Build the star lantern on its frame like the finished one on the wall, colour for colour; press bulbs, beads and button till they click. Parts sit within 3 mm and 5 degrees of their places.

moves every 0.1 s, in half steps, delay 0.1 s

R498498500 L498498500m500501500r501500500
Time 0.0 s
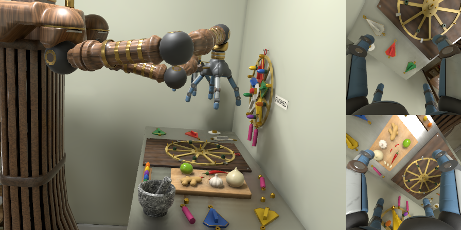C513 R550565613500600500501500600196t500390679i609500679m500609679r391500679e502508521 L537575741500600500499500400195t500610679i610500679m500390679r390500679e506547651

R503498488t500506500i494500500m500494500r506500500 L500498506t500494500i494500500m500506500r506500500
R511498472500498500500t500512500i489500500m500489500r511500500 L502498515500502500500t500488500i488500500m500512500r512500500e506486510
R520500453500496500500t500511500i489500500m500489500r511500500 L506498526500504500500t500489500i488500500m500511500r512500500e510466511
R528498439500496500500t500509500i489500500m500489500r511500500 L508498533500504500500t500491500i489500500m500511500r511500500e511454513
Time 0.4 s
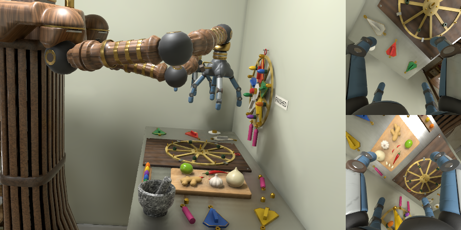C513 R552565608500600500500500600182t500399679i601500679m500601679r399500679e501509519 L538575743500600500498500400182t500601679i601500679m500400679r399500679e507546652

R530498429500496500500t500506500i489500500m500489500r511500500 L512498536500504498500t500494500i489500500m500511500r511500500e513450522
R533498428500494500500t500505500i489500500m500489500r511500500 L513498538500506498500t500495500i489500500m500511500r511500500e511452521
R533498428500494498500t500505500i489500500m500489500r511500500 L511502540502506500500t500494500i489500500m500511500r511500500e509454521
R533498428499494498500t500507500i489500500m500489500r511500500 L511506538502506500500t500493500i489500500m500511500r511500500e509454523
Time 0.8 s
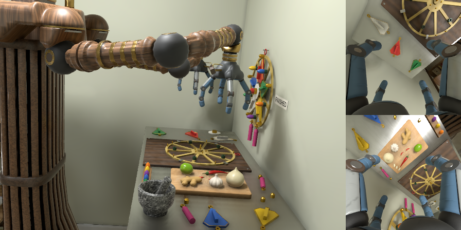C513 R560565593499600501496499600161t500408679i588500679m500588679r412500679e497510512 L541575752500600499494499400160t500592679i587500679m500413679r413500679e509534656

R533500428498494500500t500508500i489500500m500489500r511500500e488504481 L510514533500506498500t500492500i489500500m500511500r511500500e510464519
R533498428500494500500t500508500i489500500m500489500r511500500 L507524529500506498500t500492500i489500500m500511500r511500500e505482520
R532496430498494500500t500508500i489500500m500489500r511500500 L507530522502508499500t500491500i489500500m500512500r512500500
R532500430498494500500t500509500i489500500m500489500r511500500 L504536517502508500500t500491500i488500500m500512500r512500500
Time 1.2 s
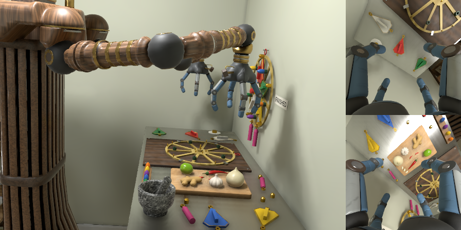C513 R568565577500600501491499600138t500417679i575500679m500575679r425500679e494510505 L544580759500600499489499401137t500583679i574500679m500426679r426500679e511526661

R532500430500492498500t500509500i488500500m500488500r512500500 L503536513500506500500t500491500i488500500m500512500r512500500
R532502430500492498500t500509500i488500500m500488500r512500500e498506493 L501538513500506498500t500491500i488500500m500512500r512500500
R532506430499494498500t500509500i488500500m500488500r512500500e497502495 L500538510500508498500t500490500i488500500m500512500r512500500
R532510432499494498500t500511500i487500500m500487500r513500500e499506498 L500538508500508500500t500488500i487500500m500512500r512500500
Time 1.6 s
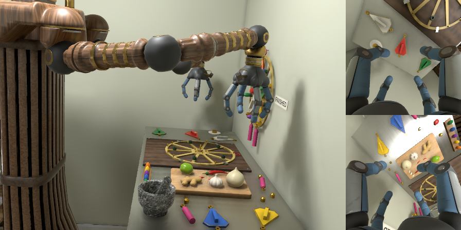C513 R576566561499600501485499599113t500429679i561500679m500561679r439500679e491512501 L545588762500600500483500401111t500571679i560500679m500440679r440500679e511531664

R531520434498492500500t500512500i487500500m500487500r513500500e503512503 L500540508500508500500t500488500i487500500m500513500r513500500
R531526434498492500500t500512500i487500500m500487500r513500500 L500540508500506498500t500488500i487500500m500513500r513500500
R528534437499494498500t500513500i487500500m500487500r513500500 L500540508500506498500t500487500i487500500m500513500r513500500
R525542440499494498500t500513499i487500499m500487499r513500499 L499540506500508500500t500487500i487500500m500513500r513500500
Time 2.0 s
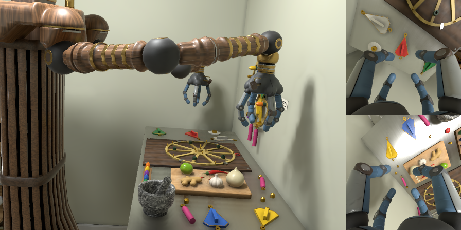C513 R584571545499600500479500598083t500443679i546500679m500546679r454500679e490514500 L545598763500600500478500402081t500556679i545500679m500455679r455500679e511536665

R524548446498492500500t500513499i487500499m500487499r513500499 L499538504500508500500t500487500i487500500m500513500r513500500e499520506
R522554454499492498500t500513500i489500500m500489500r511500500 L499538504500508500500t500487499i494500499m500506499r506500499e499520506
R518560459499494498500t500512500i495500500m500495500r505500500 L499540506500506500500t500487499i493500499m500507499r507500499e499520506
R516564463499494498500t500512500i496500500m500496500r504500500 L497540505500506498500t500488500
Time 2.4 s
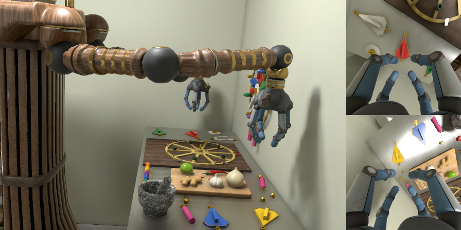C513 R590583533500600500473500596052t500460679i532500679m500532679r468500679e491520499 L546607764500600500472500404052t500539679i533500679m500467679r468500679e511540666

R512568470500492498500t500503499i493500498m500493498r507500498e512534511 L499538504500508498500t500493497i486500494m500514494r514500494
R511572474500492500500t500512494i477500489m500477489r523500489 L498540501500508500500t500499500i498500500m500502500r501500500
R508572477498494500500t500504500i500500501m500500501r500500501 L497540503500506500500t500499500i499500500m500501500r501500500
R506574483499494498500t500509497i490500495m500491495r510500495 L499540504500506500500t500487495i486500493m500514493r514500493
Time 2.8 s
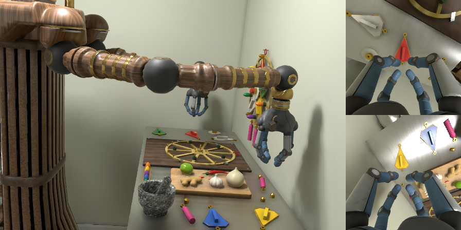C513 R593599526499600501468499595027t500471676i518500674m500518674r482500674e491528500 L546616764500600500467500406036t500531678i525500677m500475677r475500677e510545667

R505574487499494498500t500516492i482500488m500482488r518500488 L499540504500506500500t500500501i503500502m500497502r497500502
R504576491499494498500t500498502i508500503m500508503r492500503e513540522 L498540501500506498500t500498499i497500499m500503499r503500499
R502578492500494498500e511536521 L498540501500506498500t500505504i511500505m500489505r489500505
R499576496500494498500 L498540501500506500500e492536506
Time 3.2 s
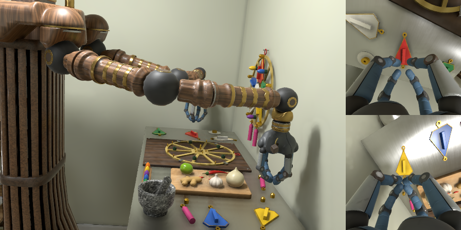C513 R595617523500600500463500593018t500478675i516499673m500516673r484499673e492537502 L546625765500600500462500407030t500527677i522500676m500478676r477500676e509551668

R499570496498496500500 L498536501500506500500
R498560500498496500500 L498532501t500501500
R498544501 L498524501500502500500
R498528501500498498500 L498516501500502500500
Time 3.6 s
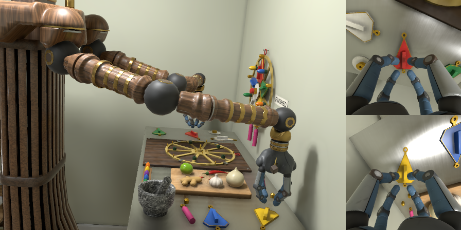C513 R596632522499600500460500591038t500471679i528500679m500528679r472500679e493545505 L546633765500600500459500409038t500528679i529500679m500471679r471500679e508557668

R496514501 L498508501
hold
hold
hold
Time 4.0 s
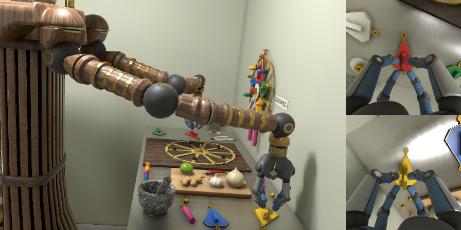C513 R596635522500600500459500591038t500471679i528500679m500528679r472500679e493548505 L546635765500600500458500409038t500529679i529500679m500471679r471500679e507559668

hold
hold
R497494503 L496498501
R495494503
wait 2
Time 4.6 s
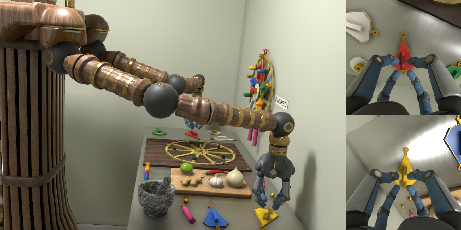C513 R595635522500600500459500591038t500471679i528500679m500528679r472500679e492548505 L546635765500600500458500409038t500529679i529500679m500471679r471500679e507559668

hold
L498526500
L498548500t500497500i497500500m500502500r502500500
L498544500t500495500i495500500m500505500r505500500
L498526500
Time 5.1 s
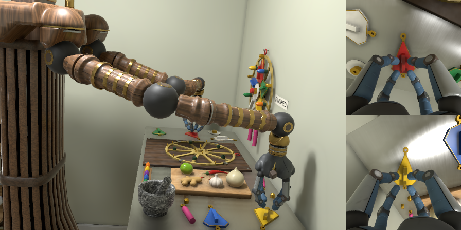C513 R595635522500600500459500591038t500471679i528500679m500528679r472500679e492548505 L546640765499600500459500409037t500528679i529500679m500471679r471500679e506562669

L498512500t500495500i495500500m500505500r505500500
L498504501t500495500i495500500m500505500r505500500
Lt500495500i495500500m500505500r505500500
Lt500495500i495500500m500505500r505500500
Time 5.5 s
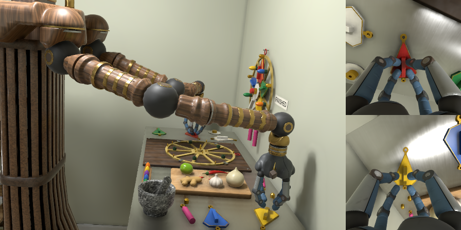C513 R595635522500600500459500591038t500471679i528500679m500528679r472500679e492548505 L546644765500600500458500409025t500522679i523500679m500477679r477500679e506564669

Lt500501500i499500500m500506500r505500500
L498496501t500497498i495500497m500505497r505500497
L498478500500498500500t500492495i488500493m500511493r511500493e506484501
L500456494500492500500t500487493i482501490m499516490r516499490e508472494
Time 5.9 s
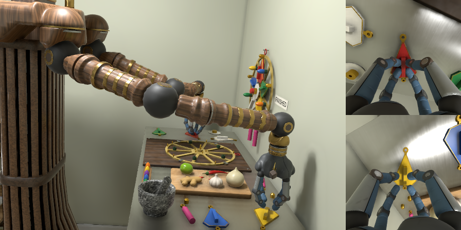C513 R595635522500600500459500591038t500471679i528500679m500528679r472500679e492548505 L546644765500600500459500409020t500521679i520500679m501481680r480501680e506564669

L508438469500482498500e505468472
L515434440500472500500e500464451
L525444409500464500500i485503492m498514492r514497492e493464430
L530462388500458500500i485504492e485472420
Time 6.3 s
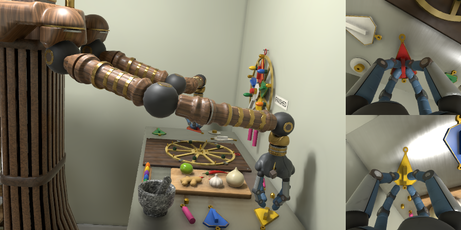C513 R595635522500600500459500591038t500471679i528500679m500528679r472500679e492547505 L548632758500600500471500404016t500518678i518498678m501483678r483502677e507556662

L533476378500452502500e478476416
L533486376498450501500e474478421
L533492378498448500500e471482427
L533498378500448500500i485505491m497514492r514496492e469486433
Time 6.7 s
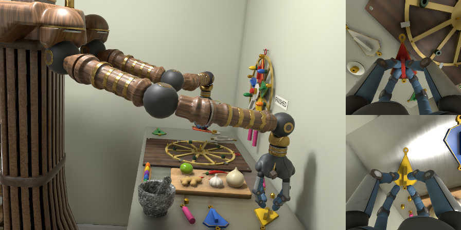C513 R595635522500600500459500591038t500471679i528500679m500528679r472500679e492548505 L556626731500600500507500400016t500518678i518498678m501483678r483502677e502550642

L534500379500448500500e470484439
L534502379498450500500
L534506379498452500500i485506492r514495492
L532512382498456500500e473496460
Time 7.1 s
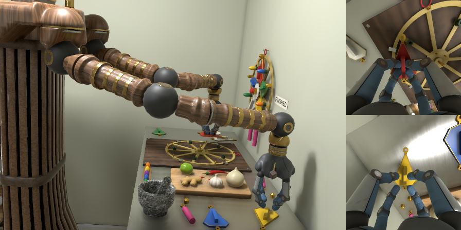C513 R595635522500600500459500591038t500471679i528500679m500528679r472500679e492548505 L564626703500600501545500411016t500518678i517498677m501483677r483502677e494547626

L526518395498462500500e479496470
L521524417498470500500e484506482
L515528450498482500500t500489494i485507491m496514492e493514496
L506526477498490500500e499514504
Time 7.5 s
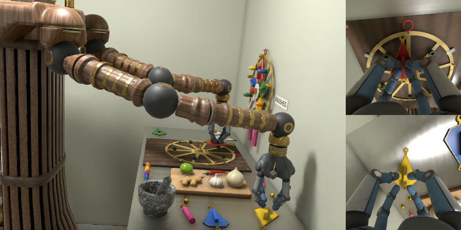C513 R595635522500600500459500591038t500471679i528500679m500528679r472500679e492547505 L571630680500600500569500428016t500518678i518499678m501483677r483501677e488546617

L499516496e502510507
Le504506507
L497498503
Li485508491r514494492
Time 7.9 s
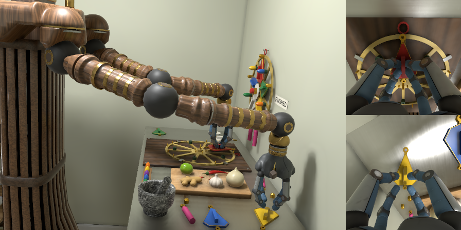C513 R595635522500600500459500591038t500471679i528500679m500528679r472500679e492547505 L572634676500600500572500431016t500518678i518499678m501483677r483501677e487548617

hold
L497502503500502498500
L497506503500504498500
L498512501500504500500i485509491m495514492
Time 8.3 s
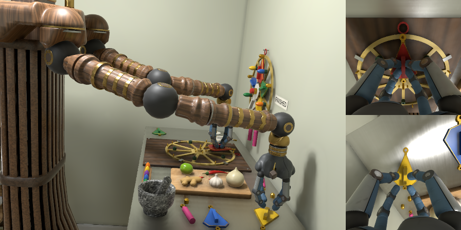C513 R595635522500600500459500591038t500471679i528500679m500528679r472500679e492547505 L572635676500600500572500431016t500518678i518499678m501483677r483501677e487548617

L498516501
L498518501
L500516502
L498508501i485510491r513493492
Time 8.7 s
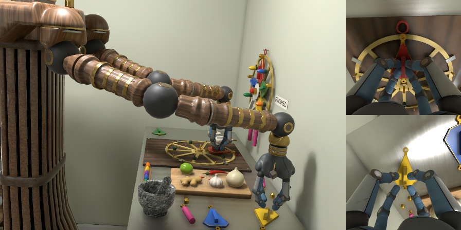C513 R595635522500600500459500591038t500471679i528500679m500528679r472500679e492547505 L572638676500600500571500429016t500518678i518499678m501483677r483501677e487551617

L497502503
hold
hold
hold
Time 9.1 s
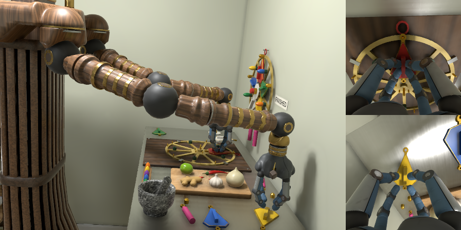C513 R595635522500600500459500591038t500471679i528500679m500528679r472500679e492547505 L572640676500600500571500429016t500518678i518499678m501483677r483501677e487551618

hold
Lt501489494m494513492
L497498503
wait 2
Lt501492496i489507494m496510495r510496495
Lt500497498i496503498m498504498r504498498
Lt500501500i501500500m500499500r499500500
Lt500501500i501500500m500499500r499500500
Lt500502500i502501500m499498500r498499500
Lt500502500i502501500m499498500r498499500
Lt500506500i506501500m499494500r494499500
Lt500507500i507502500m499493500r493498500
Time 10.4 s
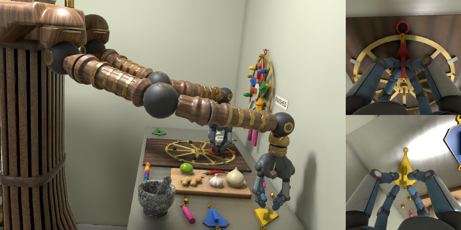C513 R595635522500600500459500591038t500471679i528500679m500528679r472500679e492547505 L572639676500600500571500429021t500521678i520498678m501480678r480502678e487551618

Li505501501m499495501r494498501
Lt500502501r497499501
R495502503 L498496501t500502501i503500501m500497501r497500501
R491522504 L498482501
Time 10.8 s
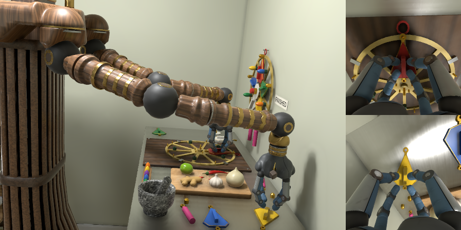C513 R595635522500600500459500591038t500471679i528500679m500528679r472500679e492547505 L572639677500600500571500429033t500527678i526500678m500474678r474500678e487551618

R489544503500502500500t500503500i497500500m500498500r503500500 L498460501500504500500e504478499
R491540504t500505500i495500500m500495500r505500500 L498432501500514500500e507464498
R493524502t500505500 L497408503500526500500e509458498
R495510503t500505500i495500500m500495500r505500500 L492388506500536500500e507448496
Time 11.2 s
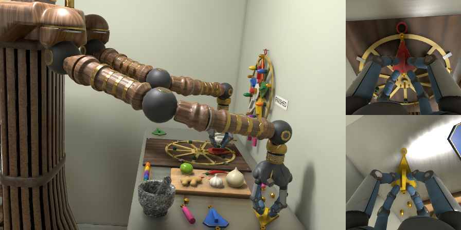C513 R594643522500600501460499592034t500474679i526500679m500527679r474500679e492552506 L572631676500600500567500426037t500529679i529500679m500472679r472500679e487546616

R497502503t500505500i495500500m500495500r505500500 L490376506500544500500e509444498
Rt500505500i495500500m500495500r505500500 L489370510500548502500e508444502
Rt500505500i495500500m500495500r505500500 L486370515500552502500e507440504
Rt500501499i498500499m500498499r502500499 L479372519500554502500e509438504
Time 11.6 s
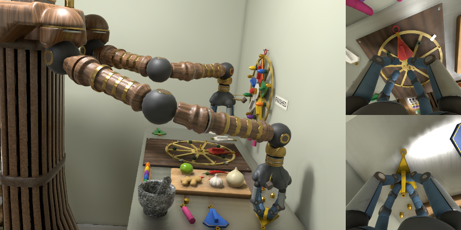C513 R594644522500600500460500592023t500479679i521500679m500521679r479500679e492552506 L571604677501600500540500408037t500529679i529500679m500472679r472500679e487534614

R498496501t500505497i492499496m500492496r508500496 L471376524501556502500e506438508
R498478501t500509494i486499491m500486491r514500491e507490506 L461382533501556502500e507440506
R495452505498502500500t500512494i482499490m500483490r518501490e506472500 L447390547500556502500e504444509
R493422513498504500500t500511494m499484491r516502491e502460492 L429414563500556500500e504450507
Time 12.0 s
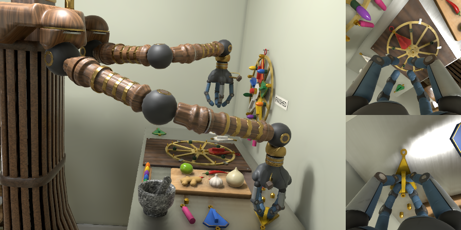C513 R594643523500600501460499592018t500481678i519501679m501519678r482499678e492552505 L565577683500600500498500400037t500529679i529500679m500472679r471500679e487520613

R485410527500506500500i484498491m498486492r514502492 L413444575500554502500e502464509
R475402549500508500500i484497491 L405470581501550502500e507480512
R466408572502510500500r514503492 L402492585501548502500e509490513
R459426591501510502500i484496491 L413502577501540502500e512490517
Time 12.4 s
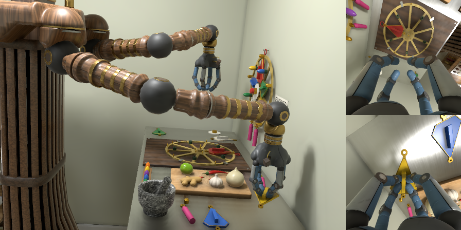C513 R591624528501600500464501593016t500482678i518502678m502517677r483498677e490542500 L547563697501600500458500409037t500529679i529500679m500472679r471500679e486510614

R453446604500510502500 L426502564501530502500e512490517
R451460612500510502500m497486492 L447500548501520502500
R449470615501510502500 L463500532501512502500
R448482617501512502500i484495491m496486493r513504493e516504525 L482500516501506502500
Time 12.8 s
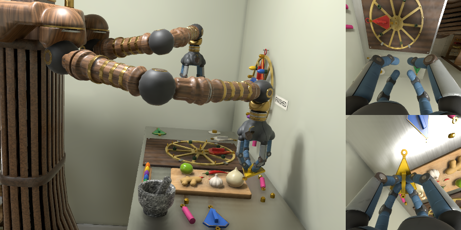C513 R581611550501600499472501596016t500482678i518501678m502517677r483498677e490536498 L531563711501600500437501422037t500529679i529500679m500472679r471500679e488506617

R446488616501512502500e521500530
R446492616501512502500e526504537 L497500503
R446496618502512500500e530506545
R448498619502512500500e528510546
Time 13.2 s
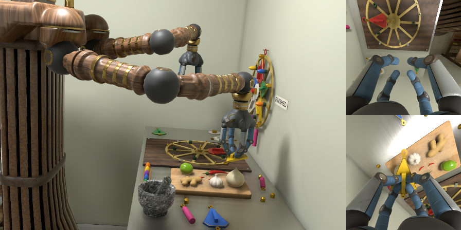C513 R569608575501600499481501598016t500482678i518501678m501517677r483499677e493536503 L529563712500600500435500424037t500529679i529500679m500472679r471500679e488507617

R446498618501512502500e532514555
R446500616501512502500i484494491r514505492e532512560
R448500617500512500500e533510566 L498500501
R448500617500512500500e532510570
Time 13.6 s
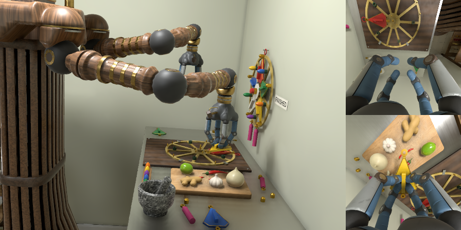C513 R558608601500600500490500600016t500482678i518501678m501517677r483499677e499537514 L528563713500600500435500424037t500529679i529500679m500472679r471500679e488507617

R446504616502510500500e531510574
R447508614502510500500i484493491m495487492r513506492e528514577
R447512613502512500500e525516581
R447520613502512500500e523518588
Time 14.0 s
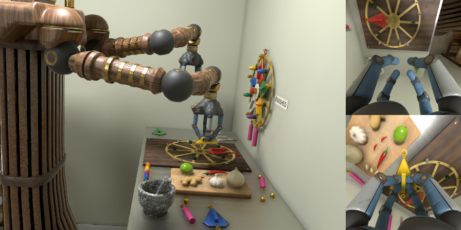C513 R546610626500600500499500600016t500482678i518501678m501517677r483499677e506539530 L529563713500600500435500424037t500529679i529500679m500472679r471500679e488507617

R448530611500510500500e518526591
R451546603500508500500e513534590
R456560592502508500500t501510494i484492491r513506493e506538582
R468570568502508499500e499542560
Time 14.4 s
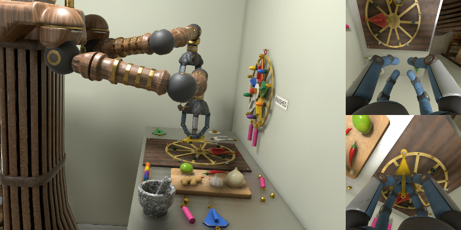C513 R535617651500600499508501600016t500482678i518501678m501517677r483499677e510544550 L529563713500600500435500424037t500529679i529500679m500472679r471500679e488507617

R480572540502506499500e495542538
R489558518502504500500
R497536503t501511494i484491491m494487493r513507493
R496518499
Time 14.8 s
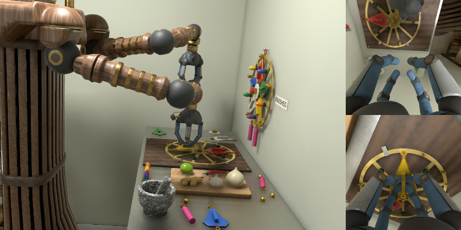C513 R530632662500600499513501599016t500482678i518501678m501517677r483499677e509552560 L529563713500600500435500424037t500529679i529500679m500472679r471500679e488507617

hold
hold
hold
hold
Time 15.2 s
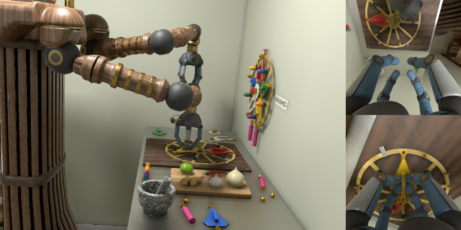C513 R529635662500600500513500599016t500482678i518501678m501518677r483499677e509553560 L529563713500600500435500424037t500529679i529500679m500472679r471500679e488507617

hold
R499498498 L497498497
hold
Rt501511494i484490490m493487493r513508493
hold
L498498500
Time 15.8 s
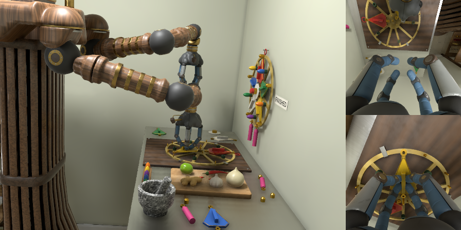C513 R530635661500600500513500599016t500482678i518501678m501518677r483499677e509553560 L528563712500600500435500424037t500529679i529500679m500472679r471500679e488507617

R498500500
R497502497500502498500
R495504497
R494510499500500500500
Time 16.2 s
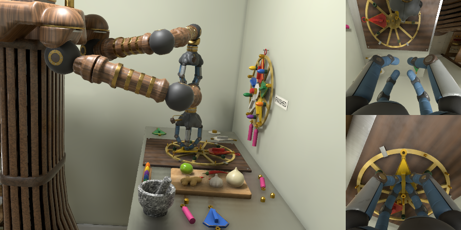C513 R530635661500600500513500599016t500482678i518501678m501518677r483499678e509554560 L529563713500600500435500424037t500529679i529500679m500472679r471500679e488507617

R498516500
R498518500
R498518500t501511494m492487493
R498510500t501511494i484490491
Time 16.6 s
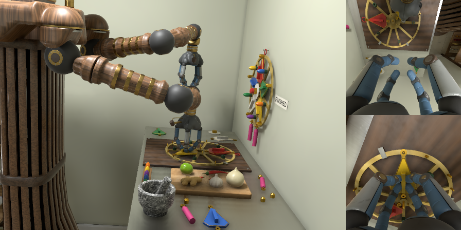C513 R529638661500600500513500599016t500482678i518501678m501518677r483499678e508556560 L529563712500600500435500424037t500529679i529500679m500472679r471500679e488507617

Rt501511494
Rt501511494
Rt501511494
Rt501508496i488493494m496490495r510504495
Rt500503498i496497498m498497498r504502498
Rt500499500i501500500m500501500r499500500
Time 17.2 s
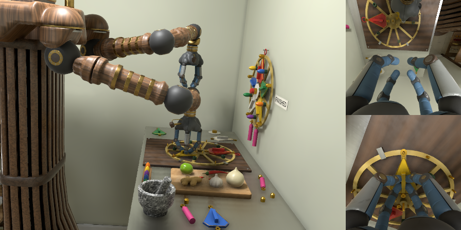C513 R529640661500600500513500599017t500482678i519501678m501518678r482499678e508556560 L529563712500600500435500424037t500529679i529500679m500472679r471500679e488507617

Rt500499500i501500500
Rt500498500i502499500m499502500r498501500
Rt500498500i502499500m499502500r497501500
Rt500494500i505499500m499506500r494501500
Rt500493500i507499500m498507500r493501500
Rt500493501i507499501m499505501r495501501
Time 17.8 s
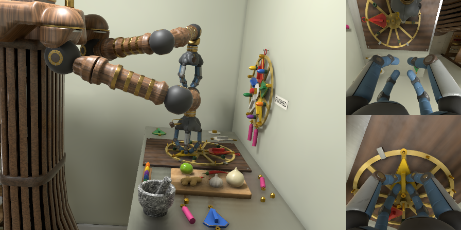C513 R529640661500600500513500599026t500477678i522501678m501523678r478499678e508556560 L529563712500600500435500424037t500529679i529500679m500472679r471500679e488507617

Rt500495501i503499501
R498496500t500494501i503499501m500503501r497500501
R498482500t500495501i503500501r497500501
R495464497500502500500t500499500i502500500e505480495
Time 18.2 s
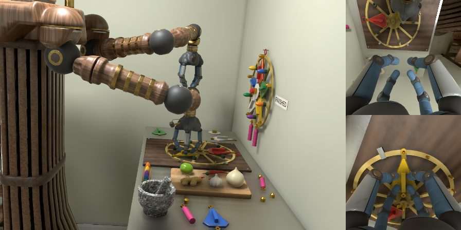C513 R529639661500600500513500599038t500470679i528500679m500527679r473500679e508556560 L529563712500600500435500424037t500529679i529500679m500472679r471500679e488507617

R484444482500508500500t500502500r499500500e506472477
R468432463500516500500t500503500e502474457 L496498499
R448442437500522500500e495484431
R431462415500526502500e485498410
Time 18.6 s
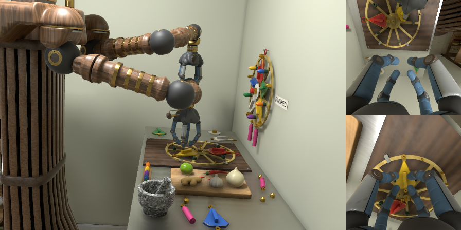C513 R525627655501600500522499598038t500471679i529500679m500529679r472500679e509551554 L529563713500600500435500424037t500529679i529500679m500472679r471500679e488507617

R423478402500530502500e477508402
R420488400500532502500e469514402
R420496402500532502500e463518402
R420502402498530501500e458520405
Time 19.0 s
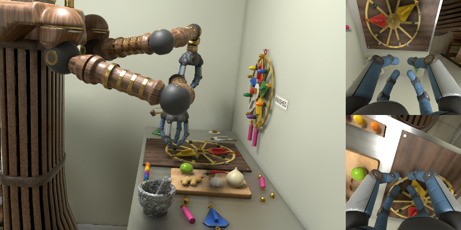C513 R508622634501600501544498590038t500471679i529500679m500529679r472500679e504551532 L529563712500600500435500424037t500529679i529500679m500472679r471500679e488507617

R419506403497530503500e451522407
R420510406497530503500e445524408
R430518417498524501500e446522420
R442524434500518502500e450518436
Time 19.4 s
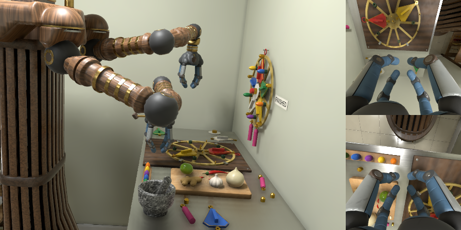C513 R492624612501600501563499578038t500471679i529500679m500529679r472500679e494556511 L528563712500600500435500424037t500529679i529500679m500472679r471500679e488507617

R461526457499512504500e463518458
R479526478498508501500
R491516494
hold
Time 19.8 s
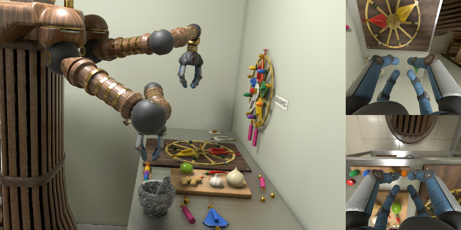C513 R485630604501600501569499572038t500471679i529500679m500529679r472500679e485560500 L528563712500600500435500424037t500529679i529500679m500472679r471500679e488507617

hold
hold
hold
hold
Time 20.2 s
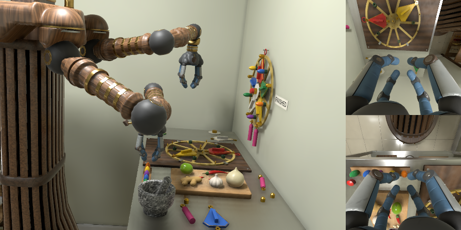C513 R485630604501600500569500572038t500471679i529500679m500529679r472500679e485560500 L529563712500600500435500424037t500529679i529500679m500472679r471500679e488507617

hold
R497500503
hold
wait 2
R495518505
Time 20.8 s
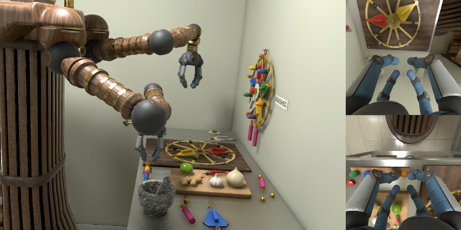C513 R485630604500600500569500572038t500471679i529500679m500529679r472500679e485561500 L529563712500600500435500424037t500529679i529500679m500472679r471500679e488507617

R495538505t500503500i498500500m500497500r503500500
R497540503t500505500i495500500m500495500r505500500
R497534503500500500500t500505500m500495500r505500500
R497530503t500505500i495500500m500495500r505500500
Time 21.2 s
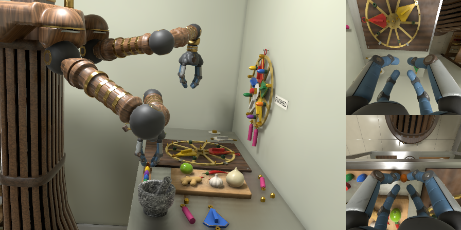C513 R484638604500600500569500572031t500475679i526500679m500526679r475500679e484564501 L529563712500600500435500424037t500529679i529500679m500472679r471500679e488507617

R498522501t500505500i495500500m500495500r505500500
R498512501t500505500i495500500m500495500r506500500
R498504501t500505500i495500500m500494500r506500500
Rt500505500i495500500m500494500r506500500
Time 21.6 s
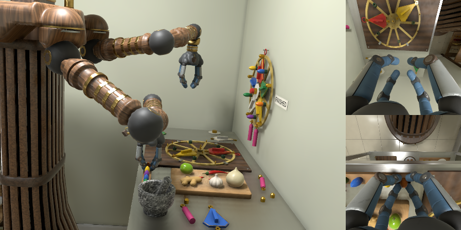C513 R484642604500600500569500572020t500481679i521500679m500520679r480500679e483567501 L528563712500600500435500424037t500529679i529500679m500472679r471500679e488507617

Rt500500499i499500499m500499499r506500499
Rt500505497i493500496m500493496r507500496
R498498501t500512493i483500490m500483490r516500490
R498480501t500517491i476500486m499476486r522500485
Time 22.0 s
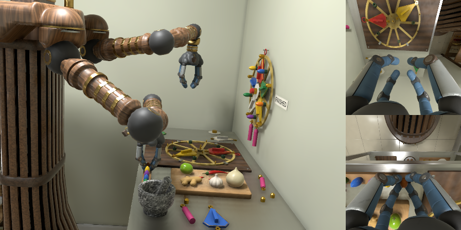C513 R484642604500600500569500572018t500482679i520500679m501519679r483500680e483567501 L529563712500600500435500424037t500529679i529500679m500472679r471500679e488507617

R501456504t500513493i481500489m500480489r518500489e512476501
R512436511e522464510
R527430523t500513493i480500489m500480488r519500489e530464520
R555446543t500515491i478500487m500477486r521500486e541470541
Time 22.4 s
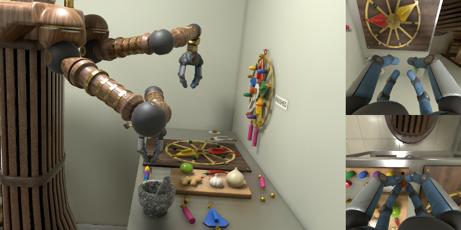C513 R486631606500600500569500572016t500483679i519500679m500518679r484500679e485562501 L528563712500600500435500424037t500529679i529500679m500472679r471500679e488507617

R583466562t500517490i475500485m500475484r524500484e549478560
R596482571i474500484m500474483r525500483e548484570
R596492571r525500484e544488573
R596498569e539490574
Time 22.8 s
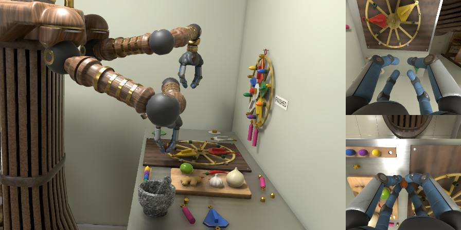C513 R505625619499600500569501572015t500483678i519500678m500518679r484500678e495557514 L529563712500600500435500424037t500529679i529500679m500472679r471500679e488507617

R596500569e537490575
R596504569e532494578
R592512568e528496579
R580520559e521500571
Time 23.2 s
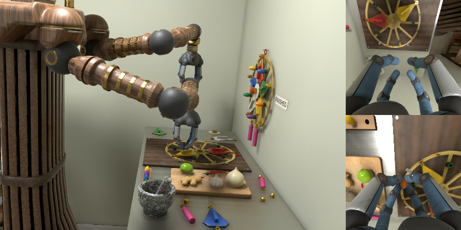C513 R526625635499600499569501572015t500483678i519500678m500518679r484500678e503554531 L529563712500600500435500424037t500529679i529500679m500472679r471500679e488507617

R565528545e513508557
R539530526e505512536
R516528512
R503518503
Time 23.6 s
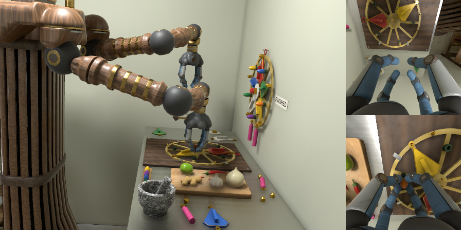C513 R539631644499600499569501572015t500483678i519500678m500518679r484500678e507555545 L529563713500600500435500424037t500529679i529500679m500472679r471500679e488507617

hold
hold
hold
R499502498
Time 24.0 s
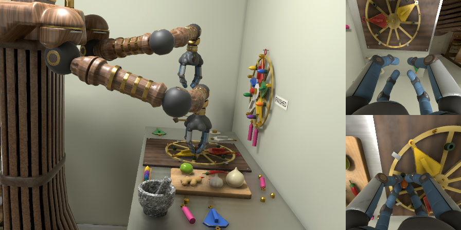C513 R539633644500600500569500572015t500483678i519500678m500518679r484500678e506556545 L528563712500600500435500424037t500529679i529500679m500472679r471500679e488507617

R499506496
R497514495
R496518499
R498510501
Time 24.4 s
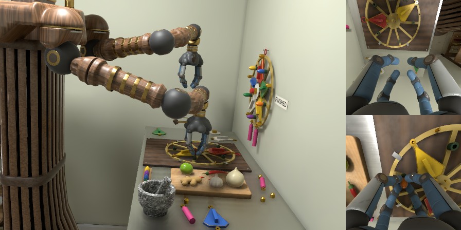C513 R539635643500600500569500572015t500483678i519500678m501518679r484500678e506557544 L529563712500600500435500424037t500529679i529500679m500472679r471500679e488507617

hold
R498500500
hold
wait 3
R499498498
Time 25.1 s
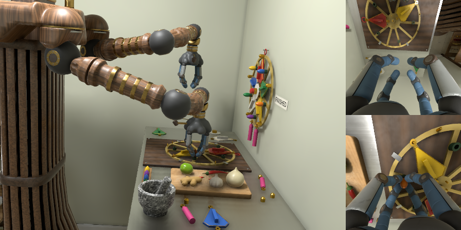C513 R539636643500600500569500572015t500483678i519500678m501518678r484500678e506558545 L528563712500600500435500424037t500529679i529500679m500472679r471500679e488507617

hold
hold
R500508500
R500516500
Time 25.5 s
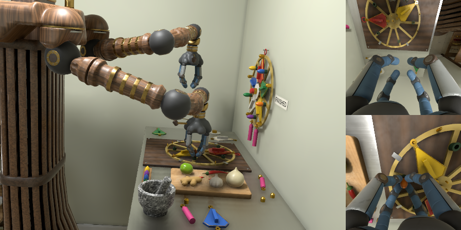C513 R539637643500600500569500572015t500483678i519500678m501518678r484500678e506558544 L528563712500600500435500424037t500529679i529500679m500472679r471500679e488507617

R498522500
R499528498
R499528498
hold
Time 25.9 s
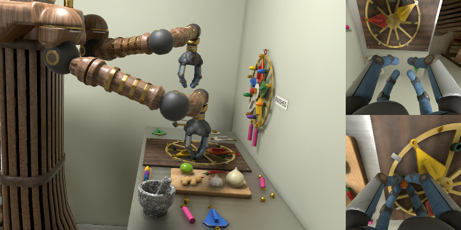C513 R539638643500600500569499572015t500484678i519500678m501518678r484500678e505560545 L528563712500600500435500424037t500529679i529500679m500472679r471500679e488507617

hold
R500512498t500509495i487500493m500486493r513500493e501500504
R500502498t500501500i499500500m500499500r501500500e501496502
R500500498t500499500i501500500m500501500r499500500e501498502
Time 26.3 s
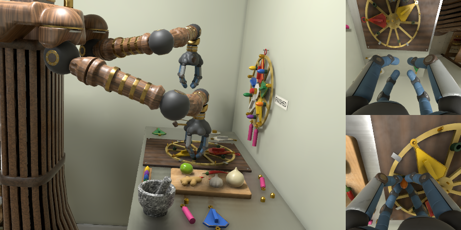C513 R539638643500600500569500572016t500483678i519500678m501518678r484500678e505559545 L528563712500600500435500424037t500529679i529500679m500472679r471500679e488507617

R498498500t500499500m500501500r498500500
R498498500t500499499i501500499m499502499r498500499
R498494500t500498499i501500499m499502499r497500499
R498478500t500491499i508500499m499509499r490500500
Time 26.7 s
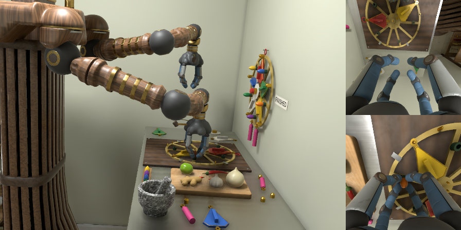C513 R539638643500600500569500572020t500480679i522500679m501520678r482500678e506558545 L529563712500600500435500424037t500529679i529500679m500472679r471500679e488507617

R499458498500502500500t500491500i510500500m500509501r490500501
R497434489500508500500i508500500m500507501e505472489
R496418474500514500500i502500501e504462476
R499422438500522500500e495466447
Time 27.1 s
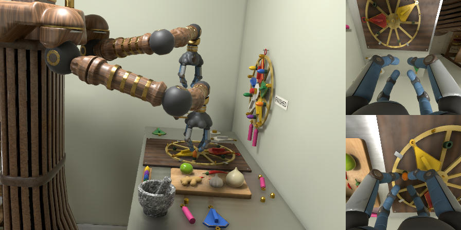C513 R539626641500600500572500569037t500471678i531500678m500528679r472500679e506555543 L529563712500600500435500424037t500529679i529500679m500472679r471500679e488507617

R500436403500528500500r499500500e482476417
R499456382500530502500e469488402
R499470374500532502500i499500500e459494399
R499480372500536502500e452500402
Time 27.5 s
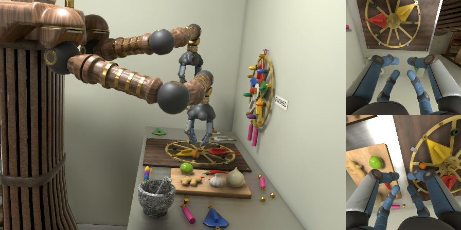C513 R540614619501600500585499553038t500471678i530500679m500529679r471500679e503549525 L528563712500600500435500424037t500529679i529500679m500472679r471500679e488507617

R499488372500538502500e446504404
R499492374500538502500e442506411
R499494374498538501500e438506417
R499498374498538501500e437504422
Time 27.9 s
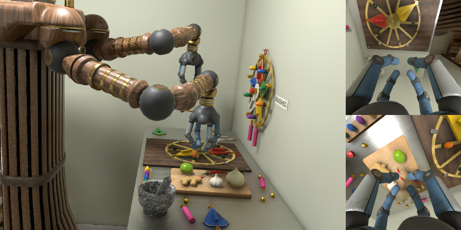C513 R540611590500600501597499526038t500471678i529500679m500529679r471500679e490549502 L529563712500600500435500424037t500529679i529500679m500472679r471500679e488507617

R499498374498538500500e434504428
R499498374498540500500e434504436
R499498374500540502500e434502442
R500500376500540502500e435500447
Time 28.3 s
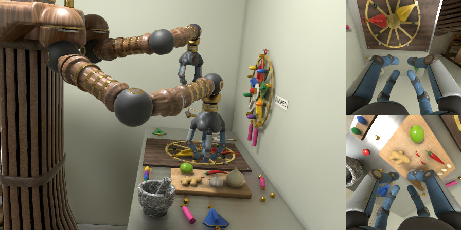C513 R541611561500600501600500495038t500471678i529500679m500529679r471500679e474550484 L528563712500600500435500424037t500529679i529500679m500472679r471500679e488507617

R500500376498540500500
R498498376498538500500
R499498374498536500500e443500465
R499502374498536500500e450496471
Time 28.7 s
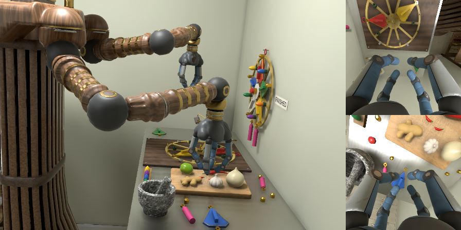C513 R541611533500600501594500465038t500471678i529500679m500529679r471500679e458551473 L528563712500600500435500424037t500529679i529500679m500472679r471500679e488507617

R499504374498536500500e451496473
R500506376498532500500e458500479
R500508378498530500500e465502485
R500514395498526500500e472502489
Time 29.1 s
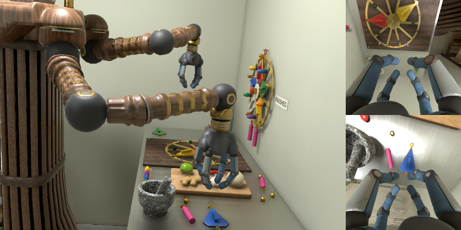C513 R542613504500600501582500442038t500471678i529500679m500529679r471500679e446550466 L528563712500600500435500424037t500529679i529500679m500472679r471500679e488507617

R499518415498520500500
R500520444498514500500
R499520471498508500500
R497512489498504500500
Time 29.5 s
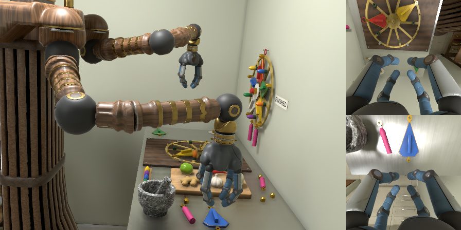C513 R542618487500600501572501431038t500471678i529500679m500529679r471500679e440552464 L528563712500600500435500424037t500529679i529500679m500472679r471500679e488507618

hold
hold
hold
hold
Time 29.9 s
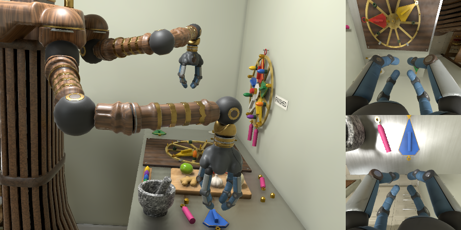C513 R542619486500600500572500430038t500471678i529500679m500529679r471500679e440553464 L528563712500600500435500424037t500529679i529500679m500472679r471500679e488507618

hold
R499496504
R499496506
hold
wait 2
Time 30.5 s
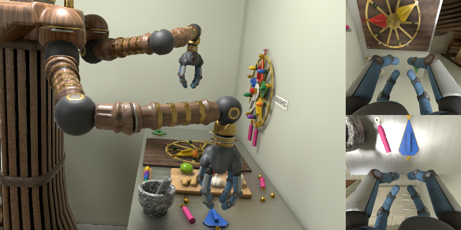C513 R542619486500600500572500430038t500471678i529500679m500529679r471500679e440553464 L529563712500600500435500424037t500529679i529500679m500472679r471500679e488507618

B500503500
B498513501
B496527503
B495540504
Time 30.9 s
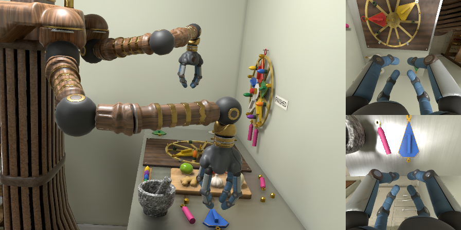C513 R542620489500600501572501430038t500471678i529500679m500529679r471500679e440553466 L528563715500600501435501424037t500529679i529500679m500472679r471500679e488507620

B494550505
B493557506
B492559506
B492556505
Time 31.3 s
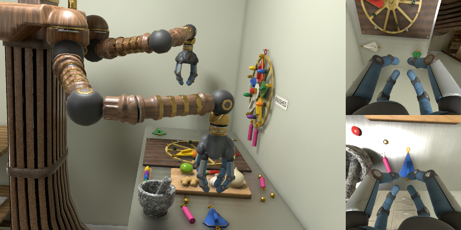C513 R542618517500600500573500432038t500471678i529500679m500529679r471500679e440553488 L523564743500600500436500423037t500529679i529500679m500472679r471500679e486507644

B493550504
B495541504
B497529503
B498516502
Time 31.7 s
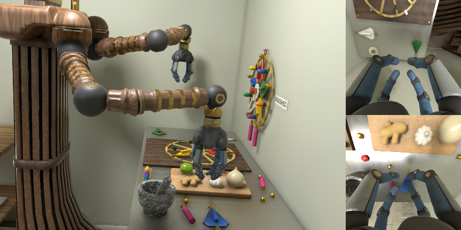C513 R540618540500600500574500433038t500471678i529500679m500529679r471500679e439553512 L519563765500600500437500422037t500529679i529500679m500472679r471500679e482507667

hold
hold
hold
hold
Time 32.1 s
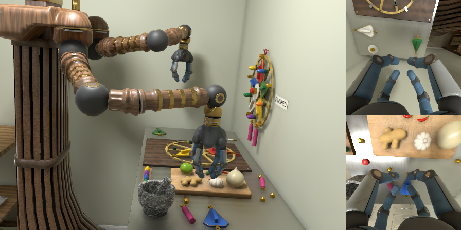C513 R540619541500600500574500433038t500471678i529500679m500529679r471500679e439553516 L519563767500600500437500422037t500529679i529500679m500472679r471500679e482507671

hold
hold
hold
hold
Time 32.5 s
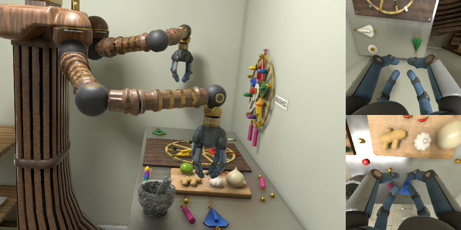C513 R540619542500600500574500433038t500471678i529500679m500529679r471500679e439553516 L519563768500600500437500422037t500529679i529500679m500472679r471500679e482507672

hold
hold
R503496478 L468500502
R512496453 L437502503
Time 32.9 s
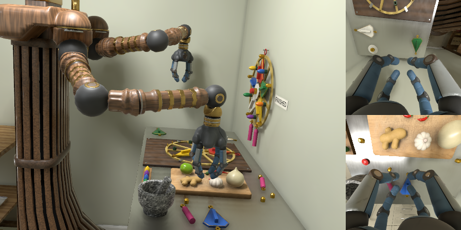C513 R540619541500600500574500433038t500471678i529500679m500529679r471500679e439553516 L518563767500600500437500422037t500529679i529500679m500472679r471500679e482507671

R517498430 L413516503e482504475
R520502412 L403536500e482514475
R520518410 L422570499e489538479
R520536420 L450602502e498558485
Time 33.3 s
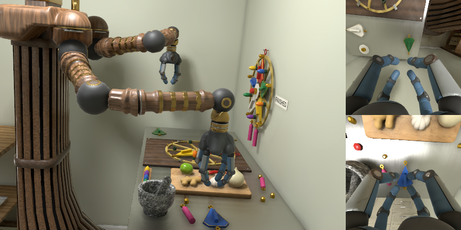C513 R545620524500600501574501433038t500471678i529500679m500529679r471500679e440551516 L499569767501600500437501422037t500529679i529500679m500472679r471500679e478508666

R516554446 L472618503e500566490
R509560471 L481620503
R502548490 L483618504
R498530500e508514508 L485616502e497570497
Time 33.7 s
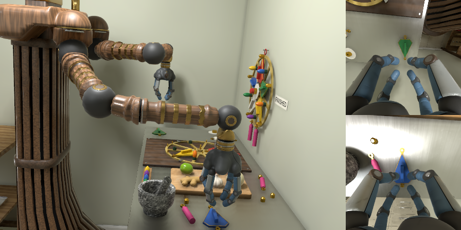C513 R549632513499600501574501433038t500471678i529500679m500529679r471500679e444554519 L494596766500600500437500422037t500529679i529500679m500472679r471500679e478522664

R496512499 L489616501e496568501
L491614502e494568500
R497498503 L495602503e493562502
L498586501e493550502
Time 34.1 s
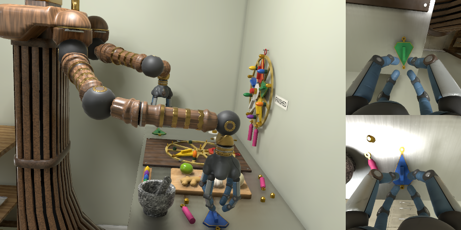C513 R548635513500600500574500433038t500471678i529500679m500529679r471500679e444556519 L492622767499600500438500422037t500529679i529500679m500472679r471500679e478538665

L498562501
L498538501
L498516501
hold
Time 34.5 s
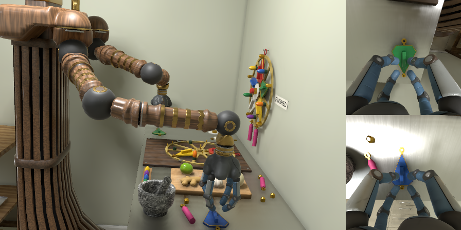C513 R548635513500600500574500433038t500471678i529500679m500529679r471500679e444556519 L492634767500600500437500422037t500529679i529500679m500472679r471500679e477546666

L498498501
hold
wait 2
L499500504
L499500506
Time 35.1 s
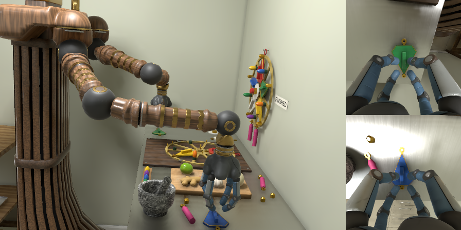C513 R548635513500600500574500433038t500471678i529500679m500529679r471500679e444556519 L492634767500600500437500422037t500529679i529500679m500472679r471500679e477547666

hold
hold
hold
R493524502
R489548503t500502500i497500500m500498500r503500500
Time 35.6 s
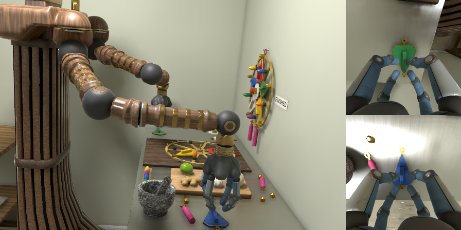C513 R548635513500600500574500433038t500471678i529500679m500529679r471500679e444556519 L492634767500600500437500422037t500529679i529500679m500472679r471500679e477547666

R491544504t500504500i495500500m500495500r505500500 L498500501
R498524501i495500500
R497510503t500504500i495500500m500495500r505500500
R497502503t500504500i495500500m500495500r505500500
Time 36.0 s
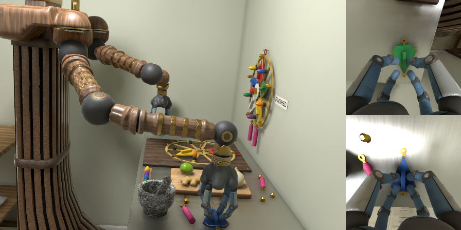C513 R547644513500600500574500433032t500474678i525500679m500525679r475500679e443561521 L492634767500600500437500422037t500529679i529500679m500472679r471500679e477547666

Rt500504500i495500500m500495500r505500500
Rt500504500i495500500m500495500r505500500
Rt500504501i499500500m500495500r501500500
R498496501t500501500i497500499m500498499r503500499
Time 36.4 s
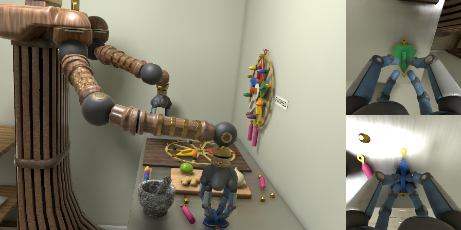C513 R547644513500600500574500433023t500479679i521500680m500521679r479500680e443562521 L492634767500600500437500422037t500529679i529500679m500472679r471500679e477547666

R497478503500502500500t500504497i491500495m500492495r509500495e509484498
R498454508t500509494i484500491m499486491r516501491
R500430527t500512493i481500489m499483490r518501489
R500418549500504500500i484499491m498485492r517501491
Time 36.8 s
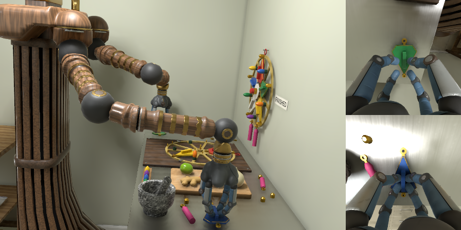C513 R547640513500600500573500432018t500480678i518501678m501518678r482499678e443558519 L492634767500600500437500422037t500529679i529500679m500472679r471500679e477547666

R502422581500506500500i485497492r516502491e511476499
R504438606500504500500e520478503
R505456621500504500500r515503492e530492512
R505470627501506502500i486496492m497486492e536502519
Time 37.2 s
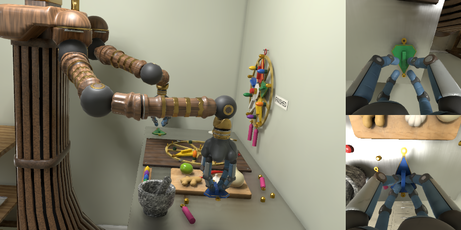C513 R548624530501600500571499430016t500481678i517502678m501517677r483498678e443553518 L492634767500600500437500422037t500529679i529500679m500472679r471500679e477547666

R507480630502506500500e544504523
R507486630502506500500e547508528
R504490631502506500500i486495492r515504492e551512533
R504494631500508500500e556514539
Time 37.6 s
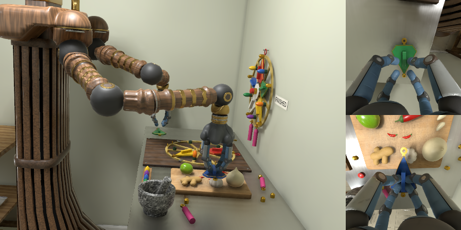C513 R549619558500600500568499427016t500481678i517502678m501517677r483498678e451554522 L492635767500600500437500422037t500529679i529500679m500472679r471500679e477547666

R504498631500508500500e559514544
R506498631502506500500i486494492m496486492e560512548
R507498630502506500500e563508553
R505498629502506500500e562510557
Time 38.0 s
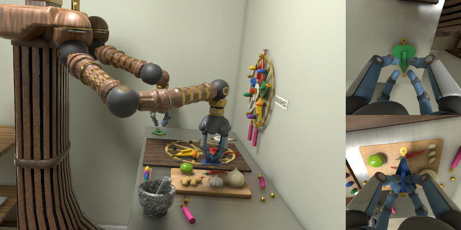C513 R551619587500600499564499423016t500481678i517501678m501517677r483498678e463556531 L492634767500600500437500422037t500529679i529500679m500472679r471500679e477547666

R504498631500506500500i486493492r515505491e563512563
R504498631500506500500e563510569
R504498631502506500500e562506573
R505498629502508499500e561502577
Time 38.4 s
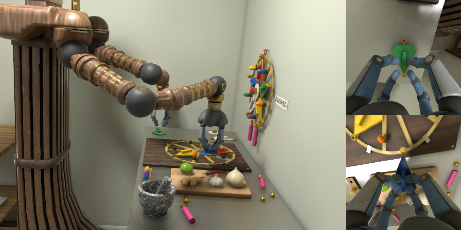C513 R552619616500600499560500420016t500481678i517501678m501517677r483498678e477558545 L492634767500600500437500422037t500529679i529500679m500472679r471500679e477547666

R505498629500508498500i486492492m495486492r515506492
R505498629500506498500
R504500631502506499500e554502596
R505502629500506498500e549498599
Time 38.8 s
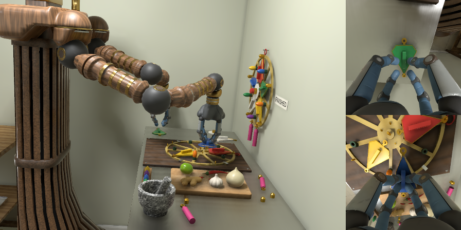C513 R553619645500600500555500416016t500481678i517501678m501517677r483499678e489559564 L492635767500600500437500422037t500529679i529500679m500472679r471500679e477547666

R505506629500506498500e544498604
R505512629e537500606
R505520627502504499500e532504611
R505528621500506498500i486491492m494486492r515507492e524506609
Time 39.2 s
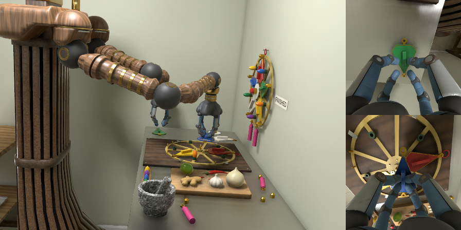C513 R554621674500600499551500414016t500481678i517501678m501517677r483499678e499558587 L492634767500600500437500422037t500529679i529500679m500472679r471500679e477546665

R504540600500504498500e514512594
R502548573502504499500e504518573
R500544539
R499534514
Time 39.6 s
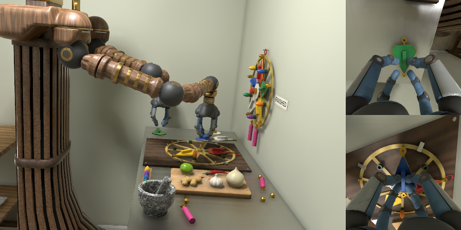C513 R555630697499600499548500412016t500481678i517501678m501517677r483499678e502560608 L492635767500600500437500422037t500529679i529500679m500472679r471500679e477547665

R498518500
hold
R499500498t500511493i486490492m493487492
hold
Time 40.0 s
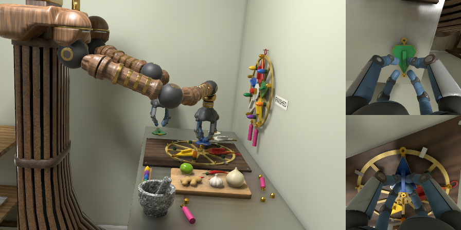C513 R555635699500600500547500412016t500481678i517501678m501517677r483499678e501562609 L492635767500600500437500422037t500529679i529500679m500472679r471500679e477547665

hold
hold
hold
R497498497m492487493r515508491
hold
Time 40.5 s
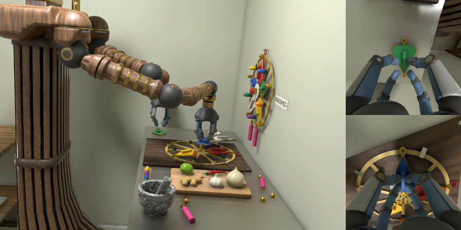C513 R555635699500600500548500412017t500481677i517501678m501517677r483499678e501563609 L492635767500600500437500422037t500529679i529500679m500472679r471500679e477546666

R498498500
hold
hold
R497498497498502500500
R495500495498504500500
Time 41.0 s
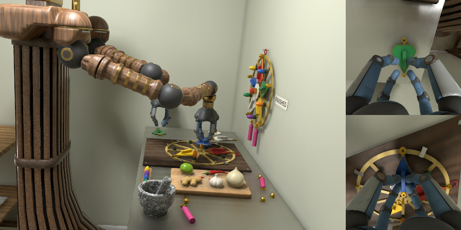C513 R555635698500600500547500412017t500481677i517501678m501517678r483499678e501563609 L492635767500600500437500422037t500529679i529500679m500472679r471500679e477546665

R495508497
R496518499
R498520501
R498516501
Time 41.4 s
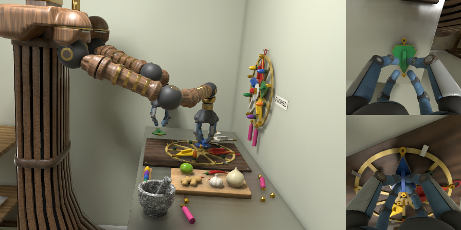C513 R555638698500600500546500411017t500481677i517501678m501517678r483499678e501564609 L492635767500600500437500422037t500529679i529500679m500472679r471500679e477546665

R498508500m491486492r515509491
hold
hold
hold
Rt500506497i493496497m496493497r508504496
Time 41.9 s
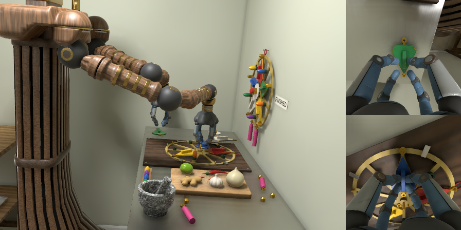C513 R555640698500600499546500411017t500481677i517501678m501517678r483499678e500565609 L492635767500600500437500422037t500529679i529500679m500472679r471500679e477546665

Rt500499500i499500500m500499500r501500500
Ri501500500m500501500r499500500
Rt500498500i501499500m499501500r498500500
Rt500498499i502499499m499502499r498501499
Rt500498500i503499500m499503500r497501500
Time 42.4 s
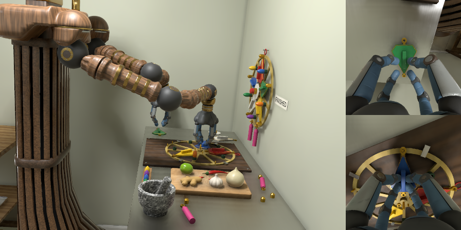C513 R555640698500600499546500411020t500479678i519502678m502519678r481498678e500565609 L492635767500600500437500422037t500529679i529500679m500472679r471500679e477546665

Rt500494500i508499500m498508500r492502500
Rt500493501i509499501m498509501r491502501
Rt500495501i506499501m499506501r494501501
Rt500499501
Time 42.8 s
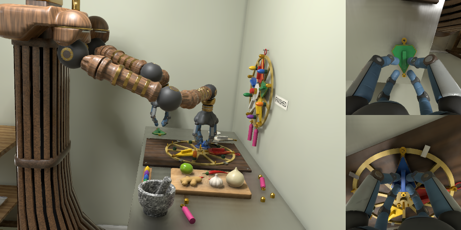C513 R555640698500600499546500411032t500473678i525501678m500525678r475500678e500565609 L492635767500600500437500422037t500529679i529500679m500472679r471500679e477547665

R498488500t500495500i507500500m500506500r493500500 L496514499
R496470499t500489500i515500500m500512500r488500500e506484500 L495538497
R492454484502498500500t500484500i517500500m500517500r484500500e507480481 L493546494t500494500i494500500m500505500r505500500
R484442459501496502500t500483500i518500500m500519500r482500500e501480453 L497536497
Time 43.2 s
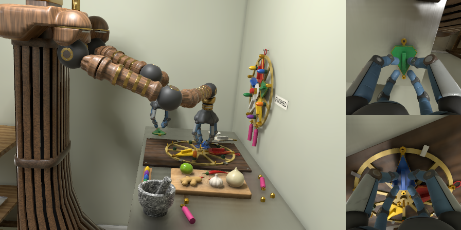C513 R555637698500600500546500411046t500467678i533500678m500532678r468500678e501564608 L491639767500600500437500422037t500529679i529500679m500472679r471500679e476549666

R475444426501492502500t500483500i517500500m500519500r481500500e494486426 L498520500t500494500i494500500m500505500r505500500
R467456395501490502500t500482500i518500500m500519500r481500500e482496401 L498506500t500494500i494500500m500506500r505500500
R461470377501490504500e470502387 Lt500495500i494500500m500506500r505500500
R458482370499488506500e462506389 L496500499t500494500i494500500m500506500r505500500
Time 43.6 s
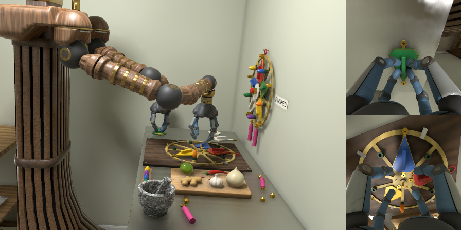C513 R550625683500600501551501414090t500445679i554500679m500554679r446500679e499561591 L491644767500600500437500422025t500522679i522500679m500477679r477500679e476552666

R460488370499486506500e454506394 Lt500500499i499501499m500502499r506500499
R462492373500486506500e449504399 Lt500497498i495501497m500505497r504500498
R464494373499488506500e444504403 L498490501500502500500t500492496i488501494m499511494r509500495
R466498372499486506500e442498409 L500468500500506500500t500487493i482501490m499517491r515499491
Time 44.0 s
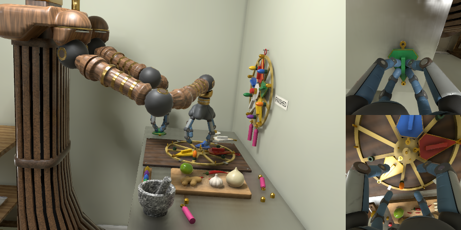C513 R542622654497600501559503419104t500438679i561500679m500562679r439500679e489562565 L491644766500600500437500422020t500520679i520499679m501480679r481501679e476552666

R469498370498486508500e439496415 L507446487500518500500t500486493i480501489m499518490r517499490
R471498367499486506500e436494420 L518432468500534500500i481503490r516498491
R473500368499486506500e434492426 L531432442500548500500t500488494
R477498369499486506500e436490434 L543444418500560500500i482504490r514497492
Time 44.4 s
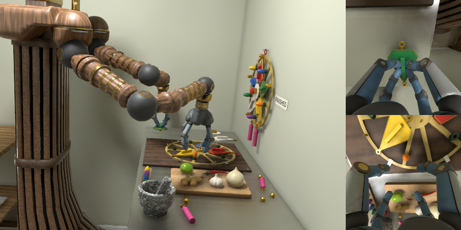C513 R536622624494600501567505426104t500438679i562500679m500562679r438500679e474562544 L494633762500600500427500432014t500517678i518497678m501483678r483502678e473547662

R481498371499484506500e438486441 L553462404500568500500r514496492
R483498370499486506500e441484448 L556474401500570500500
R487498371499486506500e444482453 L555482403498572500500
R489498371499486506500e447478458 L552488406498572501500i482506489m498516491
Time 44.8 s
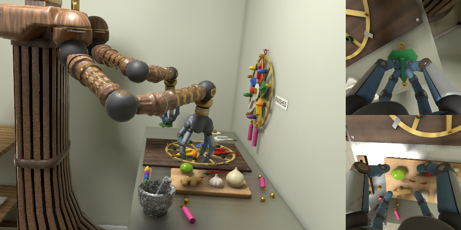C513 R532622594490599500575508435104t500438679i562500679m500562679r438500679e458559529 L505624742500600501403500476014t500517679i518497679m501483678r483502678e460543648

R491498372497486503500e451482465 L552494408498572500500
R493500370497486503500e458480471 L551496410498570500500
R495502371497488503500e465478475 L550496409498570500500
R499504372497488503500e472480481 L550498409499572498500r514495492
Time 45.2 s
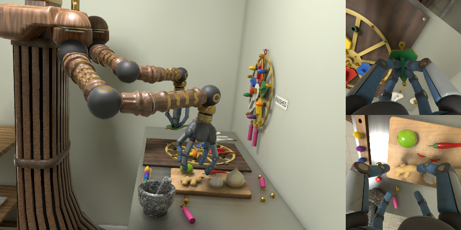C513 R531623565486599498582510444104t500438679i562500679m500562679r438500679e446555520 L518622721499600500405499532014t500517679i517498679m501483678r483502678e450543642

R499508372497488503500e479484486 L549500411499572498500
R501512372498488501500e486486490 L549498411498570500500i482507489r514494492
R502520383498490501500e493490494 L550502409498570500500
R501528403496492501500e502500500 L550502407499570498500
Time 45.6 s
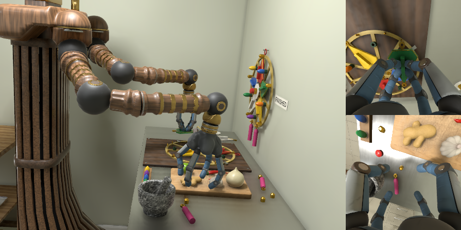C513 R531625535484599497587512452104t500438679i562500679m500562679r438500679e440551516 L529622700499600500437499577014t500517679i517498679m501483678r483501678e445545639

R501532432496494501500e505510505 L552502406499570498500
R499532463e509512506 L553506404499570498500i482508489m497516491
R499524487498498500500 L555512403499570498500
R500508500 L556516399498568500500e529508517
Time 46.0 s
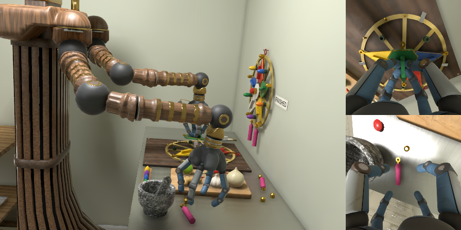C513 R532632518483598495589513456104t500438679i562500679m500562679r438500679e440551516 L542623678499600501487499599014t500517679i518498679m502483678r483501678e445546639

L552522406498560500500e532506520
L544530422497550497500e532514522
L528536447497536497500e524516518
L514534477497520497500t501488493i482509489m496516491r514493492
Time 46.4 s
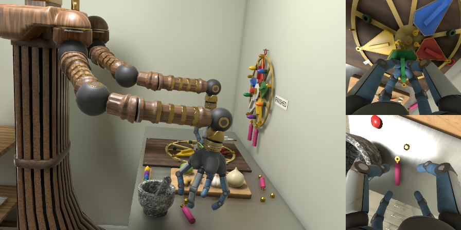C513 R532634518483598494589513456104t500438679i562500679m500562679r438500679e440552516 L554629657499600501534499594014t500517679i518498679m502483678r483501678e451549643

L503524495497508497500
L500508502499502498500
hold
L499498504
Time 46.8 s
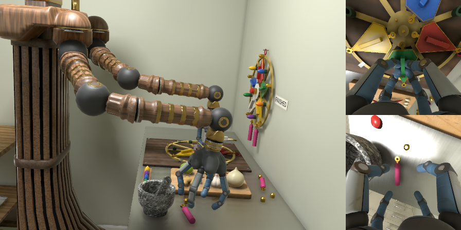C513 R532634518483598494589513456104t500438679i562500679m500562679r438500679e440552516 L556634653500600500544500590014t500517678i518498679m502483678r483501678e452551645

R498498501
Lt501488493i482510489r513492492
hold
R499496504
L497496503
hold
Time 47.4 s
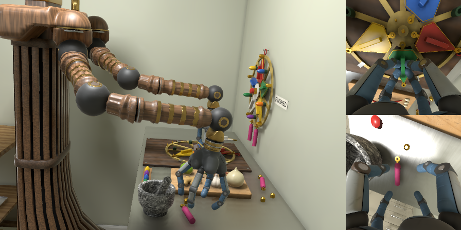C513 R532634518483598494589513456104t500438679i562500679m500562679r438500679e440552516 L556634653500600500544500590014t500517678i518498679m502483678r483501677e452551645

Lt501488493i482511489m495515492
hold
hold
L499498504503502503500t501488493r513492493
L499500506505504503500t501488493
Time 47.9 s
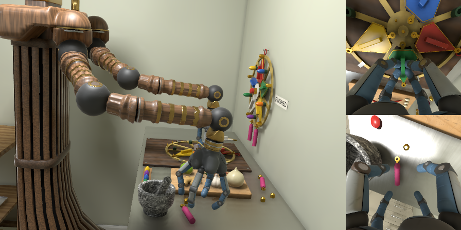C513 R532633518483598494589513456104t500438679i562500679m500562679r438500679e440552516 L556634653500600501544500590014t500517678i518498679m502483678r483501677e452551645

L499508504503504503500t501488493
L498516501t501488493
L498518501t501488493
L496516501t501488493m494515492r513491493
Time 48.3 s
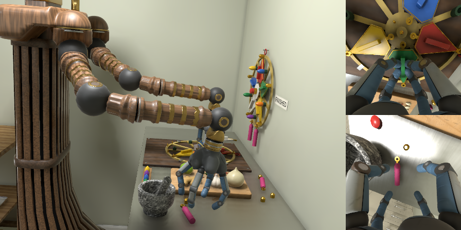C513 R532634518483598494589513456104t500438679i562500679m500562679r438500679e440552516 L557637654498600503546498589015t500517678i518499679m502483678r483501678e454553646

L497510503t502488493
Lt502488493
Lt502488493r513491492
Lt502488493
Lt501491495i486508492m496512494r510496495
Lt500497498i495503497m498504498r503498498
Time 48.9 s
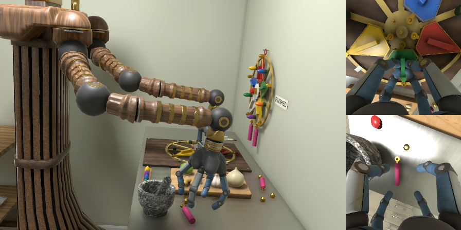C513 R532634518483598494589513456104t500438679i562500679m500562679r438500679e440552516 L556639654498600503546498589015t500517678i518498679m502482678r483501678e454554647

Lt500501500i501500500m500499500r499500500
Lt500501500i501500500
Lt500502500i502501500m499498500r498499500
Lt500502500i502501500m499498500r497499500
Lt500506500i506502500m499494500r494499500
Lt500507500i506502500m498493500r493499501
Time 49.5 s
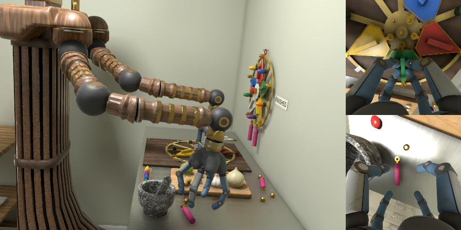C513 R532633518483598494589513456104t500438679i562500679m500562679r438500679e440552516 L556639654498600503546498589020t500520679i520497679m502480679r480501678e454554647

Lt500505500m499495500r495499501
Li502501500m499498500
L498494501t500503500i503501500m500497500r497500500
L498480501r497500500
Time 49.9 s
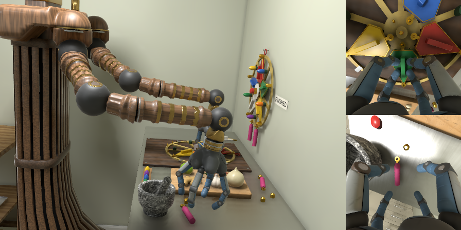C513 R532633518483598494589513456104t500438679i562500679m500562679r438500679e440552516 L556639654498600503546498589032t500526679i526499679m501474679r474500679e454554647

L498460501500496500500
L497434503500490500500e505466495
L498410508500484500500e506452493
L502392517500476500500e511444497
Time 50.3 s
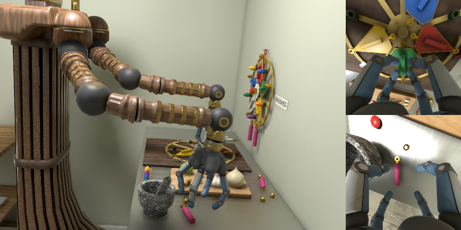C513 R532634518483598494589513456104t500438679i562500679m500562679r438500679e440552516 L556631654498600503542498591037t500529679i528500679m500472678r472500679e453550645

L505382528500472500500e516436500
L510382542500468500500e525438508
L515388557500466500500e533444517
L519400573500466500500e541450525
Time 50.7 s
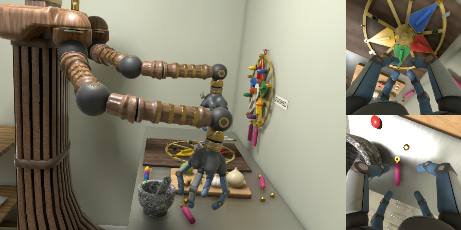C513 R532634518483598494589513456104t500438679i562500679m500562679r438500679e440552516 L558605659498600502522498598038t500529679i528500679m500471679r471500679e455536644

R497498503 L521414588498464500500e546454530
L526432601498462500500e554462540
L530448613500462500500e560478548
L530464619500462500500e561482554
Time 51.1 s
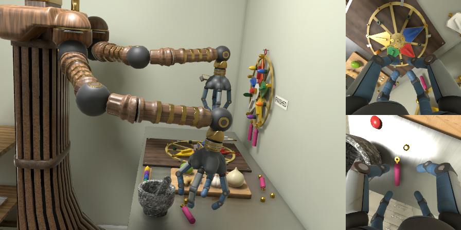C513 R532634518483598494589513456104t500438679i562500679m500562679r438500679e440552516 L563586678499600501494499600038t500529679i528500679m500471679r471500679e464526650

L531482621500462500500e563490561
L531490621500464498500e563498563
L533490622500464498500e558496566
L531498621500464498500e558500572
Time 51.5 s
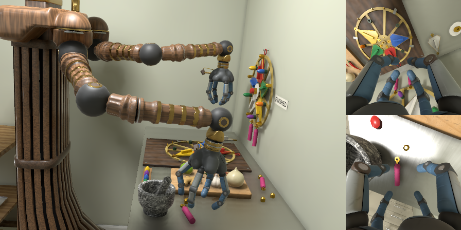C513 R532633518483598494589513456104t500438679i562500679m500562679r438500679e440552516 L571581705499600500465500594038t500529679i528500679m500471679r471500679e476522662

L531500621500466498500e559502579
L533496622500468498500e555500584
L531498621500470498500e550498587
L527502608500474498500e545502583
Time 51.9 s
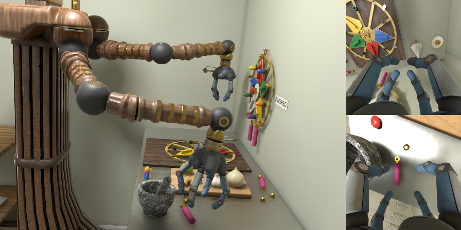C513 R532633518483598494589513456104t500438679i562500679m500562679r438500679e440552516 L578580732499600500441500581038t500529679i528500679m500471679r471500679e489521679

L521498588500480498500e535500573
L513498563500486498500
L509496539500492498500
L503496519
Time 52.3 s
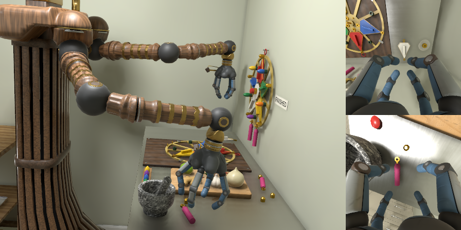C513 R532634518483598494589513456104t500438679i562500679m500562679r438500679e439552516 L583581752499600500429500570038t500529679i528500679m500471679r471500679e496521695

hold
hold
hold
hold
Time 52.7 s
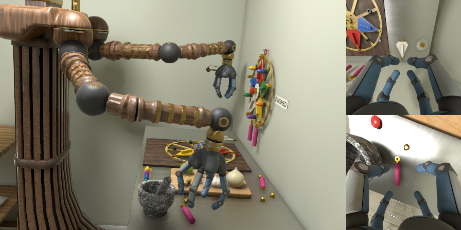C513 R532634518483598494589513456104t500438679i562500679m500562679r438500679e439552516 L584581754500600500428500569038t500529679i528500679m500471679r471500679e497521697

hold
L495500503
hold
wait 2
R494488500500504500500
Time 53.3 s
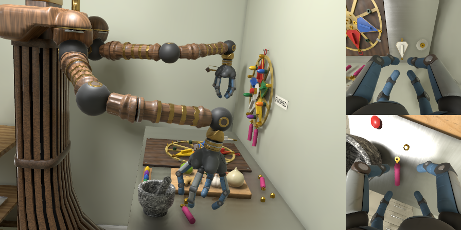C513 R532633518483598494589513456104t500438679i562500679m500562679r438500679e439552516 L584581754500600500428500569038t500529679i528500679m500471679r471500679e497521696

R492484498500506500500
R494494499498506500500
R496508501498506500500
R497508503
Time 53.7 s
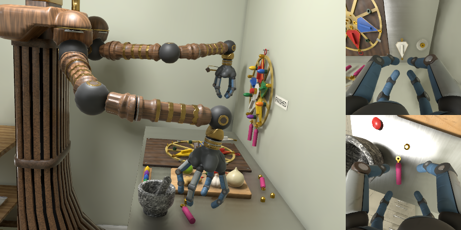C513 R531632518483598495587513453104t500438679i562500679m500562679r438500679e439552516 L584581754500600500428500570038t500529679i528500679m500471679r471500679e497521696

hold
hold
hold
R494522500
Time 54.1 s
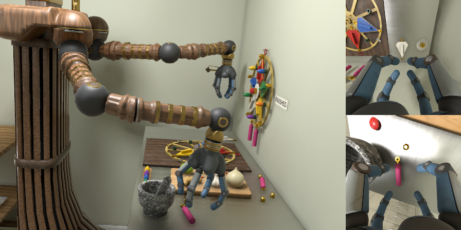C513 R531633518483598495587513452104t500438679i562500679m500562679r438500679e439553516 L584581754500600500428500570038t500529679i528500679m500471679r471500679e497521697

R492546500
R494548500e510520511
R498536501t500502500i498500500m500498500r503500500
R498518501500500498500t500508500i492500500m500492500r508500500
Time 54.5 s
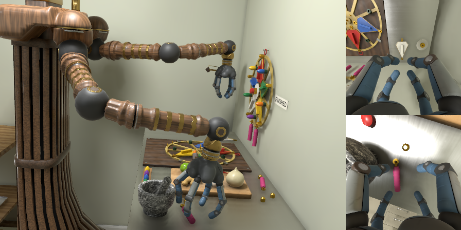C513 R530642517483598495587513452104t500438679i562500679m500562679r438500679e439556517 L584581754500600500428500570038t500529679i528500679m500471679r471500679e497521697

R497506503t500511500i488500500m500488500r512500500
R499500504500500498500t500511500i488500500m500488500r512500500
R501498504500500498500t500511500i489500500m500489500r512500500
R503498503501500496500t500511500i489500500m500489500r512500500
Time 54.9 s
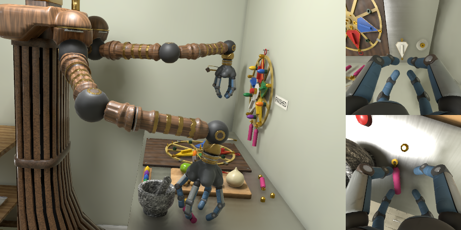C513 R531645518484599495587512452081t500450679i550500679m500550679r450500679e438558517 L584581754500600500428500569038t500529679i528500679m500471679r471500679e497521696

R505500505501500494500t500511500i489500500m500489500r511500500
R505502505502500492500t500499499i499500499m500499499r501500499
R505502505502500492500t500499499i498500498m500498498r502500498
R505502505501500494500r501500498
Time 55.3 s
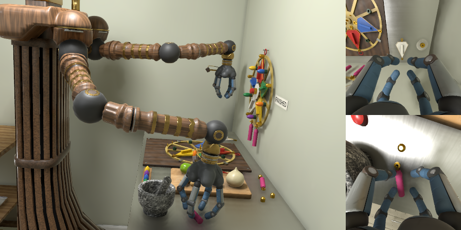C513 R532645518488599497587509452064t500458678i541500678m500541678r460500678e437559517 L584581754500600500428500570038t500529679i528500679m500471679r471500679e497521696

R507500506501500494500t500507499i492500498m500492498r509500498
R505500505502500492500t500499501i502500502m500502502r499500502
R505500505500500492500t500502501i500500502m500500502r500500502
R503498505500500494500t500502501i499500502m500500502r499500502
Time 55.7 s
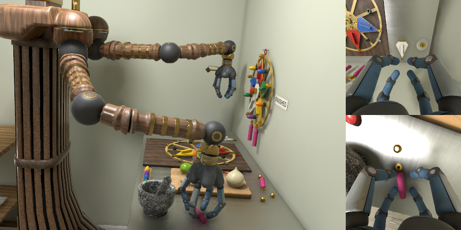C513 R534646519493600498587506452060t500459678i539500678m500539678r463500678e435561517 L584581754500600500428500570038t500529679i528500679m500471679r471500679e497521697

R499498504501500496500m500497501
R493498502504500493500t500499500i499500500m500499500
R488496499503500488500t500503499i495500498m500494498r507500498
R490496500t500507498i490500496m500490496r511500496 L496498501
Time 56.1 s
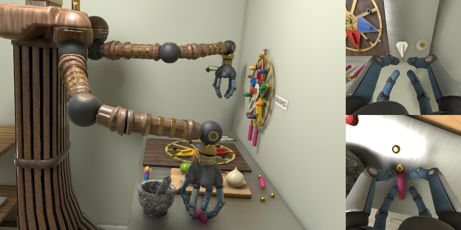C513 R534646519498600500588502452057t500461678i537500679m500538679r463500679e432562516 L584581754500600500428500570038t500529679i528500679m500471679r471500679e497521697

Rt500499500i501500500m500501500r499500500
Rt500498501i502500501m500502501r497500501
Rt500498501i505500502m500505502r494500502
Rt500499501r499500501
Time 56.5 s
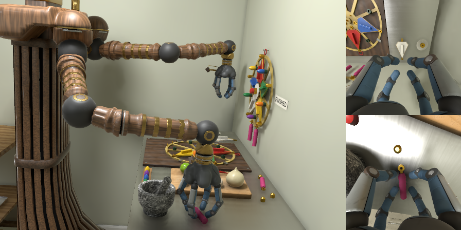C513 R534646519500600500588500452054t500462678i535500678m500535678r466500678e429563515 L584581754500600500428500569038t500529679i528500679m500471679r471500679e497521696

R497498497500496500500t500504501i497500501m500497501r503500501
R499498489500490500500i497500501
R499498489500490500500t500505500i496500500m500496500r505500500
R499500498t500506500i495500500m500495500r506500500
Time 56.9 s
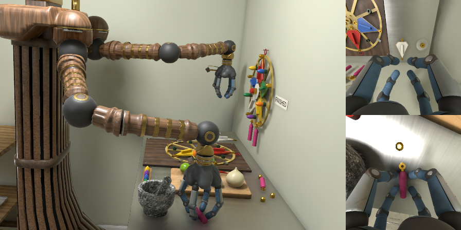C513 R534646517500600500590500456048t500466679i533500679m500534679r467500679e429563515 L584581754500600500428500570038t500529679i528500679m500471679r471500679e497521696

Rt500506500i495500500m500495500r506500500
Rt500505500i495500500m500495500r505500500
Rt500506500i495500500m500495500r506500500
Rt500506500i495500500m500498500r503500500
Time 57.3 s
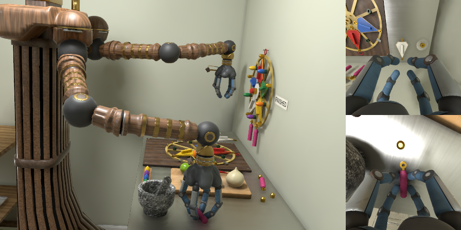C513 R534646517500600500590500457037t500472679i529500679m500529679r473500679e429563515 L584581754500600500428500570038t500529679i528500679m500471679r471500679e497521696

Rt500503498i496500498m500495498r505500498
Rt500507496i489500494m500488494r511500494
Rt500510493i483499490m500482490r518501490
Rt500511494i483498491m499483491
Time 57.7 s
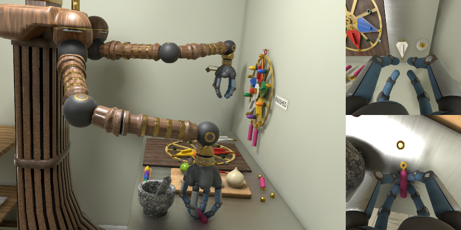C513 R534646517500600500590500457031t500475678i525502678m502525678r476499678e430563515 L584581754500600500428500570038t500529679i528500679m500471679r471500679e497521696

R497480503500496498500i487495494m496487494
R497456505500488498500i489492495m493490495r513505493
R500436523500472500500i490491495m492491496r513507493
R503426546500452502500i489490494m491491495e520456493
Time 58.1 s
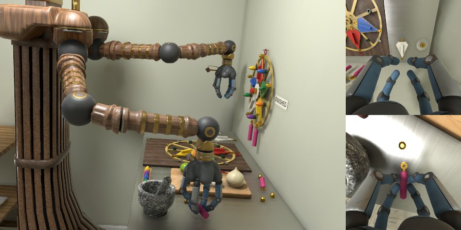C513 R534640518500600500593500464026t500476677i522505676m504522676r479497677e429561514 L584581754500600500428500569038t500529679i528500679m500471679r471500679e497521696

R508430574500438500500i489489494e526458496
R511444598500428500500e534466502
R510460608500424500500t500510495i490487495m491490495r513509493e541476508
R510472608500424500500e546484514
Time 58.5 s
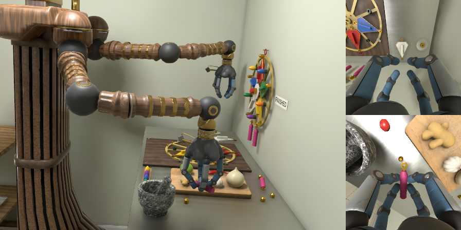C513 R536627536501600500599499513027t500476677i522504676m504522676r478497677e432552513 L584581754500600500428500569038t500529679i528500679m500471679r471500679e497521697

R507480605501426502500i490487495m490490496e546488516
R503484602501426502500e546486516
R500488597500426500500i489487494m489490495r514510493e545490517
R497492596500426500500e545492519
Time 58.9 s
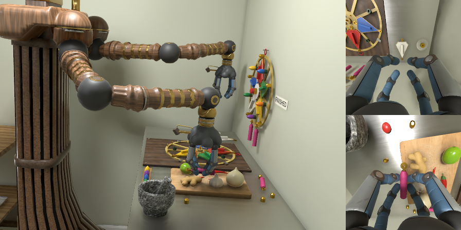C513 R537623559500600499575500566027t500476678i523504677m504523677r479497677e440548516 L584581754500600500428500570038t500529679i528500679m500471679r471500679e497521696

R493494595502424500500m488489494r514511493e541494518
R492496591502424500500e542496521
R490496588500426500500e540494520
R486496589500426500500e542496523
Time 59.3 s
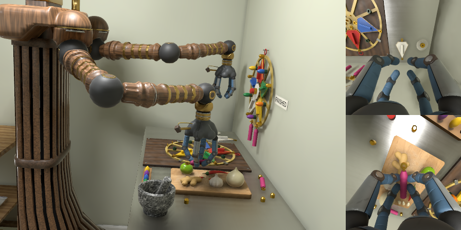C513 R536622579500600500526500597027t500476678i523503677m503523677r478497677e449546519 L584581754500600500428500570038t500529679i528500679m500471679r471500679e497521696

R480498588502424500500t501510495m488489494r514512492e540494522
R477498585502424500500e541492525
R475498582500426500500e539494524
R473498584500426500500e541496527
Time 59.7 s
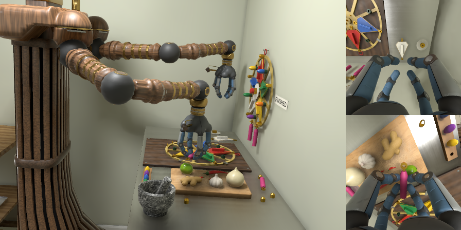C513 R532622598500600500467500594028t500476678i523504677m503523677r478497677e457543524 L584581754500600500428500569038t500529679i528500679m500471679r471500679e497521696

R469498583500426500500e540496529
R465498584502426500500e538496528
R458498584502424500500e540494531
R454498583500424500500
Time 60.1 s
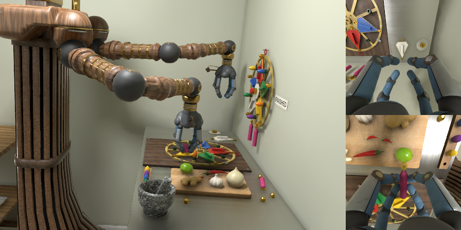C513 R524623616500600500420500561028t500476678i523504677m503523677r478497677e465542529 L584581754500600500428500570038t500529679i528500679m500471679r471500679e497521696

R452500583500426500500
R450504584500426500500
R445508587500426500500
R441510588501426502500e549498551
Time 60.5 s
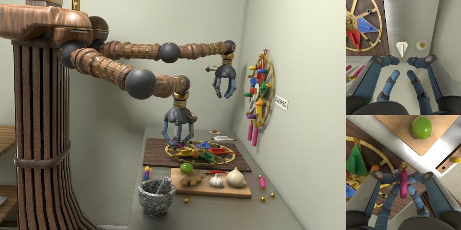C513 R514623635501600499400501506028t500476677i523504677m503523677r478497677e474541538 L584581754500600500428500569038t500529679i528500679m500471679r471500679e497521696

R434516591501426502500
R432524592500426500500
R438534583500432500500
R448544567502442500500
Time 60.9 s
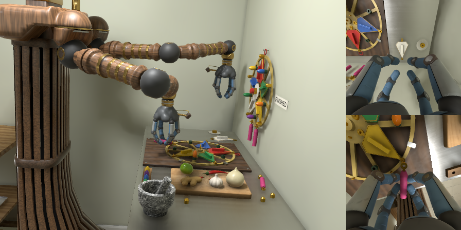C513 R499628655500600499413500450028t500476677i523504677m502523677r478497677e486541551 L584581754500600500428500570038t500529679i528500679m500471679r471500679e497521696

R465546543502460500500
R483538518502476500500
R495522505502488500500
R498508501
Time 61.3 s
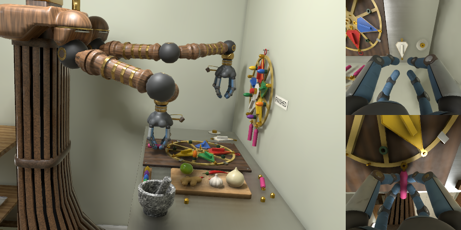C513 R493638662500600500431500428028t500476678i523504677m502523677r478497677e491546561 L584581754500600500428500570038t500529679i528500679m500471679r471500679e497521696

hold
R498498501
hold
R498500501
R498504501500498500500
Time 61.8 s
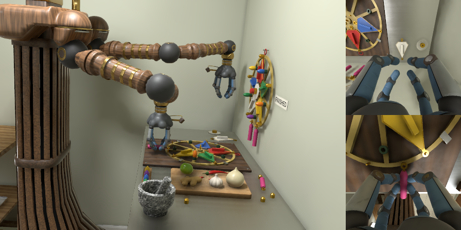C513 R493638662500600500431500428028t500476678i523504677m502523677r478497677e491547561 L584581754500600500428500569038t500529679i528500679m500471679r471500679e497521696

R498510501
R498516501
R498520501
R498518501t501510494m488488493
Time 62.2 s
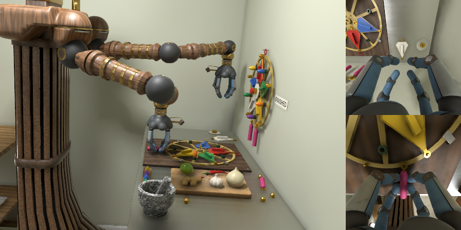C513 R493641663500600500432500427028t500476678i523504677m502523677r478497677e491548561 L584581754500600500428500570038t500529679i528500679m500471679r471500679e497521696

R498512501
hold
Rt501510495
hold
R498500501t501509496i489493494m494488494r512506493
Rt500504498i495496498m496495498r506504497
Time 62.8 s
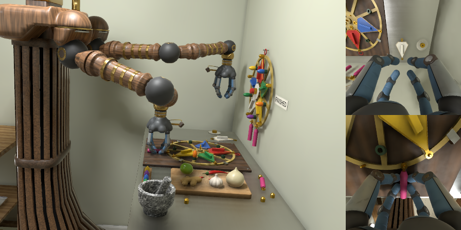C513 R493644662500600500431500427028t500476677i523504677m502524677r478498677e490550561 L584581754500600500428500570038t500529679i528500679m500471679r471500679e497521696

Rt500499500i500499500m499500500r500501500
Ri501499500m499501500r499500500
Rt500498500i502499500m499502500r498501500
R498500501t500498500i503499500m499503500r497501500
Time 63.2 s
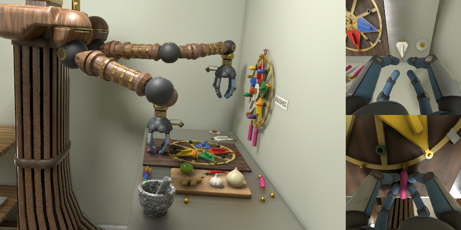C513 R493644663500600500432500427030t500475677i524505677m503524677r477496677e490550561 L584581754500600500428500570038t500529679i528500679m500471679r471500679e497521696

Rt500496500i504499500m499504500r496501500
Rt500492501i508497501m498508501r490503501
Rt500490502i509495502m497509502r490503502
Rt500491502
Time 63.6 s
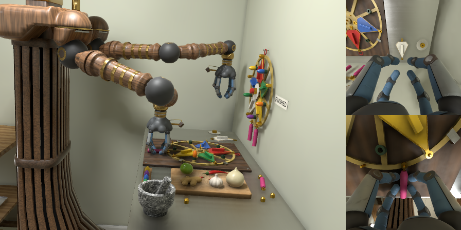C513 R493644663500600500431500427037t500472677i528504677m502528677r473497677e490550561 L584581754500600500428500570038t500529679i528500679m500471679r471500679e497521696

Rt500493502i506497502m498506502r495502502
R498488501t500495501e505488505
R498472501t500501500i498500499m499498499r502501499
R498448493500510500500t500509497i489500496m500489496r511500496
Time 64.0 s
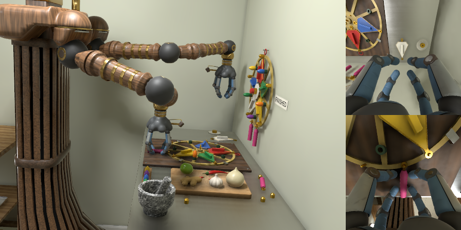C513 R493642662500600500431500427054t500462679i535499679m500536679r465500679e491549561 L584581754500600500428500570038t500529679i528500679m500471679r471500679e497521696

R495428478498524500500t500501500i499501500m500499500r501499500
R493428447498540500500t500503501i498500501m500498501r502499501
R486440414500552500500t500502501i500500502m500500502
R484458391500560500500
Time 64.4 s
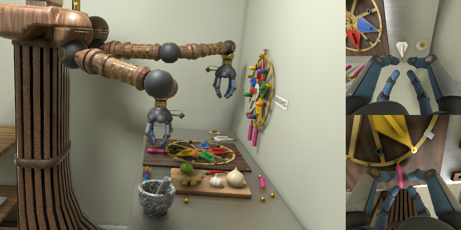C513 R492629657500600500420500441046t500466678i531500678m500531678r470500678e488542554 L584581754500600500428500570038t500529679i528500679m500471679r471500679e497521696

R485476381500564500500t500502499i497500499m500497499r504500499
R485488379500568502500t500500501i500501500m501500500r501500500e395490401
R485492381498568501500t500501500i497500499m500497499r503500499
R484496383498568501500t500506497i491500496m500491496r508500496
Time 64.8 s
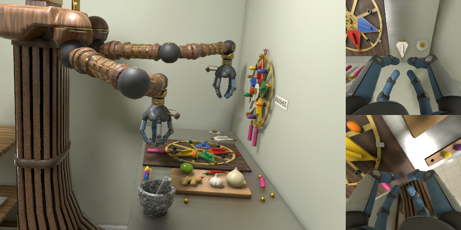C513 R490623631501600501401501486040t500470678i529500678m500529678r472500678e466539530 L584581753500600500428500570038t500529679i528500679m500471679r471500679e497521696

R484500383498568501500t500501499i501500500m500501500r499500500
R484506383498566500500t500504499i496500499m500496499r504500499
R484510383498562500500t500506498i492500497m500492497r508500497
R485514393498552501500t500510496i486500493m500486493r515500493
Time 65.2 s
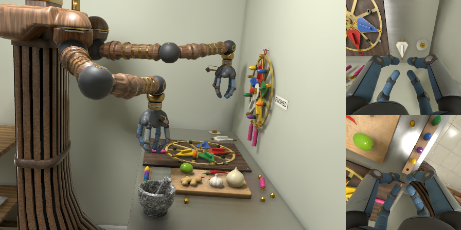C513 R487623604501600500407500537034t500472677i526500677m500526677r475500677e437539513 L584581754500600500428500569038t500529679i528500679m500471679r471500679e497521696

R489520413498542500500t500496502i506500502m500506502r494500502
R494524443498530500500i511500505m500511505
R496524468498518500500r487500506
R497516487498508500500
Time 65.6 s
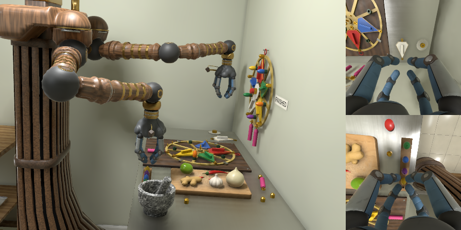C513 R485627584500600500425500566031t500474678i524500676m500524677r477500676e416541507 L584581754500600500428500570038t500529679i528500679m500471679r471500679e497521697

hold
hold
R494518507
R494538509500500500500t500503500i498500500m500497500r503500500
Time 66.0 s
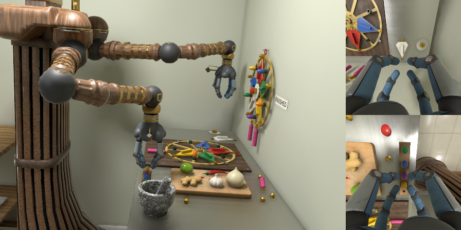C513 R485630582500600500428500569038t500471679i528500679m500529679r472500679e414542507 L584581754500600500428500569038t500529679i528500679m500471679r471500679e497521697

R496540507t500505500i495500500m500495500r505500500
R497534503r506500500
R498528501t500505500i495500500m500495500r506500500
R497522503t500505500i495500500m500495500r506500500
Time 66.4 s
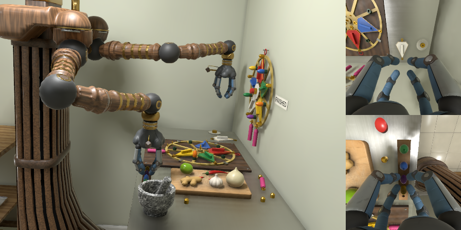C513 R484638583500600500428500569030t500475679i525500679m500525679r475500679e415548507 L584581754500600500428500570038t500529679i528500679m500471679r471500679e497521696

R497512503t500505500i495500500m500495500r506500500
R498502501t500505500i495500500m500495500r506500500
Rt500505500i495500500m500494500r506500500
Rt500500499i500500499m500497500r501500499
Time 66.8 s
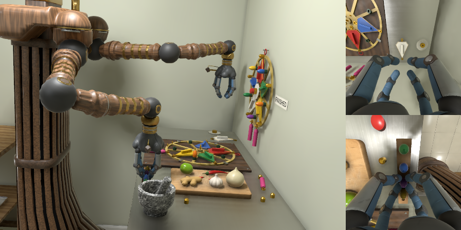C513 R484642583500600500428500569020t500481679i520500679m500520679r481500680e414550508 L584581754500600500428500570038t500529679i528500679m500471679r471500679e497521696

R498500501t500506496i489500494m500490494r511500493
R498498501t500513492i480500488m500481488r521500487
R498478501t500519489i473500483m500474482r527501482
R499456504t500518490i474500484m500476484r526501483
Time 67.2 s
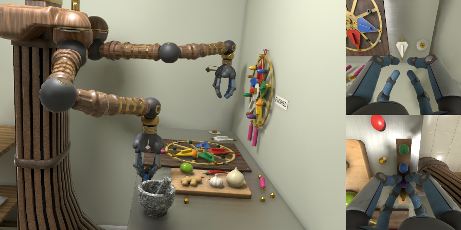C513 R484642583500600500428500569016t500482678i519500679m500518679r483499679e414550508 L584581754500600500428500570038t500529679i528500679m500471679r471500679e497521696

R505438520t500517490e527466499
R512430542r526500484
R523446574
R533470605
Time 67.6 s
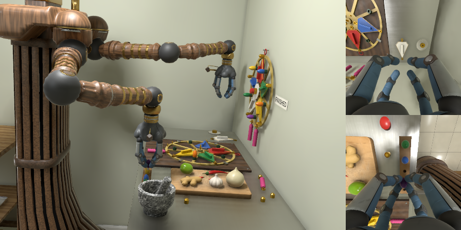C513 R486629587501600500428501569015t500483678i518500678m500517678r484500678e419543508 L584581754500600500428500569038t500529679i528500679m500471679r471500679e497521697

R539484617
R538490619
R536494618
R535496616e620516580
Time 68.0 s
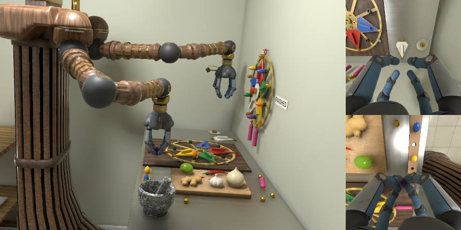C513 R494625611500600500428500569015t500483678i518500678m500517678r484500679e447547519 L584581754500600500428500570038t500529679i528500679m500471679r471500679e497521696

R537496616
R537498616
R537502616
R537504616
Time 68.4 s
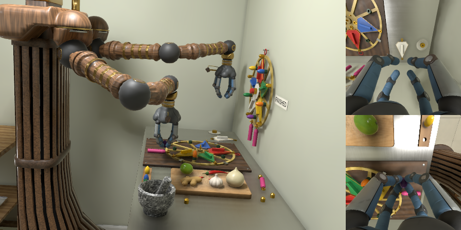C513 R502624637500600499428500569015t500483678i518500678m500517678r484500679e473551538 L584581754500600500428500570038t500529679i528500679m500471679r471500679e497521696

R537508616e577510604
R535512614e567508603
R531518598e549516591
R526524579e535518575 L496498501
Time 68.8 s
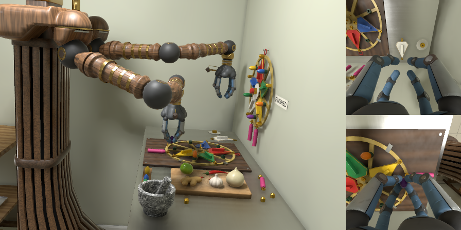C513 R511626663499600499428500569015t500483678i518500678m500517678r484500679e490553562 L584581754500600500428500569038t500529679i528500679m500471679r471500679e497521696

R517526548
R507524520
R500514506
R498504500
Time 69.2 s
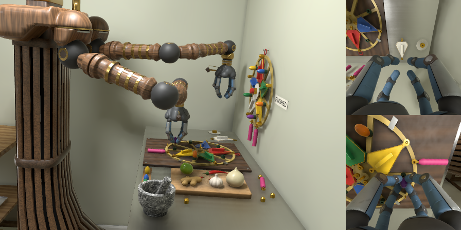C513 R515632675500600499428500569015t500483678i518500678m500517678r484500679e495556574 L584581754500600500428500570038t500529679i528500679m500471679r471500679e497521696

hold
hold
hold
hold
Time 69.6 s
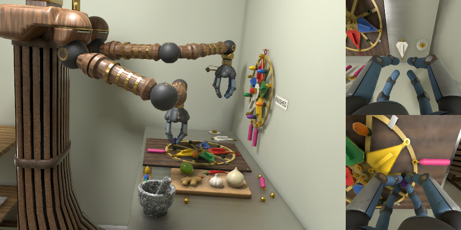C513 R515633675500600500428500569015t500483678i518500678m500517678r484500679e495557573 L584581754500600500428500569038t500529679i528500679m500471679r471500679e497521696

R498500500
R497500497
Ri475498484r525500484
hold
hold
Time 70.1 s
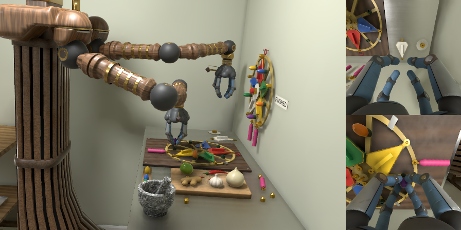C513 R515633675500600500428500569015t500483678i518500678m500517678r484500679e494557573 L584581754500600500428500569038t500529679i528500679m500471679r471500679e497521696

R499500504
R499504504
R500512502
R498516501
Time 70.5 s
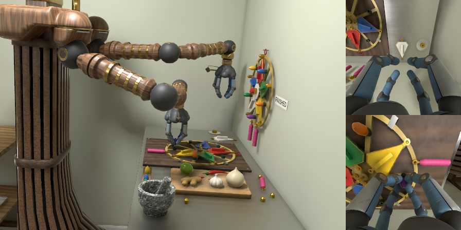C513 R515634675500600500428500569015t500483678i518500678m500517678r484500679e494557573 L584581754500600500428500570038t500529679i528500679m500471679r471500679e497521696

R498510501
hold
hold
R498508501
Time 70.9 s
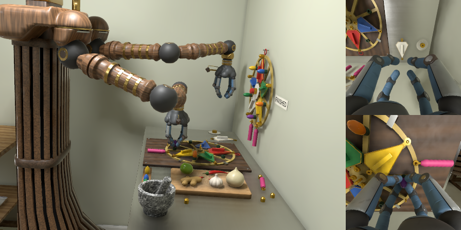C513 R515636675500600500428500569015t500483678i518500678m500517678r484500679e494559574 L584581754500600500428500570038t500529679i528500679m500471679r471500679e497521696

R498518501
R498522501
R498528500
R498528500i475500485m500476485r526500484
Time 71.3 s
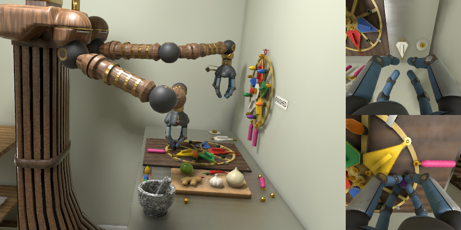C513 R515638675501600500428500569015t500483678i518500678m500517678r484500678e494560574 L584581754500600500428500570038t500529679i528500679m500471679r471500679e497521696

hold
hold
hold
R498512501t500512493i481500489m500481489r520500488
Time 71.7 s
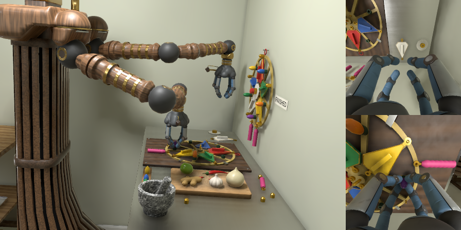C513 R515638675501600500428500569015t500483678i518500678m500517678r484500678e494560574 L584581754500600500428500570038t500529679i528500679m500471679r471500679e497521696

R498502501t500504498i493500497m500493497r507500497
R498500501t500499500i501500500m500501500r499500500
R498498501t500499500
Rt500498499i501500499m500501499r498500499
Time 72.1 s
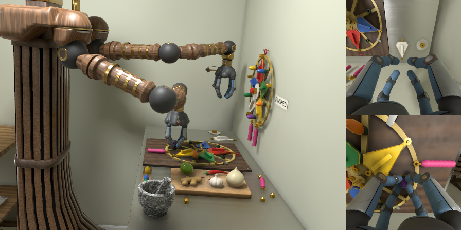C513 R515638675500600500428500569017t500482678i520500678m500519678r483500679e494560574 L584581754500600500428500569038t500529679i528500679m500471679r471500679e497521696

R498492501t500498499i501500499m500501499r498500499
R498476501t500494500i505500500m500505500r493500500e506482501
R496458499t500492501i509500501m500509501r490500501
R491438485i507500501m500507501
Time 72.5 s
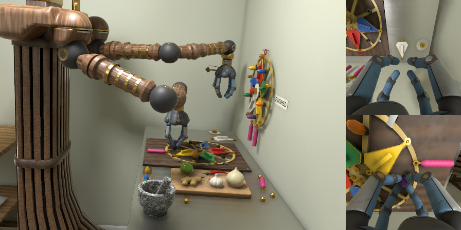C513 R515635675500600500428500569023t500479677i522500678m500521678r480500678e494558574 L584581754500600500428500569038t500529679i528500679m500471679r471500679e497521696

R484426465t500496501m500505501
R470436431
R458458395e450476403
R452478379e433482390
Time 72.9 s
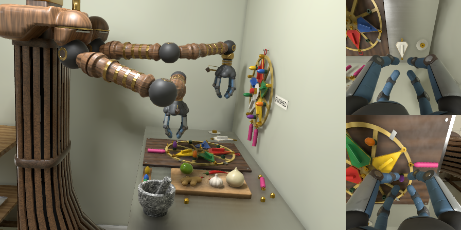C513 R512621667501600500428501569037t500472679i529500679m500528679r472500679e492552564 L584581754500600500428500570038t500529679i528500679m500471679r471500679e497521696

R451490374e419488389
R451498376
R449500376
R449500376
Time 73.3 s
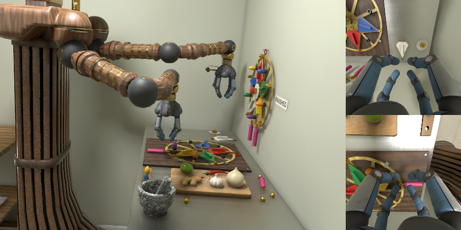C513 R502618639501600501428500569037t500472679i529500679m500528679r472500679e474548539 L584581753500600500428500570038t500529679i528500679m500471679r471500679e497521696

R451502376
R450508378e373482423
R453516383
R459530401
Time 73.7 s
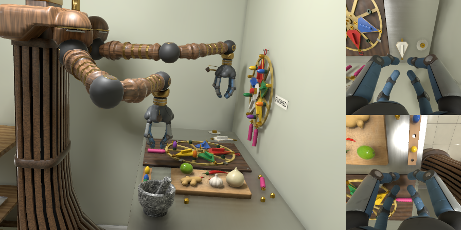C513 R491619611501600501428500569037t500472679i529500679m500528679r472500679e445546517 L584581754500600500428500569038t500529679i528500679m500471679r471500679e497521696

R468540424
R482540456
R492532484
R497518497
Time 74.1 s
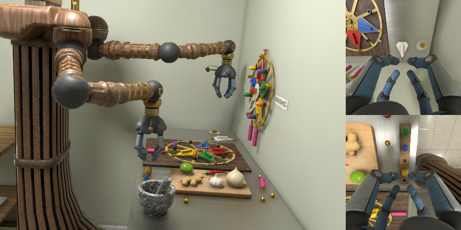C513 R485627593500600501428500569037t500472679i529500679m500528679r472500679e424547509 L584581753500600500428500570038t500529679i528500679m500471679r471500679e497521696

hold
hold
hold
hold
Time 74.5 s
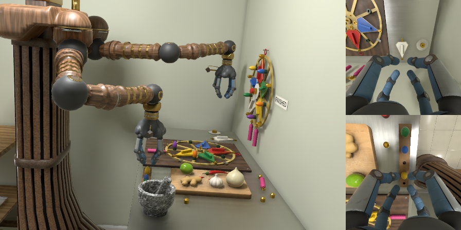C513 R485630593500600500428500569037t500472679i529500679m500528679r472500679e423548509 L584581754500600500428500569038t500529679i528500679m500471679r471500679e497521696

R497518505
R494538507t500503500i497500500m500497500r503500500
R495542505t500505500i495500500m500495500r505500500
R497536503t500505500r505500500
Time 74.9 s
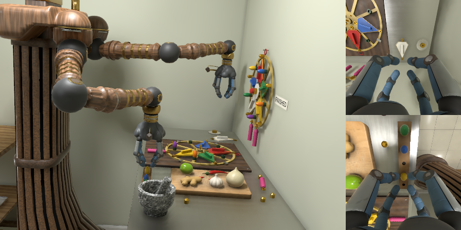C513 R484634593500600500428500569037t500472679i529500679m500528679r472500679e423550510 L584581754500600500428500570038t500529679i528500679m500471679r471500679e497521696

R498528501t500505500i495500500m500495500r506500500
R498520501t500505500i495500500m500495500r506500500
R498512501t500505500i495500500m500495500r506500500
R498504501t500505500i495500500m500494500r506500500
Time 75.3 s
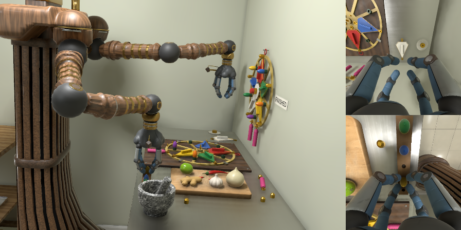C513 R484641593500600500428500569024t500479679i523500679m500522679r478500679e422554511 L584581754500600500428500570038t500529679i528500679m500471679r471500679e497521696

Rt500505500i495500500m500494500r506500500
Rt500501499i499500499m500498499r502500499
Rt500507495i489500494m500489493r511500493
R500498502t500514491i480500488m499479487r521500487
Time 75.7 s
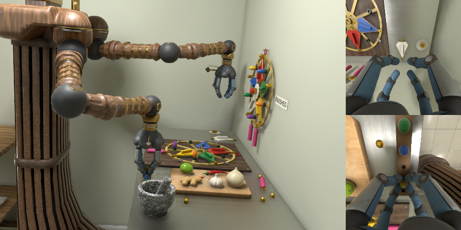C513 R484641593500600500428500569018t500482680i520500680m500519680r482500681e422555511 L584581754500600500428500570038t500529679i528500679m500471679r471500679e497521696

R499476504t500519489i474500484m499473483r527500483
R500452506t500518490
R514438520t500517490
R533434541
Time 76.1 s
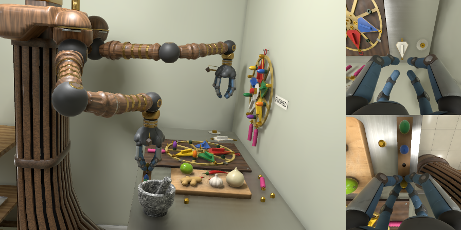C513 R484637594500600500428500569015t500483678i518501678m500518679r483500679e423552510 L584581754500600500428500570038t500529679i528500679m500471679r471500679e497521696

R559450568
R580470590
R588484600
R586490602e629506578
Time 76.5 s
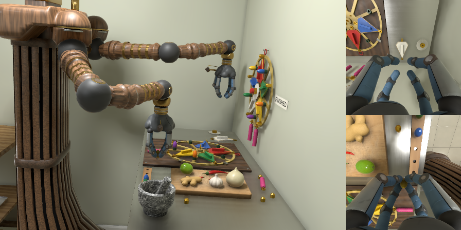C513 R497626607500600500428500569015t500483678i518501678m500518679r483500679e444550518 L584581754500600500428500569038t500529679i528500679m500471679r471500679e497521696

R584494599e619500583
R586494600
R586496600
R586498600
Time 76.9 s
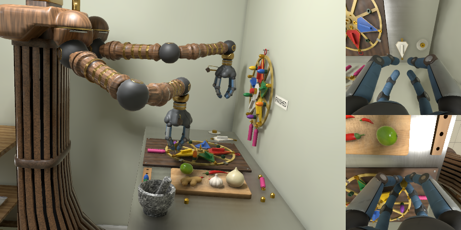C513 R517624630499600499428500569015t500483678i518501678m500518679r483500679e471550537 L584581754500600500428500570038t500529679i528500679m500471679r471500679e497521696

R589498599e582496601
R589500599
R589500599
R587500598
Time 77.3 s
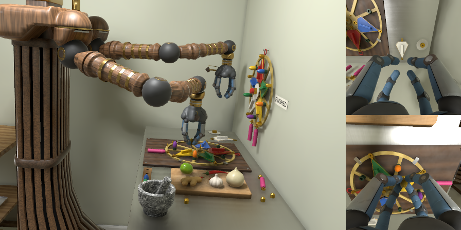C513 R536624652499600499428500569015t500483678i518501678m500518679r483500679e490550560 L584581754500600500428500569038t500529679i528500679m500471679r471500679e497521696

R589500599e554494621
R589504599e547490625
R589508597e539492631
R586512594e530498637
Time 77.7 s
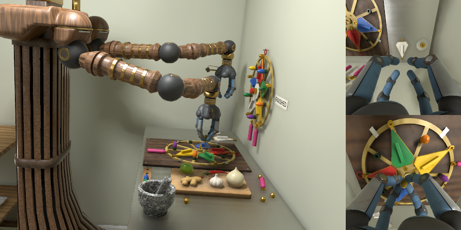C513 R556625675498600500428499569015t500483678i518501678m500518679r483500679e501549587 L584581754500600500428500570038t500529679i528500679m500471679r471500679e497521696

R574516582e519502630
R560522565e509500612
R540526539e501508579
R521524516
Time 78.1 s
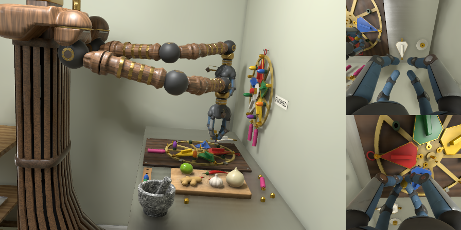C513 R572629694498600499428499569015t500483678i518501678m500518679r483500679e506548615 L584581754500600500428500570038t500529679i528500679m500471679r471500679e497521696

R508516500
hold
hold
hold
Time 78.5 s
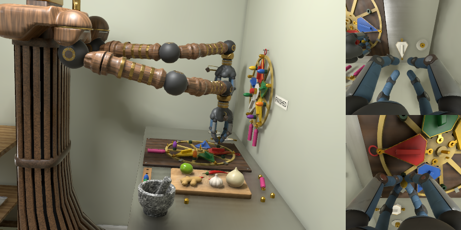C513 R575633697500600500428500569015t500483678i518501678m500518679r483500679e505549620 L584581754500600500428500570038t500529679i528500679m500471679r471500679e497521695

hold
hold
R496500499
R497504497
R497512497
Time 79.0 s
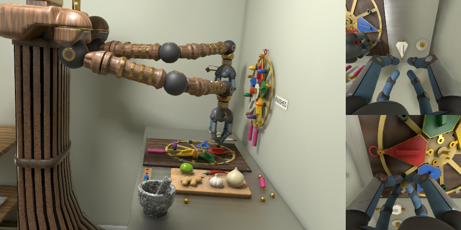C513 R575633696500600500428500569015t500483678i518501678m500518679r483500679e505549619 L584581754500600500428500569038t500529679i528500679m500471679r471500679e497521696

R497516497
hold
R498500500
hold
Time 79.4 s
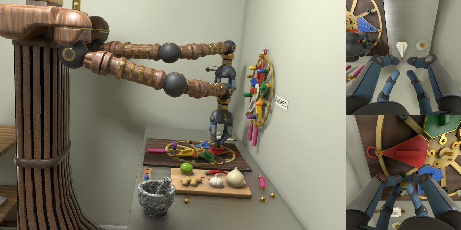C513 R575636696500600500428500569015t500483678i518501678m500518679r483500679e505551619 L584581754500600500428500569038t500529679i528500679m500471679r471500679e497521696

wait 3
R496498499
hold
hold
R496508499
R496518499
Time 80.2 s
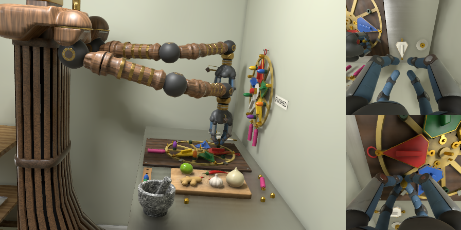C513 R575636696500600500428500569015t500483678i518501678m500518679r483500679e505551619 L584581754500600500428500570038t500529679i528500679m500471679r471500679e497521696

R496522499
R497526497
R497528497
hold
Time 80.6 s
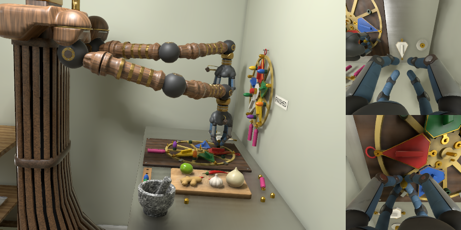C513 R575638696501600500428500569015t500484678i518501678m500518678r483500679e504552620 L583580754500600500428500570038t500529679i528500679m500471679r471500679e497521696

hold
R496512499t500509496i487500493m500487493r514500493
R496500499t500499500i499500500m500499500r501500500
R496498499i501500500m500501500r499500500
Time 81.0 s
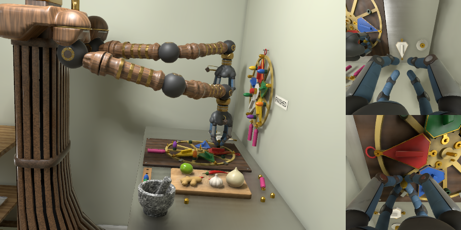C513 R575638696501600500428500569015t500483678i518501678m500518678r483500679e504552620 L584581754500600500428500570038t500529679i528500679m500471679r471500679e497521696

Rt500499500i501500500m500501500r499500500
R494496499t500498499i501500499m500501499r498500499
R494492499t500497499i502500499m500502499r498500499
R496476499t500491500i509500500m500509500r490500500e504482507
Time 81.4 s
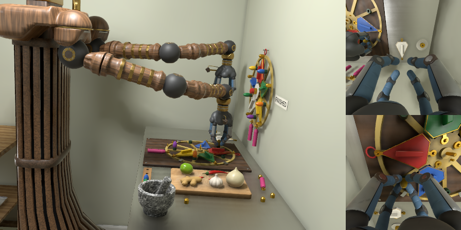C513 R575637696500600500428500569020t500481679i520501679m500520679r481500679e504552619 L584581754500600500428500570038t500529679i528500679m500471679r471500679e497521696

R497456497t500491501i508500501r488500500
R492432490m500506501r491500500
R481416479r497500500
R461418451i501499500
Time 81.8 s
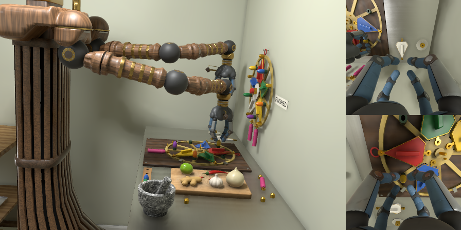C513 R575628695501600500428501569037t500472679i528501679m500528679r471500679e506547616 L584581754500600500428500570038t500529679i528500679m500471679r471500679e497521696

R443432424r501500500e494476400
R431450406e484486385
R423466396e474498382
R420478393e465504384
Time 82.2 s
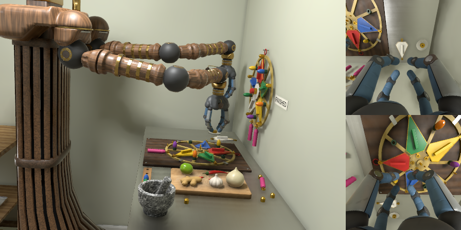C513 R564613680502600500428501569038t500471679i528500679m500528679r471500679e504541593 L584581754500600500428500570038t500529679i528500679m500471679r471500679e497521696

R420484393e458506388
R419490395e451506393
R419496395e443510397
R418498393e436506400
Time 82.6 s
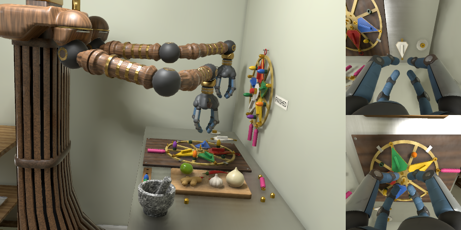C513 R547610656502600500428501569038t500471679i528500679m500528679r471500679e494542565 L584581754500600500428500569038t500529679i528500679m500471679r471500679e497521696

R418500393
R419500395499500504500
R419500395
R419500395e406504415
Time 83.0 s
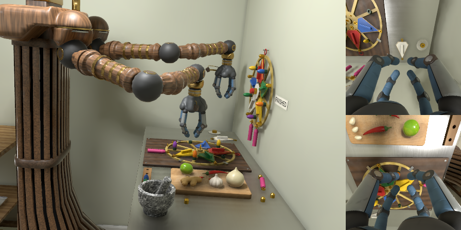C513 R529609632502600500428501569038t500471679i528500679m500528679r471500679e477544541 L584581754500600500428500570038t500529679i528500679m500471679r471500679e497521696

R419502395e399498419
R417504395e391500425
R419506397e382502429
R419512397
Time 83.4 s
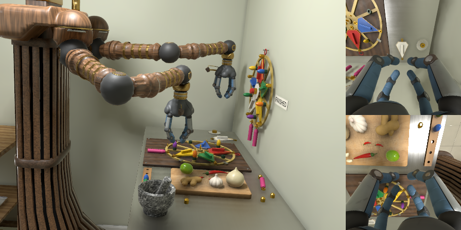C513 R512610608501600500428501569038t500471679i528500679m500528679r471500679e453544521 L584581754500600500428500570038t500529679i528500679m500471679r471500679e497521696

R419518395
R422528398
R427540405
R438552425e395514484
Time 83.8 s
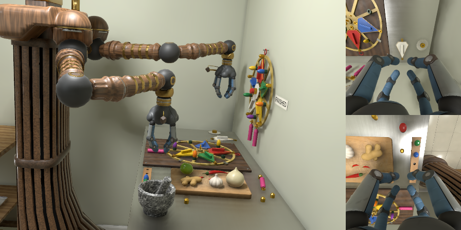C513 R495614584501600500428500569038t500471679i528500679m500528679r471500679e422546509 L584581754500600500428500570038t500529679i528500679m500471679r471500679e497521696

R456560446e427516494
R477552469
R491538487
R496520499
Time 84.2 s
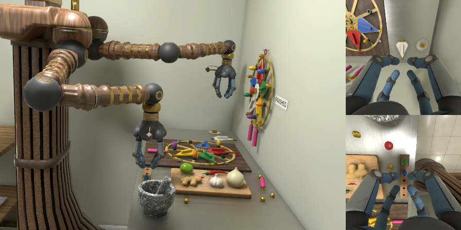C513 R485627571500600500428500569038t500471679i528500679m500528679r471500679e403550506 L584581754500600500428500570038t500529679i528500679m500471679r471500679e497521697

hold
hold
hold
hold
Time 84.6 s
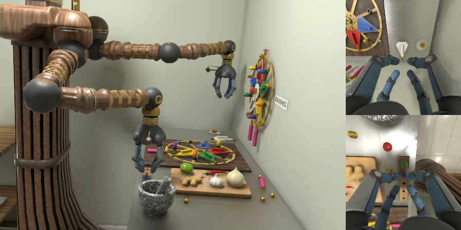C513 R485629571500600500428500569038t500471679i528500679m500528679r471500679e402551507 L584581754500600500428500569038t500529679i528500679m500471679r471500679e497521696

R498498501
hold
R499498504
hold
hold
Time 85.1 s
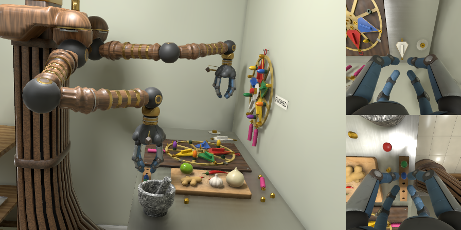C513 R485629571500600500428500569038t500471679i528500679m500528679r471500679e403551507 L584581754500600500428500570038t500529679i528500679m500471679r471500679e497521696

hold
R495520505
R494540509t500503500i498500500m500497500r502500500
R496542507t500505500i495500500m500494500r504500500
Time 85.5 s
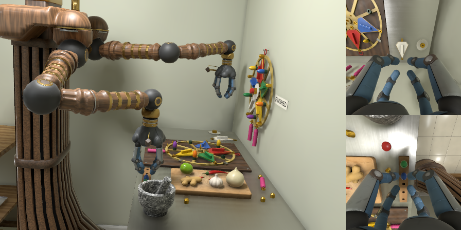C513 R484633571500600500428500569038t500471679i528500679m500528679r471500679e402552507 L584581754500600500428500570038t500529679i528500679m500471679r471500679e497521696

R497534503t500505500r504500500
R498528501t500505500i495500500m500494500r505500500
R498522501t500505500i495500500m500494499r505500500
R498512501t500505500i495500500m500494500r505500500
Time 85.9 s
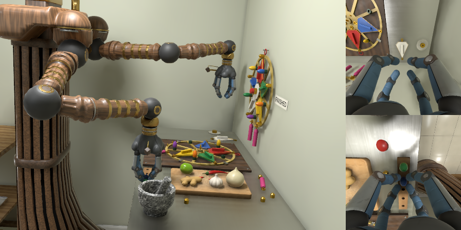C513 R484641572500600500428500569025t500477679i523500679m500522679r476500679e402557508 L584581754500600500428500570038t500529679i528500679m500471679r471500679e497521696

Rt500505500i495500500m500494500r505500500
Rt500505500i495500500m500497500r505500500
Rt500500499i499500500m500500499r505500500
Rr506500500
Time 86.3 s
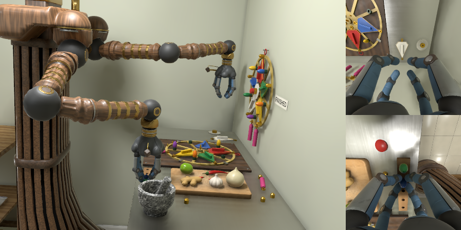C513 R484642571500600500428500569018t500481680i519500680m500519680r481500679e402558508 L584581754500600500428500570038t500529679i528500679m500471679r471500679e497521696

R500496502t500508496i489500494m500487494r509500495
R499478504t500515493i479500489m500478489r517500489
R499456506t500515493i478500488m500478488r517500488
R508438518
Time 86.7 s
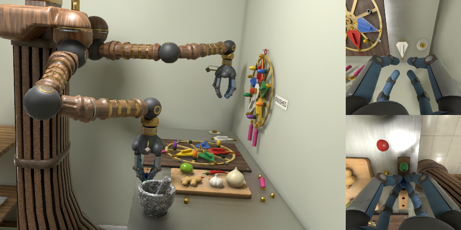C513 R484638572500600500428500569016t500482679i518500679m500517679r483500679e402557508 L584581754500600500428500570038t500529679i528500679m500471679r471500679e497521696

R524434537t500515492i479500487m500478487r518500488
R545450569t500516491i476500486m500476486r521500487
R562470592t500518490i474500484m501473484r523500486
R569484602i473500483m501472483r524500485
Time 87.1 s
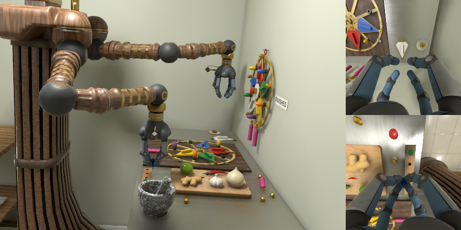C513 R492627583500600500428500569015t500483679i518500679m500517679r483500678e414553508 L584581754500600500428500569038t500529679i528500679m500471679r471500679e497521697

R571490602
R572492598
R575492597
R578494594e615502568
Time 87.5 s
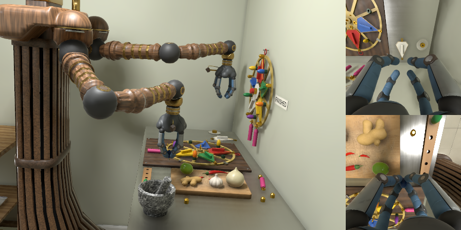C513 R508625605499600500428500569015t500483679i518500679m500517679r483500678e444556519 L584581754500600500428500569038t500529679i528500679m500471679r471500679e497521696

R582498591e608498572
R588498586e600500579
R591498582e591502582
R594500577e584496585
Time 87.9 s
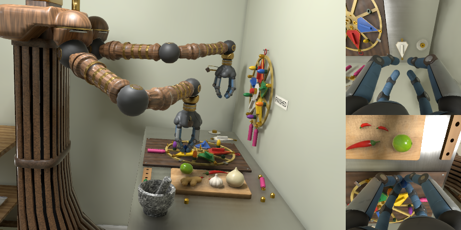C513 R528624625499600499428500569015t500483679i518500679m500517679r483500678e468555536 L584581754500600500428500570038t500529679i528500679m500471679r471500679e497521696

R597502574e577496587
R600502568e572492590
R603504565e565490593
R606506562e560492598
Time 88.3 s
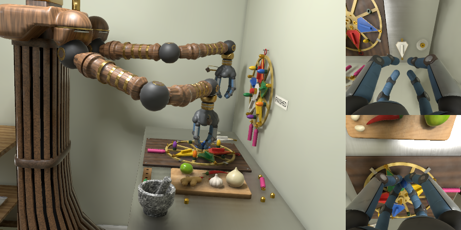C513 R550625642498600500428499569015t500483679i518500679m500517679r483500678e486554556 L584581754500600500428500570038t500529679i528500679m500471679r471500679e497521696

R603510559e555494602
R591514550e544496596
R575520537e531500582
R546524522
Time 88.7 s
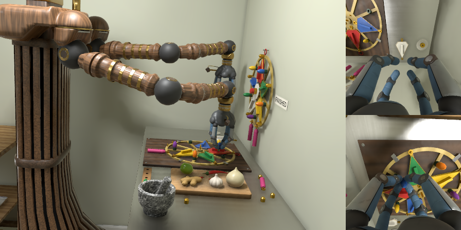C513 R571629655498600500428499569015t500483679i518500679m500517679r483500678e498552578 L584581754500600500428500570038t500529679i528500679m500471679r471500679e497521696

R523524508
R509514498m502473483
hold
hold
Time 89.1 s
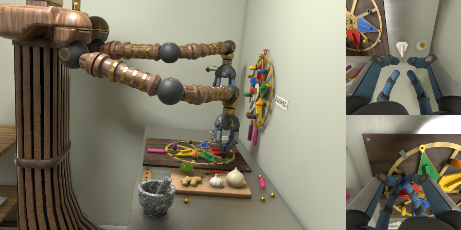C513 R576633657499600500428500569015t500483679i518500679m500517679r483500678e500553586 L584581754500600500428500570038t500529679i528500679m500471679r471500679e497521695

Ri472499482
hold
R498502501
R498506501
R498512501
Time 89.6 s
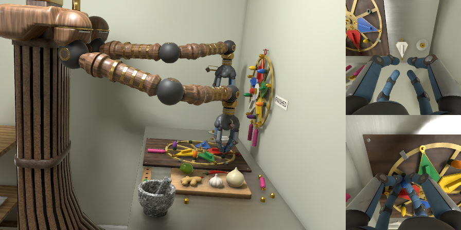C513 R576633657500600500428500569015t500483679i518500679m500517679r483500678e500553585 L584581754500600500428500569038t500529679i528500679m500471679r471500679e497521696

R498514501
R496510501
hold
hold
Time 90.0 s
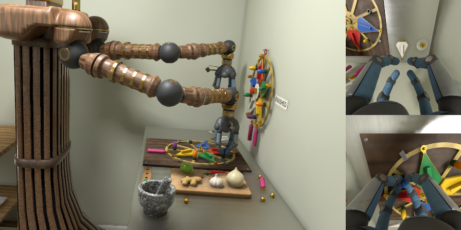C513 R576636657500600500428500569015t500483679i518500679m500517679r483500678e500555586 L584581754500600500428500570038t500529679i528500679m500471679r471500679e497521696

hold
R498506500
R498514500
R498520501
R498526501
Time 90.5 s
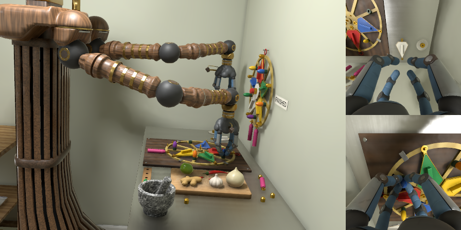C513 R576637657500600500428500569015t500483679i518500679m500517679r483500678e499556586 L584581754500600500428500570038t500529679i528500679m500471679r471500679e497521696

R498528501t500519489i473500483m500472483r524500484
hold
hold
hold
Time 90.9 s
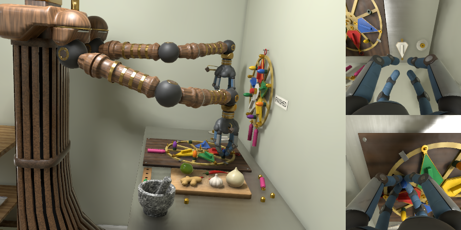C513 R576638657500600500428500569014t500483679i518500679m500517679r483500678e499556586 L583581754500600500428500570038t500529679i528500679m500471679r471500679e497521696

R498512500t500514492i479500488m500479488r518500489
R498500500t500505498i493500497m500492497r506500497
R498498500t500499500i501500500m501500500r499500500
R498498501t500499500m500501500e503494505
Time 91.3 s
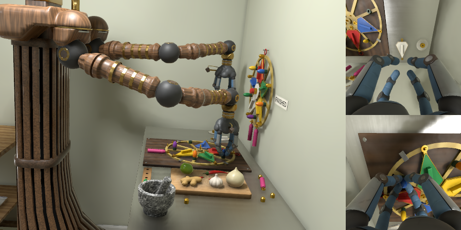C513 R576637657500600500428500569016t500483679i518500679m500518679r483501678e499556586 L584581754500600500428500569038t500529679i528500679m500471679r471500679e497521696

R496496501t500498499i501500499m500501499r499500499
R496492499t500498499i501500499m500502499r498500499
R498478501t500495500i505500500m500506499r494500500
R496458501t500491500i509500500m500511499r489500500
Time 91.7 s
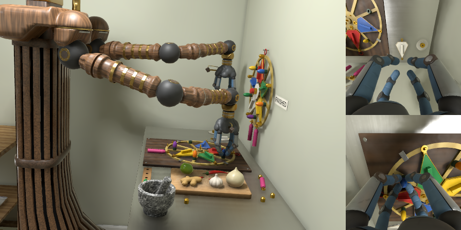C513 R576637657500600500428500569021t500480678i520500679m500520679r481501678e500555586 L584581754500600500428500569038t500529679i528500679m500471679r471500679e497521696

R491434494i507500500m499509500r492499501
R482418483m500505500
R459418459i502500500e487466445
R434432434e471472417
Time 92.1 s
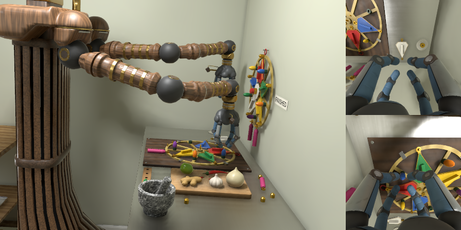C513 R575624655501600500428500569038t500471678i528500679m500529679r472500678e499550581 L584581754500600500428500570038t500529679i528500679m500471679r471500679e497521696

R420450418e458486405
R413468412e446498402
R411478410
R409486411
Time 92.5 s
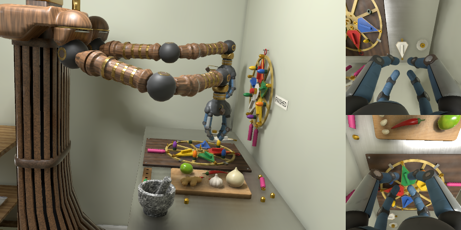C513 R559612638502600500428501569039t500471678i529500679m500529679r472500679e490545558 L584581754500600500428500570038t500529679i528500679m500471679r471500679e497521696

R409492411
R409496411e421506418
R409498411e415504421
R409498411e411506428
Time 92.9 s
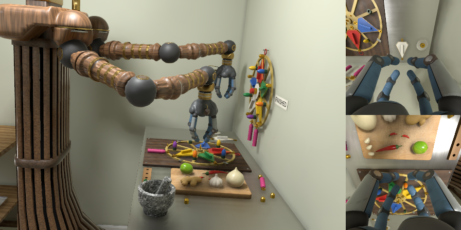C513 R539610617502600500428501569039t500471678i529500679m500529679r472500679e472547537 L584581754500600500428500569038t500529679i528500679m500471679r471500679e497521696

R409500411e403508433
R411502410e396506437
R411506410e392506444
R409510411e387508451
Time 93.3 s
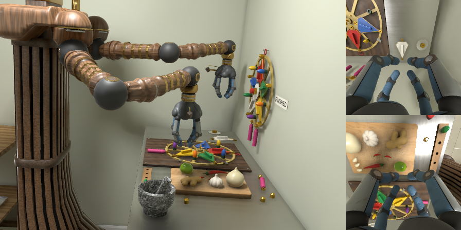C513 R520609596501600500428501569039t500471678i529500679m500529679r472500679e449548520 L584581754500600500428500570038t500529679i528500679m500471679r471500679e497521696

R409514411e379508457
R411520412e373508464
R414532415e374512475
R419542420e382516487
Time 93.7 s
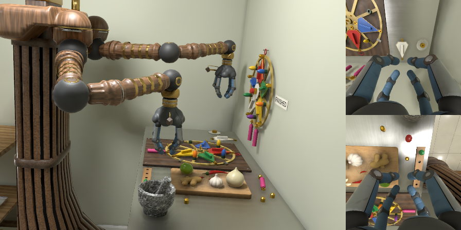C513 R500613576501600500428501569039t500471678i529500679m500529679r472500679e420550509 L584581754500600500428500570038t500529679i528500679m500471679r471500679e497521696

R436552436e406520497
R455558458e435524502
R474550479
R489536493
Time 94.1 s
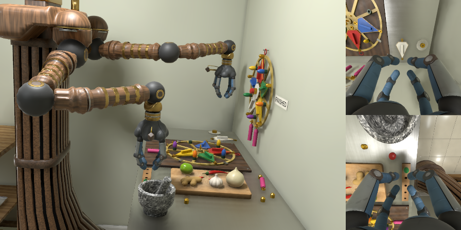C513 R486625561500600500428500569039t500471678i529500679m500529679r472500679e396555507 L584581754500600500428500570038t500529679i528500679m500471679r471500679e497521697

R496518499
R498504501
hold
hold
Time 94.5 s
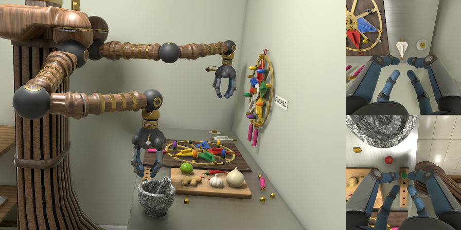C513 R485630560500600500428500569039t500471678i529500679m500529679r472500679e394557508 L584581754500600500428500569038t500529679i528500679m500471679r471500679e497521697

R495518505
R492536506t500502500i497500500m500498500r502500500
R495540505t500504500i495500500m500496500r504500500
R495534503r504500500
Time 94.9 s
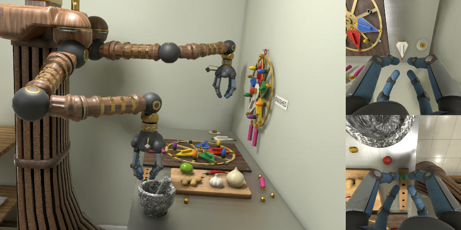C513 R484634560500600500428500569038t500471678i529500679m500529678r472500679e394559509 L584581754500600500428500570038t500529679i528500679m500471679r471500679e497521696

R495528503t500504500i495500500m500496500r505500500
R498522501t500504500i495500500m500496500r505500500
R500512502t500504500i495500500m500496500r505500500
Rt500504500i495500500m500495500r505500500
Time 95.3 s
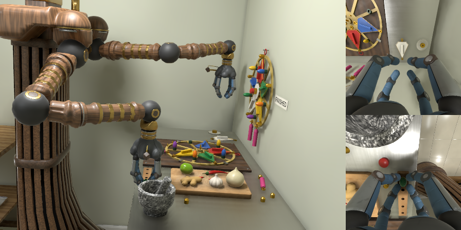C513 R484641560500600500428500569028t500477679i523500679m500524679r477500679e393563510 L584581754500600500428500570038t500529679i528500679m500471679r471500679e497521697

R498498501t500504500i495500500m500495500r505500500
Rt500504500i494500500m500495500r505500500
Rt500504500i499500499m500495500r500500499
R498496501t500503499i494500497m500496498r506500497
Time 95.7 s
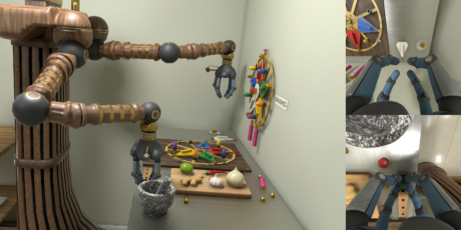C513 R484642560500600500428500569019t500481679i519500680m500519679r481500680e393563510 L584581754500600500428500570038t500529679i528500679m500471679r471500679e497521697

R498478501t500509495i484500491m500486492r516500491
R499456506t500515490i475500485m500477485r525500485
R505438522t500517489i472500482m500475483r527500483
R514432545i473500483
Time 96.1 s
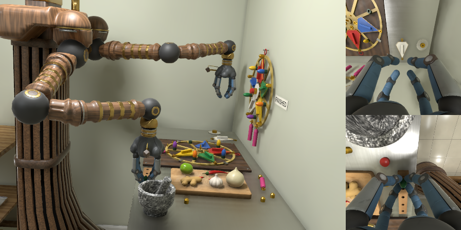C513 R484637561500600500428500569016t500482678i517500679m500518678r482500679e393561509 L584581754500600500428500570038t500529679i528500679m500471679r471500679e497521697

R528448577m499476485
R540470605
R543484618
R542490620
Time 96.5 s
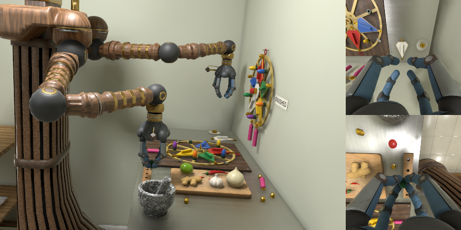C513 R490626576500600500428500569015t500483678i517500679m500517678r482500678e410559510 L584581754500600500428500569038t500529679i528500679m500471679r471500679e497521697

R540492619
R540494619
R540496619
R542496620e619512569
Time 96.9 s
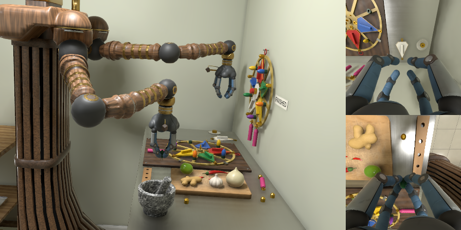C513 R500624603500600499428500569015t500483678i517500679m500517678r482500678e439563519 L584581754500600500428500569038t500529679i528500679m500471679r471500679e497521696

R543498618e613508576
R541498617e605510582
R540498619e598508586
R540498619e591504591
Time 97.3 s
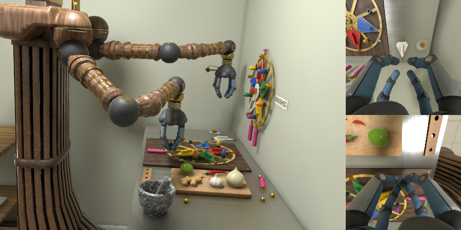C513 R509624629499600499428500569015t500483678i517500679m500517678r482500678e465565537 L584581754500600500428500569038t500529679i528500679m500471679r471500679e497521696

R541498617e583502597
R543500618e578498602
R543500618
R543500618
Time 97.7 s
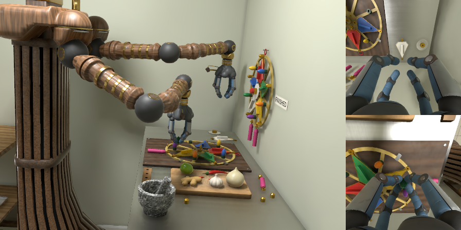C513 R519624656499600499428500569015t500483678i517500679m500517678r482500678e484565559 L584581754500600500428500570038t500529679i528500679m500471679r471500679e497521696

R543500618
R543504616
R543508616e540488611
R542512612e532486609
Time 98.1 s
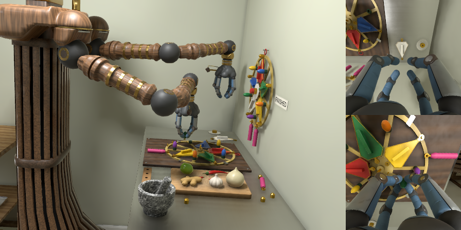C513 R528625682499600499428500569015t500483678i517500679m500517678r482500678e496564585 L584581754500600500428500570038t500529679i528500679m500471679r471500679e497521696

R537514598e521494598
R530520578e511498579
R519524548
R511524521
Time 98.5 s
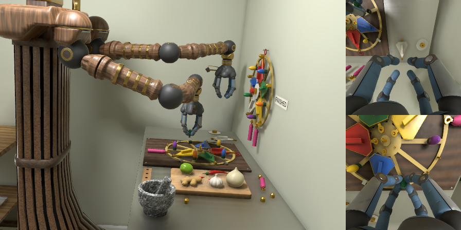C513 R536629705499600499428500569015t500483678i517500679m500517678r482500678e501562607 L584581754500600500428500570038t500529679i528500679m500471679r471500679e497521696

R505516503
hold
hold
hold
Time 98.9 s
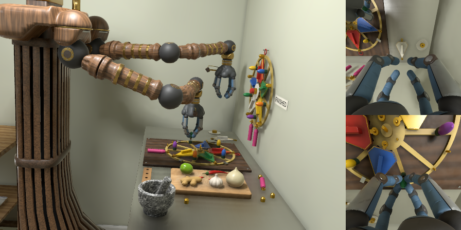C513 R537633708500600499428500569015t500483678i517500679m500517678r482500678e501563611 L584581754500600500428500570038t500529679i528500679m500471679r471500679e497521696

hold
hold
R499498498
hold
R497498497
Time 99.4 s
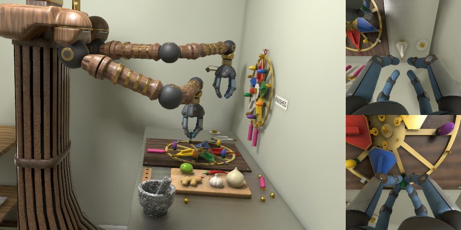C513 R537633708500600500428500569015t500483678i517500679m500517678r482500678e501563610 L584581754500600500428500569038t500529679i528500679m500471679r471500679e497521696

hold
hold
hold
R498502500
R498506500
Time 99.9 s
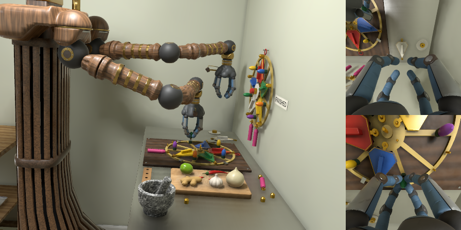C513 R537633708500600500428500569015t500483678i517500679m500517678r482500678e501563610 L584581754500600500428500570038t500529679i528500679m500471679r471500679e497521696

R496512499
R496518499
R498512500
hold
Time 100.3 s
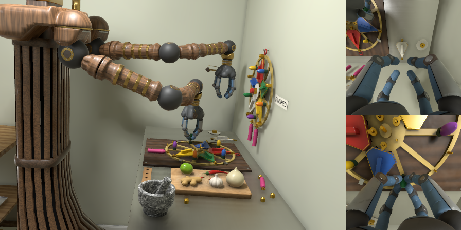C513 R537636708500600500428500569015t500483678i517500679m500517678r482500678e501565610 L584581754500600500428500570038t500529679i528500679m500471679r471500679e497521696

hold
Ri474499483m501476485r525500485
R498500500
R498506500
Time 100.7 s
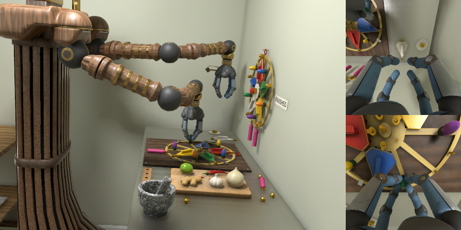C513 R537636708500600500428500569015t500483678i517500679m500517678r482500678e500565610 L584581754500600500428500570038t500529679i528500679m500471679r471500679e497521696

R498514500
R498520500
R498526500
R498526500i474500484m499476485r526500484
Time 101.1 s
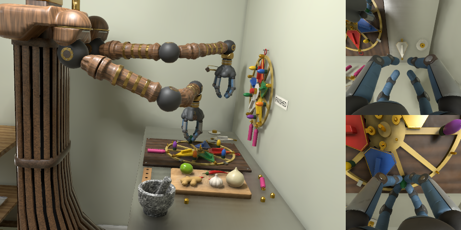C513 R537638708500600500428500569015t500483678i517500678m501517678r483500678e500566610 L583580754500600500428500570038t500529679i528500679m500471679r471500679e497521696

R498524500
hold
hold
R498512500t500512493i480500488m499481489r520500488
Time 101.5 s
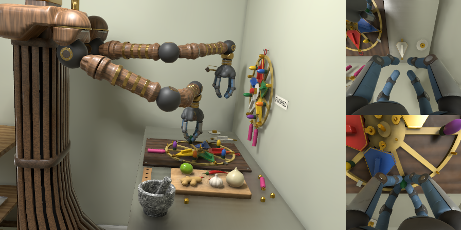C513 R537638708500600500428500569015t500483677i517500678m501517678r483500678e500566610 L584581754500600500428500570038t500529679i528500679m500471679r471500679e497521696

R498500500t500504498i493500497m500493497r507500497
R498498500t500499500i501500500m500501500r499500500
R498498500t500499500
R498496500t500498499i501500499m500501499r498500499
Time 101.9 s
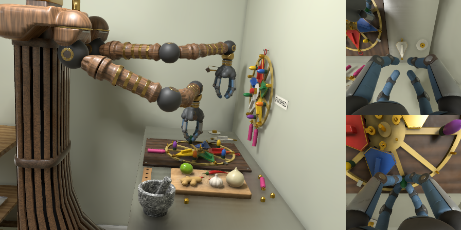C513 R537637708500600500428500569018t500481678i519500679m501519679r482500679e500566610 L584581754500600500428500569038t500529679i528500679m500471679r471500679e497521696

R496492499t500498499i501500499m500501499r498500499
R496478499t500494500i506500500m499505500r494500500e506486501
R499460498t500492501i509500500m499509500r491500501e509476498
R496434491m499508501e509470490
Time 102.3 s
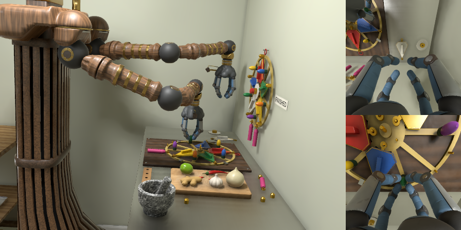C513 R537634708500600500428500569026t500477678i522500679m501522678r478500678e501565610 L584581754500600500428500570038t500529679i528500679m500471679r471500679e497521696

R489418477500498500500t500498501i503500500m500503501r497500501e508466475
R481420444500496502500e503470447
R471434408499494504500m500499500r501500500e492482416
R467452386500494502500e481494396
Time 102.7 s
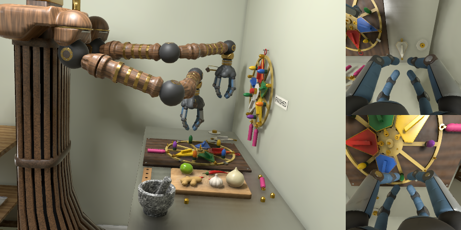C513 R535618699500600500426500568035t500473679i527500679m500527679r473500679e502558602 L584581754500600500428500570038t500529679i528500679m500471679r471500679e497521696

R464468380500494502500e473494392
R464480380499494504500e471468386
R463486377499494506500e463468386
R463490377499494506500e450488388
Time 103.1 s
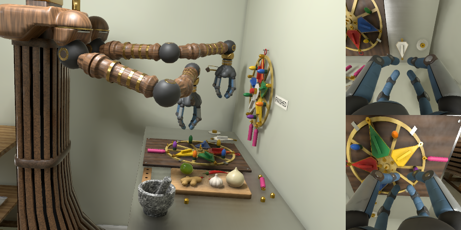C513 R528611672500600500423500564034t500473679i527500679m500527679r473500679e497554577 L584581754500600500428500570038t500529679i528500679m500471679r471500679e497521696

R463496377499494504500
R463498377499494504500
R463500377497494503500e429494404
R463500377497492503500e428456402
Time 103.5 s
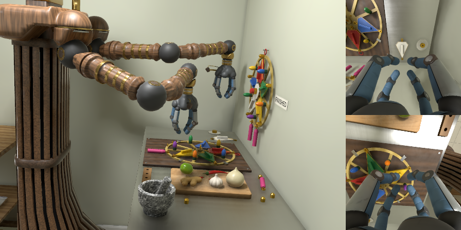C513 R520610644498600501420498561034t500473679i527500679m500527679r473500679e483553552 L584581754500600500428500569038t500529679i528500679m500471679r471500679e497521696

R463500377499492504500e419458405
R462502379499494504500e412478416
R462506379497494503500
R464508380497494503500
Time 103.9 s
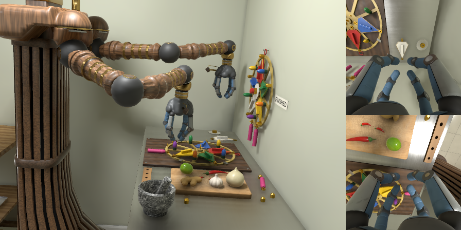C513 R513611617496600500417497556034t500473679i527500679m500527679r473500679e464546530 L584581754500600500428500570038t500529679i528500679m500471679r471500679e497521696

R464512382499494504500
R463522384499494504500e401500450
R465532386498494501500e403500459
R467546393498496501500e409510469
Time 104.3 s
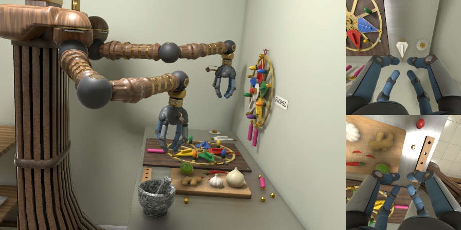C513 R505615589494600500415495552034t500473679i527500679m500527679r473500679e440547515 L584581754500600500428500570038t500529679i528500679m500471679r471500679e497521696

R470562404498496501500e422520481
R479572429498496501500e445526490
R486572457498496500500
R492556482498498500500
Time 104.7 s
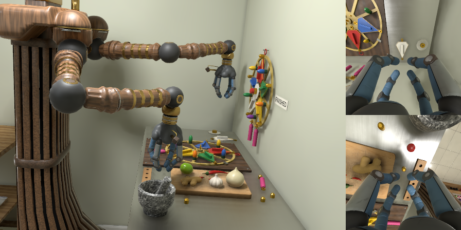C513 R500630570493600499413494549034t500473679i527500679m500527679r473500679e421550510 L584581754500600500428500570038t500529679i528500679m500471679r471500679e497521696

R495536495 L501502502
R496518499 L515512498
L528528495
L526564496
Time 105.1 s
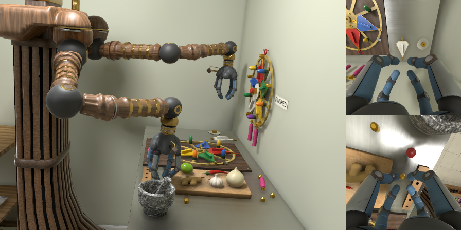C513 R499637568493600499413495548034t500473679i527500679m500527679r473500679e419555510 L587583753500600500428500569038t500529679i528500679m500471679r471500679e498522698

L515596498
L506610500e501558511
L502610500e503554513
L498610501e502554515
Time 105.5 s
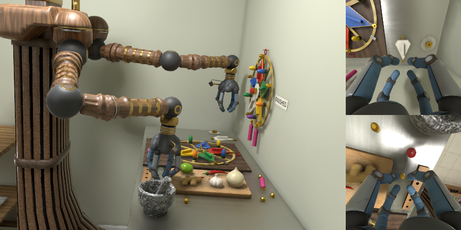C513 R499637568493600498413495549034t500473679i527500679m500527679r473500679e418555510 L590604752499600500428499570038t500529679i528500679m500471679r471500679e499532702

L498608501
L498596501
L497580503
L497556503
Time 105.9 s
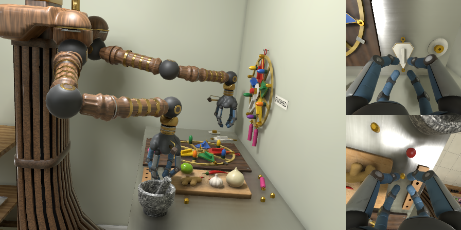C513 R499637568493600498413495549034t500473679i527500679m500527679r473500679e418555510 L591627752499600500428499570038t500529679i528500679m500471679r471500679e498544704

L498534501
L496514501
L498502501
hold
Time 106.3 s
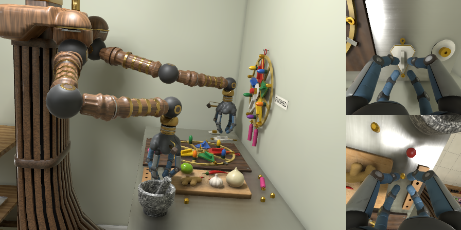C513 R499637568493600498413495549034t500473679i527500679m500527679r473500679e418555510 L591634752500600500428500569038t500529679i528500679m500471679r471500679e498549706

L498498501
hold
hold
R499498504
R499498506 L498496500
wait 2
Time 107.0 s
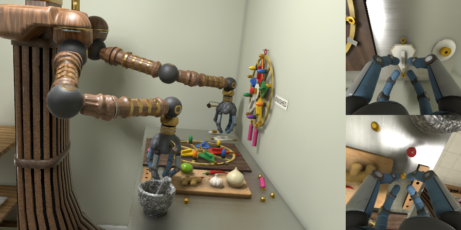C513 R499637569493600498413495549034t500473679i527500679m500527679r473500679e419555510 L591634752500600500428500570038t500529679i528500679m500471679r471500679e498549706

hold
L491526502e501510511
L487552501t500497500i497500500m500502500r503500500e499524512
L492546500t500495500i495500500m500504500r505500500e499524514
L496528501i495500500
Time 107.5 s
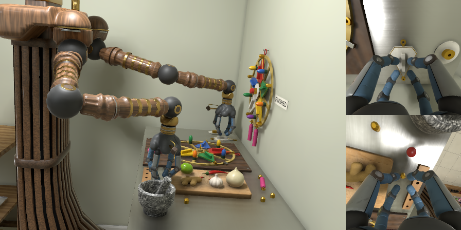C513 R499637569493600498413495549034t500473679i527500679m500527679r473500679e419555510 L590640752500600500428500570037t500528679i528500679m500472679r472500679e497551706

L498512501t500495500i495500500m500504500r505500500
L495504503t500495500i495500500m500504500r505500500
Lt500495500i495500500m500504500r505500500
Lt500495500i494500500m500505500r505500500
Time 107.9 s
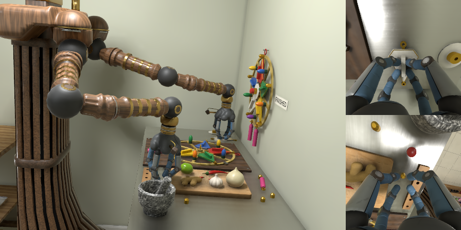C513 R499637569493600498413495549034t500473679i527500679m500527679r473500679e419555510 L590644752500600500428500570026t500522679i522500679m500476679r478500679e497553707

Lt500501500i500500499m500505500r506500500
L498496501500498500500t500499500i497501499m500501500r502500500
L498478501500494500500t500494497i491501495m499506496r508500495
L494454499500486500500t500488494i484501492m499512493r513499492
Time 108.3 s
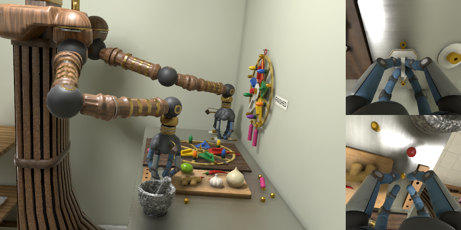C513 R499637569493600498413495549034t500473679i527500679m500527679r473500679e419555510 L589644752500600500428500569021t500521679i521499680m501479680r481501680e497553706

L484428488500468500500t500486492i480501489m499517490r517499489
L471416476500450500500t500488493r516499491e490456448
L453424457500438500500i482503490e481456427
L438438441500430500500i483504490m498514492r514497492
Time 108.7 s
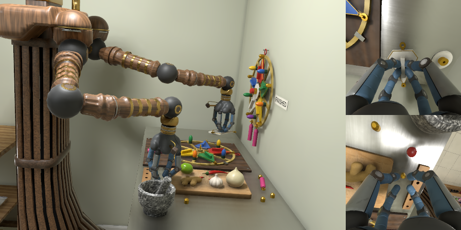C513 R499637569493600498413495549034t500473679i527500679m500527679r473500679e419555510 L587630749500600500413500550015t500517678i518498678m501482677r484501677e496546697

L432456435500428502500
L432470435500426502500i483505490e456486421
L432482435500426502500e453484424
L432488435500426502500
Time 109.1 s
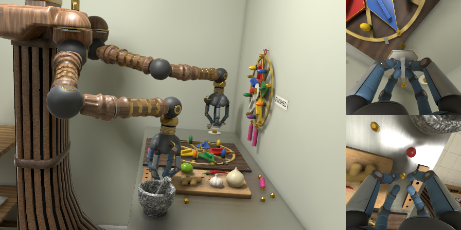C513 R499637568493600499413495549034t500473679i527500679m500527679r473500679e419555510 L573620734501600500400501497015t500517678i518498678m502482677r484502677e486541676

L430494435499426504500
R498496501 L432496435499426504500i483506490r514495492e445494439
L432500435500426502500e443490440
L430504435500428502500e436494441
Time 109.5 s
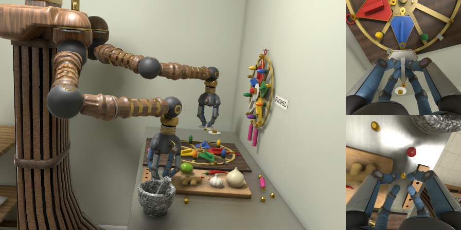C513 R499637569493600498413495549034t500473679i527500679m500527679r473500679e419555510 L558618719501600500418501443015t500517678i518498678m502482677r484502677e473539659

L428508434500428502500e434500444
L430510433500426502500i483507490m497514492e431500448
L426520432500426502500e428502451
L426530432500430502500e427502455
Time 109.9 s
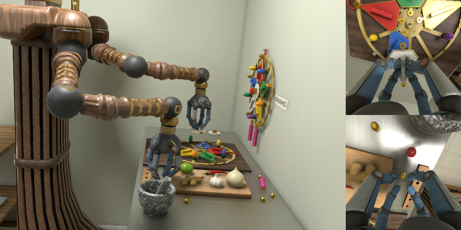C513 R499637569493600498413495549034t500473679i527500679m500527679r473500679e419555510 L543620704501600500462500408015t500517678i518498678m502482677r484501677e457537645

L438542441500438502500i483508490r513494492
L453552457500448502500
L472548479500466502500
L489536493500482500500
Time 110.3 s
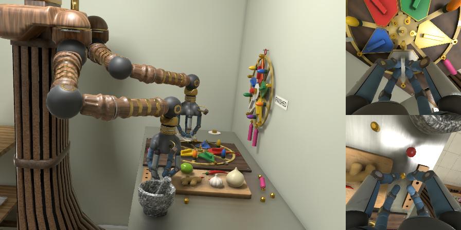C513 R499637568493600498413495549034t500473679i527500679m500527679r473500679e419555510 L529629690500600500509500400015t500517678i518498678m502482677r484501677e442540637

L496518499500492500500
hold
Lt501489494i482509490m496514493r513493493
hold
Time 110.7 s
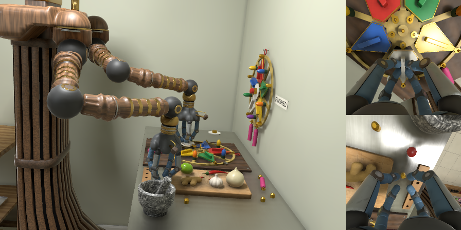C513 R499637569493600498413495549034t500473679i527500679m500527679r473500679e419555510 L528634689500600500518500402015t500517678i518498678m502482677r484501677e441543637

hold
L501500502497500495500
L504502501494500490500
L500510500
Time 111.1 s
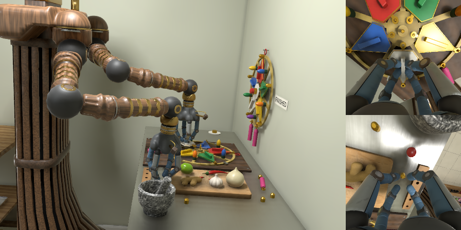C513 R499637569493600498413495549034t500473679i527500679m500527679r473500679e419555510 L529634689501600499518499402015t500517678i518499678m502482678r484501677e441543636

L498520501t501489494i482510490m495514492r513492493
L498522501e503508503
L500516502
L500508502499500498500
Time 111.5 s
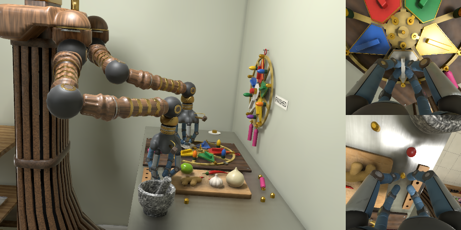C513 R499637569493600498413495549034t500473679i527500679m500527679r473500679e419555510 L529638689504600498518497402016t500517678i518499679m502482677r484501678e440544637

hold
hold
Lt501491495i486508492m496510494r510496494
Lt500497498i495503497m499504498r503498498
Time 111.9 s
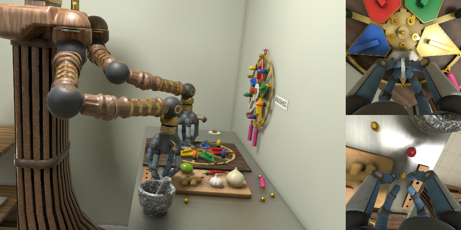C513 R499637569493600498413495549034t500473679i527500679m500527679r473500679e419555510 L529639689505600497518497402016t500517678i518499679m502482677r484501678e440545637

Lt500501500i501500500m500499500r499500500
Lt500501500i501500500m500499500
Lt500502500i502500500m499498500r498499500
Lt500502500i502501500m499498500r497499500
Lt500506500i506501500m499494500r493499500
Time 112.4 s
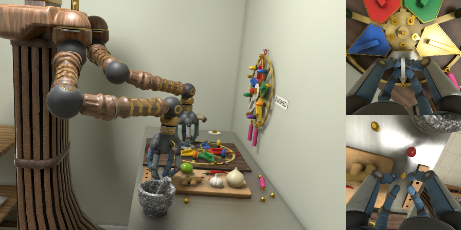C513 R499637569493600498413495549034t500473679i527500679m500527679r473500679e419555510 L529639689505600497518497402020t500520678i520498679m502480678r482502678e440545637

Lt500506500i506502500m498493501r492498501
Li504501500m498495501r495499501
Lm499499501
R498498501500502500500 L498496501t500503501i503501500m499497501r496500501
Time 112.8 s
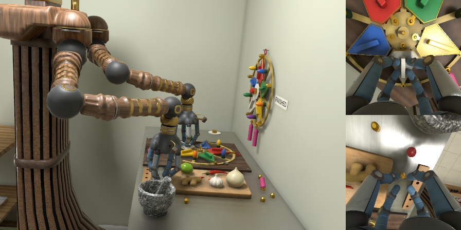C513 R499637569493600498413495549034t500473679i527500679m500527679r473500679e419555510 L529639689505600497518497402032t500526678i526499679m500474678r475500678e440545637

R498498501501518494500 L498482501t500507501i507501500m500493501r490500501
R496496501500536490500 L498464501t500506500m500493500r492500500
R494496500500534490500 L497438503r495500500
R495498503501524494500 L499416506502498500500i502500500m500498500e501452494
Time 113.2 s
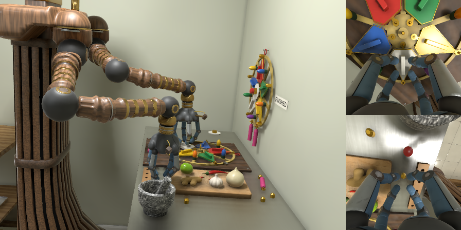C513 R499637568498600500422499563034t500473679i527500679m500527679r473500679e416557510 L529634689505600497518496402044t500532679i531500679m500468679r468500679e440543636

R497498503500512498500 L498398510501498502500
L500386516501498502500
L502384525501496502500e516440504
Re502500500 L502386533499496504500e522438510
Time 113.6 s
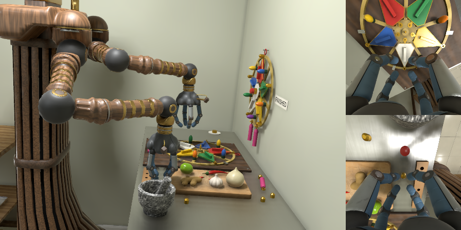C513 R499637568500600500428500569034t500473679i527500679m500527679r473500679e413559510 L529610691504600498519498402046t500532679i533500679m500467679r467500679e440531635

L504392549499496504500e531444516
L506402565501496502500e541446525
L508420584501496502500e550454531
R500498502 L510440599501496502500e564472541
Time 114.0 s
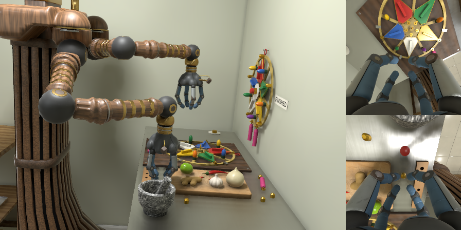C513 R499637568500600500427499569034t500473679i527500679m500527679r473500679e413559510 L531587703503600499522498403046t500532679i533500679m500467679r467500679e446517638

L512464610501496502500e569482546
L512484616501496502500e575492554
L511494620501496502500e576502558
L510498618502496500500e571498561
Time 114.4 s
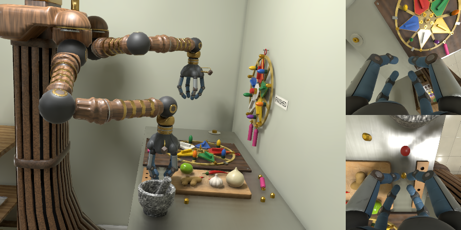C513 R499637568500600500427500569034t500473679i527500679m500527679r473500679e413559510 L533581728501600499525499403046t500532679i533500679m500467679r467500679e461512649

L507500603502496500500
L505498586
L503498563
L502500540
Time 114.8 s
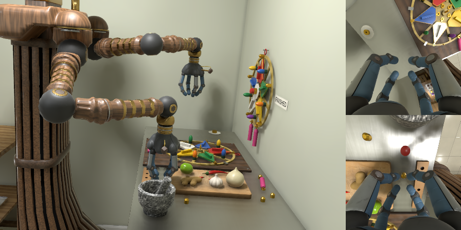C513 R499637569500600500427500569034t500473679i527500679m500527679r473500679e413559510 L535581749500600500528500404046t500532679i533500679m500467679r467500679e475511662

L500500518
hold
L498498501
hold
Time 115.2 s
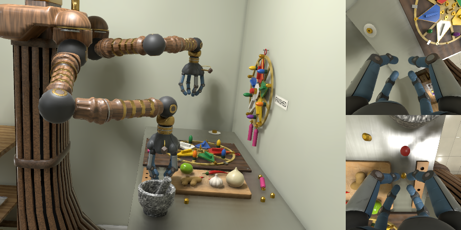C513 R499637568500600500427499569034t500473679i527500679m500527679r473500679e413559510 L535581752500600500527500404046t500532679i533500679m500467679r467500679e478512666

R497502503t500503500i498500500m500498500r503500500
R497522503t500505500i496500500m500495500r505500500 L497500503
R496540501t500505500i496500500r505500500
R496540501t500505500i495500500m500495500r506500500
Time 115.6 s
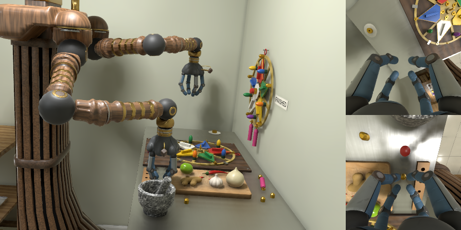C513 R499640569499600500427499569028t500477679i525500679m500524679r476500679e413560510 L535581753500600500527500404046t500532679i533500679m500467679r467500679e478512666

R498528501t500505500i495500500m500495500r506500500
R500514502499502498500t500505500i495500500m500495500r506500500
Rt500505500i495500500m500495500r506500499
Rt500505500i495500500m500495500r506500500
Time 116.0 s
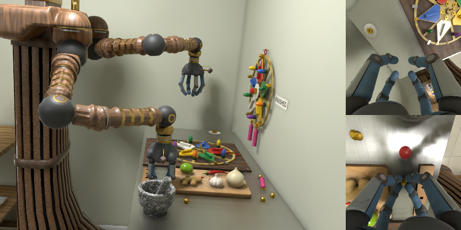C513 R499646568500600500428500569017t500483679i520500679m500519679r482500679e412564512 L535581752500600500527500404046t500532679i533500679m500467679r467500679e478512666

Rt500500499i495500500m500499500r501500500
Rt500504498i495500497m500494497r506500497
R498496501t500511494i486500492m500484491r515500491
R497476503500498500500t500517490i478500485m500476485r524500484
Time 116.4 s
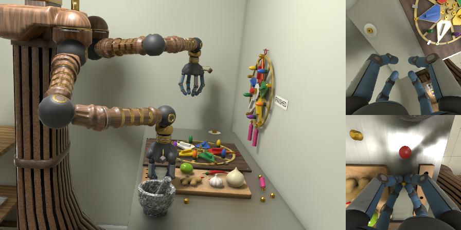C513 R499646568500600500428500569014t500484679i517500679m500517679r484500680e412564512 L535581753500600500527500404046t500532679i533500679m500467679r467500679e478512666

R496454509500496500500t500517489i476500484m499475483r525500483
R494436533500492500500i477500485m499475484
R491428562500486500500t500516490
R489436594500482500500m499476485r524499485e565476506
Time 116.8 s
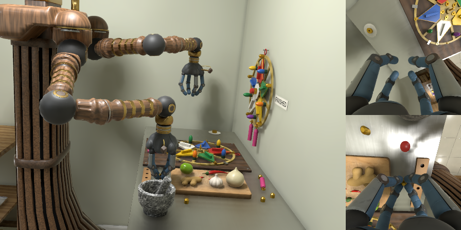C513 R498635573501600500425500566011t500485678i516500678m501516678r485501678e414560510 L535581752500600500527500404046t500532679i533500679m500467679r467500679e478512666

R487452616500480502500
R488466629500480502500
R490478631500478500500
R492486632502476500500
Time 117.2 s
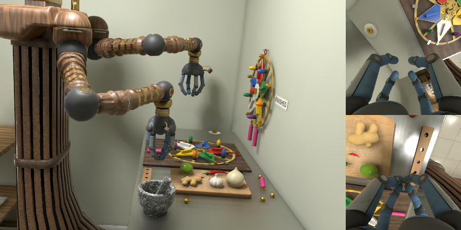C513 R496626599500600499416501554011t500485678i516500678m501516678r485500678e431557514 L535581753500600500527500404046t500532679i533500679m500467679r467500679e478512666

R494490632502476500500
R498494631502476500500
R504496633502474500500
R512498635500474500500
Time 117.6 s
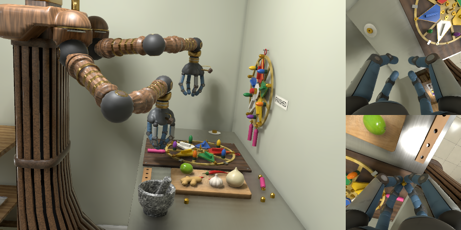C513 R495624628500600500407500536011t500485678i516500678m501516678r485500678e457560528 L535581752500600500527500404046t500532679i533500679m500467679r467500679e478512665

R516498632500474500500
R519500630502476500500e595498606
R525502630502476499500
R530504627502476499500
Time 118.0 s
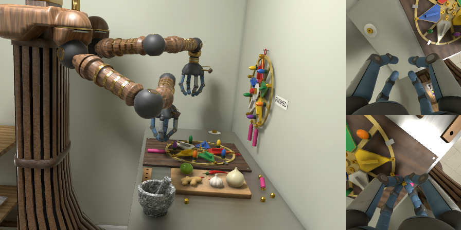C513 R499624658499600499402499517011t500485678i516500678m501516678r485500678e481561553 L536581753500600500527500404046t500532679i533500679m500467679r467500679e478512665

R534508626502478499500
R539512625502478499500
R538520621502480499500
R534528601503484497500e530500596
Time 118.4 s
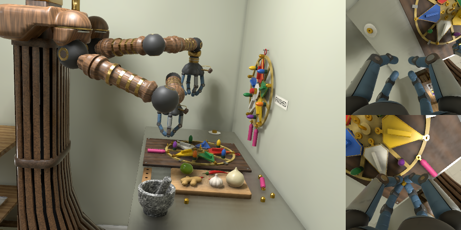C513 R506627686499600499400499500011t500485678i516500678m501516678r485500678e496561580 L535581753500600500527500404046t500532679i533500679m500467679r467500679e478512665

R530536580501488496500 Le506498508
R519536546503492497500t500516491i477501486m498476485r524498485
R508530518502496499500
R504518501502498499500
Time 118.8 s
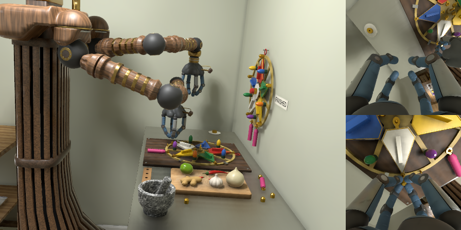C513 R511634701499600499400499491011t500485678i516500678m500516678r485500679e500561598 L535581753500600500527500404046t500532679i533500679m500467679r467500679e478511665

hold
hold
hold
hold
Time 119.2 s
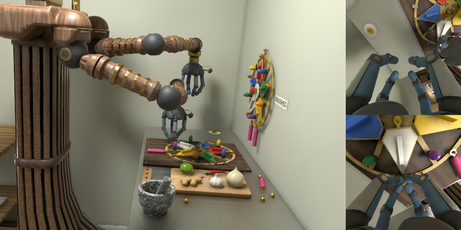C513 R512636701500600500400500490011t500485678i516500678m500516678r485500679e500562598 L535581753500600500527500404046t500532679i533500679m500467679r467500679e478511665

hold
hold
R498500500
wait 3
R498500500
R498504500
R498512501
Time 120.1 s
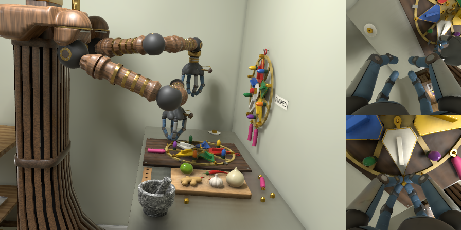C513 R512636701500600500400500491011t500485678i516500678m500516678r485500679e500563598 L535581753500600500527500404046t500532679i533500679m500467679r467500679e478511665

R498516501
R498510501
hold
hold
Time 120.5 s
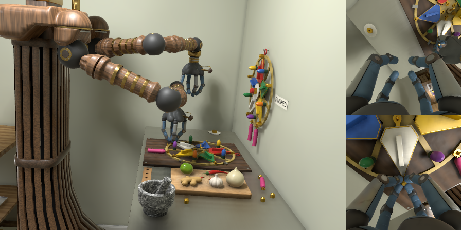C513 R512639701500600500400500491011t500485678i516500678m500516678r485500679e499564598 L535581753500600500527500404046t500532679i533500679m500467679r467500679e478511665

R498504500
R498512500
R498518500
R498526500
R498526500t500516490i477500485m500476485r524500484
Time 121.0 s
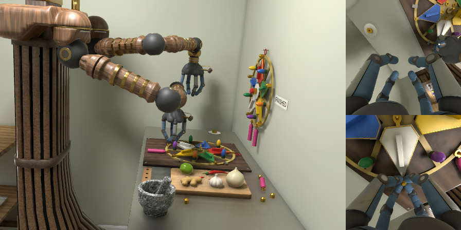C513 R512640701500600500400500491011t500485678i516500678m500516678r485500678e499565598 L535581753500600500527500404046t500532679i533500679m500467679r467500679e478511665

hold
hold
hold
R496512499t500512493i483500490m499481489r518500489
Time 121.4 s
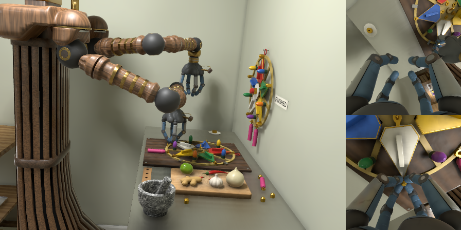C513 R512640701500600500400500491011t500486678i516500677m501516678r486501678e499565598 L535581753500600500527500404046t500532679i533500679m500467679r467500679e478512665

R496500499t500504498i494500497m500493497r506500497
R496498499t500499500i501500500m500501500r499500500
Ri501500500m500501500
R496498499t500499499i501500499m500501499r499500499
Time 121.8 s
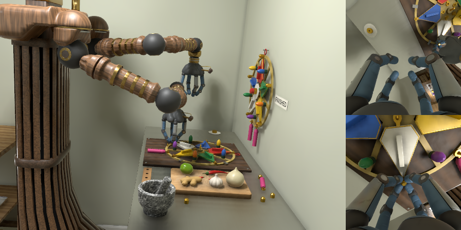C513 R512640701500600500400500491013t500485678i517500678m501517679r484501678e499565598 L536581753500600500527500404046t500532679i533500679m500467679r467500679e478512665

R498492500t500498499i502500499m500502499r499500499
R498478500t500494500i506500500m500505500r494500500
R499460498t500490500i509500501m500508500r490500500 L501498502
R506440483t500492501i506500502m500507501 L520500517
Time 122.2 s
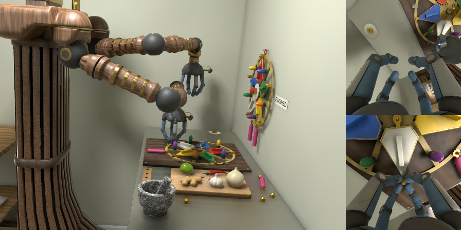C513 R512638701500600500400500491019t500481678i520500677m500520678r482500678e499564598 L535581753500600500527500404046t500532679i533500679m500467679r467500679e478511665

R517432463r495500501e506460467 L543500535
R538450431500502500500i501500501e497466439 L567500552e554502573
R553476402e482482417 L585500563e560502591
R559492387e473490411 L592500568e561508602
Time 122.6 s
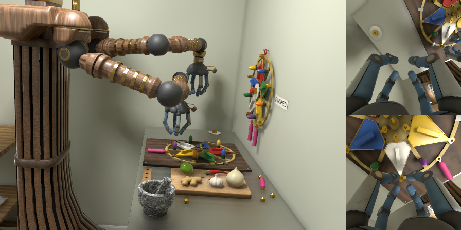C513 R517625692501600500400501491034t500473679i526500679m500526679r473500679e500557589 L545581760500600500527500404046t500532679i533500679m500467679r467500679e485512674

R560492385e472488415 L590504568e559514603
R557482387e472482423 L584522566e550524603
R556472390e472478431 L579542563e543534601
R553458396498502500500e474470440 L565568551e535544591
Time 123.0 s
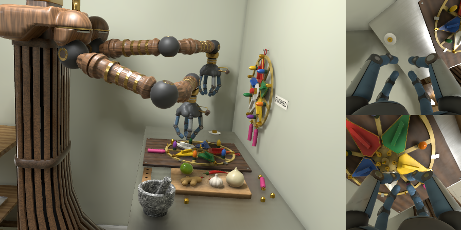C513 R531623667500600501400500491034t500473679i526500679m500526679r473500679e494554569 L565583775499600500528501404046t500532679i533500679m500467679r467500679e497514697

R552444400e478464447 L551590542e529554575
R549430405e482458456 L538602530e517562562
R545418412e486452464 L528608521e510566552
R540408421e490448473 L517612515e510568544
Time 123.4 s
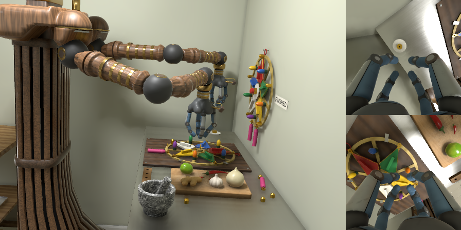C513 R543611644500600500400500492034t500473679i526500679m500526679r473500679e488546555 L578602785499600500528500404046t500532679i533500679m500467679r467500679e502525713

R534402430e493446478 L510612511e501568535
R528406445e499448489 L504600507e499560529
R520420460500502500500e501456496 L500584502500498498500e500550527
R513442474 L498560501
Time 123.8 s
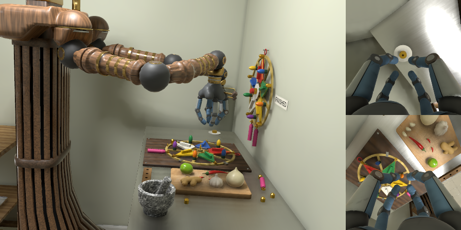C513 R552590628500600500400500492034t500473679i526500679m500526679r473500679e485534549 L582626787499600500527500404046t500532679i533500679m500467679r467500679e503538720

R508462485 L498538501
R501480494 L498518501
hold
hold
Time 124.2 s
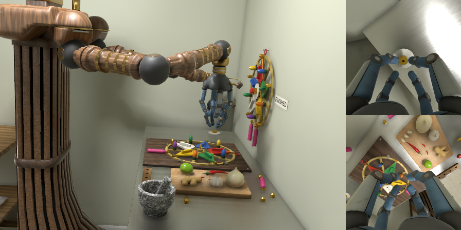C513 R554581624500600501400500493034t500473679i526500679m500526679r473500679e484529548 L582636787499600500528500404046t500532679i533500679m500467679r467500679e502544722

hold
R498498501
L498512500
L498538500
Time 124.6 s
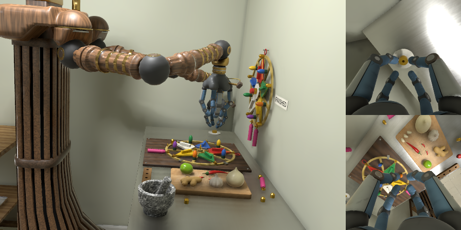C513 R554581624500600500400500493034t500473679i526500679m500526679r473500679e484529548 L582636787500600500528500404046t500532679i533500679m500467679r467500679e502544722

L498546500t500495500i495500500m500505500r505500500
L498534501
L498516501i495500500m500506500r505500500
L496506501t500495500i495500500m500506500r505500500
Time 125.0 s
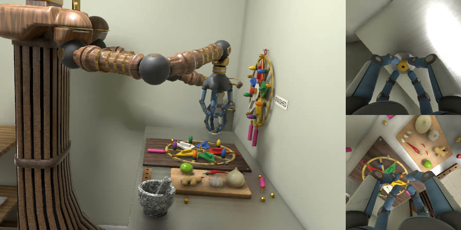C513 R555581624500600500400500493034t500473679i526500679m500526679r473500679e484529548 L582644787499600500528500404039t500529679i530500679m500470679r470500679e502548724

Li495500500m500506500r505500500
L498498501t500496500i495500500m500506500r505500500
Lt500495500i494500500m500506500r506500500
Lt500495500i494500500m500501499r506500500
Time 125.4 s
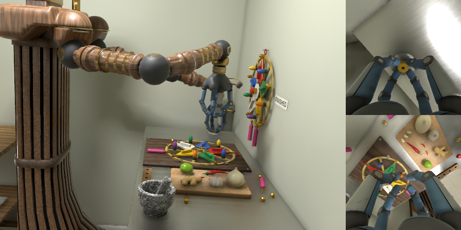C513 R554581624500600500400500493034t500473679i526500679m500526679r473500679e484529548 L582645787500600500528500404028t500524679i524500679m500476679r475500679e502549724

L496488501t500499499i497500499m500503498r502500499
L496468499t500494496i490500494m500512494r510500494e503482503
L493444486t500489493i482500489m500521489r518500489e504468484
L488424466t500485492i477500486m500524487r522500487e500460459
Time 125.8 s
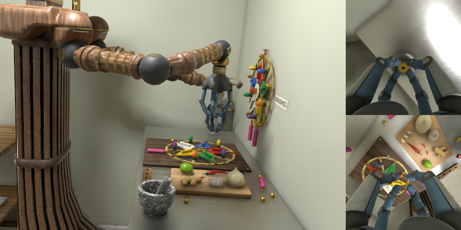C513 R555581624500600500400500493034t500473679i526500679m500526679r473500679e484529548 L582642787500600500528500404026t500523679i523500680m500477679r477500679e502547723

L478422439
L468434407
L464450390t500486492e472474398
L461466383e465478401
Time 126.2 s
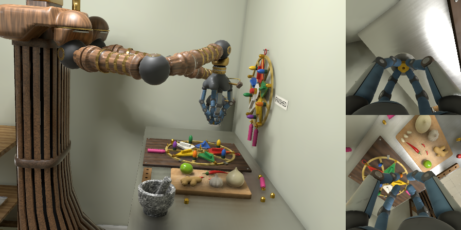C513 R554581624500600500400500493034t500473679i526500679m500526679r473500679e484529548 L578626774501600500528500404024t500522678i522501679m500479679r478500678e500538705

L460478379e460488405
L458488378e453496408
L458492380e450496413
L458496378e446496418
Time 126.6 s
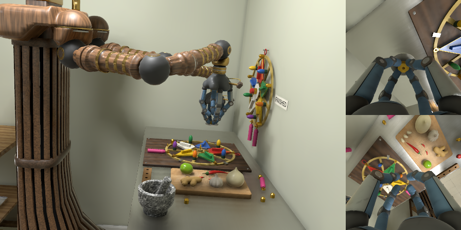C513 R554581624500600501400500493034t500473679i526500679m500526679r473500679e484529548 L570621747501600500528500404024t500522678i522501679m500479679r478500678e489533681

L460496379e444502426
L460498381e443502432
L460502381e440498435
L460504381e440504442
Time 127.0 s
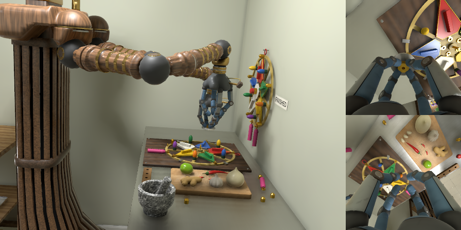C513 R554581624500600500400500493034t500473679i526500679m500526679r473500679e485528548 L562620719500600501528500404024t500522678i522501679m500479679r478500678e475532661

L460506381e437502445
L459510383e440504452
L461514391i478498487e444508459
L468520407e456510470
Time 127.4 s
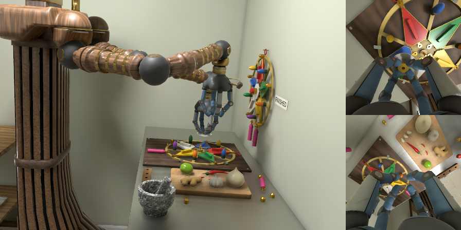C513 R554581624500600500400500493034t500473679i526500679m500526679r473500679e485529548 L553622692500600501528501404024t500522678i522501679m500479679r478500678e460532647

L477526435
L488526466
L493520488
L497508497
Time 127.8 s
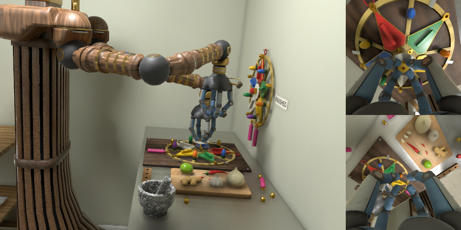C513 R554581624500600501400500493034t500473679i526500679m500526679r473500679e485529548 L548628676500600501528501404024t500522678i522500679m500479679r478500678e452535642

L498500501
hold
hold
L497500503
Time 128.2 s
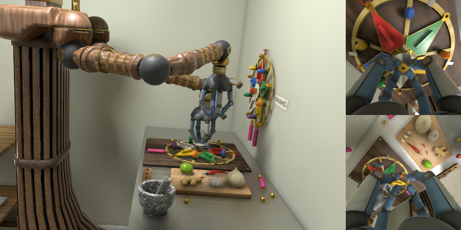C513 R554581624500600500400500493034t500473679i526500679m500526679r473500679e485529548 L548629676500600500528500404024t500522678i522500679m500479679r478500678e452535642

L497504505
L497510503
L498514501
L500518502
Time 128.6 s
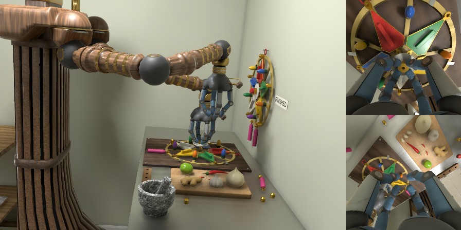C513 R554581624500600500400500493034t500473679i526500679m500526679r473500679e485529548 L548630676500600500528500404024t500522678i522500679m500479679r478500678e452536642

L498520501
L498522501
L498520501
L497512503
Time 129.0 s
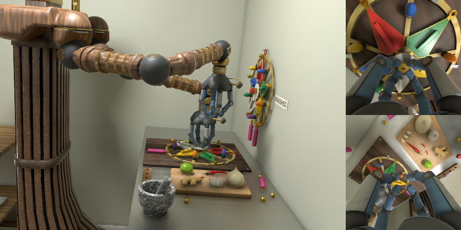C513 R554581624500600500400500493034t500473679i526500679m500526679r473500679e485529548 L548635676500600500528500404024t500522678i522500679m500479679r478500678e452539642

hold
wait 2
Lt500493496i489499494m500511494r511500494
Lt500499500i499500500m500501500r501500500
Lt500501500i501500500m500499500r499500500
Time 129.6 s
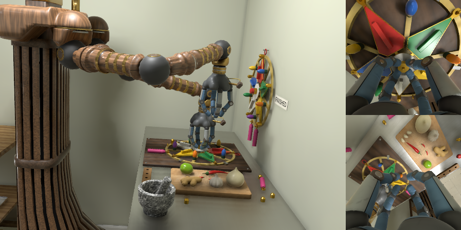C513 R554581624500600500400500493034t500473679i526500679m500526679r473500679e485529548 L548637676500600500528500404024t500522678i522500679m500478679r478500678e452541642

Lt500502500i501500500m500499500r499500500
Lt500502499i502500499m500498499r498500499
Lt500502499i502500499m500498499r498500499
Lt500505500i506500500m500493500r494500500
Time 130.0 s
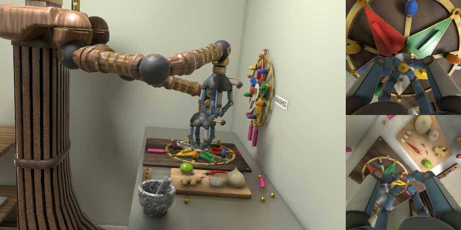C513 R554581624500600500400500493034t500473679i526500679m500526679r473500679e485529548 L548637676500600500528500404029t500525678i524500679m500476679r476500679e452541642

Li505500500m500494500
Lt500503501
Lm500499500
L498488501t500506500i506500500m500495500r494500500
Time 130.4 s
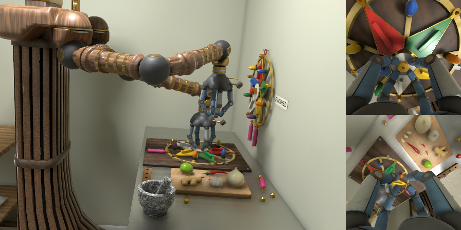C513 R554581624500600500400500493034t500473679i526500679m500526679r473500679e485529548 L548637676500600500528500404039t500529678i529500679m500470679r471500679e452541642

L497472503t500511500i511500500m500489500r489500500e504480501
L498452508t500516500i516500500m500484500r484500500
L498430518t500517500i518500500m500482500r482500500
L496422542t500516500i517500500m500483500r483500500
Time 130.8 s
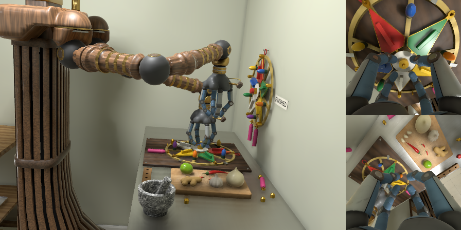C513 R554581624500600500400500493034t500473679i526500679m500526679r473500679e485529548 L548631676500600500528500404059t500540679i539500678m500461679r461500679e452536642

L496424573e527460515
L496438598e536462521
L495458610
L496474616
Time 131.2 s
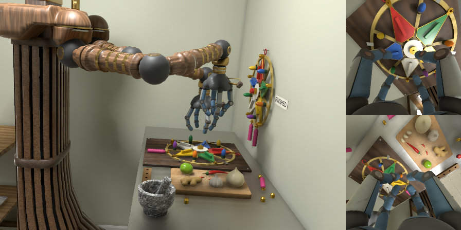C513 R554581624500600501400500493034t500473679i526500679m500526679r473500679e485529548 L548615691501600500528500404091t500555679i555500678m500445679r445500679e455527644

L497478619500500500500e554492540
L493490620e557496545
L495494620e558504549
L495500620e561510554
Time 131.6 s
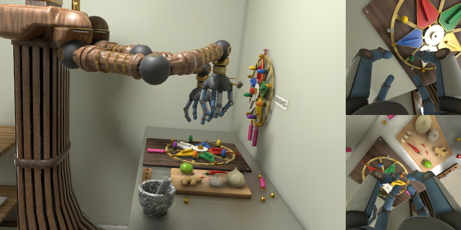C513 R555581624500600500400500493034t500473679i526500679m500526679r473500679e485528548 L547611717500600499528499404092t500556679i556500678m500444679r444500679e466525652

L495500618e561508561
L495498620e560506565
L495498620e559506570
L495498612e551508566
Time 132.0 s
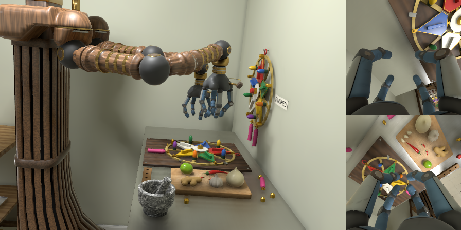C513 R554581624500600501400500493034t500473679i526500679m500526679r473500679e485529548 L546611743500600499528499404092t500556679i556500678m500444679r444500679e479526665

L494500597e546506563
L494500575e534506552
L496498550e524506537
L497498528e513506522
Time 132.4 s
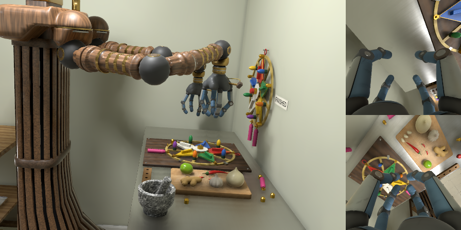C513 R554581624500600500400500493034t500473679i526500679m500526679r473500679e484529548 L545611765500600499528499404092t500556679i556500678m500444679r444500679e488526678

Le506506510
L497498503
hold
hold
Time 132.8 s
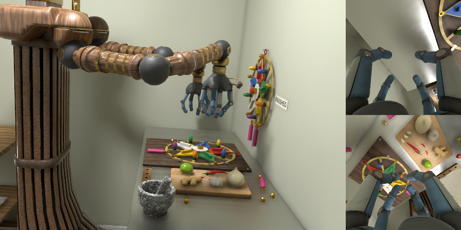C513 R554581624500600501400500493034t500473679i526500679m500526679r473500679e484529548 L544611768500600500528500404092t500556679i556500678m500444679r444500679e490526680

hold
hold
L500500502
hold
hold
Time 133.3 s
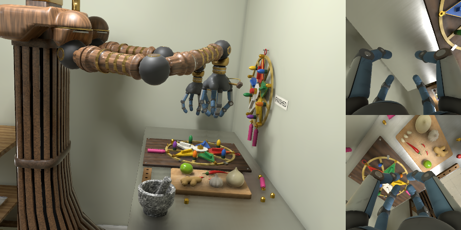C513 R554581624500600500400500493034t500473679i526500679m500526679r473500679e485529548 L545611768500600500528500404092t500556679i556500678m500444679r444500679e490526680

hold
B500498498
B501493493
B503486485
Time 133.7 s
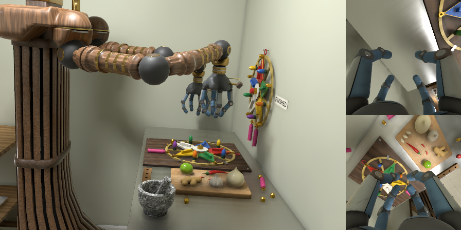C513 R554581623500600500400500493034t500473679i526500679m500526679r473500679e484529547 L545611767500600500528500404092t500556679i556500678m500444679r444500679e490526680

R497500495500500500500 B505478476
B506470468
B507464461
B507458455
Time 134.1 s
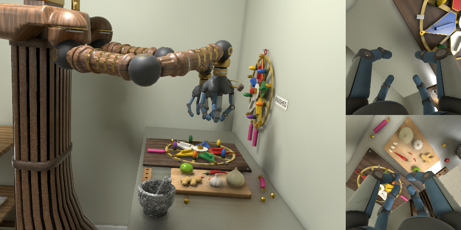C513 R552581598500600500400500502034t500473679i526500679m500526679r473500679e477529531 L555611742500600499520499402092t500556679i556500678m500444679r444500679e492526663

B508453449
B508449445
B509446441
B509443438
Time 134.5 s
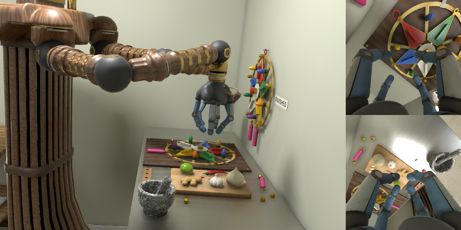C513 R540581548500600500402500518034t500473679i526500679m500526679r473500679e457529496 L566611690500600500503500400092t500556679i556500678m500444679r444500679e492526624

B509441436
B509440435
B509440435
R497496503 B509442437
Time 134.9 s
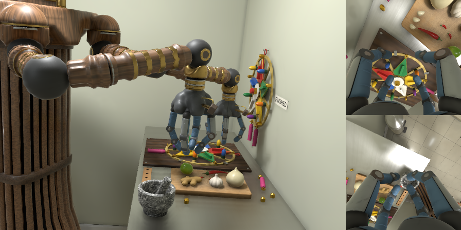C513 R515581490500600500407500537034t500473679i526500679m500526679r473500679e423529457 L569611624500600500483500401092t500556679i556500678m500444679r444500679e483526575

B509445440
B509448443
B508452447
B507457453
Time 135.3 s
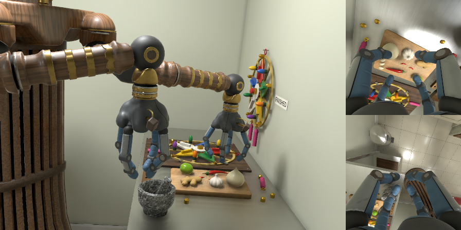C513 R482581443500600500416500554034t500473679i526500679m500526679r473500679e385529426 L560611564500600500466500406092t500556679i556500678m500444679r444500679e466526531

B507463459
B506469466
B505476473
B503483481
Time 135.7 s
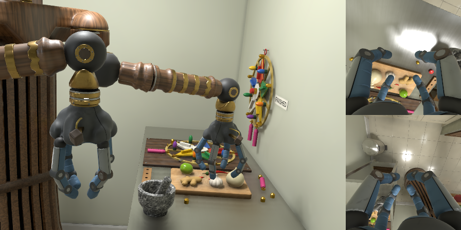C513 R456581416501600500423500563034t500473679i526500679m500526679r473500679e355529410 L548611527500600500455500411092t500556679i556500678m500444679r444500679e449526504

B502490489
hold
hold
hold
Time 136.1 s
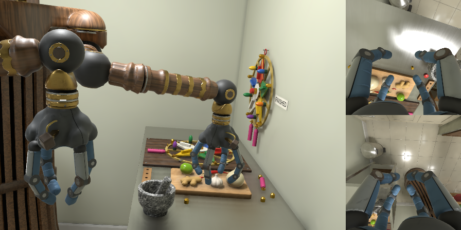C513 R449581410500600500424500566034t500473679i526500679m500526679r473500679e346529406 L544611519500600500452500412092t500556679i556500678m500444679r444500679e444527496

hold
hold
hold
hold
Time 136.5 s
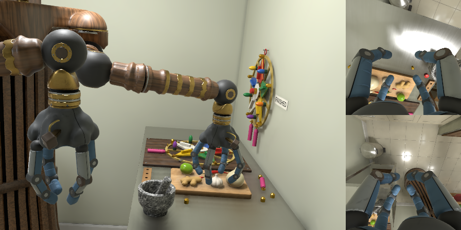C513 R449581410500600500424500566034t500473679i526500679m500526679r473500679e346529406 L545611519500600500452500412092t500556679i556500678m500444679r444500679e444526496

hold
hold
L520500526500502500500
L541498549500504498500
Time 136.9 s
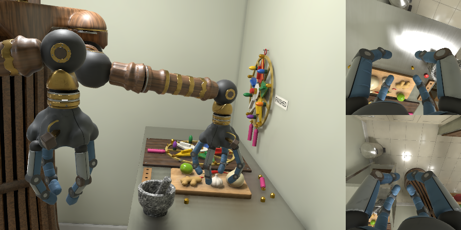C513 R449581410500600500424500566034t500473679i526500679m500526679r473500679e346529406 L545611519500600500452500412092t500556679i556500678m500444679r444500679e444526496

L563500571500506498500e573504522
L577500587500506498500
L584498593499508496500
L584498593500510494500e590512543
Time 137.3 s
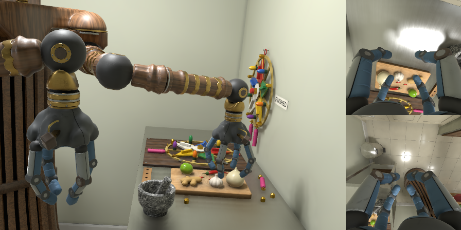C513 R450581410500600500424500566034t500473679i526500679m500526679r473500679e346529406 L560611536501600501448501415092t500556679i556500678m500444679r444500679e458528501

L580500594501510494500e587506547
L580500592501510496500e591508556
L580502592499510496500e590516562
R500496502 L582506593500510494500e583510564
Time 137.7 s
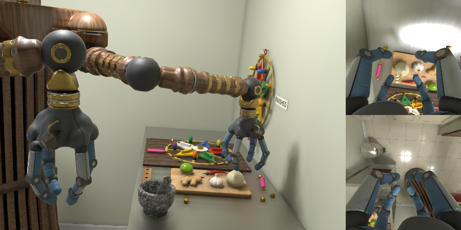C513 R449581410500600500424500566034t500473679i526500679m500526679r473500679e346529406 L578611556504600501441503419092t500556679i556500678m500444679r444500679e478529512

L580518592500508494500e580522569
L581524588500508494500e576526575
L576540585500510494500e569530577
L567556577500508494500e563538578
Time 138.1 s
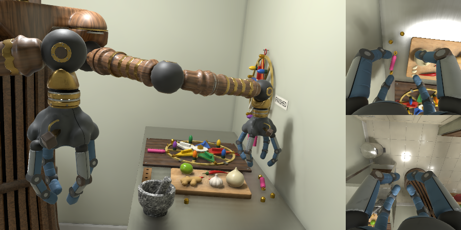C513 R450581410500600500424500565034t500473679i526500679m500527679r473500679e346529406 L597616577507600501436505424092t500556679i556500678m500444679r444500679e497532528

L550566556500506494500e544542563
L529570534500506494500e523548541
L513556516e511538523
L501538504501502496500e505528512
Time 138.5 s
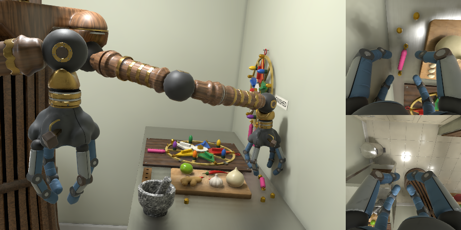C513 R450581411500600500424500566034t500473679i526500679m500527679r473500679e346529406 L607631588509600500432506427092t500556679i556500678m500444679r444500679e507540542

L498516500e498516501
Le501506502
hold
hold
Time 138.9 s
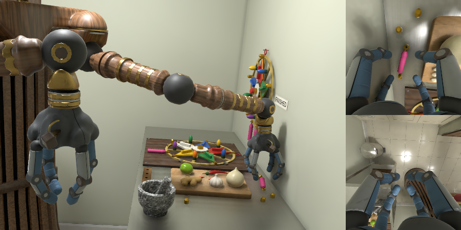C513 R450581410500600500424500566034t500473679i526500679m500527679r473500679e346529406 L607634588511599500432508428092t500556679i555500678m500444679r444500679e507543543

hold
hold
L496498499
L495496497
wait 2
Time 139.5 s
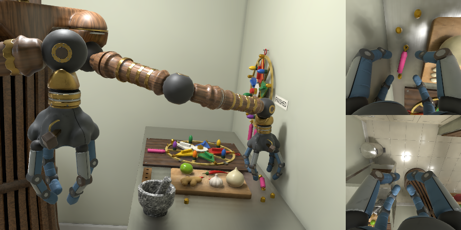C513 R450581410500600500424500565034t500473679i526500679m500527679r473500679e346529406 L607634588511599500432508427092t500556679i556500678m500444679r444500679e507543543

hold
L498524500
L498548500
L498550501
L498538501t500497500i498500500m500502500r503500500
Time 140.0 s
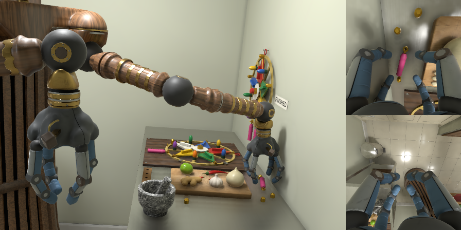C513 R449581410500600500424500566034t500473679i526500679m500527679r473500679e346529406 L607639588511599501432508427092t500556679i556500678m500444679r444500679e507547544

L498520501t500492500i492500500m500508500r508500500
L496506501t500488500i489500500m500512500r512500500
Lt500488500i489500500m500512500r512500500
L496500499500500502500t500488500i489500500m500512500r512500500
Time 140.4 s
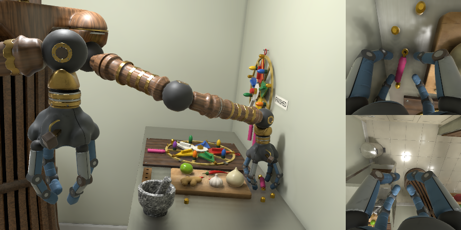C513 R450581410500600500424500566034t500473679i526500679m500527679r473500679e346529406 L607645588511599500432508427078t500548679i549500679m500451679r451500679e507550545

L496500501t500499500i498500500m500502500r502500500
L493500502499500504500t500496498i493500498m500507498r507500498
Lt500493497i489500496m500511496r511500496
L493498502499500504500t500491497i487500496m500513496r513500496
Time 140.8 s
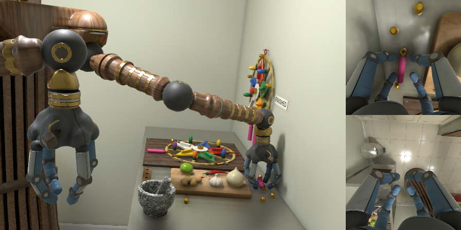C513 R450581410500600500424500566034t500473679i526500679m500527679r473500679e346529406 L606646588509600500432506427061t500540678i541500678m500459678r460500678e507550546

L491498502r509500497
L494498500501500504500t500504502i505500503m500495503r495500503
Lt500505503i506500503m500494503r494500503
L498498501t500506503i507500504m500493504r493500504
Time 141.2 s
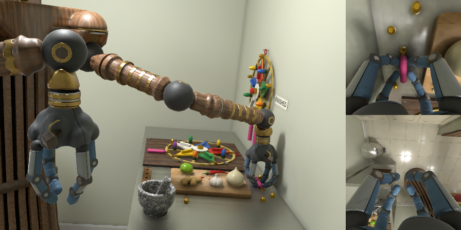C513 R450581410500600500424500566034t500473679i526500679m500527679r473500679e346529406 L605646588506600500431504427043t500533676i530500675m500470675r471500675e508550547

L498498501t500501501i501500501m500500501r499500501
L498498500499500504500t500498501i499500501r501500501
L500498502500500510500t500496500i496500500m500505500r504500500
L499498504500500508500t500495500i496500500r504500500
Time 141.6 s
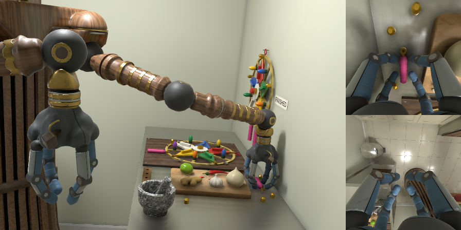C513 R450581410500600500424500566034t500473679i526500679m500527679r473500679e346529406 L605646588504600500431503427052t500537679i536500679m500465679r465500679e508550548

Lt500495500i495500500m500504500r505500500
Lt500495500i495500500m500505500r505500500
Lt500495500i495500500m500505500r505500500
L498498500t500495500i495500500m500505500r505500500
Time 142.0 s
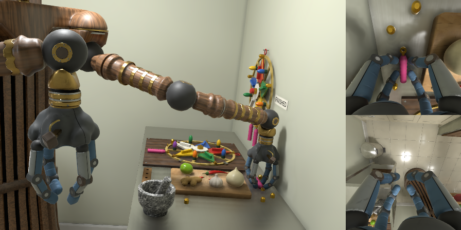C513 R450581410500600500424500566034t500473679i526500679m500527679r473500679e346529406 L605646588500600500431500427041t500530679i531500679m500470679r470500679e510550551

Lt500495500i495500500m500505500r505500500
Lt500499499i498500499m500503499r503500499
Lt500495496i491500495m500509495r509499495
Lt500490494i485500491m500516491r515499491
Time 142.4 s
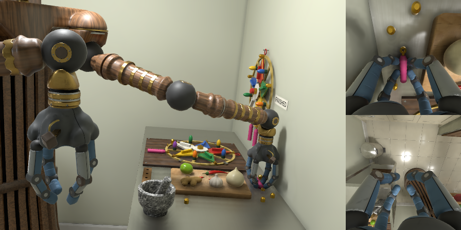C513 R450581410500600500424500566034t500473679i526500679m500527679r473500679e346529406 L605646588500600500431500427034t500527679i528500679m500473680r473501679e510550551

Lt500488494i483500491m499517491r517499491
L496482501500498500500i486502493m497515492
L495460503500496500500t500491496i488506495m495513494r512495494
L488438516500490500500i489508495r511493495
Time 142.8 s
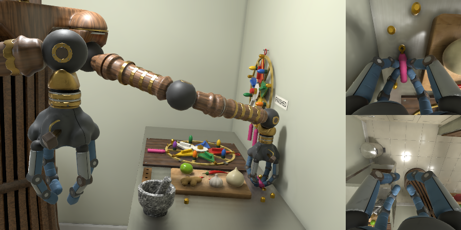C513 R450581410500600500424500566034t500473679i526500679m500527679r473500679e346529406 L605644588500600500432500427026t500524677i523495676m503478677r478504676e510550550

L473424534500482500500i489509495m494512494r511492495e498462483
L454426559500476500500e497458481
L439440580500474502500i489510495m493512494r511491494e495470486
L430458592500470502500e498482493
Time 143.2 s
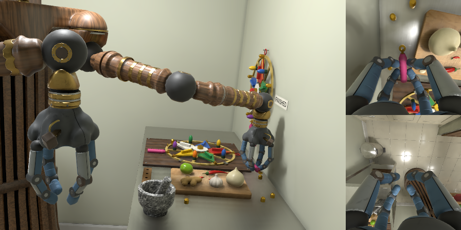C513 R450581410500600500424500565034t500473679i526500679m500527679r473500679e346529406 L598629598501600500444500417027t500524677i523496676m503478677r478504677e509542545

L426470597501466502500i489512495m492512494r511490494e502488500
L422480598501466502500e501494502
L420486597501464502500e504498507
L417492595501464502500t500491495i489512494m491512494r511489494e507500512
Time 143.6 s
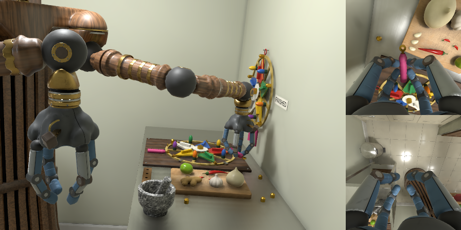C513 R450581410500600500424500565034t500473679i526500679m500527679r473500679e346529406 L581623618501600500466500406027t500524677i523497677m503478677r478503677e509538544

L415494594500462502500e512504519
L413496592500462502500e513504522
L409500591501462502500m490512493r511488493e515502524
L408500586501460502500e516504529
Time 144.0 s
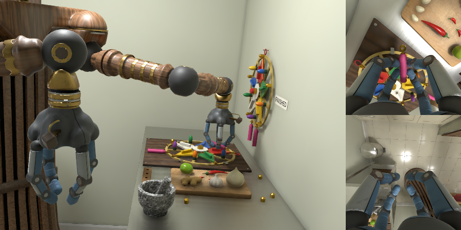C513 R450581410500600500424500566034t500473679i526500679m500527679r473500679e346529406 L562622639501600499495499400027t500524677i523497677m503478677r478503677e511537549

L405498583502460500500e516508533
L402498580502462500500e516504533
L401500576500462502500t501491495m489512493r512488494e519502538
L399502574500464502500e520506544
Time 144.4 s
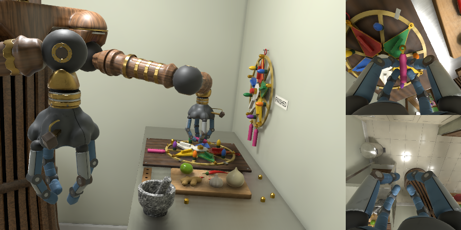C513 R450581410500600500424500566034t500473679i526500679m500527679r473500679e346529406 L540622657501600500525500403027t500524677i523497677m503478677r478503676e515537556

L398504571500464502500e519510546
L396506569501466502500t501491495m488512493e518512550
L395512566502468500500e517516554
L395518564500468500500e517522562
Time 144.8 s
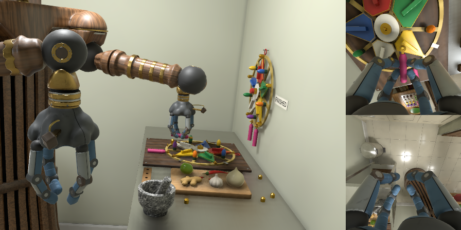C513 R450581410500600500424500566034t500473679i526500679m500527679r473500679e346529406 L517624672500600500550500414027t500524677i523497676m502477677r478503677e520538569

L394526562500470502500e515528570
L409538551500474502500e511528563
L430546540502478500500e504532549
L457544524502486500500
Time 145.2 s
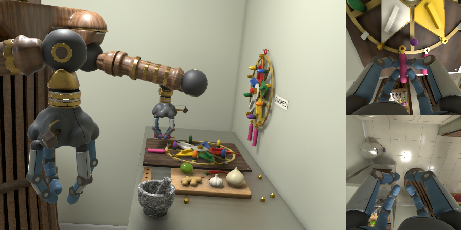C513 R450581411500600500424500566034t500473679i526500679m500527679r473500679e346529406 L496631684500600499568499427027t500524677i523497676m502477677r478503677e524543586

L479536509502492500500
L491522502
hold
L498498500500500500500
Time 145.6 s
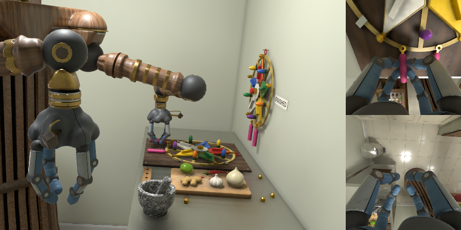C513 R450581410500600500424500566034t500473679i526500679m500527679r473500679e347529406 L492638687500600500572500431027t500524677i523497676m502477677r478503677e524549590

hold
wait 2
L494498499500502500500
L490502500500506500500
L490512500
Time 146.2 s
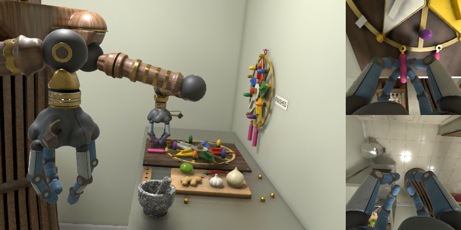C513 R450581411500600500424500565034t500473679i526500679m500527679r473500679e347529406 L492638687500600500572500430027t500524677i523497676m502477677r478503677e523549590

L494524499
L498524500
L498518501
hold
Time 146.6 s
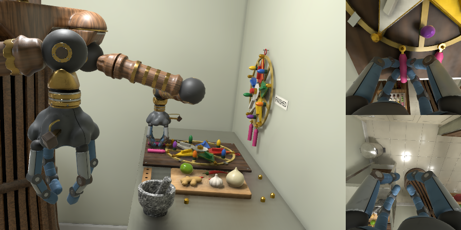C513 R450581410500600500424500566034t500473679i526500679m500527679r473500679e347529406 L491642686500600500570500429027t500524677i523497676m502477677r478503677e523553590

L496502499
hold
hold
L498500501t501493496i492504496m496510495r509496495
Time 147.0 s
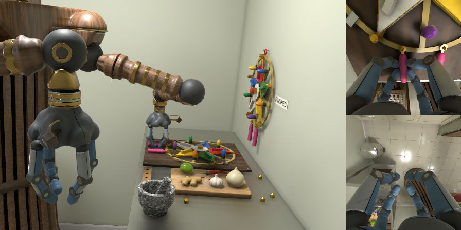C513 R450581410500600500424500566034t500473679i526500679m500527679r473500679e347529406 L491644686500600500570500429027t500524677i522497676m502477677r478503677e523553590

Lt500498499i497503499m497503499r503497499
Lt500501500i501500500m500499500r499500500
Lt500501500i501501500
Lt500502500i502501500m499498500r498499500
Lt500503500i502501500m499497500r497499500
Lt500506501i506502501m498493501r492498501
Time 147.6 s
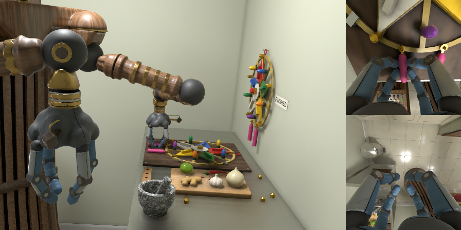C513 R450581410500600500424500566034t500473679i526500679m500527679r473500679e347529406 L491644687500600500570500429030t500526677i524495676m503476677r476505677e523553591

Lt500508502i508504502m497491502r490496502
Lt500509502i508504502m497490502r489496502
Lt500509503i504503502m497491502r491496502
L498498500t500507502i502501501m498492501r493497501
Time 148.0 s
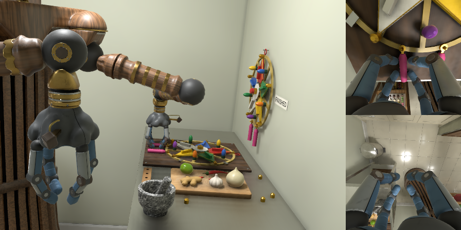C513 R450581410500600500424500566034t500473679i526500679m500526679r473500679e347529406 L491643687500600500570500429045t500533678i532499678m500468678r467501678e523553591

L498484500t500503501i502501501m499496501r497498501e503482497
L499464498t500496499i495500498m501507498r507501498e504474491
L501440486500506500500t500489496i488500495m501516495r515501495e502468474
L505426464500512500500t500490496m501515494e498462450
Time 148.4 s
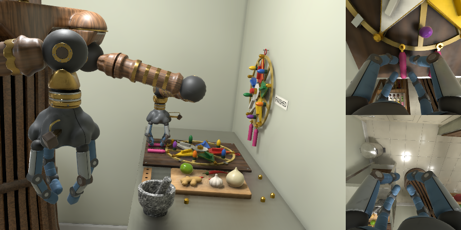C513 R450581411500600500424500566034t500473679i526500679m500527679r473500679e347529406 L491638686500600500570500429048t500534678i531500678m499466678r466499678e523550590

L512432429500514500500t500499501i500500502m500500502r500501502e488458415
L517448399500518500500t500501503i503500504m500497504r497501504e475460385
L523464384500520500500m500497504r498500504
L524476380498522501500t500497501m500501501
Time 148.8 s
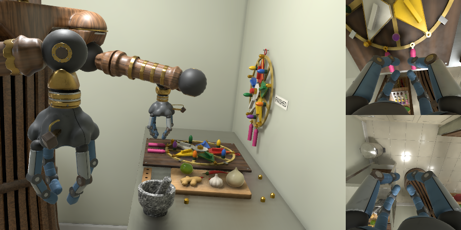C513 R450581410500600500424500566034t500473679i526500679m500527679r473500679e346529406 L495625669500600501560500420038t500530678i527500678m500472678r471500679e521541573

L522484380498522501500t500496498i494500497m500506497r507500497
L521490382498522500500t500498500i499500500m500501500r501500500e426474368
L524494380498524500500e416474376
L524496380498526501500r498500501e406476380
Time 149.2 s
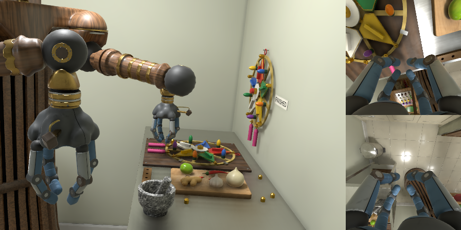C513 R450581410500600500424500565034t500473679i526500679m500527679r473500679e347529406 L501622641500600501546500411032t500526678i525500678m500475678r475500678e508536543

L524498380498526501500
L524498380498524500500i501500500
L523500382498524500500
L525500383498526500500e393476424
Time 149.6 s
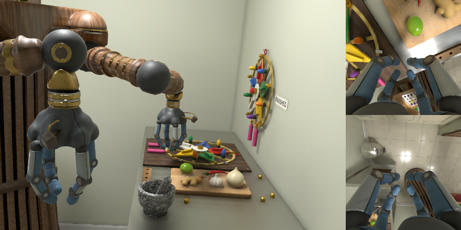C513 R450581410500600500424500566034t500473679i526500679m500526679r473500679e346529406 L507621614500600500527501404034t500527679i526500679m500474679r474500679e486532518

L525500383498526500500e395474434
L526500381498526500500e398480446
L526502381498524500500
L525506383500524500500
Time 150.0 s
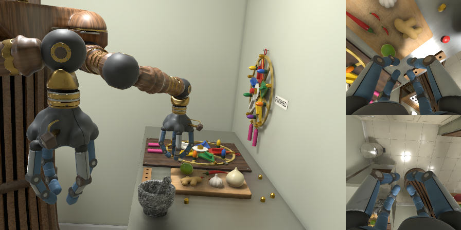C513 R449581410500600500424500566034t500473679i526500679m500527679r473500679e346529406 L513621587500600500508500400034t500527679i527500679m500474679r474500679e463527503

L525508385500524500500
L525512383498522500500e435498480
L527520385498520500500e446498484
L525528391498520500500e457506489
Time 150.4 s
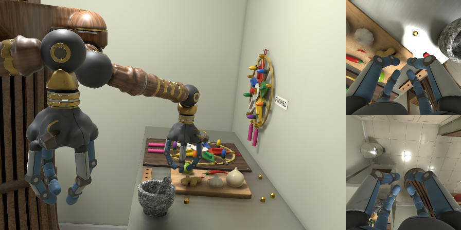C513 R449581410500600500424500566034t500473679i526500679m500526679r473500679e346529406 L519624560499600501490501401034t500527679i527500679m500474679r474500679e444527496

L521540408496518499500
L515546432496514499500
L510542461498508500500
L503532486499504498500
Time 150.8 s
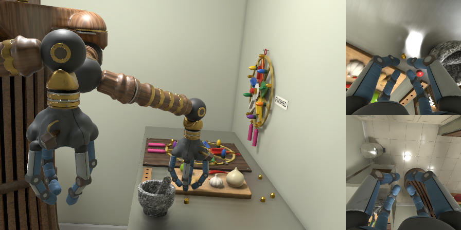C513 R449581410500600500424500566034t500473679i526500679m500527679r473500679e346529406 L524633540499600501478500403034t500527679i527500679m500474679r474500679e437530494

L500518500
L500504502498502500500
hold
L501498504
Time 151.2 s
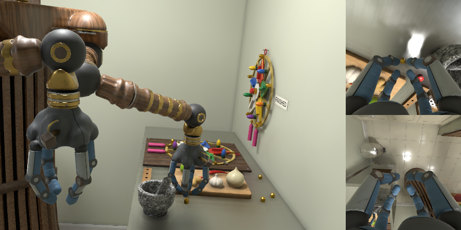C513 R449581410500600500424500566034t500473679i526500679m500527679r473500679e346529406 L524636539500600500476500403034t500527679i527500679m500474679r474500679e436533494

hold
hold
L500500506
L502500509
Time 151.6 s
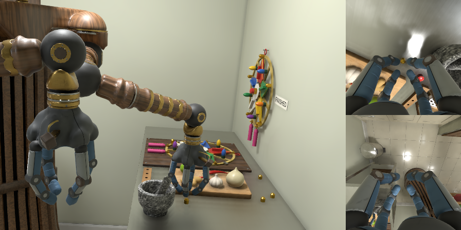C513 R449581410500600500424500566034t500473679i526500679m500527679r473500679e346529406 L524636539500600500476500403034t500527679i527500679m500474679r474500679e436533494

hold
hold
hold
L500524502t500495500i495500500m500505500r505500500
L500546500e509528504
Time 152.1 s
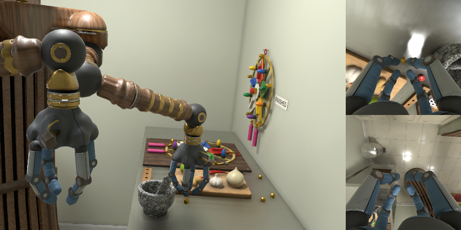C513 R449581410500600500424500566034t500473679i526500679m500527679r473500679e346529406 L524636540500600500476500403034t500527679i527500679m500474679r474500679e437533495

L501544502t500495500m500505500r505500500e509526504
L501530502t500495500i495500500m500505500r505500500e507520504
L499516504t500495500i495500500m500505500r505500500e502510500
L498504501t500495500i495500500m500505500r505500500
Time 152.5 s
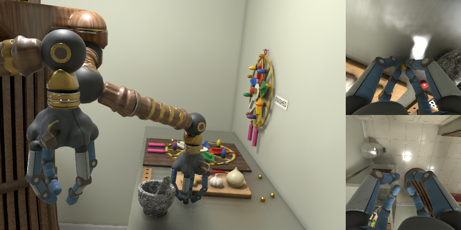C513 R449581410500600500424500565034t500473679i526500679m500527679r473500679e346529406 L525645540500600500476500403022t500521679i522500679m500479679r479500679e438539495

L498500501t500495500i495500500m500506500r506500500
Lt500495500i495500500m500503500r506500500
Lt500498499i498500499m500503499r502500499
L501498504t500492495i489500493m500512493r511500493
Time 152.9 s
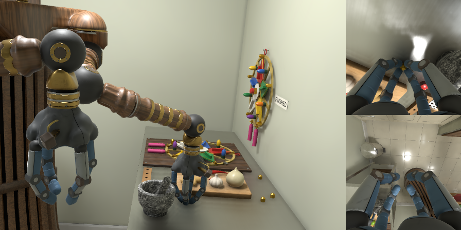C513 R449581410500600500424500566034t500473679i526500679m500527679r473500679e346529406 L524646540500600500476500403014t500516680i517500680m500483680r483500680e438539495

L501480504500498500500t500486491i480500487m500521487r520500487
L500458508t500482489i475500484m500526483r526500483
L496438526500498500500i476500485r525500484
L495428552500498500500e516464502
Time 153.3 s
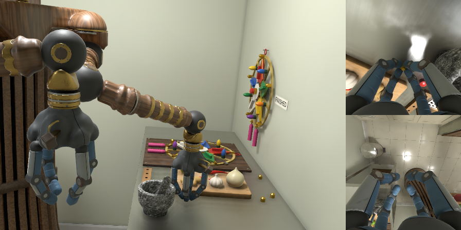C513 R450581410500600500424500565034t500473679i526500679m500527679r473500679e346529406 L524641540500600500477500403011t500515679i516500678m500484679r484500679e437536495

L494436583500496500500e533468506
L492452605500494500500e552480513
L491468619500494502500e564492516
L490478623500494502500
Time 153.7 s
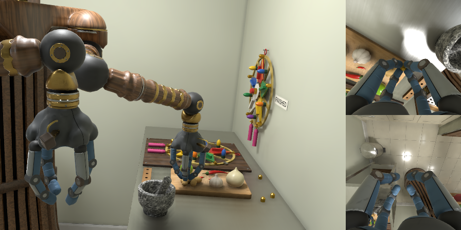C513 R449581410500600500424500566034t500473679i526500679m500527679r473500679e346529406 L523628557501600500480500402011t500515679i515500678m500484679r485500679e443529496

L488486623500494500500
L488492623502494500500
L490496623502494500500e589518541
L490498623500494500500e597516551
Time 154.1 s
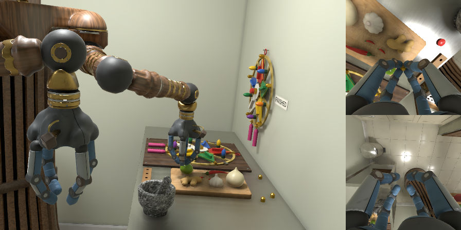C513 R449581410500600500424500565034t500473679i526500679m500527679r473500679e346529406 L520624584500600500484500401011t500515679i515500678m500484679r485500679e461531502

L489500625500492500500e597518557
L487504625501492502500
L488508623501494502500
L488510623502494500500
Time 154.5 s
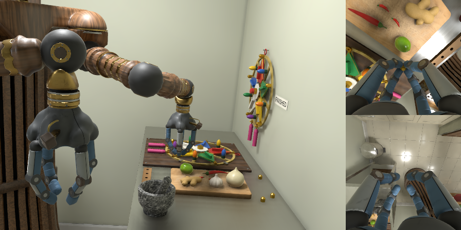C513 R449581410500600500424500566034t500473679i526500679m500527679r473500679e346529406 L517624611500600499490499401011t500515679i515500678m500484679r485500679e483535516

L488514621500494498500e583532587
L489520617500496498500e577528589
L489530600502496500500e558532581
L491536576502496500500
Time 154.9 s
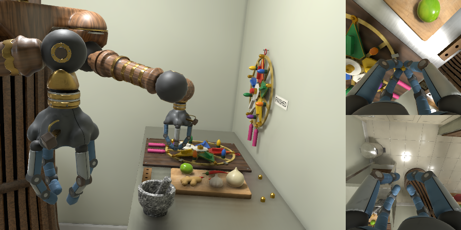C513 R450581410500600500424500566034t500473679i526500679m500527679r473500679e346529406 L514628638500600499493499400011t500515679i515500678m500484679r485500679e503542537

L493536544
L496530517
L499514504
L498502500
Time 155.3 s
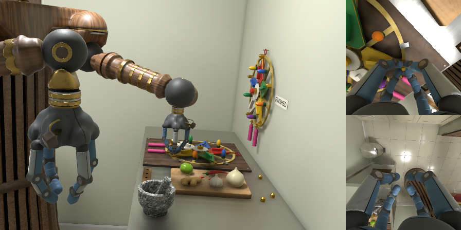C513 R450581411500600500424500566034t500473679i526500679m500527679r473500679e346529406 L513636649499600500495500400011t500515679i515500678m500484679r485500679e509548548

hold
hold
hold
hold
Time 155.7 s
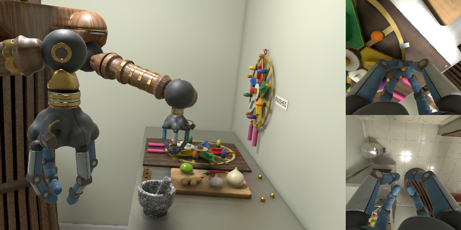C513 R450581410500600500424500565034t500473679i526500679m500527679r473500679e346529406 L513636649500600500495500400011t500515679i515500678m500484679r485500679e509549548

L498500500i477501486m499525484
L497498497
L496498499
hold
hold
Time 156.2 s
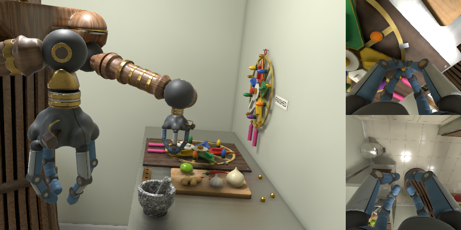C513 R450581410500600500424500566034t500473679i526500679m500527679r473500679e346529406 L513636649500600500495500400011t500515679i515500678m500484679r484500679e508549547

L500502502
L500506502
L498510501
L498514501
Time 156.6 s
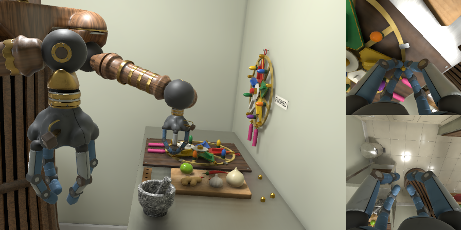C513 R450581410500600500424500566034t500473679i526500679m500527679r473500679e346529406 L513637649500600500495500400011t500515679i515500678m500484679r484500679e508549547

L498510501
hold
hold
L498504500
L498510500
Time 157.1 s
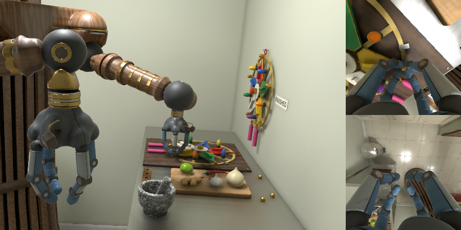C513 R450581410500600500424500566034t500473679i526500679m500527679r473500679e346529406 L513639649500600500495500400011t500515679i515500678m500484679r484500679e508551547

L498516501
L498526501
hold
hold
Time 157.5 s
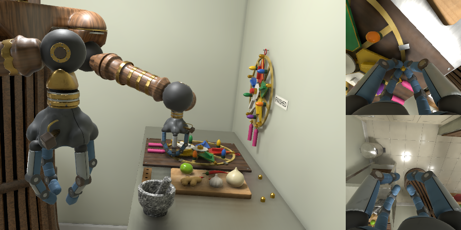C513 R449581410500600500424500566034t500473679i526500679m500527679r473500679e346529406 L513640649500600501495501400011t500515678i515500678m500484678r485500678e508552547

L500524502
hold
L500520502t500488493i482500490m500519489r519500489
L500512502t500496498i494500497m500507497r507500497e500494498
L500502502t500501500i501500500m500499500r499500500e500490498
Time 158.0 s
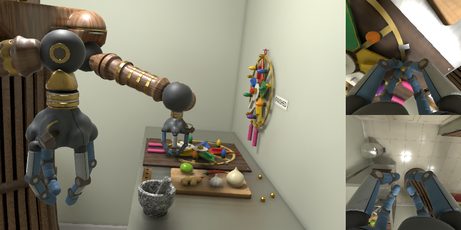C513 R449581410500600500424500566034t500473679i526500679m500527679r473500679e346529406 L513640649500600501495501400011t500515678i515500678m500484678r485500678e508552547

L500500502t500501500i501500500m500499500e497498495
L500500502t500501499i501500499m500499499r499500499
L498498500t500502499i502500499m500498499r499500499
L498494500t500506500i506500500m500494500r495500500
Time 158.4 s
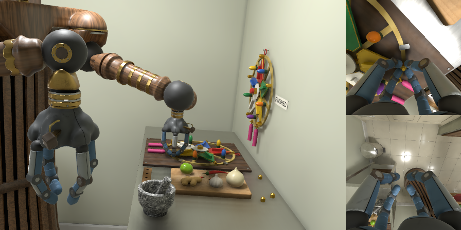C513 R450581410500600500424500565034t500473679i526500679m500527679r473500679e346529406 L513640649500600500495500400015t500517679i517500678m500482679r482500679e508550548

L498478501t500510500i510500501m500490500r490500500
L498458500500502500500t500508500i508500501m500492500r492500500
L503432495500508500500t500504500m500496500
L514414485500514500500e494452476
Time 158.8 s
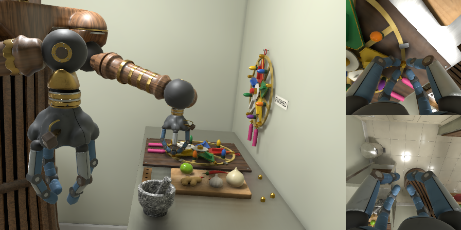C513 R450581410500600500424500566034t500473679i526500679m500527679r473500679e346529406 L513635649500600500495500400032t500526678i525500678m500474678r475500678e508548547

L532408463500520500500e482442458
L552414439500526502500
L569438420501528502500
L582464409502530500500e448478435
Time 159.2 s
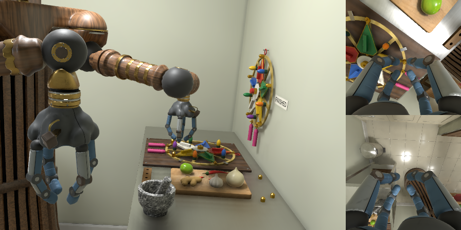C513 R450581410500600500424500566034t500473679i526500679m500527679r473500679e346529406 L521616641500600500480500402034t500527679i527500679m500473678r473500678e505537539

L588484403502532500500e449488442
L586494404502532500500e454494451
L585498406500532500500e462500462
L586498404500532500500e470500472
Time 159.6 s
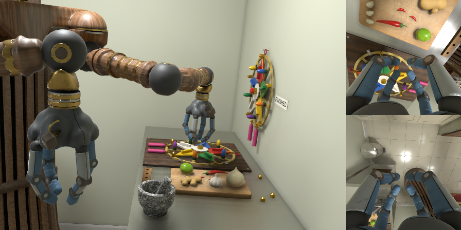C513 R450581410500600500424500566034t500473679i526500679m500527679r473500679e346529406 L540611620499600503457502410034t500527679i527500679m500473678r473500678e494534526

L586500404500532498500e471502474
L586500404500534498500e480506483
L586500404500534498500e490502491
L586500404500534498500e497502497
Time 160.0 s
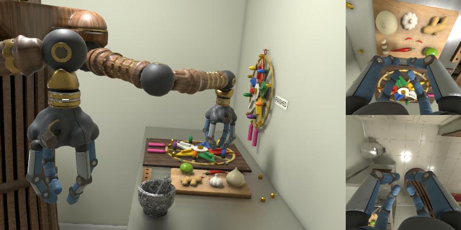C513 R450581410500600500424500565034t500473679i526500679m500527679r473500679e346529406 L560610598499600505436503424034t500527679i527500679m500473678r473500678e489534521

L588498404499532498500e507502506
L587500406499532498500e512506511
L585510406500532498500e516510516
L582522409500530498500e525514525
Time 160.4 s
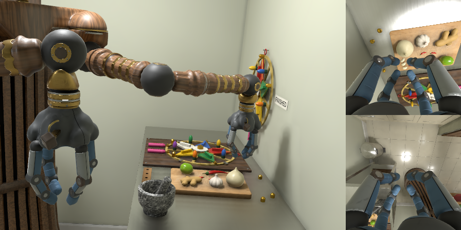C513 R450581410500600500424500566034t500473679i526500679m500527679r473500679e346529406 L580611576500600506418503442034t500527679i527500679m500473678r473500678e490534521

L576548418499528498500
L565572430497526495500
L545584453497522495500
L524584477499518498500e517544529
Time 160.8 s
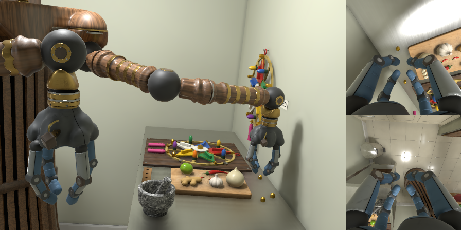C513 R450581410500600500424500566034t500473679i526500679m500527679r473500679e346529406 L597621557501600507408504462034t500527679i527500679m500473678r473500678e495540528

L508566492499514498500
L502542500
L498520501499502498500
hold
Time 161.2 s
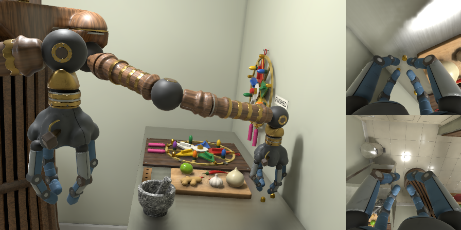C513 R450581410500600500424500566034t500473679i526500679m500527679r473500679e346529406 L601635554503600507404504471034t500527679i527500679m500473678r473500678e497547531

L497500503
hold
hold
hold
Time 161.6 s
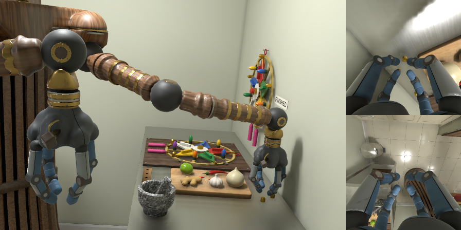C513 R450581410500600500424500566034t500473679i526500679m500527679r473500679e346529406 L601636554503600506404505472034t500527679i527500679m500473678r473500678e497548531

hold
L497498503
hold
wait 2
L494522500t500495500i495500500m500504500r504500500
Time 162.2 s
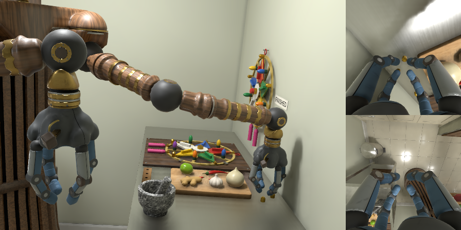C513 R450581410500600500424500566034t500473679i526500679m500527679r473500679e346529406 L601636554503600506404505471034t500527679i527500679m500473678r473500678e497548531

L488544499
L490544500t500495500m500504500r504500500
L498528500t500495500i495500500m500504500r504500500
L499514504t500495500i495500500m500504500r504500500
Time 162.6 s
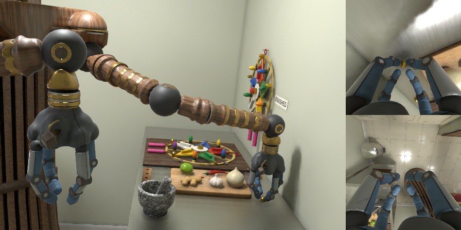C513 R450581410500600500424500566034t500473679i526500679m500527679r473500679e346529406 L600644553503600506404505472026t500522679i523500679m500477678r476500679e496552532

L497502503t500495500i495500500m500504500r504500500e506498508
L498498501t500495500i495500500m500505500r505500500
Lt500495500i495500500m500505500r505500500
Lt500500499i494500500m501500500r505500500
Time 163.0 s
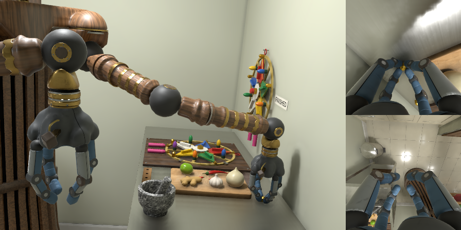C513 R450581410500600500424500566034t500473679i526500679m500527679r473500679e346529406 L600646554503600506404505472016t500516679i517500679m500481679r481500679e496552532

L498494501t500497498i495500497m500505497r504500498
L498476501498502500500t500490494i486500491m500514492r513500492
L497452503498504500500t500484491i478500485m500523486r522500486
L496424509500508500500t500483490i475500484m500525485r524500484
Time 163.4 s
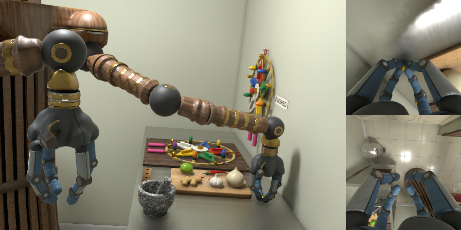C513 R450581410500600500424500566034t500473679i526500679m500527679r473500679e346529406 L600644553504600506404505472013t500515678i515500679m500482679r483500679e496552532

L493402519502514500500e501452488
L486392540500518500500r523500485e503446488
L480394563500520500500e504452493
L473416590502520500500e506462500
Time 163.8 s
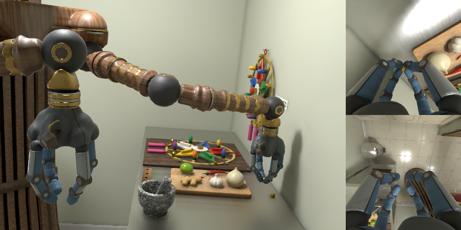C513 R450581410500600500424500566034t500473679i526500679m500527679r473500679e346529406 L598624558505600505402506482011t500514678i515500679m500483678r484500678e495541527

L468442612501522502500e512470509
L469468624501524502500
L471486631500524502500
L475498634500524502500e537506542
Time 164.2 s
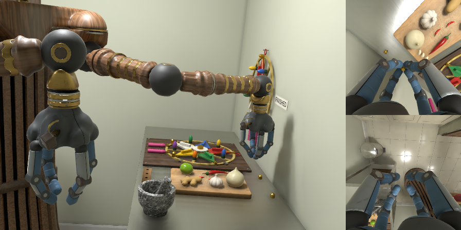C513 R449581410500600500424500565034t500473679i526500679m500527679r473500679e346529406 L592610581506600505400506499011t500514678i515500679m500483678r484500678e496534528

L479500635502524500500e540502547
L483500634502526500500e544506556
L487498633502526500500e548506566
L496498633502524500500e551506577
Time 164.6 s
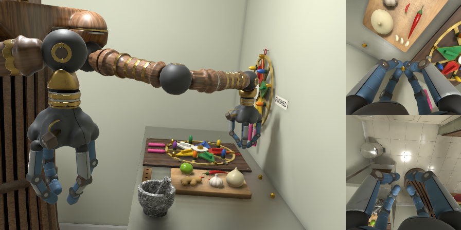C513 R450581410500600500424500566034t500473679i526500679m500527679r473500679e346529406 L587610610506600503402505519011t500514678i515500679m500483678r484500678e505534539

L502500630500524500500e552506587
L506500631500524500500e550504595
L510500632502524499500e547504600
L515508630502524499500e540512605
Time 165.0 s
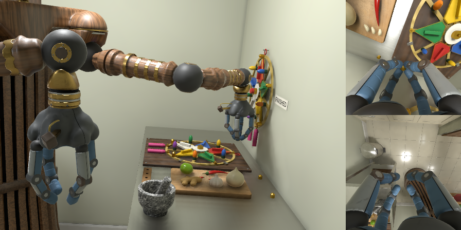C513 R450581410500600500424500566034t500473679i526500679m500527679r473500679e346529406 L587610639506600502407505537011t500514678i515500679m500483678r484500678e517534558

L516520624500522498500e534518610
L517546614500520498500e525530607
L515570595500520498500e516538599
L511582563500518498500
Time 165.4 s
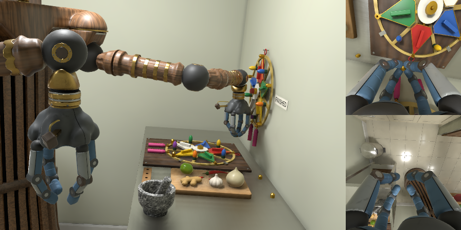C513 R450581411500600500424500565034t500473679i526500679m500527679r473500679e346529406 L591616667506600501415504553011t500514678i515500679m500483678r484500678e524538584

L504582532501512496500
L501564511503508497500
L498542500502504499500
L499518498
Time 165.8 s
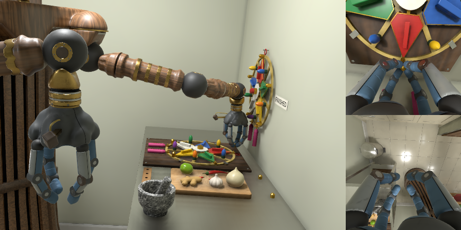C513 R450581411500600500424500565034t500473679i526500679m500526679r473500679e346529406 L593633677506600500422505562011t500514678i515500679m500483678r484500678e524547596

L496504499500500498500
hold
hold
hold
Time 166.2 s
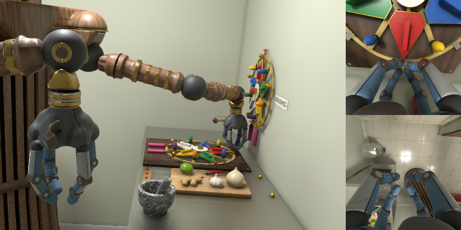C513 R450581410500600500424500566034t500473679i526500679m500527679r473500679e346529406 L593636677507600501422505563011t500514678i515500679m500483678r484500678e524549596

hold
L497496497
L497496495
hold
hold
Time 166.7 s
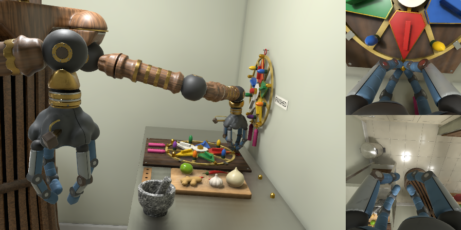C513 R450581410500600500424500565034t500473679i526500679m500527679r473500679e346529406 L593636677507600501422505562011t500514678i515500679m500483678r484500678e524549595

hold
L493498502
L491500504e501496502
L494508500
L496514499
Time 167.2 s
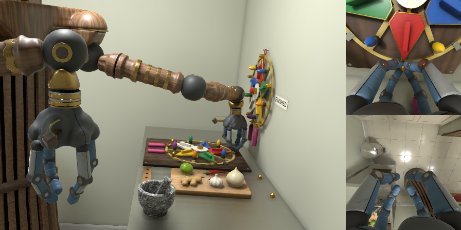C513 R450581410500600500424500566034t500473679i526500679m500527679r473500679e346529406 L592636677507600501422505562011t500514678i515500679m500483678r484500678e524549595

L496512501
L498502501
Lt500490494i482500489m500517490r516501490
Lm500517491
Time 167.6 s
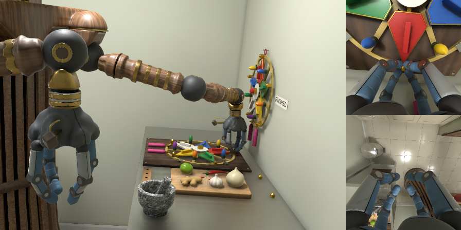C513 R450581410500600500424500566034t500473679i526500679m500527679r473500679e346529406 L592639677507600501422505563011t500514678i515500679m500483678r484500678e524550596

hold
hold
hold
hold
L496496501
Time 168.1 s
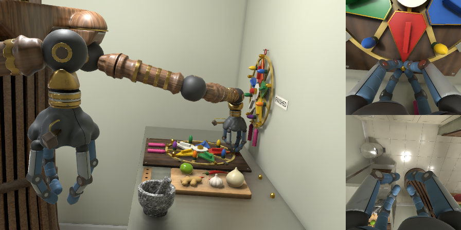C513 R450581410500600500424500566034t500473679i526500679m500527679r473500679e346529406 L592639677507600501422505562012t500514678i515500679m499483678r483500678e524550596

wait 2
L498502501t500488494i480500488m500520489r519500489
L498508501
L496516501t500487493i479500487m500521488r520500488
L496526501t500486492i477500485m500523486r522501486
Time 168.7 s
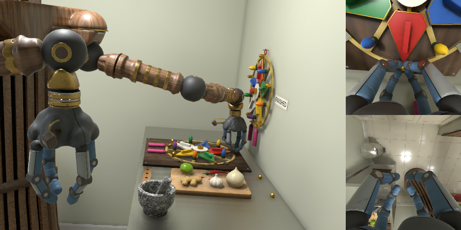C513 R449581410500600500424500566034t500473679i526500679m500527679r473500679e346529406 L592639677507600501422505563011t500514678i515500678m499483678r484500678e524550596

L498526501t500485491i476500484m500524485r523501485
Lt500484491r523500486
hold
hold
L498510501t500492495i488500493m500513493r512500493
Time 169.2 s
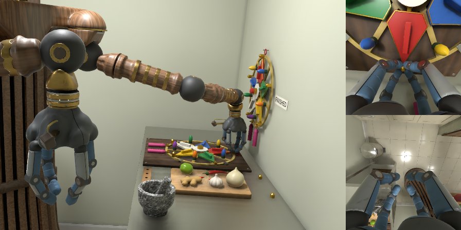C513 R449581410500600500424500566034t500473679i526500679m500526679r473500679e346529406 L592640677508600501422505562011t500513678i514499678m499483678r484499678e524551597

L498498501t500501500i499500500m500501500r500501500
L498498501t500501500i501500500m500499500r499500500
L496496501t500502500i501500500r499500500
L496494501i501500499m500499499r498500499
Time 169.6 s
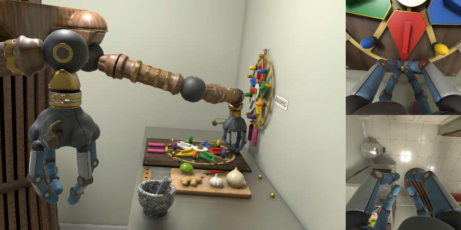C513 R450581411500600500424500565034t500473679i526500679m500527679r473500679e346529406 L592639677507600501422505562015t500515678i517499679m500481679r482499678e524551596

L496492501t500499499i498500499m500502499r501500499
L496476501t500506500i505501499m500496499r495500500e504486499
L497460495t500512501i512501500m500489500r489501501e504476491
L491446471500502500500t500514501i514501500m500487500r488501501e501474463
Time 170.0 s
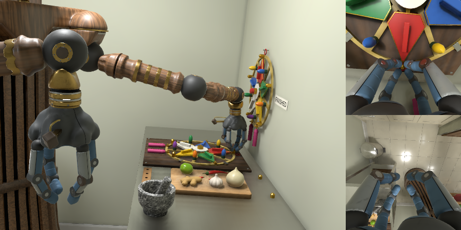C513 R450581411500600500424500565034t500473679i526500679m500527679r473500679e346529406 L592636677507600501422505562020t500518678i519499678m500479678r480499678e524549596

L484442442m500492501e496476435
L482452409500502500500i505500501e489478411
L481468386500504502500t500502500e477490395
L490484374500506502500m500501500e472496398
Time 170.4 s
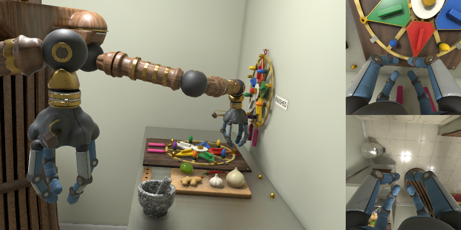C513 R450581410500600500424500566034t500473679i526500679m500527679r473500679e346529406 L589626662508600500423506564042t500530679i531500679m500468679r470500678e523543582

L501492374500504502500e469494408
L517498376500504502500e473500427
L532502380500506502500e473504442
L545510386500506502500e481510462
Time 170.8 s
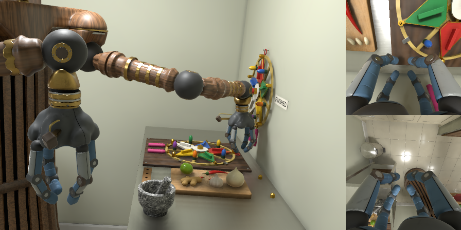C513 R450581410500600500424500565034t500473679i526500679m500527679r473500679e346529406 L592624634507600501425505566042t500531679i531500679m500469679r469500679e517542561

L553518394500504502500e492510484
L550530414e497514497
L541538436498502500500e500520508
L523538465
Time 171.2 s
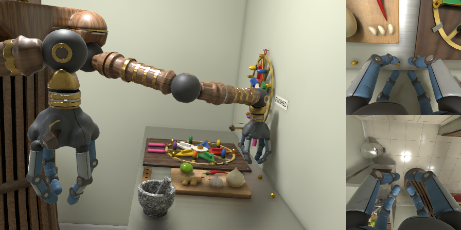C513 R450581410500600500424500565034t500473679i526500679m500527679r473500679e346529406 L604630613505600501427503568042t500531679i531500679m500469679r469500679e514544555

L510530486499502498500
L500516498
hold
hold
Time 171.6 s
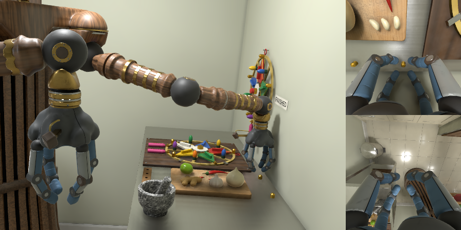C513 R450581411500600500424500566034t500473679i526500679m500527679r473500679e346529406 L607636609506600500428504569042t500531679i531500679m500469679r469500679e514548557

hold
L500524500500500502500
L502548500499500504500
L500544502
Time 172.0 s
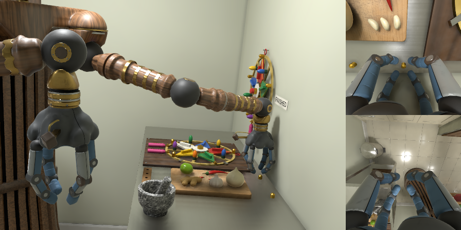C513 R449581410500600500424500566034t500473679i526500679m500527679r473500679e346529406 L607640609505600500428503569042t500531679i531500679m500469679r469500679e514549558

L498526501500500500500t500498500i497500500m500503500r502500500
L496512501t500495500i495500500m500505500r504500500
Li494500500m500505500
L498496500t500495500i494500500m500505500r504500500
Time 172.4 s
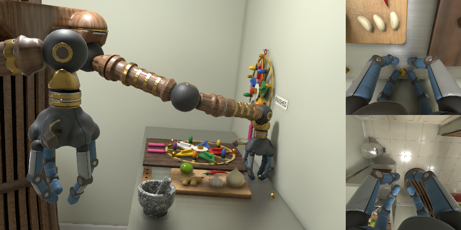C513 R450581410500600500424500566034t500473679i526500679m500527679r473500679e346529406 L607646609504600500428503569036t500528679i528500679m500472679r472500679e514553561

Lr504500500
L498498500t500497499i495500498m500505498r504500499
L496498499t500495497i491500495m500509495r509500496
L490496500t500493496i489500494m500512494r511500494e499494496
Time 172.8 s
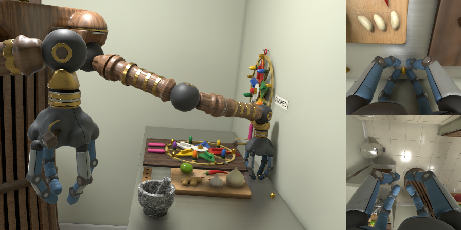C513 R450581410500600500424500566034t500473679i526500679m500527679r473500679e346529406 L607645609504600500428503569027t500523678i522500678m500477678r475501678e514553561

L482494500r510499495
L471494501t500497499
L465498500m497506497
L475500500t500503501i504500502m496501499r502496499
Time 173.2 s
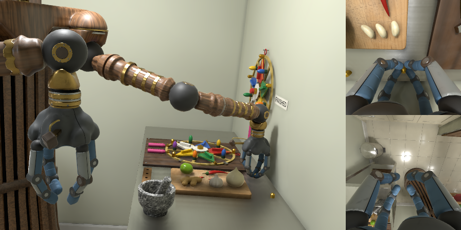C513 R450581410500600500424500566034t500473679i526500679m500526679r473500679e346529406 L603645609504600500428503569016t500517675i513500673m504482676r480504676e513552557

L487500501t500509502i512500504m496493501r495496501
Lt500513504i517500506m496488503r490496503
Li514500504m497489503r490497503
Lm499492502r492498502
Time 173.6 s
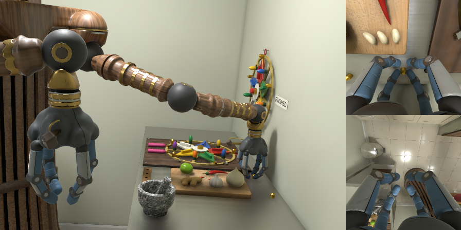C513 R450581410500600500424500566034t500473679i526500679m500527679r473500679e346529406 L600645609504600500428503569034t500527678i525500678m500474678r474501678e511553554

Lm500497501r497500501
L506496500500500502500t500501500
L516494500501500504500t500496500i497500500m500503500r504500500
L520496501501500504500t500494500i495500500m500506500r506500500
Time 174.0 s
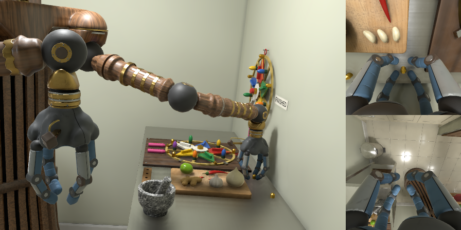C513 R450581410500600500424500566034t500473679i526500679m500527679r473500679e346529406 L602645609503600500428502569042t500531679i530500679m500469679r469500679e512553556

L518498502499500504500i495500500r506500500
Lt500496500i495500500m500506500r506500500
L501496502t500497499i496500499m500505498r505500498
L498496500t500493497i492500496m500509496r509500496
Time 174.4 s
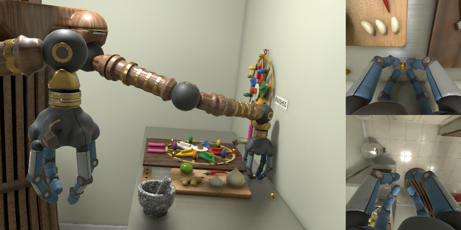C513 R450581411500600500424500566034t500473679i526500679m500527679r473500679e346529406 L605645609500600500428500569029t500524679i525500679m500475679r476500680e515553561

Lt500499500i499500500m500501500r501500500
Lm500499501
hold
Li501500501
L496498499
L494500499t500497500i498500500m500502500r503500500
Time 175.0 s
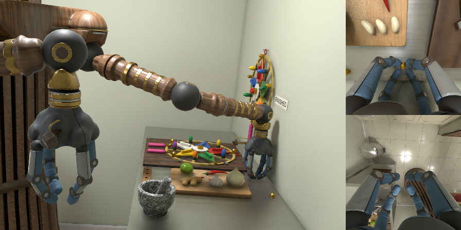C513 R450581410500600500424500566034t500473679i526500679m500527679r473500679e346529406 L605645609500600500428500569025t500522679i523500679m500478678r478500679e515553561

L494502499t500495500i495500500m500504500r505500500
Lt500495500i495500500r506500500
Lt500495500i495500500m500505500r506500500
Lt500495500i494500500m500505500r506500500
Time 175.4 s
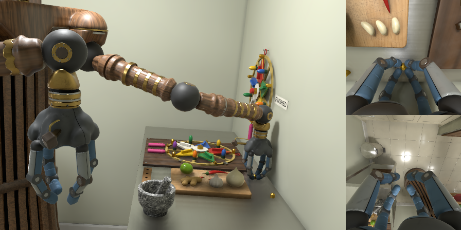C513 R450581410500600500424500566034t500473679i526500679m500527679r473500679e346529406 L605646609500600500428500569018t500518679i520500679m500480679r482500679e514553561

Lt500499499i499500499m500502500r501500499
Lt500494496i490500494m500509495r510500494
Lt500487492i481500488m500518489r519500488
L498494501t500483489i475500484m500524484r526500483
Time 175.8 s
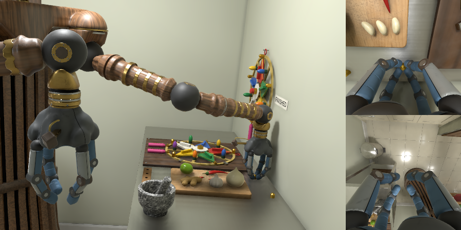C513 R450581410500600500424500566034t500473679i526500679m500527679r473500679e346529406 L605646609500600500428500569014t500516679i518500679m500482679r484500679e514553561

L496474501t500484490r525500484
L492452506e504474493
L479434526500502500500e503466488
L461426548500504502500r524501485e502470490
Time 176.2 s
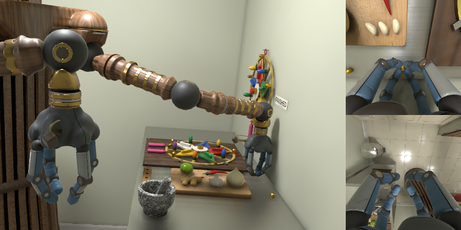C513 R450581410500600500424500566034t500473679i526500679m500527679r473500679e346529406 L605641609501600500428500569011t500515678i516500678m500484678r485500678e515550559

L444436575500506502500e501474494
L433450595500506500500e505482503
L428468606500506500500e509490515
L429478610501506502500e514498528
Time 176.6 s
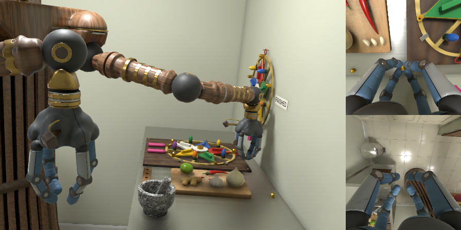C513 R450581410500600500424500565034t500473679i526500679m500527679r473500679e346529406 L593627625501600500431501572011t500515678i516500678m500484678r485500678e515544557

L432486615501506502500e517502539
L437490618501508502500e522504553
L443494620500508502500e523510565
L447496621500508500500e523508572
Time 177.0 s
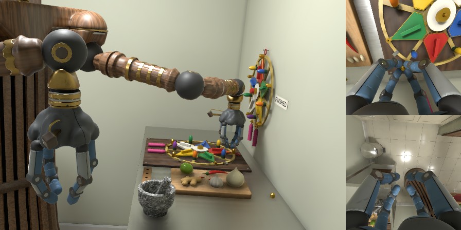C513 R450581410500600500424500566034t500473679i526500679m500527679r473500679e346529406 L578624650500600500435500576011t500515678i516500678m500484678r485500678e519543566

L452500624502506500500e522506578
L460502626502506500500e519510587
L466502626502506500500e517510597
L470506627500506500500e511512604
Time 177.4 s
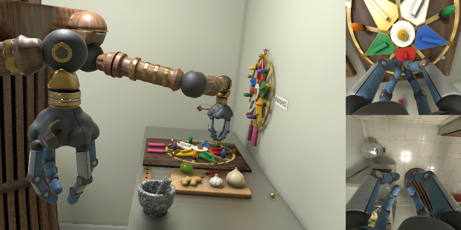C513 R450581411500600500424500566034t500473679i526500679m500527679r473500679e346529406 L568624677500600500439500579011t500515678i516500678m500484678r485500678e524544585

L476512628500506500500e505512611
L479520625502506499500e499514609
L484528605502506499500e494516597
L488534581500504498500
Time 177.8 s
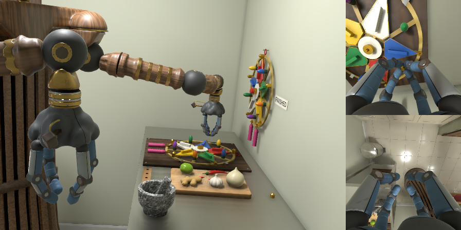C513 R450581411500600500424500566034t500473679i526500679m500527679r473500679e346529406 L563627706499600499443500582011t500515678i516500678m500484678r485500678e525546611

L492534548t500485491i476498485
L497530520
L500516502
hold
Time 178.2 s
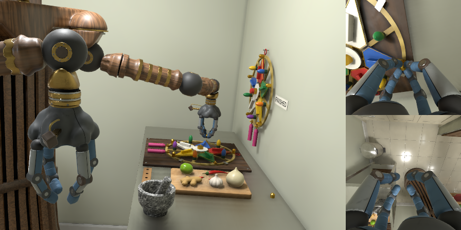C513 R450581411500600500424500566034t500473679i526500679m500527679r473500679e346529406 L561635718499600499445500583011t500515678i516500678m500484678r485500678e522550624

hold
hold
L497502503
L499506504
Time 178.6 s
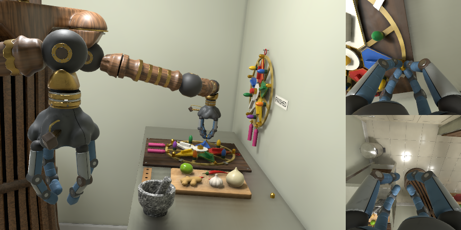C513 R450581410500600500424500566034t500473679i526500679m500527679r473500679e346529406 L561636718500600500445500583011t500515678i516500678m500484678r485500678e522551623

L498510501
L498514500
hold
hold
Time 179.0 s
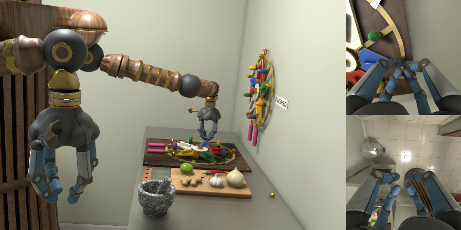C513 R450581411500600500424500565034t500473679i526500679m500527679r473500679e346529406 L561638719500600500445500583011t500515678i516500678m500484678r485500678e522552624

hold
L496504499
L496510499
L498516500
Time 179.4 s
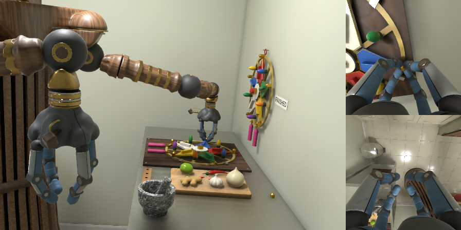C513 R450581410500600500424500566034t500473679i526500679m500527679r473500679e346529406 L561639719500600500445500583011t500515678i516500678m500484678r485500678e522553624

L498524500500502500500e498508501
L498526500i476500485m500522486
hold
hold
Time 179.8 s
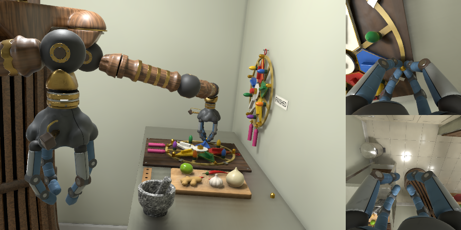C513 R449581410500600500424500566034t500473679i526500679m500527679r473500679e347529406 L561640719500600500445500584011t500515678i516500678m500484677r485500678e522553625

L498510501t500488493i482500490m500517490r518500489
L498500501t500496498i494500497m500506497r506500497
L498498500t500501500i501500500m500499500r499500500
L496498499t500501500r499500500
L496496499t500502500i501500500m500499500r498500500
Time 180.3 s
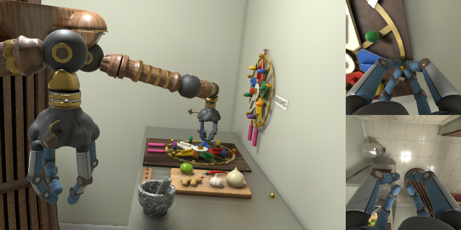C513 R450581411500600500424500566034t500473679i526500679m500527679r473500679e347529406 L561640719500600500445500584014t500516678i518500679m500482678r485500679e522552625

L496492499t500499499i499500499m500501499r501500499
L498476500t500502499i502500499m500498499r498500499
L499458496t500509500i509500500m500491500r489500500
L502442474500498498500t500514501i513500500m500486501r485500500e511472466
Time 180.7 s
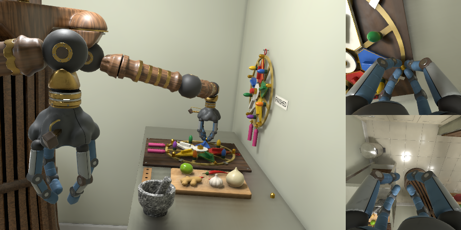C513 R450581411500600500424500566034t500473679i526500679m500527679r473500679e346529406 L561638719500600500445500584016t500517678i519500678m500481677r483500678e522552624

L510436445i510500501m500490501r488500501e515466442
L522444411500496500500m500495501e513472417
L528460387e507482399
L533474376500496500500e501490395
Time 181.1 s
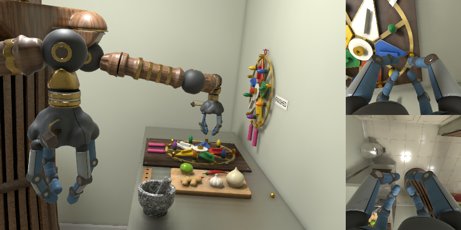C513 R450581410500600500424500566034t500473679i526500679m500527679r473500679e346529406 L564625707501600500444501583041t500530679i530500678m500470678r470500678e525545611

L533484376498494500500e493492395
L531488376498494500500e491494405
L531490376498496500500e485496405
L532494374498496500500e480498408
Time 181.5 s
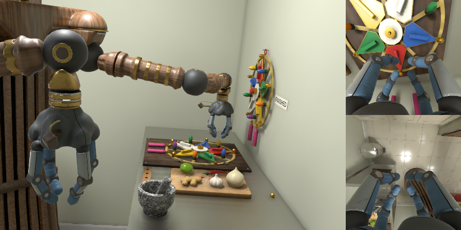C513 R450581410500600500424500565034t500473679i526500679m500527679r473500679e346529406 L573621680502600500440501580042t500531679i530500679m500469679r469500679e524543587

L534496374500494500500e477496412
L533498376500494500500e473498417
L531498376498496500500e473496425
L531498376498496500500e470496429
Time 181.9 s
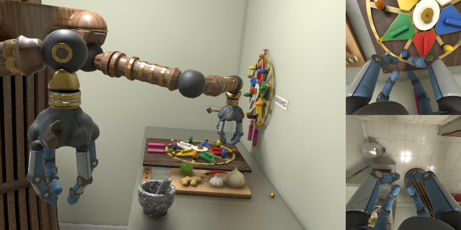C513 R450581410500600500424500566034t500473679i526500679m500527679r473500679e346529406 L581621651502600501437501578042t500531679i530500679m500469679r469500679e519542567

L531498376498494500500e469500435
L531496376499494498500e467498436
L533498376499496498500e468500445
L533500376500496498500e471502451
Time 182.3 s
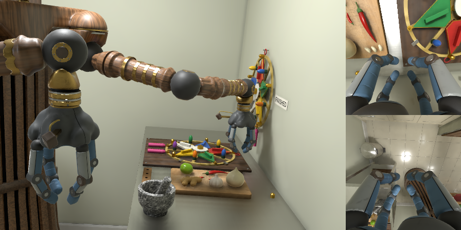C513 R450581410500600500424500566034t500473679i526500679m500527679r473500679e346529406 L589621623503600500434502575042t500531679i530500679m500469679r469500679e512541551

L533504376500494500500e471502458
L531508376498494500500e479502468
L531510378499496498500e482504473
L533518378499496498500e483508479
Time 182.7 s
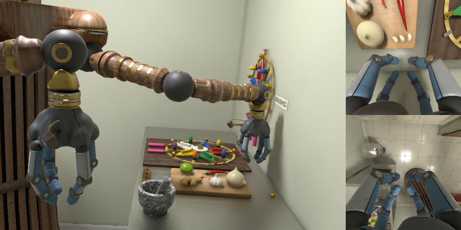C513 R450581410500600500424500566034t500473679i526500679m500527679r473500679e346529406 L597622595503600501431502572042t500531679i530500679m500469679r469500679e506541541

L531526384499496498500e488514489
L524538403499498498500e496522499
L518546428499498498500
L510542459
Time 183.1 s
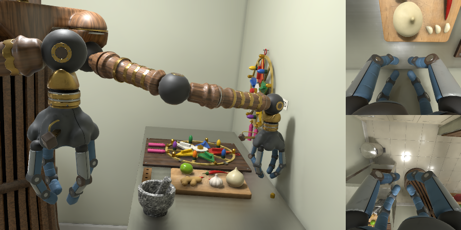C513 R450581410500600500424500566034t500473679i526500679m500527679r473500679e346529406 L605628570504600501429502570042t500531679i530500679m500469679r469500679e503543538

L504534484
L500518498
hold
hold
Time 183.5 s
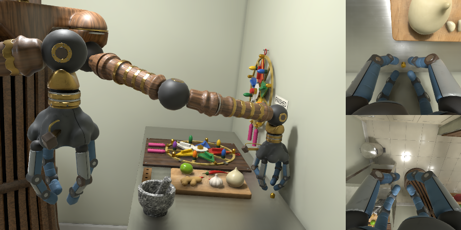C513 R450581410500600500424500566034t500473679i526500679m500527679r473500679e346529406 L607636563505600501428503569042t500531679i530500679m500469679r469500679e503548539

hold
L500524502500500502500
L501546502499498504500
L501544502
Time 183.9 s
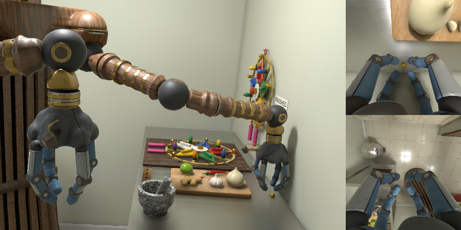C513 R449581410500600500424500566034t500473679i526500679m500527679r473500679e346529406 L607638563504600500428503569042t500531679i530500679m500469679r469500679e504549540

L500526502t500497500i498500500m500502500r502500500
L496512501t500495500i496500500m500504500r504500500
L496502501500500500500t500495500i495500500m500505500r505500500e508498510
Lt500495500i495500500m500505500r505500500
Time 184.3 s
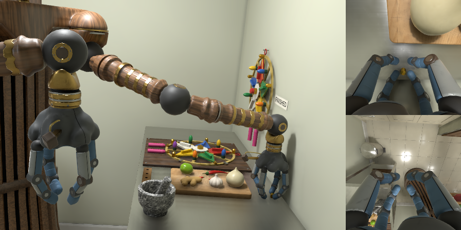C513 R450581410500600500424500566034t500473679i526500679m500527679r473500679e346529406 L607646564503600500428502569038t500528679i529500679m500471679r471500679e505553543

Lt500499500i499500500m500501500r501500500
Lt500496498i494500497m500506497r506500497
Lt500493496i490500495m500510495r510500495
L492498506t500492497i489500495m500511495r511500495
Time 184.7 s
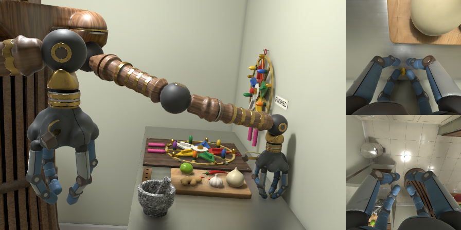C513 R450581410500600500424500566034t500473679i526500679m500527679r473500679e346529406 L607645563503600500428502569030t500524678i525500678m500475678r475500678e505552543

L486496513t500495498
L483496518m497507497
L480498522
L479498526
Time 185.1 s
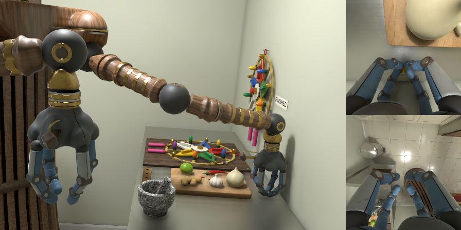C513 R450581410500600500424500566034t500473679i526500679m500526679r473500679e346529406 L605645566503600500428502569017t500517675i514500674m504480676r480503676e504552541

L480498524
L485498517t500504501i504500502m496501499r502497499
L491500510t500510503i511500504m496494501r495497501
L495500505t500513504i516500505m496489503r490497503
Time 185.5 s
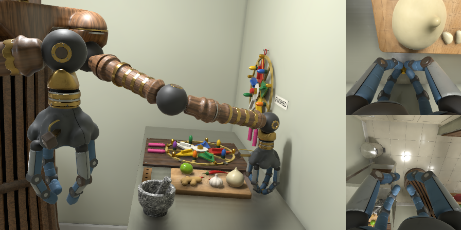C513 R450581410500600500424500566034t500473679i526500679m500527679r473500679e346529406 L601645570503600500428502569017t500517675i514500674m504480676r480503676e502553539

Lt500510503m497490503r490497503
Li508500502m499493502r492498502
L500496502m500497501r497500501
L508496502500500502500r499500500
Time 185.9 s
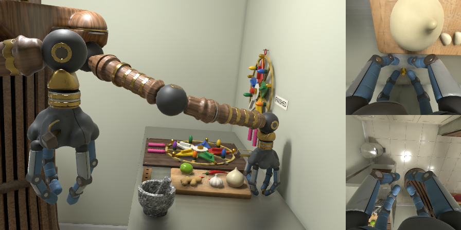C513 R450581410500600500424500566034t500473679i526500679m500527679r473500679e346529406 L601646571503600500428502569041t500530679i529500678m500470679r470500679e502553539

L516496502t500496500i497500500m500503500r504500500
L520496501500500502500t500494500i495500500m500506500r506500500
L518496500500500502500
L510496502t500496500i495500500m500506500r506500500
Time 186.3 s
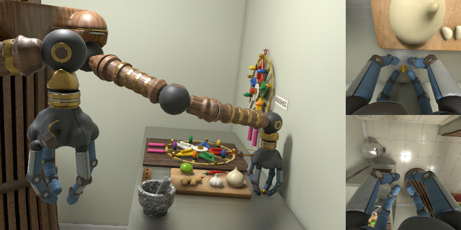C513 R450581410500600500424500566034t500473679i526500679m500527679r473500679e346529406 L604645571501600500427501569036t500527679i528500679m500471679r471500679e505553543

Lt500497499i497500499m500504498r504500498
Lt500494497i493500497m500508496r508500496
Lt500499499i499500499m500502499r502500499
Lt500501501i500500501m500499501r499500501
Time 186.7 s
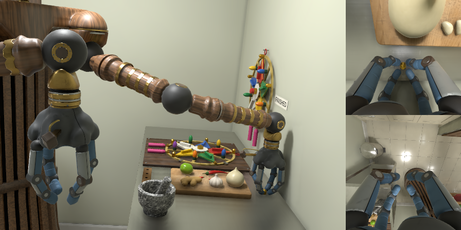C513 R450581410500600500424500566034t500473679i526500679m500527679r473500679e346529406 L606645571501600500428500569024t500522678i523500678m500478678r478500678e506552545

Li501500502
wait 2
L496500499
L496502499500500502500t500497500i497500500m500502501r502500501
Lt500494500i495500500m500504501r504500501
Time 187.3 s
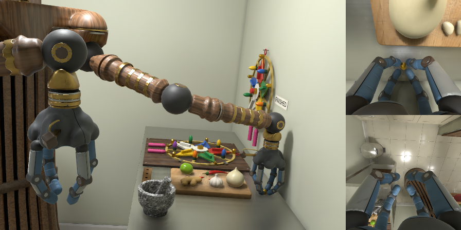C513 R450581410500600500424500566034t500473679i526500679m500527679r473500679e346529406 L606645571500600500428500569026t500523679i523500679m500477678r477500679e506553545

L498500501i494500500m500505500r505500500
Lt500494500i494500500m500506500r506500500
Lt500494500i494500500m500506500r506500500
L498498501t500499499i498500499m500502499r502500499
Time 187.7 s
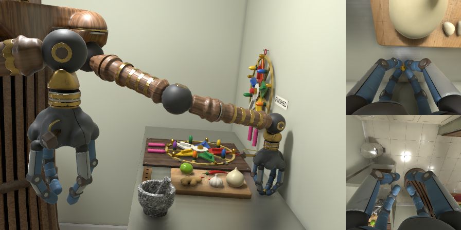C513 R450581410500600500424500566034t500473679i526500679m500527679r473500679e346529406 L606646571500600500428500569015t500517680i517500680m500482680r482500680e507553546

Lt500493495i489500493m500511493r510500493
Lt500487491i480500487m500520487r519500487
L498494501t500483490i475500484m500525484r525500484
L498476501m501524485e504486501
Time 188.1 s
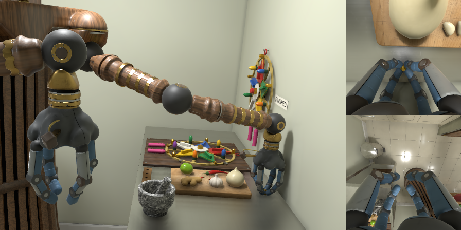C513 R450581410500600500424500566034t500473679i526500679m500527679r473500679e346529406 L606646571500600500428500569012t500515678i515500678m499483678r484500678e507553546

L497456505r524499485e505476497
L492438523500498500500i477501485e503472495
L488430547500494500500i477502485e505470497
L481440576500492500500e507474504
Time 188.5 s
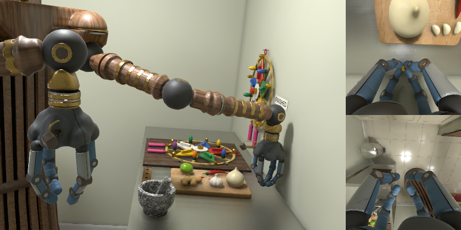C513 R450581410500600500424500566034t500473679i526500679m500527679r473500679e346529406 L605636574500600500427500568011t500515678i515499678m499484678r484501678e506548544

L476458597500492500500e511482513
L466476609501492502500e514494520
L460486610501490502500e512500519
L451494605500490500500e509502515
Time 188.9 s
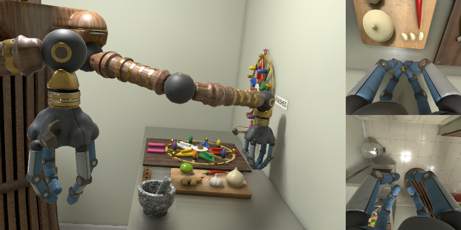C513 R450581410500600500424500566034t500473679i526500679m500527679r473500679e346529406 L599628596500600500422500563011t500515678i515499678m499484678r484501678e508543545

L440498598500490500500e507506512
L430498592502490500500e504508507
L421500585502490500500e500512502
L415504578501492502500m503524485r524498485e496516499
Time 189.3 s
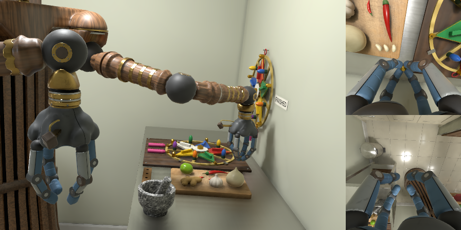C513 R450581410500600500424500566034t500473679i526500679m500527679r473500679e346529406 L585627617501600499418501557011t500515678i515499678m499484678r484501678e509543547

L412510571501492502500e496516499
L421520559e496518499
L435528546501494502500
L460530527
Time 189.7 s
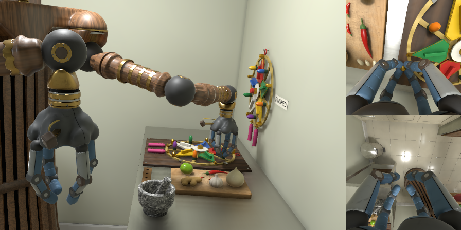C513 R450581410500600500424500566034t500473679i526500679m500527679r473500679e346529406 L567631631501600500415501553011t500515678i515500678m499484678r484500678e509546546

L481526512500498500500
L493514504
L498504501
L498498500i477503485r524498485
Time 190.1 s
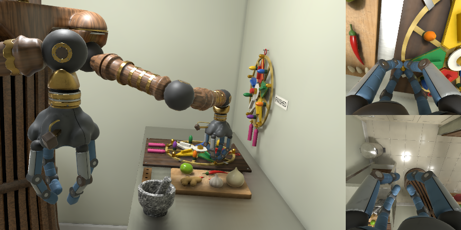C513 R450581410500600500424500566034t500473679i526500679m500527679r473500679e346529406 L563636634500600500414500551011t500515678i515500678m499484678r484500678e508550547

hold
hold
L498500500
L496504499
L496512501
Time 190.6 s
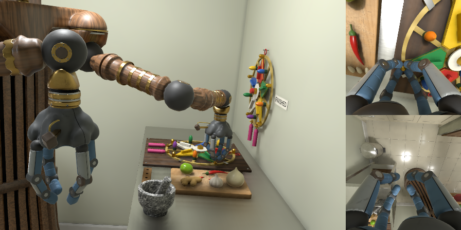C513 R450581410500600500424500566034t500473679i526500679m500527679r473500679e346529406 L563636634500600500414500551011t500515678i515500678m499484678r484500678e508550547

L498516501
L498510501
hold
hold
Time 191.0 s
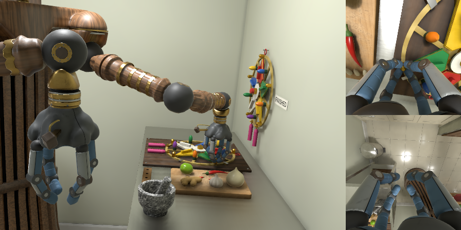C513 R450581410500600500424500566034t500473679i526500679m500527679r473500679e346529406 L563639634500600500414500551011t500515678i515500678m499484678r484500678e508552547

L498504500
L498512500e500504502
L498518501e500506502
L498526501e498512501
L498526501i476500485m500523485r524500485
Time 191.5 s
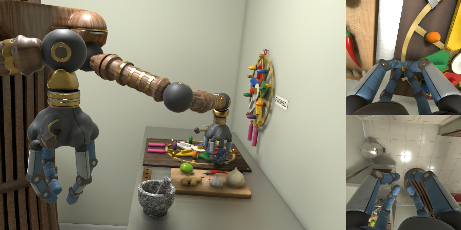C513 R449581410500600500424500565034t500473679i526500679m500527679r473500679e346529406 L563640634501600500414500551011t500515678i515500678m500484678r484500678e508552548

hold
hold
L498510500t500492496i488500494m501512494r512500494
L498500500t500501500i500501500m501500500r500499500
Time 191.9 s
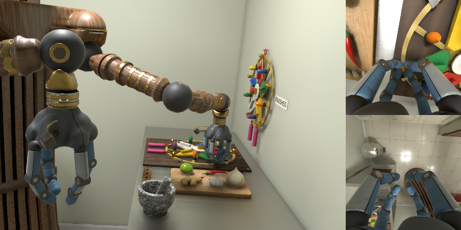C513 R449581410500600500424500566034t500473679i526500679m500527679r473500679e346529406 L563640634501600500414501551011t500515678i515499678m499484677r484501678e508552548

L498498501i501501500m501499500r499500500
L498498501t500501500i501500500m501499500
L498496501t500502499i501500499m500499499r499500499
L498492501t500499499i499500499m500501499r501500499
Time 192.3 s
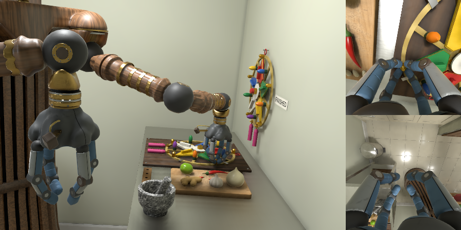C513 R450581410500600500424500565034t500473679i526500679m500527679r473500679e346529406 L563640634500600500414500551015t500517679i517499679m499482678r482501679e508552547

L498478500t500506499i505501499m500495499r495500499
L495460497t500511501i513501500m501489501r488499500
L480442481500504500500t500517501i518500501m501483501r482499501e490466473
L465432460500506500500t500515501i517500501m501484501r484500501
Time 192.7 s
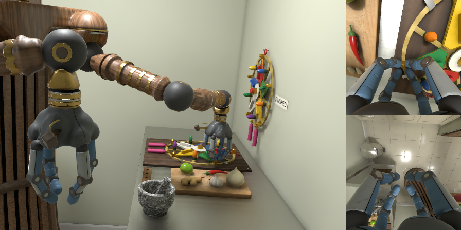C513 R450581410500600500424500566034t500473679i526500679m500527679r473500679e346529406 L563635633500600500414500551025t500522678i521500677m499478677r478500677e508550546

L442442434500508500500m500490501
L425458413500510502500e430484410
L417472403500510502500e417482405
L414482400500510502500e404490406
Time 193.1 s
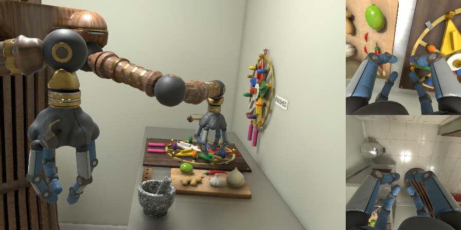C513 R450581410500600500424500566034t500473679i526500679m500527679r473500679e346529406 L551623620501600500417501556054t500537679i537500678m500463679r462500678e498543531

L413492402500512502500e396496412
L413496402500512502500e388494418
L413500402500512502500e381494425
L416504401500512502500e374496433
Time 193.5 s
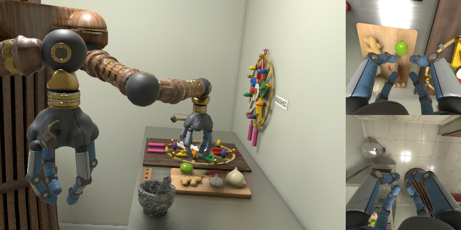C513 R449581410500600500424500566034t500473679i526500679m500527679r473500679e346529406 L533620597501600500422501563055t500537679i538500678m500463679r462500678e475541511

L416508401499512504500e372494443
L415512402499512504500e368492452
L417520405500510502500e359496461
L420530410500510502500e364504474
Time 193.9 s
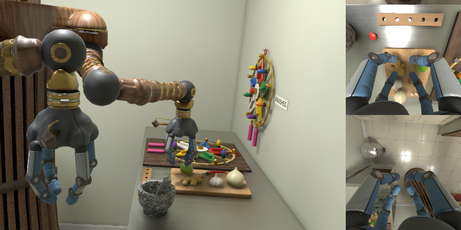C513 R449581410500600500424500566034t500473679i526500679m500527679r473500679e346529406 L514622574501600500429500570055t500537679i538500678m500463679r462500678e446539497

L434540426500508502500e390508487
L454548445498506501500e421514495
L473546468498504501500e457516499
L488536489
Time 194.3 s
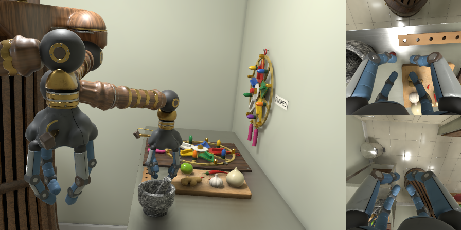C513 R449581410500600500424500566034t500473679i526500679m500527679r473500679e347529406 L500630557501600501433500574055t500537679i538500678m500463679r462500678e420541493

L497520497498502501500
hold
hold
L499498504500500500500
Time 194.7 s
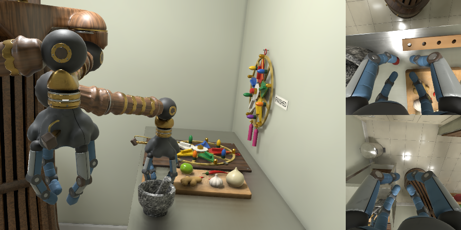C513 R450581410500600500424500565034t500473679i526500679m500527679r473500679e347529406 L498636555500600500434500575055t500537679i538500678m500463679r462500678e418543493

L499504504
L502528500
L504548499
L504544501
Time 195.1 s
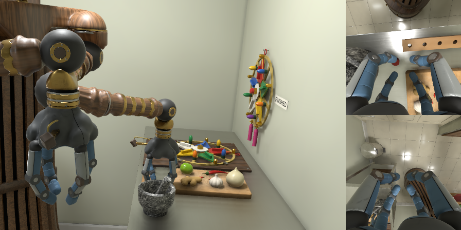C513 R449581410500600500424500566034t500473679i526500679m500527679r473500679e346529406 L498638554500600500434500575055t500537679i538500678m500463679r462500678e418545494

L501528502t500497500i498500500m500503500r502500500
L499514504t500495500i496500500m500506500r504500500
L500506502t500495500
Lt500496500i496500500m500505500r503499501
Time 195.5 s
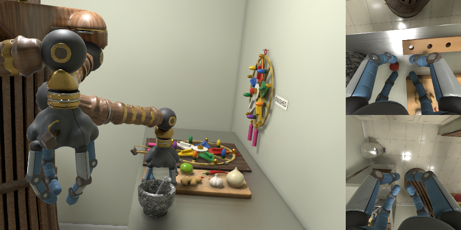C513 R449581410500600500424500565034t500473679i526500679m500527679r473500679e347529406 L499645554500600500434500575050t500535679i536500679m500465679r465501678e418550495

Li496500500r504499500
Lt500499500i499500500m500502499r500499500
Lt500496498i495500498m500506497r504499498
L500498508t500493497i491500496m500511495r508499496
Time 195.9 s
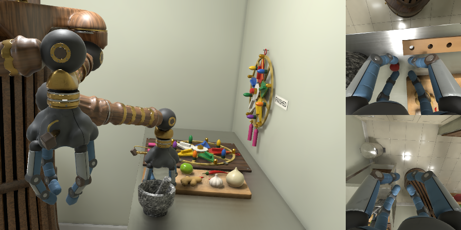C513 R449581410500600500424500566034t500473679i526500679m500527679r473500679e347529406 L499646554500600500434500575042t500531679i533500679m500469679r468501678e418550495

L500498515t500492497i489500495m501512495r510499496
L501498521t500495498i491499496e515498500
L502500525
L501500519t500503501i497497499m503502499r498500501
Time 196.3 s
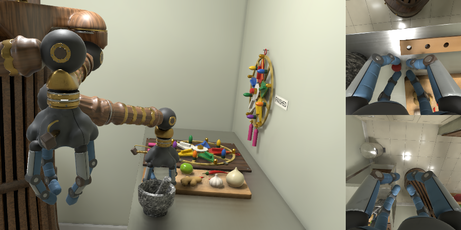C513 R449581410500600500424500566034t500473679i526500679m500527679r473500679e347529406 L499645556500600500434500575028t500523676i528503676m497476676r477500675e420550495

L500500510t500510502i504496501m503493501r490500503
L500500506t500514503i509496502m503487502r485500504
Lt500511502i509497502m503487502
Li507499502m502490502
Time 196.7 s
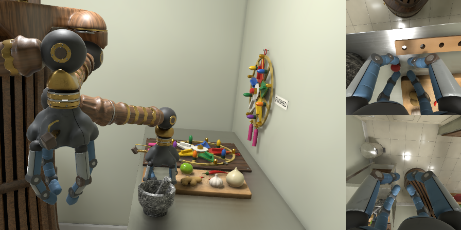C513 R449581410500600500424500566034t500473679i526500679m500527679r473500679e346529406 L499646559500600500434500575042t500532677i532501678m498470677r470500677e421551495

L500500500i503500501m501496501r493500502
L500500490r493499502
L499500479t500498500i497500500m500503500r498499502
L499500473t500492500i491500500m500508500r506498501
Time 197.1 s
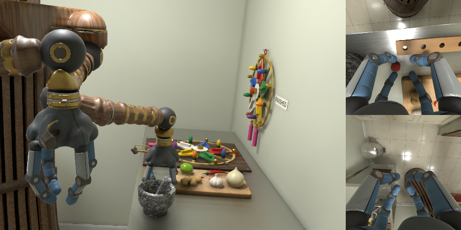C513 R449581410500600500424500566034t500473679i526500679m500527679r473500679e347529406 L499645558500600500434500575056t500537679i538500679m500461679r464502678e420550495

L499502473t500499500i498500499m500502499r500497500
L498502483t500496498i493500497m500507497r506498497
Lt500493497i489500495m500511495r511499495
Lt500491497i487500496m500512496r513500496
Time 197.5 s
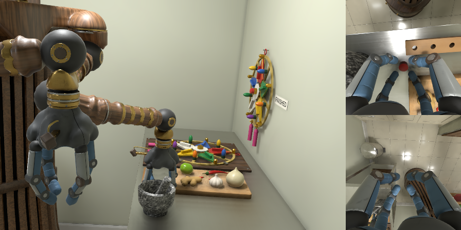C513 R449581410500600500424500566034t500473679i526500679m500527679r473500679e347529406 L499646552500600500434500575047t500534678i533500678m500467678r467500678e416549494

Li491500497r509500497
Lt500504503i506500504m500494504r494500504
Lt500502504i506500505m500496505r495500505
Lt500503501i503500502m500496502r497500502
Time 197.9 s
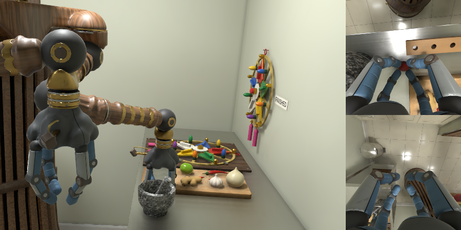C513 R449581410500600500424500566034t500473679i526500679m500527679r473500679e347529406 L499646552500600500434500575030t500526676i523500675m500476675r477500675e417549494

Lt500495498i493500497m500507497r507500497
L501500504t500499500i499500500m500501500r501500500
L503502505t500498500i498500500m500502500r502500500
Lt500497499i496500499m500504499r504500499
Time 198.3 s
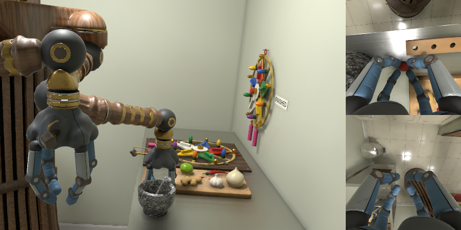C513 R449581410500600500424500566034t500473679i526500679m500527679r473500679e346529406 L499646552500600500434500575030t500526677i523500677m500476676r476500676e417549494

Lt500501501i503500501m500498501r498500501
Lm500497502
Li505500502r495500502
Lr498500501
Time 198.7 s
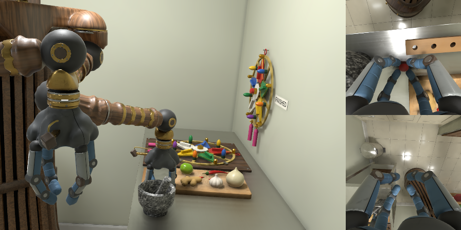C513 R449581410500600500424500566034t500473679i526500679m500527679r473500679e346529406 L499646552500600500434500575032t500526678i525500678m500475678r475500678e417549494

L500500506
L499502506t500495500i495500500m500505500r504500500
L499502504
L499502504t500495500i495500500m500505500r505500500
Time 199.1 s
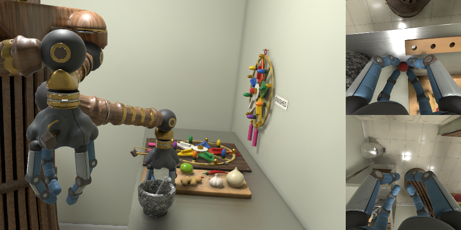C513 R449581410500600500424500566034t500473679i526500679m500527679r473500679e346529406 L499646553500600500434500575033t500526679i527500679m500474679r474500679e417550494

Lt500495500i495500500m500505500r505500500
Lt500499500i495500500m500501500r505500500
Li499500500r501500500
Lt500493496i490500495m500511495r509500495
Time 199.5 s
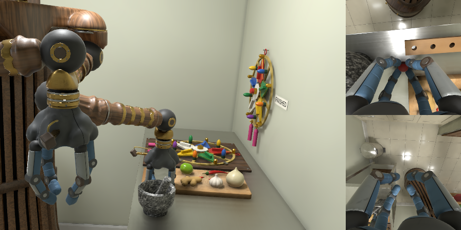C513 R449581410500600500424500566034t500473679i526500679m500527679r473500679e347529406 L499646553500600500434500575025t500522680i522500680m500478680r478500680e417550494

Lt500486493i481500489m500520489r519500489
L501492502t500481489i474500483m500527483r526500483
L501470504m500526484r525500485
L504448516i475500485r524500485e512470495
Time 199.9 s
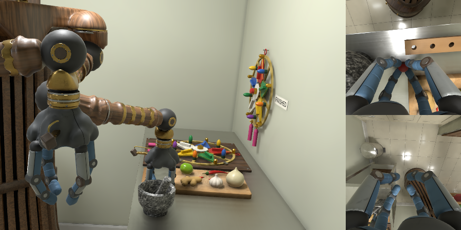C513 R449581410500600500424500566034t500473679i526500679m500527679r473500679e347529406 L499644553500600500434500575021t500520678i520500678m500480678r480500678e417549494

L512430536500498500500t500483490e531462493
L524426562e562472499
L537438590e597488508
L547454609500498500500e623502520
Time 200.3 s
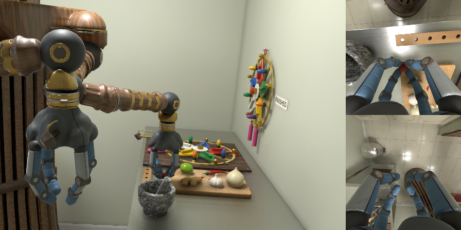C513 R449581410500600500424500566034t500473679i526500679m500527679r473500679e347529406 L502630563500600500434500575021t500520678i520500678m500480678r480500678e424543494

L550468620e631510529
L550478622500498500500e638514543
L548486621500496500500e633518552
L548492621e629518563
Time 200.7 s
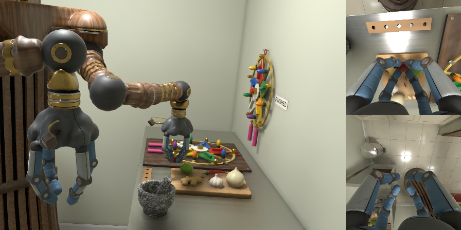C513 R450581410500600500424500566034t500473679i526500679m500527679r473500679e346529406 L513623589500600499432500574021t500520678i520500678m500480678r480500678e454544501

L548494621502498500500e622516572
L550496622502496500500e614520580
L550500622e606518586
L550502622500498498500e599510591
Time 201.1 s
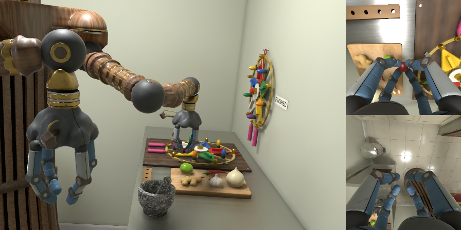C513 R449581410500600500424500566034t500473679i526500679m500527679r473500679e346529406 L524622616499600500430499572021t500520678i520500678m500480678r480500678e483547518

L548500619501498496500e588510594
L548502619501496496500e579512598
L548504619e571508602
L548506619502498499500e563504602
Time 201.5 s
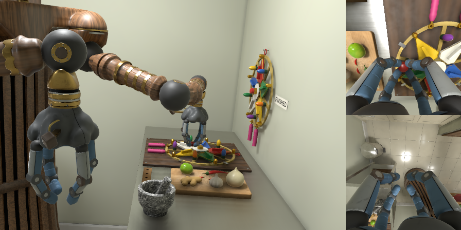C513 R450581410500600500424500565034t500473679i526500679m500527679r473500679e346529406 L535623643499600499429500570021t500520678i520500678m500480678r480500678e504549541

L549508617502498499500e554506604
L545512608e543510599
L539518592501498496500e531512588
L528524569e518512560
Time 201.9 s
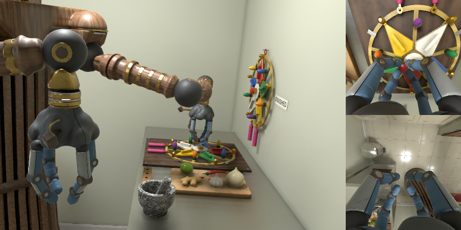C513 R450581411500600500424500566034t500473679i526500679m500527679r473500679e346529406 L545625668499600499428500570021t500520678i520500678m500480678r480500678e517550567

L517526537
L507520512
L502508500
hold
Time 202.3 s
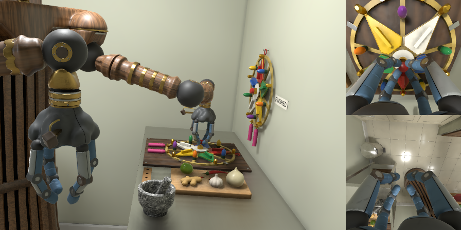C513 R450581411500600500424500566034t500473679i526500679m500527679r473500679e346529406 L549631676500600499428500569021t500520678i520500678m500480678r480500678e520553577

hold
hold
hold
hold
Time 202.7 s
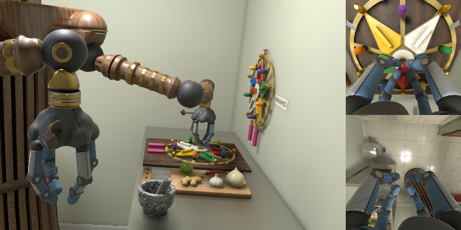C513 R450581410500600500424500566034t500473679i526500679m500527679r473500679e346529406 L549631676500600500428500569021t500520678i520500678m500480678r480500678e520553577

L497498497
L495496497
hold
hold
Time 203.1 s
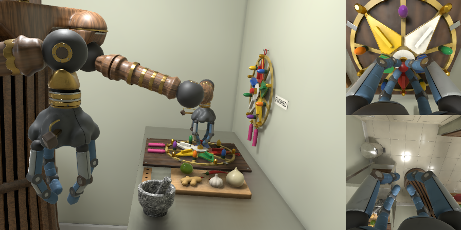C513 R450581410500600500424500565034t500473679i526500679m500527679r473500679e346529406 L548630676500600500428500569021t500520678i520500678m500480678r480500678e520553577

hold
L498502500
L496504499
L496510501
L498514501
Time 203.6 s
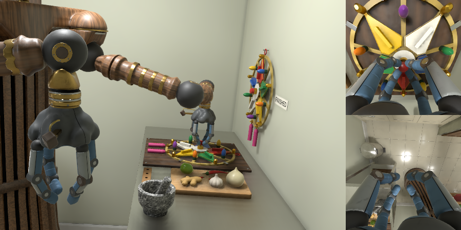C513 R450581411500600500424500566034t500473679i526500679m500527679r473500679e346529406 L548631676500600500428500569021t500520678i520500678m500480678r480500678e520553577

L498508500
Li476501485m501525484
hold
hold
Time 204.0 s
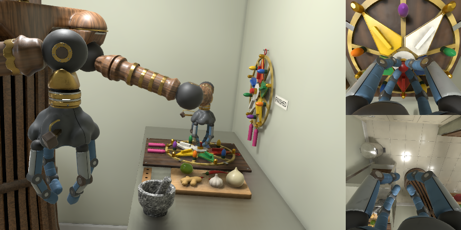C513 R450581411500600500424500565034t500473679i526500679m500527679r473500679e346529406 L548633676500600500428500569021t500520678i520500678m500480678r480500678e520555577

L496504499
L496510499
L498516501
L498524501
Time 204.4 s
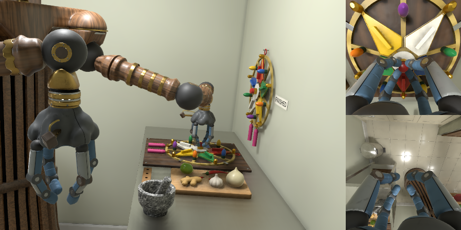C513 R450581410500600500424500565034t500473679i526500679m500527679r473500679e346529406 L548634676501600500428500569020t500520678i520500678m500480678r480500678e519555577

L498524500
L498522500500500502500
hold
hold
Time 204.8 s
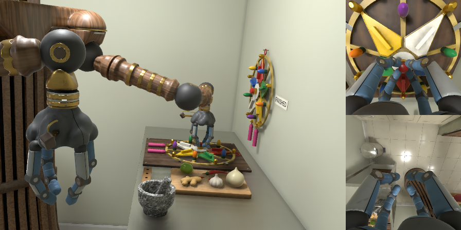C513 R449581410500600500424500566034t500473679i526500679m500527679r473500679e346529406 L548634676500600501428500569020t500520678i520500678m500480677r480500677e519556577

L498510500t500487493i481500490m500519490r518500490e500496498
L498500500t500496498i493500497m500507497r507500497
L498500500t500501500i501500500m500499500r500499500
L498498500r499500500
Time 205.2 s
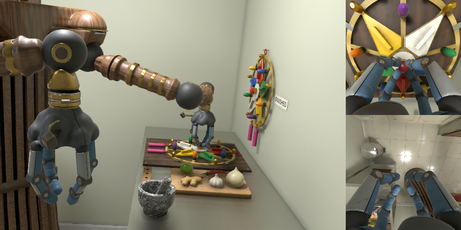C513 R450581410500600500424500565034t500473679i526500679m500527679r473500679e347529406 L548634676500600500428500569022t500521678i521500678m500479678r479500678e519555577

Lt500501499i501500499m500498499r498500499
L496494501t500502499i502500499m500498499r498500499
L496478501t500506500i505500500m500494500r494500500
L497458497t500507501i507500501m500494501r493500501
L492436484t500505501i505500501r495500501e501468478
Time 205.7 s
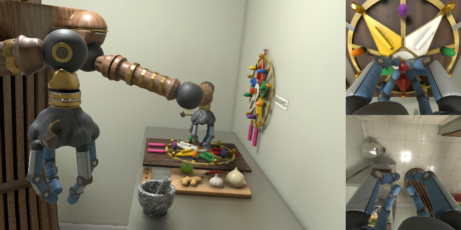C513 R450581410500600500424500566034t500473679i526500679m500527679r473500679e346529406 L548632676500600500428500569029t500525678i524500678m500476677r476500677e520554577

L484422467m500497501r497500501e498458460
L473426435e484466432
L464442406i501500500e468476405
L458460388e453484389
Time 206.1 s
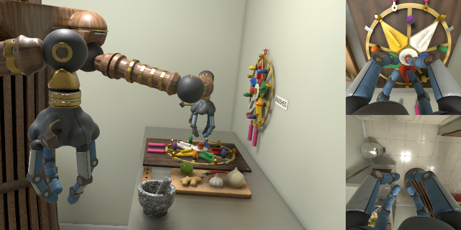C513 R450581411500600500424500566034t500473679i526500679m500527679r473500679e346529406 L546617668500600500428500569039t500529679i529500679m500471679r471500679e519546567

L453474383e443490389
L451488383e432498386
L453494383e424502392
L453498381e415498394
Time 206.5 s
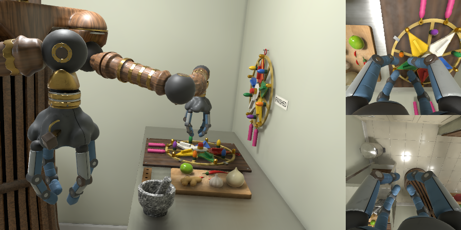C513 R450581410500600500424500566034t500473679i526500679m500526679r473500679e346529406 L536611642501600501428500569039t500530679i530500679m500471679r471500679e507544543

L453500381e406494396
L453500381
L455500384
L458500397e399494427
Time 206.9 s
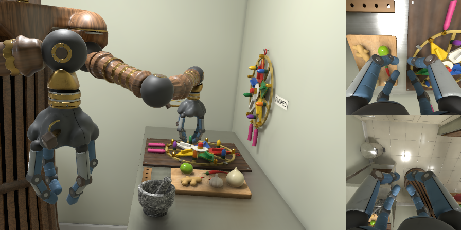C513 R450581410500600500424500565034t500473679i526500679m500527679r473500679e346529406 L527611615501600501428500569039t500530679i530500679m500471679r471500679e486543520

L466502415e411494443
L476502440e437494464
L484502463
L494500484
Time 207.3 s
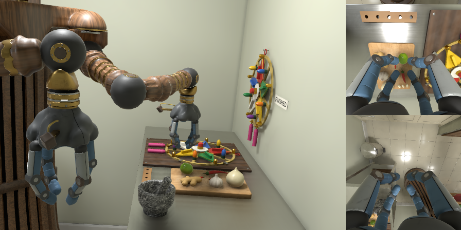C513 R449581410500600500424500566034t500473679i526500679m500527679r473500679e346529406 L520611596500600501428500569039t500530679i530500679m500471679r471500679e467542507

hold
hold
hold
hold
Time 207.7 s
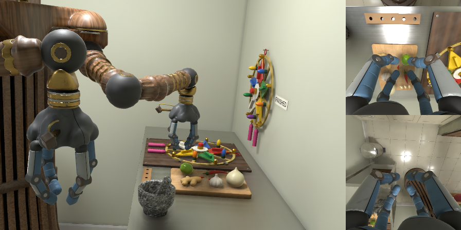C513 R449581410500600500424500565034t500473679i526500679m500527679r473500679e346529406 L519611593500600500428500569039t500530679i530500679m500471679r471500679e465542505

hold
hold
L501502504
hold
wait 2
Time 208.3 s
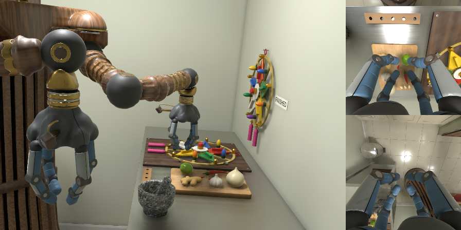C513 R449581410500600500424500566034t500473679i526500679m500527679r473500679e346529406 L519611594500600500428500569039t500530679i530500679m500471679r471500679e465542506

hold
hold
hold
hold
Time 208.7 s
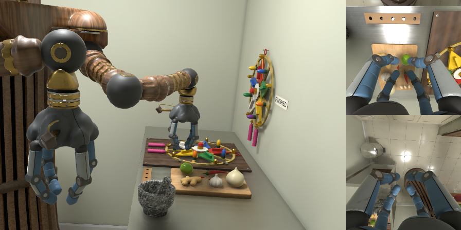C513 R449581410500600500424500566034t500473679i526500679m500527679r473500679e346529406 L519611594500600500428500569039t500530679i530500679m500471679r471500679e465542506

hold
hold
hold
hold
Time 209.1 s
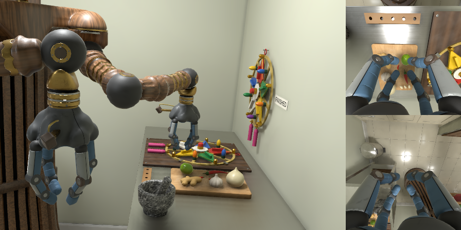C513 R449581410500600500424500566034t500473679i526500679m500527679r473500679e346529406 L519611594500600500428500569039t500530679i530500679m500471679r471500679e465542506

done
